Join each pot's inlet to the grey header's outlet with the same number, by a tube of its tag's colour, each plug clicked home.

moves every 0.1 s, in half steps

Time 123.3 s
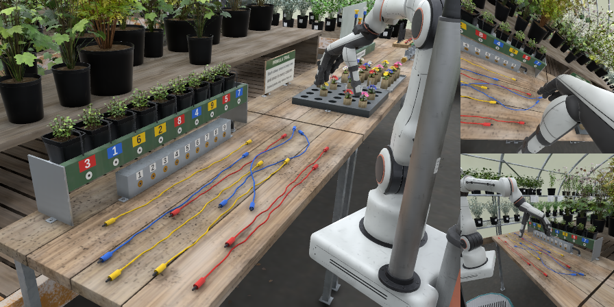C524 R592598607500600500440500580136t521485675i530648677m506649678r482650673l460647646e608531481

hold
Ri499500500m500498500
Ri497500500m500473498r500485502l500497502
Ri494500500m501437479r501441491l502469509
Ri493500499m502423446r502417458l509424494
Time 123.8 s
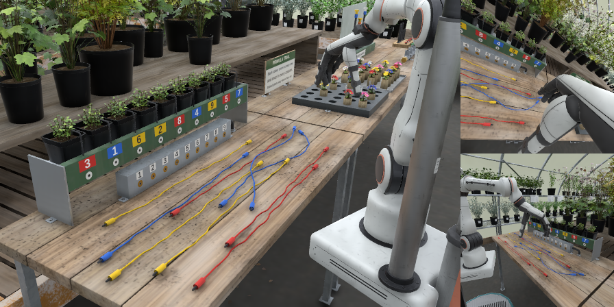C524 R592598607500600500440500580126t521485675i527648677m506616673r482625674l461637651e608531481

Rm503446439r503431425l510415454
Rm502478458r502469435l506447436
Rm501496484l501487452
R500500500m500499491r501500492l500501479
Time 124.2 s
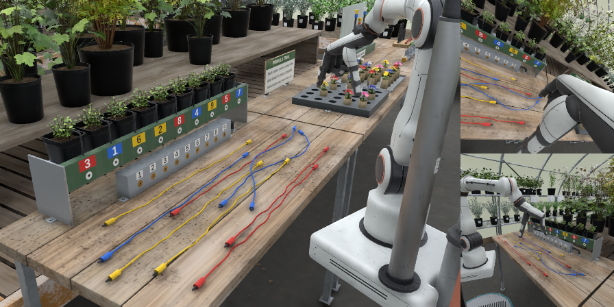C524 R592598607500600500440500580097t521484675i522643678m509562612r485557597l469554593e608531481

Ri500501500r501501497l501501493
R495508502500502500500t500506501i500496500l501500496
R486522503499506502500t500511501i500490500
R476536506499514504500t500513501i500488500m500500499
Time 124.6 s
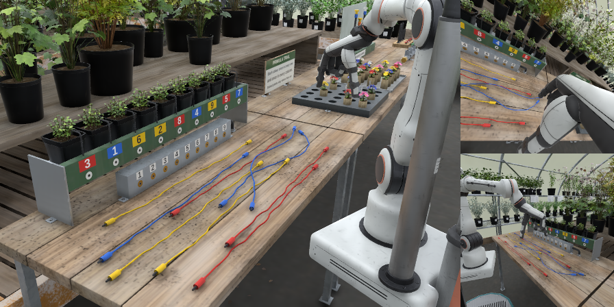C524 R590600607500600500441500581088t522491676i522637678m508561606r486557594l470555585e608531481

R469544508499524504500t500513500i500489500
R465548509498530506500t500512500i500488500
R464546510498534506500t500512500i500488500
R464544512498536506500t500513500i500489500
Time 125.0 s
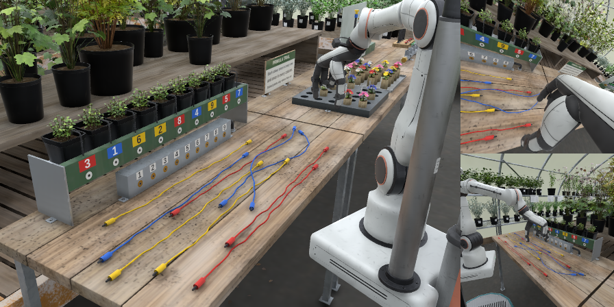C524 R583611610496600497460501592064t522507677i522621678m509562605r486557594l470555585e609531481

R462538512500536506500t500512500i500488494
R460534511500536506500t500510499i499488488
R458530510500536506500t500509494i501488481
R457528512502534507500t500510486i502490485
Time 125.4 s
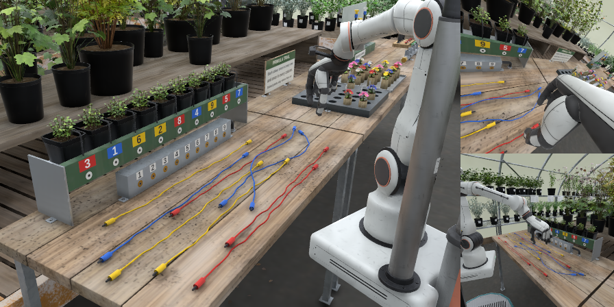C524 R574619613491600497486501599040t522521675i522604665m509562605r486557594l470555585e611531484

R457524512502534507500t501508483i502497491
R455520512501536509500t500503491i501497497
R455514513501536509500t501505491
R455512513502536507500i500498500
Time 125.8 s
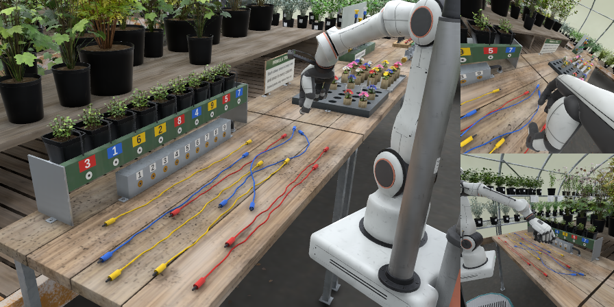C524 R564623616484599501513501599029t523530659i524599656m509562605r486557594l470555585e610531489

R455510513502536507500
R455506513504534508500t501503499
R455504513504534508500t500501502i500497499m500500499l500501499
R455502513504536506500t500507499i501492497m500500496r500500497l501501497
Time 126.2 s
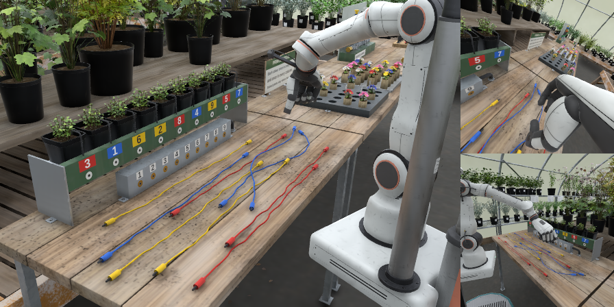C524 R554625619480598508538500592024t524534655i524597656m509562605r486557594l470555585e606531496

R455502513504536506500t500501499i500501500m500500501r499500500l501500500
R455504513504534506500t500500499m500500502
R455506513504534508500r500500502
R455510513504534506500
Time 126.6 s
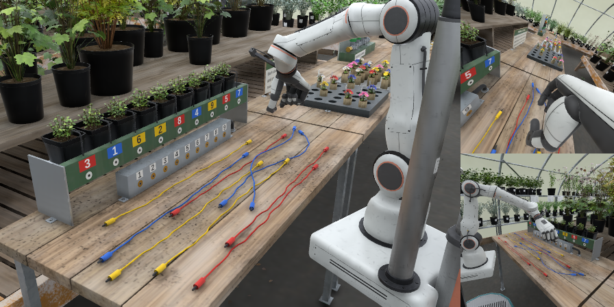C524 R545626623480597515559499581022t523536654i524598656m509561605r486557593l470555585e599532505

R455512512504534506500
R455516512504534506500
R459520513505534504500
R460524511505534504500
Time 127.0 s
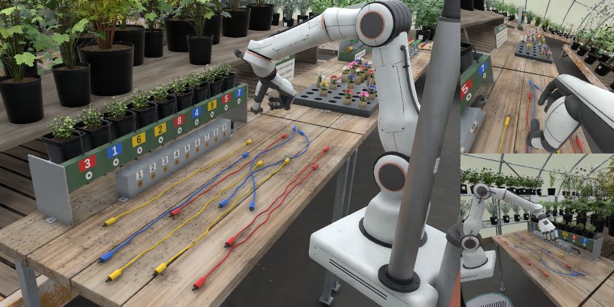C524 R534629627482595525580500559023t523536655i524598656m509561606r486557594l470555585e588536514

R460528511507534505500
R462532510507534505500
R464538510507534505500
R469540510506534502500
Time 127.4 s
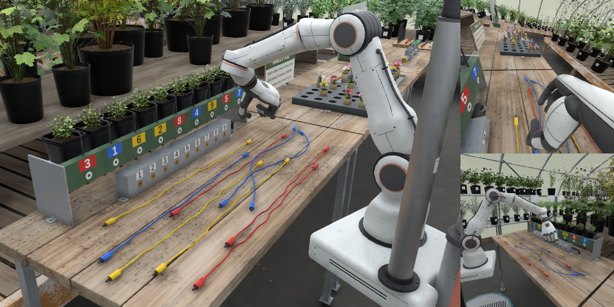C524 R525636630487593534593500536023t523536655i524598656m509561606r486557594l470555585e575544524

R469544510506534502500
R471548509508534503500
R474550508508534503500
R476554508508532501500
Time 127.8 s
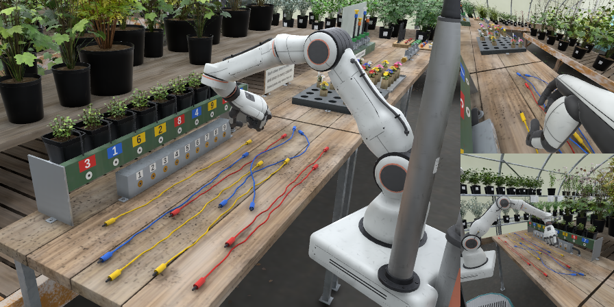C524 R519647632496591542600500509023t523536655i524598656m509561606r486557594l470555585e562556533

R481556510506530500500
R488552509504524501500
R497540508504512501500
R504524506502504501500
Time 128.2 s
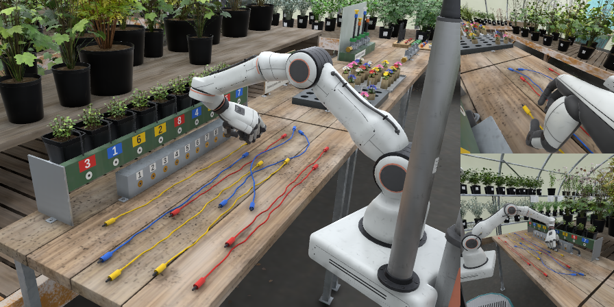C524 R516658634504589545600499491023t523536655i524598656m509561606r486557594l470555585e553569539

hold
hold
hold
hold
R503498499
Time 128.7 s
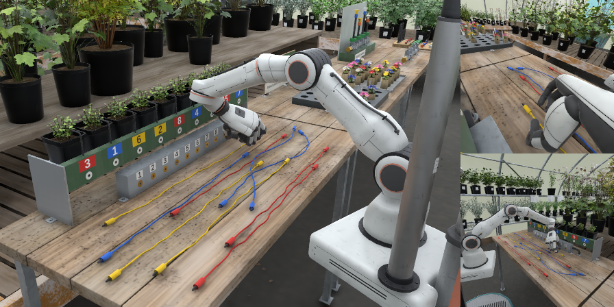C524 R517659635504589545600500491023t523536655i524598656m509561606r486557594l470555585e553569540

R503496499
hold
hold
R504498501t501502500
R509502510t501506500i500495500
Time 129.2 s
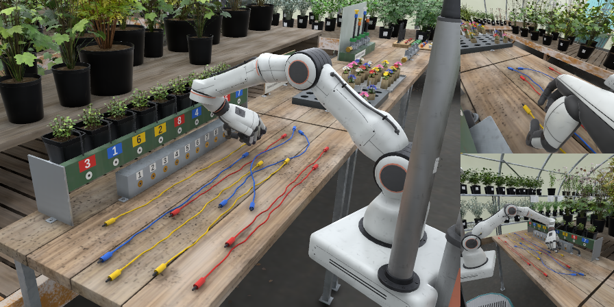C524 R517659635504589545600500491023t524536655i524598656m509561606r486557594l470555585e553569540

R516508521
R520514528
R519518530t499500499l500500499
R514520520t500507497i501491497m500500497r500500497l500501497
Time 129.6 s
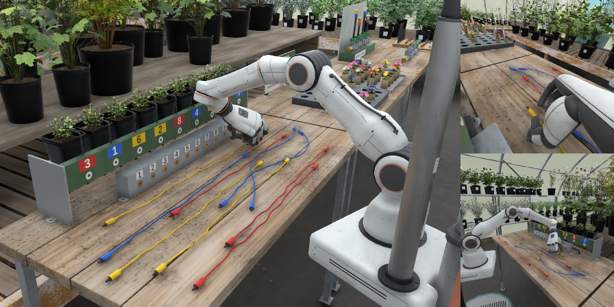C524 R520662641504589545600500491015t524541654i524594656m509561605r486557594l470555585e554572543

R509518510t500500501i500498500m500501500r499500500l500501500
R504510501t501504499i501493498m500501499r500500499l500500499
Rt500497502i499503502m500501502r500500502l500499502
hold
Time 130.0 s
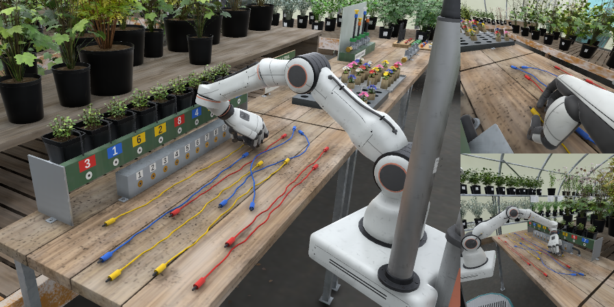C524 R521665642504589545600500491009t525545653i525589655m509562604r486557593l469556584e554573544

hold
hold
R503502499t500499500
R503504499
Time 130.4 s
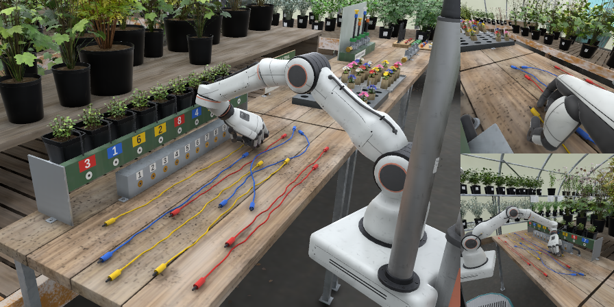C524 R521665642504589545600500491014t524542655i524592657m509562605r486557594l469555585e554573544

R503506499
R503504499
R503504499
R503504499
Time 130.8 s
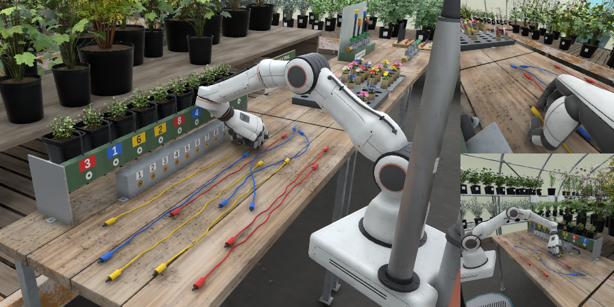C524 R521667642504589545600500491015t524541655i524592657m509562605r486557594l469555585e554573544

R503506499
R502506501
R503498499
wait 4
Ri500499500
R500498500t500503500i500497500
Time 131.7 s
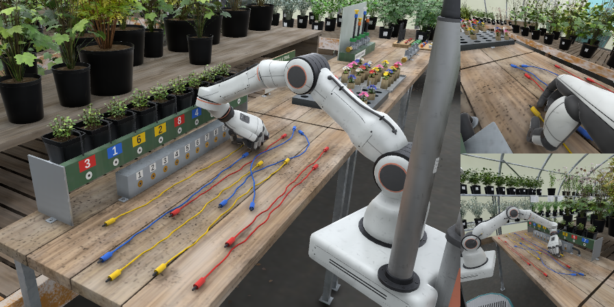C524 R521667642504589545600500491015t524541655i524592657m509562605r486557594l469555585e554573544

Rt500505500i501495500
R500500500i501495500
Rt500503500i501494500
Rt500502500i500495500
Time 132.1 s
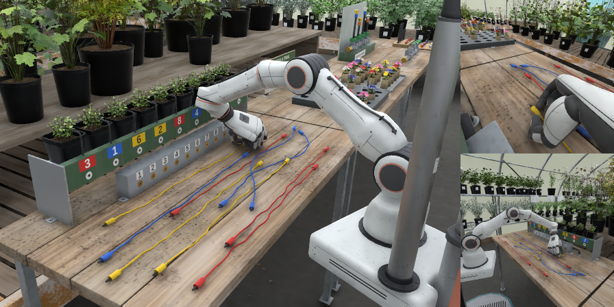C524 R521667642504589545600500491007t524546655i525586657m509562605r486557594l469555585e553574544

Rt500502500i500495500
Rt500503500i501494500
Rt500499500i501494500
Rt500501499i500498498r500500499l501501499
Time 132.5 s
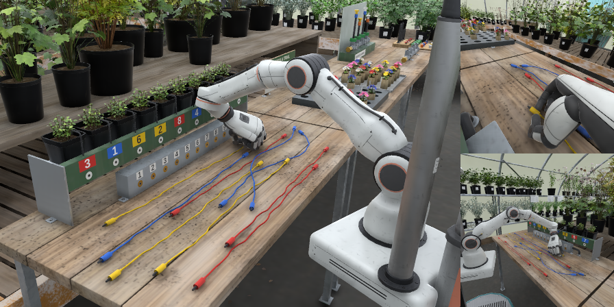C524 R521667642504589545600500491003t524547655i526580658m509562605r486557594l469555585e553574544

R502500501t500504498i500497497m500500496r500500496l501501497
Rt501507497i501497497l501501496
Rt500503499i500499499m500500495r500500496l501501496
Rt501502500i500498500m500500495r500500496l501501496
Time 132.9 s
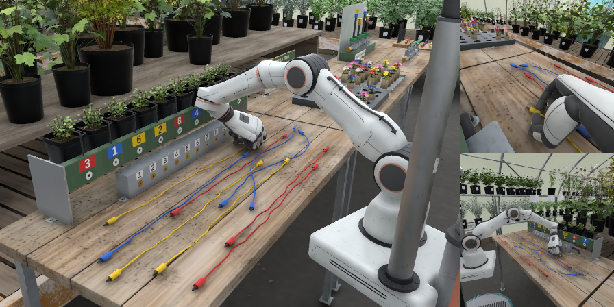C524 R521667642504589545600500491000t524550653i526580656m509562600r486557589l470557580e553574544

Rr500500496
Rm500500496r500501496l500500497
R503494499t500503499i500497499m500500496r500501496l500501497
R503484499
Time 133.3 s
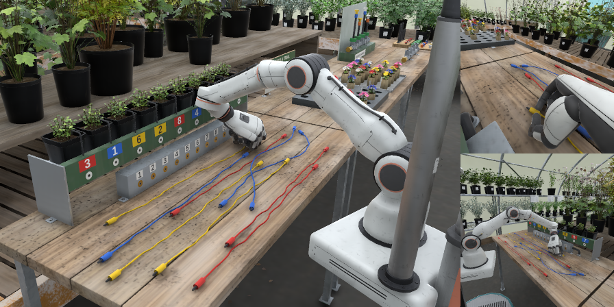C524 R521667642504589545600500491000t524550654i526580656m509563595r486558584l470558576e553574544

R501472498500496500500m500500497r499502498l500501498
R499458496500488500500
R495450483502482501500
R488446468502474501500t501504499r500501499
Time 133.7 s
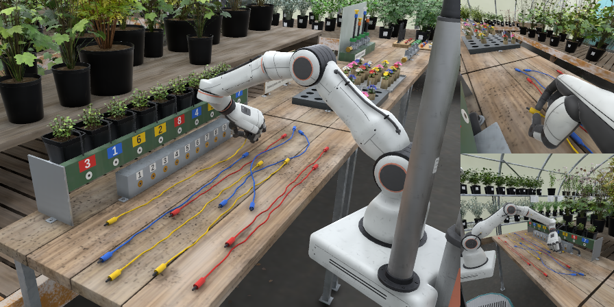C524 R520658640499589546600500502000t524550654i526579656m509563593r486560583l469558575e556567540

R482450455500468500500i500496498m500501499r500501498l500500499
R477458447500466500500t501505499i501495498m500501498l500501498
R475470444500466500500t501505498m500501498r500501498
R474478442500466500500t501506498i501494497m500501498r500501498
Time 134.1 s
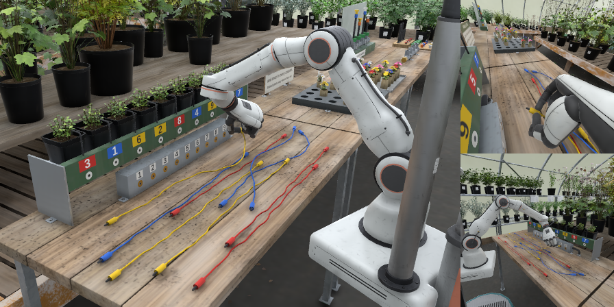C524 R513650628487589544596500528000t524551654i526579657m509564591r486561581l469559573e563553529

R474486442498466499500t501507498i501493497
R474492444498464499500m500500499l501500499
R475498444499464502500i501493497
R475504444499466502500t502508497i501492496
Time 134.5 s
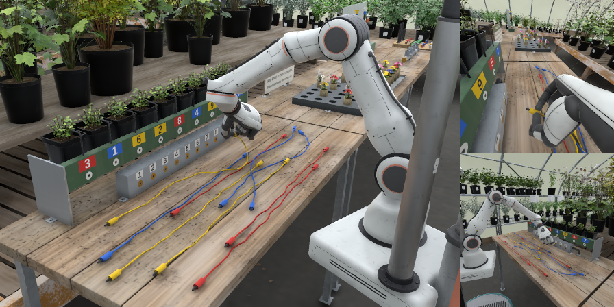C524 R506649616476589539585500553000t524551654i526579657m509564589r486561580l469559572e569545519

R474512442500466500500
R474518444500464500500
R473522446499464502500
R467526450497466501500
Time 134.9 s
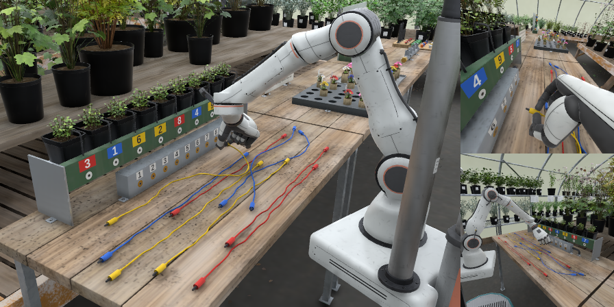C524 R499654603467589532568499573000t524551654i526579657m509564589r486561580l469559572e574541513

R460530458497468501500
R455530477499470502500
R457524495500476500500
R467516509500488500500
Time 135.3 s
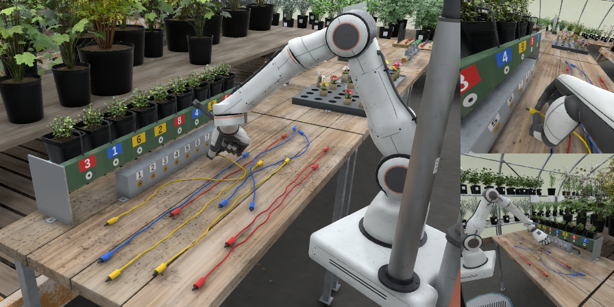C524 R489660599462589524552499585000t524551654i526579657m509564589r486561580l469559572e571542512

R476508513499496502500
Rt502506498i501493497
Ri501494497
Rt502503499i500496499
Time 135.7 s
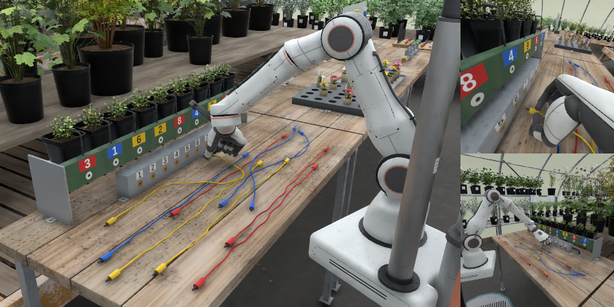C524 R487661600461589524552500585000t524551655i526579657m509564589r486561580l469559572e569543514

R502498501i501496498m500500501r499500501l500500501
Rm500499502l501499502
Rr500499502
hold
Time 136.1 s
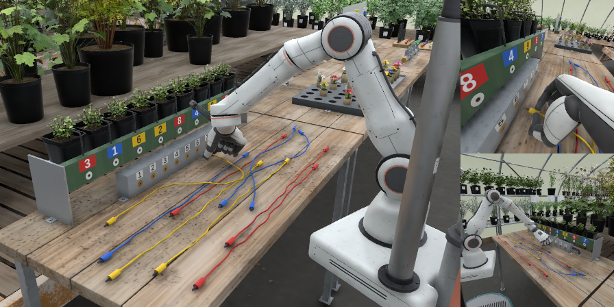C524 R487661600461589524552500585000t525551655i526579657m509563591r486560582l469558574e569543514

R497498503500498500500
R486496510499494497500
R480496514499492497500
R482496515500494500500m500500501l500500501
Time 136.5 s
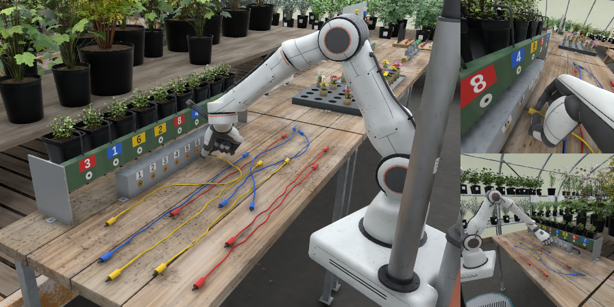C524 R483661603461590522548500588000t525551655i526578657m509563591r486560582l469558574e568544515

R488496510500496500500
R491496507
R494496504
R497498503
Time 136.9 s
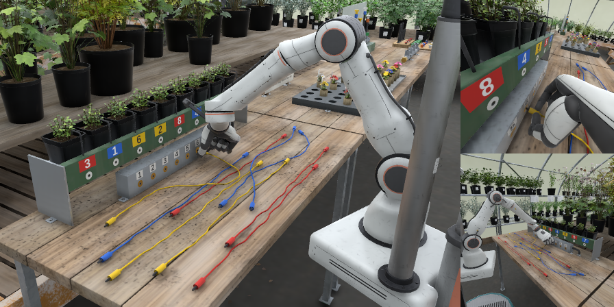C524 R481661604461590521547500588000t525551655i526578657m509563592r486560582l469558575e566545516

R497496503
hold
Rt501505498l501500500
R500498500i501495498m500501499r500501499l501501499
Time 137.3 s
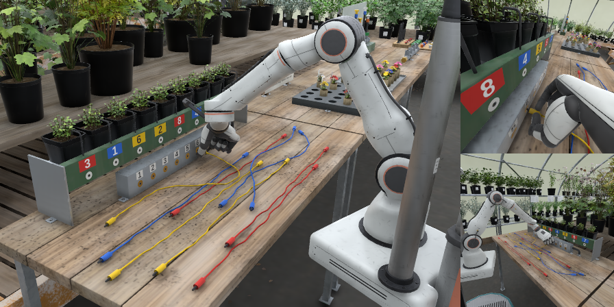C524 R480661605461590521547500588000t525551655i526578657m509563592r486560582l469558575e566546516

Rt502506497i501494497m500501498r500501498l500501498
Rt502512495i502489494m500501500r500500499l501500500
R497496501498498499500t503520490i503482489m500499501r500499501
R495496502499498497500t504526486i505476485m500499500r499500500l501500500
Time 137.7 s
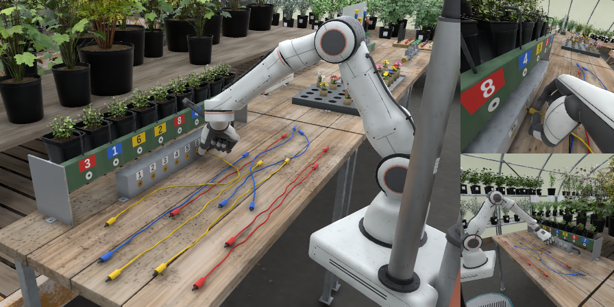C524 R481661605462590520547500588000t525552655i528579657m509563592r486560582l470558574e566546517

R494496504t504525486i504476484m500500499r499501499
R491496501i504475483m500501498r499501498l500501499
R493498502500502500500r500501498l500500499
R493496502l500500499
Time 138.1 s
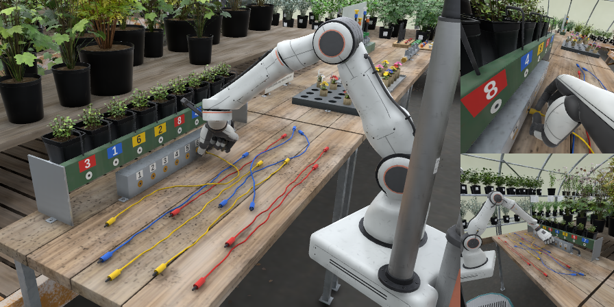C524 R480661605463590520548500588000t523552655i526579657m509564590r485561580l469559573e565546517

R490496503500502500500
R488496504500504500500
R486496503
R485496505500502500500
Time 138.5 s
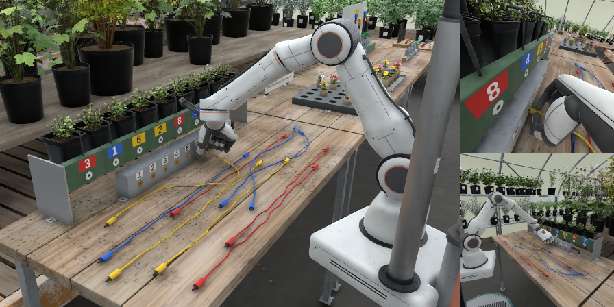C524 R479661605463591521550500587000t523553655i526579657m509564590r486561580l469559573e564547517

R483496507500504500500
R482496508
R483496507502502501500
R485494507501504503500
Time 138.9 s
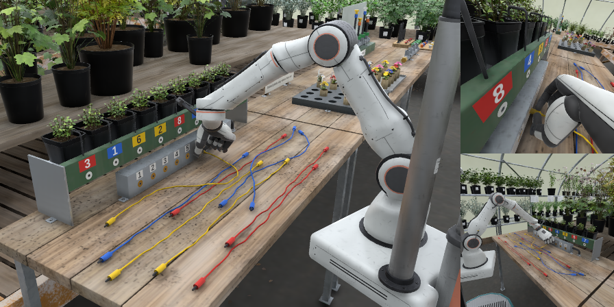C524 R478661606464591523553500585000t522553654i526579657m509564590r486561580l469559572e562548518

R482496508499504502500
R482496508500502500500t506524486m500500499
hold
hold
hold
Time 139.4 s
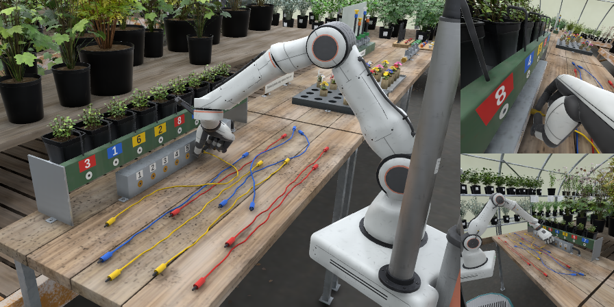C524 R478661606465591523555500584000t521553654i526579657m509564589r486561580l469559572e561549518

R489496507501494503500
R494496504501490503500
R499496504500488500500
R502498501500490500500
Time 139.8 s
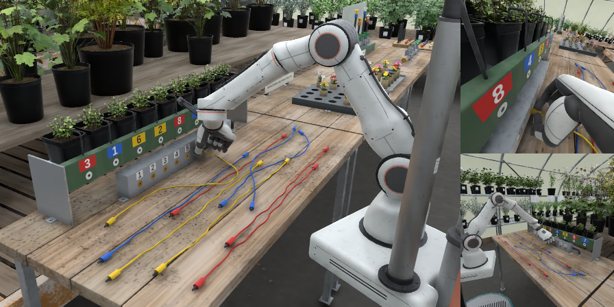C524 R478660606463590521550500586000t521553654i526579657m509564589r486561580l469559572e563548518

R503498499500492500500
R504498499500492500500
hold
hold
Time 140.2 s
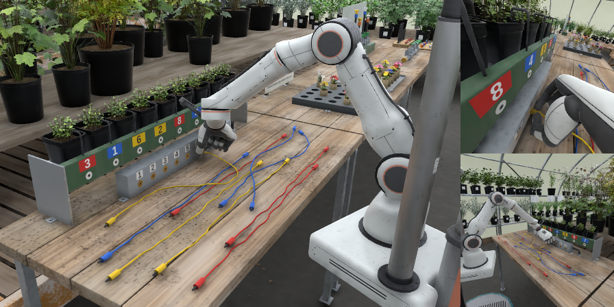C524 R478661606462590520546500589000t522552655i526579657m509564589r486561580l469559572e565547518

hold
hold
R505498498
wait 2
R503498499500500500500t503519490i504481488
Rt501507497i501493497
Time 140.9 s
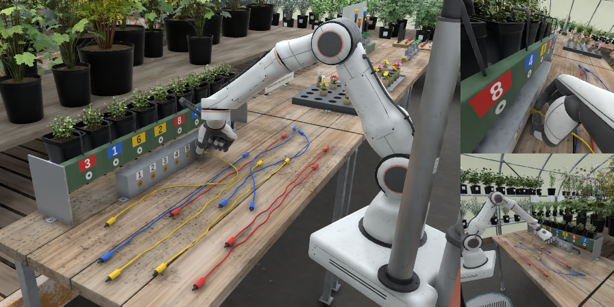C524 R478661606462591520546500589000t523552655i526579657m509564589r486561580l469559572e564547518

Rt500499500i500501500
Rt500498500
Rt500497500i500502500
R504500499t500497500i500502500
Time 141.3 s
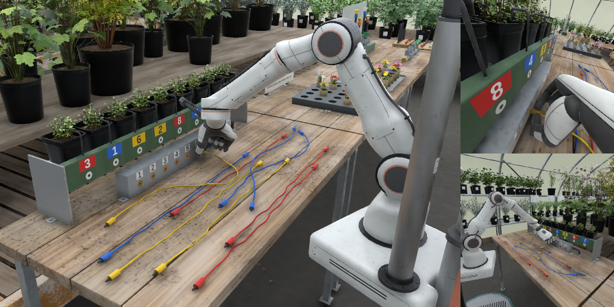C524 R478660606462591520546500589000t523550655i526580657m509564589r486561580l469559572e565547517

R505498498t500494500i499507500m500499503r500499502l500499502
Rt501492500i499511499m500499508r500500505l500500504
Rt501495500i499508499m500499508r500498505l500499505
R502498501i500503499m500500509r500495506l502496506
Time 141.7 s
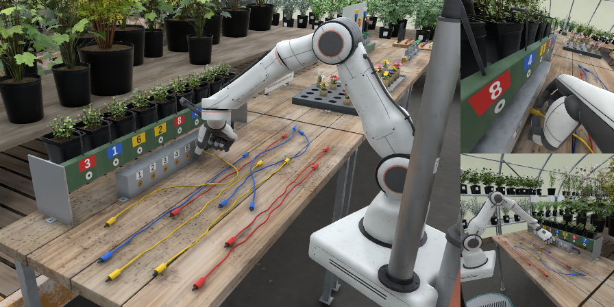C524 R478660606462590520546500589012t524543655i525590657m509563596r486560584l468559576e565547517

Rt501501500m500500508r500497506l502497507
Ri500499500m500499507r500498505
Rm500500503
R502498501m500500502r500500503l500500502
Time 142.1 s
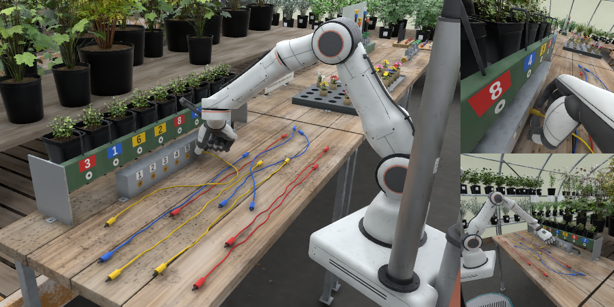C524 R478660606462590520546500589011t525544655i525590657m509562604r486556591l470555583e565547517

hold
Rr500501502
Rr500501502
hold
R505492498t499494500i499505500
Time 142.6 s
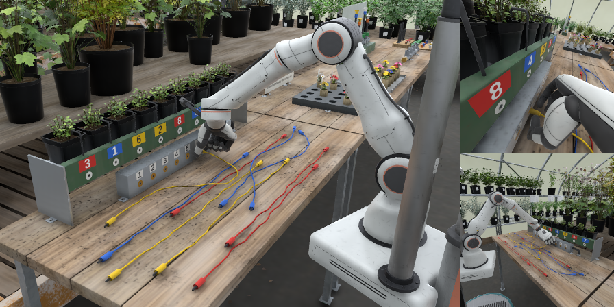C524 R478660606462590520546500589011t525544655i525590657m509562605r486557594l469555584e565547517

R510482495t499491500i499508500
R517468489500496500500
R521458484500490500500
R521448478500482500500
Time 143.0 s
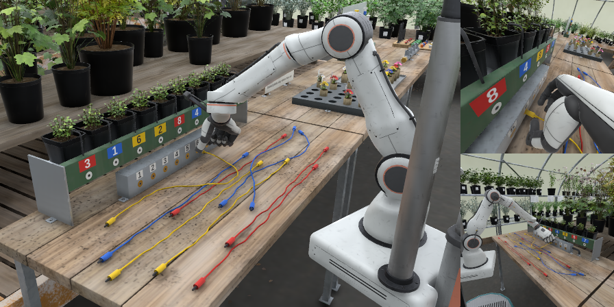C524 R481655604462590519543500590023t523535655i524598657m509562605r486557594l469555584e570543515

R520438469500476500500
R518430462499472502500
R513428458499468502500
R512426455500466500500
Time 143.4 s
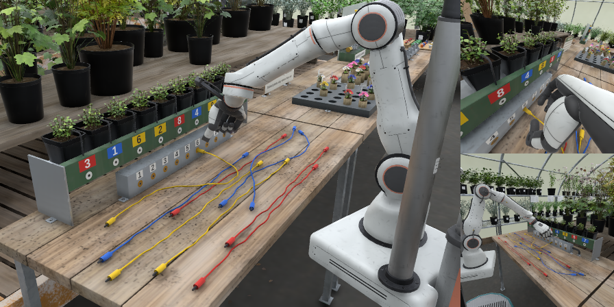C524 R484639594458590509520499598024t523535655i524598657m509562605r486557594l469555584e584535507

R511428453498466499500
R509430452497466501500
R507428451497464501500
R506428453499466502500
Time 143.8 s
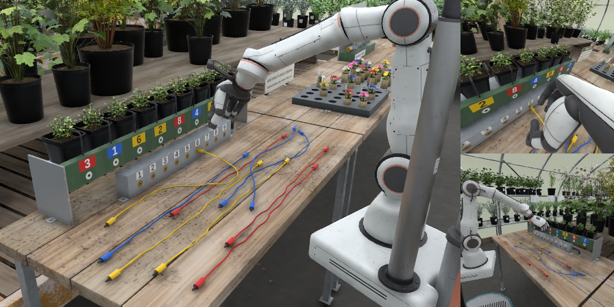C524 R486623583456590498495499600024t523535655i524598657m509562605r486557594l469555584e599532499

R504430453499468502500
R506436455498472499500
R504444461498476499500
R503454469497484501500
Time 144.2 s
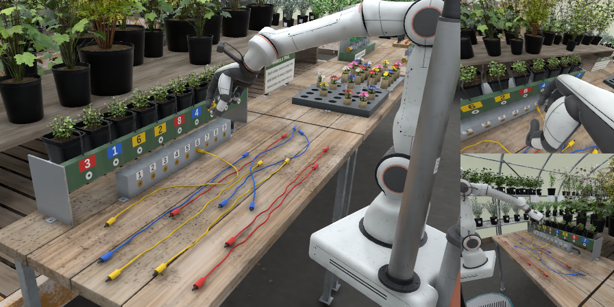C524 R486610573457590491476499597024t523535655i524598657m509562605r486557594l469555584e608531492

R503466475497492501500
R502478484
hold
hold
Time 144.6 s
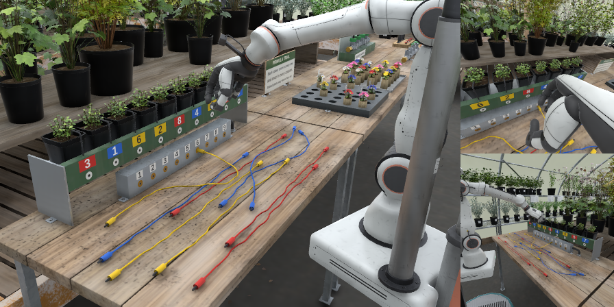C524 R486607571457590489474499597024t523535655i524598657m509562605r486557594l469555584e611531490

hold
hold
B500501500
R503498499 B496509500
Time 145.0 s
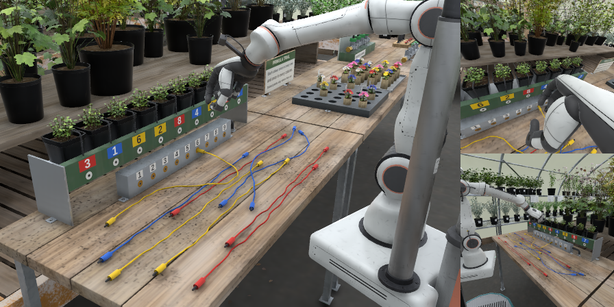C524 R486607570457590489474500597024t523535655i524598657m509562605r486557594l469555584e611531491

B490522500
B484536500
B481543500
B482542500
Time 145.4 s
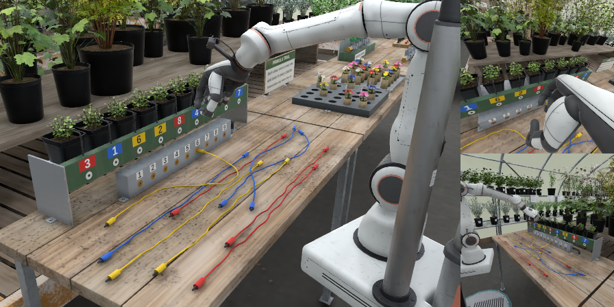C524 R478607555457590489474500597024t523535655i524598657m509562605r486557594l469555584e604531477

B486532500
B492519500
hold
hold
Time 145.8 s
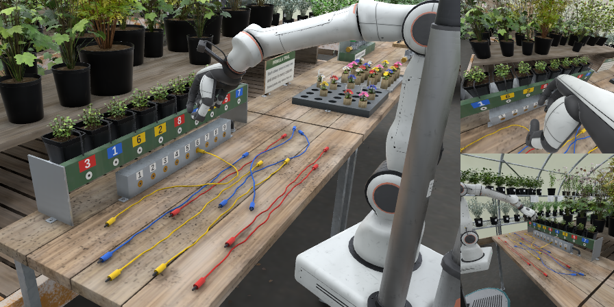C524 R474607548457590489474499597024t524535655i524598657m509562605r486557594l469555584e599531468

hold
hold
hold
hold
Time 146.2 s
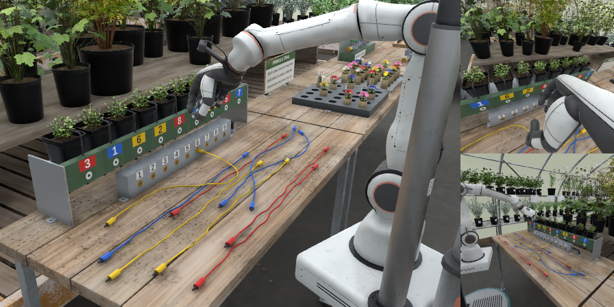C524 R474607549457590489474500597024t524535655i524598657m509562605r486557594l469555584e599531469

R502498501
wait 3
R502506501e500506500
R502516501e500518500
R503530499e500532500
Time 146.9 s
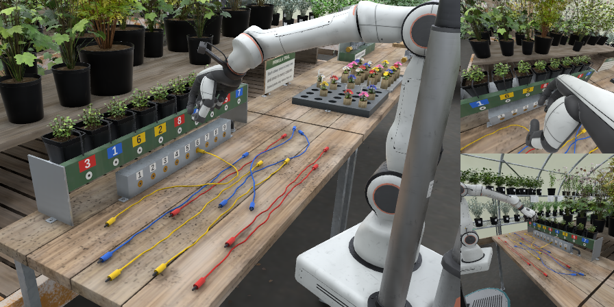C524 R474608549458590489474500597024t524535655i524598657m509562605r486557594l469555584e599532469

R503540499e500540500
R502548501e499542502
R502548501e497542501
R503542499e500540500
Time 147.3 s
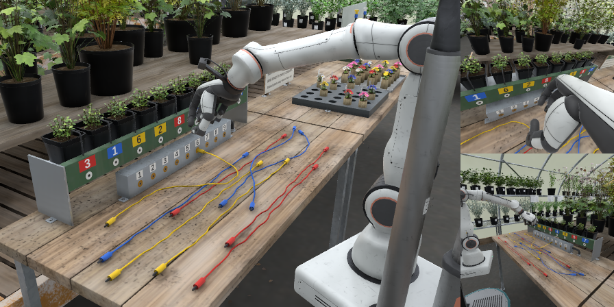C524 R474617549458590489474500596024t524535655i524598657m509562605r486557594l469555584e598541469

R503538499e500540500
R502538501e500540500
R502540501e500542500
R502540501e500542500
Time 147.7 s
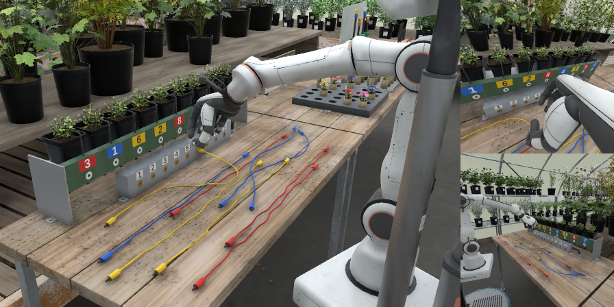C524 R474628549457590489474500597024t524535655i524598657m509562605r486557594l469555584e599550469

R503540499e500542500
R503536499e500540500
R502538501e500540500
R502538501e500540500
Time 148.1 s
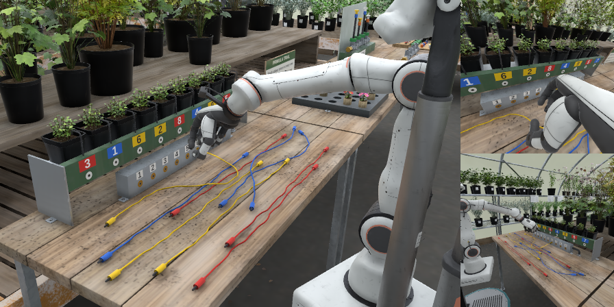C524 R474637549457590489474500597024t524535655i524598657m509562605r486557594l469555584e599559469

R502540501e500540500
R503538499e500540500
R502530501e501540498
R502518501e503534499
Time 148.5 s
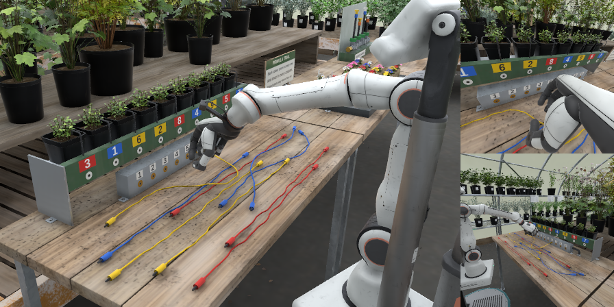C524 R474645549457590489474500597024t524535655i524598657m509562605r486557594l469555584e599568469

hold
hold
hold
hold
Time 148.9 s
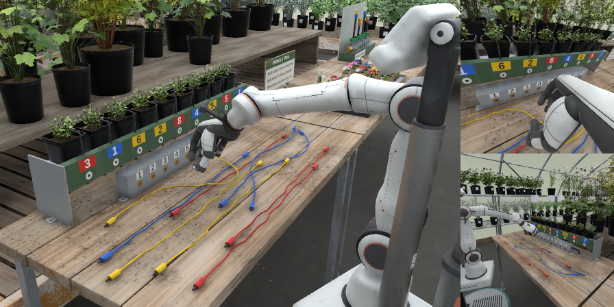C524 R474646549457590489474500597024t524535655i524598657m509562605r486557594l469555584e599570469

hold
R500500481500496500500
R500500464500492500500
R500502453500480500500
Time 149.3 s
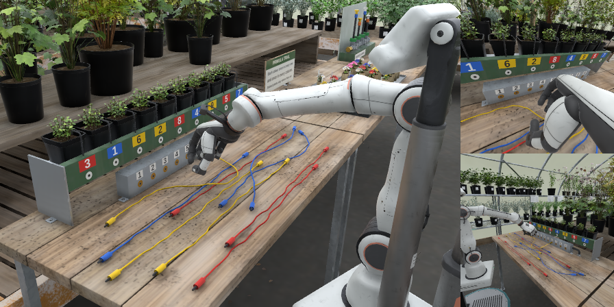C524 R474646545458590488471500596024t524535655i524598657m509562605r486557594l469555584e601570468

R499502451499468502500
R498502453499464502500
R499504455497462501500
R499504457497462501500
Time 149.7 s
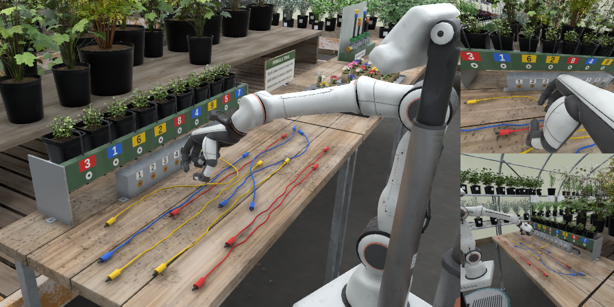C524 R474647533463590476445500584024t524535655i524598657m509562605r486557594l469555584e603570466

R498506459497464501500
R499510457497464501500
R497514456497462501500
R495522462497462501500
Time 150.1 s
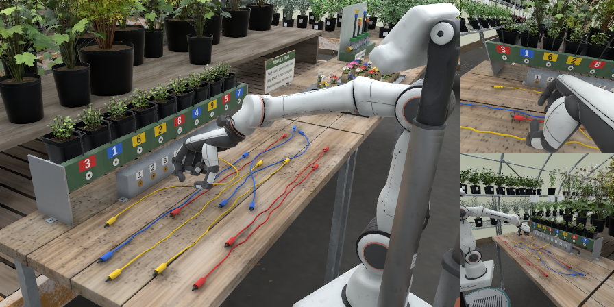C524 R473650523471590467424500565024t524535655i524598657m509562605r486557594l469555584e601570467

R493532468497464501500
R492536480497476501500
R495532492499490502500
R499520497
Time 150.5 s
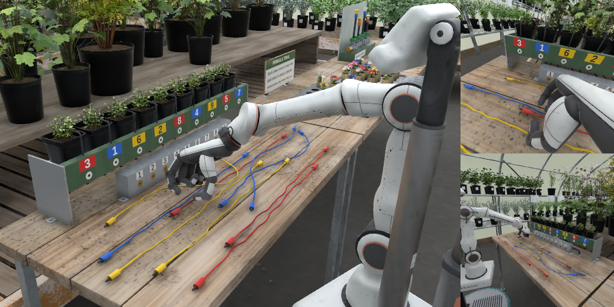C524 R472657519476590462415500553024t524535655i524598657m509562605r486557594l469555584e596570470

hold
R502498501497500501500
hold
hold
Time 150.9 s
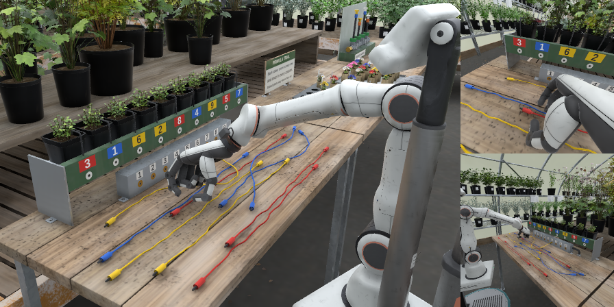C524 R472658519476589461415500553024t524535655i524598657m509562605r486557594l469555584e596570471

R486510491t501506500i500497500
R474522484t501508500i501495500
R470530483i501495500
R477532487t500502500i501495500
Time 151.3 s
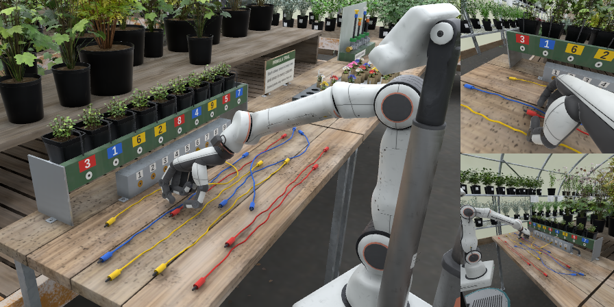C524 R466663516476589461415501553014t525542655i525593657m509562605r486557594l469555584e592570473

R486528493i500495500
R497522497i500495500
R501514498t500502500i500495500
R503508499t500504500i501495500
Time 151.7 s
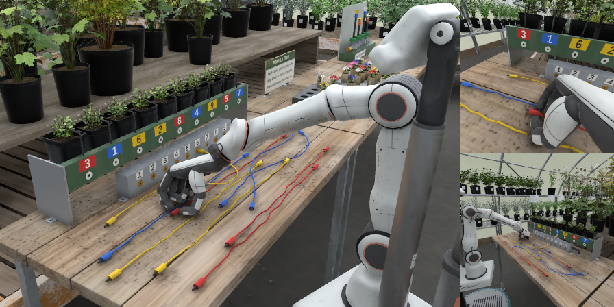C524 R465667515476589461415500553011t524543655i525588656m509562605r486557594l469555584e590570475

R503506499t500504500i501495500
Rt500504500i500501500
Rt500503500i499502500
Rt500503500
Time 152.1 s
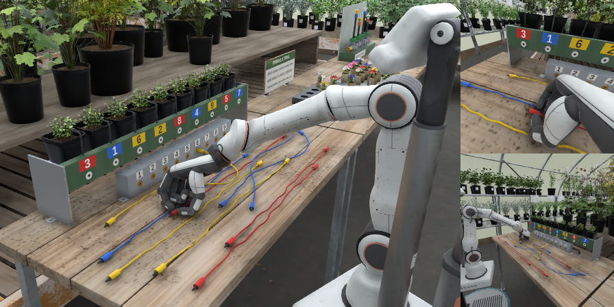C524 R465667515476589461415500553006t524547655i526586655m509562605r486557594l469555584e590570475

Rt500504500
Rt500504500
Rt500504500
Rt500503500
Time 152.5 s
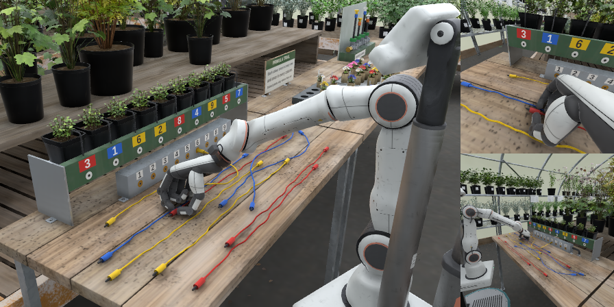C524 R465667515475589462415500553001t524552655i525586655m509562605r486557594l469555584e590570475

Rt500503500
Rt500503499
Rt500503499
Rt500503500
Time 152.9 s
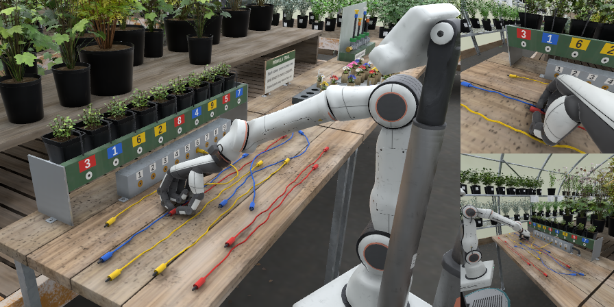C524 R465667515475589462415500553000t525555654i525586655m509562605r486557594l469555584e590570475

hold
Rt500498500
R502502501t500501498i500497500m500500498r500500498l501500499
Rt501504497i501495499m500499495r500500496l501501496
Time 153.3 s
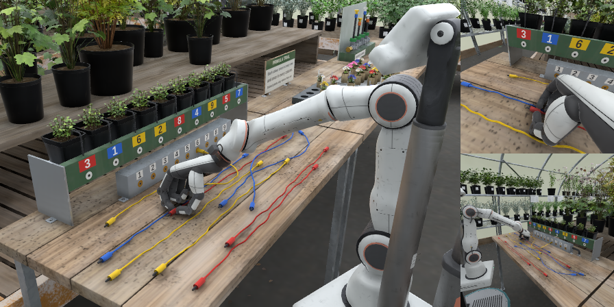C524 R464667515475589462415500553000t525555654i525586655m509562605r486557594l470555584e590570475

Rt501507497i501494498r500500496
Rt501504498i501496498m500500495r500500496l501501496
Rt500505498i500495499m500500495r500500496l501501497
R504498499r500500496l501501497
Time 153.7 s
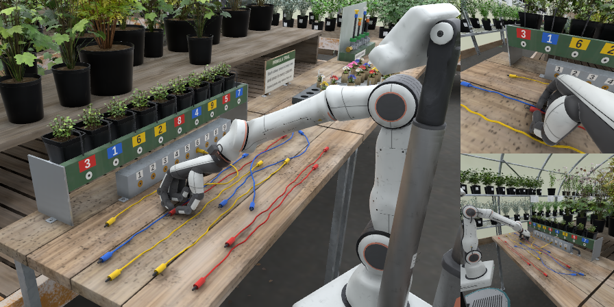C524 R464667515476589461415500553000t525556654i525584655m509562597r486557588l470557579e590570475

R504490499m500500496r500501496l500501497
R504478499500502500500t501506497i501494498m500500496r500501496l500501497
R503460503502508501500
R505448508502516501500m500501496r499501496l500501497
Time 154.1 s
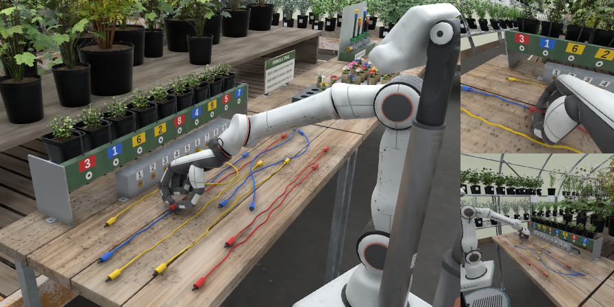C524 R465661516474589463418500557000t525556654i525584656m509562593r486558583l470558575e592570473

R510442520501526503500
R515442535501532503500
R519450547504534501500m500501498r500502498l500501499
R522464557504536501500
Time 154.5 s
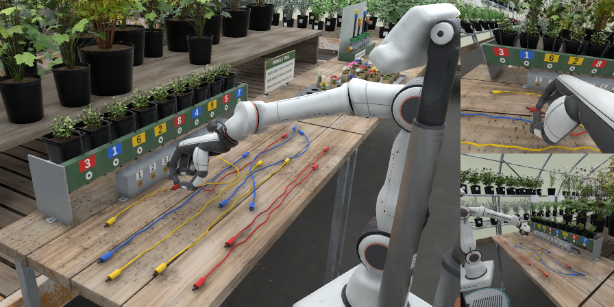C524 R468650524464589472434497575000t525556654i525584656m509563589r486560580l469560573e600570468

R523476561504536501500
R523484561504536501500
R523490561504536499500
R523492559504536499500
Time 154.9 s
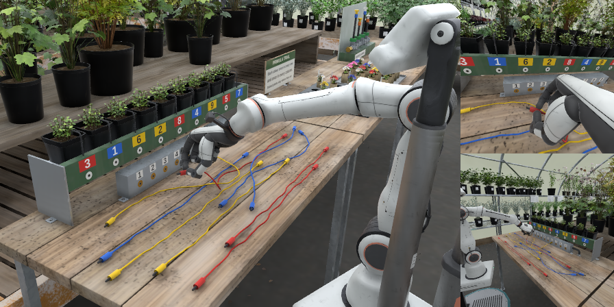C524 R472647538457589484457495590000t525556654i525584656m509564589r486560580l469560573e603570466

R523496559504538499500
R523498559504538499500
R523500559504536499500
R521500559504536499500
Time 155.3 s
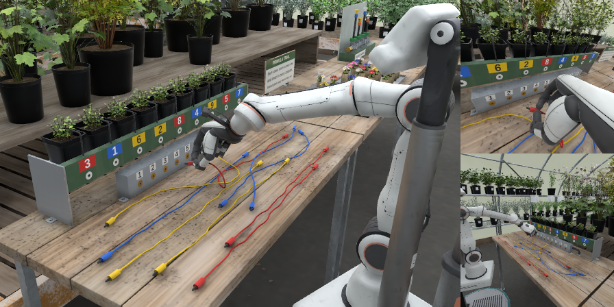C524 R476646550454589496479494598000t525556654i525584656m509564589r486560580l469560573e602570467

R521504561505538498500
R521506561507538498500
R523510561507538498500
R523516559505538498500
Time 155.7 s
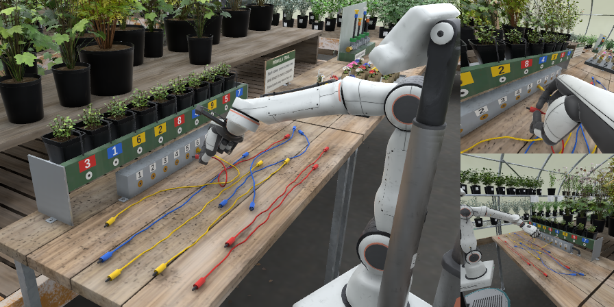C524 R481647565455588513510490599000t525556654i525584656m509564589r486560580l469560573e597570470

R521522561504538499500
R519528560505536498500
R515536559503536497500
R507542558503538497500
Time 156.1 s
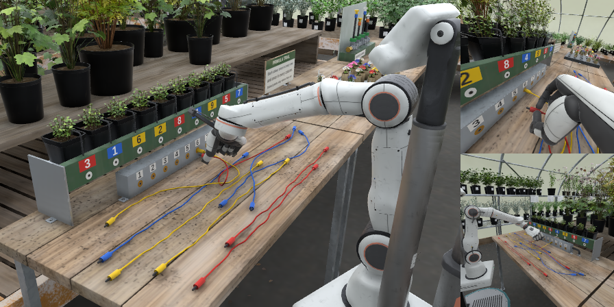C524 R485654579461588526536489593000t525556654i525584656m509564589r486560580l469560573e587571476

R490542552505534498500
R475536544505528498500
R471528532503518499500
R476516519501508498500
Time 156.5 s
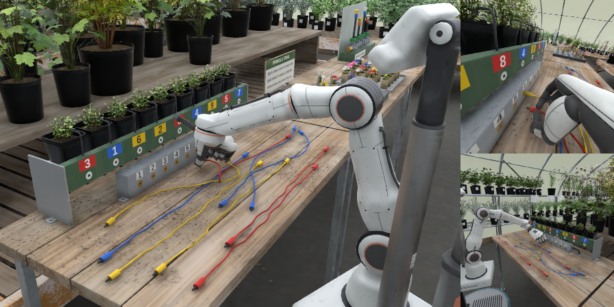C524 R480661588467588534551486585000t525556654i525584656m509564589r486560580l469560573e572575485

R488506509
Rt501505498i501495498r499501499
Rt500503499i500497499
Rt500502499i500498499m500500502r500500501l501499501
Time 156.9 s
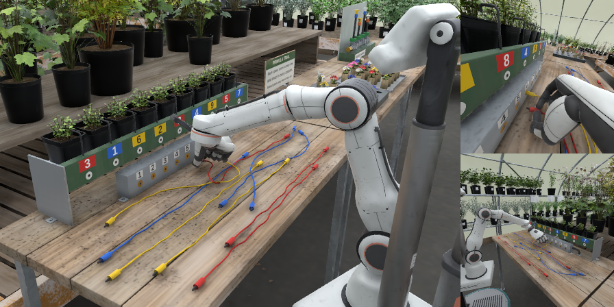C524 R479661589468588534551486585000t525556654i525584656m509564589r485561579l469560572e569576486

hold
Rm500500503r500500502l501499502
Rt500503498
hold
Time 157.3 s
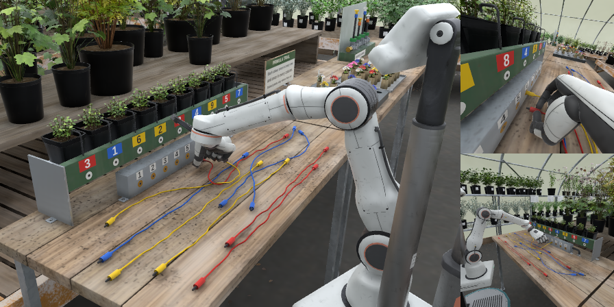C524 R479661589468588534551486585000t525556654i525584656m509564592r486560582l469559574e569576486

R500498500
R491496501501500503500m500500499r500500499l500500499
R480494501501502503500
R480492503t500504499i500497499m500500498
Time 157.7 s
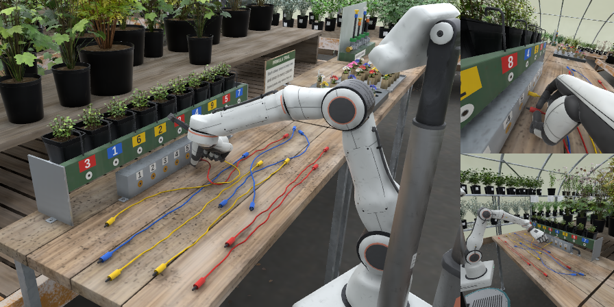C524 R475661589467588535552486584000t525556654i525584656m509564591r486560581l469559574e568577487

R483494505r500501499l501500499
R489496507t500504498
R492498504i501496498m500500499r500501498
R494498504t501504498
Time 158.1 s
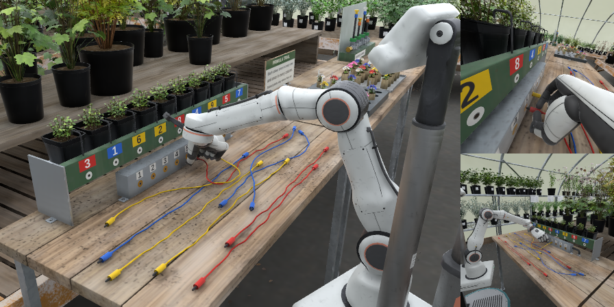C524 R473660590468588535552486584000t524557654i525584656m509564590r486561580l469559573e565578488

R494496504
hold
Rt501505497i501495498
Rt501506497
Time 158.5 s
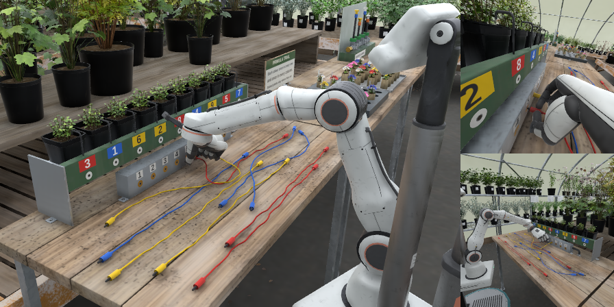C524 R472660591468588535552486584000t524556654i526584656m509564589r486561580l469559573e564578489

Rt501507497i501494498
Rt501509496i501492497r499500500
R500498500t502516491i502485492m500500502r500499501l501500501
R497498501500502500500t504524486i505477487
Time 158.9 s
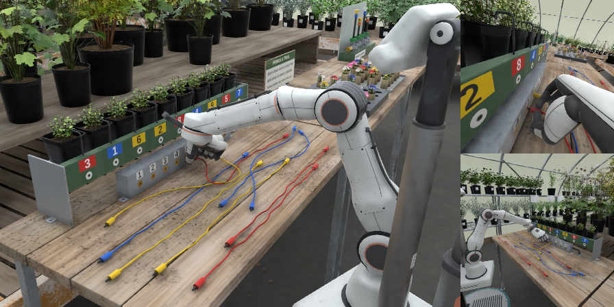C524 R472660591468588535552486584000t524557654i525584656m509564590r486560580l469559573e564578489

R496500501t504522487i504479488m499500500r500501500
R495500502501502503500t505524485i505477486m500500499l500500499
R493498502501502503500t504523486r499501499
R491498501500502500500i498476485m500500499
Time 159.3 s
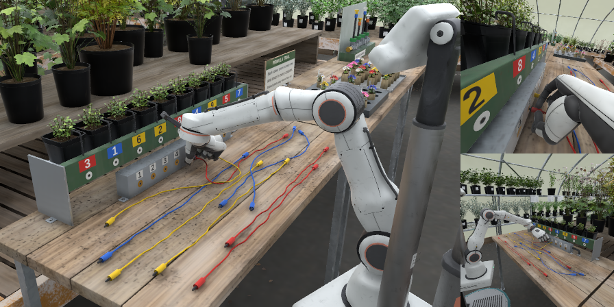C524 R471660591467587536554486583000t521558654i526585657m509564590r486561580l469559572e563579489

R495498502500504500500t508522486
R493498502500504500500
R490498503
R492498504500502500500
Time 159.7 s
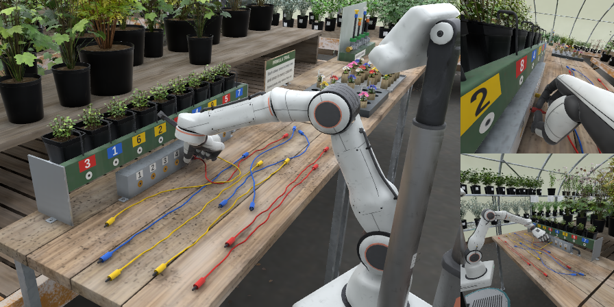C524 R470660592469588537557486581000t522558654i526585657m509564589r485561580l469559572e561580490

R492496504500504500500
R490496505500504500500
R490496505500504500500
R487496506
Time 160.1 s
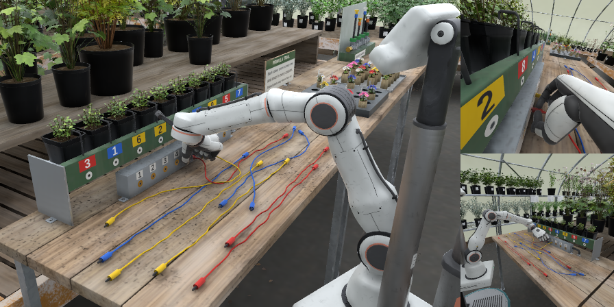C524 R469660592470588538559486579000t523558654i526585657m509564589r485561580l469559572e559581491

R487496506500504500500
R487496506
hold
R490496505502500501500
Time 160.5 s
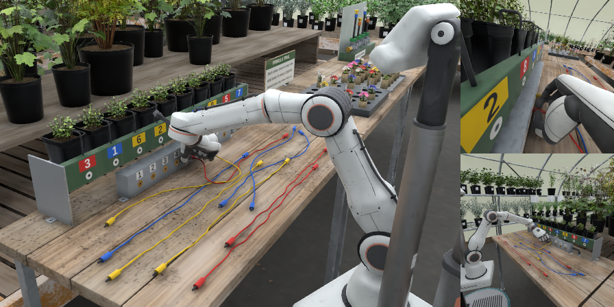C524 R468660592471588538561486578000t522558654i526585657m509564589r485561580l469559572e557582491

hold
hold
R497494503500492500500
R501494503500486500500
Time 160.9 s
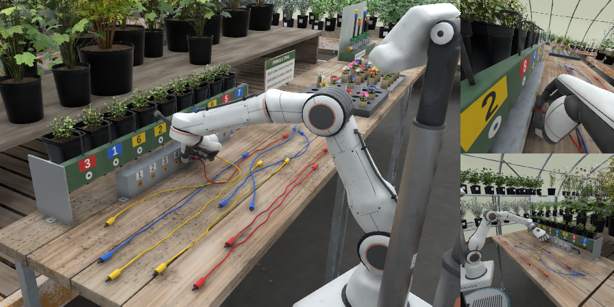C524 R469661593470587538559486579000t522558654i526585657m509564589r485561580l469559572e558582491

R504496501500486500500
R507496498500488500500
hold
hold
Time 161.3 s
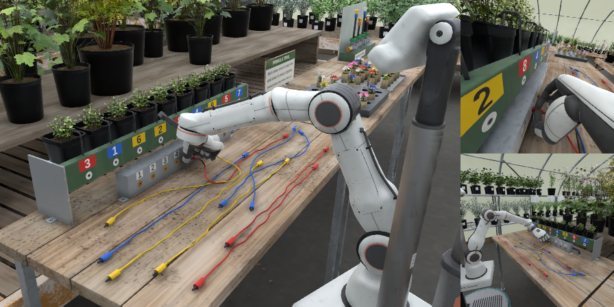C524 R469661592467587536554486583000t523558654i526585657m509564589r485561580l469559572e561580490

Rt504521487i504478487r500500499l500501500
Rt504522486
R503496499t504518489i504482490
R502496501t501506497i501493497l501499500
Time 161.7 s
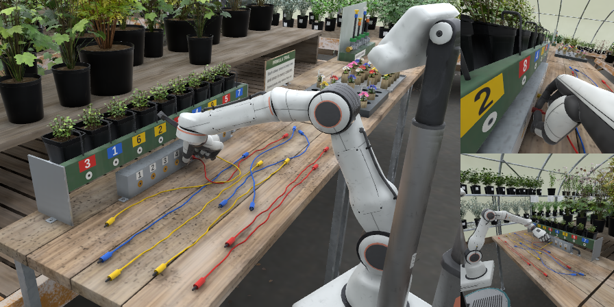C524 R469660592467588536554486583000t523558654i526585657m509564589r485561579l468560572e561580490

R500496500t500499500i501500500r500500501
Rt500498500i500501500
Rt500498500i500502500
R503498499t501497500i500503500
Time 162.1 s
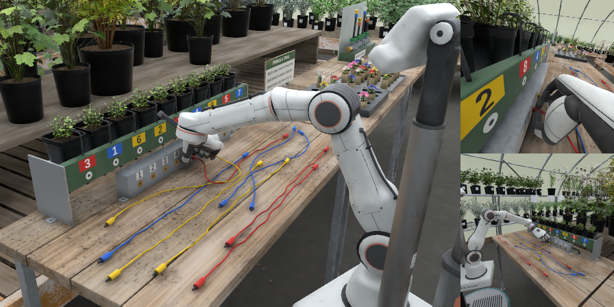C524 R469660592467587536554486583000t523556655i526586657m509564589r486561580l469559572e561580490

R505498498t500493500i499506500m500499503r500499502l500499502
Rt501489500i499507500m500499508r500497505l501497504
R504498499i499503500m500498510r500499504l501498507
Rt501494500i500499500m500499510r500498509l501499505
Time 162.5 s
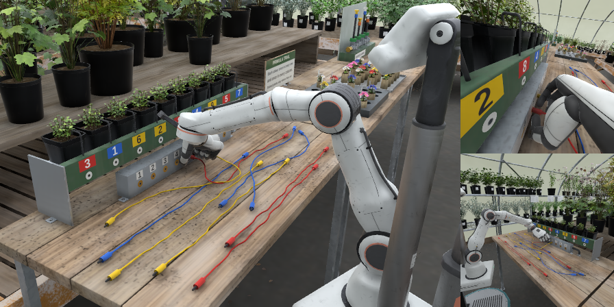C524 R469660592467587536554486583011t524545654i525592657m509562598r486559585l469556578e561580490

Ri500497500m500500508l501500503
R504496499t500497500i500500499r500499507l501500502
R508486496500498500500t499492500i499506499r500500503l501500502
R515476493500496500500t499492500i499507500m500500501r500500502l501500502
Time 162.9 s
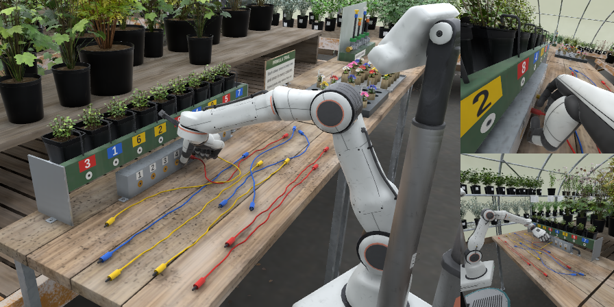C524 R470659592467588535553486584018t524539654i524595656m509562604r486557593l470556581e562579490

R524462485498486499500m500500501l500500502
R530454481497476501500l500500503
R535454472497470501500
R536462466497466501500
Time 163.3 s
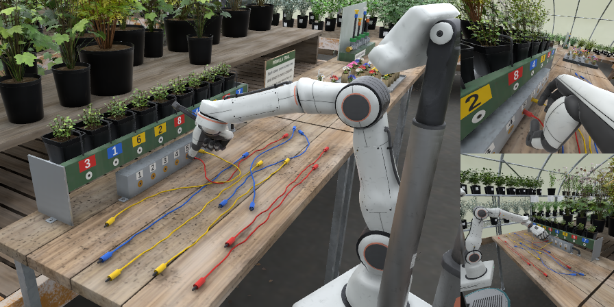C524 R476650586461588528536487592023t523535654i524598657m509562605r486557593l469556584e575574484

R534470459496464501500
R533480457496464501500
R532488454496464501500
R532494454496464501500
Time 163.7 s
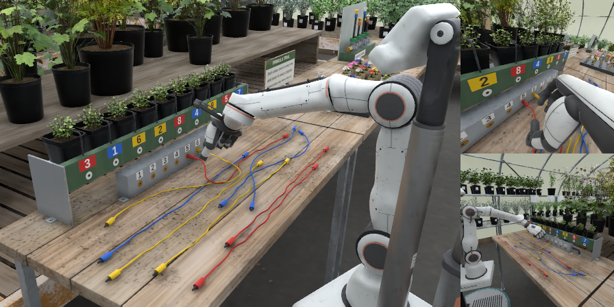C524 R482647576455588514510490599024t523535654i524598657m509562605r486557593l469556584e590570475

R531494456496464501500
R530494458494466500500
R527496461494466500500
R524496464496468499500
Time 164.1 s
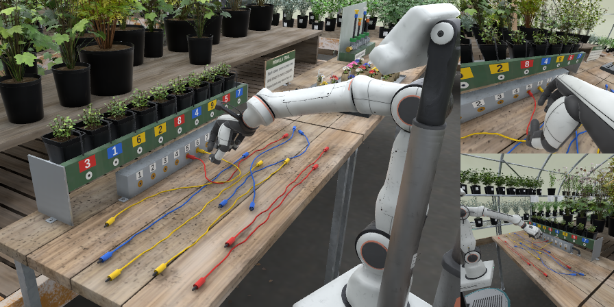C524 R487646566454589500484492598024t523535654i524598657m509562605r486557593l469556584e600570467

R523498466496470499500
R523498466496472499500
R523500466496470501500
R522500463496468501500
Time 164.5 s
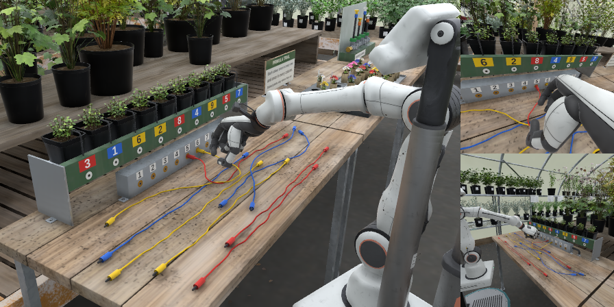C524 R492646558456589488463494593024t523535654i524598657m509562605r486557593l469556584e604571462

R523500459494466498500
R525500456494464498500
R527500454496464499500
R528502453496464499500
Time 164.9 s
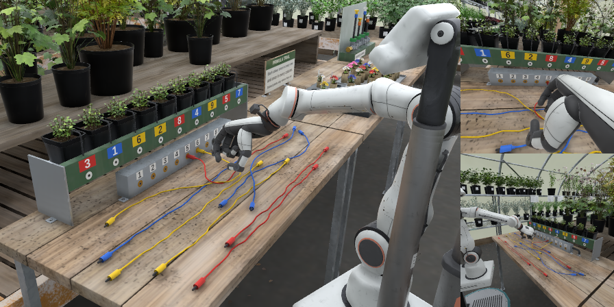C524 R498646548462589477440495580023t523535654i524598657m509562605r486557593l469556584e606571458

R526504452494464498500
R528508451494462498500
R528514451495462496500
R523526455495464496500
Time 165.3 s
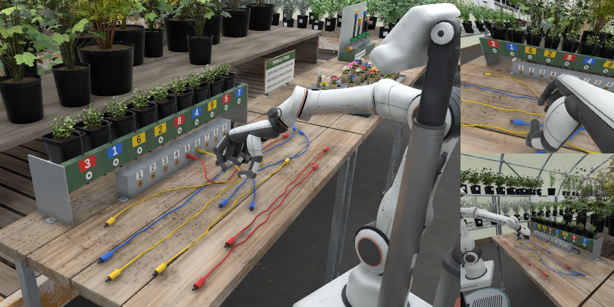C524 R504649537471590466421498561023t523535654i524598657m509562605r486557593l469556584e606572457

R514538462495468496500
R504540476494480498500
R498534489496490499500
R497520497
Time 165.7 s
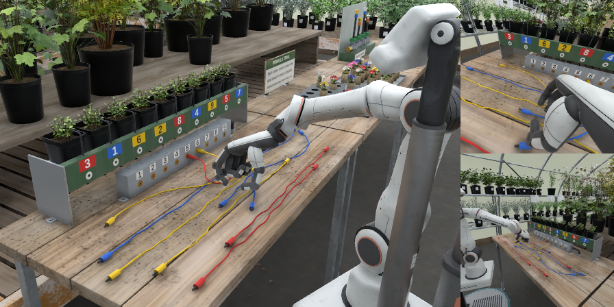C524 R505657532477589461414500550023t523535654i524598657m509562605r486557593l469556584e603571460

hold
R503500499
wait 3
R500500500
hold
R500500500
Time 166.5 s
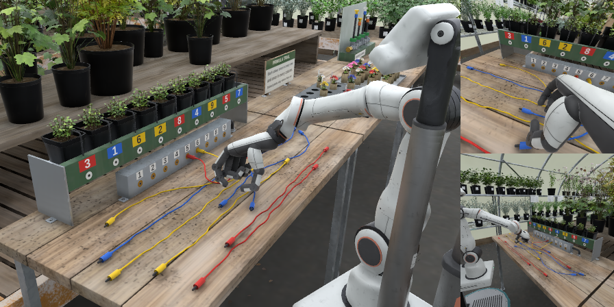C524 R505657532477589461414500551023t523535654i524598657m509562605r486557593l469556584e603571461

hold
hold
R487510489t501507500i501495500
R473524480
R471532479i501495500
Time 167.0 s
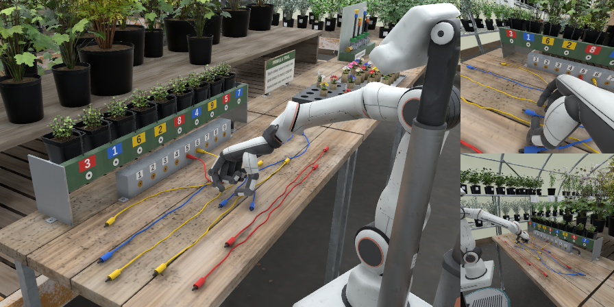C524 R501661529478589461414501550015t524541655i525593657m509562605r486557593l469556584e602571462

R478530486i500495500
R488526491i500495500
R495524496t500501500i500495500
R499516497t500502500i501494500
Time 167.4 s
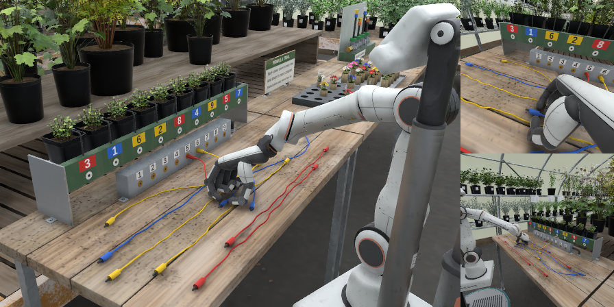C524 R498666528478589461414501550012t524542655i525589657m509562605r486557593l469556584e601570465

R501508498t500503500i501494500
R502502501t500504500i501494499
Rt500504500i500494499
R500502500t500504500i501495500
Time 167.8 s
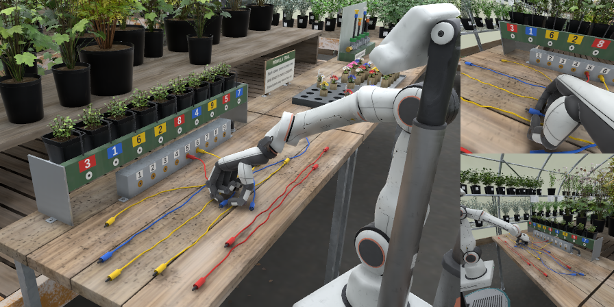C524 R499667528477589461414500551004t525546654i526581656m509562605r486557593l469556584e601570465

Rt499504500i500495500
Rt499504500i500495500
Rt499505500i500495500
Rt499501500i500500499
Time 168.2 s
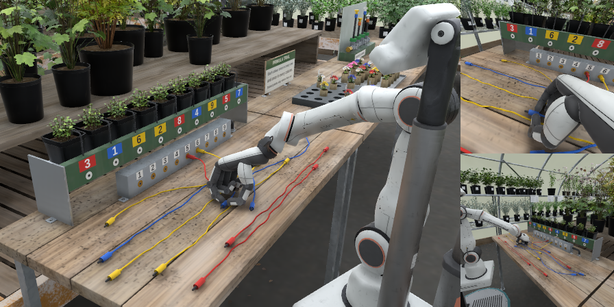C524 R499667528477589461414500551000t525548655i526576657m509562605r486557593l469556584e601570465

Rt500504499i501497498m500500499
R500502500t500505498i501495498m500500496r500500497l501500497
R500492500m500499495r500500496
R500478500500502500500t500505498i501495498m500500495r500500496l501501496
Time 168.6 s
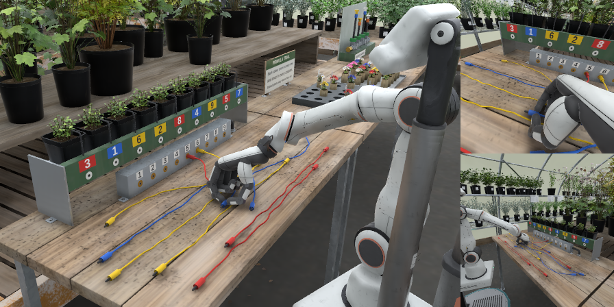C524 R498666528477589461414500551000t525548655i527576657m509561601r486557590l470556581e601570465

R501460504499514502500t500506498i501495497m500500495r500500496l501501496
R499450508501526503500t500507498i501494497m500500496r500500496
R494450517503532503500t500508497i501493496m500500496r500501496l500501497
R489456526504536501500m500500496r500501496l500501497
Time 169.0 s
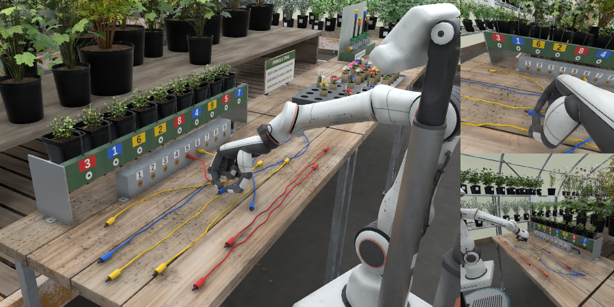C524 R497656531468589467426498567000t525549655i527576657m509562595r486558586l470557577e607572458

R487464531502538501500t500509496i501492495m500500496r500501496l500501497
R485470535504538501500t501509496m500501496r500501496l500501497
R485478537504536501500
R485484537504534501500m500502498r499502498l500501498
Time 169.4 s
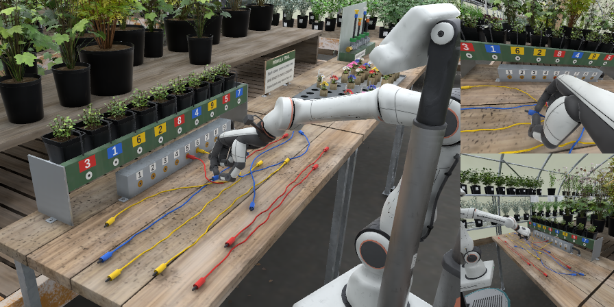C524 R493650539460589478447497585000t525549655i526576657m509563591r486559581l469559574e611572456

R485488535504534501500
R484492532504532501500
R485494531504530501500m500500499r500502498
R487498529504528499500
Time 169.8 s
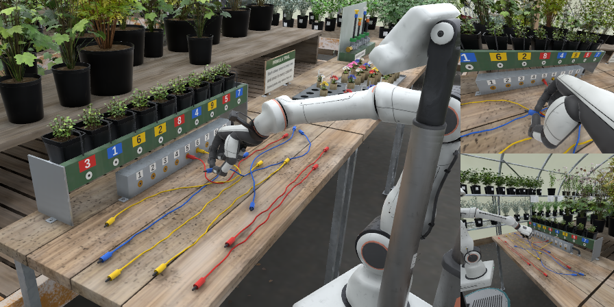C524 R489648547455589490468495595000t525549655i526576657m509564590r486561580l469559573e610572459

R487500529504528499500
R486506533504530499500
R485508535504534499500
R483510536504536499500
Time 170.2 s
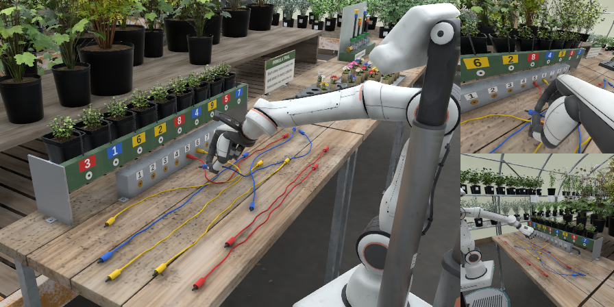C524 R486649554454589502491493599000t525549655i526576657m509564589r486561579l469559572e606571464

R482514538504538499500
R482520538504538499500
R480522537506538500500
R478522539507540498500
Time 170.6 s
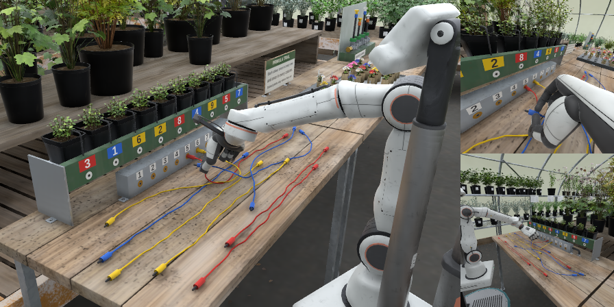C524 R482653563457588518519490598000t525549655i526576657m509564589r486561579l469559572e595570471

R476524538505540498500
R471526539503538497500
R466526536503538497500
R463524531503532499500
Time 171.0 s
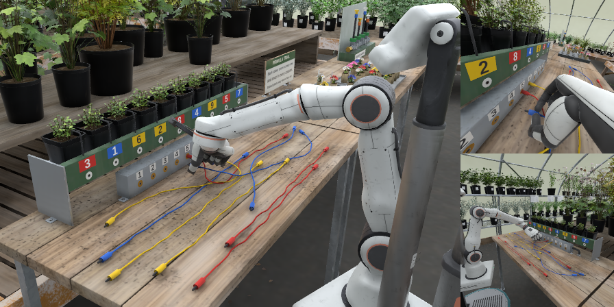C524 R475659572465589531546487588000t525549655i526576657m509564589r486561579l469559572e577573479

R465520526503520499500
R477512517
R491504507502502501500
Rt500508497i502493496
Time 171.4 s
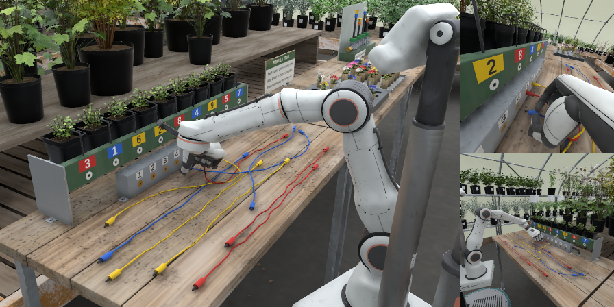C524 R470661576468588534551486585000t525549655i526576657m509564589r486561579l469559572e567576483

Rt500505498i501495497
Ri501496498m500500501r500500501
Rm500500502r500499502l501499501
Rl501499502
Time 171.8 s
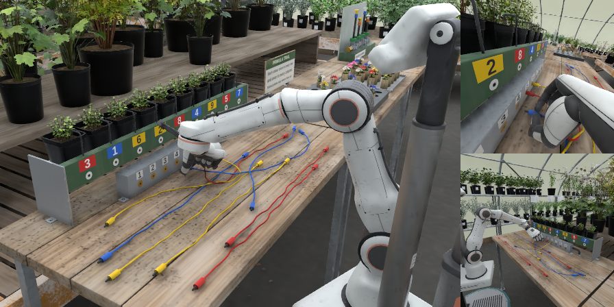C524 R471661576468588534551486585000t525549655i527576657m509564591r486561581l469559573e567576483

R504496499m500499502
hold
hold
hold
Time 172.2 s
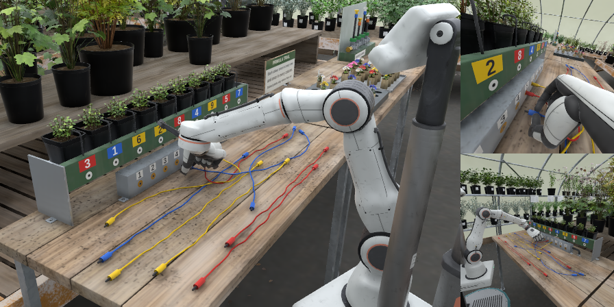C524 R471661576468588534551486585000t525549655i527576657m510563592r486560581l469558574e567576483

R492496505498508499500
R483492511498514499500
R481494510499514497500t500505498i501495497r500500501
R488496510501510498500t500506498i501494497m500501499r499500500
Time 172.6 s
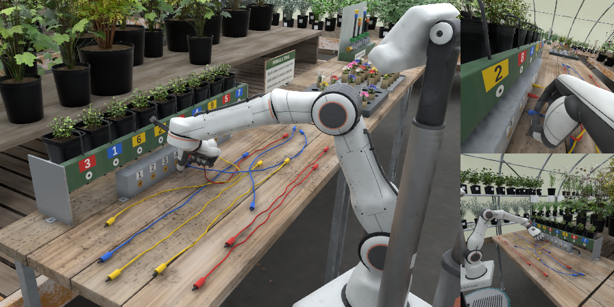C524 R468660578472589536558486580000t524549655i527576657m510563592r486560582l469558574e561579485

R491498507t500506497i501493496r499500499l500501499
R494498506i501494497m500501498r499501498
R494496504t500505498i501495497m500500499
R496496505m500500501r501500500l501499500
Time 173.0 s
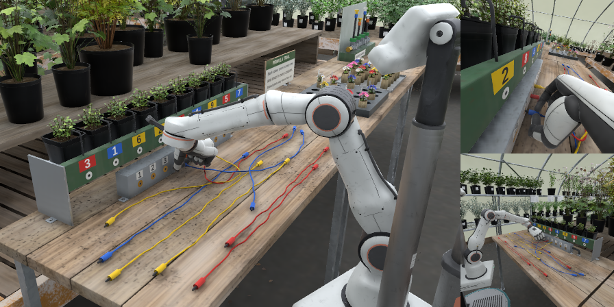C524 R466660579473589536559486579000t524549655i527576657m510564590r485561581l469559573e558580487

Rr500499501l501499501
hold
R500498500
Rt501506498i501494497m500500499r500501499l500501499
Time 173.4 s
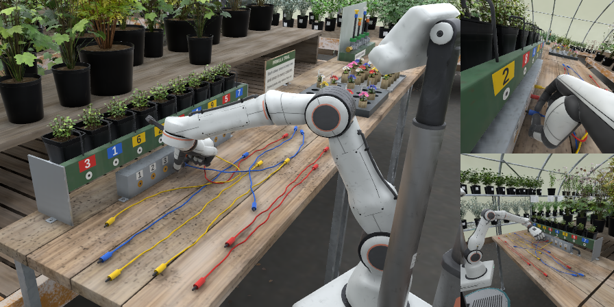C524 R465660579472589536559486579000t524549655i527576657m510564592r485560582l469558574e558581487

Rt501507497i501493496r500501498
Ri501492496m500500498
Rt502512495i502488493m499500500r500499500l501500500
R499498502t503521490i504480488m500500501r500499501l501499501
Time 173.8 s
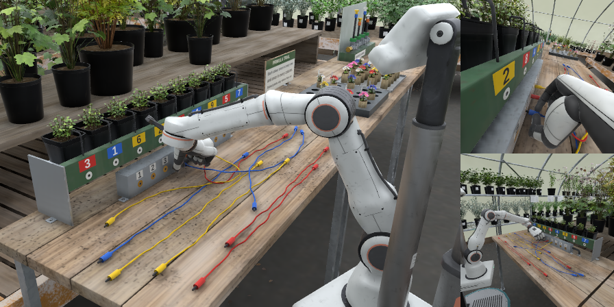C524 R465660579472589536559486580000t524549655i526576657m509564590r486560581l469559573e558581487

R499498504t504526486i506475483m500500501
R497496503t504526486m500500499r500501499l501500500
R494496504t504527485i506474481l500501499
R494498504500502500500
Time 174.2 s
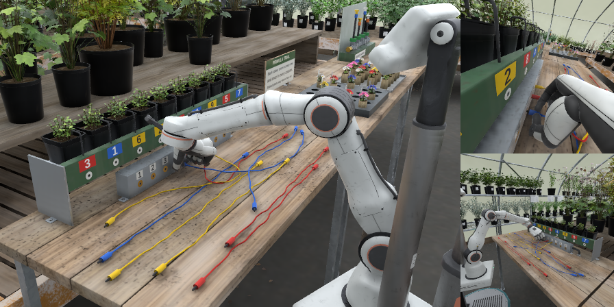C524 R465660580472589536559486579000t523550655i526576658m509564590r486561580l469559573e558581487

R492498505500504500500
R492498505
R492496505500504500500
R491496507
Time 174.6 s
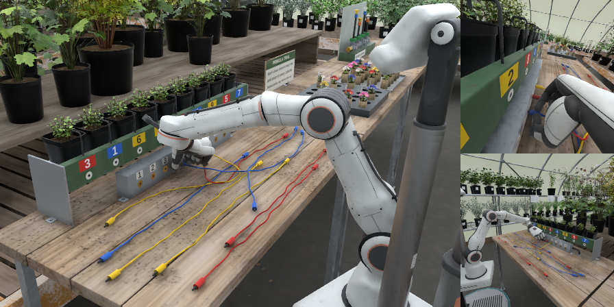C524 R464660580474589537561486578000t522550655i526576658m509564590r486561580l468559573e555582488

R488498509500504500500
R488498509500504500500
R487498508500504500500
R486498510500504500500
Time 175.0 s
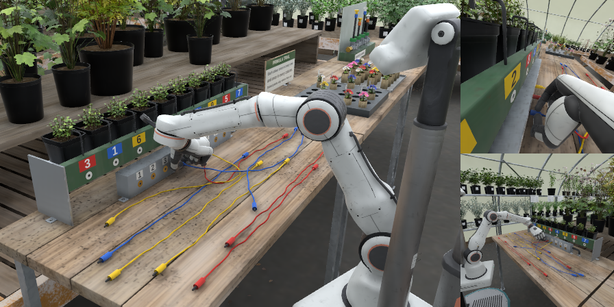C524 R463660580475589537564486576000t520551654i526576658m509564590r486561580l468559573e553584488

R485498512502504501500
R486496510502504501500
R487496508500504500500
hold
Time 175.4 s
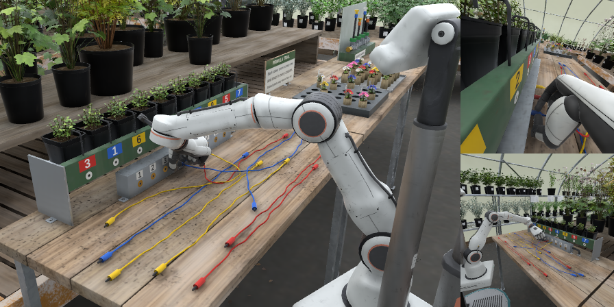C524 R462660581476589538566486574000t519551654i526577658m509564590r486561580l468559573e551585489

hold
hold
hold
hold
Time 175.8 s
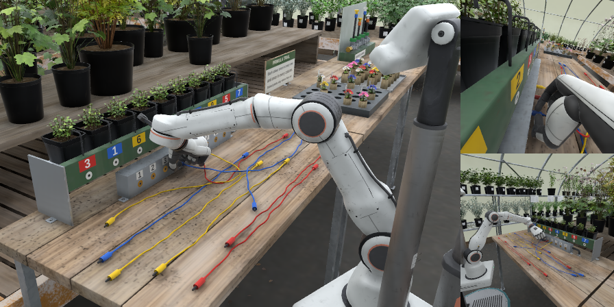C524 R462660581476589538566486574000t518551654i526577658m509564590r486561580l468559573e551585489

R494496504500496500500
R499496504500492500500
R501496503500490500500
R504496499500490500500
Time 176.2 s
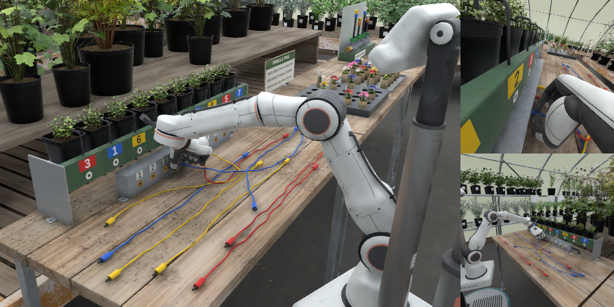C524 R462660581474589537561486578000t519551654i526576658m509564590r486561580l468559573e553584489

R507496498500492500500
R507496498500494500500
hold
hold
hold
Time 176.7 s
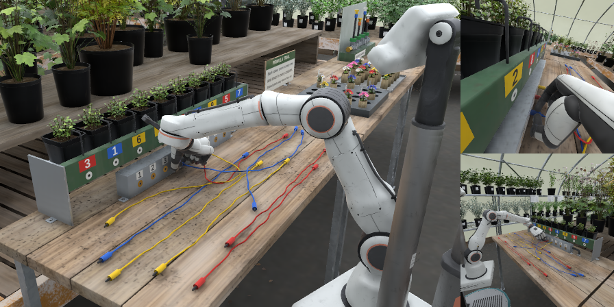C524 R463660581473589536558486580000t521550655i526576658m509563590r486561580l468559573e556582488

R503496499t503515493i503485491
R502496501t500501499i500498499
Rt500499500i500501500
Rt500498500i499502500
Rt501498500i500502500
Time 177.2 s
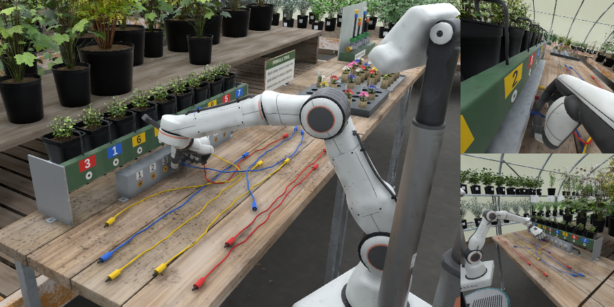C524 R463660581472589536558486580001t520548655i526578658m509563590r486561580l468559573e556582488

R505500498t501497500i500503500
Rt502493500i499511499m500498504r500498503l500499502
Rt502492500i499512499m500499508r500499505l501497507
Rt502496500i499508499m500500508r500499505l501498504
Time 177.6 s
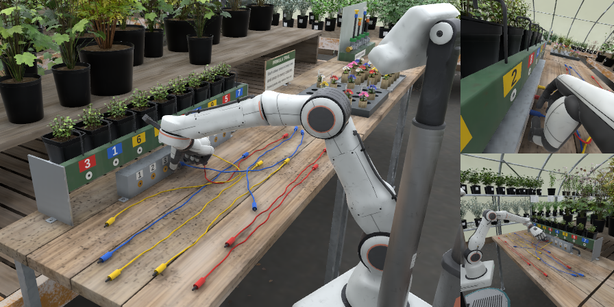C524 R463660581472589536558486580013t523541655i525589657m509562595r486559584l469557577e556582488

Rt501501500m500500509r500498509l501498507
R504494499t501502500i499501500m500500508l501499506
R510486495t500496500i499506500m500500503r500499506
R516474491499502502500t500493500i499508499m500500503r500500503
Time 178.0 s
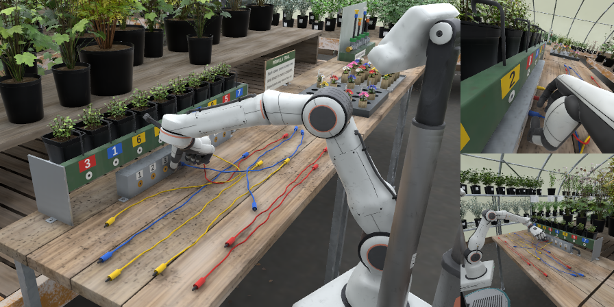C524 R464658580472589536558486580017t524540655i524594657m509562603r486557592l469556584e557581487

R526462488499508502500l501500501
R538456488499514502500
R557456491497520501500
R575460493497526501500
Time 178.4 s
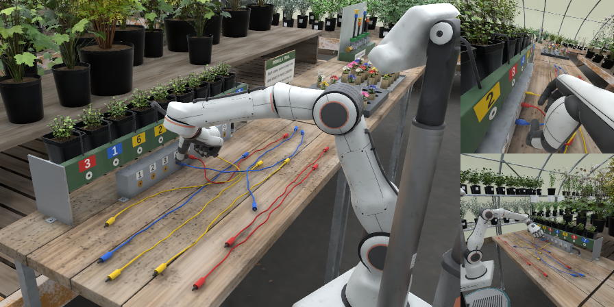C524 R474649578475589538568488573023t523536655i524598656m509562605r486557594l470556584e562579485

R590470498497532501500
R599482502497534501500
R604490506497536501500
R604494508497538501500
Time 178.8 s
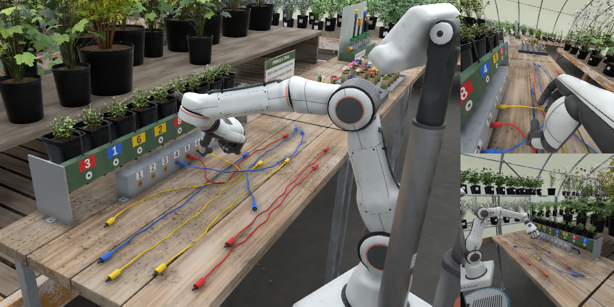C524 R495646578483589542584491554023t523535655i524598656m509562605r486557594l470556584e570575483

R598498506497538501500
R598498506499538502500
R598498506499540502500
R595498507497538501500
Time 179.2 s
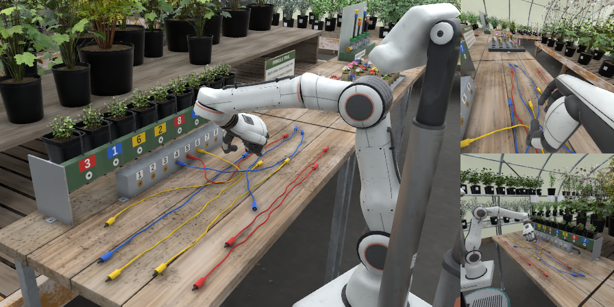C524 R516645579492589545596494528023t523535655i524598656m509562605r486557594l470556584e576574483

R595500507497538501500
R598502506499538502500
R598504506499538502500
R597504508499538502500
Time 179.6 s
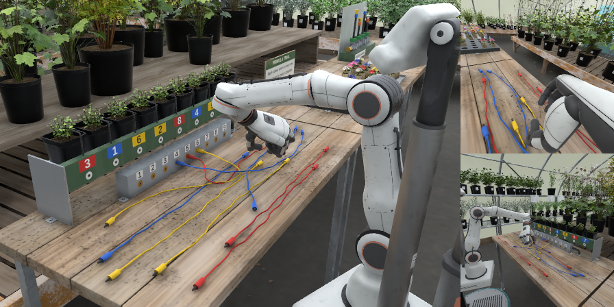C524 R537646581502589545600497502023t523535655i524598656m509562605r486557594l470556584e581572483

R602504507499538502500
R602508505502536501500
R602512507502534501500
R593518508500532500500
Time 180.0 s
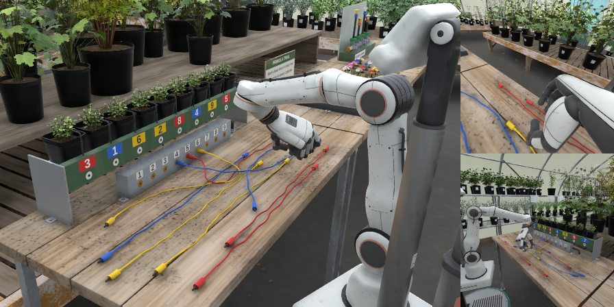C524 R559648582511589544597500477023t523535655i524598656m509562605r486557594l470556584e586572482

R576526506500526500500
R557534506500520500500
R537536505500514500500
R520532503
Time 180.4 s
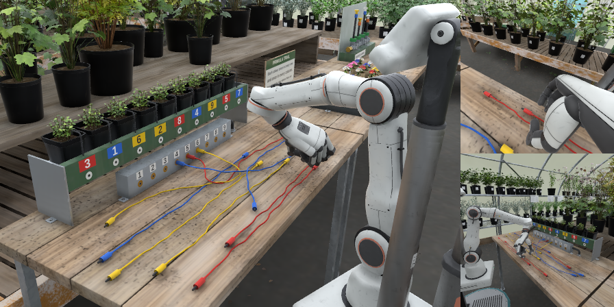C524 R570655583515589542593501464023t523535655i524598656m509562605r486557594l470556584e586572484

R508520501
hold
hold
hold
R512510509t501509500i501495500
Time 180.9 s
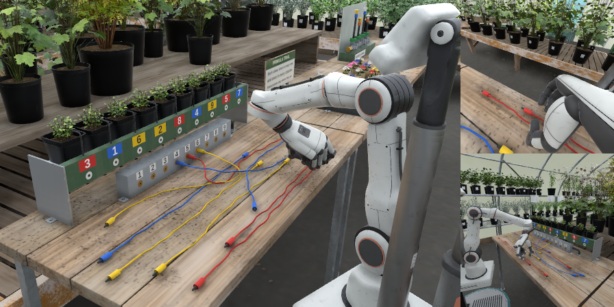C524 R570657583516589542593500464023t523535655i524598656m509562605r486557594l470556584e586572484

R523522519
R525530520t501507500
R520532516t500501500i500496501
R514530509t500499500i500496501
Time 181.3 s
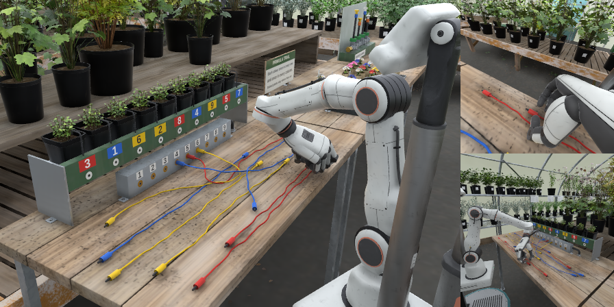C524 R575663587516589542593500464012t525544655i525593656m509562605r486557594l470556584e585572487

R508522503i500495500
R503514499t500502500i501494500
R501508498t500503500i501494500
R501504498t500504500i501495500
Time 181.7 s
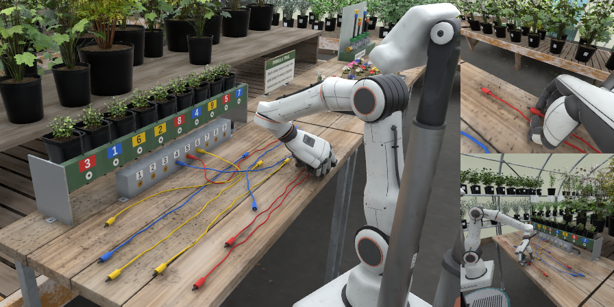C524 R575667587516589542593501464009t525544655i525586657m509562605r486557594l470556584e585573488

Ri501494500
Rt499499500i500494500
Ri500494500
Rt499498500i500494500
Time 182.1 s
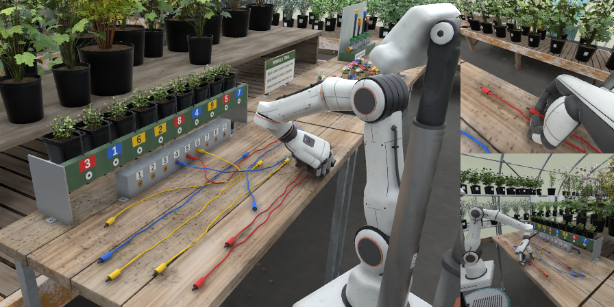C524 R575667587516589542593501464005t525545654i526579657m509562605r486557594l470556584e585573488

Ri501494499
Ri501494499
Ri501495499
Rt500504500i500498499
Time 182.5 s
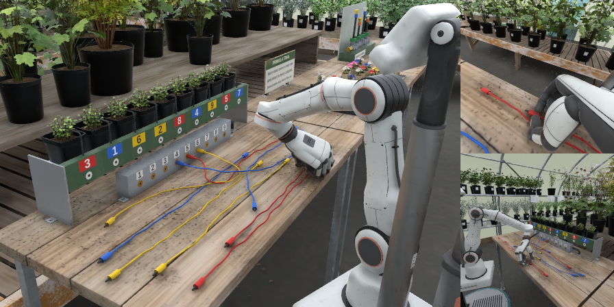C524 R576667587516589542593501464002t525544654i527573657m509562605r486557594l470556584e585573488

R501496498t500507499i501496498m500500497r500500497l500500498
R501486498t500508499m500500496r500500496l500500496
R498472499501498498500m500500495r500500496
R494456498501492498500t500506498i500495497m500500495r500500496l501501496
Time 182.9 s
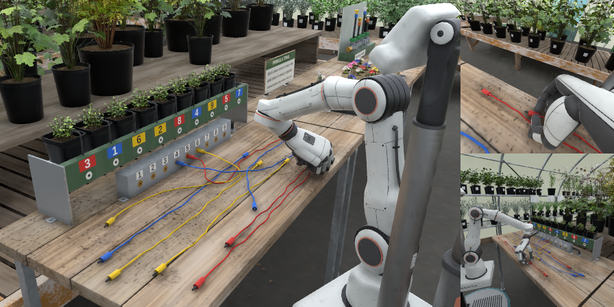C524 R575664587516589542594500465000t524547655i527574658m509562601r486557590l470556581e585572487

R483446494501486498500m500500496r500500496l501501497
R464442487499482497500m500500496r500501496l501501497
R441446481499476497500t501506498m500500496r500501496l500501497
R422456476499470497500t501507497i501494496m500500496r500501496l500501497
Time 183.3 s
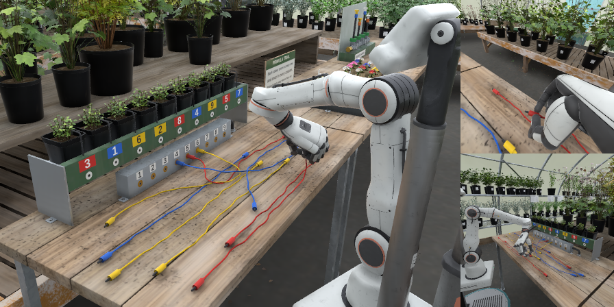C524 R567652585511589544598499478000t524547655i526574658m509562595r486558585l470557577e588571481

R410468472501468498500t501508497i501493496m500500496r499501496l500501497
R405478470501466498500m500501496r499501497l500501497
R403484469501464498500t501509497i502492495r499502498l500501498
R405488470501464498500m500502498r500502498
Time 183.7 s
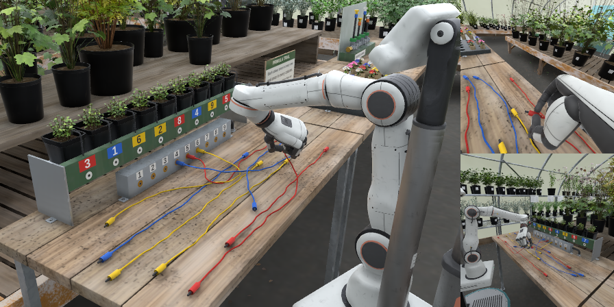C524 R546647579502589546600496503000t524547655i526574658m510563591r486559581l469559573e587571478

R405492470501462498500l500501499
R406496470501462498500r500502499
R408498471501464498500
R408500471501462498500
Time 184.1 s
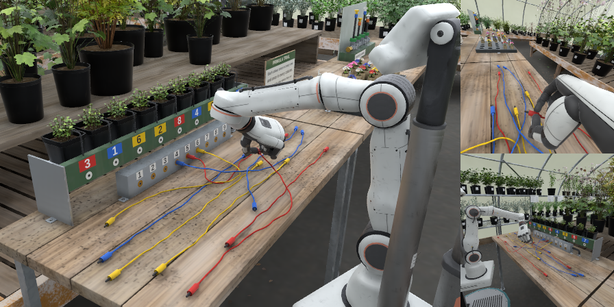C524 R525645573493589545595492530001t524547655i527574658m510564590r486561580l469560572e585571477

R406502472501462498500
R404504472500462500500
R404508472502462501500
R405512470502462501500
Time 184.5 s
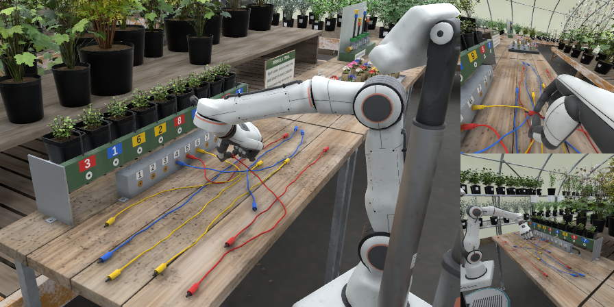C524 R503646567483589543583490555001t524547655i527574658m510564590r486561580l469560572e581572477

R404518472503462499500
R406526472502464501500
R409534476502466501500
R414538484502468501500
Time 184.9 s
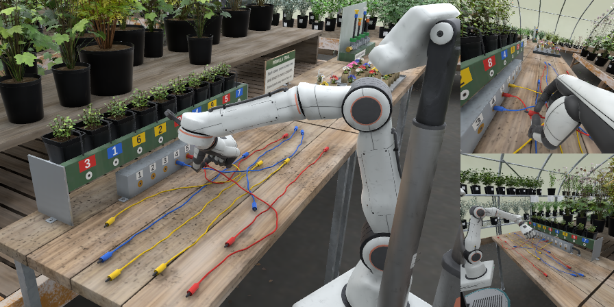C524 R481652561474589539566487574001t524547655i527574658m510564590r486562580l469560572e574573477

R424536494502472501500
R432532505501478503500
R448524513499484502500
R464516517499490502500
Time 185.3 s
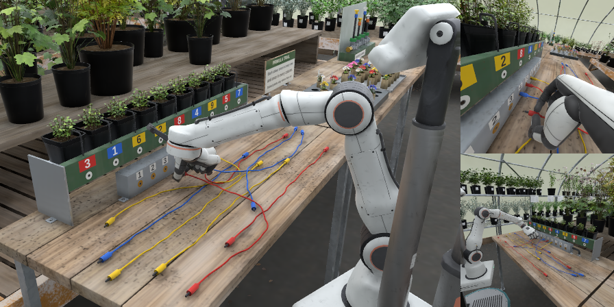C524 R466659561469589535553486584001t524547655i527574658m510564590r486562580l469560572e566576479

R478508513
R491504507
R501500503t501508497m500500499
Rt501505498i500495497
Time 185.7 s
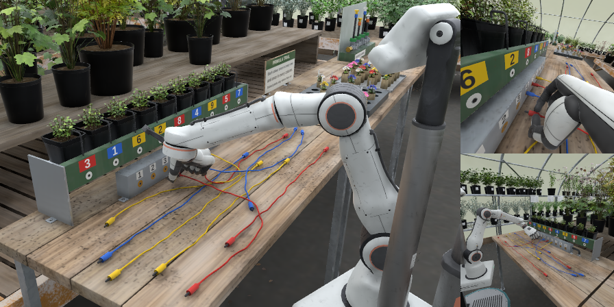C524 R463660563468588534552486585001t524547655i527574658m510564589r486562580l469560572e563577480

Rt501504498m500499501r500499500l501499501
Rm500499502r500499501
Rm500499503r500499502l501499502
R501496504
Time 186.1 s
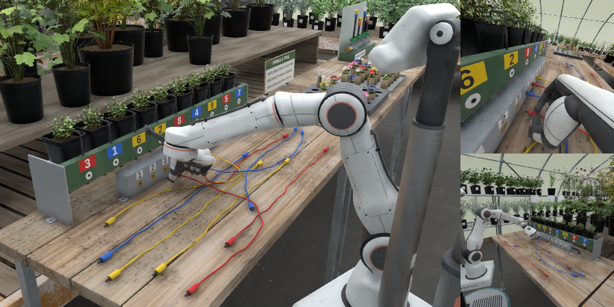C524 R463660563468588534552486585000t524547655i526574658m510563591r486560581l469559573e563577480

R491496512500502500500
R486496516499504497500
R486496516499504497500
R489494513
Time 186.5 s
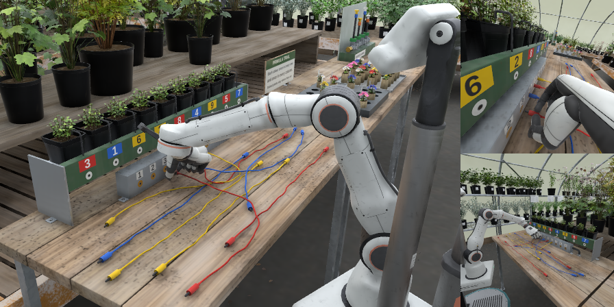C524 R460660566470589534553486584000t524547655i526574658m510563592r486560582l469558574e559579482

R493496508
R494498504
R494498504
R494498504
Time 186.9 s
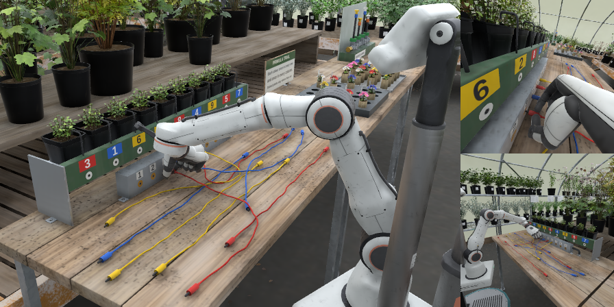C524 R458660567470589534553486583000t524547655i526574658m510563592r486560582l469558574e557580483

R499496502
Rt501506498
Ri501494496m499501499r499500499l500500499
Rt501507498i501493496m500501498r499501498l500501499
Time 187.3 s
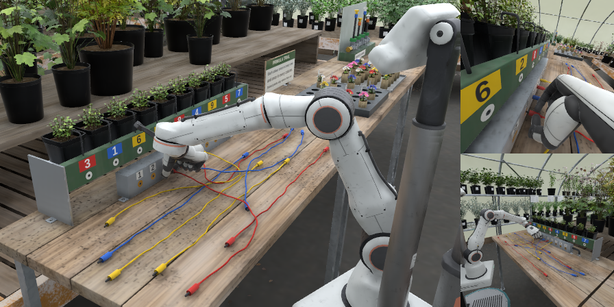C524 R458660567470589534553486583001t524547655i526574658m509563591r486560581l469558574e557580483

Rt501511495i502489493m500500499r500500499l501500500
R499498502500502500500t503519491i504482488m500499501r500500501
Rt504527486i506475482m500500501r500500501
R497498503498502499500m500501500r500501499l500501499
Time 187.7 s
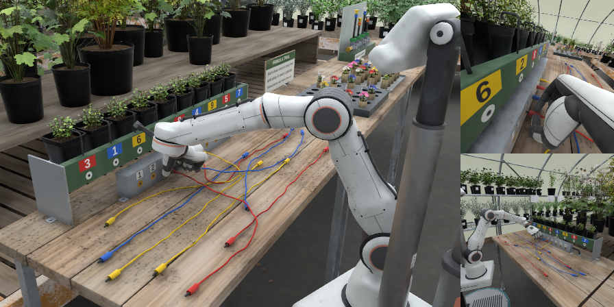C524 R457660567470589535554486583000t524547655i526574658m509563591r486560582l469558574e557581483

R494496504t504528486m500501499r500501498
R492498504500502500500t504527486i506474481m500500498
R492498505502504501500
R494498506500504500500
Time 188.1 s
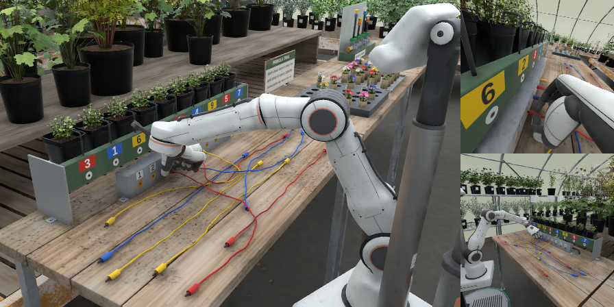C524 R457660568471589535556486582000t523548655i526575658m510564589r486561580l469559573e555582484

R492496505500504500500
R491498507
R489498507500504500500
R487496508
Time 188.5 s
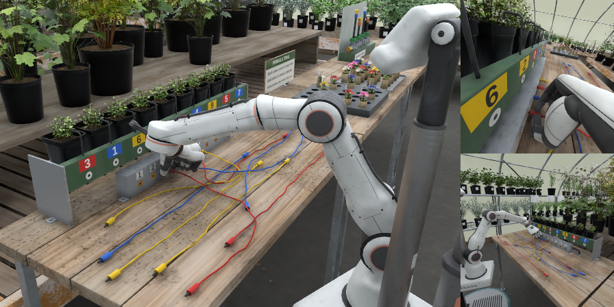C524 R456660568473589535558486580000t522549655i526575658m510563589r486561580l469559573e553583484

R486498510502504501500
R486498510502504501500
R485496512500504500500
R488496510499504502500
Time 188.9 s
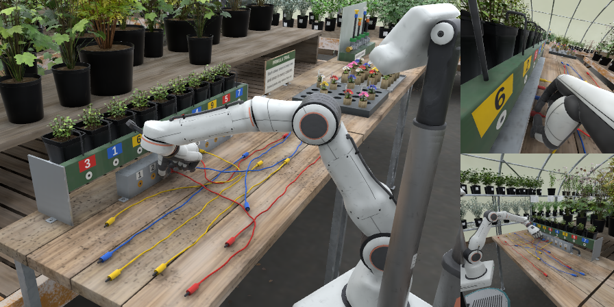C524 R455660569474589536561486578000t520549654i526575658m510563589r486561580l469559573e550585485

R487496508499504502500
hold
hold
R493496508502496501500
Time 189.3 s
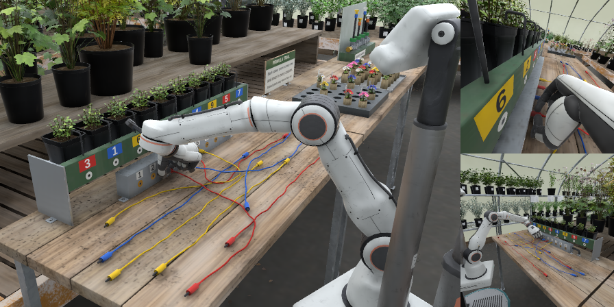C524 R454660569474589536562487578000t519549654i526575658m510563589r486561580l469559573e549585485

R498496506502492501500
R501496504500490500500
R504496501500490500500
R506496500500492500500
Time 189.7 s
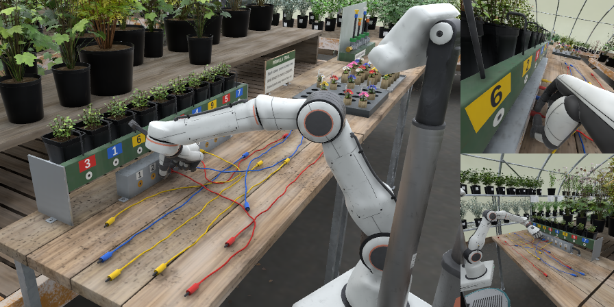C524 R455660569471589535556486582000t521549655i526574658m510563589r486561580l469559573e553583485

R507496498500494500500
hold
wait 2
R504496501t503514494i503486492
R502496501t500500499i500499500
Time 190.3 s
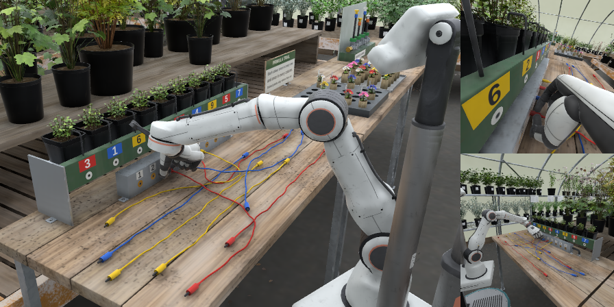C524 R455660569470589534554486583000t521548655i526574658m510563589r486561580l469559573e554582484

Rt500499500i500501500
Rt500498500i500502500
R504500499t500498500i500503500
Rt501497500i500503500
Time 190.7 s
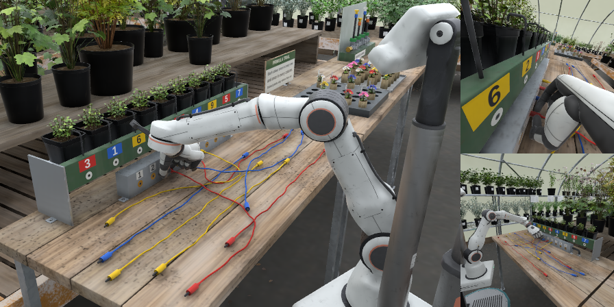C524 R455660569470589534554486583003t521546655i526576659m510563589r486561580l469559573e554582484

R505498498t502492501i499511499m500499506r500499502l501498503
Rt502490500i498513498m500498510r500495505l500498504
Rt502495499m500498511r500497509l501497508
R502498501t501501499i499504499m499500509r500500506
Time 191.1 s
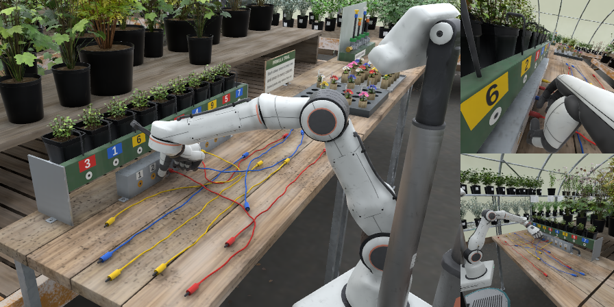C524 R455660569470589534554486583017t524537655i525589657m510561599r486557586l469557577e555582484

R504496499t501502500i500503500m499501506r500500504l501500504
R510486497t499495500i499508500m500500503r500500503l500500502
R516472491500504500500t499495500m500500502r500500503l500500503
R526458488497514501500t499497500r500500503
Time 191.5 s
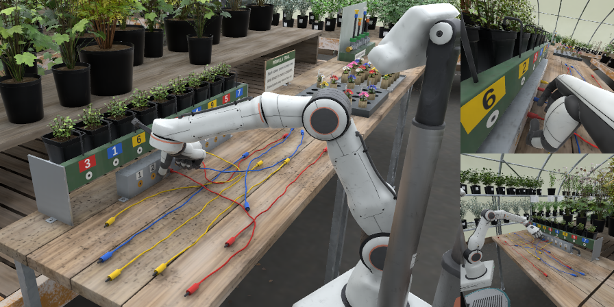C524 R457657568471589535555486582023t523535655i524597657m509561604r486558591l469556582e556581483

R536452490497524501500r500500503l501500502
R549454499497532501500t500501500r500499502
R559462508497536501500
R563476519497538503500
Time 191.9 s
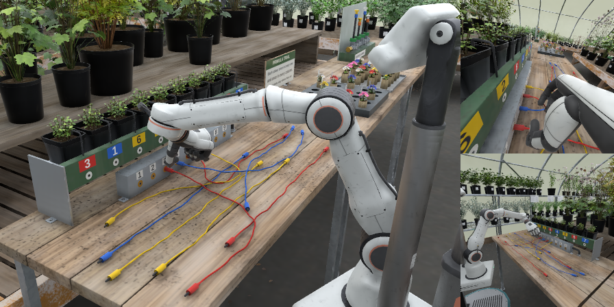C524 R467648567477589539572489569023t523535655i524598657m509562605r486557594l470556584e558580483

R562486522499538504500
R563492525499540502500
R561496524497540501500
R561498526497540501500
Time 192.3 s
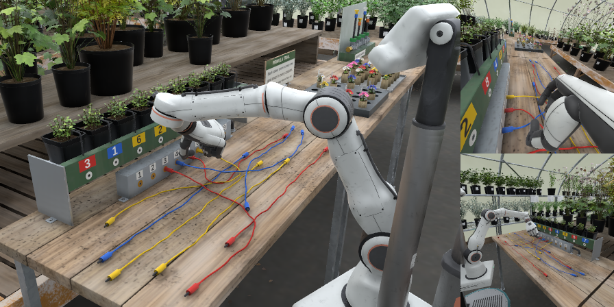C524 R480646572486589543589492546023t523535655i524598657m509562605r486557594l470556584e557581486

R561498526499538502500
R559500526499538502500
R561500524499540502500
R561502524499540502500
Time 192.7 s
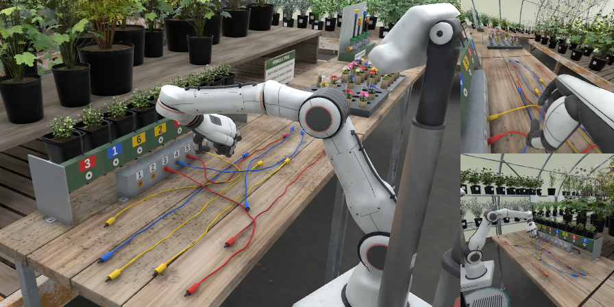C524 R493645578496590544598495519023t523535655i524598657m509562605r486557594l470556584e555583491

R563502527501540503500
R561502526501538503500
R563506527501538503500
R564508528501538503500
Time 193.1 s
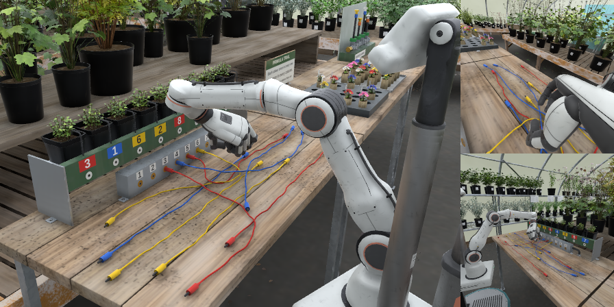C524 R507646583507589545599497490023t523535655i524598657m509562605r486557594l470556584e555585497

R567514526499538502500
R561526524501536503500
R550536520501530503500
R532540512500520500500
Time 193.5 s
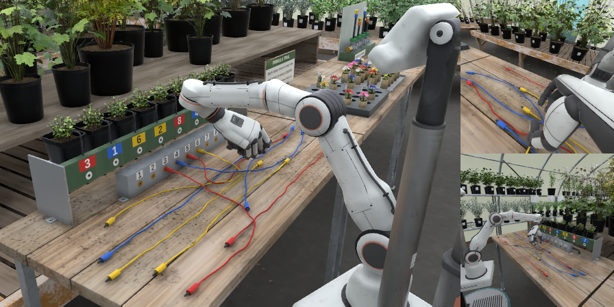C524 R520652588516589542594500465023t523535655i524598657m509562605r486557594l470556584e556587503

R519534507500510500500
R508520501
hold
hold
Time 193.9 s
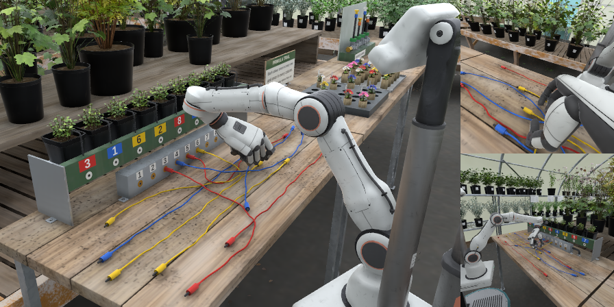C524 R522657589518589541592500461023t523535655i524598657m509562605r486557594l470556584e556588504

hold
R514510509t501503500i501497500
R527522518t501505500i501495500
R529530521i501495500
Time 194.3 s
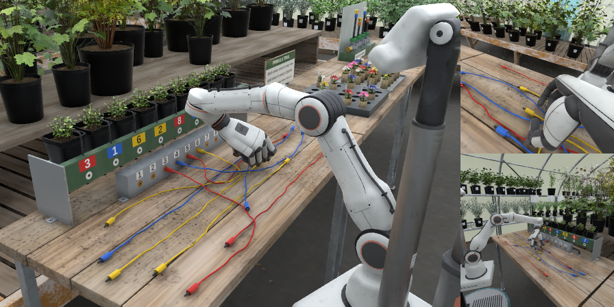C524 R525660591518589541592500461019t524538655i524595657m509562605r486557594l470556584e556588505

R524528515i500495500
R514526509t500502500i500495500
R508522503i500495500
R504516499t500502500i501494500
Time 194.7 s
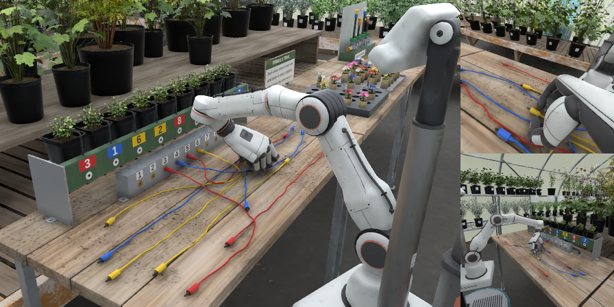C524 R528666593518589541592500461013t524541655i525590657m509561605r486557594l470556584e557588507

R503508499t500503500i501494500
R502502501t500503500i501494499
Rt500504500i500494499
R504502499t500504500i500495500
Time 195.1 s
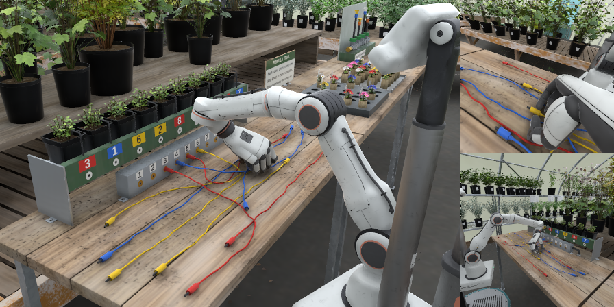C524 R528667594518589542592500461007t525544654i526583656m509561605r486557594l470556584e557588507

Rt500504500i501495500
Rt500504500i501495500
Rt499504500i500495500
Rt499505500i500495500
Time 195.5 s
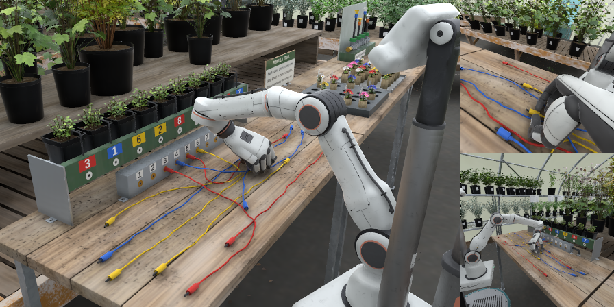C524 R528667594517589542592500461001t525548654i526577657m509561605r486557594l470556584e557588507

Rt499501500i500499499
Rt500505498i501495497m500500499r500500498l500500498
Rt500508497i501492496m500500495r500500496l500500496
R503492499t500505499i501495498r500500496
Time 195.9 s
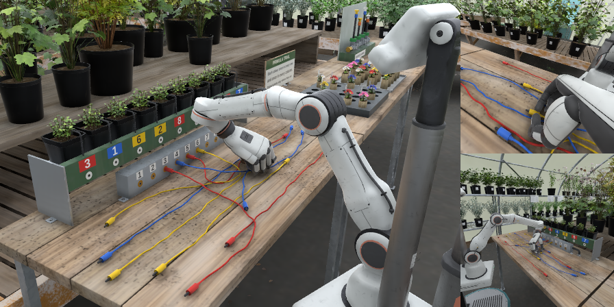C524 R528667594517589542592500461000t525549654i526576657m509561603r486557592l470556582e557588507

R503480497t500505499m500500495r500500496l501501496
R501464496501494498500t500506498i501494497m500500496r500500496l501501497
R496450494501486498500t501507498m500500496r500500496l501501497
R483440483499478497500t501507497i501493496m500500496r500501496l500501497
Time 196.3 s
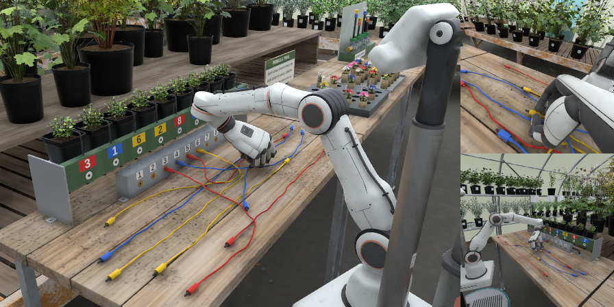C524 R527660593516589542594499465000t524549655i526576657m509562597r486557587l470557578e559586504

R468438471499470497500
R453446460499466497500t501508497i502492496m500501496r500501497l500501497
R443458452499464496500i502491495r499501497l500501497
R440472449501464496500
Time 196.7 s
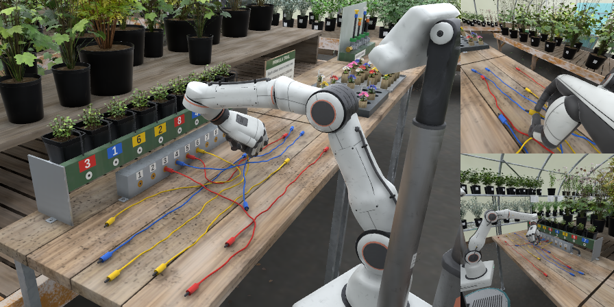C524 R517649585508589544599497490000t524549655i527576657m509563592r486558583l469559574e561581495

R438482448501464498500t501509496m500501497r499502498l500501498
R442488449501464498500
R441492451501462498500
R443494452501462498500r500502498
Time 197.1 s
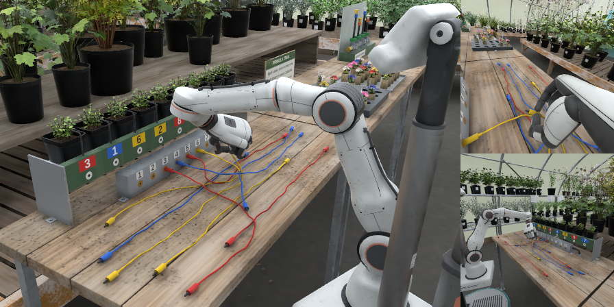C524 R503646575497589546598494518000t524549655i527576657m509563589r486560581l469560573e563579487

R441496451501462498500
R443498452501464498500
R443500452501464498500
R441504451501462498500
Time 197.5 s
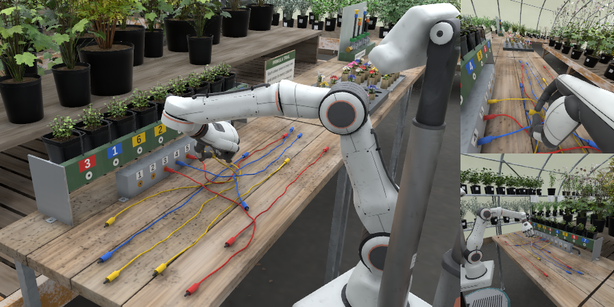C524 R488646564487589544589491544000t524549655i527576657m509563589r486561579l469560572e565577482

R442508449501462498500
R441514451501462498500
R441522451503462499500
R440532455502462501500
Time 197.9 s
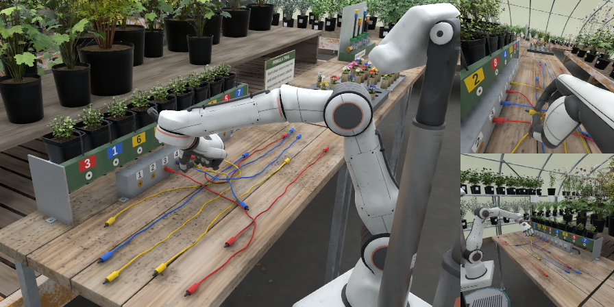C524 R474650553478589540573488567000t524549655i527576657m509563589r486561579l469560572e565576477

R439538463502464501500
R442540479500468500500
R444536497500472500500
R455526512501482503500
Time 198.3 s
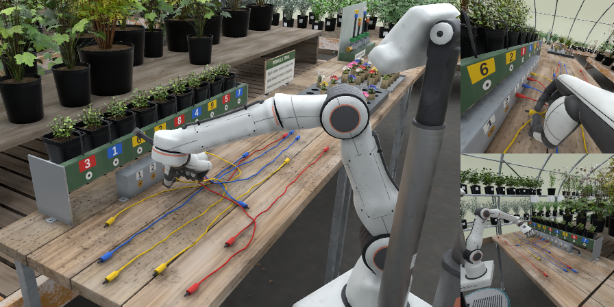C524 R460658548470589535554486583000t524549655i527576657m509563589r486561579l469560572e562577476

R466516517501492503500
R483506513
R495500507499498502500t502508497i501492496
Rt502507497i501493496
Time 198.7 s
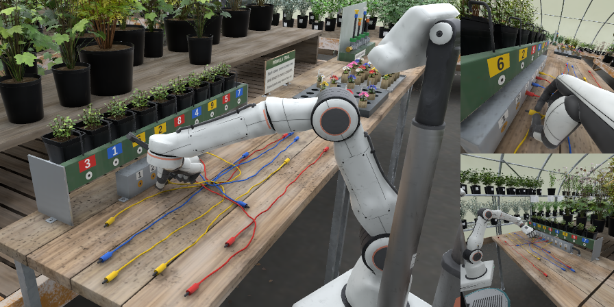C524 R455661550468588534551486585000t524549655i527576657m509563589r486561579l469560572e559579478

Rt502505498i501495497
Rt501504498m500500501r500500501l501499501
R499498502500502500500i501496498m500500502l501499502
R490496509499508497500r500499502
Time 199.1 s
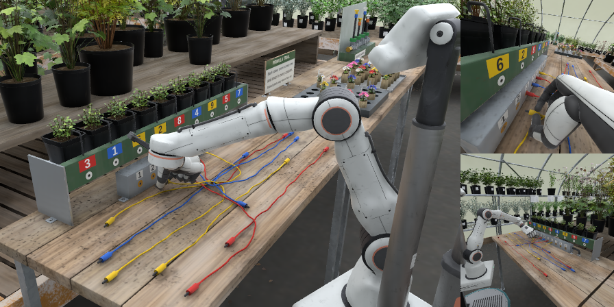C524 R455660550468588534551486585000t524549655i527576657m509563590r486561580l469559573e559579478

R484496515497510497500
R484498515497508497500t501505498i500495497m500500501
R488498510t501506498r500500499
R489498507i501494497m500500499r500501498l500501499
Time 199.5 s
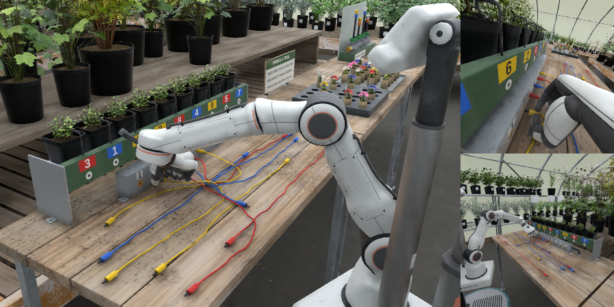C524 R451660553472590534556486582000t524549655i526576657m509563591r486560582l469559574e552583480

R494498506
R496498505m500501498
R497498503
Ri501495497r499501499l500500499
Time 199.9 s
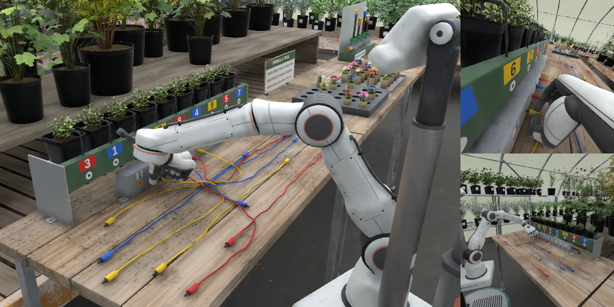C524 R450660554472590534556486582000t524549655i526576658m509564590r486561580l469559573e551584480

Rt502505498r499500500l501500500
Rt502506498i501494497
Rt502507497i501493496l501500500
R499496502t502511495i502490494m500499501l501499501
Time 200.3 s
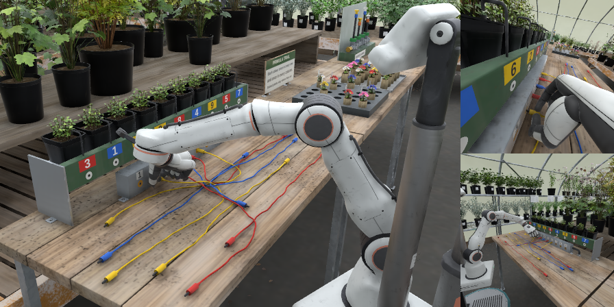C524 R449660554472590534556486582000t524549655i526576657m509564589r485561580l469559573e551584480

Rt503518491i503483489m500499502r500499501
R497498503t504526486i505475483r500500501
R494498504501500498500t505526486m499500500r500500499
R494496504t505526486i504474482m500500499r500501498l500501499
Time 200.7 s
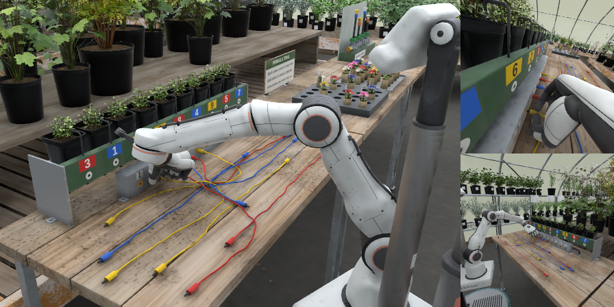C524 R449660554473590534556486582000t524550655i527576658m509563591r486560581l469559574e550584480

R494498504500502500500m500501498
R494498504498504499500
R492498505500504500500
R491498507500504500500
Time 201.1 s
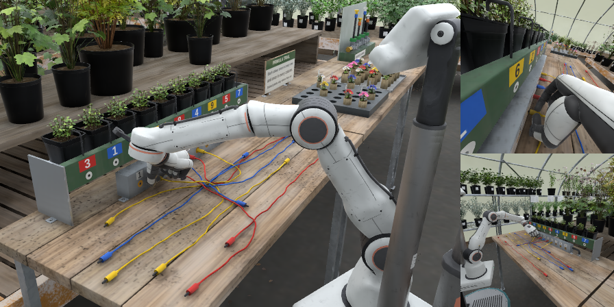C524 R448660555474590535558486580000t523550655i527576658m509564589r486561580l469559572e548585481

R489498507500504500500
R488496509
R488496510502504501500
R485496512
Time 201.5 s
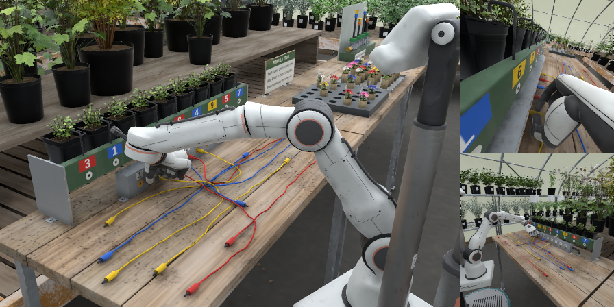C524 R447660555475590536560486579000t522550655i527576658m509564589r486561580l469559572e546587481

R486498510500504500500
R488496509499504502500
R485498512499504502500
R483498511500504500500
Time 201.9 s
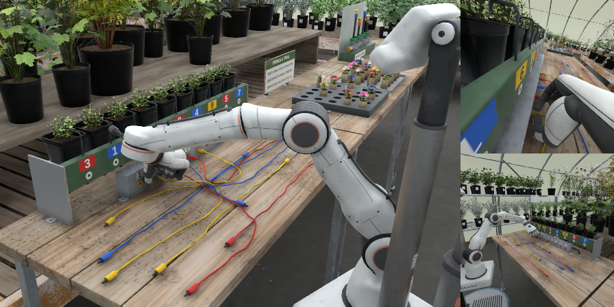C524 R446660556475590535563487577000t520551654i526577658m509564589r486561580l469559572e544589482

Rt507526487
hold
hold
R493498508502496501500
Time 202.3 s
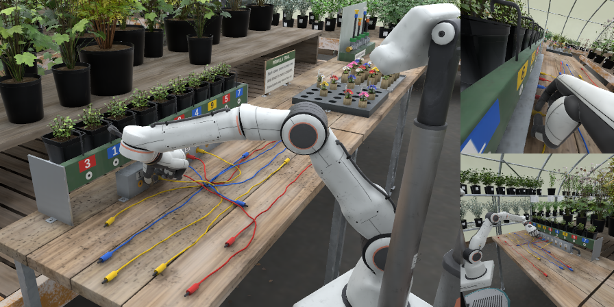C524 R446660556476590536563487576000t520551654i526577658m509564589r486561580l469559572e543589482

R498498506502490501500
R502498505501490498500
R506498502501490498500
R506498500500492500500
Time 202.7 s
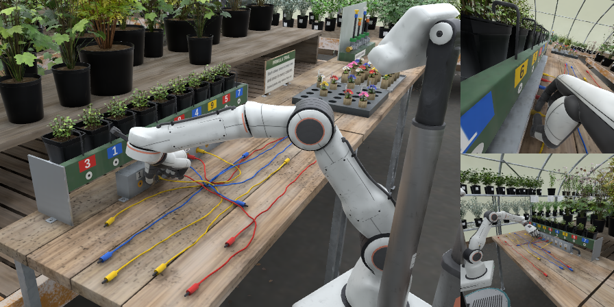C524 R447660556473590535557486581000t521551655i527576658m509564589r486561580l469559572e547586481

R506498500500494500500
R506498500t505522488i504478485m500500499r500501499l500500499
Rt504518491i503482488m500501497r500501497l500501498
Rt504515492i503485490
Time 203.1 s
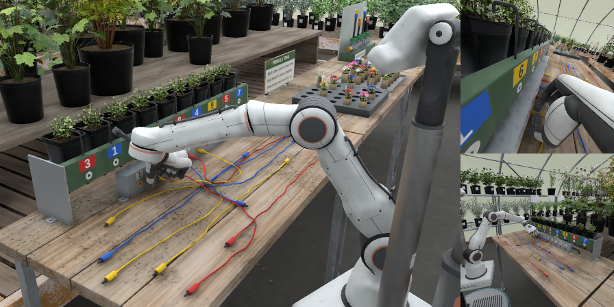C524 R447660556473590534555486582000t522550655i527576658m509565587r486562578l468560571e548585481

Rt504518491i503482489m500500499r500500499l501500500
Rt503515493i503486491m500499501
R503498499t501505498i501495498m500500501l500500501
R502498501t500499500i500501500
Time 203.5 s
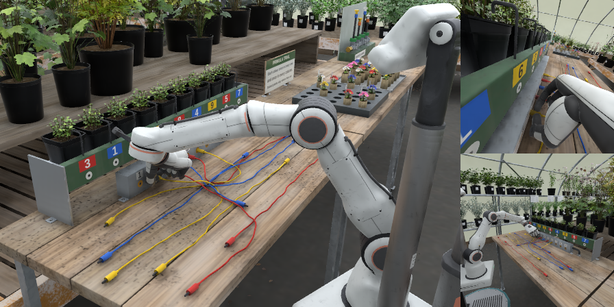C524 R447660556473590534555486582000t522550655i527576658m509565587r486561578l468560571e548585481

hold
Rt500498500i500502500
R503500499t500498500i500503500
R505500498t501495500i500508500m500499503r500499502l501499502
Rt501489502i498514499m500497510r500497508l502496504
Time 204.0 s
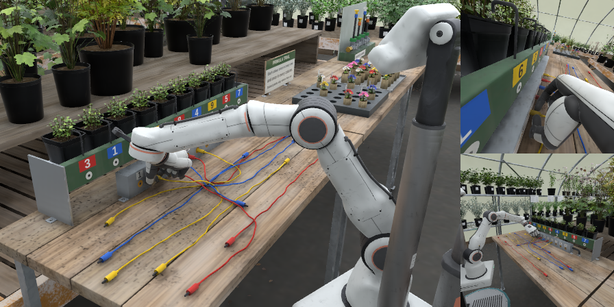C524 R447660556473590534555486582005t522546655i527581658m509565588r486561579l468560572e548585481

Rt502493500i498510499m500498511r500498506l502496508
Rt501498499m500498511r499500507l501498505
Rt501504498i500500499m500500508r500499506l501498504
R503494499t501502499i500501499r500498507l501499506
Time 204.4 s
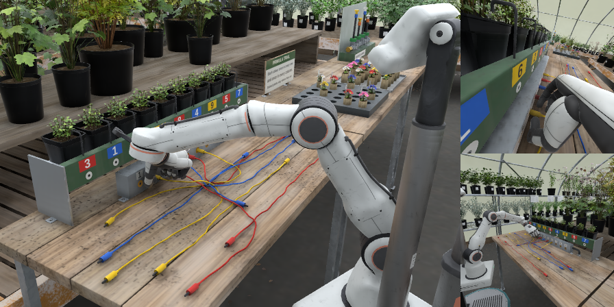C524 R447660556473590534555486582014t524541655i525590657m509562602r486559588l469556579e548585481

R508486496500498500500t500495500i499506500m500500503
R515476493497494501500t500493500i499507500r500500503
R520470492497482501500r500500502
R522470493497470503500
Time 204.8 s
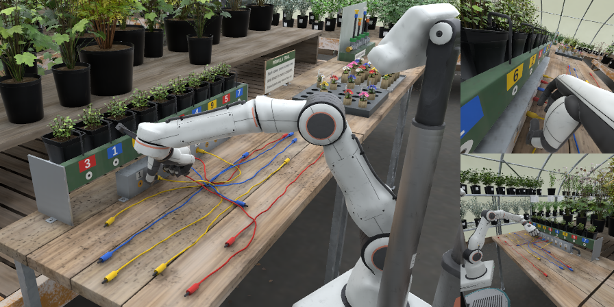C524 R449656554470590531550487586022t524536654i524597657m509562605r486557593l470555584e554582480

R524474492495464502500
R526476492495464502500
R525478494494464504500
R525480494492464504500
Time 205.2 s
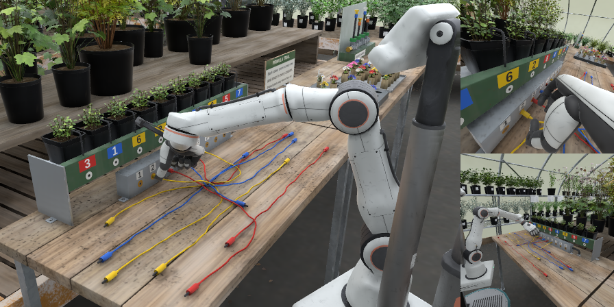C524 R453652552461590518525491596023t524535654i524597657m509562605r486557594l470555584e570574478

R527482495493464502500
R527484495493464502500
R525488494491464501500
R525490496491464501500
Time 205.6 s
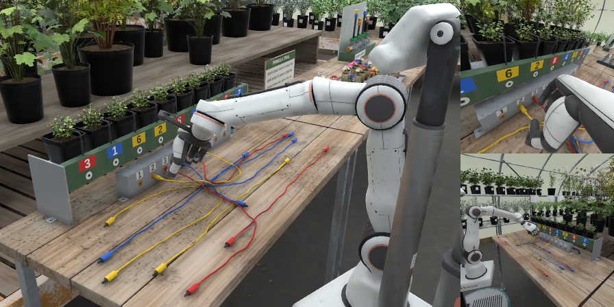C524 R458649550458591502498497600023t524535654i524597657m509562605r486557594l470555584e583571476

R527490497491464501500
R527490497492464499500
R525492496492464499500
R522492497494466500500
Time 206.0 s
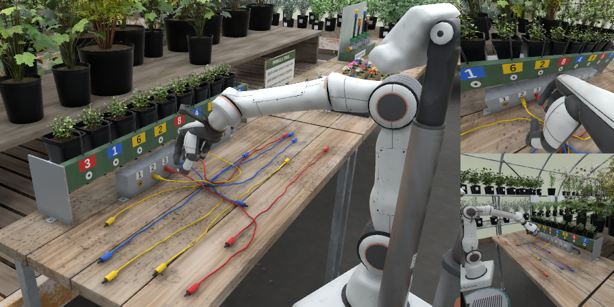C524 R463648548460591485470502595023t524535654i524597657m509562605r486557594l470555584e590570474

R524494498494466500500
R525494496494466498500
R523496496494464498500
R523496496494464498500
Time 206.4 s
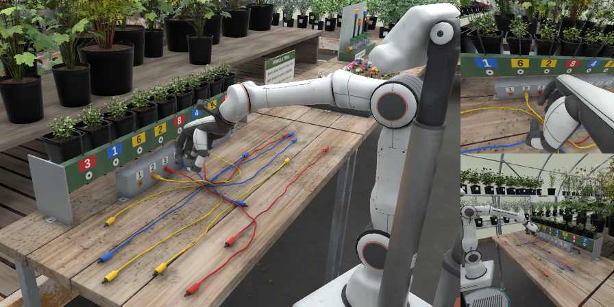C524 R469647546467590473447506585023t524535654i524597657m509562605r486557594l470555584e591570475

R522496497494464498500
R523496496494462498500
R521498495494462498500
R521498495496462499500
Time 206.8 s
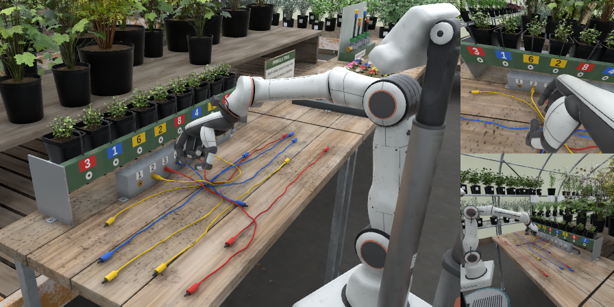C524 R474646545478590462426509566023t524535654i524597657m509562605r486557594l470555584e588571479

R524498494496462499500
R524498494496464499500
R523500496498464499500
R524500494498462499500
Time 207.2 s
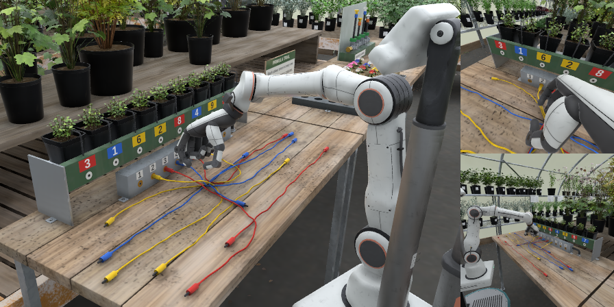C524 R479646543489590457410510543023t524535654i524597657m509562605r486557594l470555584e585572484

R524500494497462501500
R522500493497464501500
R524502494497464501500
R524502494499462502500
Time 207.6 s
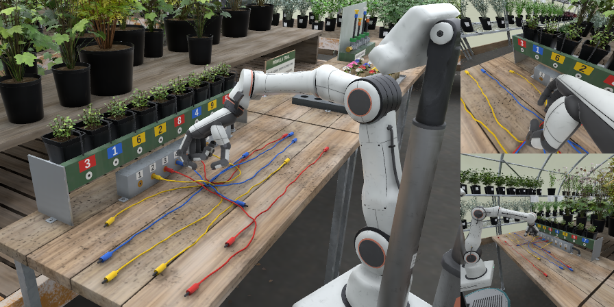C524 R484646542500589455402509517023t524535654i524597657m509562605r486557594l470555584e581574490

R524502494499462502500
R524502492497462501500
R524502492497464501500
R524502494497464501500
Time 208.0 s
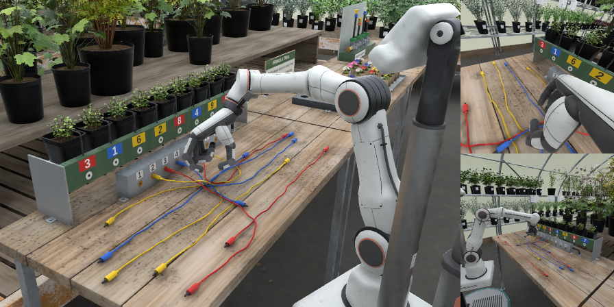C524 R489647540511590457401506489023t524535654i524597657m509562605r486557594l470555584e577576495

R524502492497462501500
R526504492497462501500
R525504490497464503500
R525506490496464501500
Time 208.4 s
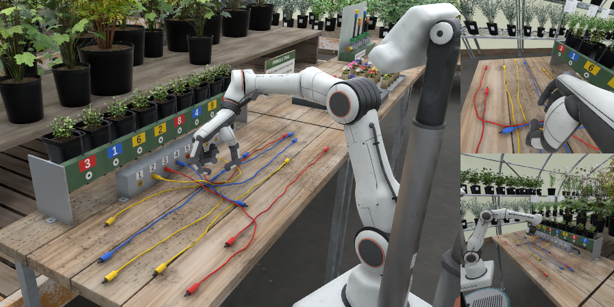C524 R494647539519590460406504465023t524535654i524597657m509562605r486557594l470555584e573578500

R527506491496462501500
R527508491496462501500
R527510491497462501500
R526512488498464499500
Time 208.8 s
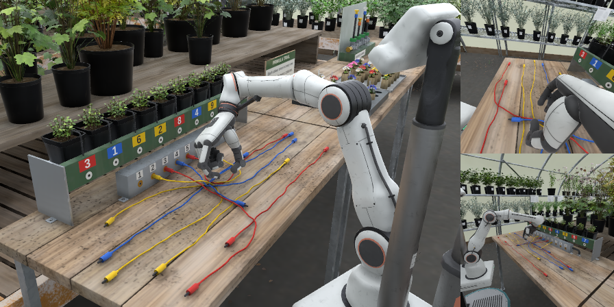C524 R500649537527590466422500437023t524535654i524597657m509562605r486557594l470555584e570581504

R524516487497464497500
R522522487497462497500
R517526489499472497500
R510528489499484497500
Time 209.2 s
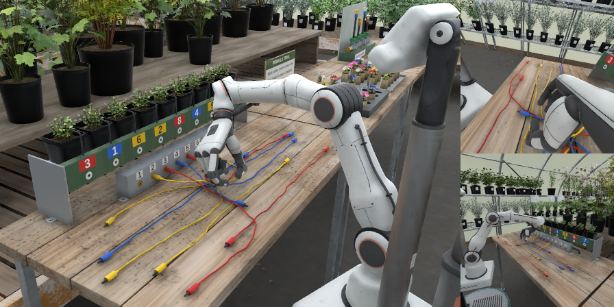C524 R505654535535590472440499420023t524535654i524597657m509562605r486557594l470555584e566583505

R507520492
R503508497
R503500499501500498500
hold
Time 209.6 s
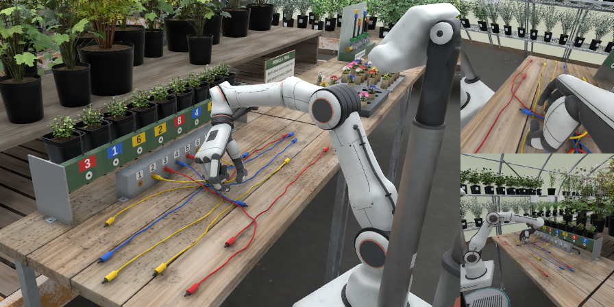C524 R505657534537589473442499419023t524535654i524597657m509562605r486557594l470555584e565584505

R503500499t500505500i500498500
R509508488t500508500i500495500
R518520475
R519526471t500503500i500495500
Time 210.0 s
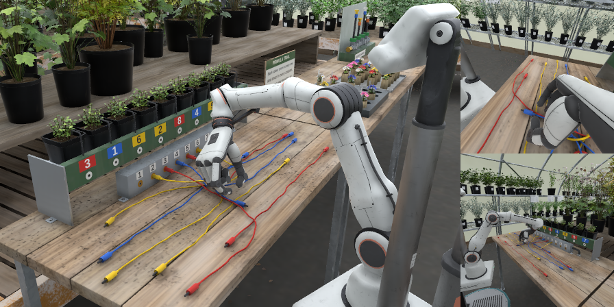C524 R507659532537589473442500418014t524542654i524594657m509562605r486557594l470555584e566583504

R516528474i500495500
R511528483i501495500
R507524492t500501500i500495500
R504518499t501503500i501495500
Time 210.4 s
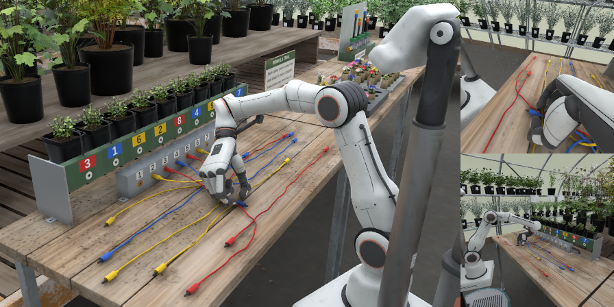C524 R509665528537589473442500418011t524543654i525588657m509561605r486557594l470555584e567581502

R503510499t500504500i500495500
Rt500504500i501495500
Rt500503500i501495500
R502498501t500503500i501494500
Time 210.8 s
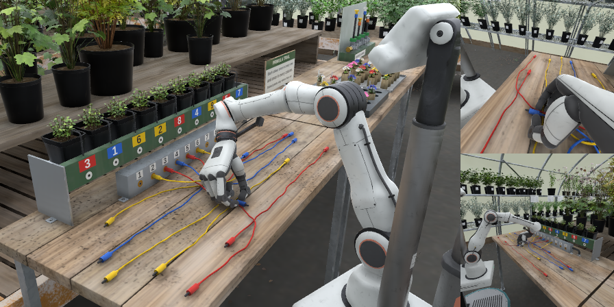C524 R509667528537589473442500419003t524547655i526582657m509561605r486557594l470555584e567581502

Rt500504500i500494500
Rt500504500i500494500
Rt500499500i501494499
Rt500500499i501497498
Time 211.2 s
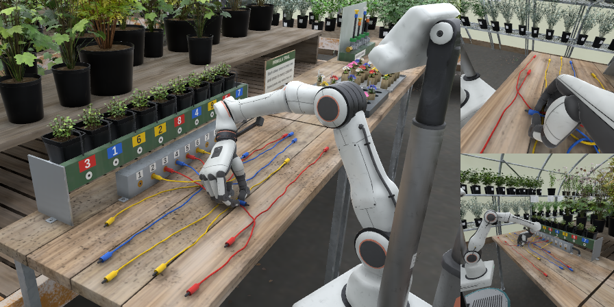C524 R509667528537589473442500419000t524549655i526578659m509561605r486557594l470555584e567581502

Rt500504498i501495496m499500500r500500499
Rt501507498i501494497m500500497r500500496l500501497
Rm500500496l501501497
Ri501494497m500500495r500500496l501501496
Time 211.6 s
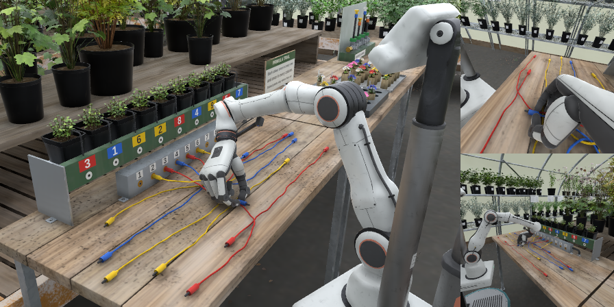C524 R509667528537589473442500419000t525549655i526578658m509562602r486557591l470556582e567581502

Rt500506498i501493496m500500495r500500496l501501496
R503492499t500507497m500500496r500500496
R503482499t500508497i501492495m500500496r500501496l500501497
R502468501500508500500m500500496r500501496l500501497
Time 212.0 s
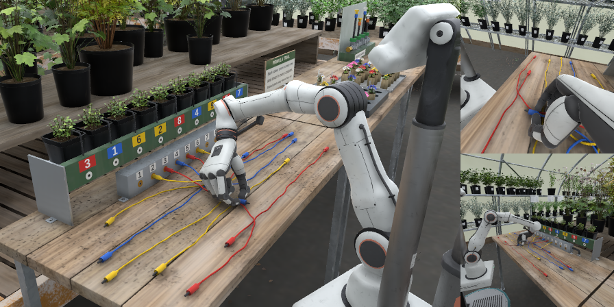C524 R509665528537589473442500419000t525549655i526578658m509562597r486557586l470557577e567581502

R502458505500522500500t500509497i502491495m500500496r500501496l500501497
R502454511500532500500m500501496r499501497l500501497
R504454518503534499500i502490494m500501497r499501497
R501460526503536499500m500501497r499502498l500501498
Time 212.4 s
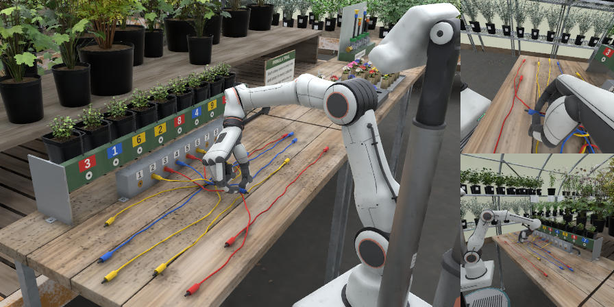C524 R509656530532589467427501432000t525550655i526578658m509563592r486559582l469558574e573578499

R502466530500536500500t501509496m500501498r500502498
R502472535500536500500m500501498
R502476537503536499500r500502499
R502480537503536499500
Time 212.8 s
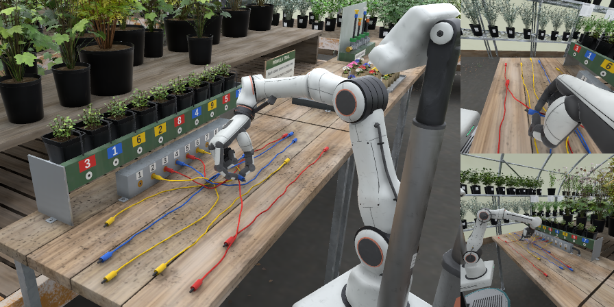C524 R508650537522589459411502455000t525550655i526577658m509564589r486561580l469559572e578577498

R502484537503536499500
R501488539503538499500
R500490536503536499500
R500492536503536499500
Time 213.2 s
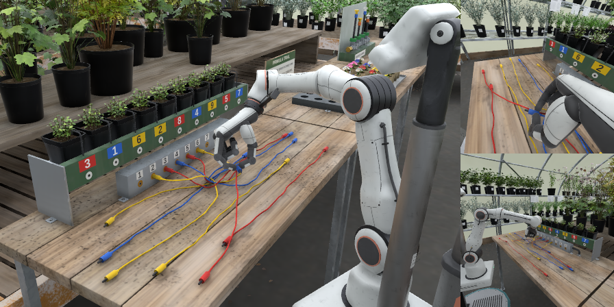C524 R508647545512588455402504481000t525550655i526577658m509564589r486561580l469559572e582575496

R502494537503536499500
R502494537502536501500
R500496534502536501500
R502496535501538498500
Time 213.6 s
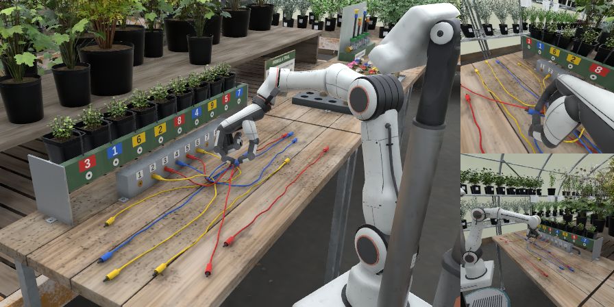C524 R507646553500588453401505509000t525550655i526577658m509564589r486561580l469559572e585574494

R502496535503536499500
R500496534503536499500
R500498534503536499500
R500498534503536499500
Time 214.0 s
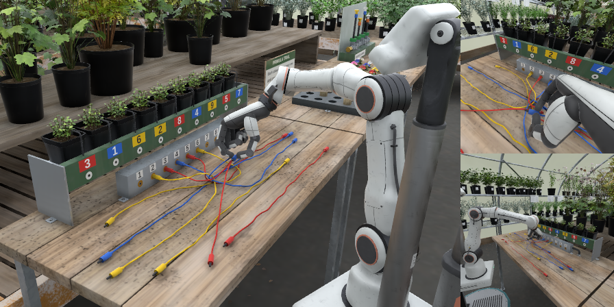C524 R506645561488588454407506536000t525550655i526577658m509564589r486561580l469559572e588573490

R500500534501536498500
R501500532501536498500
R501500532501538498500
R499498532503538499500
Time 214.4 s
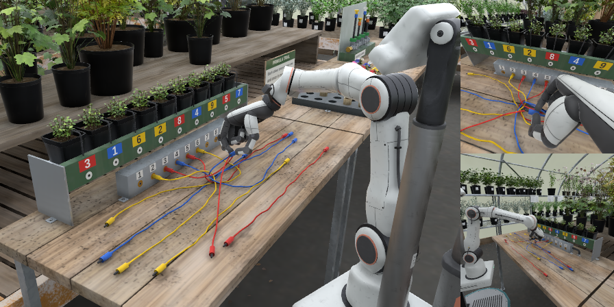C524 R505645569477588458420508560000t525550655i526577658m509564589r486561580l469559572e590572486

R499500533503536497500
R500500534501536496500
R501502532501536498500
R499502532500536500500
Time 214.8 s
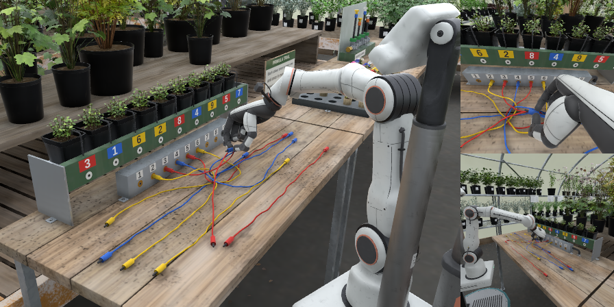C524 R505646577468588465440510579000t525550655i526578658m509564589r486561580l469559572e591571483

R499504533501538498500
R499506533501536496500
R499504533501536498500
R499506533501536498500
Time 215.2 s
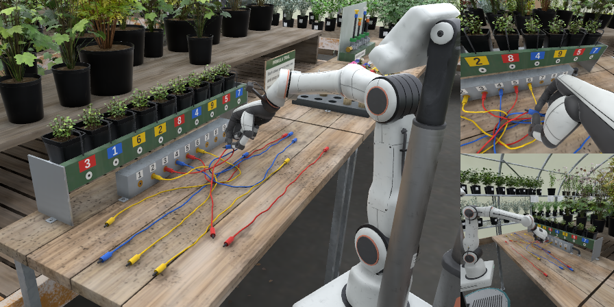C524 R504647586461588474464511593000t525550655i526578658m509564589r486561580l469559572e591571482

R499508532501538498500
R499510533501538498500
R499510533501536498500
R499512533501536498500
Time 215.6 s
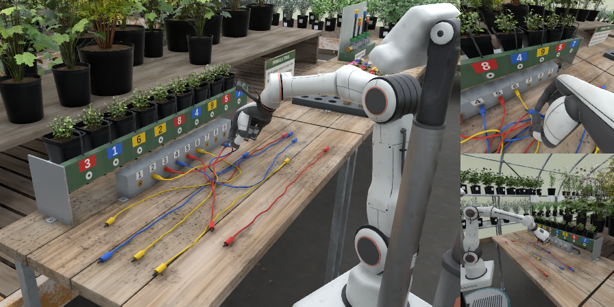C524 R503649594456588485491512599000t525550655i526577658m509564589r486561580l469559572e589571483

R497516533500536500500
R497518533500536500500
R497520533498538499500
R492522533498538499500
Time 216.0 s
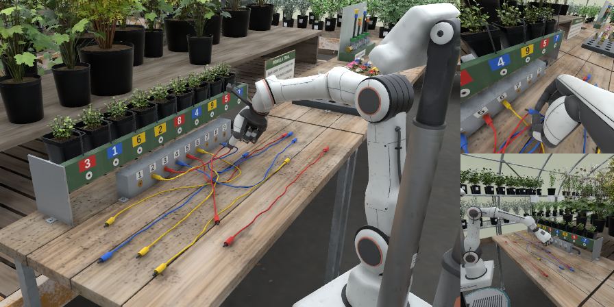C524 R502653602453588497518514597000t525550655i526577658m509564589r486561580l469559572e586572486

R486522533500538500500
R480522533500538500500
R474520531500536500500
R472518526500528500500
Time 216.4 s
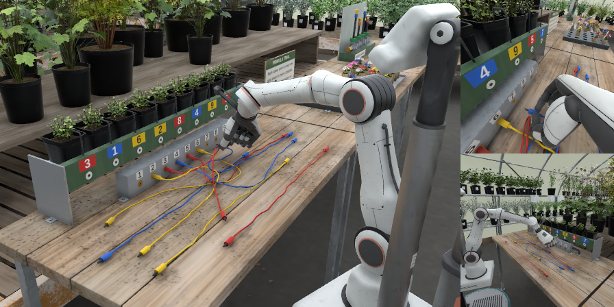C524 R498658610454588509544515588000t525550655i526577657m509564589r486561580l469559572e578575493

R471514521500518500500
R479508511
R492504504
hold
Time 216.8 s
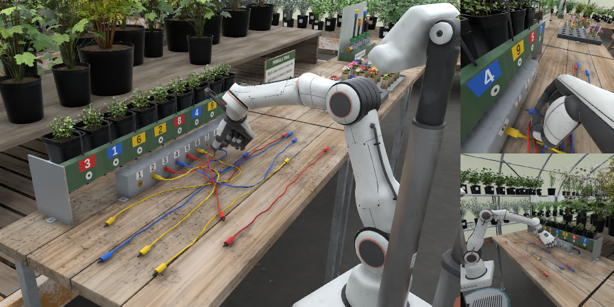C524 R493661613455588512551515585000t525550655i526577657m509564589r486561580l469559572e573578497

hold
hold
R495496507496500492500
R489496513494500487500
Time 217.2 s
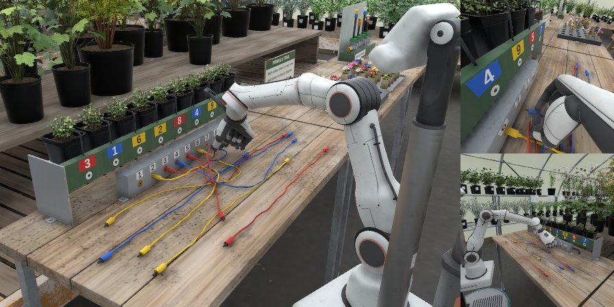C524 R493660614456589511552514584000t525550655i526577657m509564589r486561580l469559572e572578499

R487498512493500489500
R490498509496500494500
R492496505499500497500
R492498504
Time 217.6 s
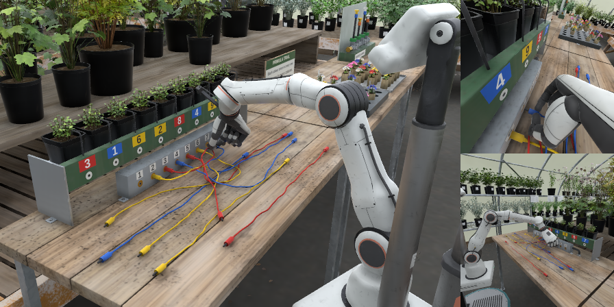C524 R491660616462592508553514584000t525550655i526577657m509564589r486561580l469559572e568581503

R494498504
R496498505
hold
R500498500
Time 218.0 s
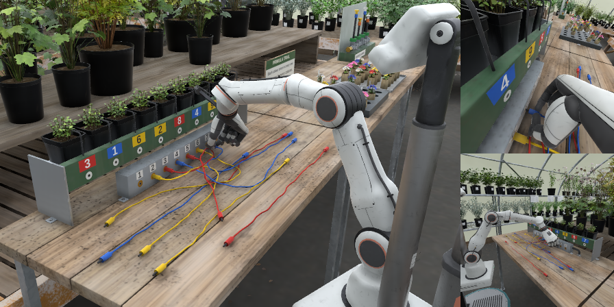C524 R489661617462592508553514584000t525550655i526577657m509564589r486561580l469559572e567582504

R500498500
hold
Rt501511495i502489494m500500501r500499500
R498498499t502519491i504482489m500500502r500499501l501500501
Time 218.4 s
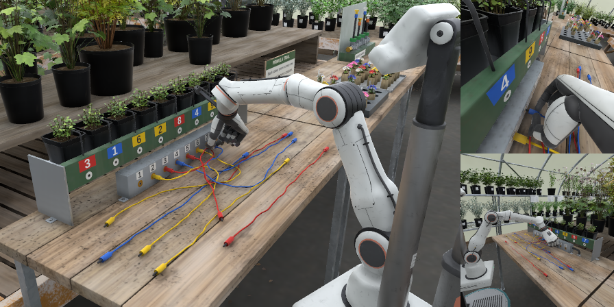C524 R489660617462592508553514584000t524550655i526577657m509564589r486561580l469559572e567582504

R497498501500502500500t503526486i505475484
R495498502499502497500i506475483r499500500
R495498502499502497500t504527486m500500499l500500499
R493496502500502500500t504527485r500501498
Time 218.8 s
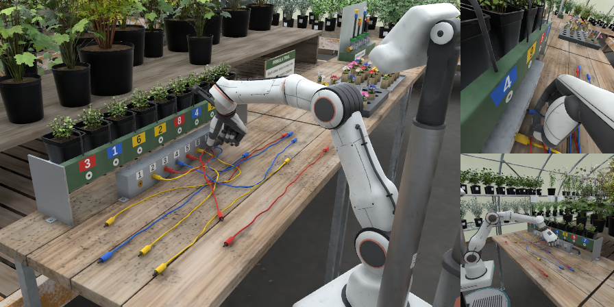C524 R489661617463592508554514583000t524551655i526576658m509564590r485561580l469559573e566583505

R492496504500504500500
R492498504500504500500
R490496503502504501500
R490498505
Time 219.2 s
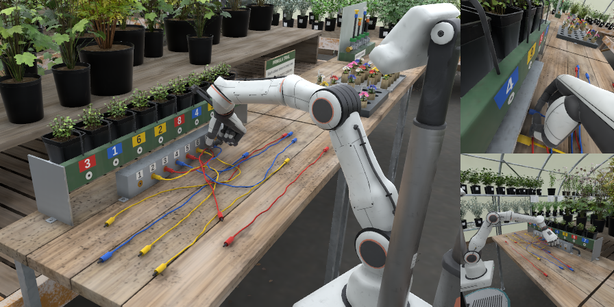C524 R488660618463592510557514581000t523551655i526577658m509564589r486561579l469559572e565584505

R487498506500504500500
R487498506500504500500
R485498505500504500500
R483498505500504500500
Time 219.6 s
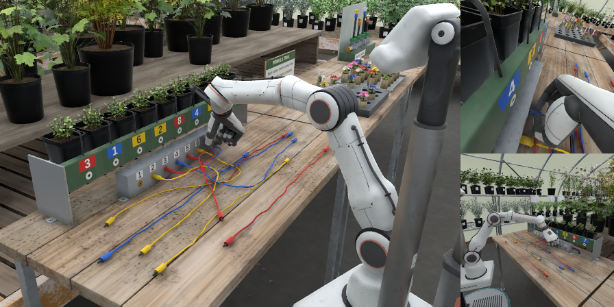C524 R487660618463592511559515579000t520551655i526577658m509564589r486561579l469559572e563585506

R483498507500504500500
R480498508
R485498505502504501500
R485498505502502501500
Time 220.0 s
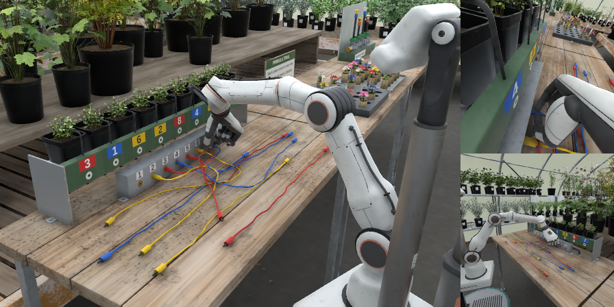C524 R486660619463592512562515577000t520551654i526577658m509564589r486561579l469559572e562586507

hold
R485498505
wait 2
R490498505500494500500
R495498502500490500500
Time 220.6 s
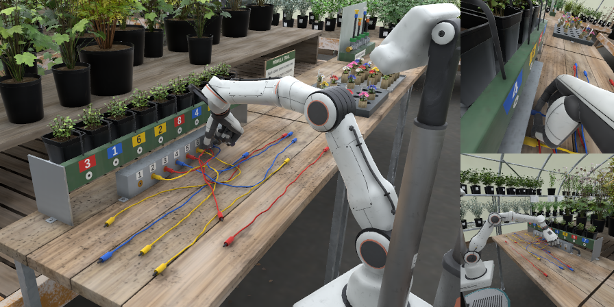C524 R486660619463592511560515578000t520551655i526577658m509564589r486561579l469559572e562586507

R500498500501490498500
R503498499501490498500
R505498498500490500500
R505498498
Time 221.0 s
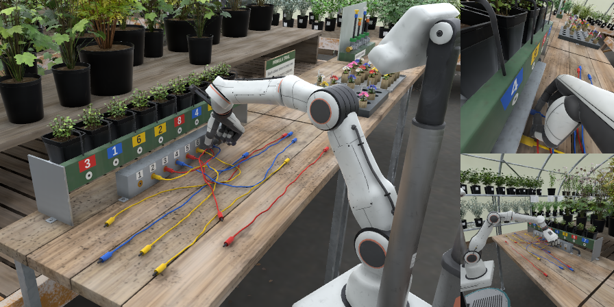C524 R486660619463592509554514583000t522551655i526577658m509564589r486561579l469559572e564584506

R505498498500498500500t506525486i506475483m500501499
Rt505523488i505477485
hold
Rt506526486i506475483
Rt506526485i506474482
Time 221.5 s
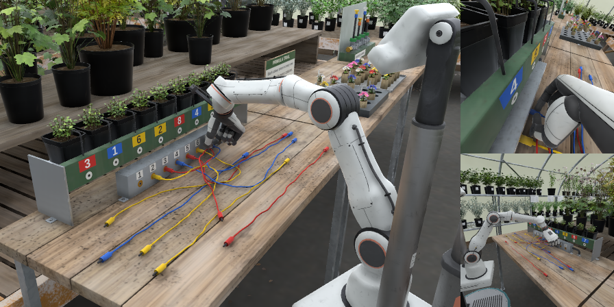C524 R487660619463592508554514583000t523551655i526576658m509565588r486561579l469559572e564584506

R503498499t504519490i504483488m500498504r500499502l501499502
R500498500t503504497i501500495m500499505r500499506l501497508
Rt502494499i499512498m499498514r500497512l501498507
Rt502492500i498513499m500499508r500498506l501498509
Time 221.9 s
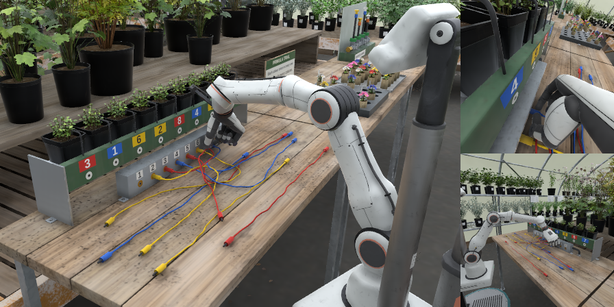C524 R486660618463592508554514583003t524549654i526583655m509562599r486558588l469556579e564584506

R504498499t501491501i498512501m500500504r500499503
R505498498t500496501i499504501m500500503r500500503
Rt500499500m500499505l500500502
Rt500501500i500499500r500500503
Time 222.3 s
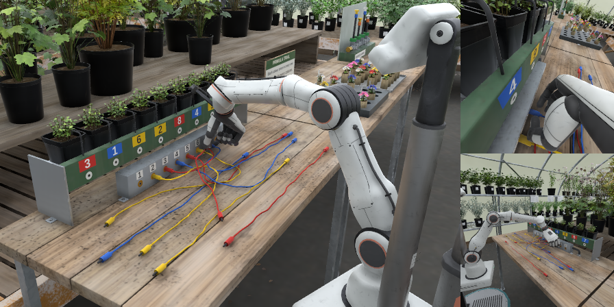C524 R487660618463592508554514583012t524543655i524591657m509561604r486558592l469555584e565584506

Rm500500503r500499502
Ri500499500l501500500
R503496499t500497500i500503500
R508486495t499492500i499507500
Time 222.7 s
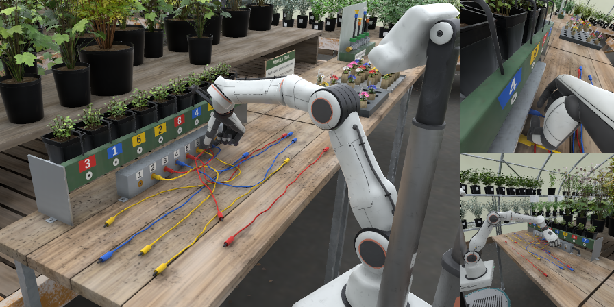C524 R487660618463592508554514583014t524542655i525592657m509561606r486557594l470555585e565584506

R516474491502504501500i499507500
R519466488504518501500
R521464484504530499500
R521468484505536498500
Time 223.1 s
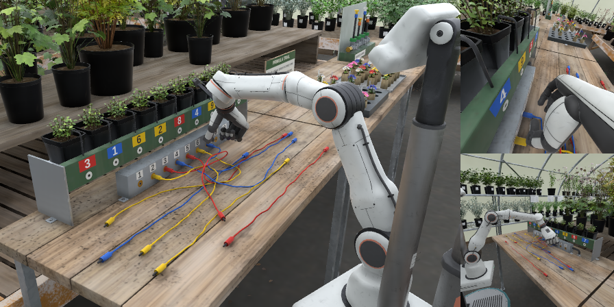C524 R491653616464592517566512574023t523536655i524598657m509561606r486557594l470555585e566582502

R521470484505538498500
R523474483505536498500
R523478483505536498500
R524484481503536497500
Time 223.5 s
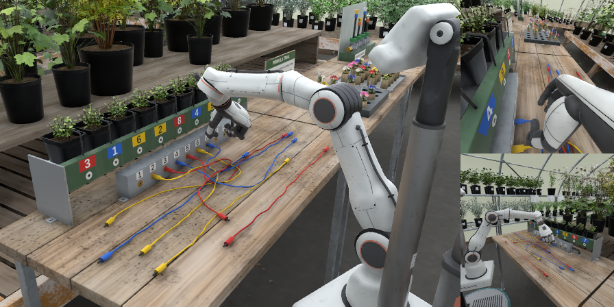C524 R496648614470591528582509556023t523536655i524598657m509561606r486557594l470555585e564582501

R524488481503538497500
R526492482503538497500
R528498480503536497500
R529502479504536495500
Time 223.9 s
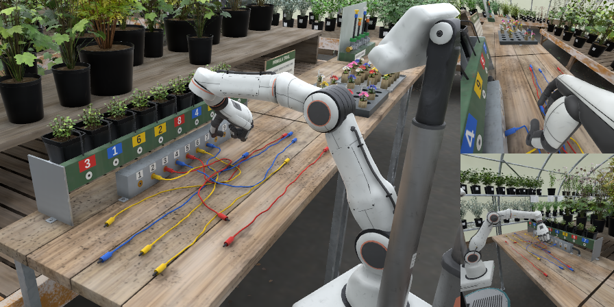C524 R503646609482590539595506529023t523536655i524598657m509561606r486557594l470555585e561584501

R528506480504538495500
R528512482502538494500
R528518482502538494500
R524526485502538494500
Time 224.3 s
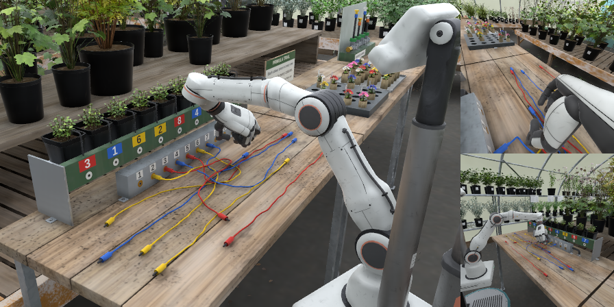C524 R509649606497590544600503501023t523536655i524598657m509561606r486557594l470555585e556588504

R520534490502534494500
R516538497501524496500
R513534500501514498500
R508520501
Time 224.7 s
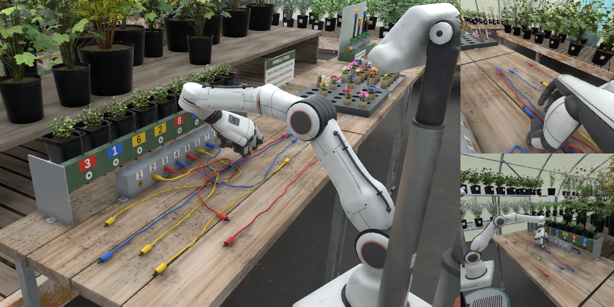C524 R512657606506589545599501486023t523536655i524598657m509561606r486557594l470555585e552592508

hold
hold
hold
R510510512t501508500i501495500
R517522523
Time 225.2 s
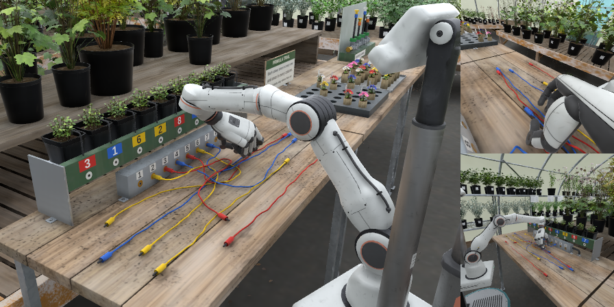C524 R513658607506589545599500486021t524537655i524597657m509561606r486557594l470555585e552593509

R520530526i501495500
R516530521t500501500i500495500
R511528510500500500500i500495500
R505522504t499500500i501495500
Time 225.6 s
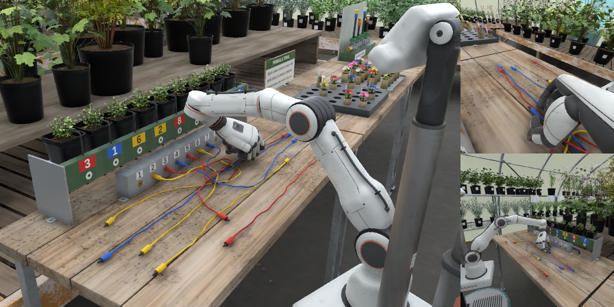C524 R516665611506589545599500486012t524543655i525590657m509561606r486557594l470555585e552594512

R502514501t500502500i501495500
R503508499t500504500i500495500
Rt500504500i500495500
Rt500504500i500495500
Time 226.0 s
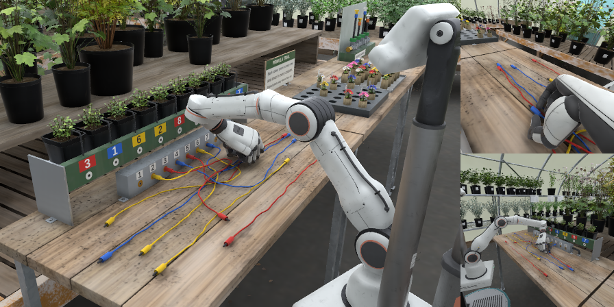C524 R516667611506589545599500486006t524546655i525585657m509561606r486557594l470555585e552594512

Rt500503500i500495500
Rt500503500i500495500
Rt500504500i500495500
Rt500501499i500498499m500501499
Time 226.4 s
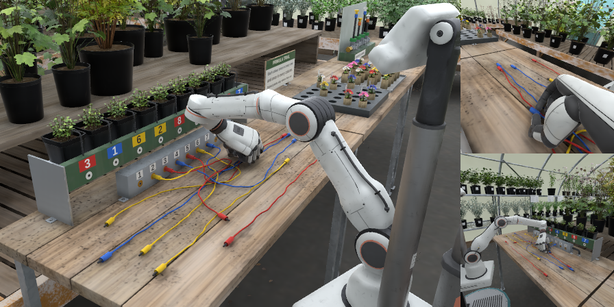C524 R516667611506589545599500486001t524549655i526580657m509561606r486557594l470555585e552595512

Rt501505498i501495498m500501497r500500497l500500497
Rt501508496i501492496m500499495r500500496l501500496
Rm500500495r500500496
Rm500500495r500500496l501501496
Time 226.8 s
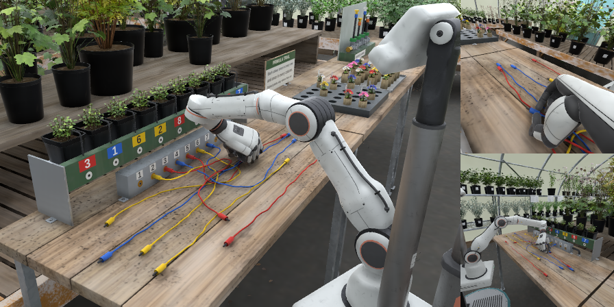C524 R516667611506589545599500486000t524551654i526579656m509561601r486557590l470556581e552595512

Ri501493497m500500495r500500496
R501498498t501503499i501496498m500500496r500501496l501501497
R501490498m500500496r499501497l500501497
R501476498m500501498
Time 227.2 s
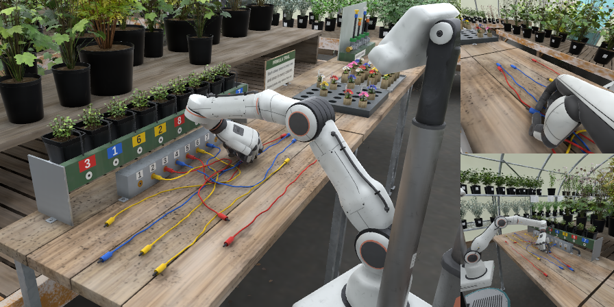C524 R516666611506589545599500486000t524551654i526579656m509562595r486558585l470557577e552595512

R499458496500494500500
R495448490501488498500m500500501r500501500l500500501
R485444476501484498500
R473442458501480498500
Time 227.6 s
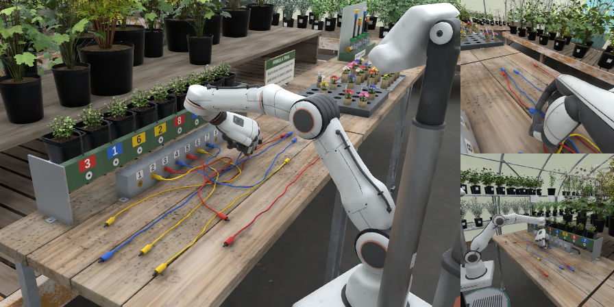C524 R514656609504589545600499494000t524551654i526579656m510562595r486558585l469557577e554591508

R459448438501476496500m500500502r500501501
R449460424499472496500
R444472418499470496500t501504498i501495498m500501499r500501499l501500499
R443480416501468496500
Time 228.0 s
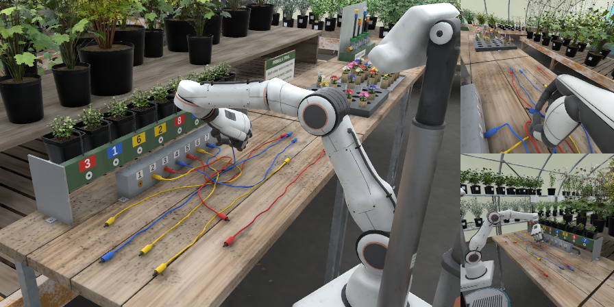C524 R503647593497589545599496514000t524551654i526579656m510562596r486559585l469557577e557584497

R441488415501466498500t501506498i501494498m500501497r499501497l500501498
R442492413499466497500t501507498i501493497m500500497r499501497l500501498
R444494414501466496500t501508497m500500496r499501497l500501497
R443496416501466496500
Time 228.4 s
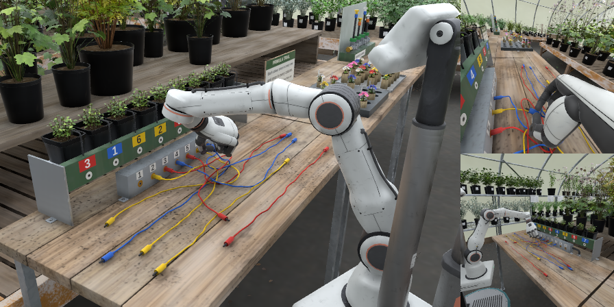C524 R489646575488589545592493539000t524551654i527578657m510563592r485560582l469559574e561579486

R443500416501466498500i501492496m500501498r500501498
R443502416501466498500
R443506416501466498500
R443510418501466498500
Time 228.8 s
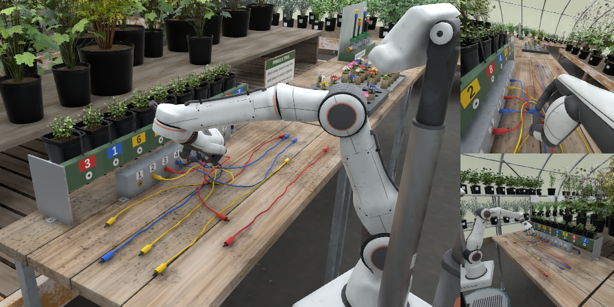C524 R477646559480588542580490559000t524551654i526578657m510564590r486561580l469559573e563577479

R444520418501466498500
R444526420500468500500
R444534431500470500500
R445538446500474500500
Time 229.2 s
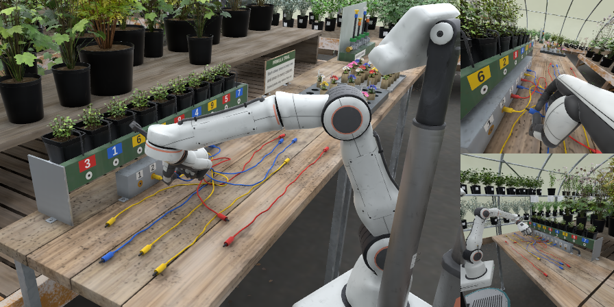C524 R461653539472588537561487578000t524551654i526578657m510564590r486561580l469559573e562577474

R447536470500480500500
R450530491500484500500
R459520507499490502500
R472512513499496502500
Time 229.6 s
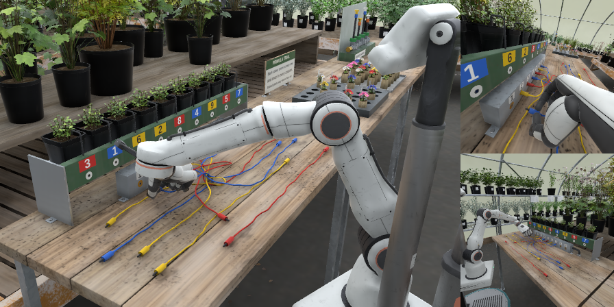C524 R450660535468588534552486584000t524551654i526578657m510564590r486561580l469559573e556580474

R487506512499498502500
Rt501506498i501494497m500500499r500501499l500501499
Rt501504498i501496498l501500500
R502496501m500500501r500500501l501500501
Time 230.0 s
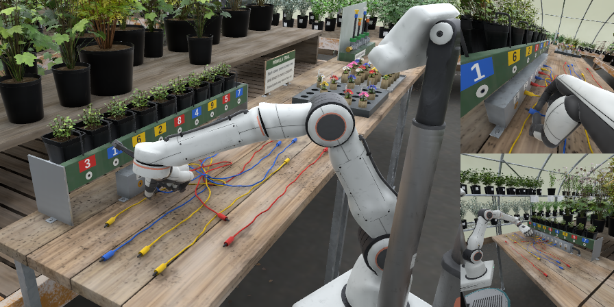C524 R448661537467588534551486585000t524551655i526578657m510564589r486561580l469559572e554581474

Rm500499502l501499502
Rm500499503r500499502
hold
hold
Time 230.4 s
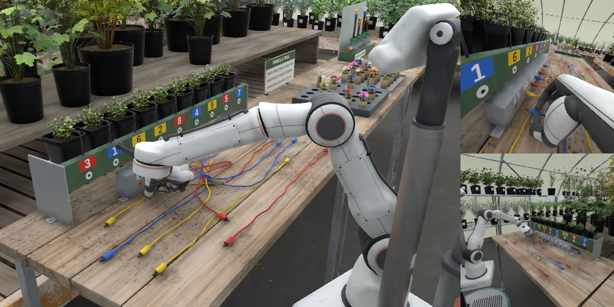C524 R448660537467588534551486585000t524551654i526578657m510563592r486560582l469559574e554581474

R491498507496506494500
R478496513493510489500
R476498513493510489500
R481498510496506494500t501505498i500495497m500500499r500500499
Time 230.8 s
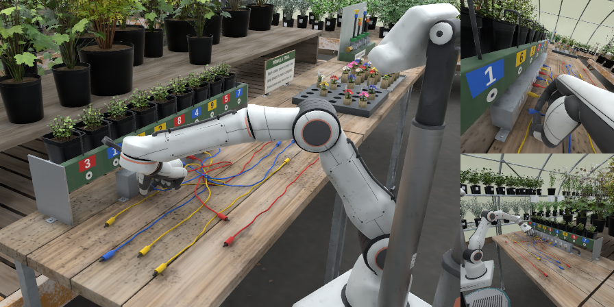C524 R445660539475591532555486583000t524551654i526578657m510563592r486560582l469558574e547586476

R488498509t502506498i501494497m500501498r500501498l500500499
R491496507t502505498i501495497l500501498
R494498504t502504499i501496498l501500499
R494498504m500500501r499500501l501500501
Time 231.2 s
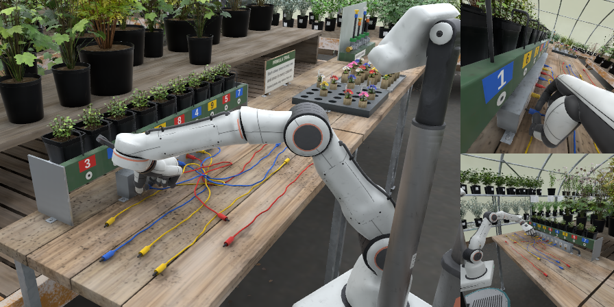C524 R442660540476592531555486582000t524551655i526578657m510564590r486561580l469559573e544588477

hold
Rt501504498
Rt501505498i501495498
Ri501494497m500500499r500500499l500500499
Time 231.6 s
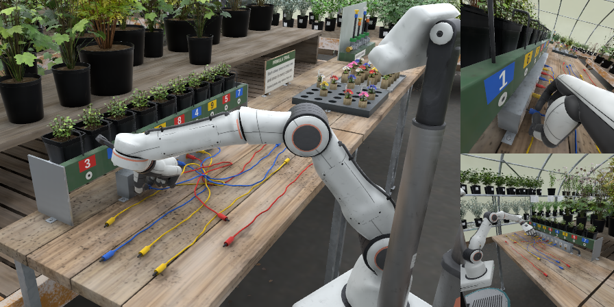C524 R442661541476592532555486582000t524551655i526579657m510564591r485561582l469559574e543588477

Rt501508496i501491495
R499496502501500498500t503515492i503485491m500499501r500499500l501500500
R497496501499500497500t504524487i505477485
R497496503t504525486i505476484m499500500r500501499l501500500
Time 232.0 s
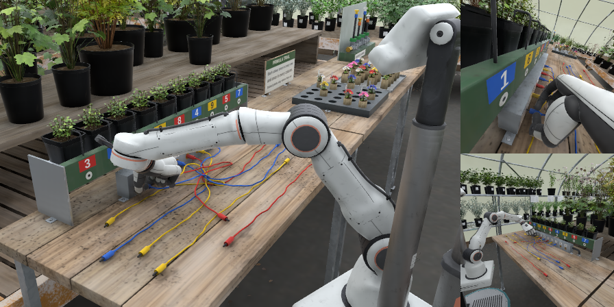C524 R441660541477592531555486582000t524552654i528579657m510563592r485560581l469559574e543589477

R494496504i504475483m500501498l500500499
R494498504500502500500
R494500504500504500500t506525486r500501499
R494498506m500500499l501501499
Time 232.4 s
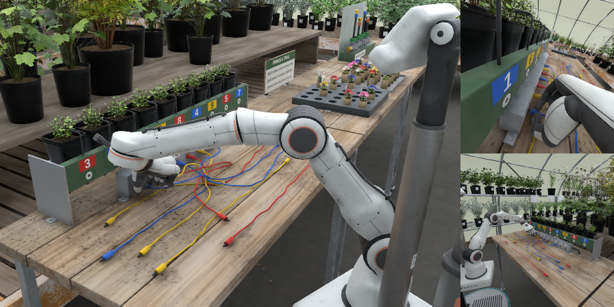C524 R440660541477592531556486581000t523552654i526579657m510564590r486561580l469559573e541590477

R494498506500504500500
R493498508500504500500
R490498509500504500500
R488496509500504500500
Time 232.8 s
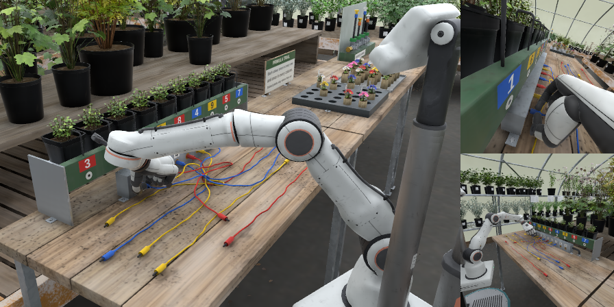C524 R440660542478592532559486580000t522552654i526579657m509564589r486561580l469560572e539592478

R488498509500504500500
R486498510502504501500
R486498510502504501500
R488498509500504500500
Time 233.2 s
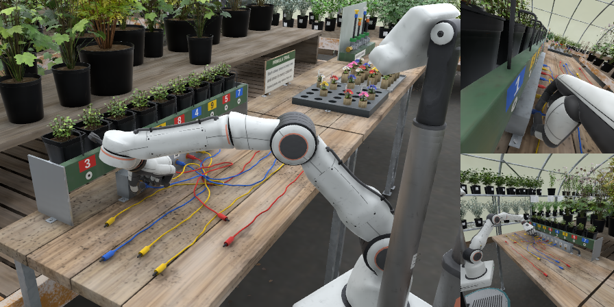C524 R439660542479592533561486578000t521553654i526579657m509564589r486561580l469560572e537594478

R488496510500504500500
R488496510
hold
hold
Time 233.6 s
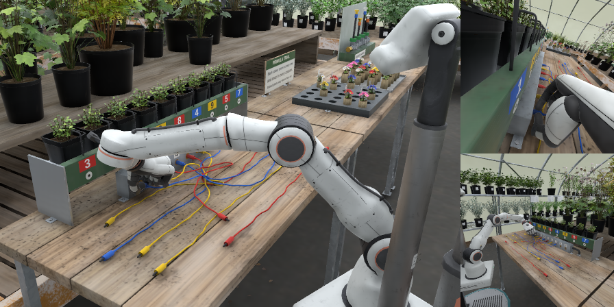C524 R438660542480592533563486577000t520553654i526579658m509564589r486561580l469560572e535595478

R495496509500496500500
R498496506500490500500
R503498503500490500500
R506498500500490500500
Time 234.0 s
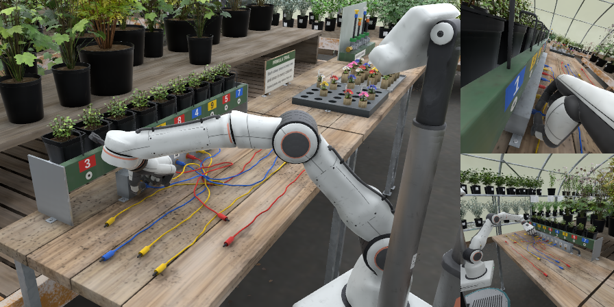C524 R438660542478592532558486580000t521553654i526579657m509564589r486561580l469560572e538592478

R509498499500492500500
R509498499500494500500
R507498498
hold
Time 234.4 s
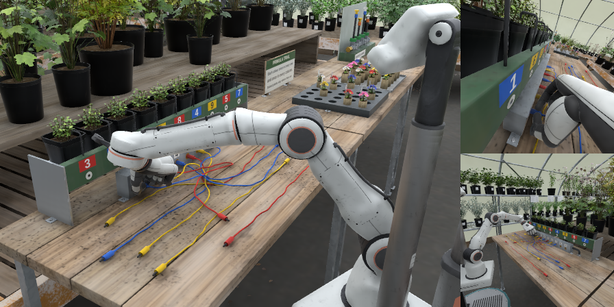C524 R439660542476592531554486583000t522552654i526578657m509564589r486561580l469560572e541590478

Rt505525486i505476484r500500499
hold
Rt504519490i504481489
R504496499t501507497i501493497
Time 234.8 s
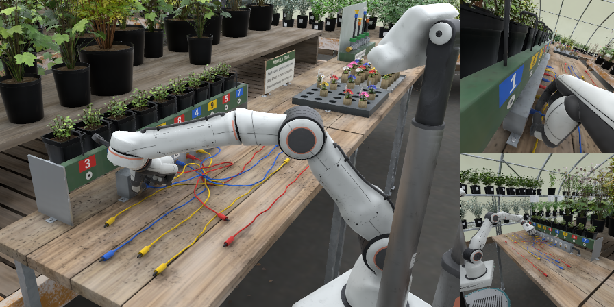C524 R439660542477592531554486583000t522552655i526578657m509564589r486561579l469560572e541590478

R503498499t500499500i500501500r500500501
Rt500499500
Rt500498500i499502500
R505500498t500497500i499502500
R507498498t501494500i499507500m500499502r500499502l500499502
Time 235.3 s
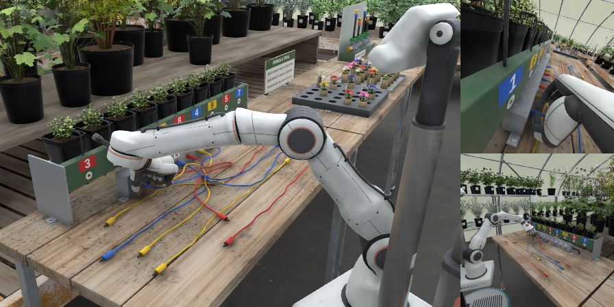C524 R439660542477592531555486583001t522550655i526580658m509564589r486561580l469560572e541590478

R505498498500500500500t502491500i499512499m500499508r500497505
Rt501495500i499509499m500497510r500499504l501497507
Rt501499500i500503499m499498510r500496506l501498504
Rm499500508r500498508l501498507
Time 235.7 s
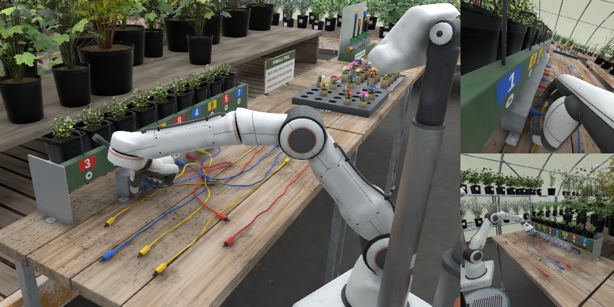C524 R439660542477592531555486583012t524543655i525591657m509561599r486558586l469557578e541590477

R504494499t501499500i500501500l501499506
R510486497t500493500i499507500r499501505
R515474493500502500500t500492500i499507500m500500502
R526462492500506500500t499494500l500500501
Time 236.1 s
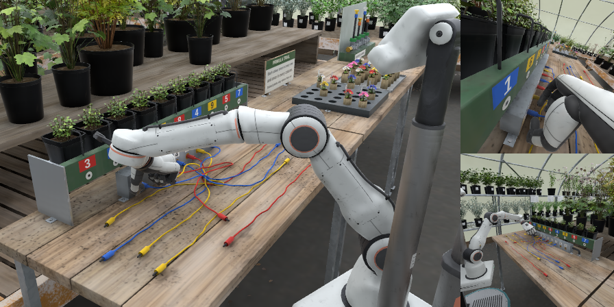C524 R441658541477592531555486582020t524538655i524596657m509562605r486557593l470556584e543589477

R539456497500508500500m500500501r500500501
R555458512499512502500
R572464524499516502500
R583472536499520502500
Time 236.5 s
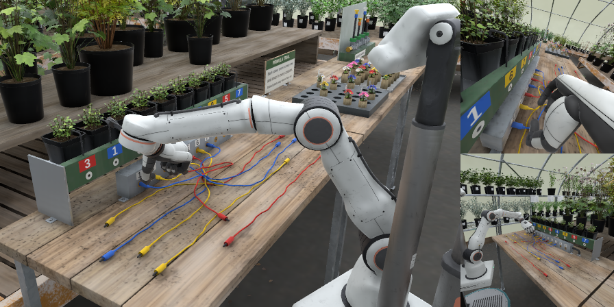C524 R452649543478592533562487577023t523535655i524598657m509562606r486557594l469556584e551583477

R587480546499522502500
R590486552499524502500
R591490554499524502500
R593494555500524500500
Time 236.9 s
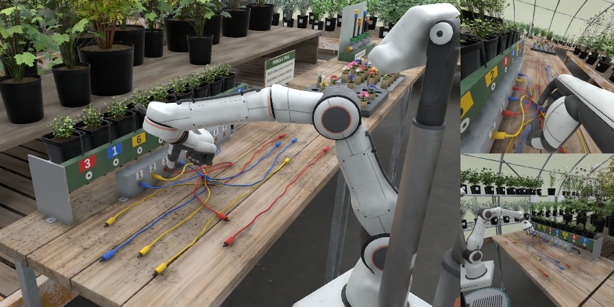C524 R472646554481592535574490566023t523535655i524598657m509562606r486557594l469556584e561578479

R591496554500526500500
R591496554500528500500
R591496554499528502500
R591498554501526503500
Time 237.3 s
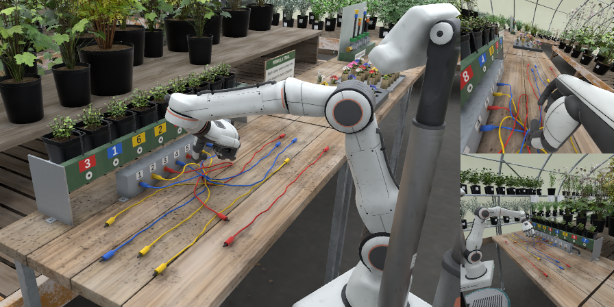C524 R491645565487592538586492551023t523535655i524598657m509562606r486557594l469556584e568576481

R591498554502526501500
R589498553502528501500
R590498556502528501500
R590498556501528503500
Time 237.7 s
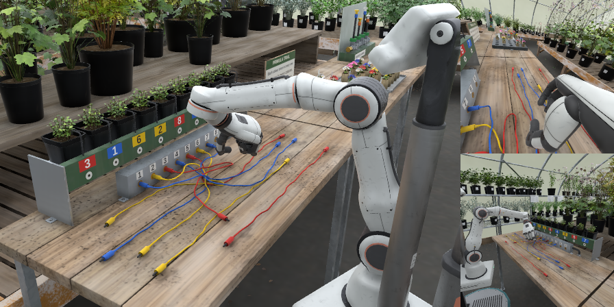C524 R511645577492591541594493533023t523535655i524598657m509562606r486557594l469556584e574574483

R591500554501528503500
R589500553502528501500
R589500553502528501500
R588500555502528501500
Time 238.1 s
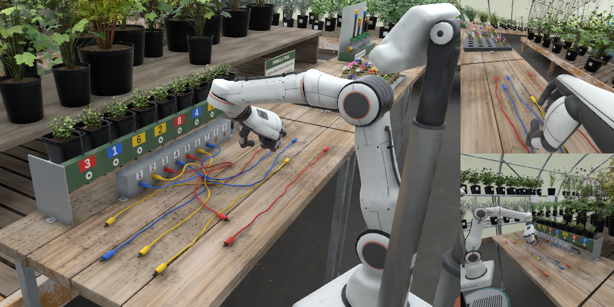C524 R531645589498591542599496513023t523535655i524598657m509562606r486557594l469556584e577574487

R588500555502526501500
R589500553502526501500
R591502554504526501500
R588504555504524501500
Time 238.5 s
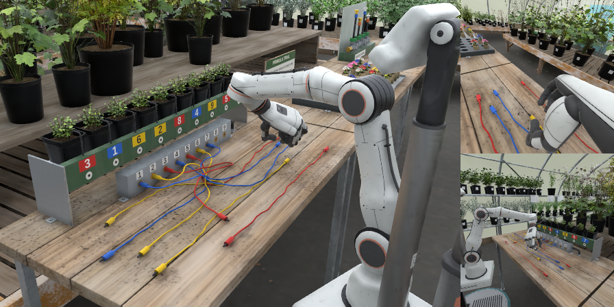C524 R551645601505590543600498494023t523535655i524598657m509562606r486557594l469556584e579575492

R588504555503524499500
R589506553503524499500
R591510554504524501500
R585512552504520501500
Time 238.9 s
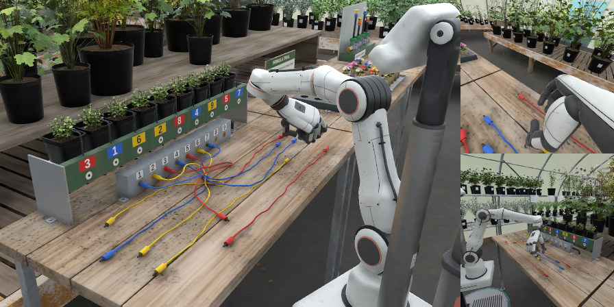C524 R568647611511590542598498478023t523535655i524598657m509562606r486557594l469556584e580577500

R577514545504518499500
R565522538503516499500
R551528529503512499500
R532532518503508499500
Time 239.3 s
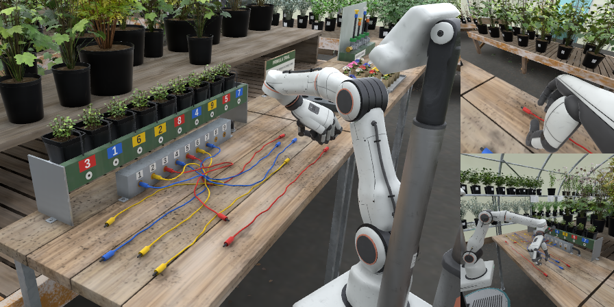C524 R585652621516589542594500465023t523535655i524598657m509562606r486557594l469556584e581580507

R516528508
R506516500
hold
hold
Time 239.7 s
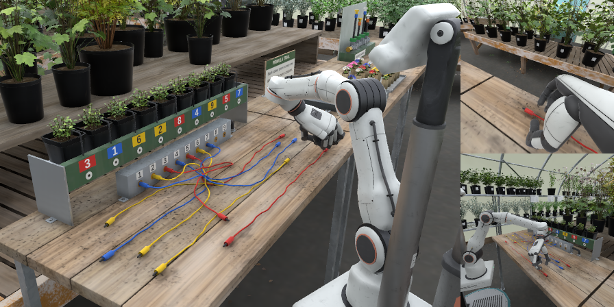C524 R587656622517589542593499463023t523535655i524598657m509562606r486557594l469556584e581581509

hold
hold
hold
R499498497
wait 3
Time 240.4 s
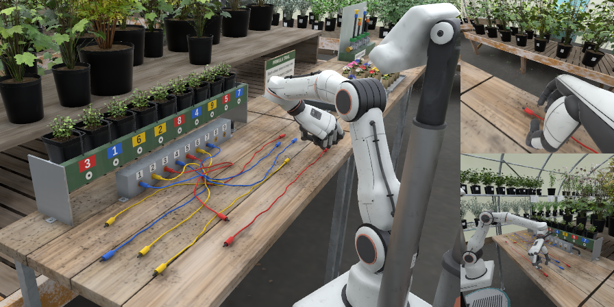C524 R587656622517589542593499464023t523535655i524598657m509562606r486557594l469556584e581581509

R512510507t501507500i500495500
R525522513
R529532515i501495500
R521532512i501495500
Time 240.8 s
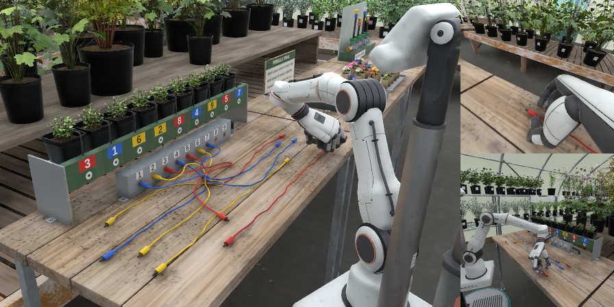C524 R591661624517589542593499463015t525542655i524593657m509561605r486557594l469556584e581582511

R512528507i501495500
R508522501t500501500i500495500
R503514499t500502500i500495500
R501506498t500503500i500495500
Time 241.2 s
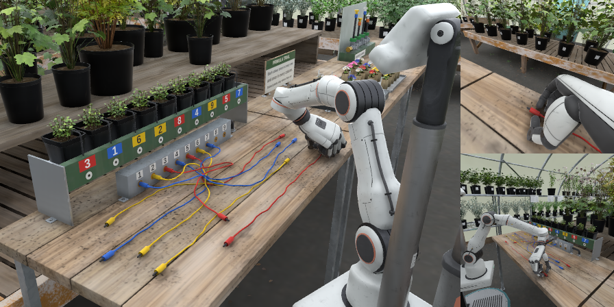C524 R593666626517589542593499463010t525543655i525588657m509561605r486557594l469556584e581582513

R501502498t500504500i501494500
Rt500504500i501494500
Rt500504500i501494500
Rt500504500i501494500
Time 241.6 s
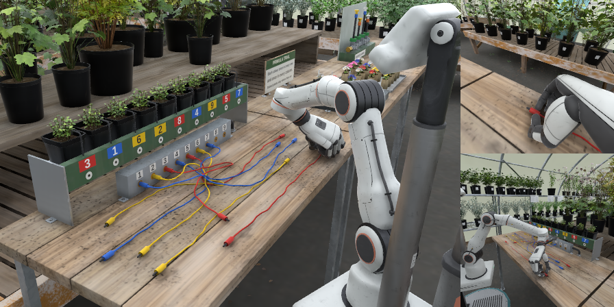C524 R593667626517589542593499464001t525548655i526580657m509561605r486557594l469556584e581582513

Rt500504500i500494500
Rt500499499i500499499
Rt500502498i500497497m500500499r500500499l501500499
Rt501505497i501494496m500500496r500500496l501501496
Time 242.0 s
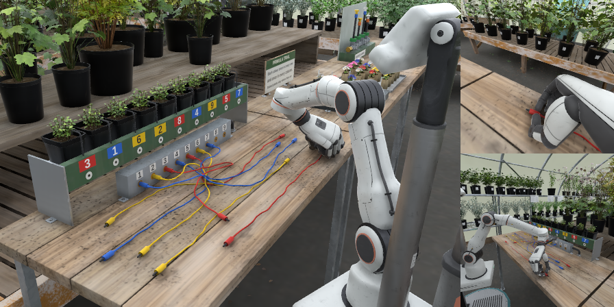C524 R593667626517589542593499464000t524549654i526578656m509561605r486557593l470556584e581582513

Rt501507497i501493497m500500495
Ri501494497m500500495r500500496l501501496
R501490498t501508497i501493497m500500495r500500496l501501497
R501480498t501505498i501496498m500500496r500501496l501501497
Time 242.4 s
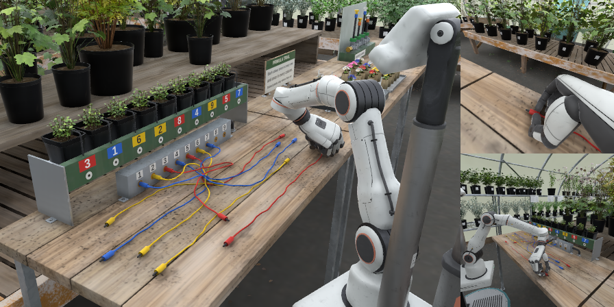C524 R593665626517589542593499463000t524549654i526577657m509562598r486557588l470557579e581582513

R497464497499494502500t500504499i500497499m500500496r500501496l500501497
R494452498501488503500m500500496r500501496l500501497
R480440497501480503500m500501496l500501497
R461438496501474503500r500502498
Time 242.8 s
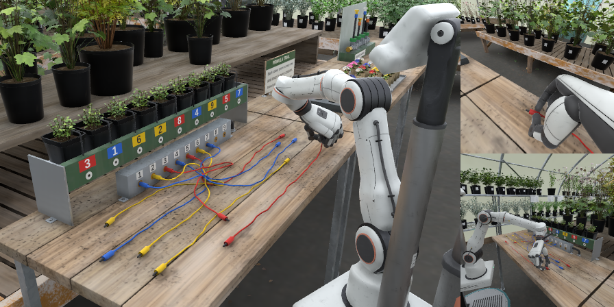C524 R589655626511589544597501474000t524550655i526577657m509562593r486558583l469559575e583579507

R441444493501470503500r499502498
R424456494501464503500
R417470493501462504500
R417480493501462504500i501496498
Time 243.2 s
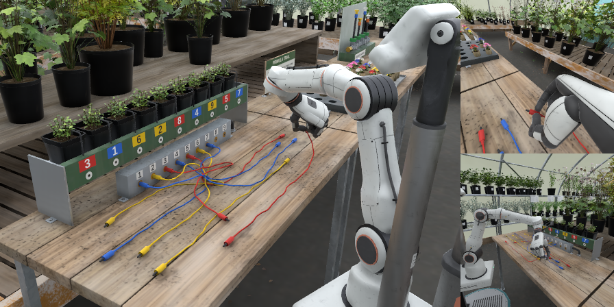C524 R572647625497589545600503501000t524550655i526577657m509563592r485560582l469559574e583576499

R419488494501464504500t501505498i501495497m500501499r500501499
R419490494500464506500t501506498m500501498r500501498l500500499
R419494494500462506500i501494496m500501498
R422496493501462504500t501507497i501493496m500500498r500501498l500500499
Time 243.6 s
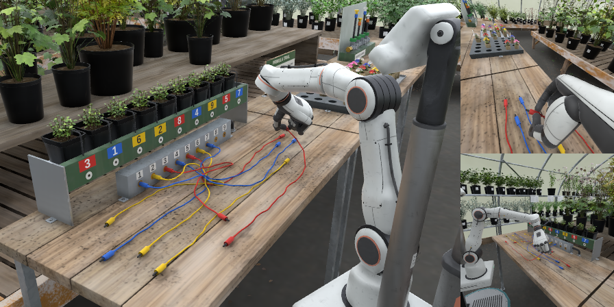C524 R553645624482589542596506528000t524550655i526577657m509564590r486561581l469559573e583575494

R422500493498462506500t501508497
R421504495498462506500m500500499
R420506497498462506500
R421508495498462506500l501501499
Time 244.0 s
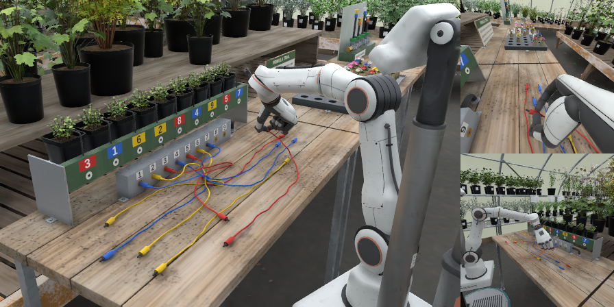C524 R534646623470589533584509554000t524550655i526577657m509564589r486561580l469559573e582574493

R418516496498462506500
R418524496498462506500
R418534498498462506500
R423540502498464506500
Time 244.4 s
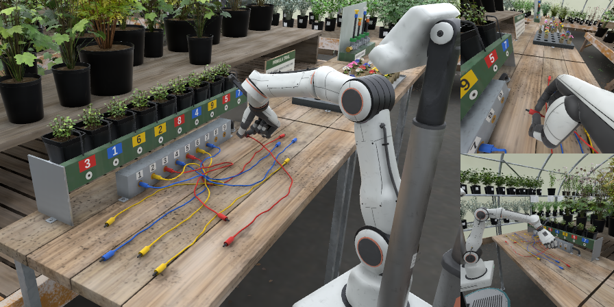C524 R516652622460589521565512575000t524550655i526577657m509564589r486561579l469560572e580575495

R428540510499470504500
R439534516499476504500
R453526519499482504500
R465518519
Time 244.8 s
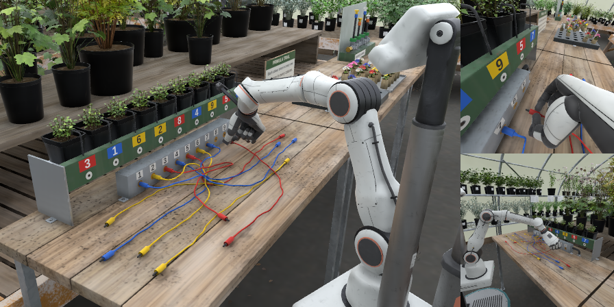C524 R503659625456589513552514584000t524550655i526577657m509564589r486561579l469560572e575579502

R481508512501498503500
Rt501506497i501494497
Rt501505497i501495497
Rt501503498i501497498l500499501
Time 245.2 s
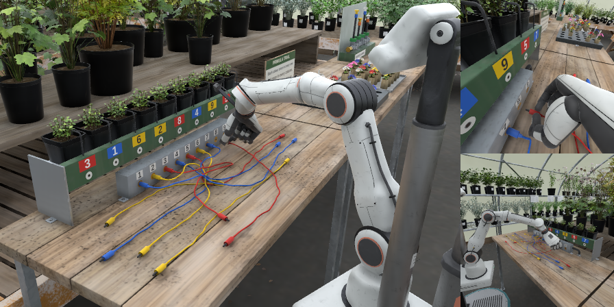C524 R501660626455588513552514584000t524550654i526577657m509564589r486561579l469560572e573580503

R502500501m500500502r500499501
Rr500499502l501499502
Rm500499502
R502500501
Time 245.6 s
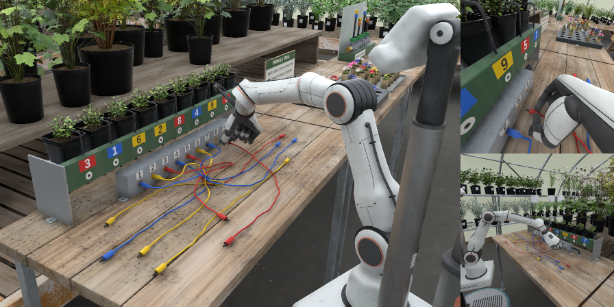C524 R501660626455588513552514584000t524550654i527577657m509563591r486560581l469559574e573580504

hold
hold
R503496499
hold
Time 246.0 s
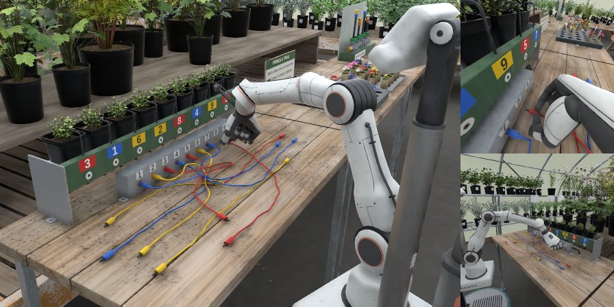C524 R501660627455588513552514584000t524550654i527577657m509563592r486560582l469559574e573580504

R500498500498498499500
R493498508498498495500
R487496512496500492500
R487498508496500494500t501503499m500500501
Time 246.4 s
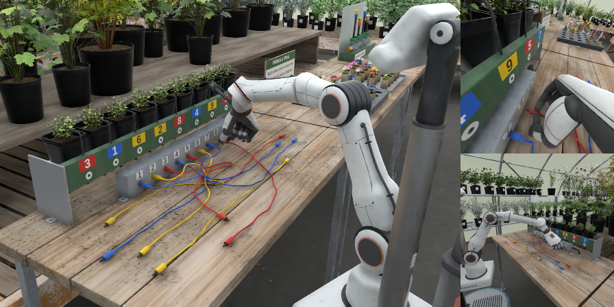C524 R499660628459590511552514584000t524550654i527577657m509563592r486560582l469559574e571582506

R489498507t501504499i500496498
R492498505m500501499r500500499
R494498504500500500500
R495498502t501503499m500500499
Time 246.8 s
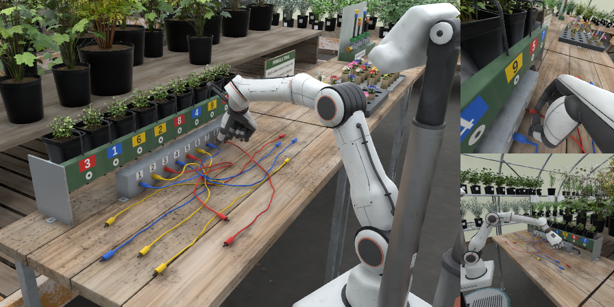C524 R497660630459591510552514584000t525550655i526577657m509564591r486560581l469559574e569584509

R495498502m500500501r500500501
R497498501
hold
Rt501504498
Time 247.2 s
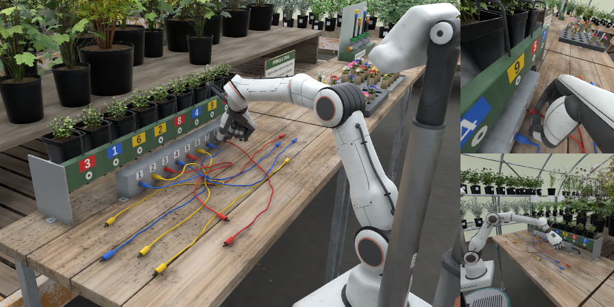C524 R497660630459591510552514584000t525550655i526577657m509563592r486560582l469559574e568584509

Rt501505498i501495498m500500499r499500499
R500498500t501508496i502492496m500499500
R497498501t502515493i503486492m500500501r499500500
Rt503523488i504479486m500500501
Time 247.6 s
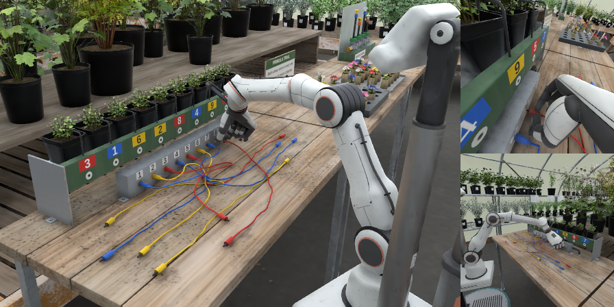C524 R497660630459591510552514584000t524550654i527577657m509563592r485560582l469559574e568584509

R496498501t504525487i505476484m500501499r500501499l500500499
R493496502501500498500t504526486i505475483m500500498r500501498
R491496501501502498500m500500498
R490498503m500500498l501501499
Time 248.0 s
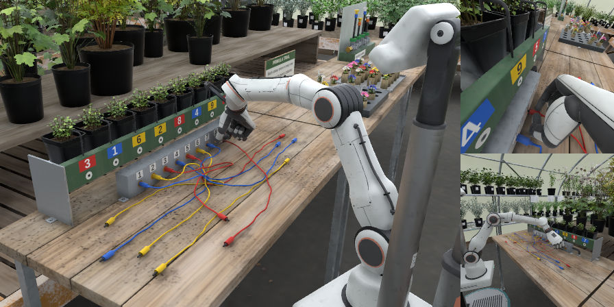C524 R496660631460591511553513584000t524551655i526577657m509563590r485561580l469559573e567585510

R492498504500504500500r500501499
R490498503
R489498502500504500500
R488498504500504500500
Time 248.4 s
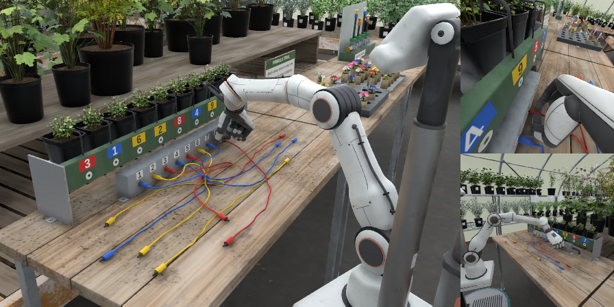C524 R495660631460591512555514582000t523551654i526577658m509564589r486561580l469560573e566586511

R485496505500504500500
R483498505500504500500
R483496505502504501500
R483498507500504500500
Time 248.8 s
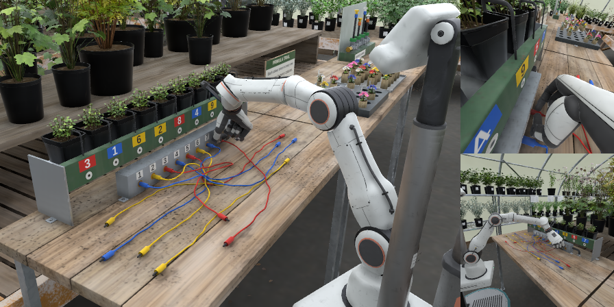C524 R494660631460591513558514581000t521551654i526578658m509564589r486561580l469560573e565587511

R485496505500504500500
R483496507
R483496505502502501500
R485496505
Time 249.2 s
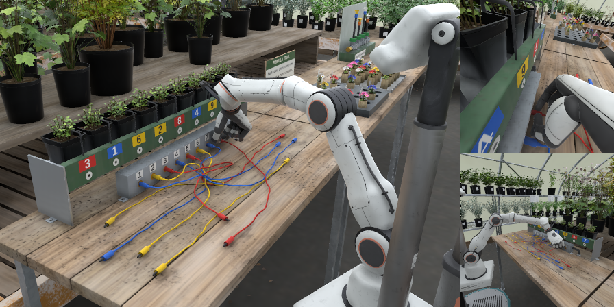C524 R493660632461591514560514579000t520552654i526578658m509564589r486561580l469560573e564588512

hold
hold
R490496503500494500500
R495496502500490500500
R499496502501488498500
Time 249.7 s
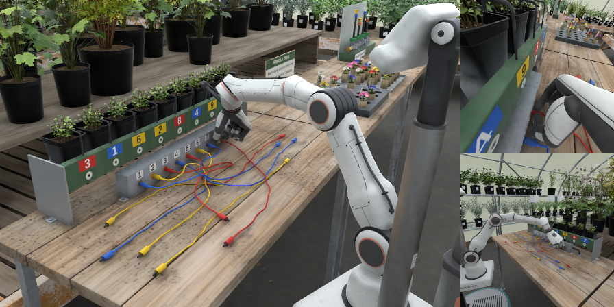C524 R493660632460591513557514581000t520551654i526578658m509564589r486561580l469560573e565587512

R503496499501490498500
R504496499500492500500
R505496498500494500500
R505496498500496500500
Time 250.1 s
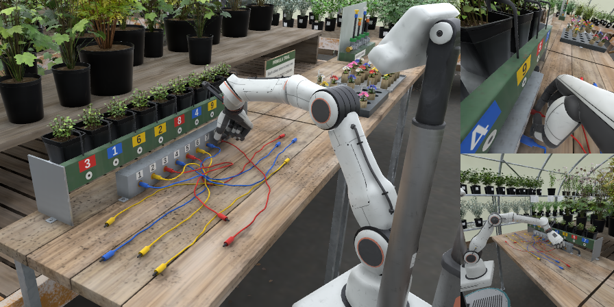C524 R494660632460591510552514584000t522551654i526577657m509564589r486561580l469560573e566586511

hold
hold
R503496499t503519490i504481488
R500496500t501507497i501493497
Rt500499500i500501500
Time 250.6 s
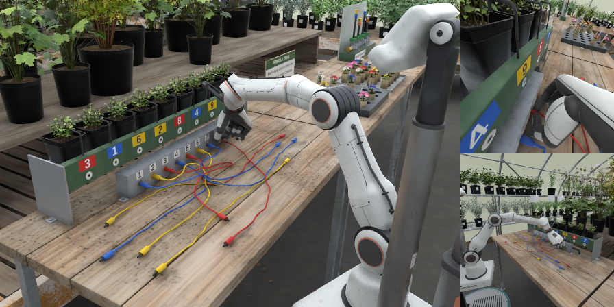C524 R494660632460591510551514585000t522551655i526577658m509564589r486561580l469560573e566586511

Rt500499500
R503498499t501498500i500502500
R505500498t501498500i500502500
Rt501494500i499507500m500499503r500499502l500499502
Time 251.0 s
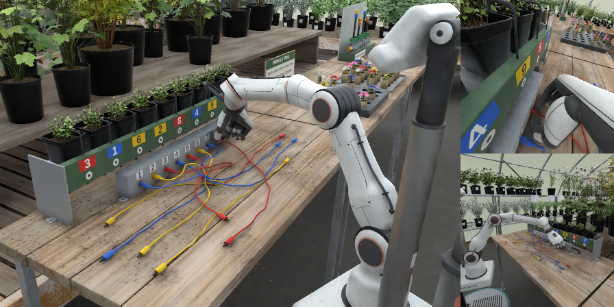C524 R494660631460591510551514585002t523548655i526580658m509564589r486561580l469560573e567586511

Rt501491500i499511499m500499508r500500505l500500504
Rt501494500m500497510r500499506l501497507
Rt501499500i499504499m500499510r500499504l502496506
Rt501502500m500500508r500496506l501498506
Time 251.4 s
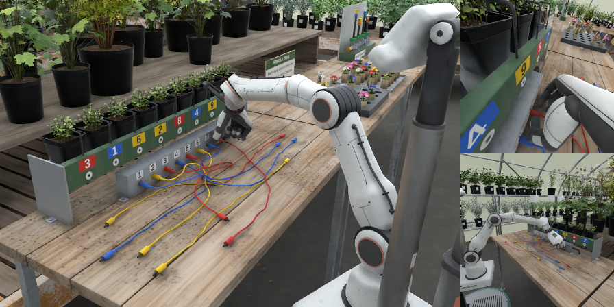C524 R494660632460591510551514585012t524542655i525590657m509561601r486560587l470556580e567586511

Rr500497505l501498504
R501496498r500498505l500500503
Rm499500502r500500503l500500502
Rr500500503
R503498499
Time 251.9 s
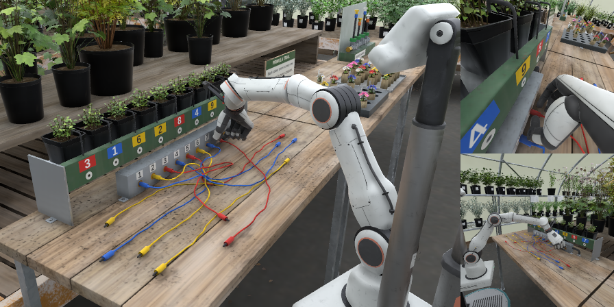C524 R494660631460591510551514585011t524543655i525590657m509561605r486557593l469555584e567586511

hold
hold
R508486495t499494500i499506500
R515474488500504500500t499492500i499508500
R526460482502514501500
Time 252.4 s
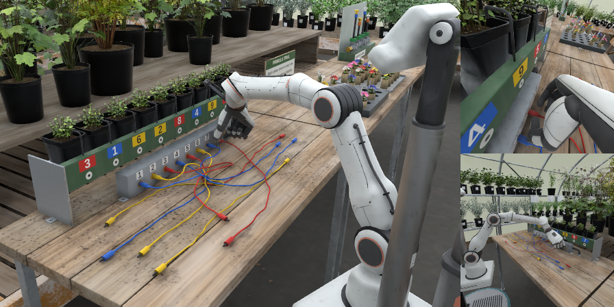C524 R496657630460591510552514584018t524539655i524595657m508561606r486557594l469555584e568585509

R532458476503526499500
R541460470503532497500
R545468465503534497500
R548476462503536499500
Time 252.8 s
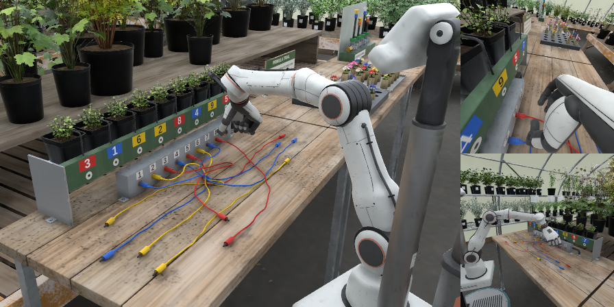C524 R504649625464591521570511571023t523536655i524598657m508561606r486557594l469555584e571580503

R546484461503536497500
R546490461501538496500
R545492463501538496500
R543496462501536496500
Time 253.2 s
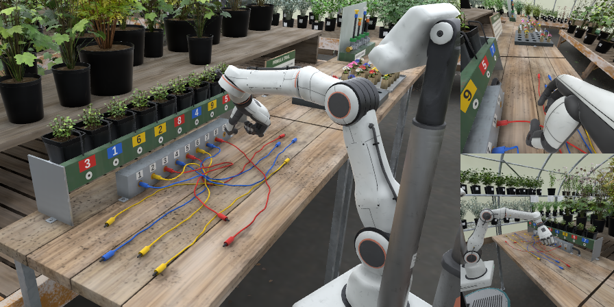C524 R513647618471590532585510552023t523536655i524598657m508561606r486557594l469555584e573578498

R543498462502536494500
R545498465502538494500
R543500464501538496500
R543504462499536496500
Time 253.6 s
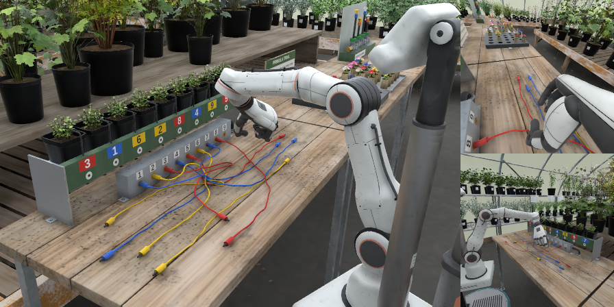C524 R523646611483590540596507527023t523536655i524598657m508561606r486557594l469555584e573577496

R545506463500536494500
R545506463500538494500
R545506463499538496500
R548510462499538496500
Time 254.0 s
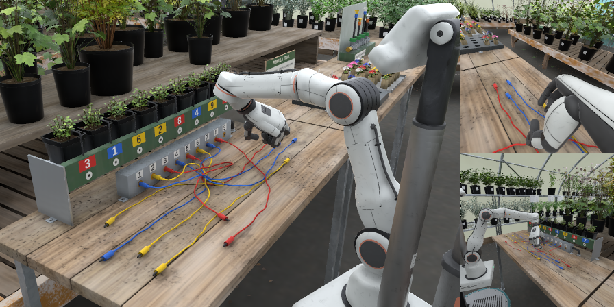C524 R534647602498590545600504496023t523536655i524598657m508561606r486557594l469555584e572577495

R550516463500538494500
R550524467500536494500
R544532471499530496500
R531536484499520497500
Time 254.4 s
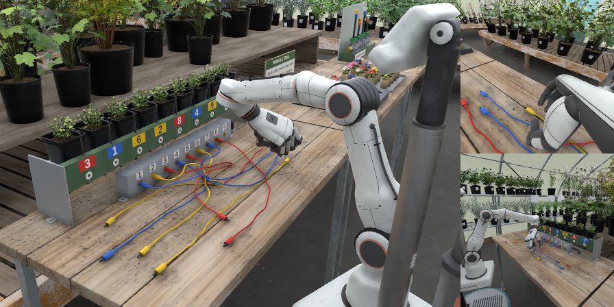C524 R545652595512589544596501472023t523536655i524598657m508561606r486557594l469555584e572578496

R519534494499512497500
R509520499
hold
hold
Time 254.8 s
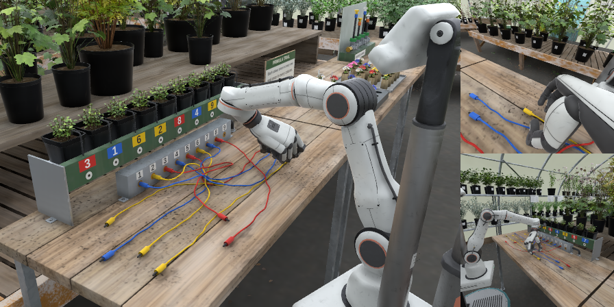C524 R548657594515589543594500467023t523536655i524598657m508561606r486557594l469555584e571578498

hold
R512510509t501507500i500497500
R521522518t501509500i501495500
R524530521t501507500i501495500
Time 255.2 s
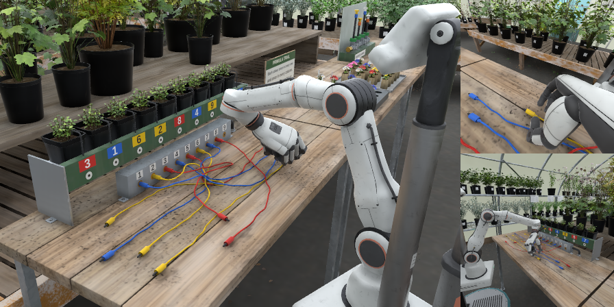C524 R550660597515589543594500466014t524542655i524595657m508561606r486557594l469555584e571579499

R519530518t500502500i501495500
R512526509t500499500i500495500
R506522502t500499500i500495500
R503516499t500501500i500494500
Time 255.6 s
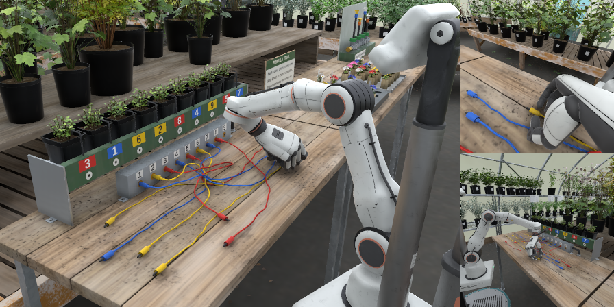C524 R552666599515589543594500467011t524543655i525589657m508561605r486557594l469555584e571580501

R503508499t500503500i501494500
Rt500504500i501494500m500501500
Rt500504500i501494500
Rt500503500i500494500
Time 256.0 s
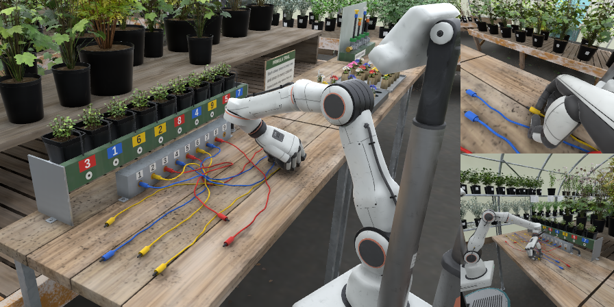C524 R552667599515589543594500467004t524547655i526582657m509562605r486557594l469555584e571580501

Rt500503500i500494500
Rt500504500i501494499
Rt500500499i500499499
Rt500502498i500497497m500500499r500500499
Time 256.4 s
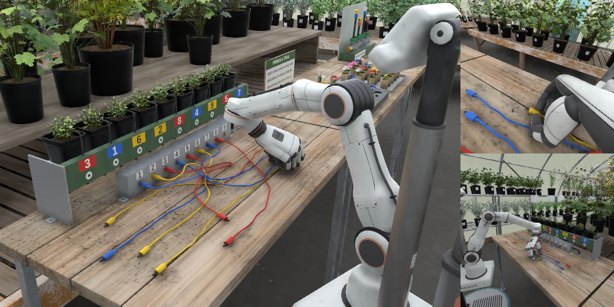C524 R552667599515589543594500467001t524548655i526579657m509562605r486557594l469555584e571580501

Rt501505497i501494496m500500496r500500496l501501497
Rt501507497i501492496m500500495l501501496
R503494499m500500495r500500496
R503484499t501508497m500500496r500500496l501501496
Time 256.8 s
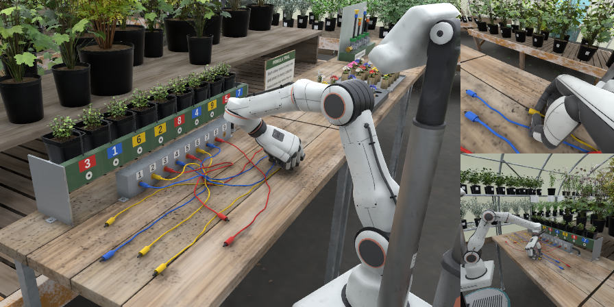C524 R552666599515589543594500467000t524549654i526577656m509562599r486557589l470556580e571580501

R500468500500494500500m500500496r500500496
R497454503499484502500m500500496r500501496l501501497
R491448512501474504500i501493497m500500496r500501496l500501497
R482448521501468504500m500500496r500501496l500501497
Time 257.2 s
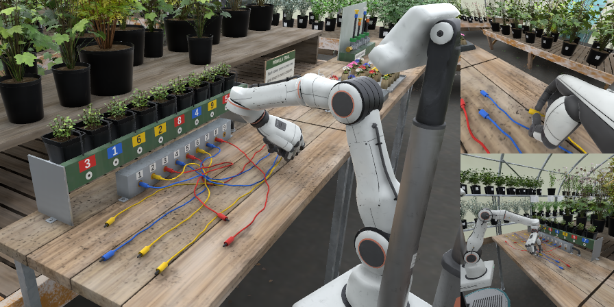C524 R550657601507589544598502481000t524550654i526577656m509562594r486558584l470558576e574577497

R474454531501464503500m500500496r500501496l500501497
R470462536501462503500m500501496l500501497
R467472537501464504500r499502498
R467480539502464505500
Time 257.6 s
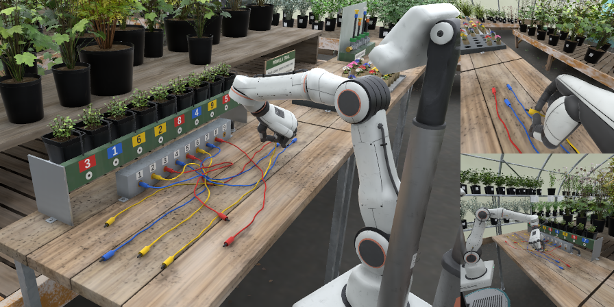C524 R542650609493590544600504508000t524550654i526577657m509563590r486559581l469559573e577576494

R467486539502464505500
R467490539500462506500m500501499r500502499
R467496539500462506500
R467502539501462504500
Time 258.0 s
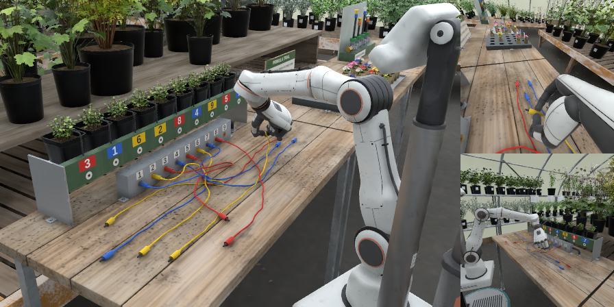C524 R534648618478589539593507535000t524550654i526577657m509564589r486561580l469559572e579575494

R467508539501462504500
R467512539500462506500
R467516537500464506500
R467520539501464504500
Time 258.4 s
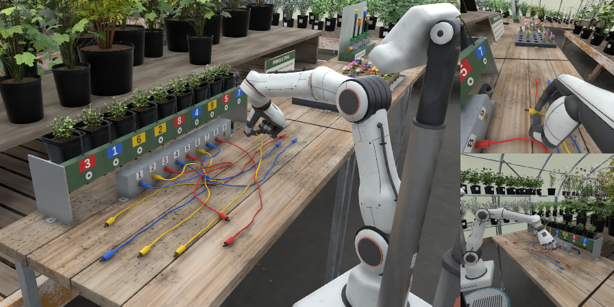C524 R526651626466589530580510560000t524550654i526577657m509564589r486561580l469559572e579576497

R466524541499462504500
R462526540498462506500
R460524539498464506500
R457524538499466504500
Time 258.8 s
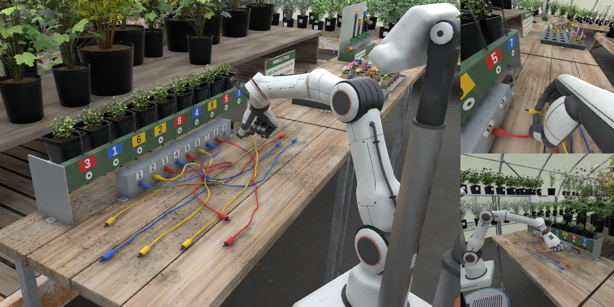C524 R516657634458589517560513579000t524550654i526577657m509564589r486561580l469559572e577579504

R460522534501474504500
R466516524501486504500
R478510513501494503500
R490504505
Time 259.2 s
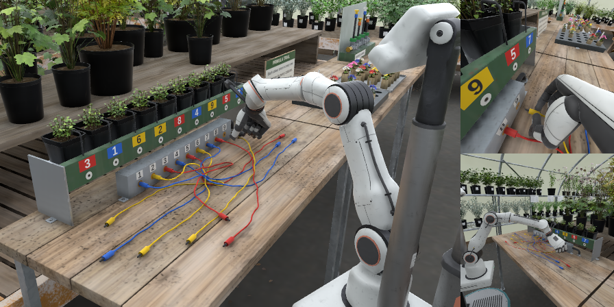C524 R510660639455589513551514585000t524550654i526577657m509564589r486561580l469559572e574583510

hold
hold
hold
R494500506t503508497i501494497
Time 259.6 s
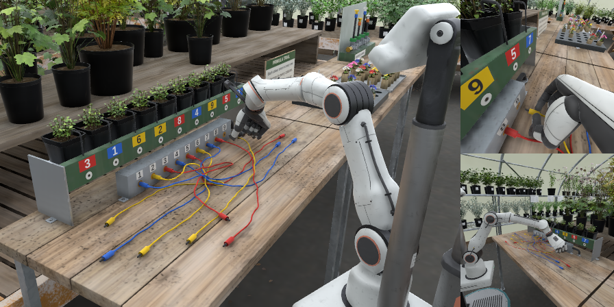C524 R509660639455588513551514585000t524550654i526577657m509564589r486561580l469559572e574583510

R485500512498502499500
R484500514
R488498510
R490496505
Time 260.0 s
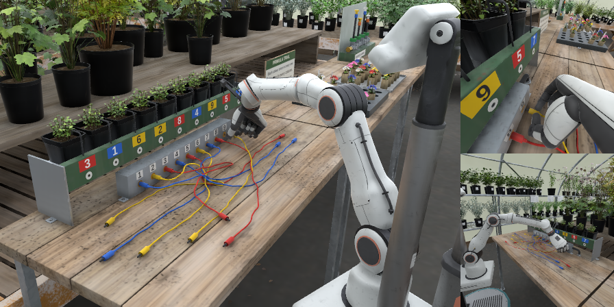C524 R506660642455589513552514584000t525550654i526577657m509564589r486561580l469559572e571586514

R490498503
R492498504
R494498504
R497498501
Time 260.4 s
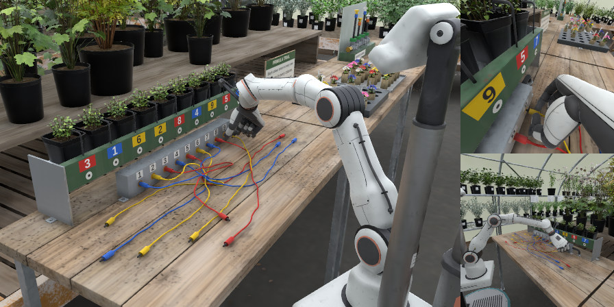C524 R505661643456589513552514584000t525550654i526577657m509564589r486561580l469559572e570587515

hold
hold
R497498501t502513494i502488493m500499502r500500501l501500501
R496498501t503522489i504480488
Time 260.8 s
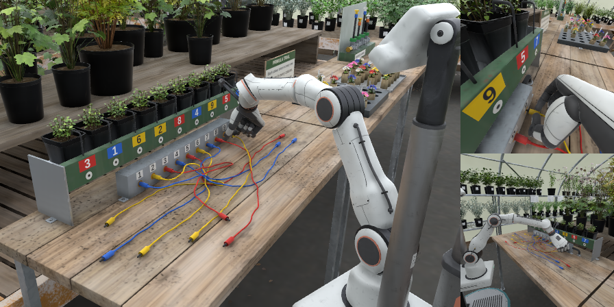C524 R505660643455589513552514584000t525550654i526577657m509564589r486561580l469559573e570587515

R496498501t504525487i505477485m500500501
R493498502501502498500t504526487i505476485r499500499
R490498503t505526486i505475484m500501499l500500499
R490498503500504500500
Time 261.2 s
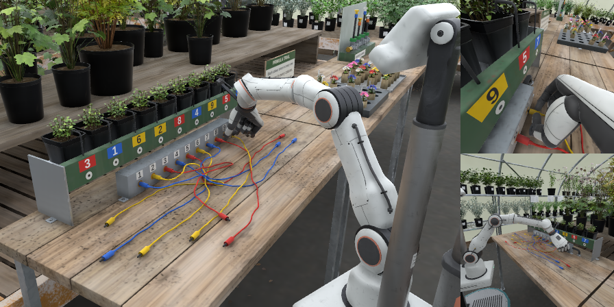C524 R504661643456589513553514583000t524551654i526577658m509564590r485561580l469559573e569588516

R491498501m500500499
R489498502500504500500
R488498504500504500500
R486498503500504500500
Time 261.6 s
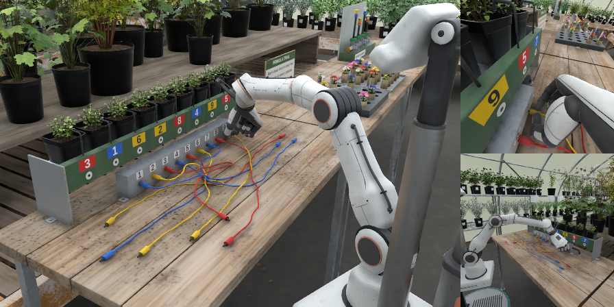C524 R503661644457589514556514582000t523551654i526578658m509564589r485561580l469559572e568588516

R483498505502504501500t505525486i506474482r500501499
R483498507500504500500
R481498506500504500500
R481498506
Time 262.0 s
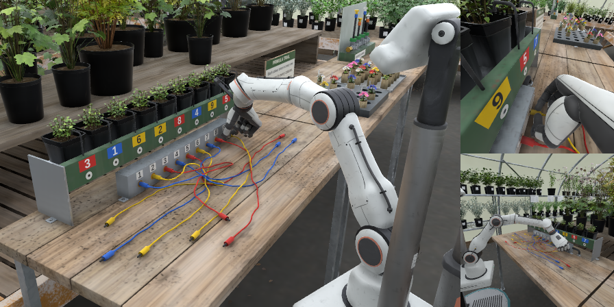C524 R502660644457589516559514580000t521552654i526578658m509564589r486561579l469559572e567589517

R481498506501504498500
R483498505
R483498507500502500500
hold
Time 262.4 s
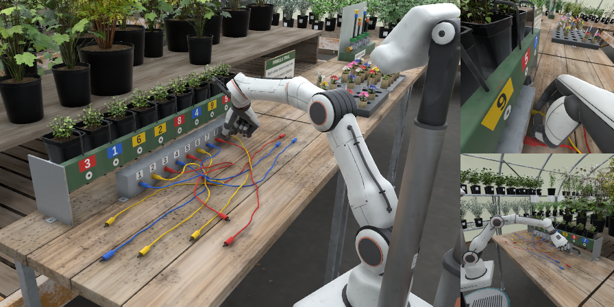C524 R501660644458589517561514578000t520552654i526578658m509564589r486561579l469559572e566590518

hold
R490498505502494501500
R495498502502490501500
R500498500500490500500
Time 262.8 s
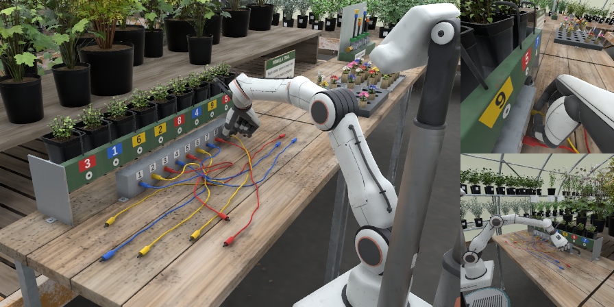C524 R501660644456589515557514581000t520552654i526578658m509564589r486561579l469559572e567589517

R503498499501490498500
R505500498500490500500
R505500498500492500500
Rt505523487i505476484
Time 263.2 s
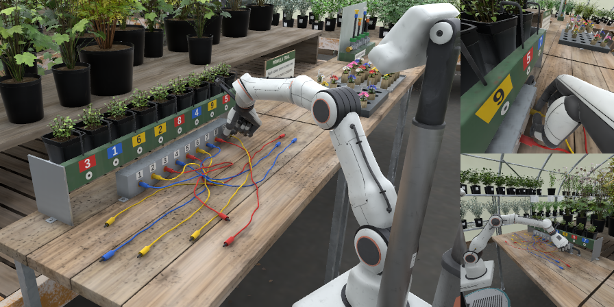C524 R502660644456589513552514584000t522551654i526577658m509564589r486561579l469559572e568589517

Rt505524487
Rt505525486i506475483
R503498497
Rt504519490i504480488
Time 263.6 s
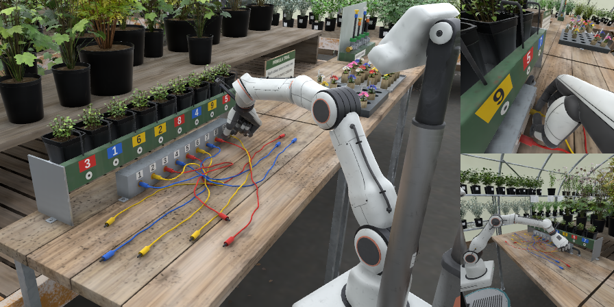C524 R502660644456589513552514584000t522551655i526577658m509564589r486561579l469559572e569589517

R503498499t501507497i501493496
R502498501t500499500i501500500
Rt500499500i500502500
Rt500498500
R503500497t501498500i500503500
Rt501495500i500507500m500499503r500499502l500499502
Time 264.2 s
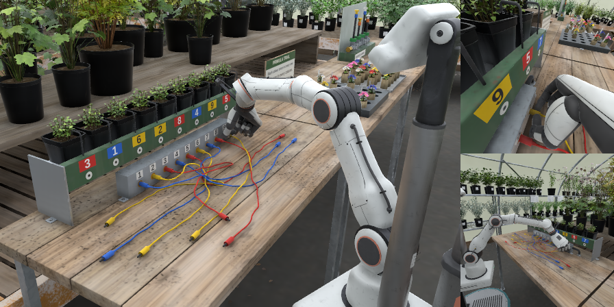C524 R502661644456589513552514584002t522549655i526580658m509564589r486561579l469559572e569589517

R503498497t501489501i498512499m500499508
Rt501493500i498509499m500497510r500497508l501497507
Rt501499499i499504499m500499510r500498505l501499504
Rm500500508r500496506l501498507
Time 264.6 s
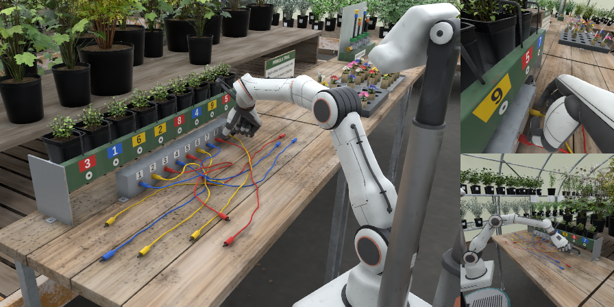C524 R502661644456589513552514584013t524541654i525590657m509561601r486558586l469557578e569588516

R503496499t501501500i500501500m500500503r500497505l501499506
R508486495t500494501i499507500m500500503
R515472488500504500500t500493501i499507500r500500503
R523462477501514498500t499494500r500501502l501500501
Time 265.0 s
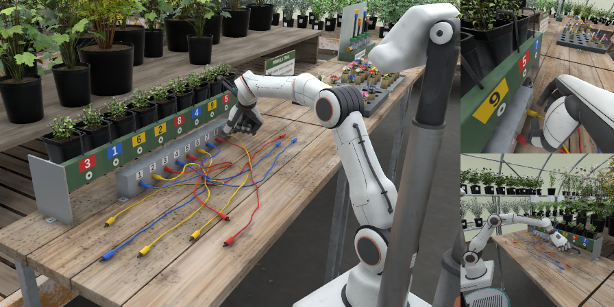C524 R504658643456589514553514584020t524538655i524596657m509561605r486555591l469556584e570587515

R529460461501522498500
R530462445503530499500r500501502
R530468434503536497500
R528476429501538496500r500501501
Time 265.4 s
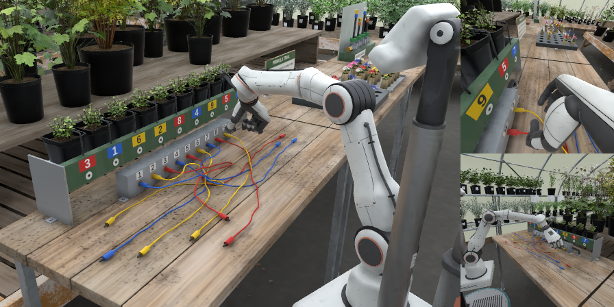C524 R511649631462589526572511568024t523535655i524598657m509561605r486556594l470555584e573581505

R526482429501538496500
R527486427500538494500
R525488426500536494500
R524490428499534496500
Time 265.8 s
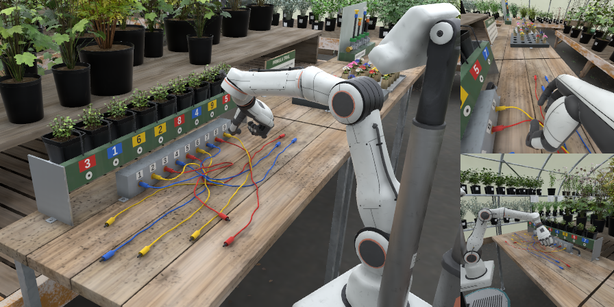C524 R517646616473589537589508546024t523535655i524598657m509561605r486557594l470556584e574577496

R523492432499530496500
R519494443499520497500
R513496458
R510498478
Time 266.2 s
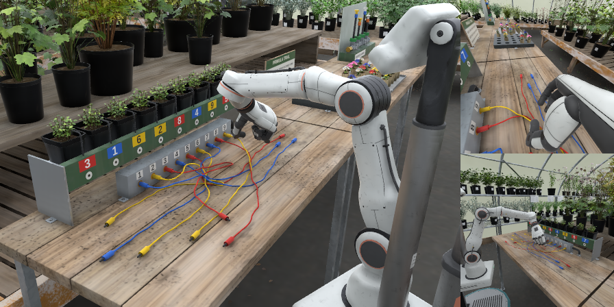C524 R521645605478589540593507535024t523535655i524598657m509561605r486557594l470555584e576575491

R505500491498502499500
R501500498
R500498500498500499500
hold
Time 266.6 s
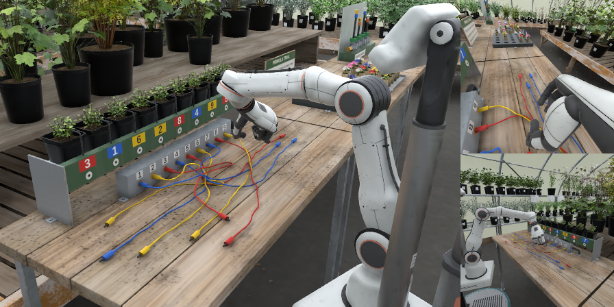C524 R521645605479589540594507534024t523535655i524598657m509561605r486557594l470555584e576575490

hold
hold
B503495500
B508486500
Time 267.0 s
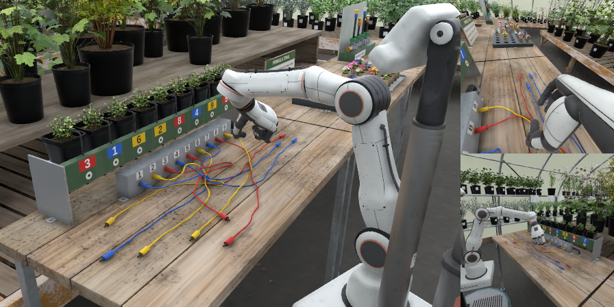C524 R521645606479589540594507534024t523535655i524598657m509561605r486557594l470555584e577575491

B514475500
B520466500
B525458500
B528452500
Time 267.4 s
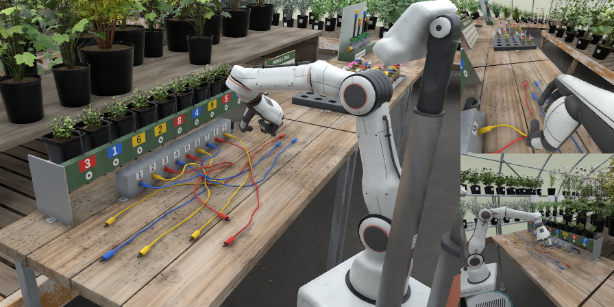C524 R529645624479589540594507534024t523535655i524598657m509561605r486557594l470555584e583575506

B530448500
B532445501
B533444501
B532445500
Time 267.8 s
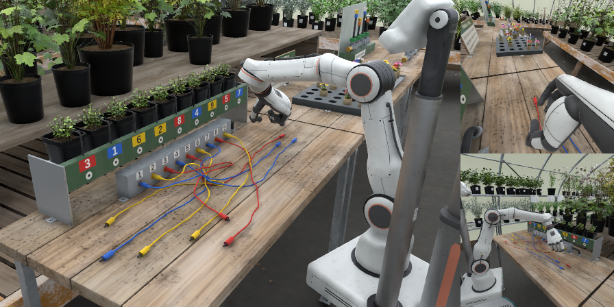C524 R539645650479589540594507534024t523535655i524598657m509561605r486557594l470556584e593575532

B529448500
B527453500
R501498496 B524459500
B519467500
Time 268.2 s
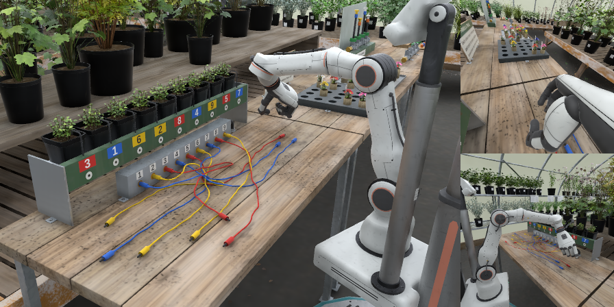C524 R547645669479589539594507534023t523535655i524598657m509561605r486557594l470556584e602575554

B514476500
B508485500
hold
hold
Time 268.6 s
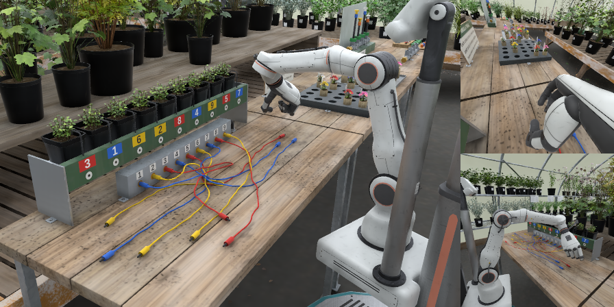C524 R550645676479589539594507535023t523535655i524598657m509561605r486557594l470556584e606575562

hold
hold
hold
hold
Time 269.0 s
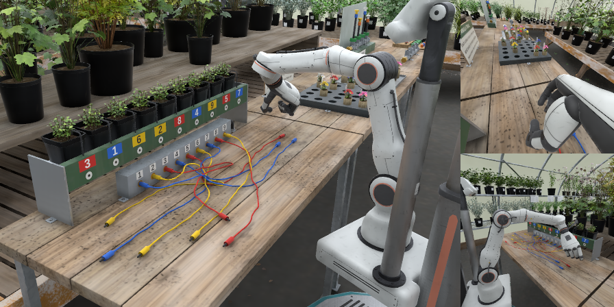C524 R550645676479589539594507534023t523535655i524598657m509561605r486557594l470556584e605575561

R506498483500502500500
R510498465500506500500
R515498448501516498500
R515500442501526496500
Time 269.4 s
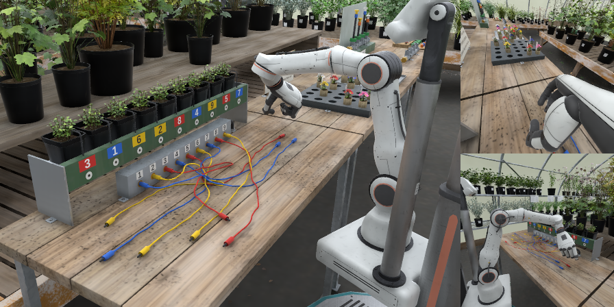C524 R552645668483589542596506527023t523535655i524598657m509561605r486557594l470556584e607574559

R514502439501534496500
R515504442501536496500
R515506442499536496500
R514508443499536496500
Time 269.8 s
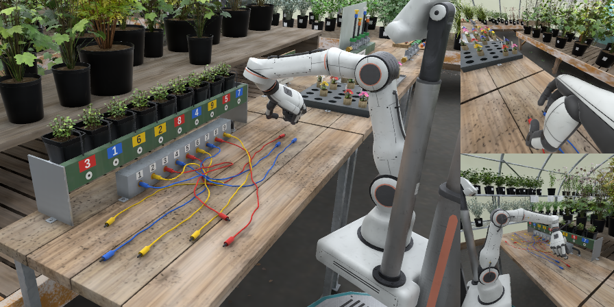C524 R556646655497589546600504501023t523535655i524598657m509561605r486557594l470556584e605574557

R514512443499536496500
R515516446498536495500
R515526452497534497500
R516536461499530497500
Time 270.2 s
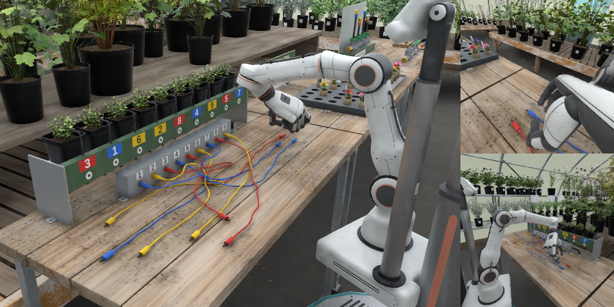C524 R559651644510589545597501475023t523535655i524598657m509561605r486557594l470556584e601575559

R514540478499520497500
R511534493
R508518501
hold
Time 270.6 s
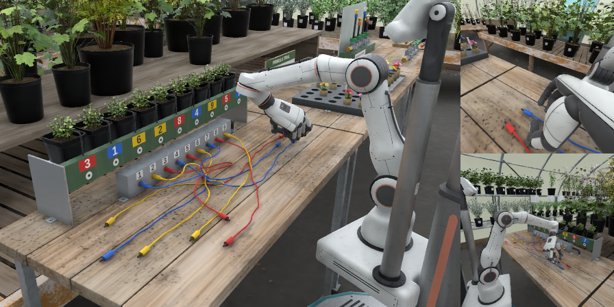C524 R561657642514589544595500469023t523535655i524598657m509561605r486557594l470556584e599576560

hold
R500498500
R501500503t500504500i500497500
R509512510t501506500i501495500
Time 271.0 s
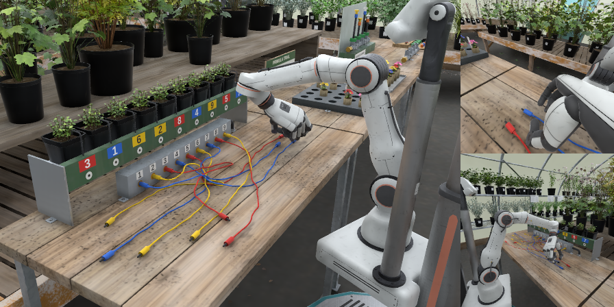C524 R561657642514589544595500470021t523537655i524596657m509561605r486557594l470555584e599576560

R517524519i501495500
R518530521i501495500
R517530517i500495500
R512528509t500502500i500495500
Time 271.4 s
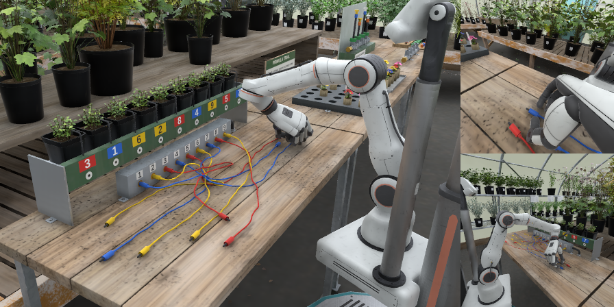C524 R565664647514589544595500469013t524541655i525590657m509561605r486557594l470556584e599577562

R505522504500500500500t500503500i500495500
R502516501t500503500i501495500
R503510499t500504500i501495500
Rt500504500i501495500
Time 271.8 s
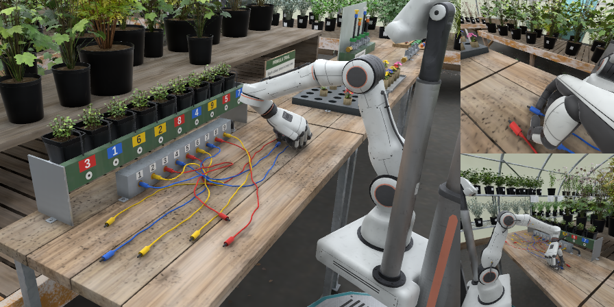C524 R565667647514589544595500469006t525545655i526584657m509561605r486557594l470556584e598578563

R503500499i500495500
Rt499504500i500495500
Rt499504500i500495500
Rt500504500i500499500
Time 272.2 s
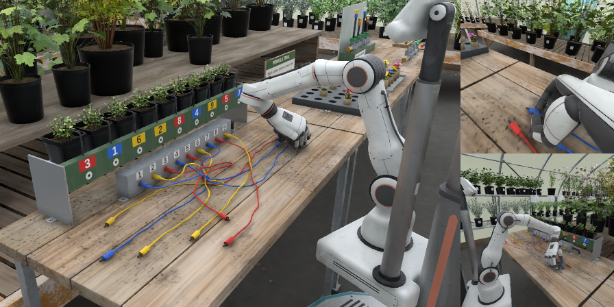C524 R565667647514589543595500469001t524548655i526579657m509561605r486557594l470556584e598578563

Rt500501499i500498498r500500499
Rt500504498i501495497m500500496r500500496l500501497
Rt501506497i502492496m500499495l501500496
R503498499t500502499i501496498r500500496l501501496
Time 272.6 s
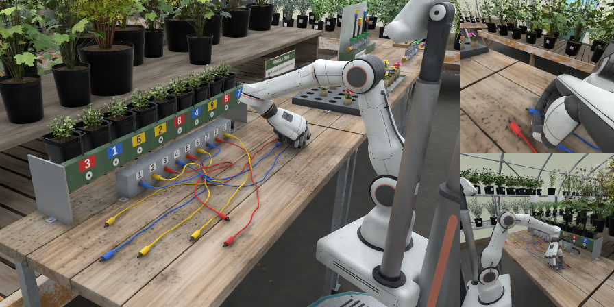C524 R565667647514589543595500469000t525549654i527578656m509561601r486557590l470556581e598578563

R503488499i500498499m500500495r500500496l501501496
R503476499m500500495r500500496
R499462497500494500500r500501496l500501497
R495452496500488500500t501504499i501496499m500501497r500501497l500501497
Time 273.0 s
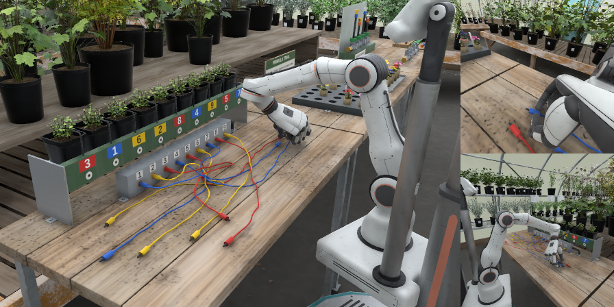C524 R564662647513589544596500472000t524549654i526578656m509561596r486557585l470558577e599577562

R487438489500480500500
R476430483500474500500i501496498m500501497r499502498l500501498
R462428476502470501500t501505498i501495497m500501497r499501497l500501498
R450432469502466501500t501506498i501494497m500501497r499501497l500501498
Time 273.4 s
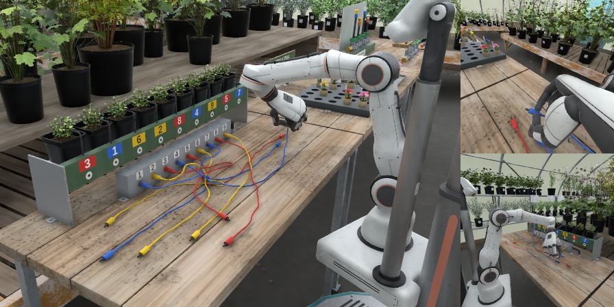C524 R559649643505589545599500489000t524549654i527578657m509562593r486559583l469559575e605574555

R440442466500464500500m500501497r500502497
R437456462500464500500t501507498i501493497m500501498l500500499
R433470461500464500500i501493496l500500499
R433480461502464501500t501508497i501492496m500501499r499501499
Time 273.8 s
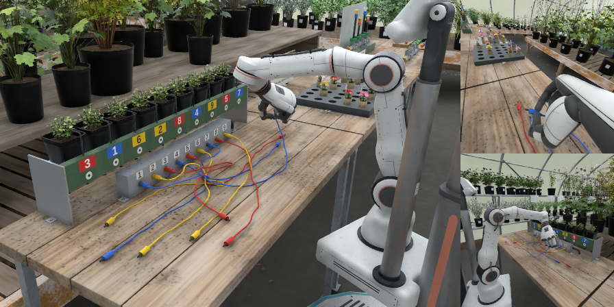C524 R542638634492589544598499520000t524550654i526577657m509564590r486560580l469559573e608572550

R431486460501464503500
R432492458499464502500t502508497
R430496458499462502500
R430498460499462502500
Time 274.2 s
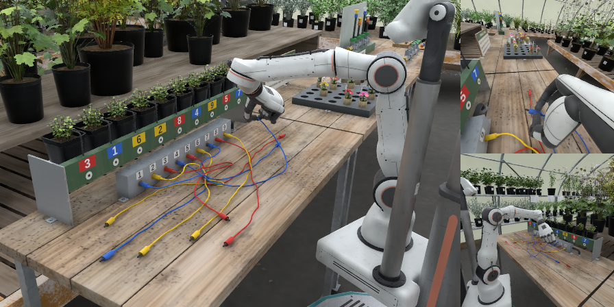C524 R525637625480589541589499546000t524550654i526577657m509564589r485561580l469559572e608572547

R430498460499462502500
R430498460499464502500
R428496459499464502500
R426494458499464504500
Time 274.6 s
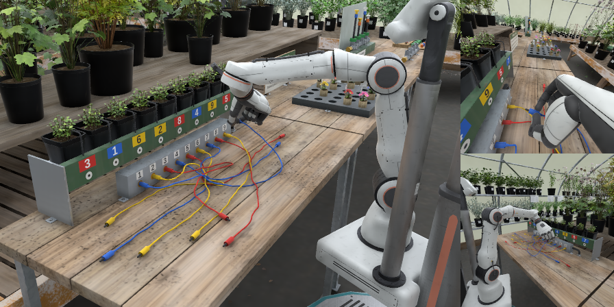C524 R508636616470589534573499568000t524550654i526577657m509564589r485561580l469559572e607572545

R423494461499464504500
R422496470499466502500
R428504487499472502500
R441510504499478504500
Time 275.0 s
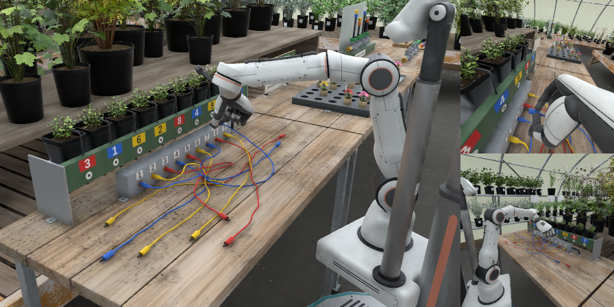C524 R491636611464589526556499583000t524550654i526577657m509564589r485561580l469559572e602573545

R454512515499486504500
R470510517499494502500
R485506512
Rt502507498i501493497
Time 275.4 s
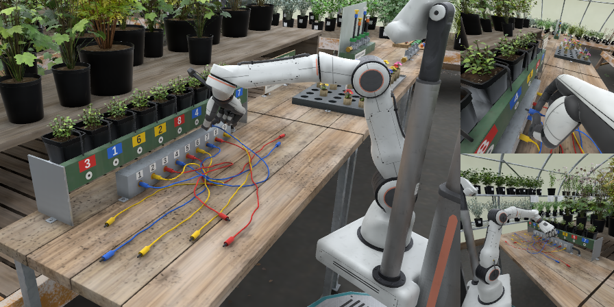C524 R485639613462589524552499585000t524550654i526577657m509564589r485561580l468559572e597575547

R504498501t502504499i501495498
Ri501496498m500499501r500500501l501500501
Rt501504499m500499502l501499501
Rm500499503r500500502l501499502
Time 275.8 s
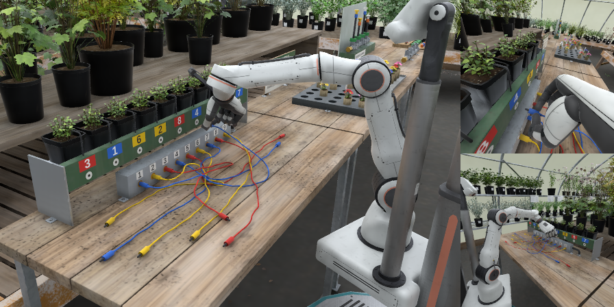C524 R485639613462589524552500585000t525549655i526578658m510563590r485560581l469559573e597575547

R502498501
R493498508498498499500
R482498515497496497500
R480498514
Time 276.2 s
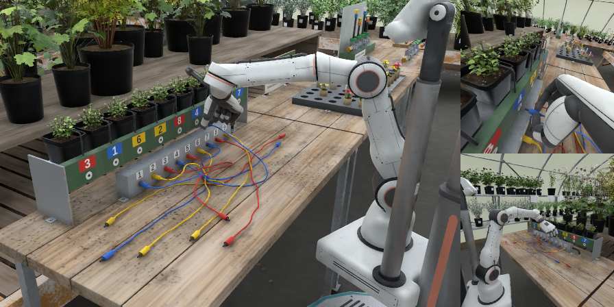C524 R482639615463590522551500586000t525549655i526578658m510563592r485560582l469558575e595576547

R485498512
R490496509500498500500
R493498508
R494496506
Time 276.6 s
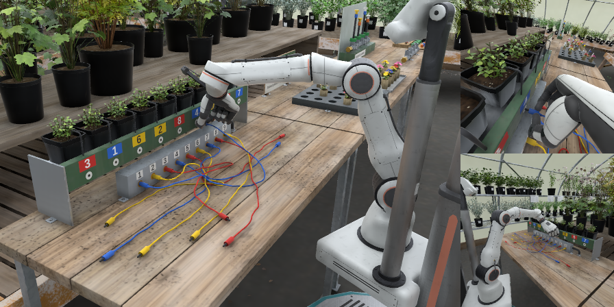C524 R480638617463590521550500587000t525549655i526578658m510563592r485560582l469558575e592577549

R494498504
hold
Rr500499500
Rt502505498i501495497m500500499r500500499
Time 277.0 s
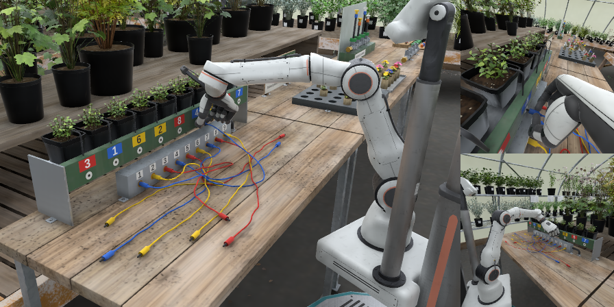C524 R479638617463590521550500587000t525550655i526577657m510563592r485560582l469558575e591578549

Rt502506498i501494497l501500499
Rt502508497i501492496
R499498502t503515493i503486492m500500501r500500501l501500500
R497498501t504523488i505478486
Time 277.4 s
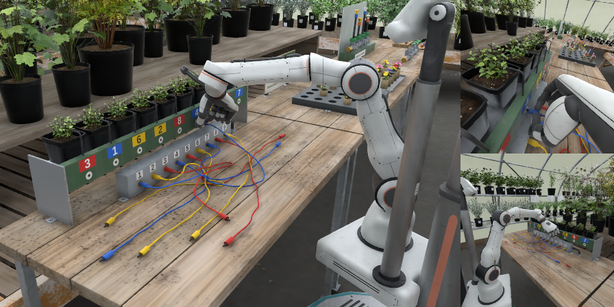C524 R479638618463590521550500586000t525551655i528578657m510563592r486560582l469558574e591578549

R495498502500502500500t504525486i505476483m500501499r500500499
R493498502i504474482r500501498l500501499
R495498502t505525486i505475483m500501498l500501498
R494496504500502500500r500501498
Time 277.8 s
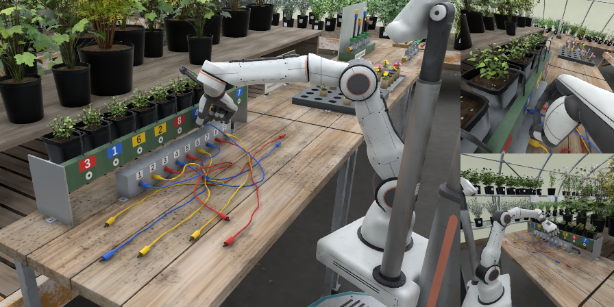C524 R479638618463590522551500586000t524551654i526577657m510564590r486561580l469559573e590578549

R492498505500504500500m500500499
R490498505
R490496505500502500500
R489496507500504500500
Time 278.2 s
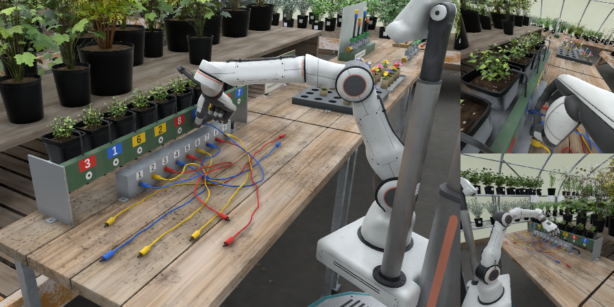C524 R478638618464591522554501584000t523551654i527578657m510564589r486561580l469559572e587579550

R487498506502504501500
R485498507502502501500
R485498507500502500500
R484498509500504500500
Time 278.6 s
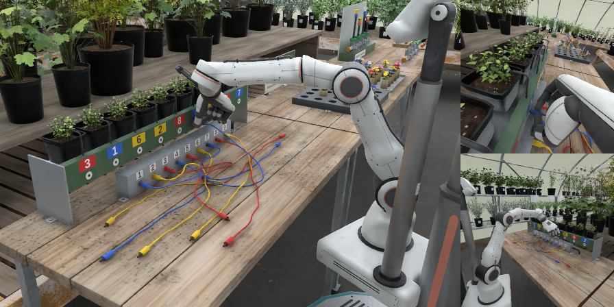C524 R477638619465591524557501582000t521552654i527578657m510564589r486561580l469559572e585581550

R481498510
R481498510501502498500
hold
R488498509502500501500
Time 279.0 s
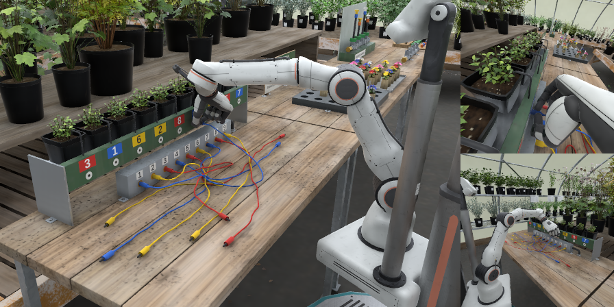C524 R476638619466591524559500581000t520552654i526578658m510564589r486561580l469559572e582582551

hold
hold
R494498506500494500500
R496498505500490500500
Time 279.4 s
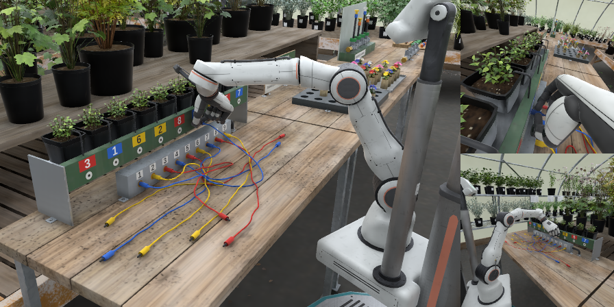C524 R476638619465590525558500581000t520552654i527578658m510564589r486561580l469559572e583581550

R501498503501488498500
R504498501501488498500
R506498500500490500500t506525487
R507498498500492500500
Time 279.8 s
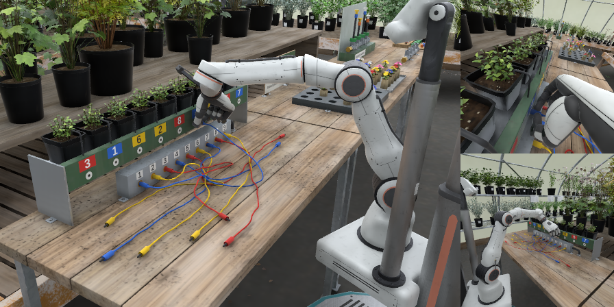C524 R476638619463590522551500586000t522552654i527578658m510564589r486561580l469559572e587579550

hold
hold
R503498499t504519490i504480487
R500498500t501507497i501493496
Rt500499500i501500500
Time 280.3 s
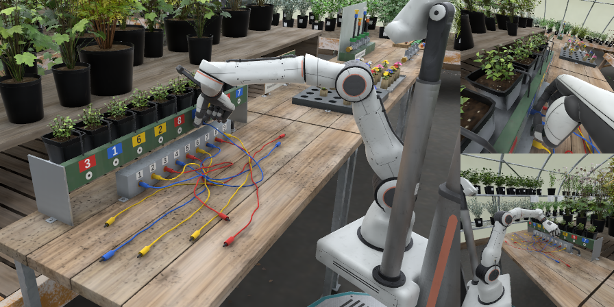C524 R476638619464591522550500586000t522551654i526578658m510564589r486561580l469559572e587579550

Ri501501500
R503500499t500498500i500502500
R505500498t500497500i499502500
Rt501494500i499507500m500499502r500499502l500499502
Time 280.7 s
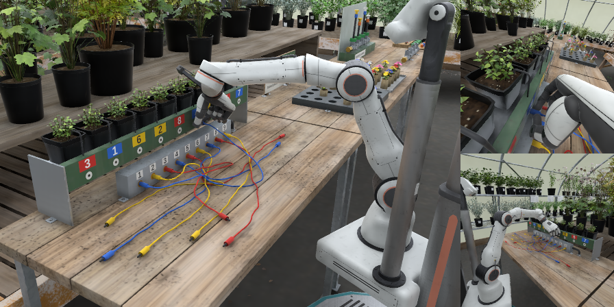C524 R477639619463591522550500586003t522548654i526581658m510564589r486561580l469559572e588579550

Rt501491500i498512499m500499508r500500505
Rt502495500m499497510r500498505l501497507
Rt501499500i499504499m499498510r500497509l501499504
Rm499500508l501498507
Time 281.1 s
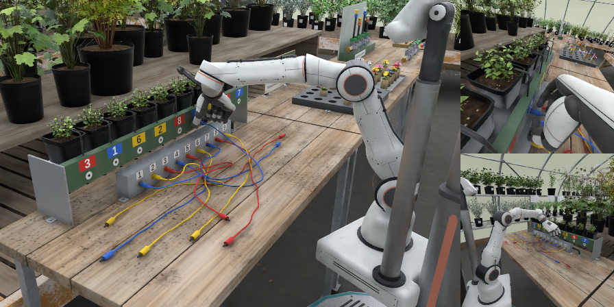C524 R477639619463591521550500587012t524543654i525591657m509561601r486558588l469557578e588579550

Rt501501500i500498500m500501505r500499507l501499506
R507490498t500496500i499504500r500500503
R513480494500502500500t500492500i499507499r500500502
R522468491500508500500m500500501r500500501l500500501
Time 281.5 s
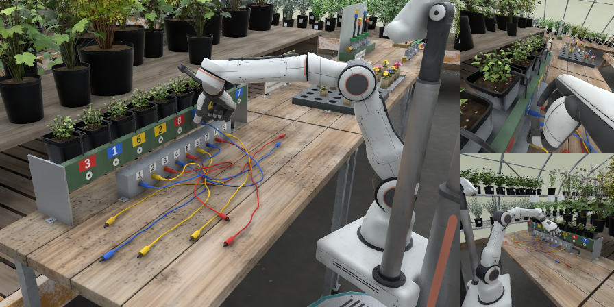C524 R478636618464591522551500586020t524538654i524596656m509562605r486557593l470556584e589578549

R533460491500516500500i500503500
R547460494500526500500
R562466499500532500500
R572478507500536500500
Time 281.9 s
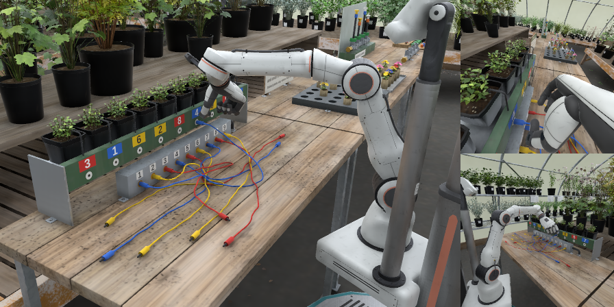C524 R489628617468590529567500574023t524535654i524598657m509562605r486557593l469555584e591577548

R574488514500538500500
R570498517500538500500
R568504518501538498500
R566512517501538498500
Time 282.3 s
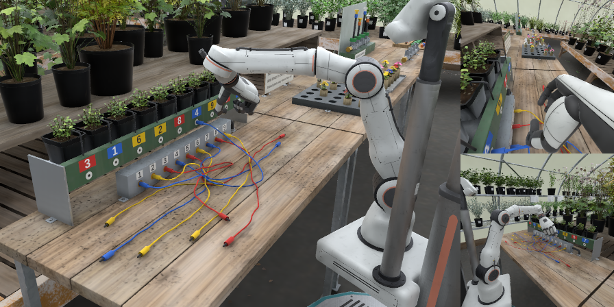C524 R505628621476590537585500553023t524535654i524598657m509562605r486557594l469556584e594576549

R564518517501538498500
R562520516501538498500
R560524517499538497500
R560530517499538497500
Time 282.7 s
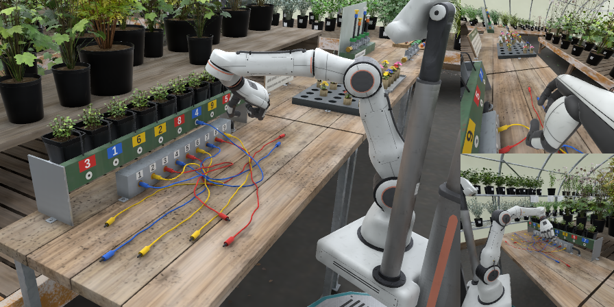C524 R518633625487590542596500528023t524535654i524598657m509562605r486557594l469556584e594577551

R560534517501538498500
R558536517501538498500
R558538517501538498500
R558544515501538498500
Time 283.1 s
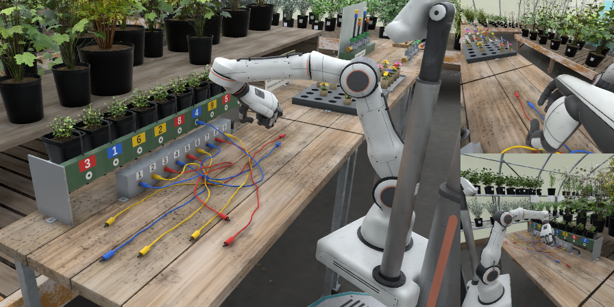C524 R531641628500589545600500500023t524535654i524598657m509562605r486557594l469556584e592578554

R558548515500538500500
R554548515500534500500
R548548515499530497500
R536544511499522497500
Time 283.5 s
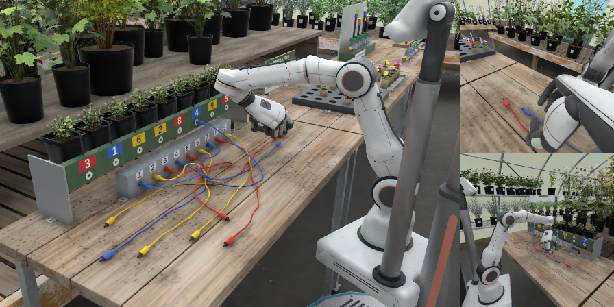C524 R542652631511589544597500476023t524535654i524598657m509562605r486557594l469556584e591579558

R521538507500512500500
R511524504
R506510500
hold
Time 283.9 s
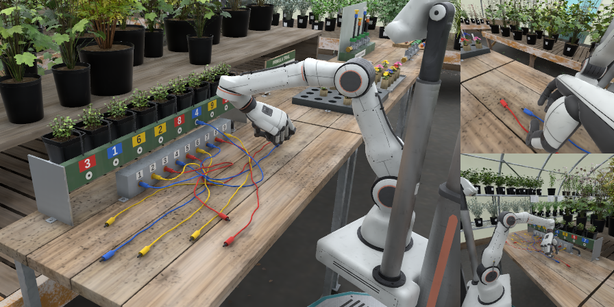C524 R544657632513589544596500473023t524535654i524598657m509562605r486557594l469556584e591579560

R503498499
hold
R507506505t500508500i500495500
R515516516
R522526523t501506500i501495500
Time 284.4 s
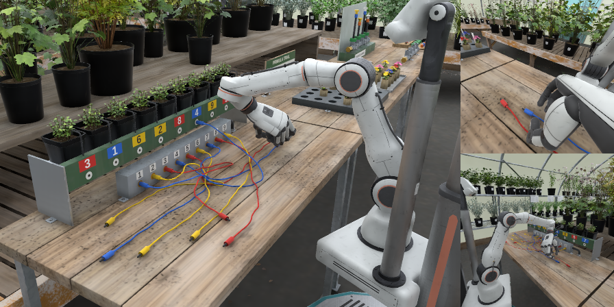C524 R545659633512589544596500473016t524541655i524594657m509562605r486557594l469556584e591580560

R520532520t501501500i501495500
R515530512i500495500
R511526506t500501500i500495500
R506518502t500502500i501495500
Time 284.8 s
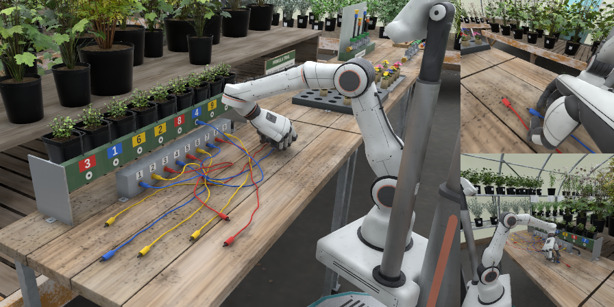C524 R548665637512589544596500473011t525543655i525589657m509562605r486557594l469556584e591580562

R502512501t500503500i501495500
R503506499t500504500i501495500
Rt500504500i500495500
Ri500495500
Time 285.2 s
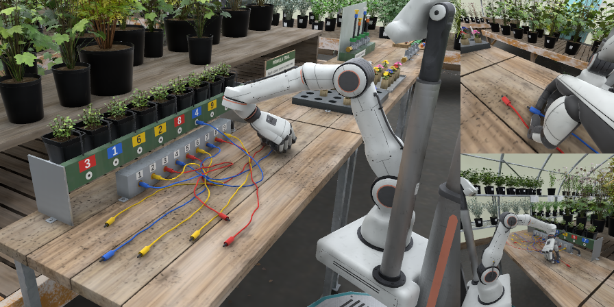C524 R548667637512589544596500473004t525547655i526583657m509562605r486557594l469556584e591580562

Rt499503500i500495500
Rt499504500i500495500
Rt499500500i500499500
Rt500502499i500497498m500500499r500500499l501500499
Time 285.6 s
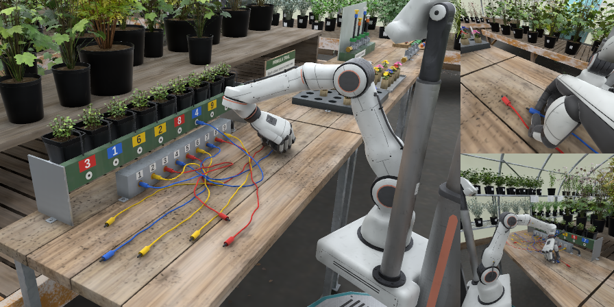C524 R548667637512589544596500473000t524549655i526579658m509561605r486557594l469556584e591580562

Rt500504497i501495496m500500496r500500496l501501496
Rt501506497i502493496m500500495
R502494501500502500500m500500495r500500496l501501496
R502484501t500503500i500496499m500500495r500500496l501501497
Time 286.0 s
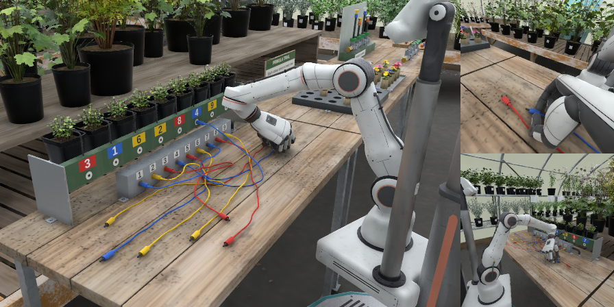C524 R548667637513589543596500472000t524550653i527578656m509562600r486557589l470557580e590580562

R502470501500494500500i500497499m500500496r500500496l500501497
R501456503500484500500m500500496r500501496l500500497
R499448508500476500500m500501496r499501496l500501497
R498446516500470500500l500501497
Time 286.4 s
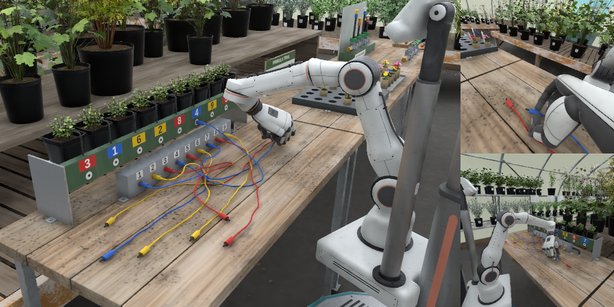C524 R548659638508589544599500483000t524549654i526578657m509562594r486558584l470557576e595578559

R496446524500466500500t501505498i501495498m500501497r499501497
R492450529502464501500m500501497l500501498
R490454533502466501500m500501497r500502498l500501498
R490458533502466501500t501504499i500497498r500502498
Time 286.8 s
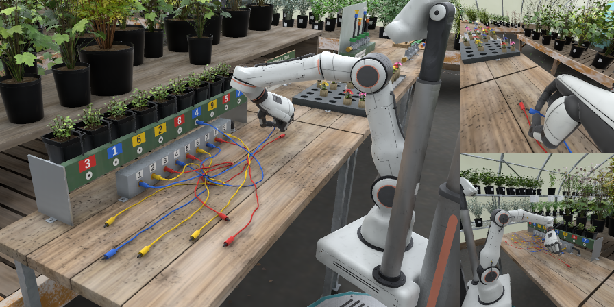C524 R545649643497589545600500506000t524549654i527578657m509563591r486559582l469559574e602575555

R490462535502464501500t501505498i500496497
R489466536502464501500i501495497r500501499
R488468538502464501500t501506497i501494497m500500499
R488472540501466503500t501507497
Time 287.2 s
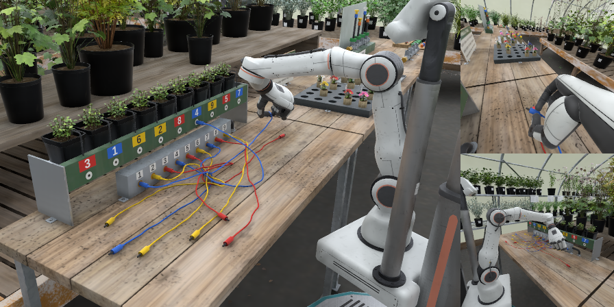C524 R541641652485589542594499535000t524549654i526578656m509564589r486561580l469559573e608573553

R487474542501466503500i501493497
R486476544501464503500t501508497
R486482546502464501500
R484488550502464501500
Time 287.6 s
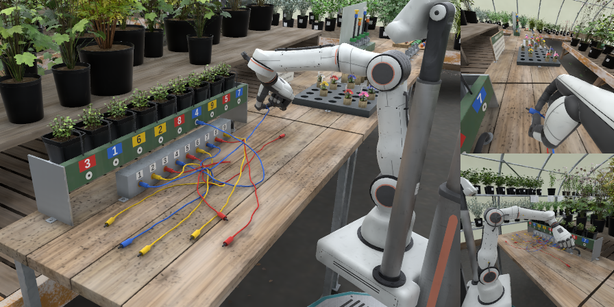C524 R537636661474590536581500559000t524549654i526577657m509564589r486561580l469559573e611572552

R480492550501464503500
R475496551501466503500
R470500549501466503500
R465506545501466503500
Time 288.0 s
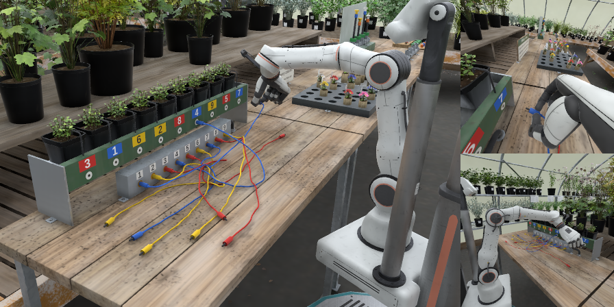C524 R531636672466590528563500578000t524549654i526577657m509564589r486561580l469559573e611572555

R466510536501474503500
R469512527501486503500
R479510516
Rt500507498i501494497
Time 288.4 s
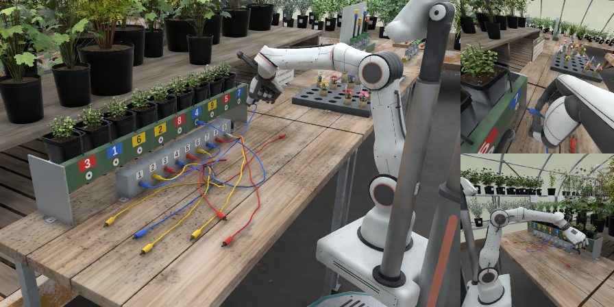C524 R524638678462590523552500585000t524549654i526577657m509564589r486561580l469559573e608574559

Rt500507497i501493496
Ri501494497
Rt501504498i501496498
R497498503499496497500i501497499m500500501
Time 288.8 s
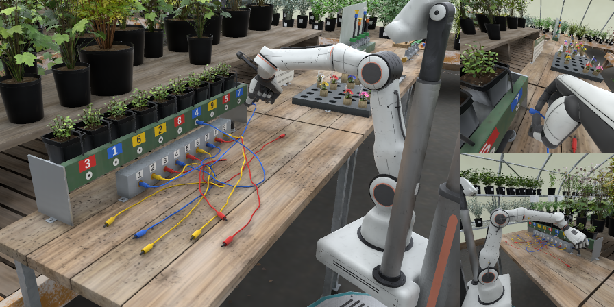C524 R524639678462589523552500585000t524549655i526577657m509564589r486561580l469559573e608574559

R487498508496490494500m500500502r500500501l501499501
R483500511496490492500t500504498m500500503l501499502
R485500512496492494500i500496497r500500501
R488498509499496497500i500496498
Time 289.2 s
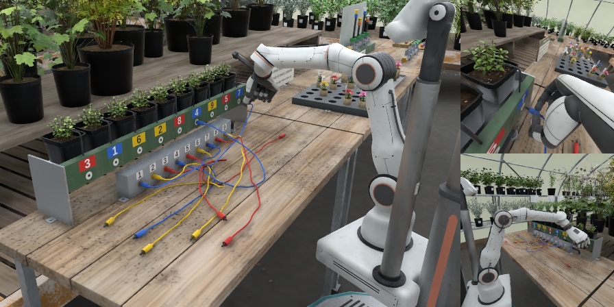C524 R521639679465592519547500588001t525549655i527578657m509564591r486560581l469558574e604576563

R492496505
R492496504
R494496504i501496498
R497498503t499506498i501495497m500500499l500500499
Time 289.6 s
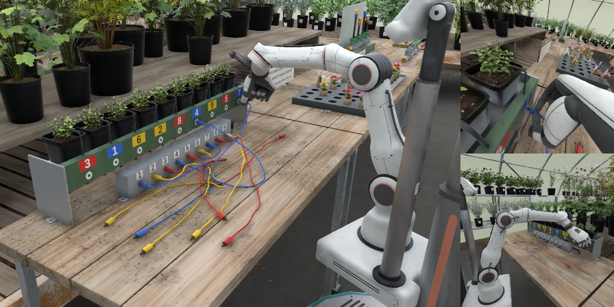C524 R519639681465592518547500588001t525549655i526578657m509564592r486560581l469558574e602576564

Rt500505499i501497498r499500499
Rt500506498i501496498l500501499
Rm500500499r500501498
Rt501507497i501494497l501501499
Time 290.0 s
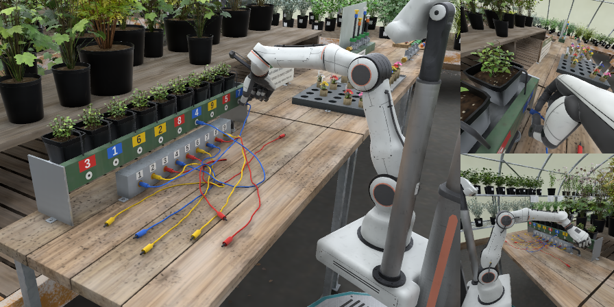C524 R518639681465592519547500588000t524549655i527577657m509564591r485560580l469559573e602577564

R502498501499496497500t501513494i502489494m500500501r500500501l501499501
R501496503497494497500t503521489i504482488
R499496504497492497500t504526486i505477485r500500501
R497496503499494497500m500500499r500501499l500501499
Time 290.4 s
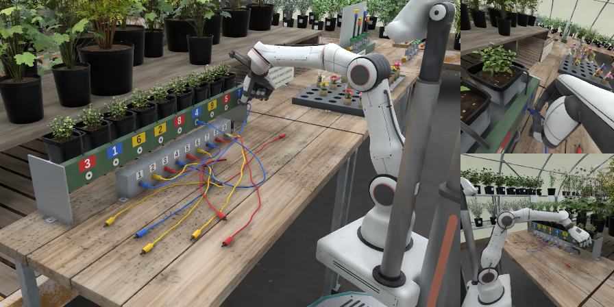C524 R518639682466593516543501590000t523549655i526577656m509563591r486560581l469558574e602577565

R495496502499498497500t504527485i505476484r500501498
R493496502m500500498
R493496502500502500500
R490496503502504501500
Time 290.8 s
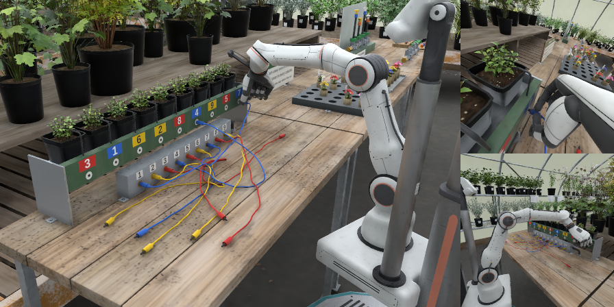C524 R518638682467593515544501590000t523550655i527577657m509563589r486561580l468559573e600578567

R490498503
R489498502500502500500
R489496502500504500500
R487496502500504500500
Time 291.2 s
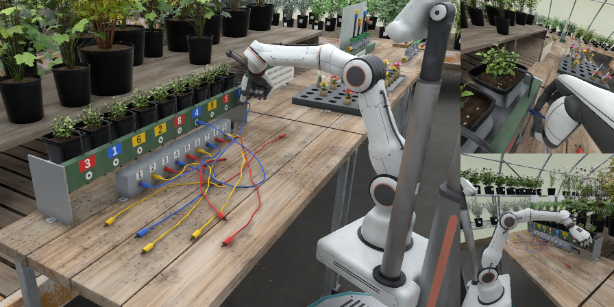C524 R517638683468593516546500589000t520551655i527577657m509563589r486561580l468559573e599578567

R486498503500504500500
R483498505500504500500
R483498505
R483498507502502501500
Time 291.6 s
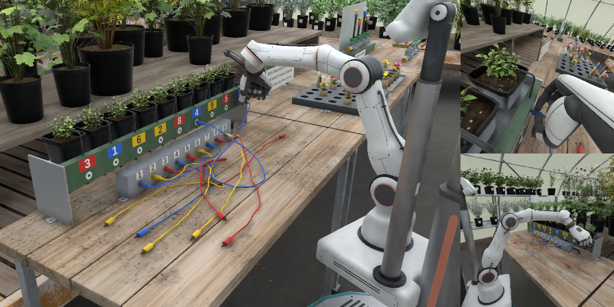C524 R516638683469593517550501587000t518551654i526578658m509563589r486561580l468559573e597579569

R483498507502502501500
R483498505
hold
hold
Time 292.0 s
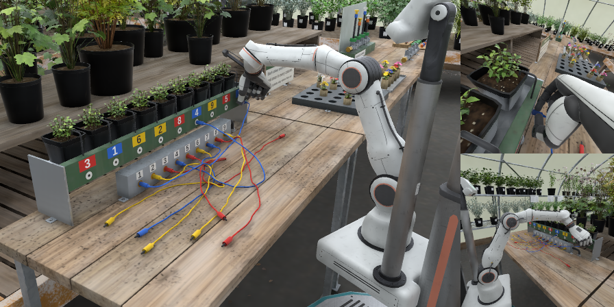C524 R515638683469593518551500586000t518552654i526578658m509563589r486561580l468559573e596580569

R486498503500502500500
R486498503501506503500
R484498503501506503500
R483498505502504501500
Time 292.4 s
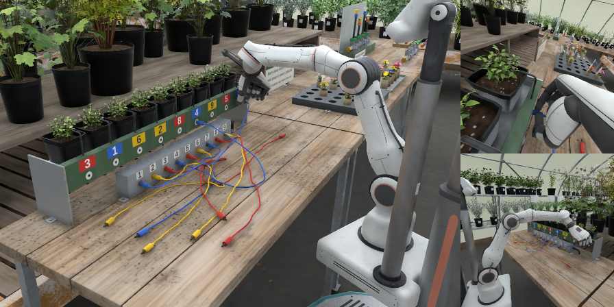C524 R515638683468593520555501584000t518552653i526578658m509563589r486561580l468559573e595580569

hold
hold
R490498503500492500500
R495498502500488500500
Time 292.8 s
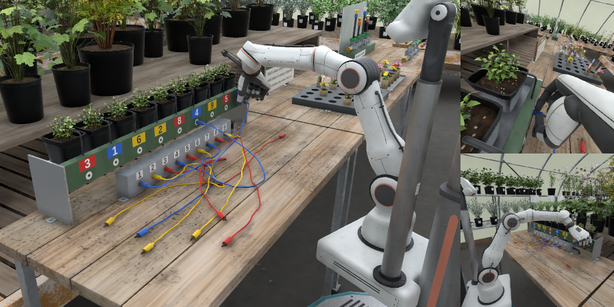C524 R515638683468593520554500584000t517552653i526578658m509563589r486561580l468559573e596580569

R500498500500486500500
R504498499500486500500
R505500498500490500500
R505498498500492500500
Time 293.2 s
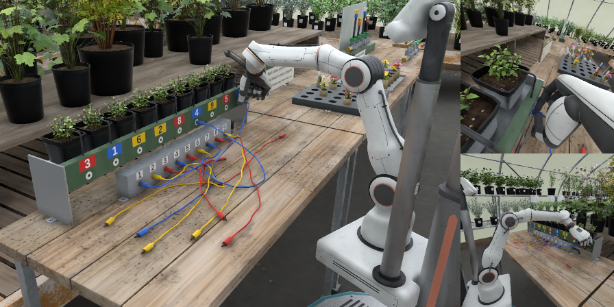C524 R515638683467593517547500588000t519552654i527578658m509563589r486561580l468559573e598579568

R505498498
hold
hold
R503498499t503513494i502486492
R502498501t499500500i500499500
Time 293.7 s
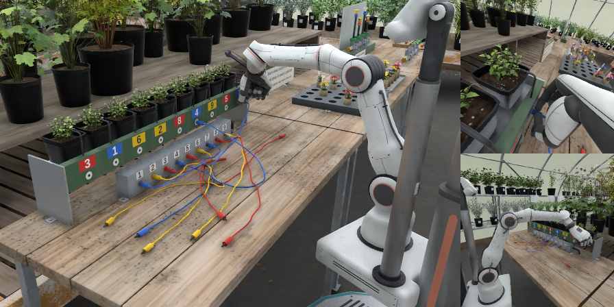C524 R515638683467593517545501589000t520551654i526578658m509563589r486561580l468559573e599578567

Rt500499500i500501500
R503500499t500498500i500502500
R505502498t501498500i500503500
Rt500498500i500503500
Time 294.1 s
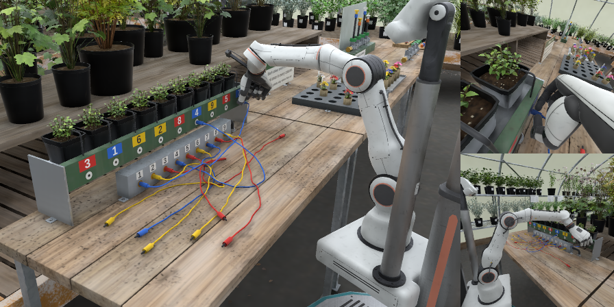C524 R516639683466593516545501589002t520548654i526580658m509563589r486561580l468559573e599578567

Rt502491501i499511499m500499506r500497504l501498503
Rt504490502m500498510r500496505l500498504
R503496499t504493500i499507499m500498511r500498509l501497508
Rt502500499m499500509r500499507l501499505
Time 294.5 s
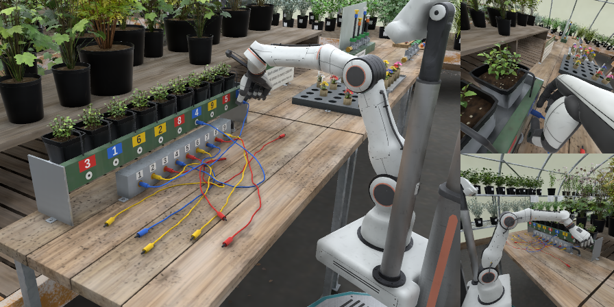C524 R516639683466593516545501589015t524539655i525590657m509561600r486558587l469556579e599578567

Rt501504499i500499500m499501506r500500506
Rl501500502
Rm500500502r500500503l500500502
R503496499t500498500i499503499l500500502
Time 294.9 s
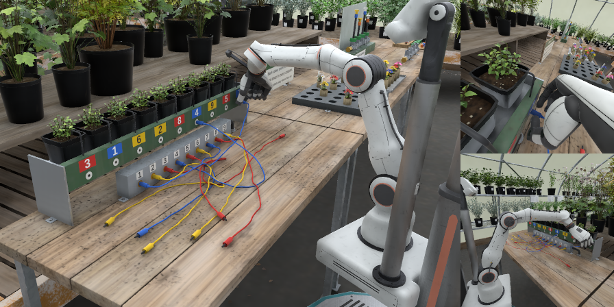C524 R516638683466593516545501589012t525543655i525590657m509562605r486557592l469556582e599578567

R508486495t499492500i498508499r500500502l500500502
R517474489502504501500
R525462484502518501500l501499502
R530458477500530500500i500501500
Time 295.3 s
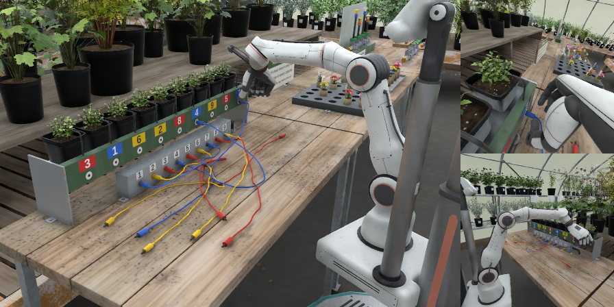C524 R519634681467592519550500586023t524536654i524598656m509562605r486557594l469556584e601577565

R532464471499536502500
R534474465501538503500
R536486464502538501500
R534496464501538498500
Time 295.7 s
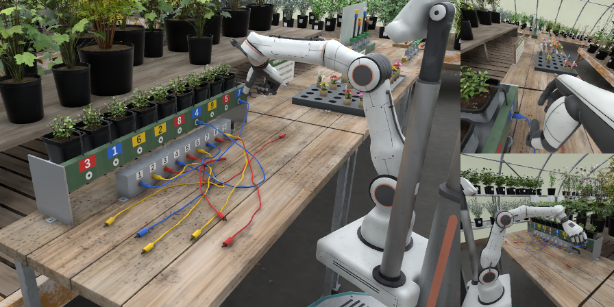C524 R527628674473591530574500567024t523535654i524598656m509562605r486557594l470555585e602576562

R533504463500538500500
R530510464500538500500
R529516466500540500500
R527522467500538500500
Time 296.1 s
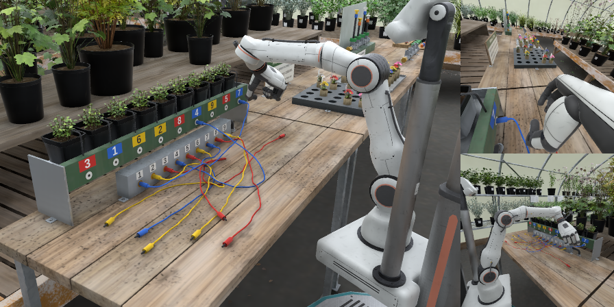C524 R534630667481591538590501543024t523535654i524598656m509562605r486557594l470555585e600576561

R526526469501538498500
R525528471501540498500
R523532472500540500500
R522536474500540500500
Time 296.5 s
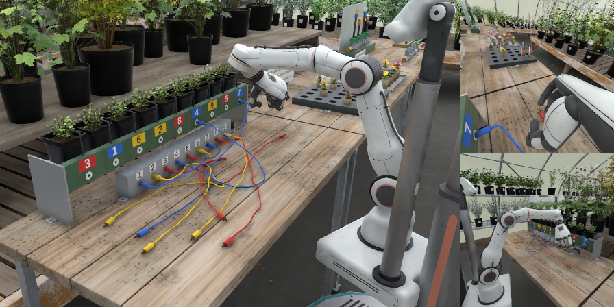C524 R539636661492590543599501516024t523535654i524598656m509562605r486557594l470555585e596578562

R521536476501538498500
R521540476501538498500
R523542478501538498500
R523544478501538498500
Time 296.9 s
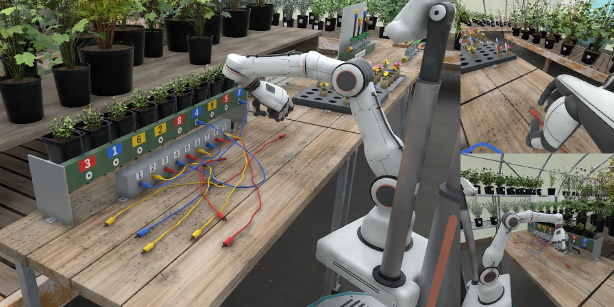C524 R544645656506589545599500487024t523535654i524598656m509562605r486557594l470555585e591581566

R522548480500538500500
R523550485500536500500
R517546493500526500500
R513538498498512499500
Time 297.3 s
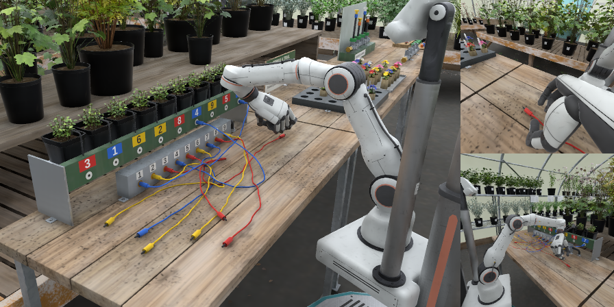C524 R548655654516589543594500465024t523535654i524598656m509562605r486557594l470555585e587585570

R509520499498504499500
hold
hold
hold
R511510510t501507500i500495500
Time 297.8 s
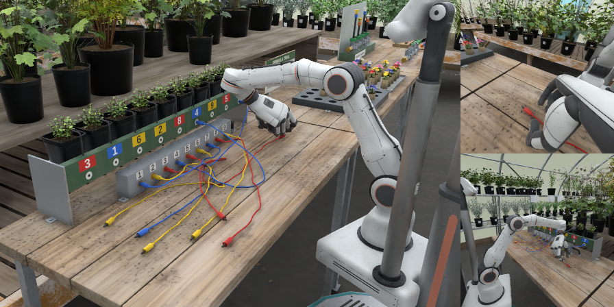C524 R549657654516589543593500464023t523535655i524598656m509562605r486557594l470555585e586585571

R523524519
R526532522
R520530516i501495500
R514526509
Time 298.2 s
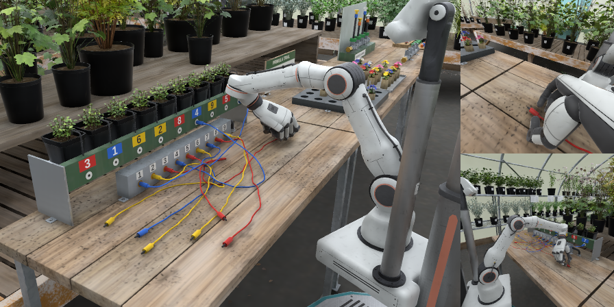C524 R554664658516589542593500464013t525542655i525592656m509562605r486557594l470555585e587586573

R508524503t500501500i501495500
R503516499t500502500i500495500
R501508498t500503500i500495500
Rt500503500i500495500
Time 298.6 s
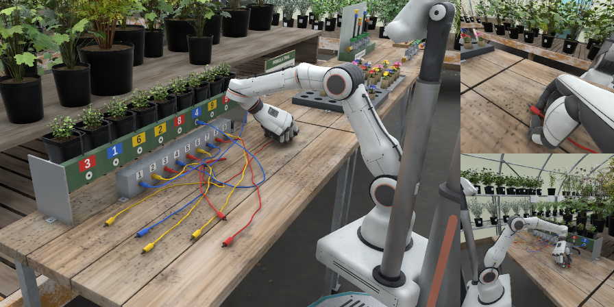C524 R554667658516589543593500464008t525544654i525586656m509561605r486557594l470555585e587586573

Rt499503500i500495500
Rt499503500i500495500
Rt499504500i500495500
Ri501495500
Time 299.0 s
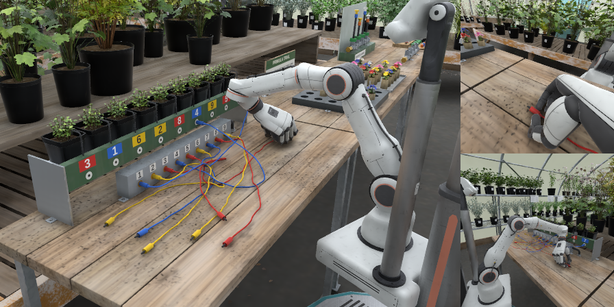C524 R554667658516589543593500465002t525548654i526581657m509561605r486557594l470555585e587586574

Rt500504500i501495500
Rt500501500i500499499r500500499
Rt500503498i500497497m500500497r500500497l500501497
Rt501506497i501495496m500500495r500500496l501500496
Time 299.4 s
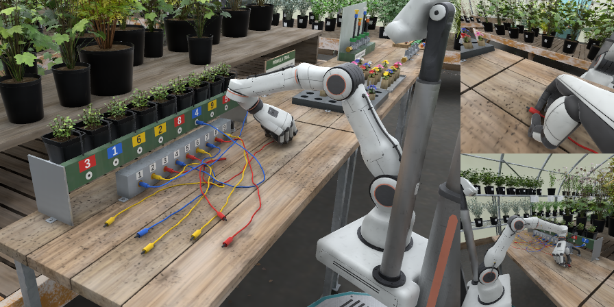C524 R554667658516589543593500465000t525549654i526579656m509562603r486557592l470556583e587586574

R503490499r500500496l501501496
R503476499500498500500t500506498i501494498m500500495r500500496l501501496
R501458498500488500500t500504499i500496499m500500496r500500496
R499448497500476500500t500502500i500498500m500500496r500501496l500501497
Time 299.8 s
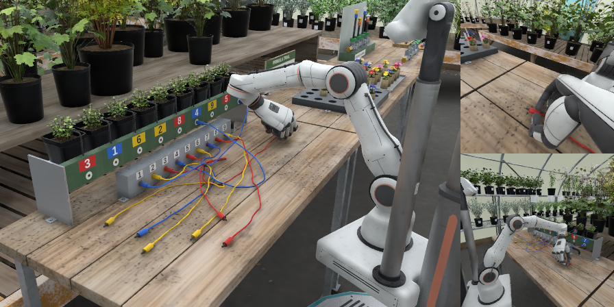C524 R553662658513589543596500470000t524550653i526579656m509562597r486557587l470557578e588585572

R492442497502468501500t501502500m500500496r500501496l500501497
R487440495502466501500t501503499i501497498m500500496r499501496l500501497
R483442494500464500500t501504499i501496498m500500496r499501496l500501497
R481446493500464500500t501505498i501495497m500501496l500501497
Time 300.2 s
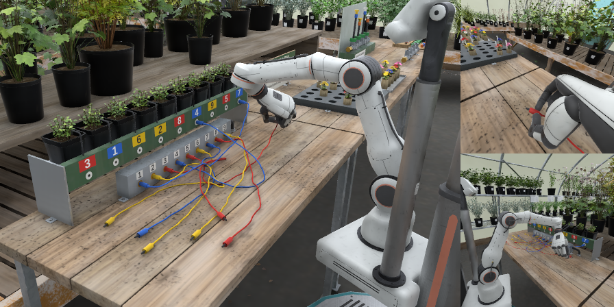C524 R549649657501589545600500497000t524550654i526579656m509562592r486559582l469558574e595579564

R479450493500464500500t501506498r500502497
R477452492500462500500i501494497m500502498
R477454494502462501500r500502498
R475454493502464501500t502507498i501493497m500501499
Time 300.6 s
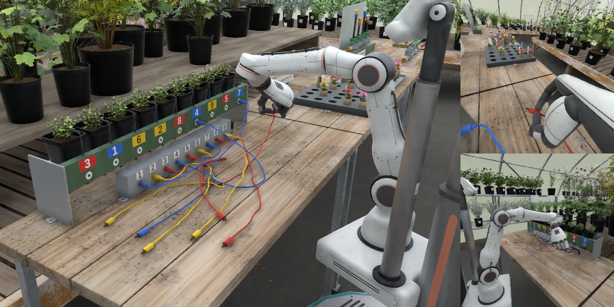C524 R544640656490589544598500522000t524550654i526578656m509564589r486560580l469559573e603575557

R471458492500464500500t502506498i501494498
R469462493500464500500t502505498i501495498
R465470492502464501500t501504499
R459478489501462503500t501505498
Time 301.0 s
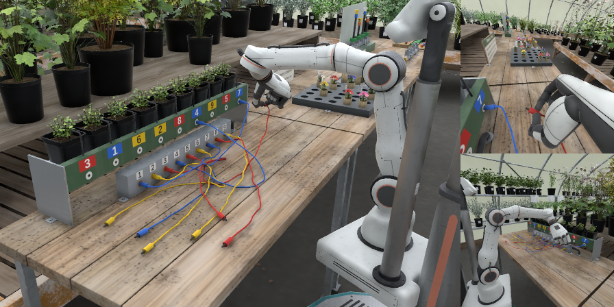C524 R535632654478589539586499551000t525550654i527578657m509564589r486561580l469559573e608573552

R455492490499462502500t501506498i501494497
R452502491499464502500t501507497i501493496
R451514495501464503500
R449518499501462503500t502508497i501492496
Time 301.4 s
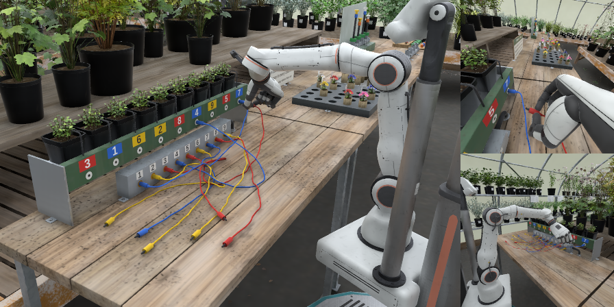C524 R523634652468589531569499573000t524550654i526578657m509564589r486561579l469559573e611572550

R449522505499464502500
R450522514499466502500
R459518519501478503500
R470512517501490503500
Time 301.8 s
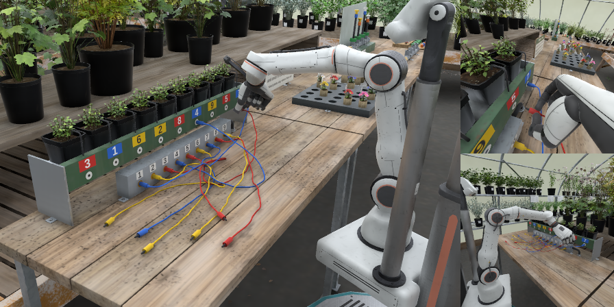C524 R512638655462589524552499585000t525550654i526578657m509564589r486561579l469559573e609572552

R484506509
Rt501507498i501494497
Rt502506498
Rt501503499i500496499
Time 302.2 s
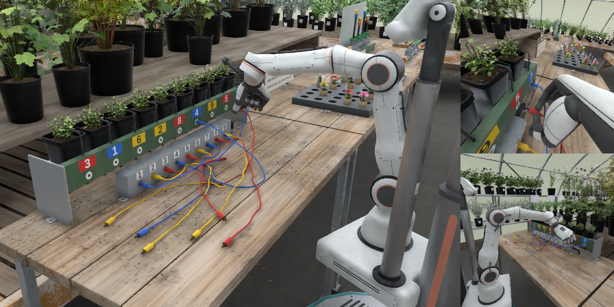C524 R511639656462589524552500585000t525550655i526578657m509564589r486561579l469559573e608573553

R501500503m500500502r500500501
R493498508498496499500i501496498m500499502r500500502l501500501
R485498512497492497500m500499503l501500502
R484498514498492495500
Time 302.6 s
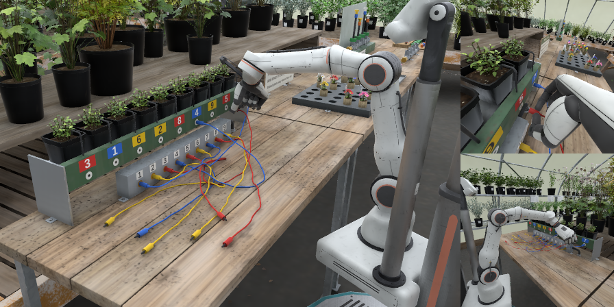C524 R508639657462590521549500587000t525550655i526578657m509563592r486561581l469559574e606573554

R488498510
R491498507
R494496506
R494496504
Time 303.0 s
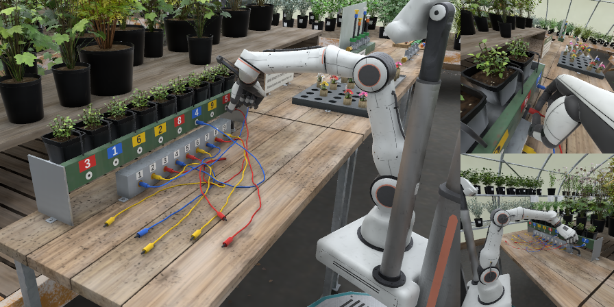C524 R506639659463591520548500588000t525550655i526578657m509563592r486561582l469559574e603574556

R495498502
hold
R500498500t501505498i500496498l500499500
Ri500495498m500500499
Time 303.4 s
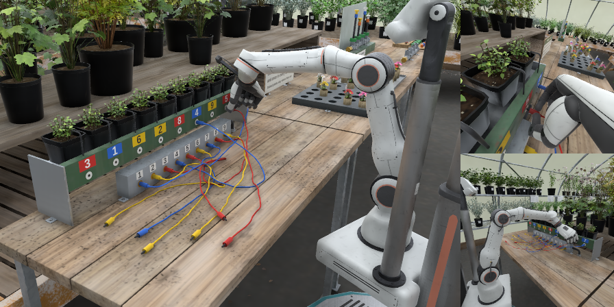C524 R505639660463591521548500588000t525550655i526578657m509563592r486561582l469558574e602575557

Rt502506497i501494497m500501498r499500499l500500499
Rt501507497r499500498
R501496503500498500500t502513494i502488493m500500501r499500500l501500500
R499496504499496497500t503521489i504481488r500500501
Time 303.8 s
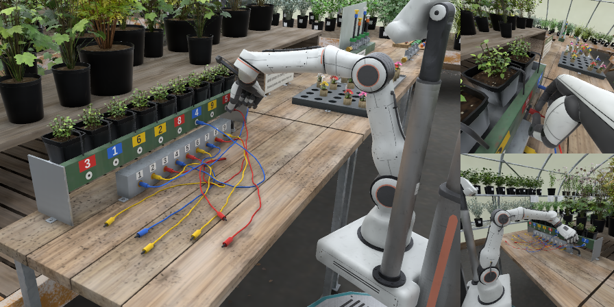C524 R505639660463591520547500588000t524550655i526578657m509563591r485560581l469558574e602575557

R499496504499496497500t504526486i505476484m500500501r500501500l501500500
R497496503499496497500t505526486m500501499r500501499l500501499
R495496502m500501498r500501498
R493496502500500500500i505475484
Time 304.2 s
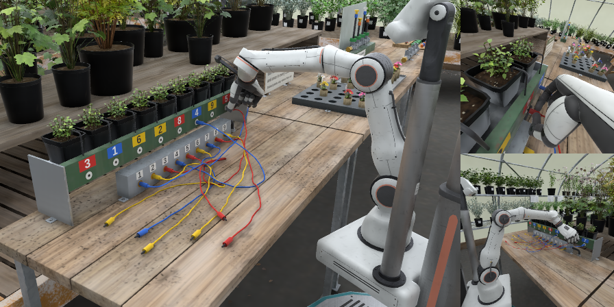C524 R505639661464592519546500589000t524551655i527578657m509564590r486561580l469559573e601575558

R493496502500504500500
R490498503500504500500
R489498502
R488498504500502500500
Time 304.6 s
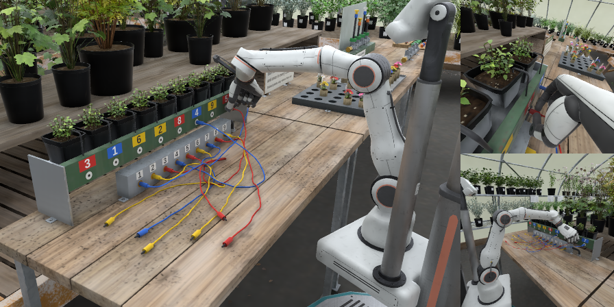C524 R504638661465592519548500588000t523551655i526578658m509564590r486561580l469559573e600576558

R488496504500504500500
R485498505502504501500t505525485m500500499r500500499l501500499
R488498504502504501500
R488498504500504500500
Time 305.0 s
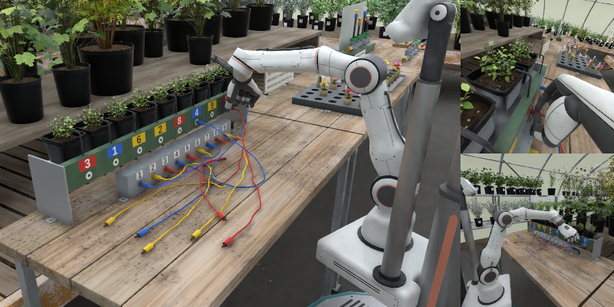C524 R503638661465591521551500586000t522552655i526578658m509564589r486561579l469559572e598577559

R485498505
R483496507500502500500
hold
hold
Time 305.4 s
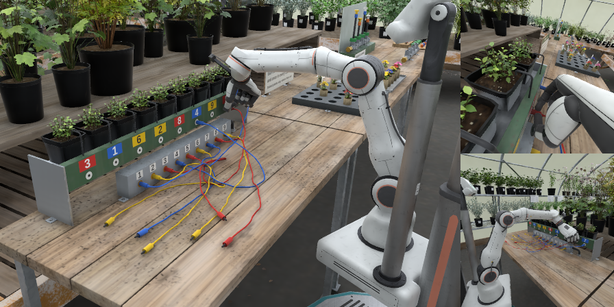C524 R502638661466592521553500585000t520552654i526578658m509564589r486561579l469559572e596577560

R487498506502500501500
hold
hold
R492498505500494500500
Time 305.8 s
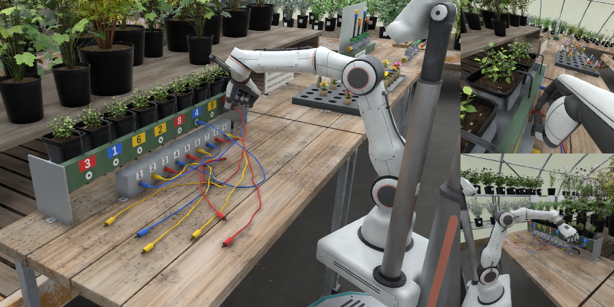C524 R502638661466591522554500584000t520552654i526578658m509564589r486561579l469559572e596577560

R497498503500490500500
R501498503500488500500
R504498499500488500500
R505500498500490500500
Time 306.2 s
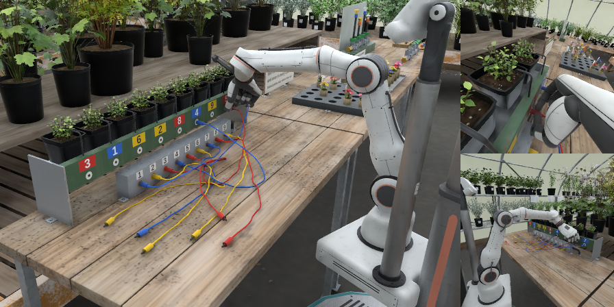C524 R503638661464591519547500588000t522552655i526578658m509564589r486561579l469559572e599576559

R507500498501494498500
R505498498500496500500
hold
hold
R503498499t503519490i504481488
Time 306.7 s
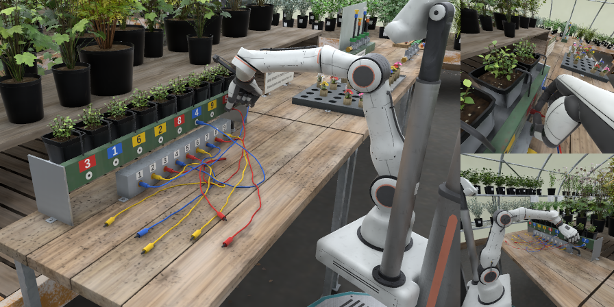C524 R503638661464591518545500589000t522552655i526578658m509564589r486561579l469559572e600576559

R500498500t501507497i501493496
Rt500499500i500501500
R503498499t500498500
R505500498i500502500
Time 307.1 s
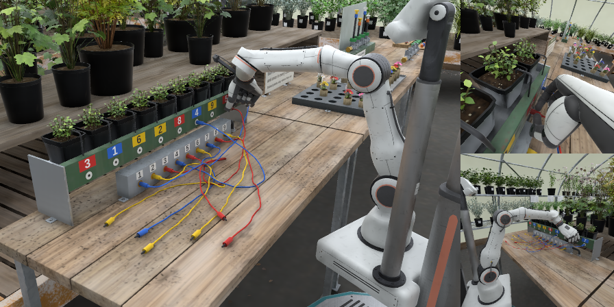C524 R503638661464591518545500589000t522550655i526579658m509564589r486561579l469559572e600576559

Rt500497500i499502500
Rt500494500i499507500m500499503r500499502l500499502
Rt501489502i498512499m500499508
Rt502494500i499509499m500499508r500497508l501497507
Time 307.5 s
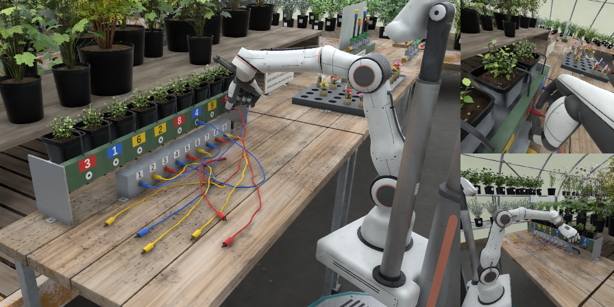C524 R503639661464591518545500590013t523542656i525589657m509563594r486560581l469558574e600576558

Rt502499499i500504499m500500509r500498506l501498505
R505496498t501503499m500499508l502497505
R510486495t500497500i500505500m500499507r500500503l501499506
R514472490t499493500i499507499m500500503
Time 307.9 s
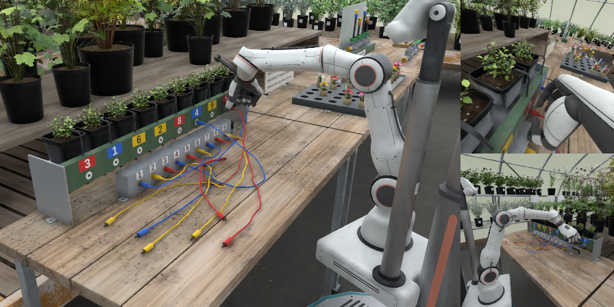C524 R504637661464591518545500590016t524541655i525593657m509562604r486558588l470555582e601575558

R518462479500496500500i499506500m500500502r500500503
R517456464500492500500i499503500r500500503
R510460442500488500500r500500503l500500501
R498472423498484499500r500500503
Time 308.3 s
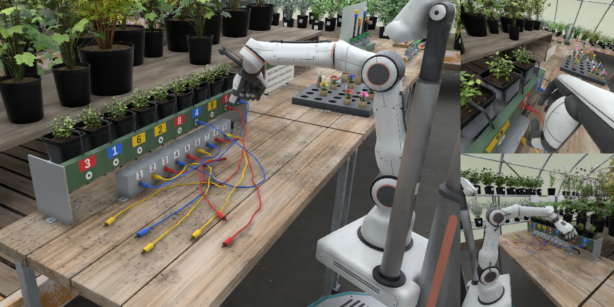C524 R506629651462591516538500592023t523535654i524598657m509562605r486558592l470555584e608573553

R485486407498482499500r500499502
R478494401500482500500
R480498397500480500500
R484500396497478501500
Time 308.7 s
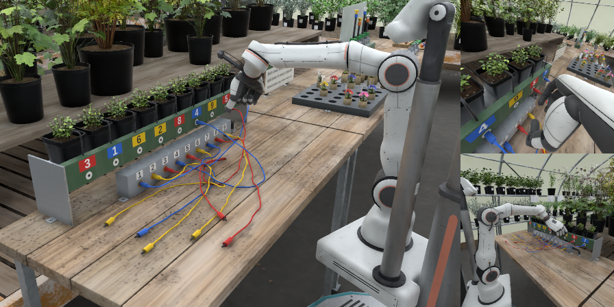C524 R501628629461591511525499597023t523535654i524598657m509562605r486557594l469555585e616571546

R488500398497478501500
R491500395497478501500
R496498394497478501500
R499498396497476501500
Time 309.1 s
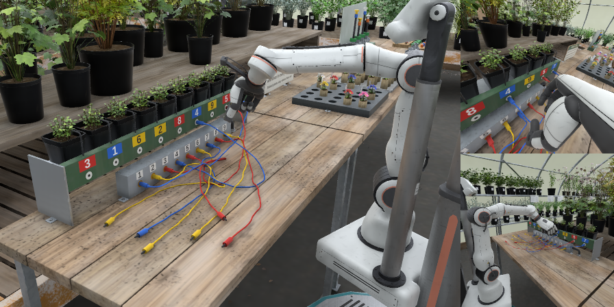C524 R499628606459591505509499600023t523535654i524598657m509562605r486557594l469555585e625570541

R501500396497476501500
R501500396497476501500
R503498397497476501500
R504498395496474501500
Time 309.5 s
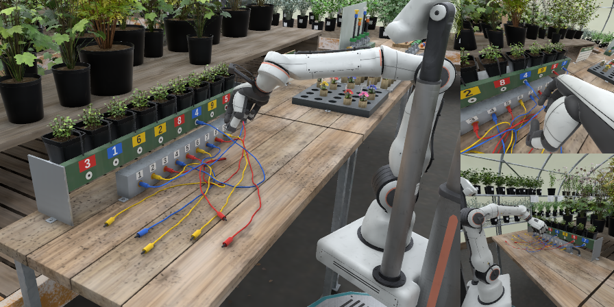C524 R499628582458591497491499600023t523535654i524598657m509562605r486557594l469555585e635571540

R504500395496474501500
R503500397497474501500
R504498395497474501500
R504500395496476499500
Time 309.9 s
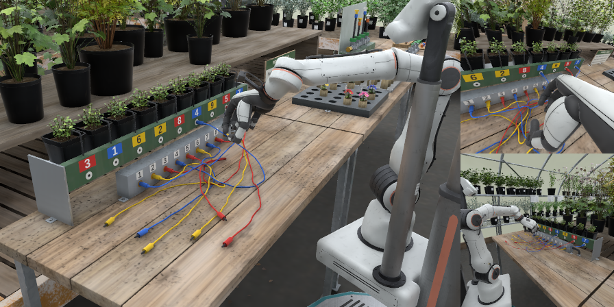C524 R499628559458590489473499596023t523535654i524598657m509562605r486557594l469555585e642572542

R504502395496476501500
R504508395497474501500
R508512396497474501500
R511514398496476501500
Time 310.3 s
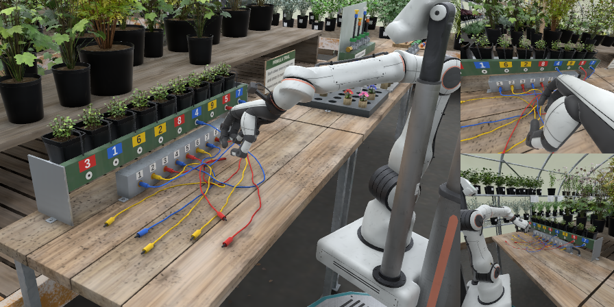C524 R500630536460590482457499590023t523535654i524598657m509562605r486557594l469555585e644572546

R513518398496476501500
R515524401496476499500
R516530402496476499500
R519536405496478501500
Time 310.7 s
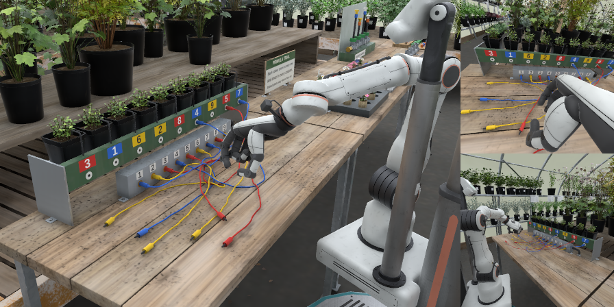C524 R504636513464590475442500582023t523535654i524598657m509562605r486557594l469555585e643572549

R522540404497478501500
R523542408497480501500
R521546412496480499500
R518548421496482499500
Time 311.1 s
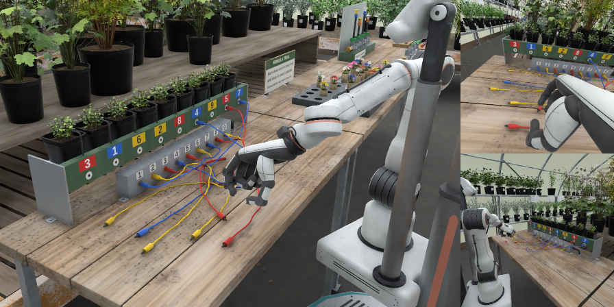C524 R508645493468590470431500573023t523535654i524598657m509562605r486557594l469555585e639572550

R512546436497484501500
R509544450497488501500
R502540471496492499500
R496534488
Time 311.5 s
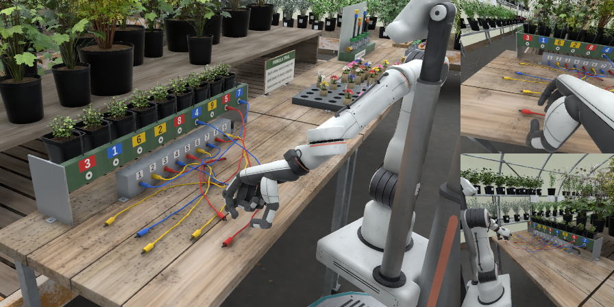C524 R509655484470589467426500567023t523535654i524598657m509562605r486557594l469555585e634571548

R498520499
hold
hold
hold
R500498500
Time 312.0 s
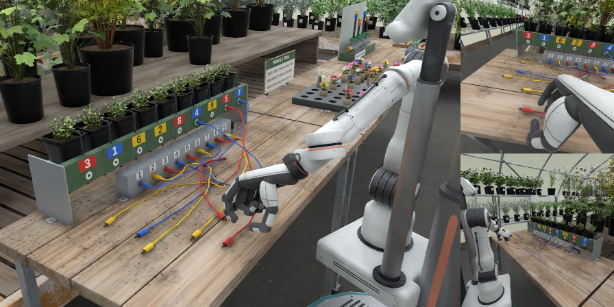C524 R509657483470589466426501567023t523535654i524598657m509562605r486557594l469555585e634571547

hold
R499498502
hold
hold
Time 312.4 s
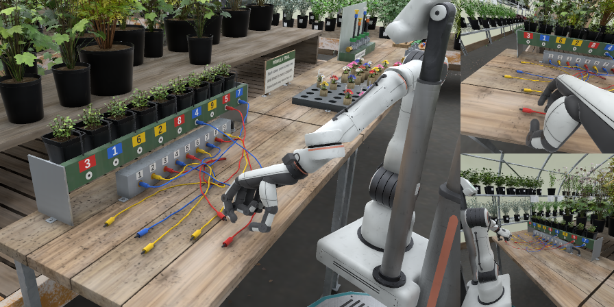C524 R509656483470589466426501567023t523535654i524598657m509562605r486557594l469555585e633571547

hold
R484512498t501506500i501495500
R469524493
R465532492i501495500
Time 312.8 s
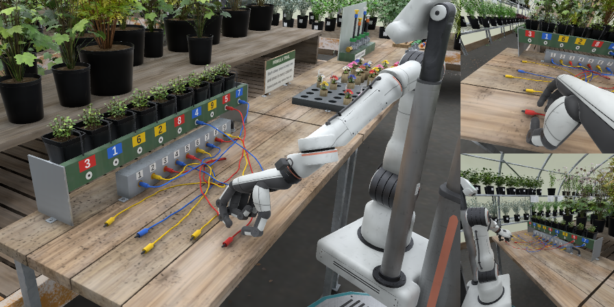C524 R504660482471589466426501567016t524540654i525594657m509562605r486557594l469555585e630570544

R472532494i500495500
R484528496i500495500
R494522500t500501500i500495500
R499516502t500503500i501495500
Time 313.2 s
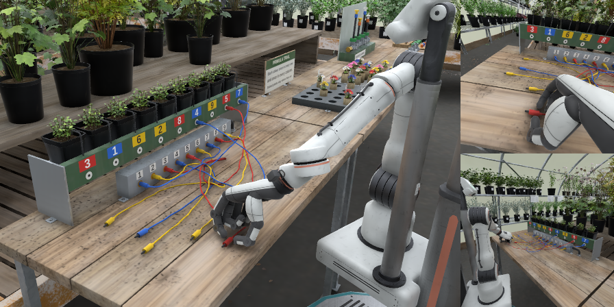C524 R501666481471589466426501567012t524542654i525588657m509562605r486557594l469555585e625570540

R501510503t500504500i501495500
Rt500504500i501495500
R502500501t500504500i500495500
Rt500503500i500495500
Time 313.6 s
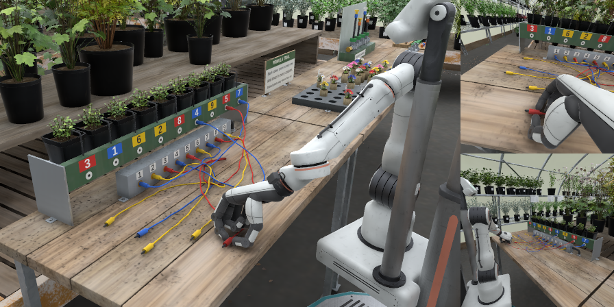C524 R501667481470589466426501567004t524547655i526582657m509562605r486557594l469555585e624570540

Rt500504500i500495500
Rt500504500i501495500
Rt500504500i501494500
Rt500501499i500498498
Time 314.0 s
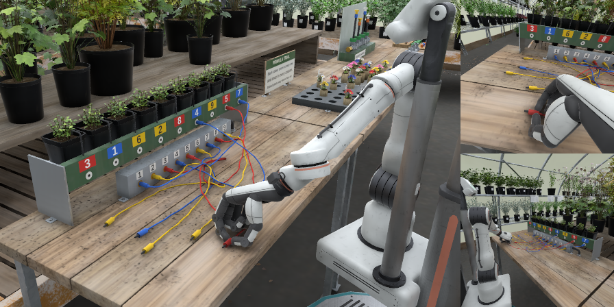C524 R501667481470589466426501567000t524549655i526578658m509562605r486557594l469555585e624570540

Rt501504497i501496496m500500497r500501497l501501497
R501498503t501507496i501494495m500499495r500500496l501501496
R501488503r500500496
R501474503t501507497i501493497m500500495r500500496l501501496
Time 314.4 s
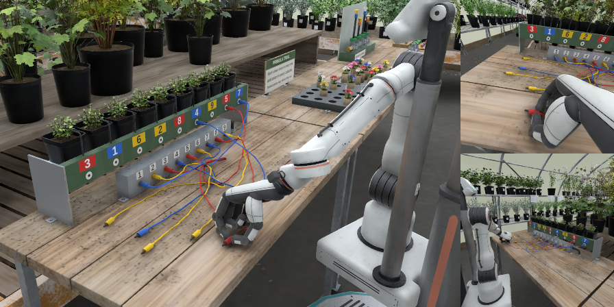C524 R501666482470589466426501567000t525550654i526578656m509561601r486557589l470556581e625570540

R501458504500506500500m500500495r500500496
R498446510500512500500r500500496l501501497
R496434522500516500500m500500496r499501496l500501497
R493424536500520500500m500500496r499501496l500501497
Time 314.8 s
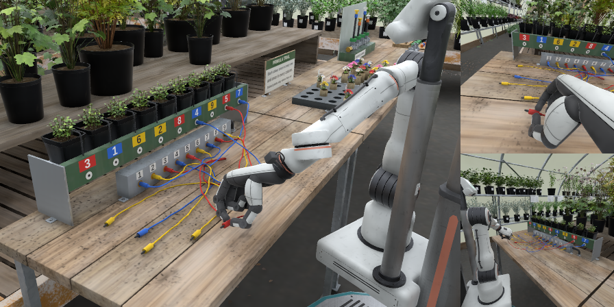C524 R500653485467589469433501574000t525550654i526577656m510561595r486558584l470558576e627570542

R491418550502526501500
R488418562502530501500m500501496r500501497l500501497
R485424576500534500500
R482436585501536498500
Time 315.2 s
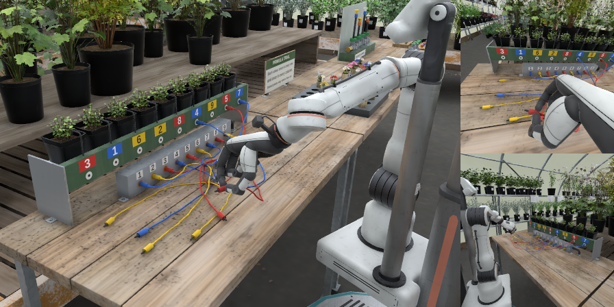C524 R497636500461589477452501588000t525550654i526577656m510562590r486559581l469559573e629570543

R481448593503536499500m500502498r500502498l500501499
R479460599502536501500
R480474603502538501500
R478484607502538501500
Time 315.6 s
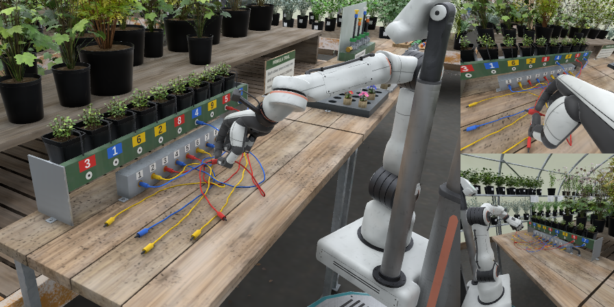C524 R493629522456589488477501597000t525550654i526577656m510564589r486560580l469560572e627570542

R478490607502538501500
R478496607503538499500
R478502607503540499500
R478504607504540501500
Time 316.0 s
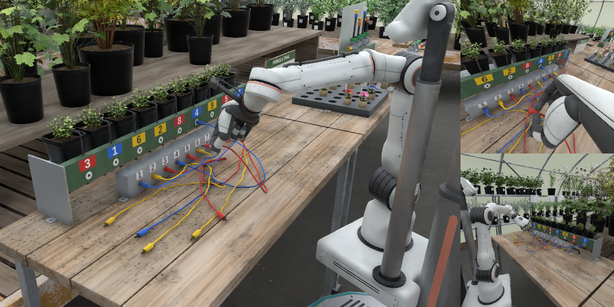C524 R488628545455589501505502600000t525550654i526577656m510564589r486560580l469560572e621570539

R478504607504538501500
R478508609503536499500
R478514607503536499500
R476518606504534501500
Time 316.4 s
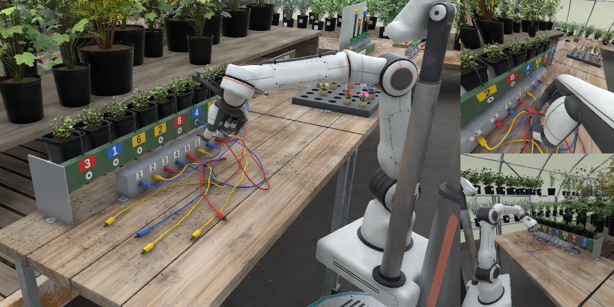C524 R484630569458590513531501595000t525550654i526577656m510564589r486560580l469560572e609572539

R474522601504532501500
R471526592502528501500
R466526575502524501500
R463524557502520501500
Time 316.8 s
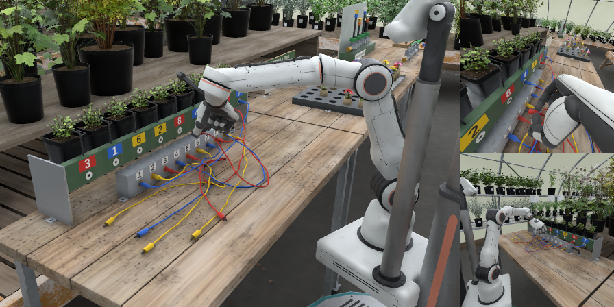C524 R477636587461590521549501587000t525550654i526577656m510564589r486560580l469560572e595576541

R465520538502512501500
R472514524502504501500
R485504512
hold
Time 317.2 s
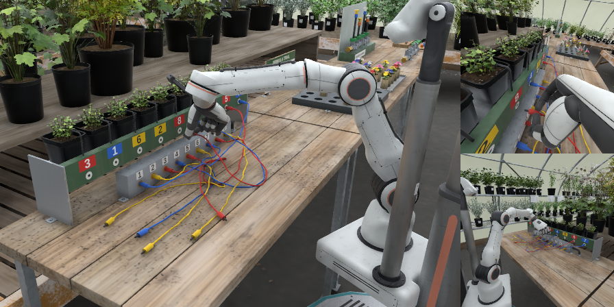C524 R472638592462590523552500586000t525550654i526577656m510564589r486560580l469560572e586580542

R502498501
hold
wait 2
R504498499
hold
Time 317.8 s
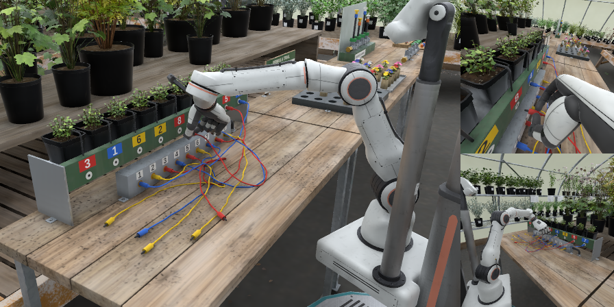C524 R472639592462589523552500586000t525550654i526577656m510564589r486560580l469560572e586579542

hold
hold
R494498506499508497500
R484498514497516497500
R480500514497514497500
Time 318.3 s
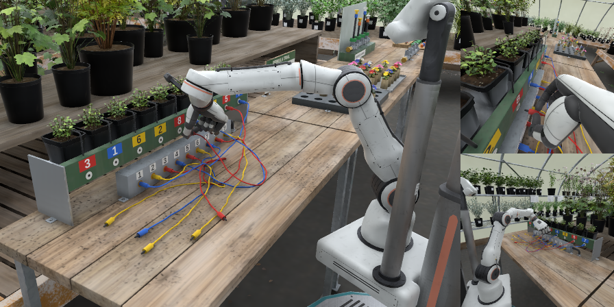C524 R470638593464590524557500582000t525550654i526577656m510564589r486560580l469560572e581582543

R485498512499508497500
R490498509
R493498508
R494498506
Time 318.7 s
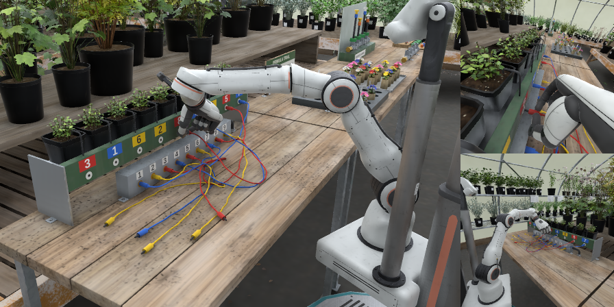C524 R467639596467591525560500580000t525550654i526577656m510564589r486560580l469560572e576586544

R494498504
hold
hold
hold
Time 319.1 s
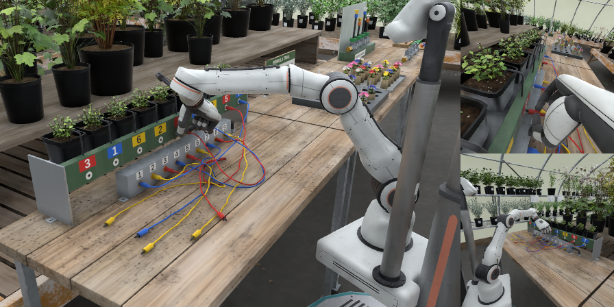C524 R466639596466591525560500580000t525550654i526577656m510564589r486560580l469560572e575586544

hold
R499496502t501510496i501492497m500500501r499501500l501499501
R497496501500502500500t502518491i503485492m500499503r499500501
R497498503t504525486i505478486m500499502
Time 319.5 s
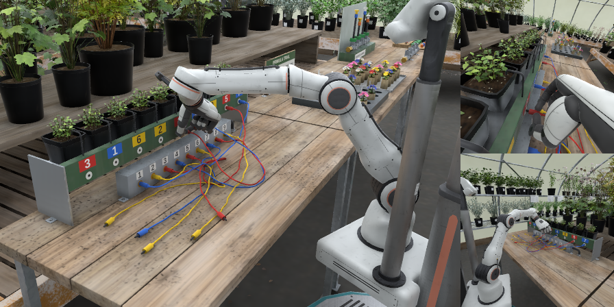C524 R466638596467591525560500580000t524550654i526577656m510564590r486560580l469559573e574587544

R496498505500502500500t504525486
R496498505t504526486i505477486m500501499r500501499l500500499
R494498506500504500500
R494498506
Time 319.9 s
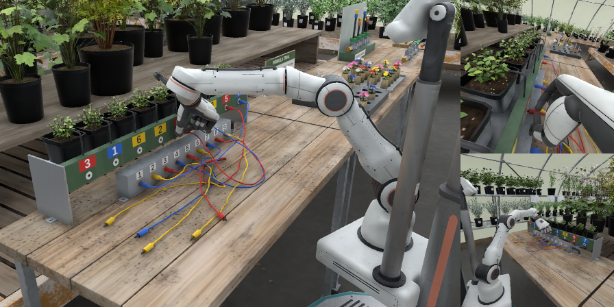C524 R465638596467591526562500579000t524551654i526577657m510564590r486561580l469559572e572588544

R493498508500504500500i505476485m500500499
R493498508500504500500
R490500509500504500500
R490500511500504500500
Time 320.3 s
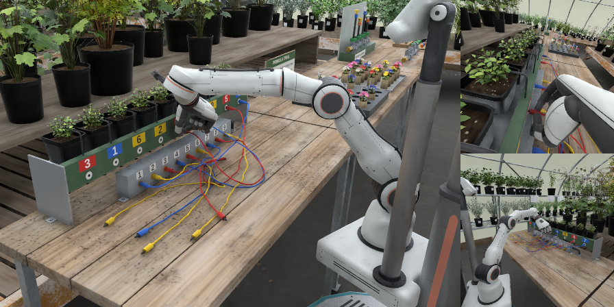C524 R464638597468591526564500577000t522552654i526578657m510564589r486561580l469559572e570590544

R490500511500504500500i505475483
R487500512501504498500
R486500514501504498500
R486500514500504500500
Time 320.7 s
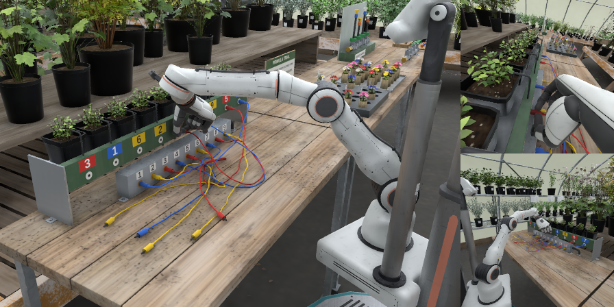C524 R463638597469591527567500575000t520552654i527578657m510564589r486561580l469559572e567593544

R489500513500504500500
R490498511t508524487
hold
hold
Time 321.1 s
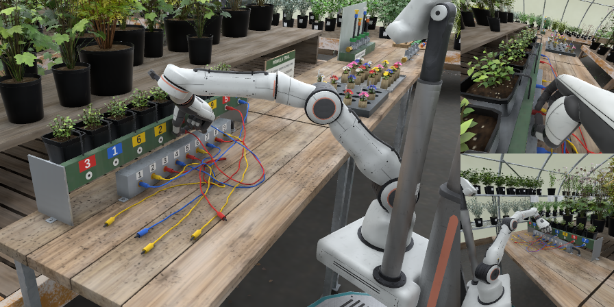C524 R463638597469591528568501573000t519552653i526578658m510564589r486561580l469559572e565594545

R495498509503496499500
R500498506503492499500
R504498506500490500500
R508498503498490499500
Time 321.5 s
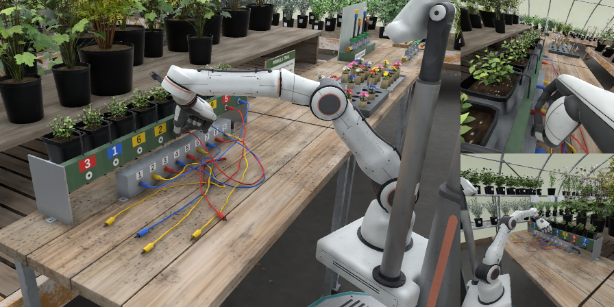C524 R463638597468591527564500577000t520552654i527578657m510564589r486561580l469559572e569591544

R508498501498492499500
R509500499500494500500
hold
hold
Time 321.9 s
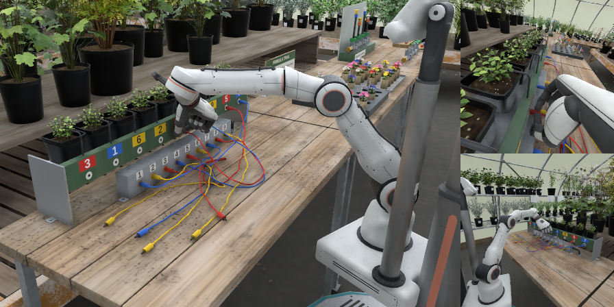C524 R463639597467591525560500580000t522551654i527577657m510564589r486561580l469559572e572588544

R504498501t504519490i503481488
R502498501t501507497i501493496
Rt500499500i500501500
Rt500498500
R504498499t501498500i500502500
R505498498t501498500i500502500
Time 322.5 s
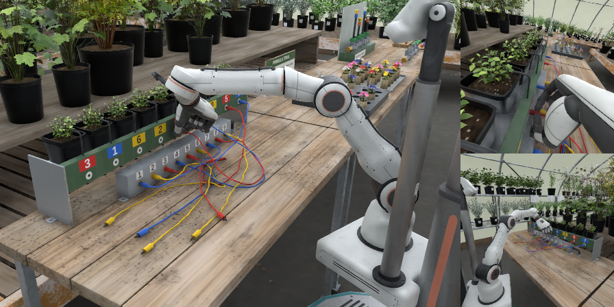C524 R464638598467591525560500580001t522549655i527579658m510564589r486561580l469559572e571589544

R505498498t501495500i499507500m500499502r500499502l500499502
Rt501491500i498511499m500499508r500498506
Rt501494500i498509499m499497511r500498505l501498507
Rt501499500i499504499m499498510r500498509l501499504
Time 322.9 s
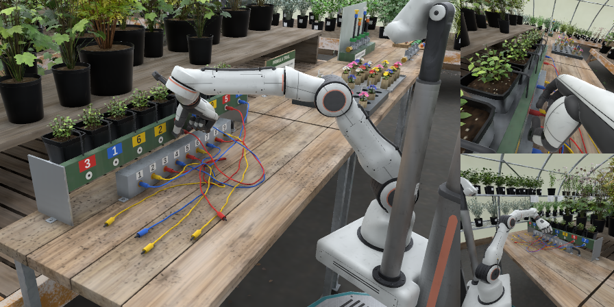C524 R464639597467591525560500580013t523542654i525589657m509562597r486559585l468557576e572588544

R504496499m499500508l502497505
R510486497t500496500i499506500m500500503r500499507l502498504
R516472491500496500500t500492500i499508500m500501503r500500503l501498504
R524460481500490500500t500493500r500500502
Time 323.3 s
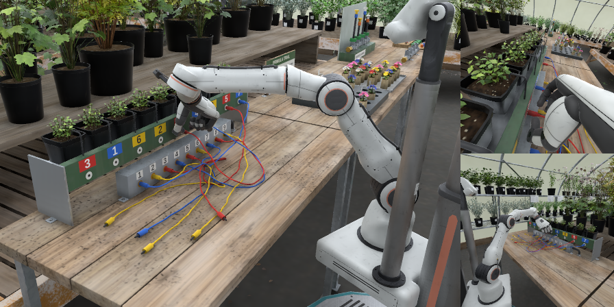C524 R465636596467591525559500580018t524539654i524595656m509561604r486557593l470555582e574587544

R531456469500484500500r500500501l500500502
R532460446500476500500m500500501l500501502
R532470424500470500500
R530486411499466502500
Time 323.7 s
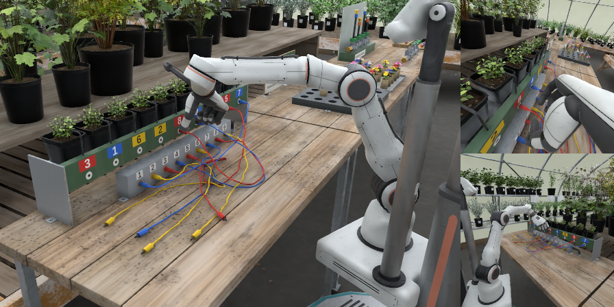C524 R471628585463591519545500590024t524535654i524598656m509562605r486557594l470555584e588579541

R528496406499464502500
R523500406500464500500
R522498410500462500500
R521500412497462501500
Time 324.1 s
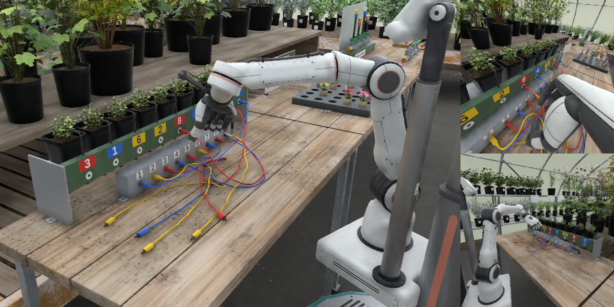C524 R475628564458591509518499598024t524535654i524598656m509562605r486557594l470555584e603573538

R522498415497462501500
R520498416497462501500
R520496416497462501500
R520498416497462501500
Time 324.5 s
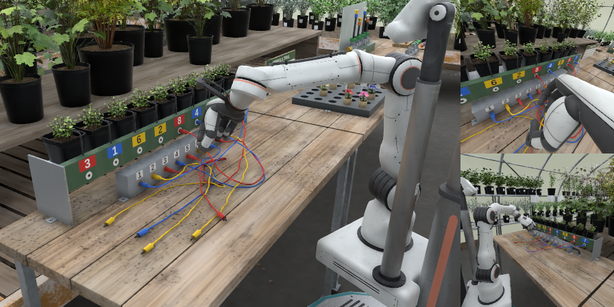C524 R479628544457590496490499599024t524535654i524598656m509562605r486557594l470555584e615571538

R519502418497462501500
R519506418497462501500
R519508418497462501500
R518516415497462501500
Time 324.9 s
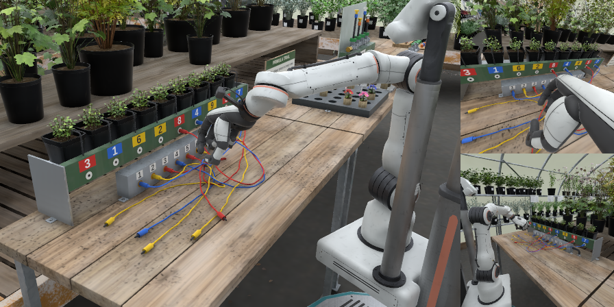C524 R483630525459590484462499593024t524535654i524598656m509562605r486557594l470555584e624570540

R518524415497462501500
R517536417497462501500
R517546423498462499500
R514558426498462499500
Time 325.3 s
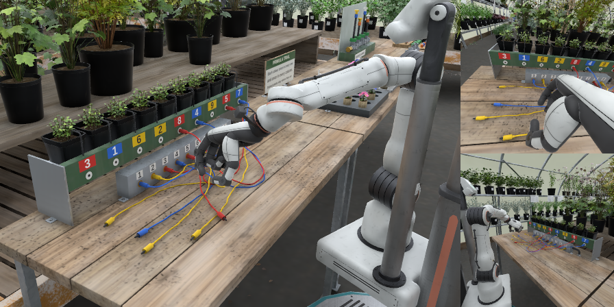C524 R487638506465590473438499578024t524535654i524598656m509562605r486557594l470555584e627570542

R511562434496466501500
R508562450496472501500
R501558467497478501500
R496548482497486501500
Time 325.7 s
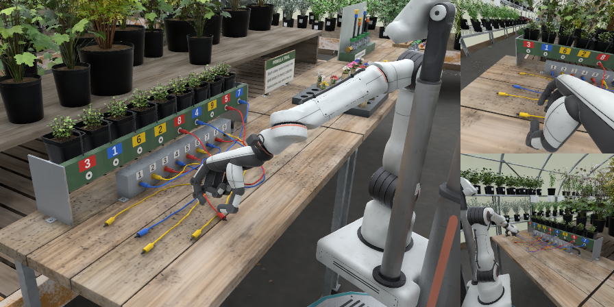C524 R489651493472590465422500563024t524535654i524598656m509562605r486557594l470555584e626570541

R494538494497494501500
R496520501
hold
R501498504500500500500
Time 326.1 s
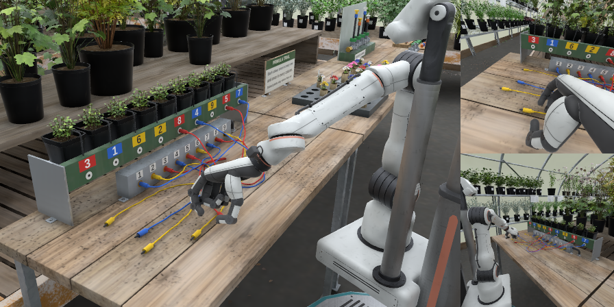C524 R488657492472589464421500561024t524535654i524598656m509562605r486557594l470555584e624570540

R501498503
hold
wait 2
R499498502
R499498504
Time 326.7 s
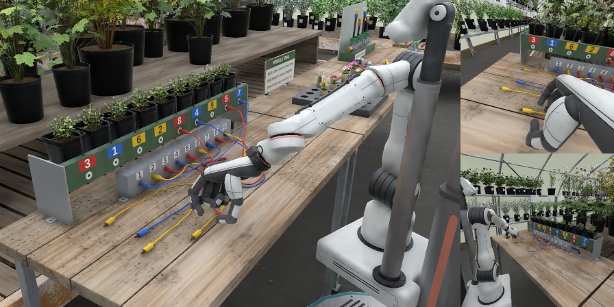C524 R488657492473589464420500561024t524535654i524598656m509562605r486557594l470555584e624570540

hold
hold
hold
R487512495t500506500i500495500
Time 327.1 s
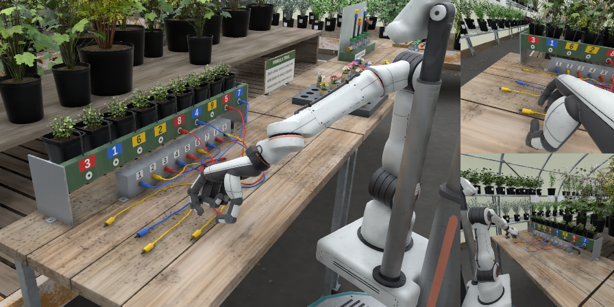C524 R487657492473589464420500561023t524535654i524598656m509562605r486557594l470555584e624570540

R472524488
R469532487t501505500i501495500
R476532491i501495500
R487528495i500495500
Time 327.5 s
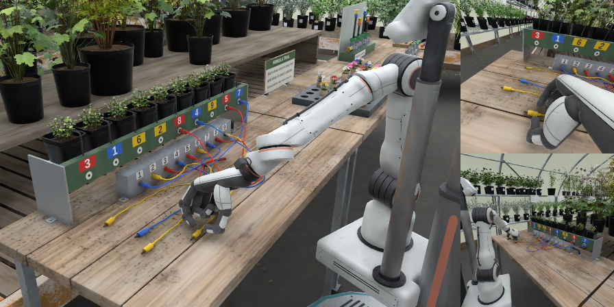C524 R481664489473589464420501561014t525541654i525591657m509562605r486557594l470555584e616571536

R494524498t500501500i500495500
R500516500t500503500i501495500
R501508503t500503500i501495500
Rt500504500i501495500
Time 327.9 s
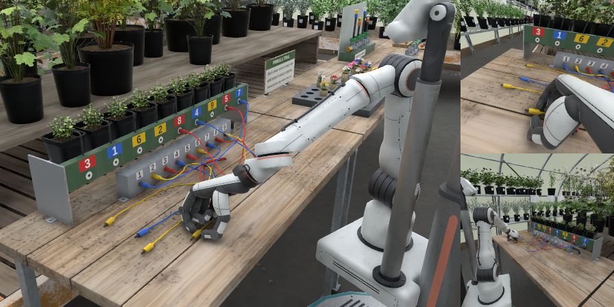C524 R481667489473589464420500561008t525544655i526585657m509562605r486557594l470555584e614571535

Rt500504500i500495500
Ri500495500
Rt500504500i500495500
Rt500504500i501494500
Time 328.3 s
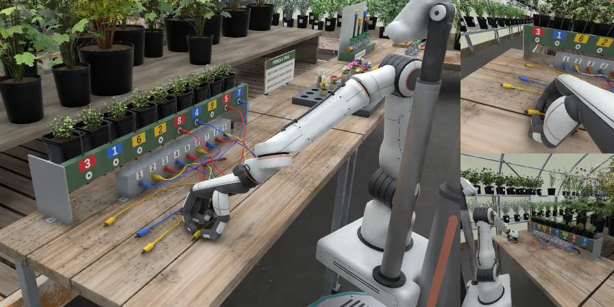C524 R481667489473589464420500561001t525548655i526580657m509562605r486557594l470555584e614571535

Rt500504500i501494500
Rt500500499i500498498
Rt500503498i500496497m500500497r500500497l501501498
R502498501t501507496i501494495m500499495r500500496l501501496
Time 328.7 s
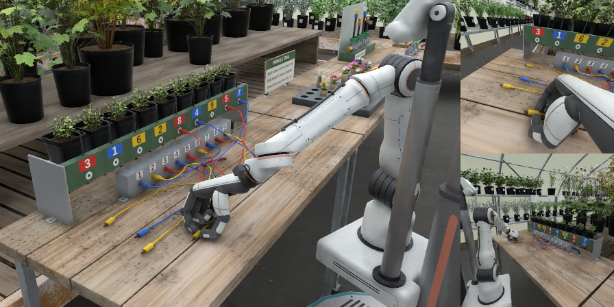C524 R481667489473589464420500561000t525549654i526578657m509562604r486557592l470556583e614571535

R502488501r500500496
R502476501t500508497i501493497m500500495r500500496l501501496
R502460505500504500500m500500495r500500496l501501497
R502448511500508500500r500501496l501501497
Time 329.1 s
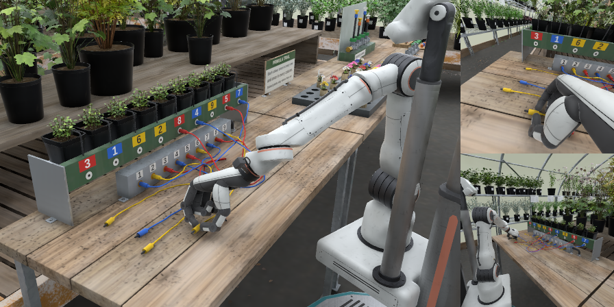C524 R481661490472589464422500562000t524549654i526577656m509561597r486557587l470557578e615571536

R506438525500514500500t501508497m500500496r500501496l500501497
R508430541500518500500m500500496r500501496l500500497
R512426560500520500500m500500496r500501496l500501497
R513426571500524500500m500501496r499501496l500501497
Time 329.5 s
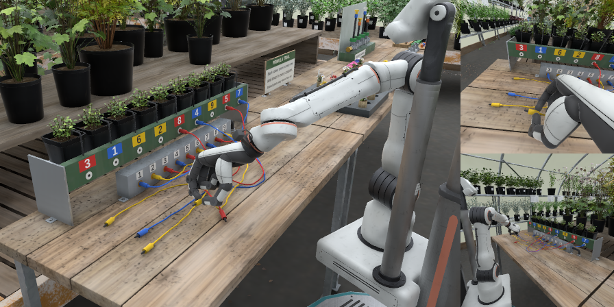C524 R483646500467589468431500572000t525550655i526577657m509561592r486558582l470558574e622570539

R516430580501526498500
R516436586501528498500m500502498r499502498l500501498
R517446593503528499500
R518458598503530499500
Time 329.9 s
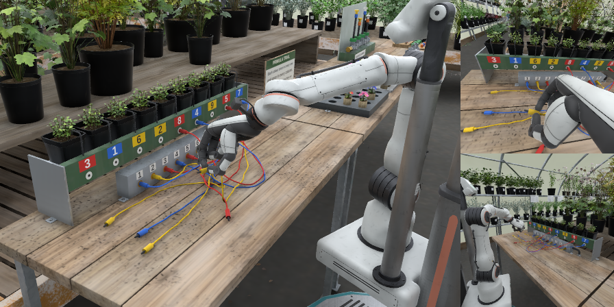C524 R486633519462589475447501585000t525550655i526577657m509563589r486560580l469559572e629570542

R518466602502532501500
R518474602502530501500
R519482607503532499500
R519488607503532499500
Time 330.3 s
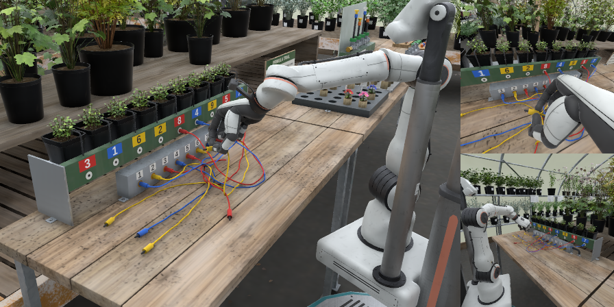C524 R490628542457589484468501595000t525550655i526577657m509563589r485560580l469559572e633570543

R520494605503532499500
R520500609503534499500
R520502609503534499500
R519502607503532499500
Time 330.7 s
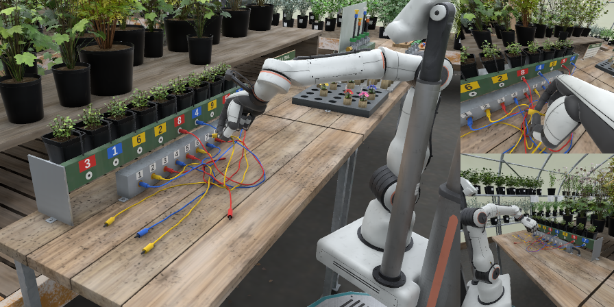C524 R494628565455589495491501600000t525550655i526577657m509563589r485560580l469559572e634570542

R519500607503532499500
R520502609503534499500
R520504609503532499500
R519506607503532499500
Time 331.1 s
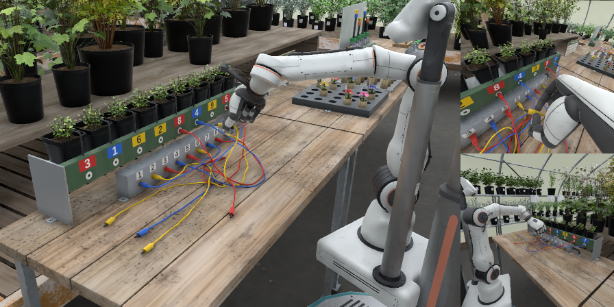C524 R498628588455589505514501599000t525550655i526577657m509563589r485560580l469559572e630570541

R519508607503532499500
R519510607503530499500
R519514607502528501500
R519518607504528501500
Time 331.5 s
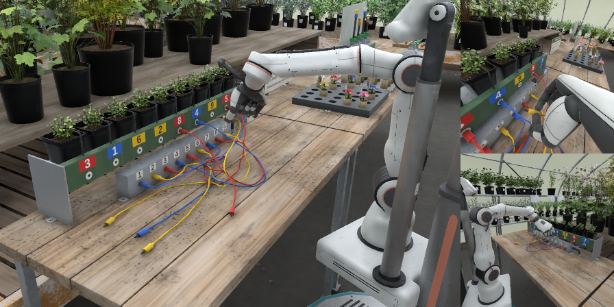C524 R502631611457589514534502594000t525550655i526577657m509563589r485560580l469559572e623570542

R512522602504526499500
R504522595503524499500
R490524579503520499500
R479522563502516501500
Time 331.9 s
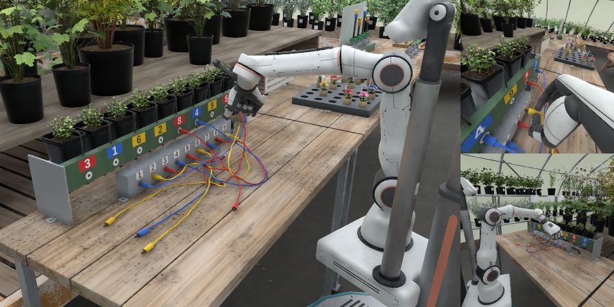C524 R502636630461590521549501587000t525550655i526577657m509563589r485560580l469559572e612571546

R472520543502510501500
R475514527
R485506512502502501500
hold
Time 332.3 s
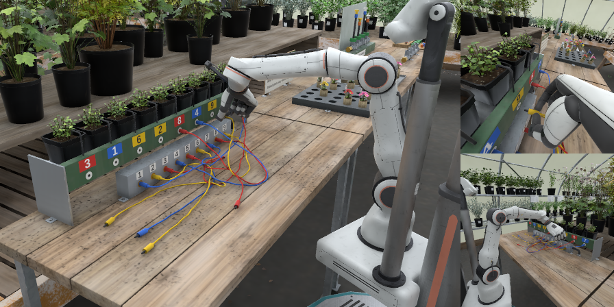C524 R497639635462590523552501586000t525550655i526577657m509563589r485560580l469559572e603573550

R503498499502500501500
R504498499502500501500
hold
R502498501500502500500
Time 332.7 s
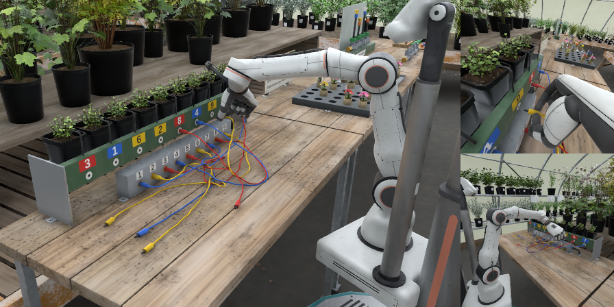C524 R497639635461589523552500585000t525550655i526577657m509563589r485560580l469559572e604573550

R494498504499508497500
R488498510497514497500
R488500510497514497500
R490500509499510497500
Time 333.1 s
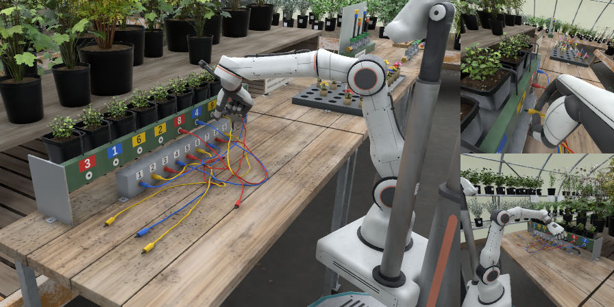C524 R495639637466591525559500580000t525550655i526577657m509563589r485560580l469559572e597576552

R492498505
R494498506
R496498505
R496498505
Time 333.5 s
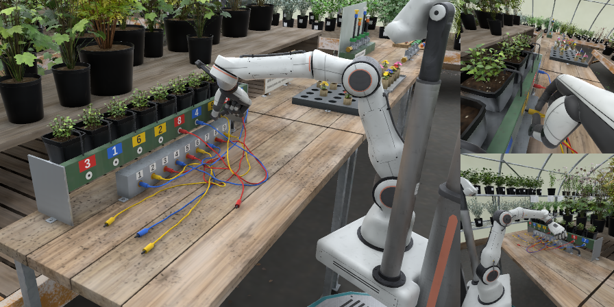C524 R493639638466591525560500580000t525550654i526577657m509563589r485560580l469559572e594577554

hold
hold
hold
R499498502t502514493i502488494m500500501r500501501l501499501
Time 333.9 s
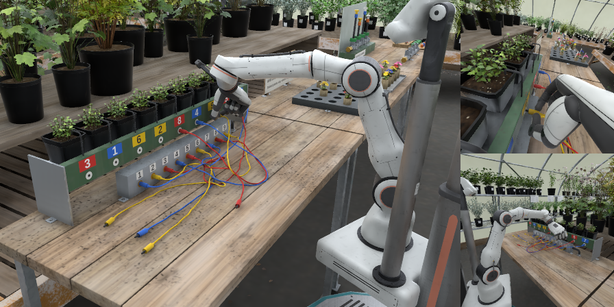C524 R493639638466591526560500580000t525550654i526577657m509563589r485560580l469559572e594577554

R497498503500502500500t503522488i504481488m500500502l501499502
R495498502t504525486i505478486m500500501l500500501
R495498502498502499500t504526485i505477486m500501499r500501499
R494498504500502500500l500501499
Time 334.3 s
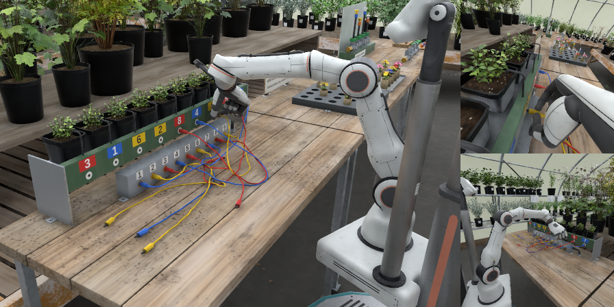C524 R492639639467591526562500579000t524551654i526577656m509564590r486561580l469559573e592578554

R494498506500504500500
R494498506500504500500
R493498508500502500500
R491498507500504500500
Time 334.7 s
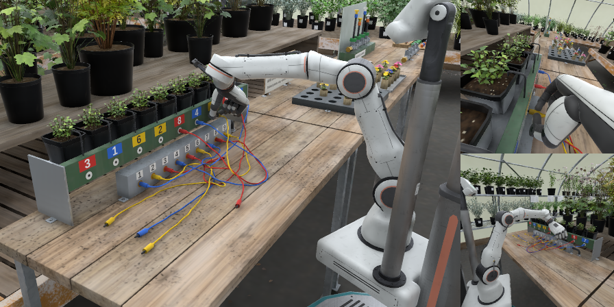C524 R491638639468591526564500577000t523551654i526577657m509564589r486561580l469560573e590579555

R488498509
R488500509500504500500
R488500510500504500500t506525487i505476484
R486500510501504498500
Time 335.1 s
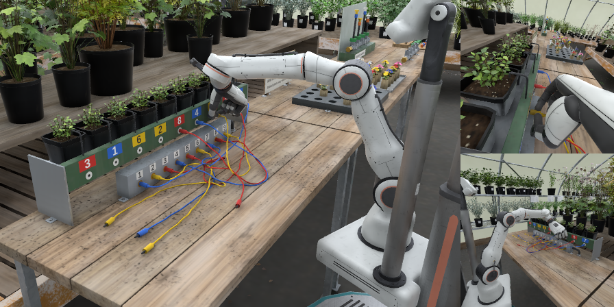C524 R490638639468591527566501575000t520552654i526577657m509564589r486561580l469560573e588580556

R485500512501504498500
R485500512500504500500
R486498510500504500500
hold
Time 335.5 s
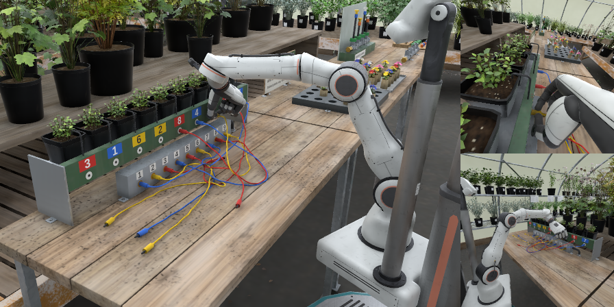C524 R489638640469591528569501573000t519552654i526578657m509564589r486561580l469560573e585582557

hold
hold
R493500508503494499500
R498500506502490501500
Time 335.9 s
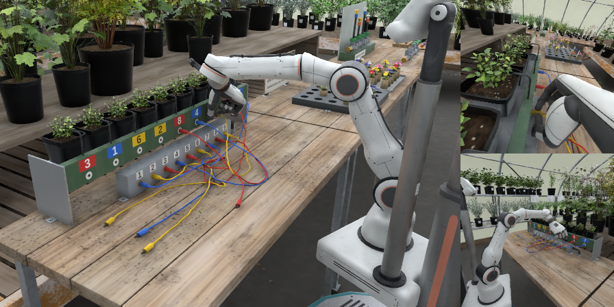C524 R489638640468591528567500574000t519552654i526578657m509564589r486561580l469560573e586581556

R501500504500490500500
R504500501499490497500
R506500502499492497500
R506500502500494500500
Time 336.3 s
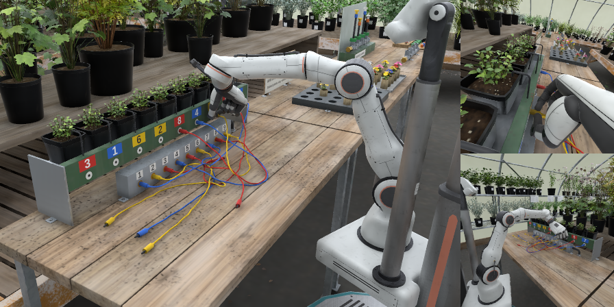C524 R490639640467591526562500579000t521551654i527577657m509564589r486561580l469560573e589579555

hold
R504498499
Rt505523488i504478485m500500499r500500499
Rt505522488i504478486l501500499
Rt504515493i503485491l500500499
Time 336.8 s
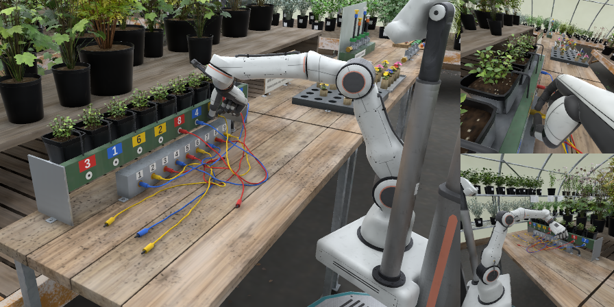C524 R490639640467591526561500579000t522551654i527577657m509564589r486561579l469560572e590579555

R502498501t501505498i501494497l500500501
R499496504t499500500i498500500m500500501r500500501l500500501
R497498501t499499500i494502500
Rt501498500i499502500
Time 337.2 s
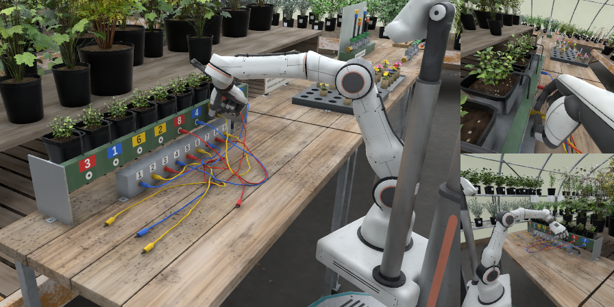C524 R490638640467591526561500579000t521550655i528579658m509564589r486561580l468560573e590579555

R504500499t501497500i499503500
R505500498t501494500i499507499m500499502r500499502l501499502
R505498498t502490500i497512499m500499508r500497504l500499502
Rt502494500i497509499m500497511r500496506l501498504
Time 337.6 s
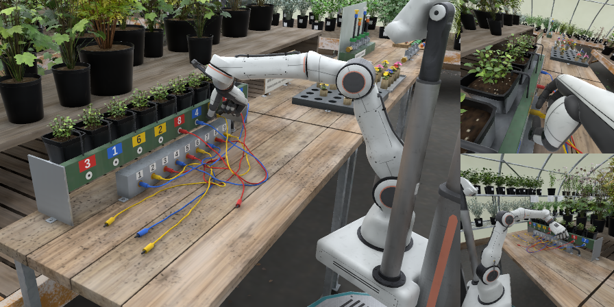C524 R490639640467591526561500579012t523542654i526588657m509563595r486559583l468559575e590579555

Rt502499500i498504500m500498510r500496506l501497508
Rt501503500m500500507r500499508
Ri500499500m500500503r500501505l500500504
Rm499501503r500501505l501500503
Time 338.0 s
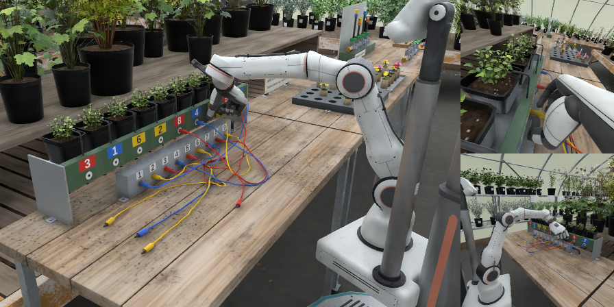C524 R490639640467591526561500579011t524544654i525590657m509561603r486557591l469556582e590579555

R504498499
hold
R505496498m500500501
hold
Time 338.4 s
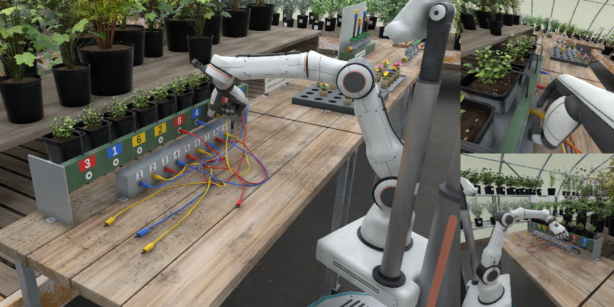C524 R490639640467591526561500579011t524544654i525590657m509562605r486557594l470556584e591579555

Rl500500501
hold
R507492498t500494500i500505499
R512480496500496500500t499491500i499508499
R522470493500488500500i499507500
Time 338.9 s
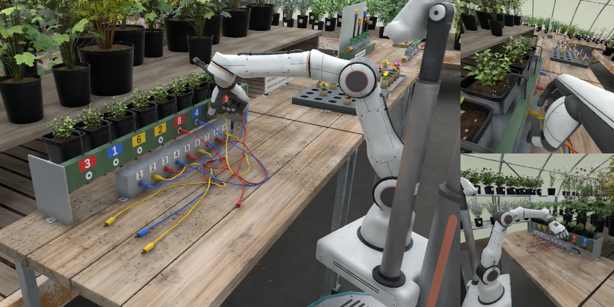C524 R491636639466591525559500581020t524537654i524596656m509562605r486557594l470556585e592578554

R531464492500474500500t500496500
R536466494499466502500
R540472495499464502500
R540480500500462500500
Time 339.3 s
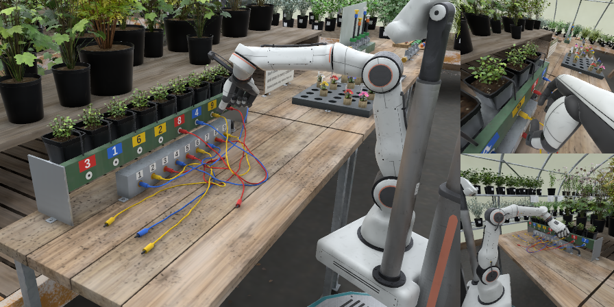C524 R499630637461591515537500593023t524535654i524598657m509562605r486557594l470556585e606573550

R540484502500462500500
R540488502499462502500
R542490502501462503500
R543494505499464502500
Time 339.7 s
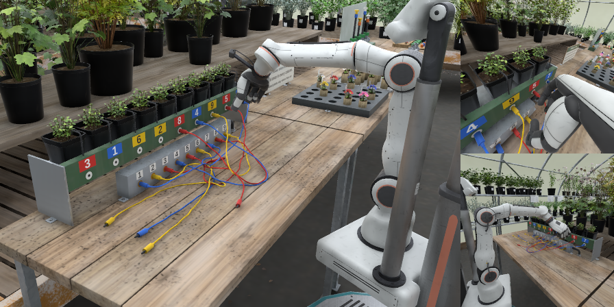C524 R507628637458591504508500600023t524535654i524598657m509562605r486557594l470556585e620570545

R543496505499464502500
R544496507499464502500
R547498506499464502500
R546498508499470502500
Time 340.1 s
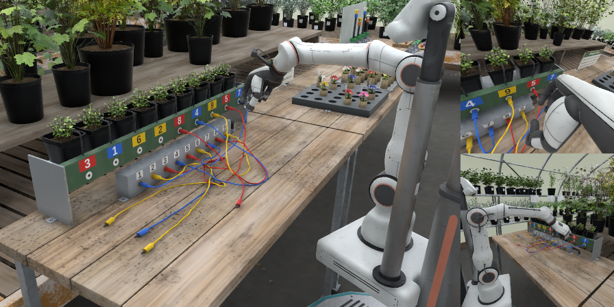C524 R516628638458590491481501598023t524535654i524598657m509562605r486557594l470556585e627570540

R544498507500482500500
R533500503500492500500
hold
hold
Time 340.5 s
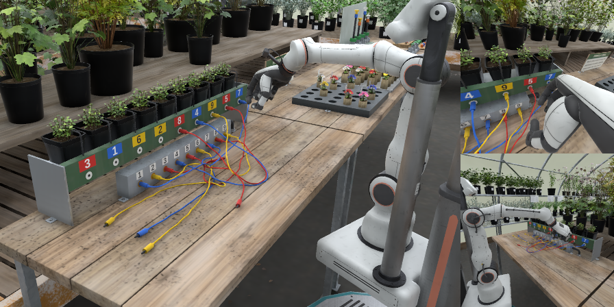C524 R521628638458590489475500597023t524535654i524598657m509562605r486557594l470556585e630570537

hold
R502500501
B500501500
B498505500
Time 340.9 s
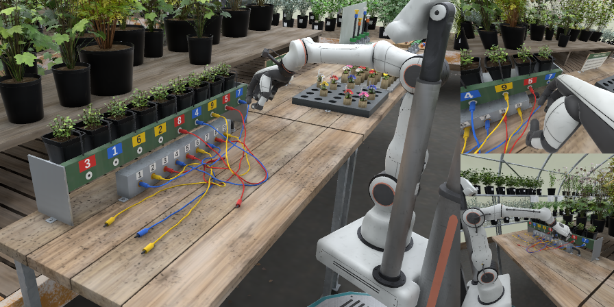C524 R521628638458590489475500597023t524535654i524598657m509562605r486557594l470556585e629570537

B495512500
B492521500
B489530500
B486538500
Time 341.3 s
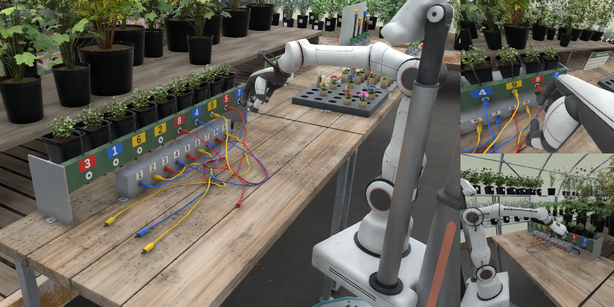C524 R515628629458590489475501597023t524535654i524598657m509562605r486557594l470556585e625570529

B483546500
B481551501
B479556501
B478559500
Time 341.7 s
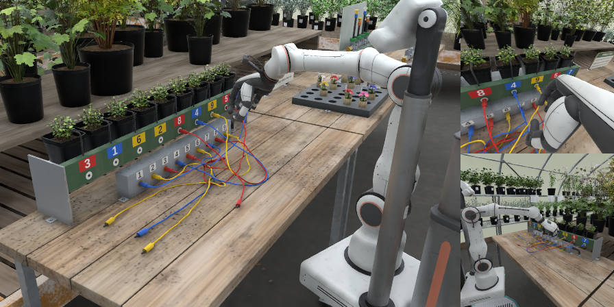C524 R502628607458590489475501597023t524535654i524598657m509562605r486557594l470556585e612570509

B477562500
B476564501
B476564501
B477562500
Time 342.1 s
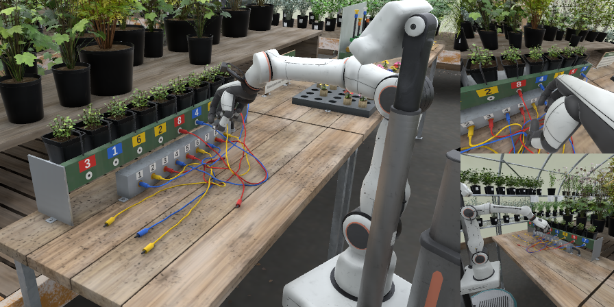C524 R486628582458590489475500597023t524535654i524598657m509562605r486557594l470556585e597570484

B478561500
B479557500
B481551500
B483546501
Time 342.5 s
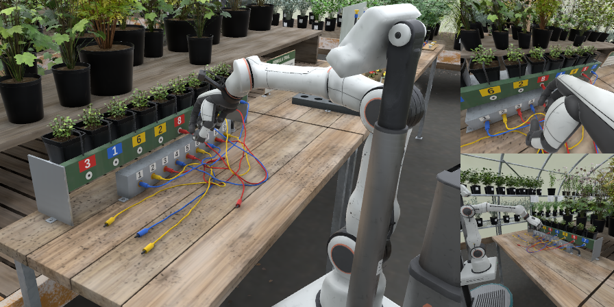C524 R473628560458590489475500597023t524535654i524598657m509562605r486557594l470556585e582570461

B486538501
B488531500
B491523500
B495515500
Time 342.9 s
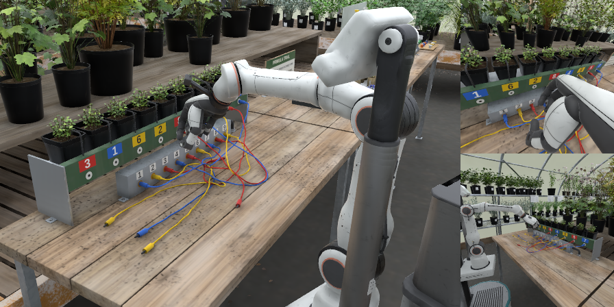C524 R466628549458590489475500597023t524535654i524598657m509562605r486557594l470556585e575570448

hold
hold
hold
hold
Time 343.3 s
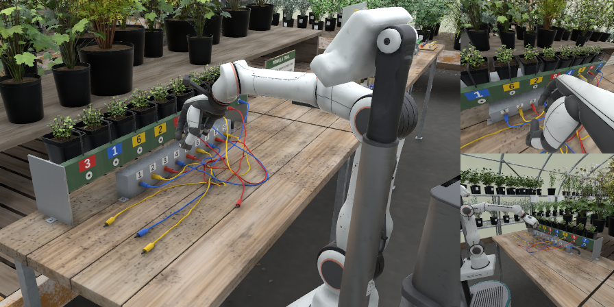C524 R465628548458590489475500597023t524535654i524598657m509562605r486557594l470556585e574570447

hold
R518498496500498500500
R537500492500494500500
R555500488500486500500
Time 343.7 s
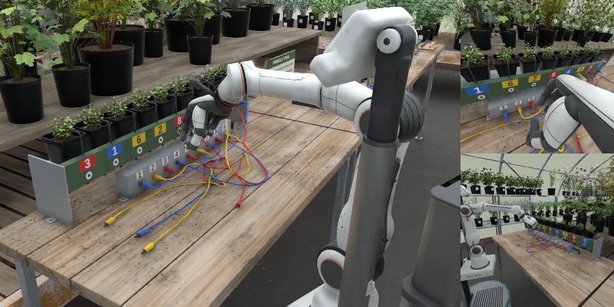C524 R470628547458590487472500596023t524535654i524598657m509562605r486557594l470556585e575570445

R565500485500478500500
R569504485499472502500
R571510485499466502500
R571514485498464499500
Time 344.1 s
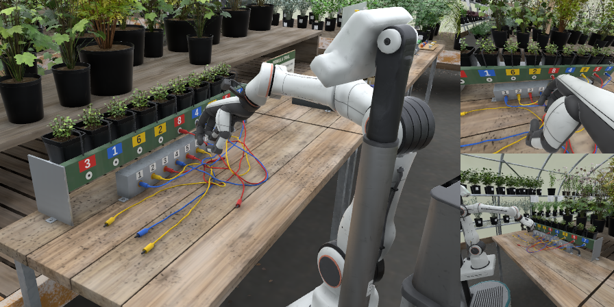C524 R485630543461590479451499587023t524535654i524598657m509562605r486557594l470556585e577571438

R569518485498464499500
R565526485498464499500
R562532488498462499500
R560538488497462501500
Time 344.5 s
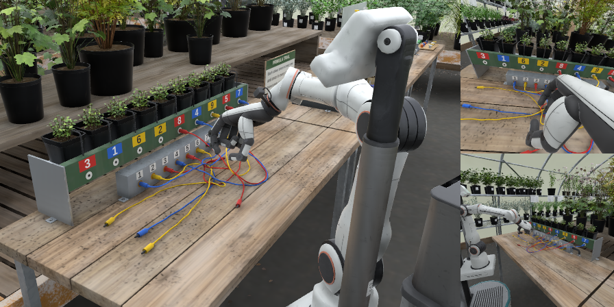C524 R500636539468590470429499571023t524535654i524598657m509562605r486557594l470556585e574571438

R558544487497462501500
R555550488496464499500
R555556488497464497500
R545558488496468499500
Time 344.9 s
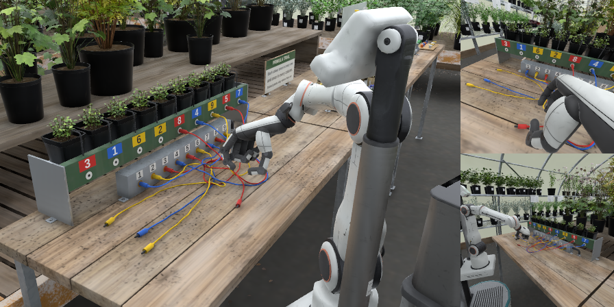C524 R511646536476590463415499553023t524535654i524598657m509562605r486557594l470556585e571570446

R532556488496472499500
R518550492497482497500
R504538495499492497500
R499522496
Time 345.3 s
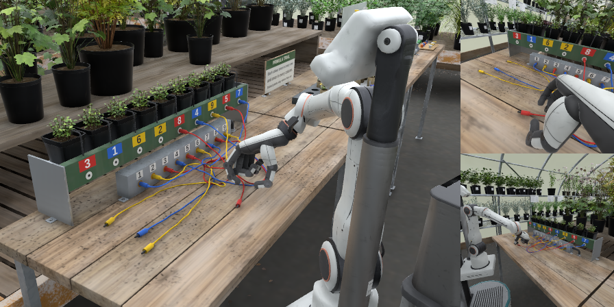C524 R515656534481589459409500540023t524535654i524598657m509562605r486557594l470556585e570570454

hold
hold
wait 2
R500500500
R499500502
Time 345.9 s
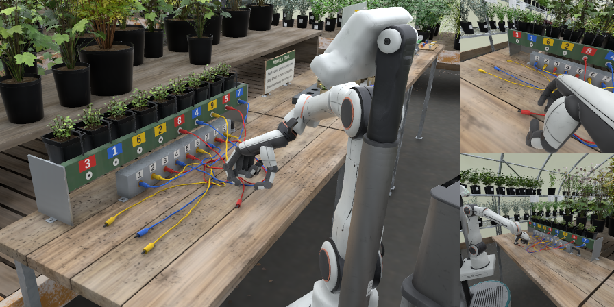C524 R515657534482589459408500540023t524535654i524598657m509562605r486557594l470556585e570570454

hold
hold
hold
R490512488t501508500i501495500
R479524475
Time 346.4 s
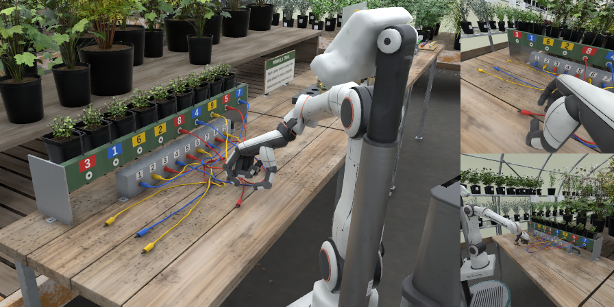C524 R514658533482589459408500540021t524537654i524597657m509562605r486557594l470556585e570570454

R476532472t500506500i500495500
R482532479t500501500i500495500
R490530486i500495500
R496524494t500501500i501495500
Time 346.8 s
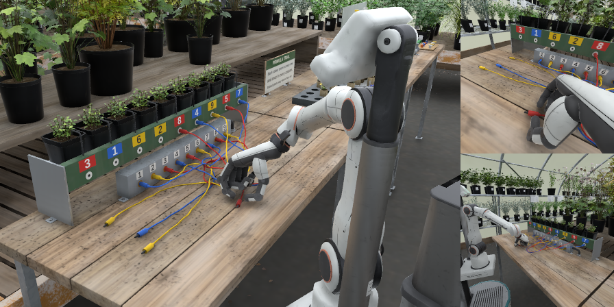C524 R510665529482589458408500540013t525542655i524591657m509562605r486557594l470556585e570570453

R499516497t500502500i501494500
R501510498t500503500i501494500
Rt500504500i501494500
Ri500495500
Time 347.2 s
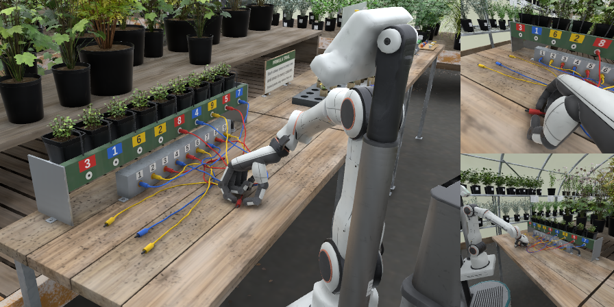C524 R509667528482589459408500540006t525545654i526584657m509562605r486557594l470556585e570570454

Rt499503500i500495500
Rt499503500i500495500
Rt499504500i500495500
Rt500504500i500498500
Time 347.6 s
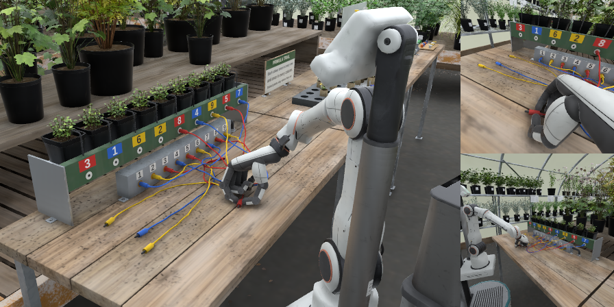C524 R510667528482589459408500540001t525548655i526579657m509561605r486557594l470556585e570570453

Rt500501499i500498498r500500499l500500499
Rt500503498i501495497m500500497r500501497l501500497
Rt500506497i501492496m500500495r500500496l501500496
R500490500t500504499i501495498r500500496l501501496
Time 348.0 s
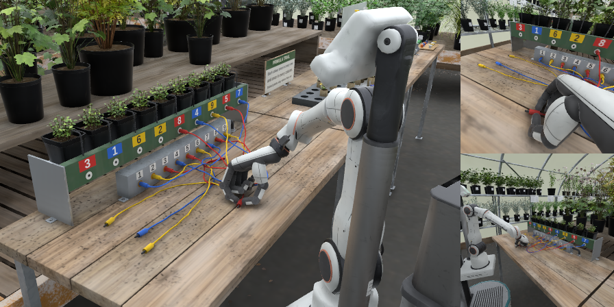C524 R510668528482589459408500540000t525549654i526578656m509562602r486557591l470556582e570570453

R500478500t500505498m500500495r499500496l501501496
R499460497500508500500t500503499i500498499m500500496r499500496l501501497
R493448495498516499500t500502499m500500496r500501496l500501497
R482436491497524497500m500500496r500501496l500501497
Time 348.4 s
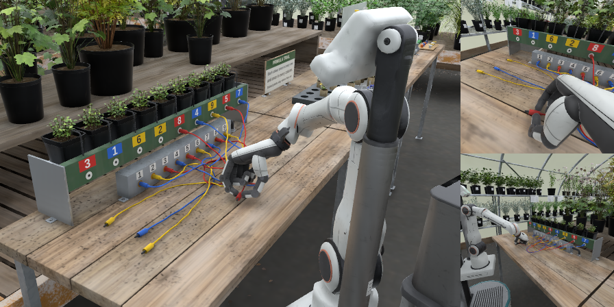C524 R509660528480589459411500546000t525549654i526578657m509562597r486557586l470557578e571570448

R469430487496530494500t500503498m500500496r500501496l500501497
R457432482496534492500t501505498i501496498m500500496r500501496l500501497
R450440480495536492500m500501496l500501497
R446452478494536494500t501506498i501495497r499502498
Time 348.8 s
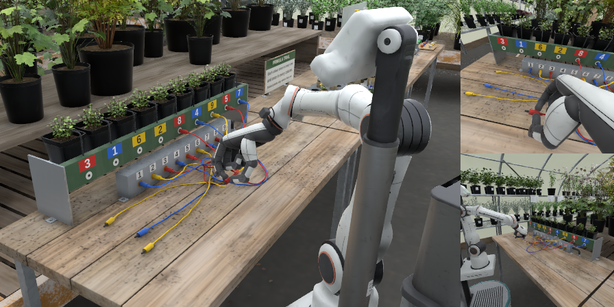C524 R500646525475589462425507566000t525549654i526578656m509562591r486558581l469559574e576572435

R442460477494536494500i501494497m500502498r499502498
R439470476492536493500
R437476475493538495500t500508497i501493497m500501499r500502499
R436482477494538498500
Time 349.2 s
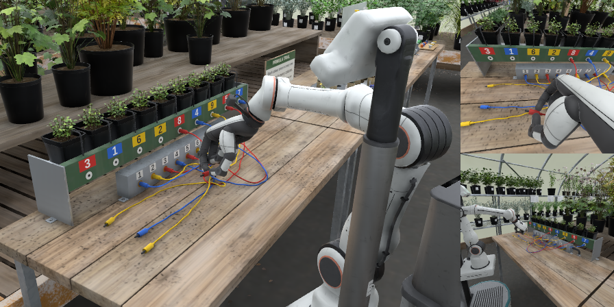C524 R486639520470588464446515583000t525549654i526578656m509564589r486560580l469559573e583573431

R439486476496536499500
R440494476498534499500
R440494476499534502500
R439496476499536502500
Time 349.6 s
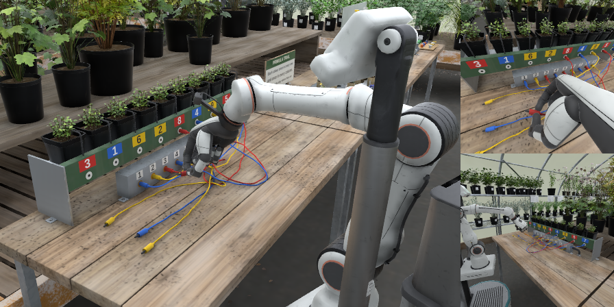C524 R472637515462588472470517594000t524550654i526578657m509564589r486561580l469559573e588573436

R440498476501536503500
R439500474504534501500
R436500472506536502500
R433498474508536501500
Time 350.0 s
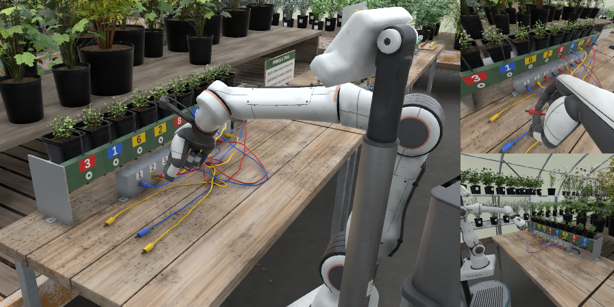C524 R458637511456588485496514599000t524550654i526578657m509564589r486561580l469559573e586572444

R432498476508536501500
R430496475510536502500
R429496472511536500500
R427496473510536497500
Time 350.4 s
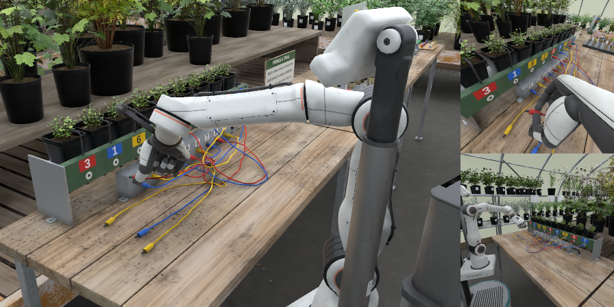C524 R442636506454589505523506597000t524550654i526578657m509564589r486561580l469559573e569570451

R421496478508536496500
R422502487507532498500
R428510499504530499500
R444514514503522499500
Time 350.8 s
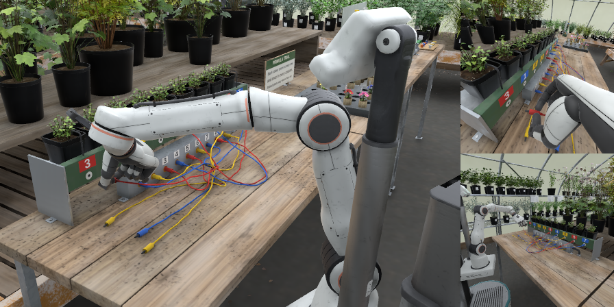C524 R427636503459589520545500589000t524550654i526578657m509564589r486561580l469559573e542575452

R461514520500510500500
R477510517499504502500
R492502510
Rt501506497i501494497
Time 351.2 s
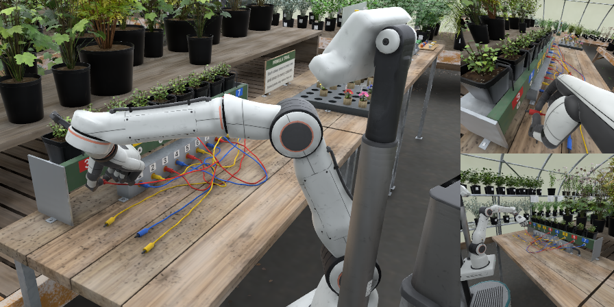C524 R419639506462589524552500585000t524550654i526578657m509564589r486561580l469559573e533578453

Rt501504498i501496498
Rt501503499i501497499m500500501
Rm500499502r500499501l501499501
Rm500499503r500499502
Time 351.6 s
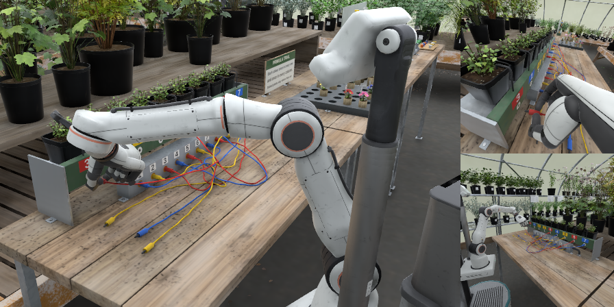C524 R419639507461589524552500585000t525549654i527578657m509564590r486561580l469559573e534578453

R504498499l501499502
hold
R504498501
hold
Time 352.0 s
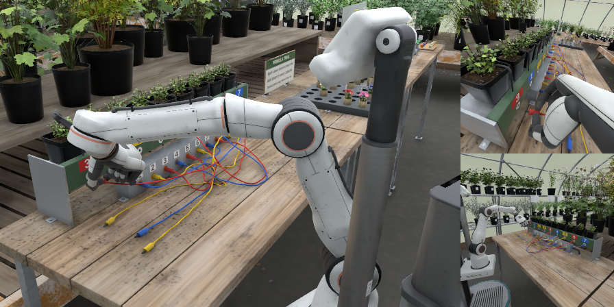C524 R419639507461589524552500585000t525549655i527578657m509563592r486560582l470558575e534578453

hold
R499498502499508497500
R494498506497516497500
R489498507497518497500t501504498i500496498
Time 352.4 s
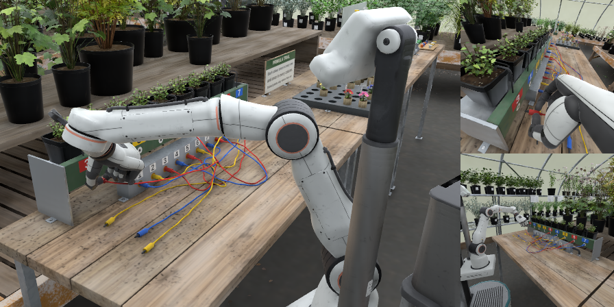C524 R419639507464590525557500582000t525549655i527578657m509563592r486560582l470558575e530580454

R491498507499518497500t501505498i500495498m500500499l500501499
R490498509499512497500t501506498r499501498
R490500511499506497500t501507497i501494497m500501498l500501498
R491498507t501506498m500501498
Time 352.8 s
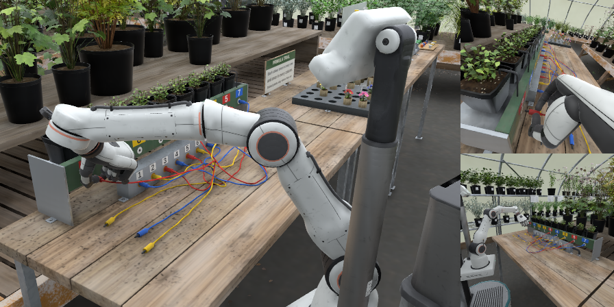C524 R416639510468591527564500577000t525550654i526578657m509563591r485561581l469559573e522584455

R494498504t501503498i501497498r500500499
R494496504m500500501r500500501l501499501
R496498505m500499502
R497498503t500504499r500499501
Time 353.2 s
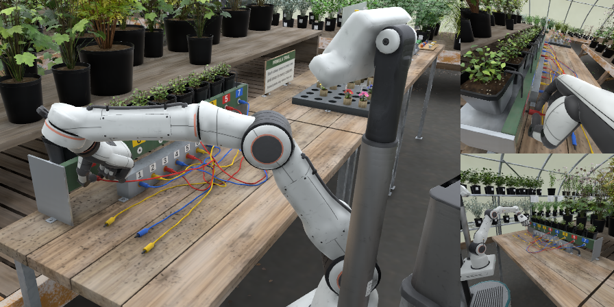C524 R414639510468591527564500576000t525549654i526578657m509564591r485561581l469559574e520586455

hold
Ri501496498
Rt501505498i500495498m500500499r500501499
Ri501494498m500501499l500501499
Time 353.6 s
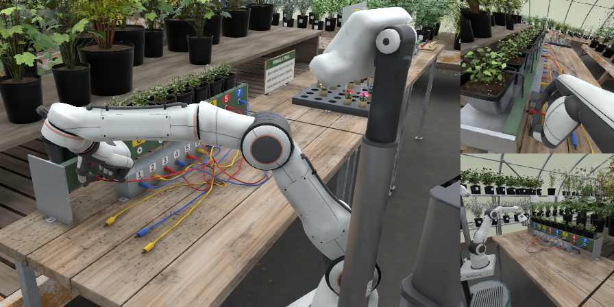C524 R414639511468591527564500577000t524550654i526578657m509563591r486560581l469558574e520586455

Rt502507497i501492496
R502498501500502500500t503515493i503486492m500500501r500500501l501500501
R499498502t504523488i505479486r500500501
R497500503500502500500t504526486i505477485m500499500r500500499l501500500
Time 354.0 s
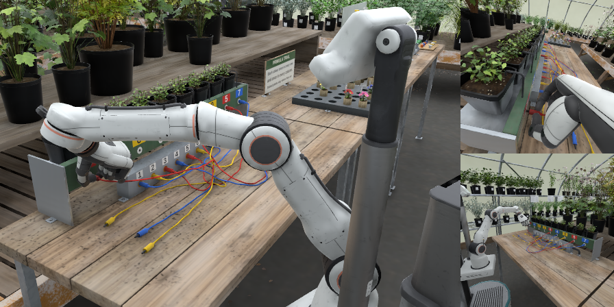C524 R414639510468591527565500576000t524550654i526577656m509563591r486560582l469559574e519586455

R496498505500504500500m500500499
R495498507m500501498l500501498
R495498507500504500500r499501499
R495498507i505477485
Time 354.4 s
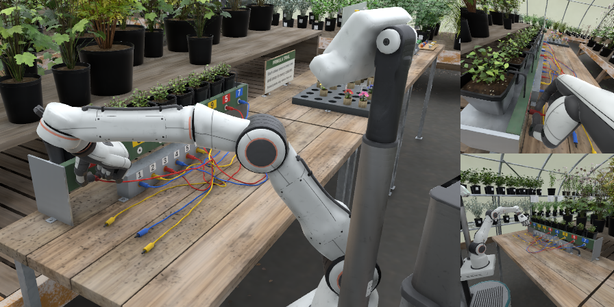C524 R413639511469591528567500575000t524550654i526577656m509564589r486561580l469560572e517588455

R495498509502504501500
R492498510502506501500
R492498510500506500500
R490498511500504500500
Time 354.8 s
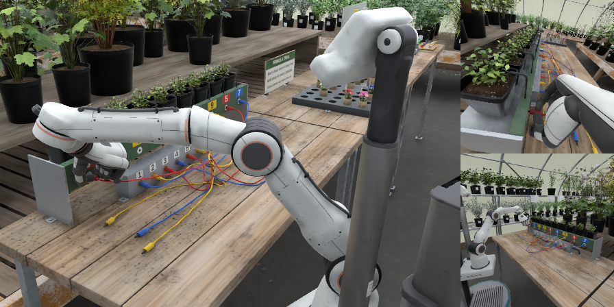C524 R412638511470591529569500572000t522551654i526577657m509564589r485561580l469560572e515590456

R489500513500504500500
R488500515500504500500
R486500514500504500500
R486498516500504500500
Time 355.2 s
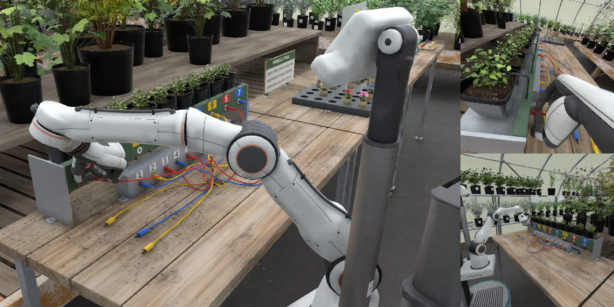C524 R412638511470591530571501570000t520552653i526578657m509564589r485561580l469560572e512592456

R486500516500504500500
R486500516t508524488i505475484r500500499
R491500512501502498500
hold
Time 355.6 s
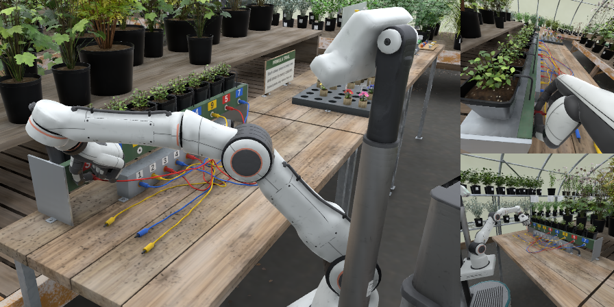C524 R410638512471591530573501569000t519552654i526578658m509564589r485561579l469560572e510594456

hold
hold
R499500508500494500500
R502500505500488500500
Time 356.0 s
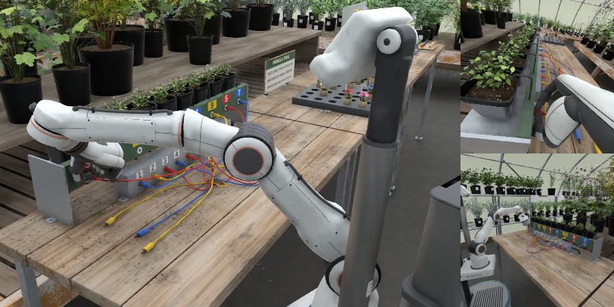C524 R410638512470591529570501571000t520552654i527578658m509564589r485561579l469560572e511593456

R505500504501486498500
R508500501501490498500
R506500500500494500500
hold
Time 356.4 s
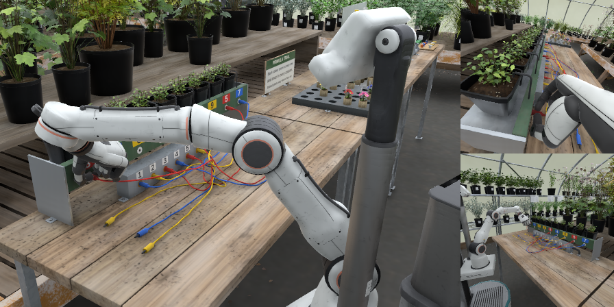C524 R411639512468591527565500576000t522551655i527577658m509564589r485561579l469560572e516589456

hold
R503498503t504519490i503481488
R501498503t501507497i501493496
Rt500499500i500501500
hold
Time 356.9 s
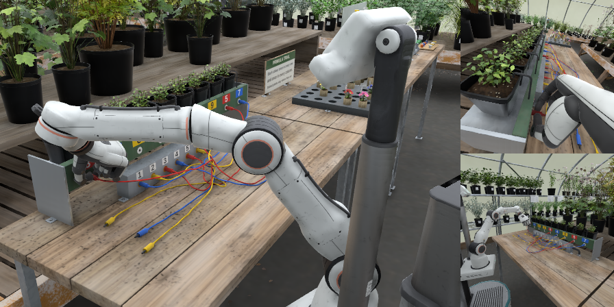C524 R411638512468591527566500575000t521551655i527578658m509564589r485561579l469560572e516589456

R502500501t501498500i500502500
R504500499t501498500i500502500
Rt501494500i499507500m500499502r500499502l500499502
Rt502489501i498513499m500499508
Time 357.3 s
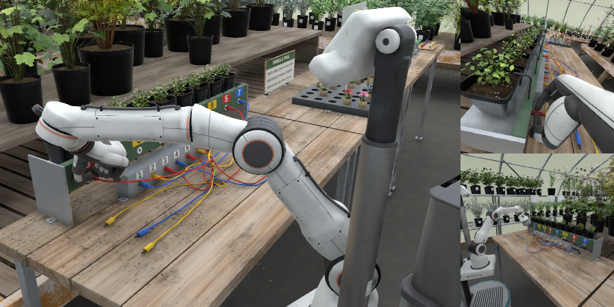C524 R411639513468591527566500575004t522547655i527581658m509564590r485561580l468559572e516589456

Rt502492500i498509499m500497511r500497508l501497507
Rt502499500m500498510r500498506l502496506
R504496499m500500507l501498507
R510486495500498500500t500497500i499506500m500501505r500500503l501499505
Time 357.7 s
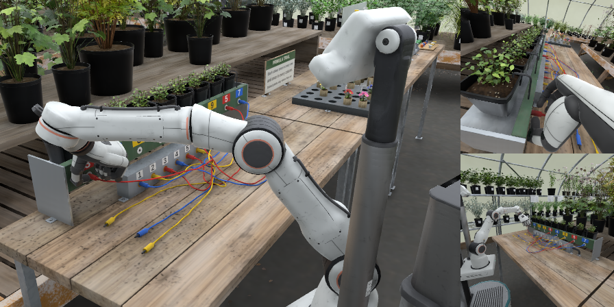C524 R411639512468591527566500575013t524541655i525590657m509561601r486558587l469555579e516589456

R515474493500494500500t500493500i499508500r500500503l500501504
R520466490500482500500r500500503l501500503
R522466491500470500500t500497500r500500503
R524466492499464502500r500500503
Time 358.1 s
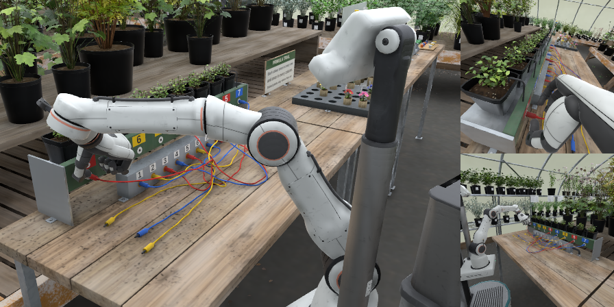C524 R414633510465591523555500583024t524535655i524598657m509562605r486558591l470555584e525582455

R526470492499464502500
R529478491501464503500r500499502
R531484492502464501500
R531496496500464500500
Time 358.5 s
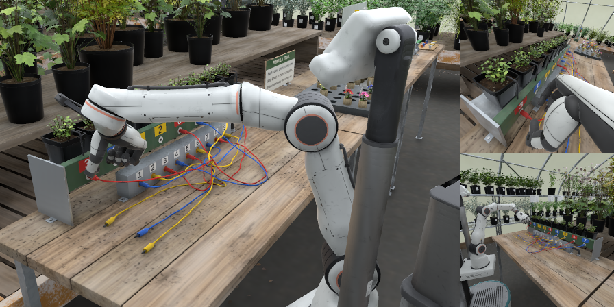C524 R419628508459590513530499595024t524535655i524598657m509562605r486557594l470555585e543574454

R528508499499464502500
R523518500499464502500
R522522499499464502500
R519524500499464502500
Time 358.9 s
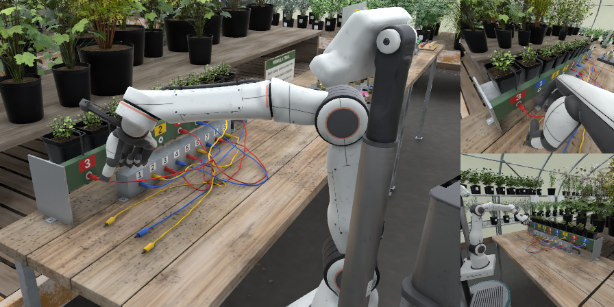C524 R424632507457590501502500600024t524535655i524598657m509562605r486557594l470555585e557571454

R516526502499464502500
R513526500499464502500
R512526502499464502500
R512526502499464502500
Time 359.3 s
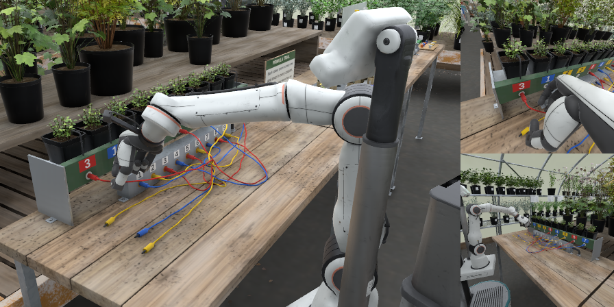C524 R426638506458590489475500597024t524535655i524598657m509562605r486557594l470555585e565570453

R512528502499464502500
R509528503499464502500
R509528503499464502500
R508528503499466502500
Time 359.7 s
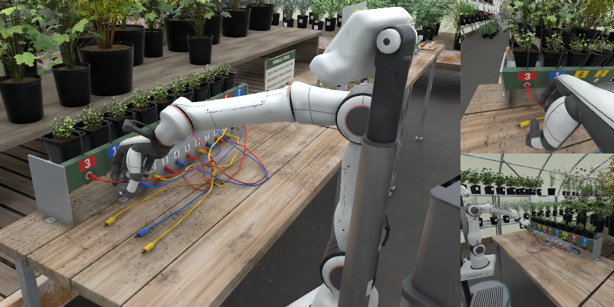C524 R429645506462590477449500586024t524535655i524598657m509562605r486557594l470555585e567570453

R508530503497466501500
R505532504497468501500
R501532503499468502500
R497534501499474502500
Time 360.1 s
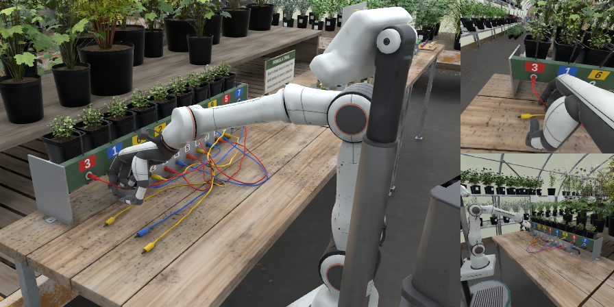C524 R430652505469590468429500571024t524535655i524598657m509562605r486557594l470555585e563570455

R496532501499484502500m499500501
R498524499
R500512500
hold
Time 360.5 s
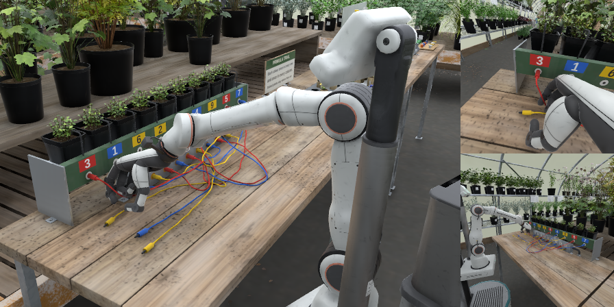C524 R429657505470589466424500565024t524535655i524598657m508562606r486557594l470555585e560571457

hold
R501500498t500501500i500499500
R489510494t500506500i500495500
R476522489
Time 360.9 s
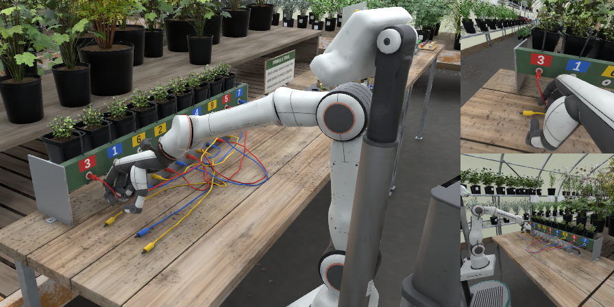C524 R427659505470589466424500565019t524538655i524596657m508562606r486557594l470555585e559571458

R472532488498498499500i500495500
R478534490i501494500
R489530494t500501500
R498526495t500501500i501494500
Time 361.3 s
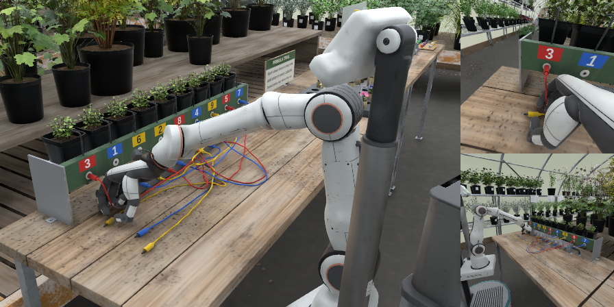C524 R422665503471589466424500565013t524541655i525590657m508562605r486557594l470555585e554572460

R501520498t500503500i500494500
R503516499t500503500i500494500
R504512499t500504500i500494499
Rt500504500i501494499
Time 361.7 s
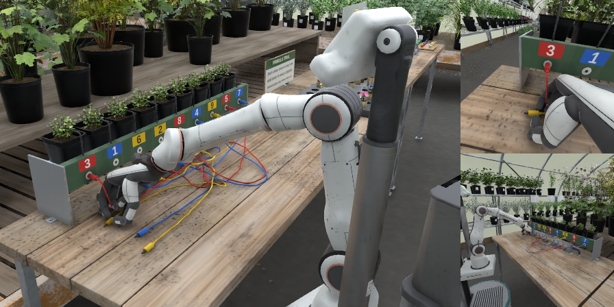C524 R422666503471589466424499565006t524545655i525584657m508561604r486557594l470555585e553572461

Ri501494499
Rt500504500i501494500
Rt500504500i500495500
Rt500504500i500495500
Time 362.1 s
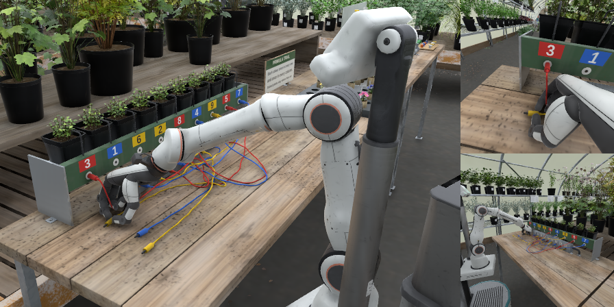C524 R422666503471589466424499565000t524549655i526579657m508561604r486557594l470555585e553572461

Rt500501499i500498499m500500501
Rt501504497i501495497m500500499r500501498l500500498
Rt501507497i502492496m501500496r500500496l501500496
Rt501509497i502491496m501500496r500500496l501501496
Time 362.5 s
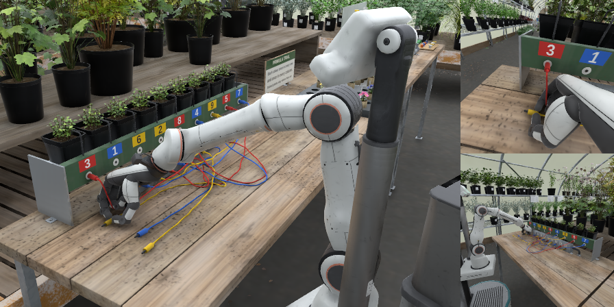C524 R422667503471589466424500565000t525550655i527577657m509562600r486557591l470555582e553572461

Rm500500496r500500496l501501496
R503500497m500500496r500500496l501501496
R503492497i501491495m500500496r500501496
R503482499t500509496m500500496r500501496l500501497
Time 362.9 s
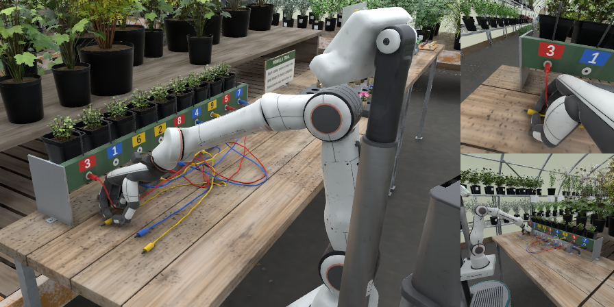C524 R422666503471589466424500565000t525550655i527577658m509562595r486557586l470557577e553572460

R502470501t500508497i501492496m500500496r500501496l500501497
R502466501t500505497i501494497m500501496r500501496l500501497
R502470501t500505498m500502498
R503482499r499502499l500501499
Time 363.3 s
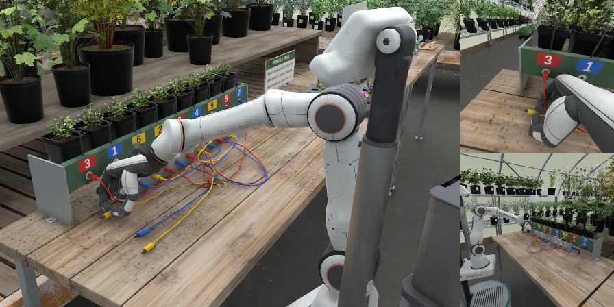C524 R422660503471589465424500565000t525550655i527577658m509563590r486558582l470558574e555572460

Ri500495497m500500501
Rm500500502l500500501
R502498501
hold
hold
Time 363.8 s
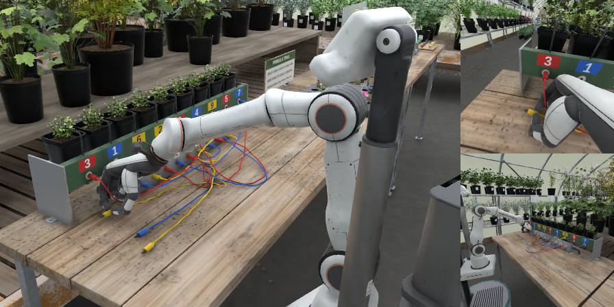C524 R422659503471589465424500565000t525550655i526577658m509563592r485560582l469558575e555572459

R504488501
R505474504500502500500
R511462510500512500500
R518454519500524500500i501494497
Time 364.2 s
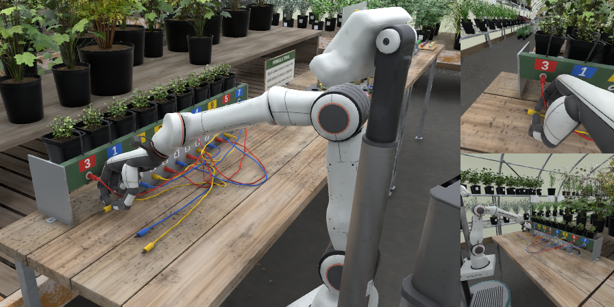C524 R423656504470589466425500566000t525550655i526577658m509563592r485560582l469558575e557571458

R527448527502532501500
R530450530500536500500t500506497m500500499r500501499l501500499
R530454530501536498500t500507497i501493496m500500498r500501498l501501498
R527456531501538498500t501508497i502492496
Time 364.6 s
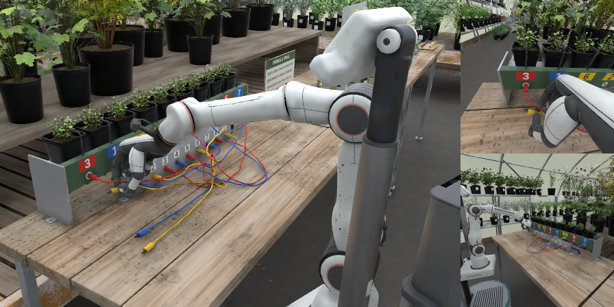C524 R429645511462589475446500584000t524550655i526577658m509563591r486560581l469559574e565570454

R527456531503538499500t501508496m500501498r500501498l500501499
R529460532503538499500t501509496i502491495
R530462534501538498500
R530468534501538498500
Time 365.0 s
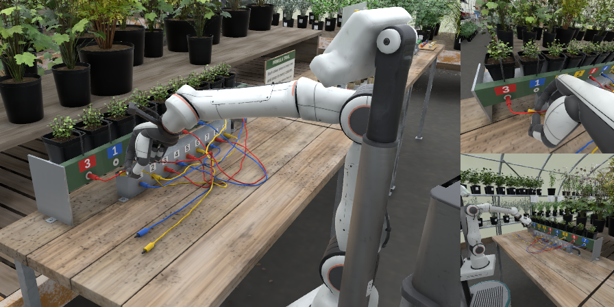C524 R434636518456589487472500596000t525550655i527577658m509564589r486561580l469560573e569570452

R529472536501538498500
R533478538501538498500
R534484540501538498500
R534490542501538498500
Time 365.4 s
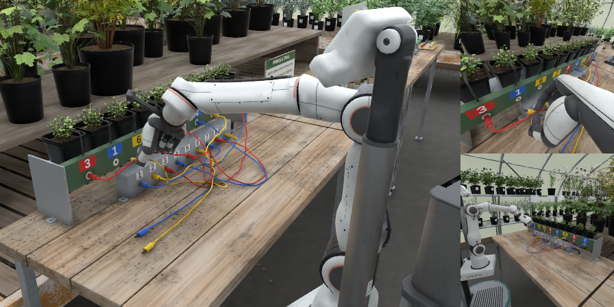C524 R441631527454589500501500600000t525550655i527577658m509564589r486561580l469560573e569570452

R534500542501538498500
R535508545501540498500
R534516546501540498500
R527520550501538498500
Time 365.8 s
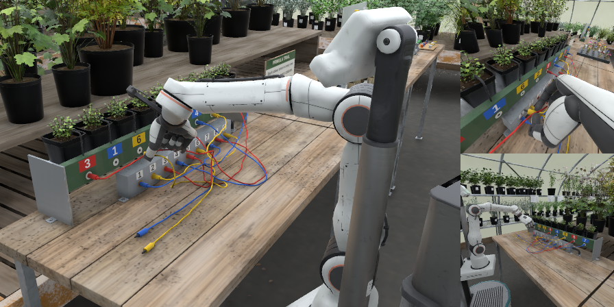C524 R448632537456589513529501596000t525550656i527577658m509564589r486561580l469560573e565570454

R513522553503536499500
R498524552501534498500
R485520541500524500500
R479516529500512500500
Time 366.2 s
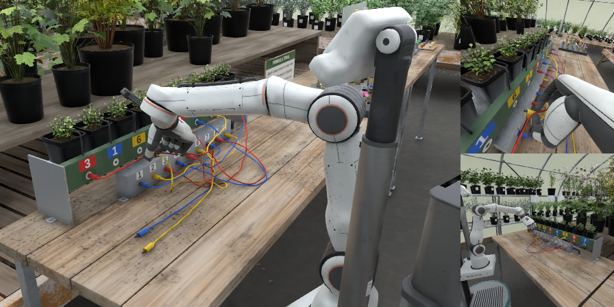C524 R447637547461589523550500586000t525548656i527575657m509564589r486561580l469560573e553572459

R488506517
hold
R505498504
hold
hold
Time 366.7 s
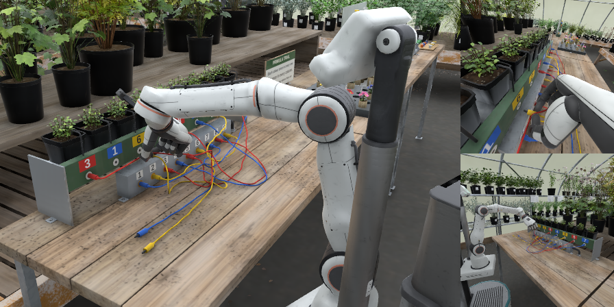C524 R445638549461589524552500585000t525548656i527575657m509564589r486561580l469560573e550573460

R500498511500502500500
R496496518
R493498519500502500500
R496498516
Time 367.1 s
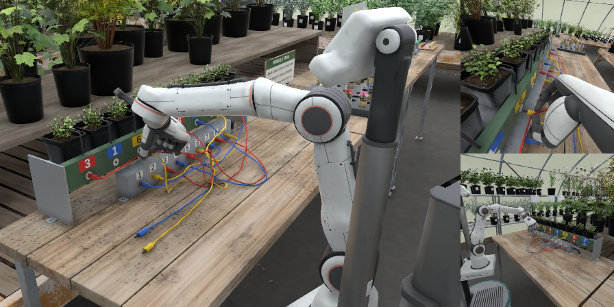C524 R444638551462589525553499585001t524548656i527575657m509564589r486561580l469560573e548574461

R498498512
R498498510
R497498509
R497498509
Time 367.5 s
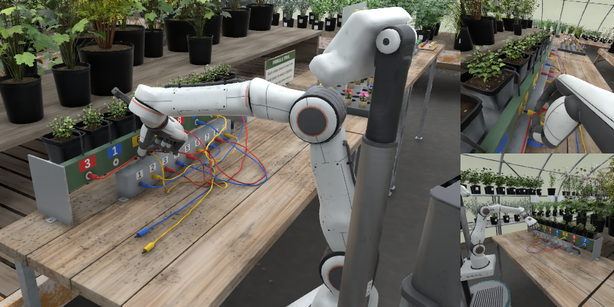C524 R442638553462589525553499585001t524547656i527575657m509564589r486561580l469560573e546574462

hold
hold
hold
hold
R502498505498500499500t502515494i501491495m500500501
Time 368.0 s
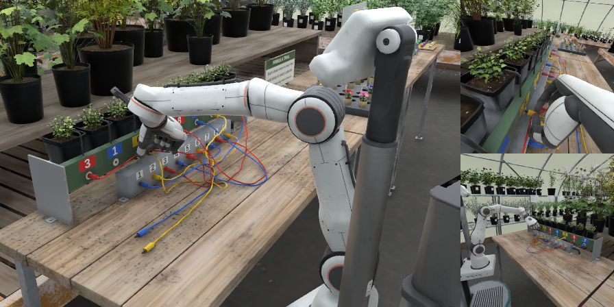C524 R441638553462589525553499585001t523547656i527575657m509564589r486561580l469560573e545574463

R502498507498498499500t503522489i503484489m500499502r500499501l501499501
R499498508498498499500t505530484i505477484
R497498508498500499500m499500500l501500500
R497500508498502499500m500501499r500501499
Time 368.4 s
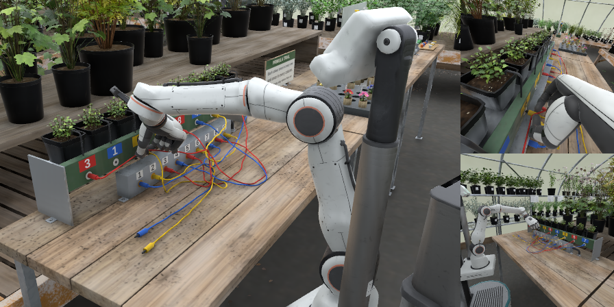C524 R441638554462590524553500585000t523548656i527575657m509563591r486560581l469559573e544575463

R495498509500502500500i505476483
R492498510500504500500m500500499l500500499
R492498510m500500499
R495500509500504500500
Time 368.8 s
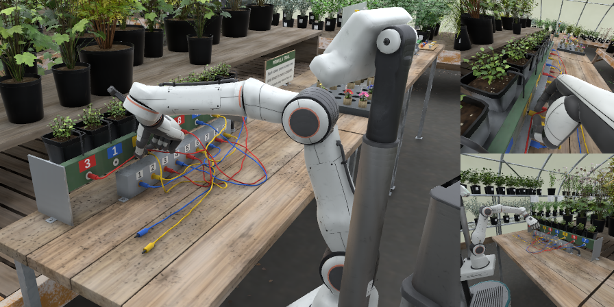C524 R440638554463590525555499584000t521548656i527575658m509564589r486561580l469559572e542576464

R495498509499504502500
R492498510499504502500
R491498512500504500500
R490498511500506500500
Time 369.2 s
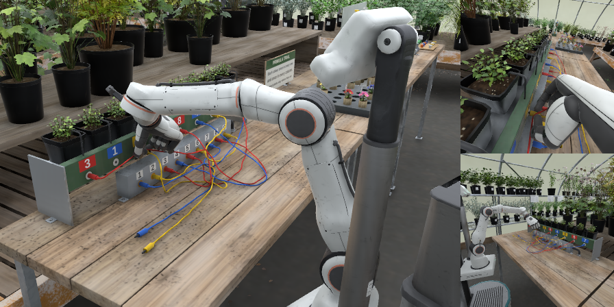C524 R439638555464589526557500582000t519549655i527575658m509564589r486561580l469559572e540576465

R488498510
R488498510500504500500
R487496512500504500500
hold
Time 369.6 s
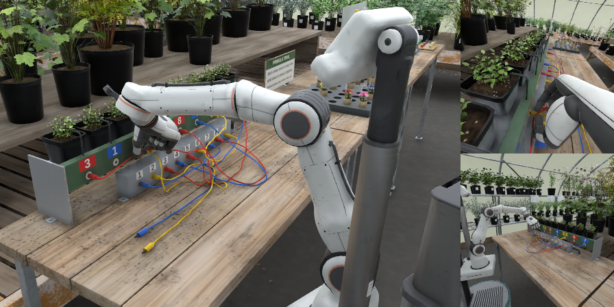C524 R438638555465589527560500580000t518550654i526576658m509564589r486561580l469559572e538577466

hold
hold
hold
R490498511498504499500
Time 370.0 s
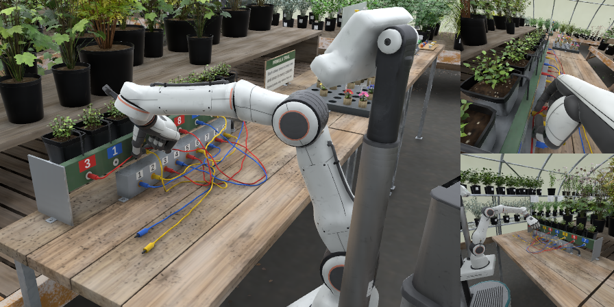C524 R438638555465589527561500580000t517550654i526576658m509564589r486561580l469559572e538578466

R488498510497508497500
R485496512499508497500
R488496509499508497500
R490496509
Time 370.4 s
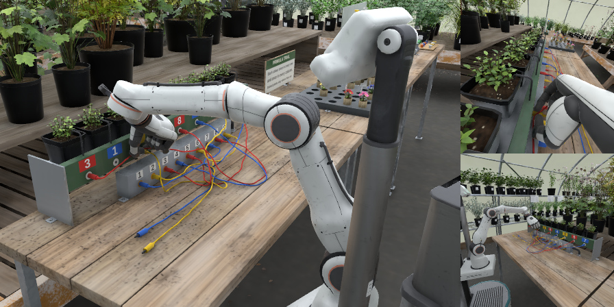C524 R437638556468590528566500575000t517550654i526576659m509564589r486561580l469559572e533580467

hold
R492496510
hold
hold
R497496509500494500500
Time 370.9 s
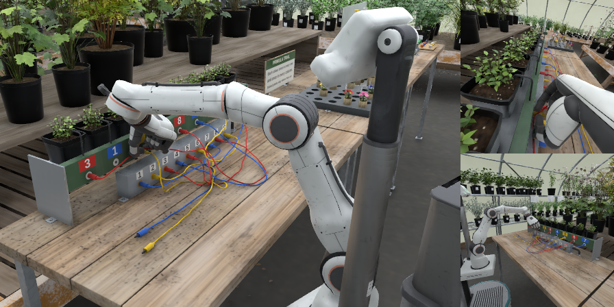C524 R437638556468590528566500576000t517551654i526576659m509564589r486561580l469559572e533580467

R501496509500488500500
R504496506500486500500
R508498503498488499500
R509498503498490499500
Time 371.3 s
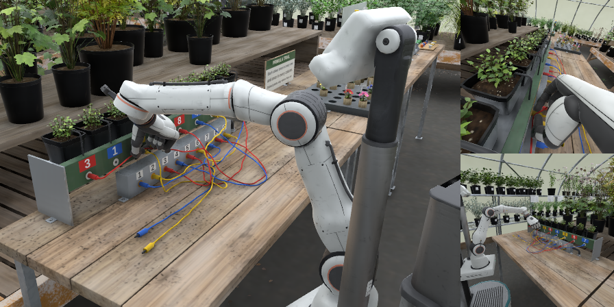C524 R437638556466590525558499581000t519550655i527575658m509564589r486561580l469559572e537578466

R509496503500492500500
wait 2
R505496504
R503496503t507521490i503484487m500500503r500499502l501499502
Rt505506497i500501495m500499506r500496505l501497508
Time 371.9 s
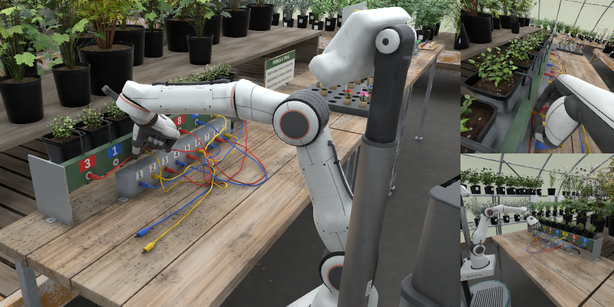C524 R437638556465591525556499583000t520550655i527575658m509564590r486561580l469559573e538577466

Rt505495500i498513498m500497512r500497512l500498508
R505496504t504493501i497515499m500500510l501498509
R508498503t503493501i497514501m500500504l501499506
Rt502496499i499505500m500500503r500500503
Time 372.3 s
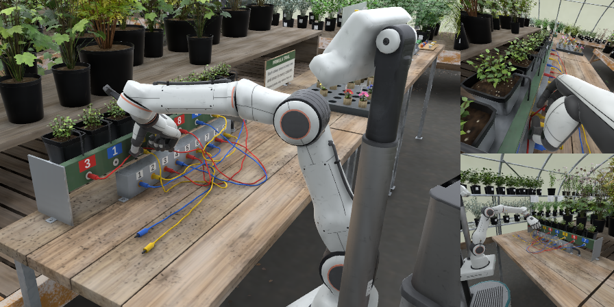C524 R438638556465590525556499583013t524543655i525590656m509563601r486557592l470556583e539577466

Ri500499500m500499504
Rt501500499
hold
Rt500502500
Rt500504499i501498499l500500499
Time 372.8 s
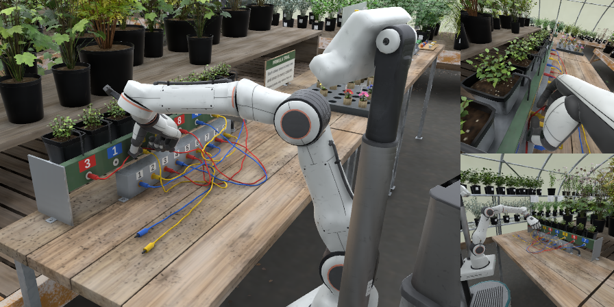C524 R438638556465590524556499583013t525541654i525590657m509562605r486557593l470555585e539577466

R507492498t499502499i500499499
R513480494499498502500t499498500i499503500
R520466486499490502500t499493501i499508501l501500500
R528458476500480500500t499493501i499508501l501500501
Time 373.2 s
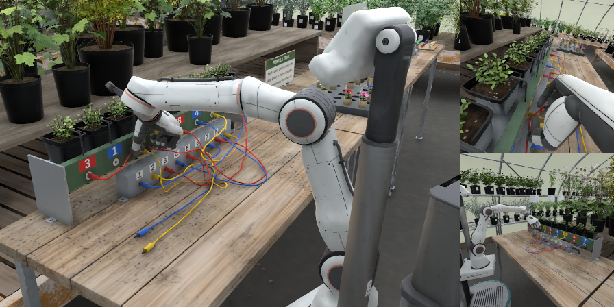C524 R440634554464590523553500585016t524540654i524593656m509562605r486557593l470555584e543575464

R530460464500472500500i499505500
R530468453500466500500
R527478444499464502500
R522488440499464502500
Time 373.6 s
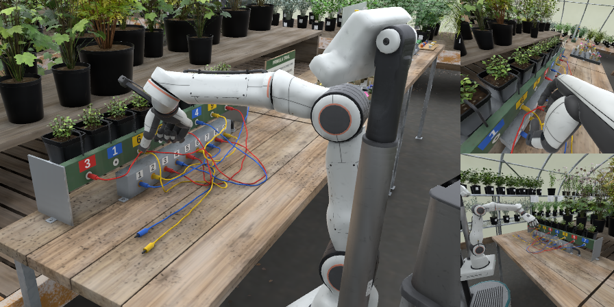C524 R445628544459590514532500595023t523536655i524598656m509562605r486557594l470555585e558571457

R517496442499464502500
R516502444499464502500
R515506446497464501500
R515510448497462501500
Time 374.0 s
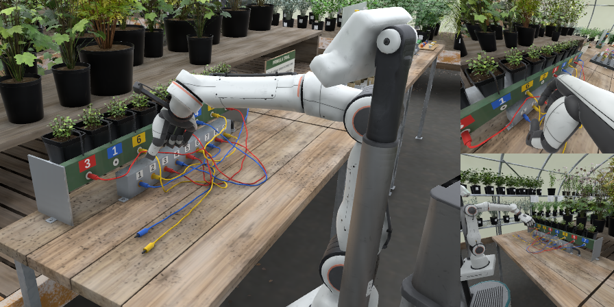C524 R448628531456590503505500600023t523536655i524598656m509562605r486557594l470555585e572570450

R512512449499462502500
R513516452499464502500
R513520452497464501500
R511522453497464501500
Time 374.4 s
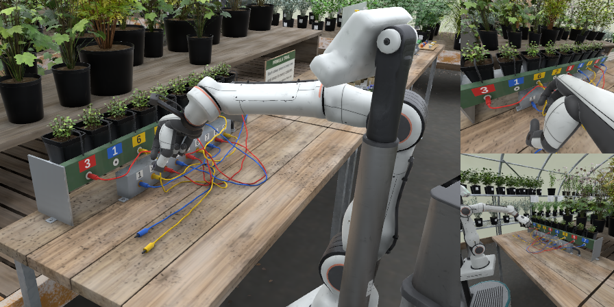C524 R450632519457590490477499597023t523536655i524598656m509562605r486557594l470555585e581571446

R510524455497464501500
R512528455497462501500
R512532455497462501500
R510534455497464501500
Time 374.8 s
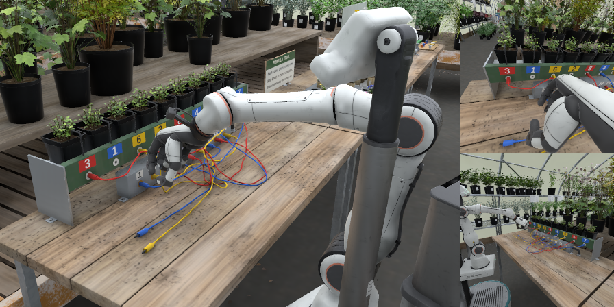C524 R452639508461589478451500587023t523536655i524598656m509562605r486557594l470555585e585572442

R508536454497464501500
R508540454499464502500
R506544455497464501500
R504548459497466501500
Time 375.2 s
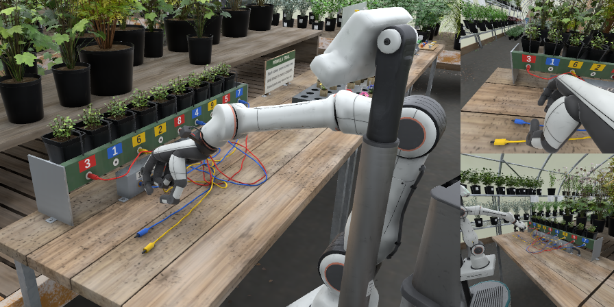C524 R454647497468589469429499570023t523536655i524598656m509562605r486557594l470555585e585572441

R500548470497474501500
R497542484497486501500
R496530494498494499500
R498512499498498499500
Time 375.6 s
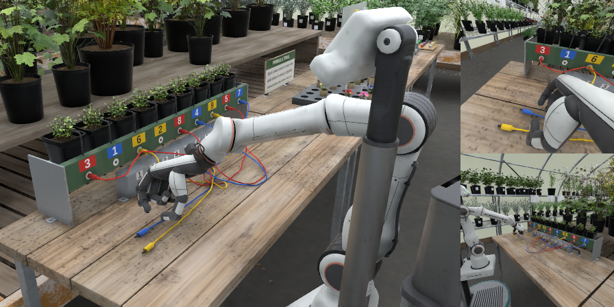C524 R454656493472589464421500561023t523536655i524598656m509562605r486557594l470555585e582571443

hold
hold
R502500501
R494506498t501509500i501495500
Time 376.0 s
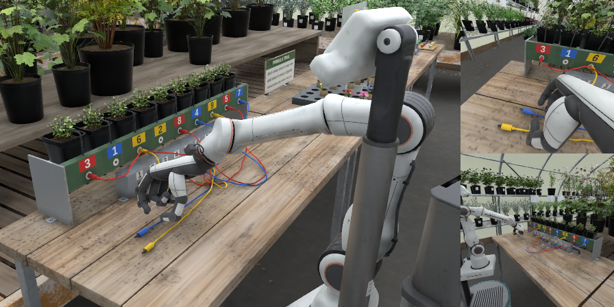C524 R454657493472589464420500561023t523536655i524598656m509562605r486557594l470555585e581571443

R480518491
R473528486t501507500i501495500
R475532487t500501500i500495500
R482530491t500499500i500495500
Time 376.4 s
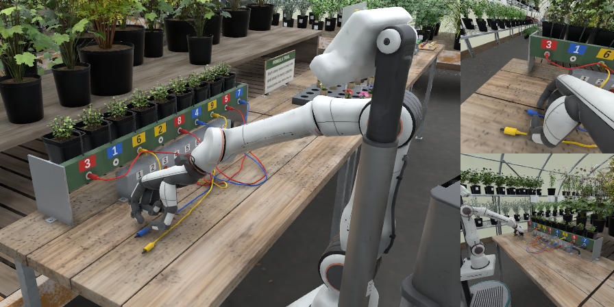C524 R448663490473589463420500560011t524544655i525591657m509562605r486557594l470555585e577570447

R491526497t500499500i501495500
R498520499t500502500i501495500
R502512501t500504500i501495500
R502504501t500504500i500495500
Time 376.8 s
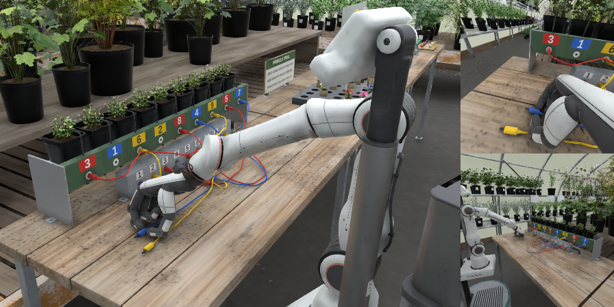C524 R447667490472589463420500561006t524546655i526585657m509562605r486557594l470555585e575570448

Rt500504500i500495500
Rt500503500i500495500
Rt500504500i501495500
Rt500504500i501495500
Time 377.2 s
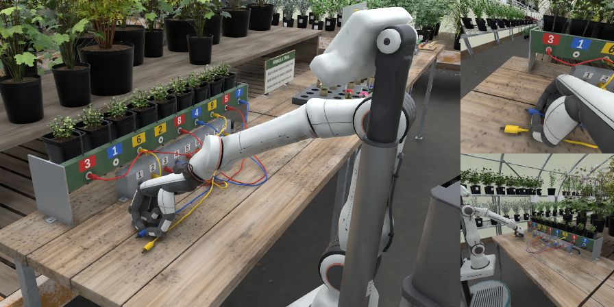C524 R447667490472589463421500561000t525549655i526579657m509562605r486557594l470555585e575570448

Rt500500499i500499499
R501500498t500503498i500496498m500500499r500500499l500500499
Rt501507497i501493496m500500496r500500496l500500496
Rt501509497i502491496m500500495l501500496
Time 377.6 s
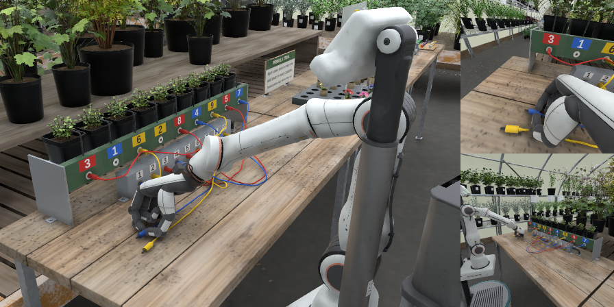C524 R447667490472589464421500561000t524550655i526578656m509562602r486557591l470555582e575570448

Rm500500495r500500496l501501496
Rm500500495r500500496l501501496
R502498501m500500496r500500496
R502492501m500500496r500501496l500501497
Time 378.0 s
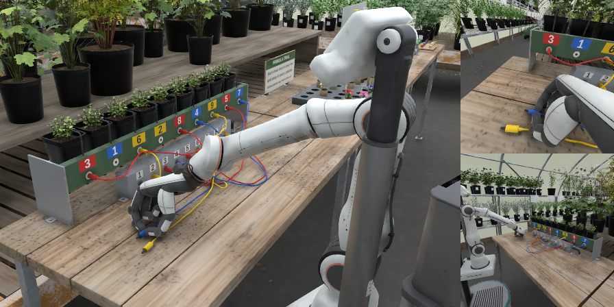C524 R447667490472589463421500561000t524550655i527577657m509562596r486557586l470556578e575570448

R502482501m500500496r499501496l500501497
R501466503500508500500m500500496r499501496l500501497
R501454503500520500500m500500496r499501496l500501497
R502450505500528500500
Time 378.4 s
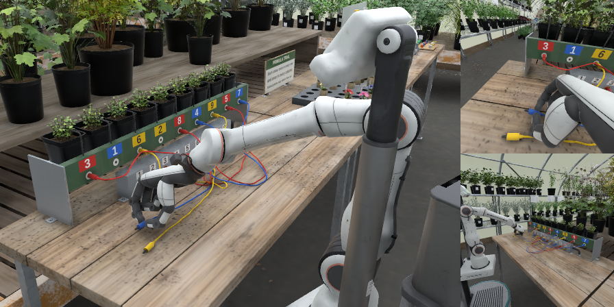C524 R447660490469589466427500568000t524550655i527577657m509562591r486558581l469558574e579571446

R501450509500530500500m500502498r500502498l500501498
R500452513501530498500
R499454515501532498500
R498454518501534498500m500501499r499502499
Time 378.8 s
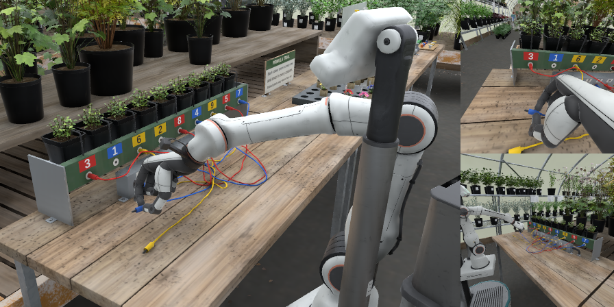C524 R446649494462589474445501584000t524550655i527577657m509564590r486560580l469559572e585572445

R499456521501536498500
R498458523500536500500
R496460522500536500500
R496460522501536498500
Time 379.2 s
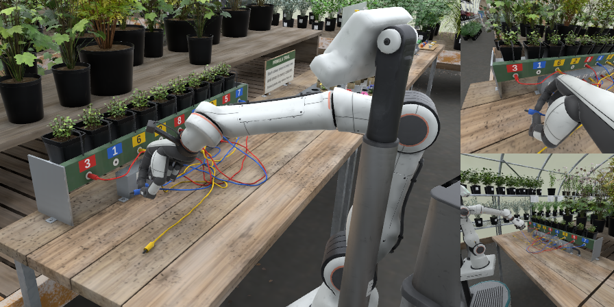C524 R446640499456589485470501595000t524550655i527577657m509565589r485561580l469559572e586572446

R496462524503536499500
R496464528503536499500
R495468530501534498500
R494472534501536498500
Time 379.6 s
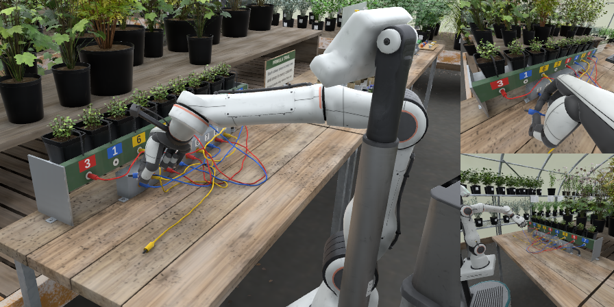C524 R444633506454589498496501600000t524550655i527577657m509565589r485561580l469559572e581571449

R493482538501536498500
R491492542500536500500
R491506543500536500500
R489516543501536498500
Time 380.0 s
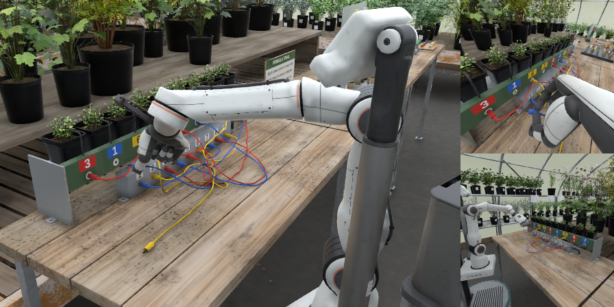C524 R442632515455589510523501597000t524550655i527577657m509565589r485561580l469559572e570570451

R484522543501536498500
R478522543501536498500
R469522538501534498500
R468522531500528500500
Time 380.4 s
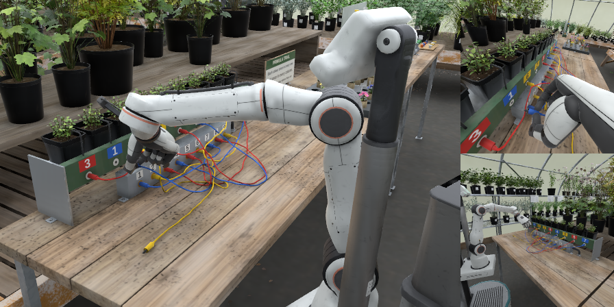C524 R437636525460589521547501588000t524550655i527577657m509565589r485561580l469559572e553572455

R468518523500516500500
R479510516
R493502508
hold
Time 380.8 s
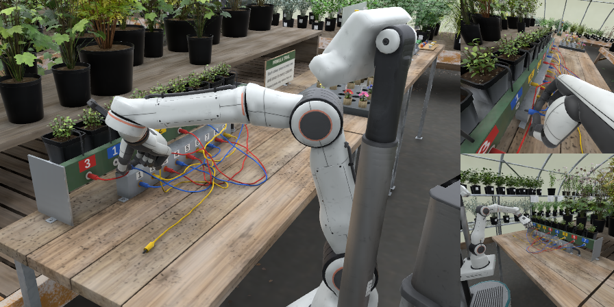C524 R433639528461589523551501586000t524550655i527577657m509565589r485561580l469559572e545574457

hold
R503498499
R497498501500506500500
R489498507498514499500
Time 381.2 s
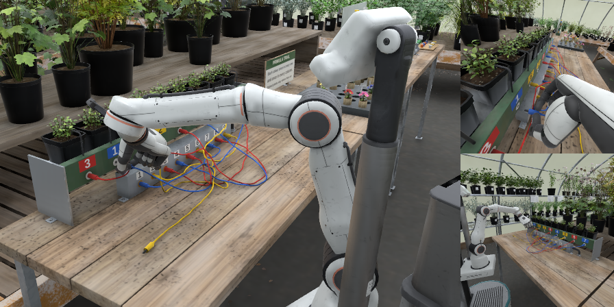C524 R432638528462589524554501584000t524550655i527577657m509565589r485561580l469559572e544574457

R483500511499516497500
R485500512499512497500
R490498509
R493496508500502500500
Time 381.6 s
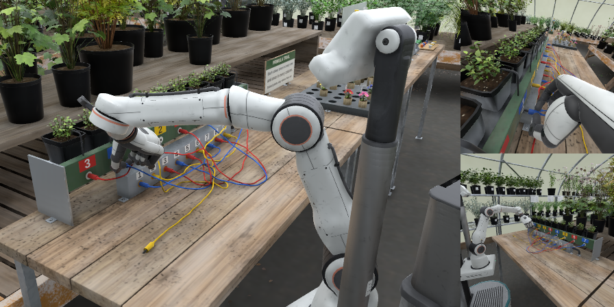C524 R429638531465590525560501580000t524550655i527577657m509565589r485561580l469559572e536577459

R494498506
R494498504
R497496503
R499498502
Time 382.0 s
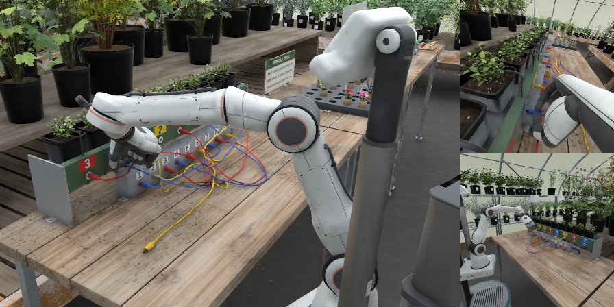C524 R428638531465590526560501580000t524551655i527578657m509565589r485561580l469559572e534578460

hold
hold
hold
R499498502t502511495i502490495m500499501
Rt503518491i503483490m500499502r500500501l501500502
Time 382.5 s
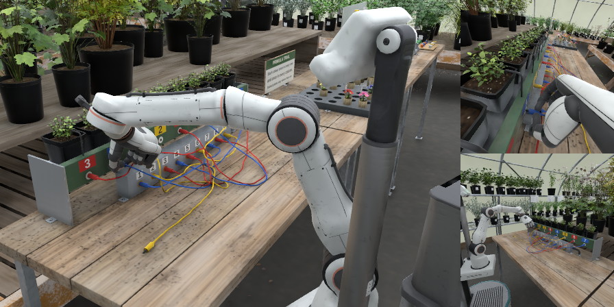C524 R427638532465590526560501580000t524551655i527578657m509564589r485561580l469559572e534578460

R497498503t504526486i504476484l501500501
R497498503
R496498505500502500500m500500499r500500499l500500499
R494498504500504500500
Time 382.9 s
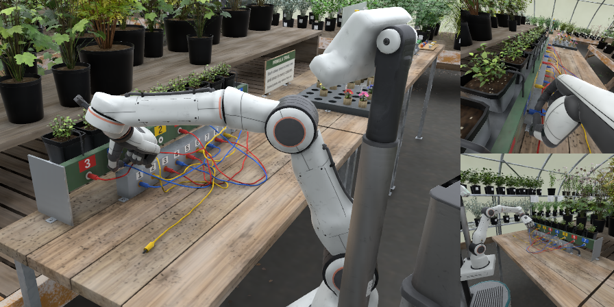C524 R427638532465590526561501579000t524552655i527578657m509563590r485561581l469559573e532579460

R494498506500504500500i505475483
R494498506500504500500
R493498508
R491500507502504501500
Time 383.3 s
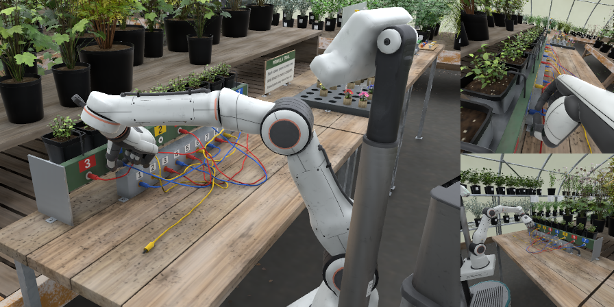C524 R426638532466590527563501578000t522552655i526578657m509563590r486561580l468559572e530580461

R490498509
R488498510500504500500
R488498509500504500500
R488498509500504500500
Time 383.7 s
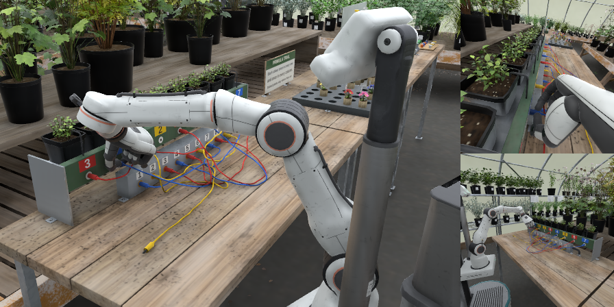C524 R425638533467590528565500576000t522552654i526578657m509563590r486561580l468559572e528581461

R488498510500504500500
R485498512500504500500
hold
hold
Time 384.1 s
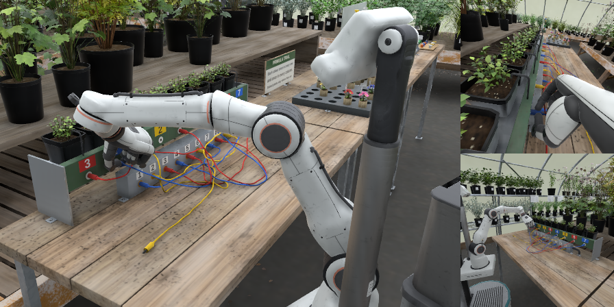C524 R424638533467590529567501574000t519553654i526579658m509563590r486561580l468559572e526583462

hold
R493498508500496500500
R498500506500492500500
R503500503500490500500
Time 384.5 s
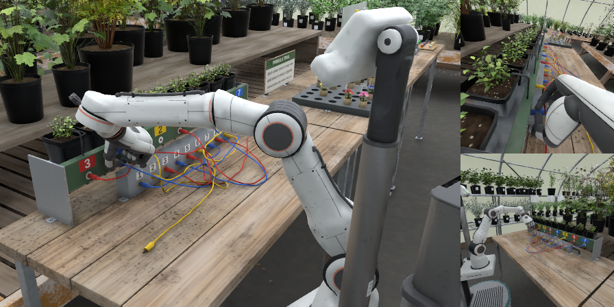C524 R424638533466590528565501576000t520553654i526578658m509563590r486561580l468559572e528581461

R506500502501490498500
R506498500501492498500
R506498500500494500500
R506498500
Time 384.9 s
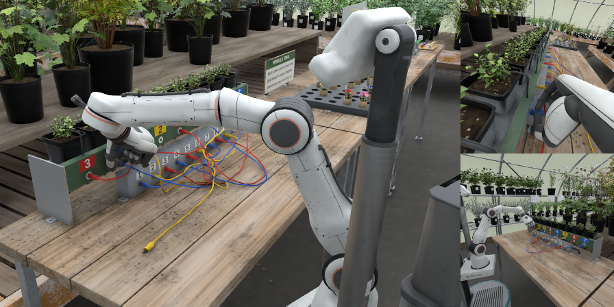C524 R425638533465590526561500580000t521552654i526578658m509563589r486561580l468559572e531580461

Rt506524487i505477485m500501499r500501499
Ri505476484
Rt505525485i505475483
Rt504520490i504481488
R504498499t501507497i501493497
R502498501t500499500i499500500
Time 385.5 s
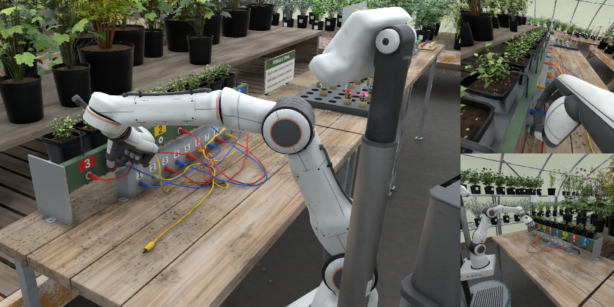C524 R425638533465590526560500580000t522552655i526578658m509564589r486561579l468559572e531579461

Ri499501500
Rt500498500i499502500
R504500499t501498500i500503500
R505500498t501494500i499508500m500499503r500499502l500499502
Rt502490500i499513499m500498509
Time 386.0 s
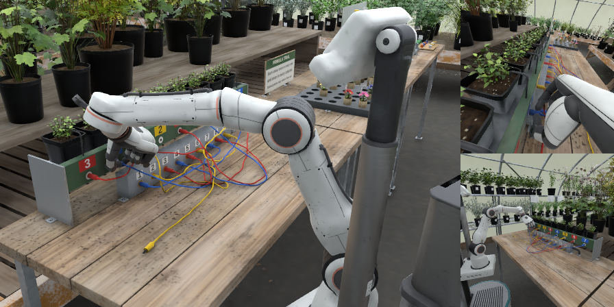C524 R425639533465590526560500580003t522549655i526581658m509564589r486561579l468559572e532579461

Rt502492500i499508499m500497510r500497508l501498507
Rt502498500m499498510r500498505l501499505
Rt501503500i500499500m499500508r500496506l502497505
R504494499t500501500i500501500r500497505l502498504
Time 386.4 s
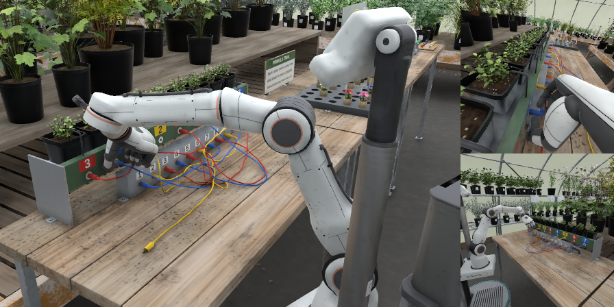C524 R425639533465590526560500580013t524542655i525591657m509561602r486557587l469556579e532579461

R510484497500498500500t499494500i499507500l501499505
R516474491500494500500t499493500i499507499r500500503
R524464485500484500500m500500501r500501502
R529462479500472500500l500500501
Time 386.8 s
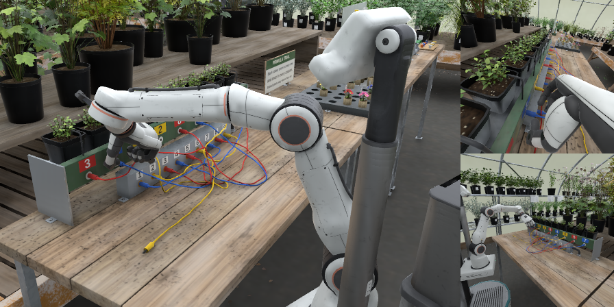C524 R428634531464590524555500583022t523536655i524597656m509562605r486556592l470555584e537577459

R533466474499466502500t500499500r500501502
R532474469499464502500
R531480467500464500500
R530486464500464500500
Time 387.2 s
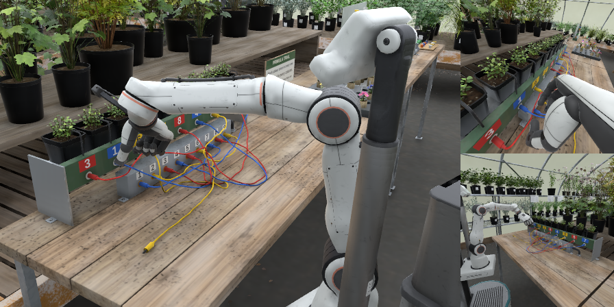C524 R434628524458590513531500595023t523535655i524598656m509562605r486557594l469555584e554572455

R530492464499462502500
R527496465499464502500
R525498466500464500500
R525502466500464500500
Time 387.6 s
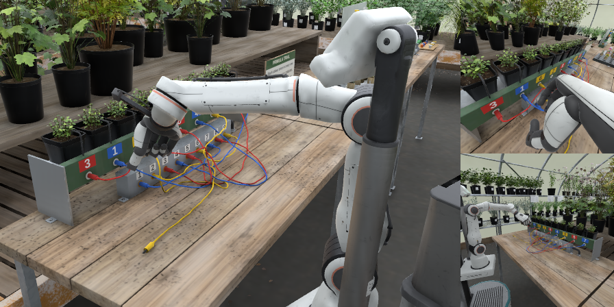C524 R439628515456590502503500600023t523535655i524598656m509562605r486557594l469555584e570570451

R525504466498464499500
R524506468497464501500
R524510470497462501500
R524512470499464502500
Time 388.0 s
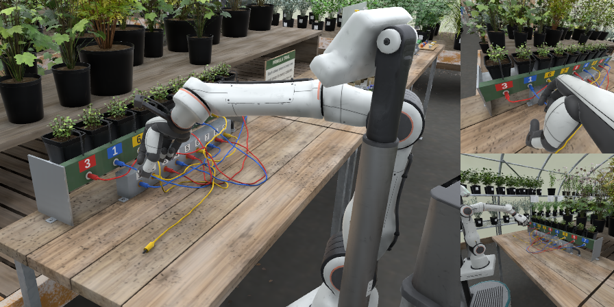C524 R443629508457590490479500598023t523535655i524598656m509562605r486557594l469555584e581571447

R522514470500464500500
R521514471498464499500
R519518471497464501500
R518518473499464502500
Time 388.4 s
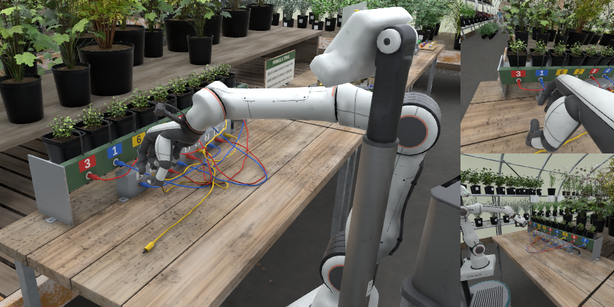C524 R448633500462590478450500586023t523535655i524598656m509562605r486557594l469555584e586572444

R518520473499464502500
R518522473498462499500
R518526473498462499500
R518526473497464501500
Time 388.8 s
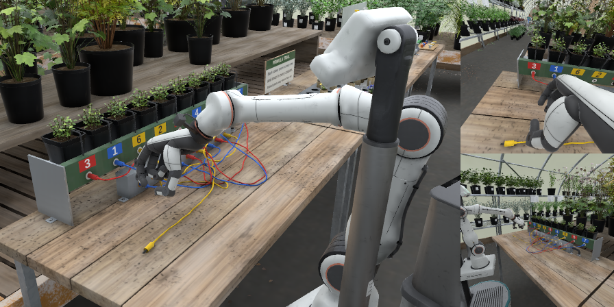C524 R452638493469590468428500569023t523535655i524598656m509562605r486557594l469555584e587572441

R518528473496464501500
R517528472497462501500
R515532471498462499500
R515536469498464499500
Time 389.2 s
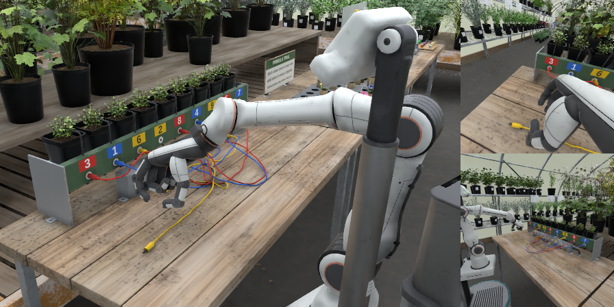C524 R456644487477590462413499550023t523535655i524598656m509562605r486557594l469555584e584572442

R513540471496464499500
R510542474496466501500
R502540482497476501500
R500534489498488499500
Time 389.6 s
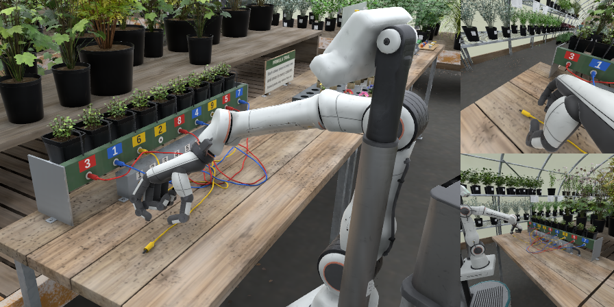C524 R458653481488589456403500526023t523535655i524598656m509562605r486557594l469555584e578571445

R499520496
hold
hold
hold
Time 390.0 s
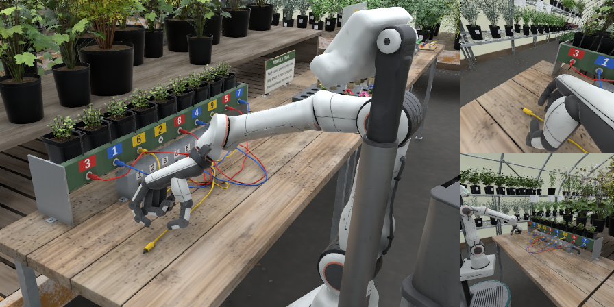C524 R458657480490589456403500523023t523535655i524598656m509562605r486557594l469555584e576570447

R493512489t501506500i501495500
R483524477
R482530474
R486530480i500495500
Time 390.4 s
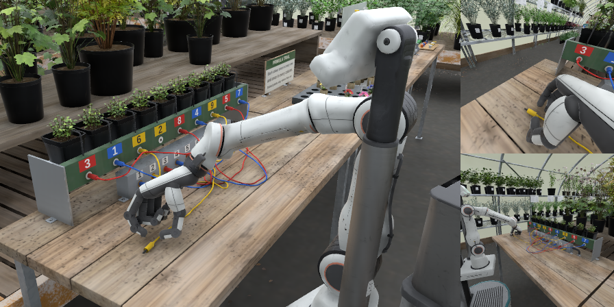C524 R455662476490589456403501523015t524541655i525593656m509562605r486557594l469555584e575570448

R491530488
R498526495t500501500i500495500
R501516498t500502500i501495500
R502508501t500503500i501495500
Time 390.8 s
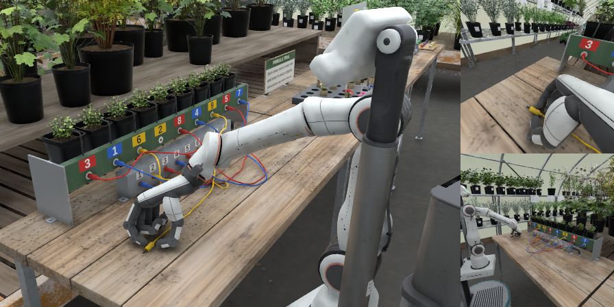C524 R454667475490589456403501523011t524543655i525588657m509562605r486557594l469555584e573570449

Rt500504500i501495500
Rt500504500i500495500
Rt500504500i500495500
Rt500504500i500495500
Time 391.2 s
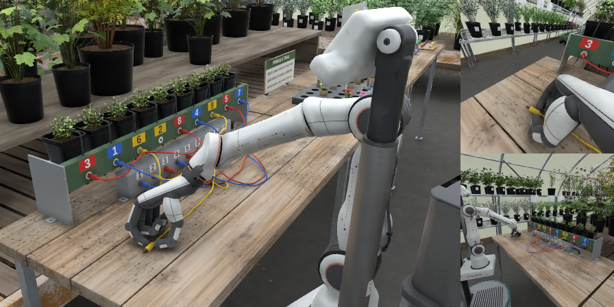C524 R454667475490589456403500523003t525547655i526582657m509562605r486557594l469555584e573570450

Rt500504500i501495500
Rt500504500i501495500
Rt500500499i500498499
Rt500503497i500496497m500500498r500501498l501501498
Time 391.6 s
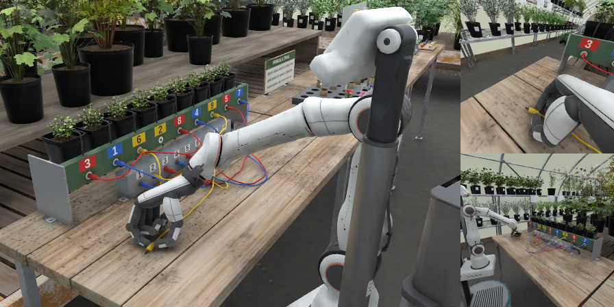C524 R454667475490589456403500523000t524549655i526579657m509562605r486557594l469555584e573570449

Rt501506497i501494496m500500495r500500496l501501496
Rt501507497i501494496r500500496
Rt501508498i501493497m500500495r500500496l501501496
R500490500m500500496r500500496l501501497
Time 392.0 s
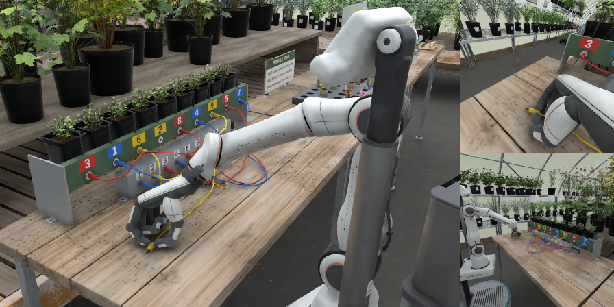C524 R454667475490589456403501523000t524551654i526578656m509562599r486557589l470557579e573570450

R500478500m500500496r500500496l501501497
R503462503500506500500m500500496r500501496l500501497
R504450506499514502500m500500496r500501496l500501497
R505436517500524500500m500500496r499501496l500501497
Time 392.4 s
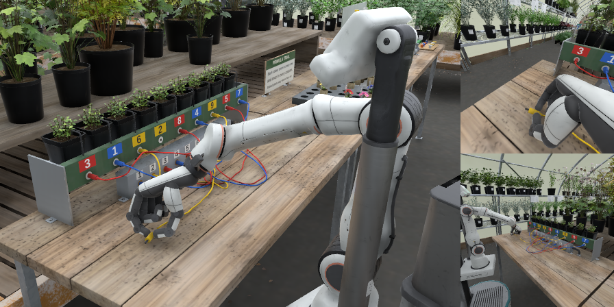C524 R454658476486589456405500531000t524551654i526578657m509562594r486558584l470558575e577570447

R508426526500530500500m500500496r499501496l500501497
R508424537502534501500
R510428544503536499500m500502498r500502498l500501498
R510434548501538498500
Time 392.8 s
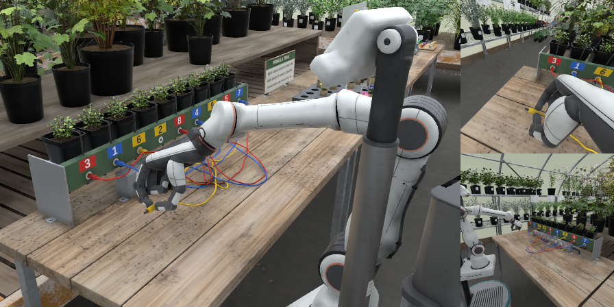C524 R455643484475589462416500554000t524551654i526578657m509563590r486559580l469559572e587572441

R511440551500538500500
R510448555500536500500m500501499r499502499
R512456562501536498500
R511468564503538499500
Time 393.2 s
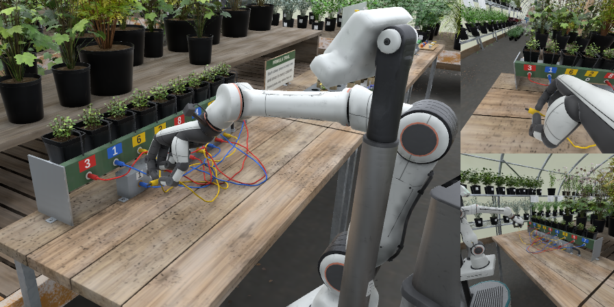C524 R457632497465589469435501576000t524551654i526578657m509564589r485561579l469560572e590573438

R512474566503538499500
R512482568501538498500
R511488570501538498500
R513492571503538499500
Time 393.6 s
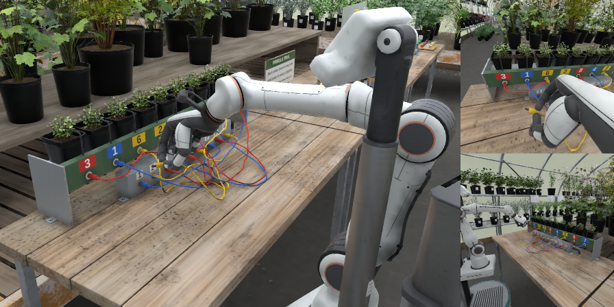C524 R459628512458589480459501591000t524551654i526578657m509564589r485561579l469560572e589573438

R513496569503538499500
R512500568503538499500
R511502570501538498500
R512504572501538498500
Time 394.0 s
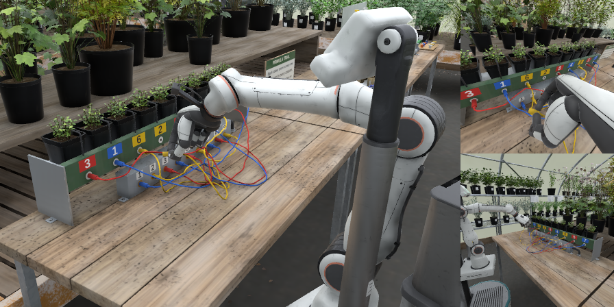C524 R461628528454589492486501599000t524551654i526578657m509564589r485561579l469560572e585572441

R511506574503538497500
R511508574503538497500
R512508572501538498500
R513512575501540498500
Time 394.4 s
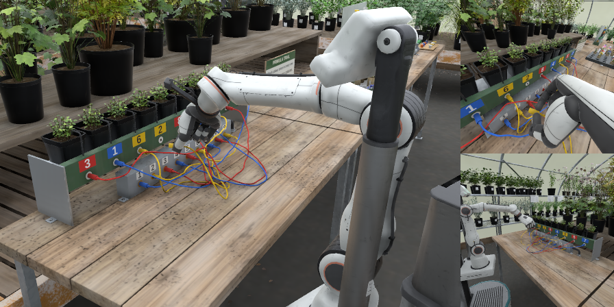C524 R464629544455589505514501599000t524551654i526578657m509564589r485561579l469560572e578571446

R512516579503540499500
R507522579503538499500t502507497
R503528580501538498500
R489532572501534498500
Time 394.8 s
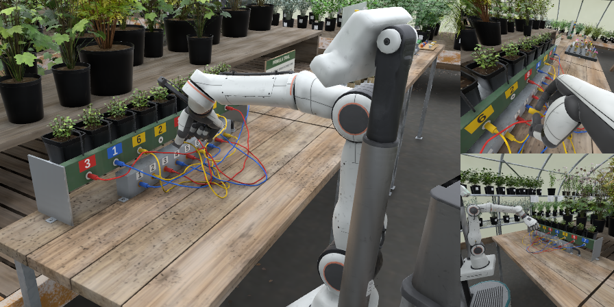C524 R465633562458589518541501591000t524551654i526578657m509564589r485561579l469560572e566570454

R476530560503528499500
R470526542503520499500
R470518525501510498500
R481510512500504500500
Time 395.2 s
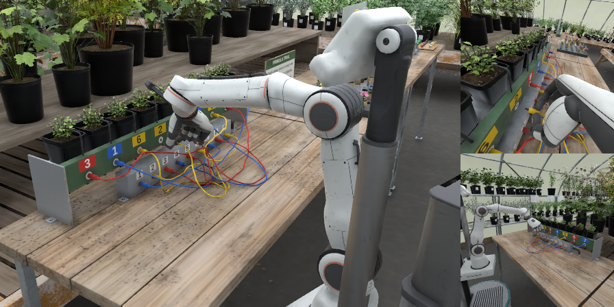C524 R459638570461589523552501586000t524551654i526578657m509564589r485561579l469560572e554572463

hold
R502498501502500501500
R503498499
hold
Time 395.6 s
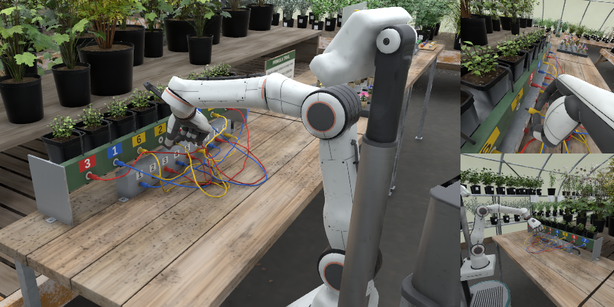C524 R459639571461589523552500585000t524551654i526578657m509564589r485561579l469560572e553573464

R495500502500498500500
R487498508500496500500
R485500512
R488498509500498500500
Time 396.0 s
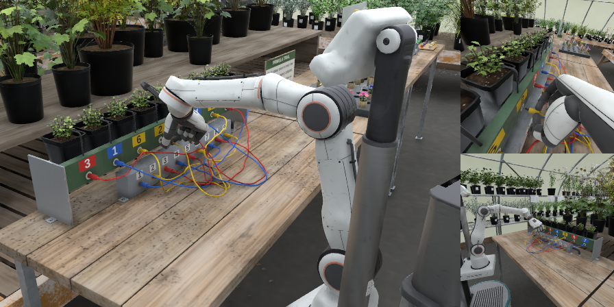C524 R456639573461589523550500586000t524551654i526578657m509564589r485561579l469560572e551573465

R492498505
R494498504
R494498504
R494498504
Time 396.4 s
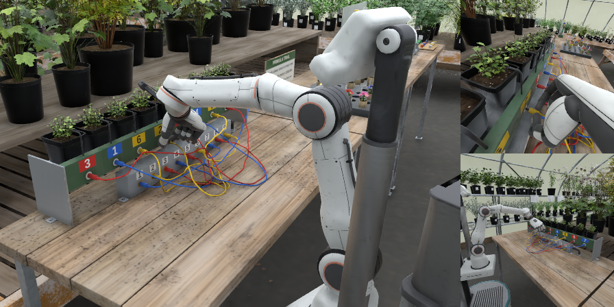C524 R454639574461589522550500587000t524551654i526578657m509564589r485561579l469560572e549574467

hold
hold
R497498501
Rt504513495i503487493m500499502r500500501l501499502
R497498503t505521489i505480487r500500502
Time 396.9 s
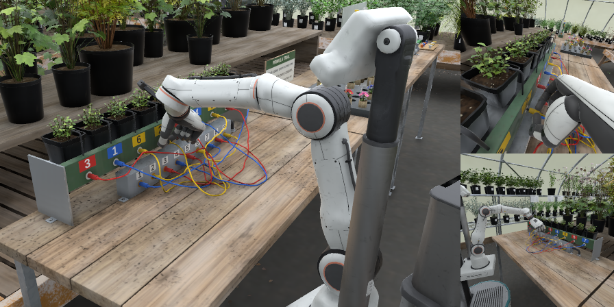C524 R454639574461589522550500587000t524551654i526578657m509564589r485561580l469559572e548574467

R495496502t505524487i505477484r500500501l500499501
R492496504500500500500t505524487i505476484m500500499r500500499l500500499
R492498504500502500500
R493498502500504500500r500501499
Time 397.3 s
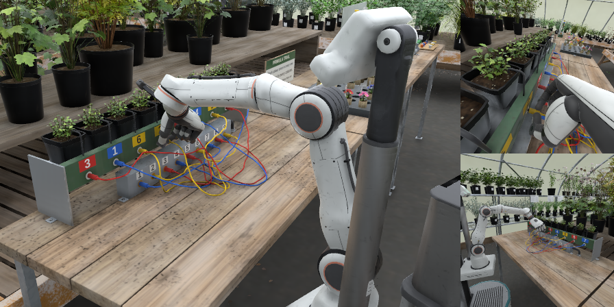C524 R453639575461589523551500586000t524552654i526578657m509564590r486560580l468559573e547575468

R490498503500504500500r500501499
R488498504
R488496504500502500500
R487498506500504500500
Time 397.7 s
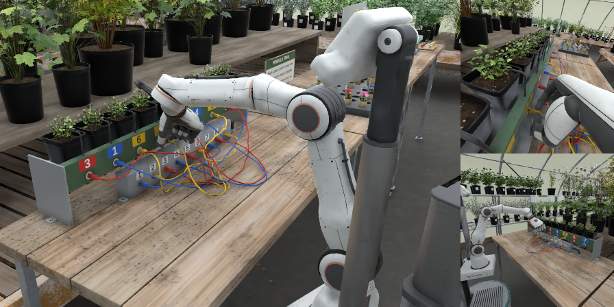C524 R452638575462589523553501585000t523552654i526578657m509563589r486561580l469559572e546575469

R485500505501504498500
R487498506501504498500
R485496505t505524487
R483496507502502501500
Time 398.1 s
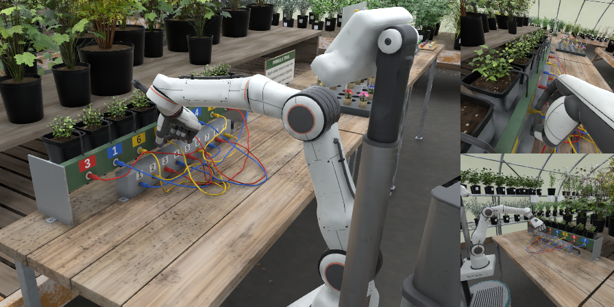C524 R451639575463590525556500583000t522552654i526579657m509563589r486561580l469559572e543576470

R482498508502504501500
R483498507500502500500
hold
hold
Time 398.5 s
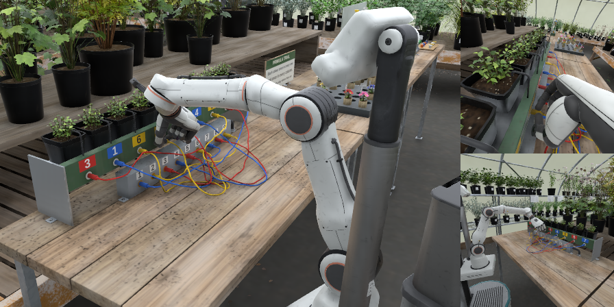C524 R451638576463589526558501581000t519553653i526579657m509563589r486561580l469559572e542577470

R490498505500494500500
R495498502500490500500
R500500500501488498500
R504500499501488498500
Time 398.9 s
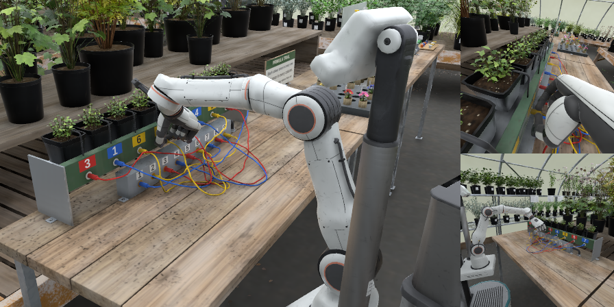C524 R451638576462589524555501584000t520553654i526579657m509563589r486561580l469559572e544576469

R505500498500490500500
R505498498500492500500
hold
hold
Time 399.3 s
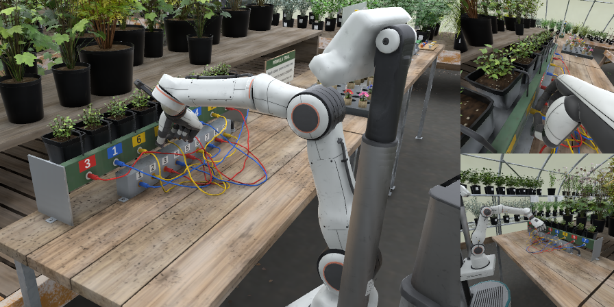C524 R451639576461590522550500587000t522552654i526579657m509563589r486561580l469559572e546575469

R501498498t504518491i504481489
R500498500t501506497i501493496
Rt500499500i500501500
Rt500499500
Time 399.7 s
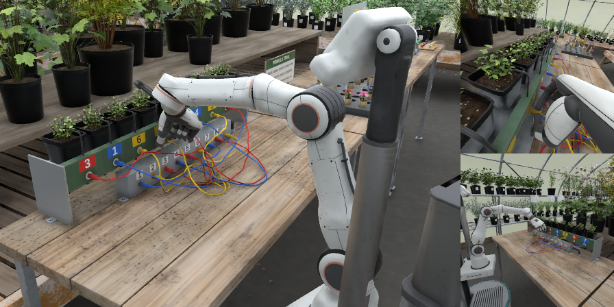C524 R451638576461590522549500587000t521551654i526580657m509563589r486561580l469559572e546575469

R503500497t501498500i500502500
R505500498t501498500i500502500
Rt501494500i499507499m500499502r500499502l500499502
Rt501492500i498511499m500499508r500500505
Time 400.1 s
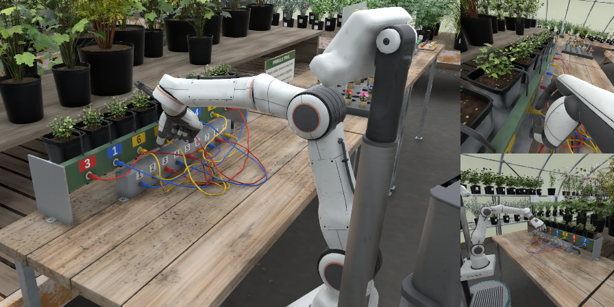C524 R451639575461590522549500587006t522547654i525585657m509563591r486560581l468558573e546575468

Rt502494501i499508500m500499508r500498505l501498507
Rt502499500i500503500m500500509r500497509l501499505
R503496497t501500500m500500508l502497505
R508486495t500494500i499506500m500500507r500501505l501498504
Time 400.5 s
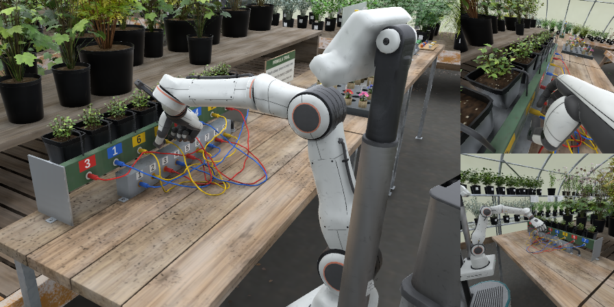C524 R452639575461590522549500587012t524543654i525591656m509562603r486557590l470555580e547575468

R516474491t499488502i498511501m500500503r500500503l501499504
R526464486t495485511i496515511m500500502r500500503
R535458481t495488515i497513514l501500502
R549452475500502500500t496493512i499507511r500499501l500500502
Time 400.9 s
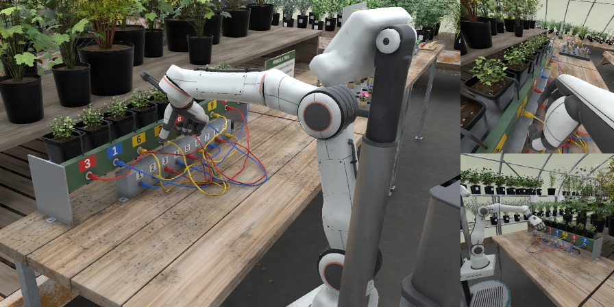C524 R457631572461589522549500587038t519526667i521609669m509562605r486558593l470555584e551573465

R562448469t501497506
R572446464500502500500
R578448460t500501499
R578454460498502499500t501500499i500501500
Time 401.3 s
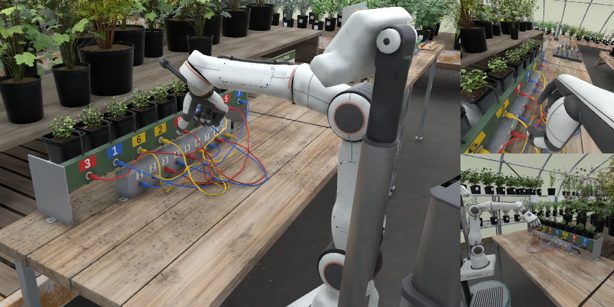C524 R471621565461589523550500586039t521525671i521609671m509562606r486557594l469555585e565570455

R575458463498504499500t501499500
R567466467t501498501
R556472474
R545478480
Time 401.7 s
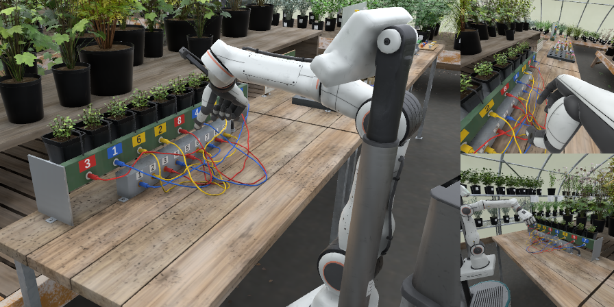C524 R486613557461589524552500585041t521524671i521610671m509562606r486557594l469555585e576570446

R533484484
R518492492
hold
hold
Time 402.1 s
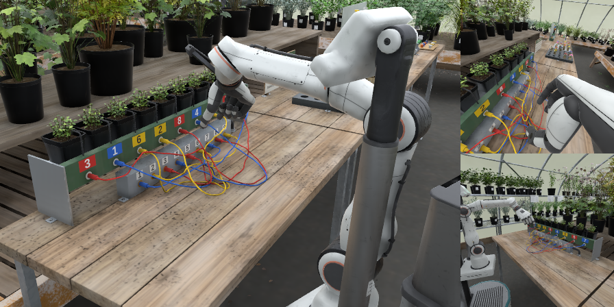C524 R489611555461589523552500585041t521524671i521610671m509562606r486557594l469555585e579571444

R500500500500500500500
hold
hold
hold
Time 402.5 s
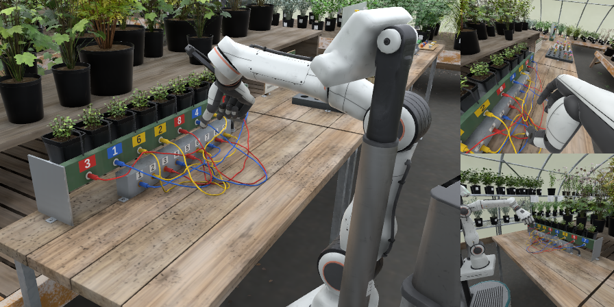C524 R489611555461589523552500585041t521524671i521610671m509562606r486557594l469555585e579571444

hold
hold
hold
hold
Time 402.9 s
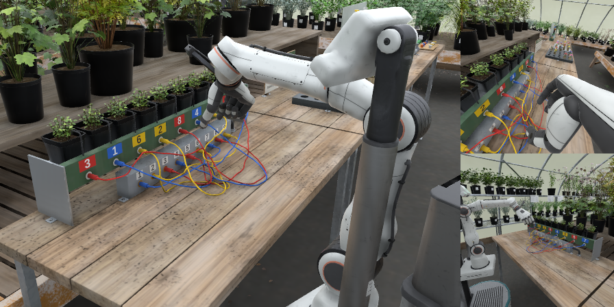C524 R489611555461589523552500585041t521524671i521610671m509562606r486557594l469555585e579571444

done
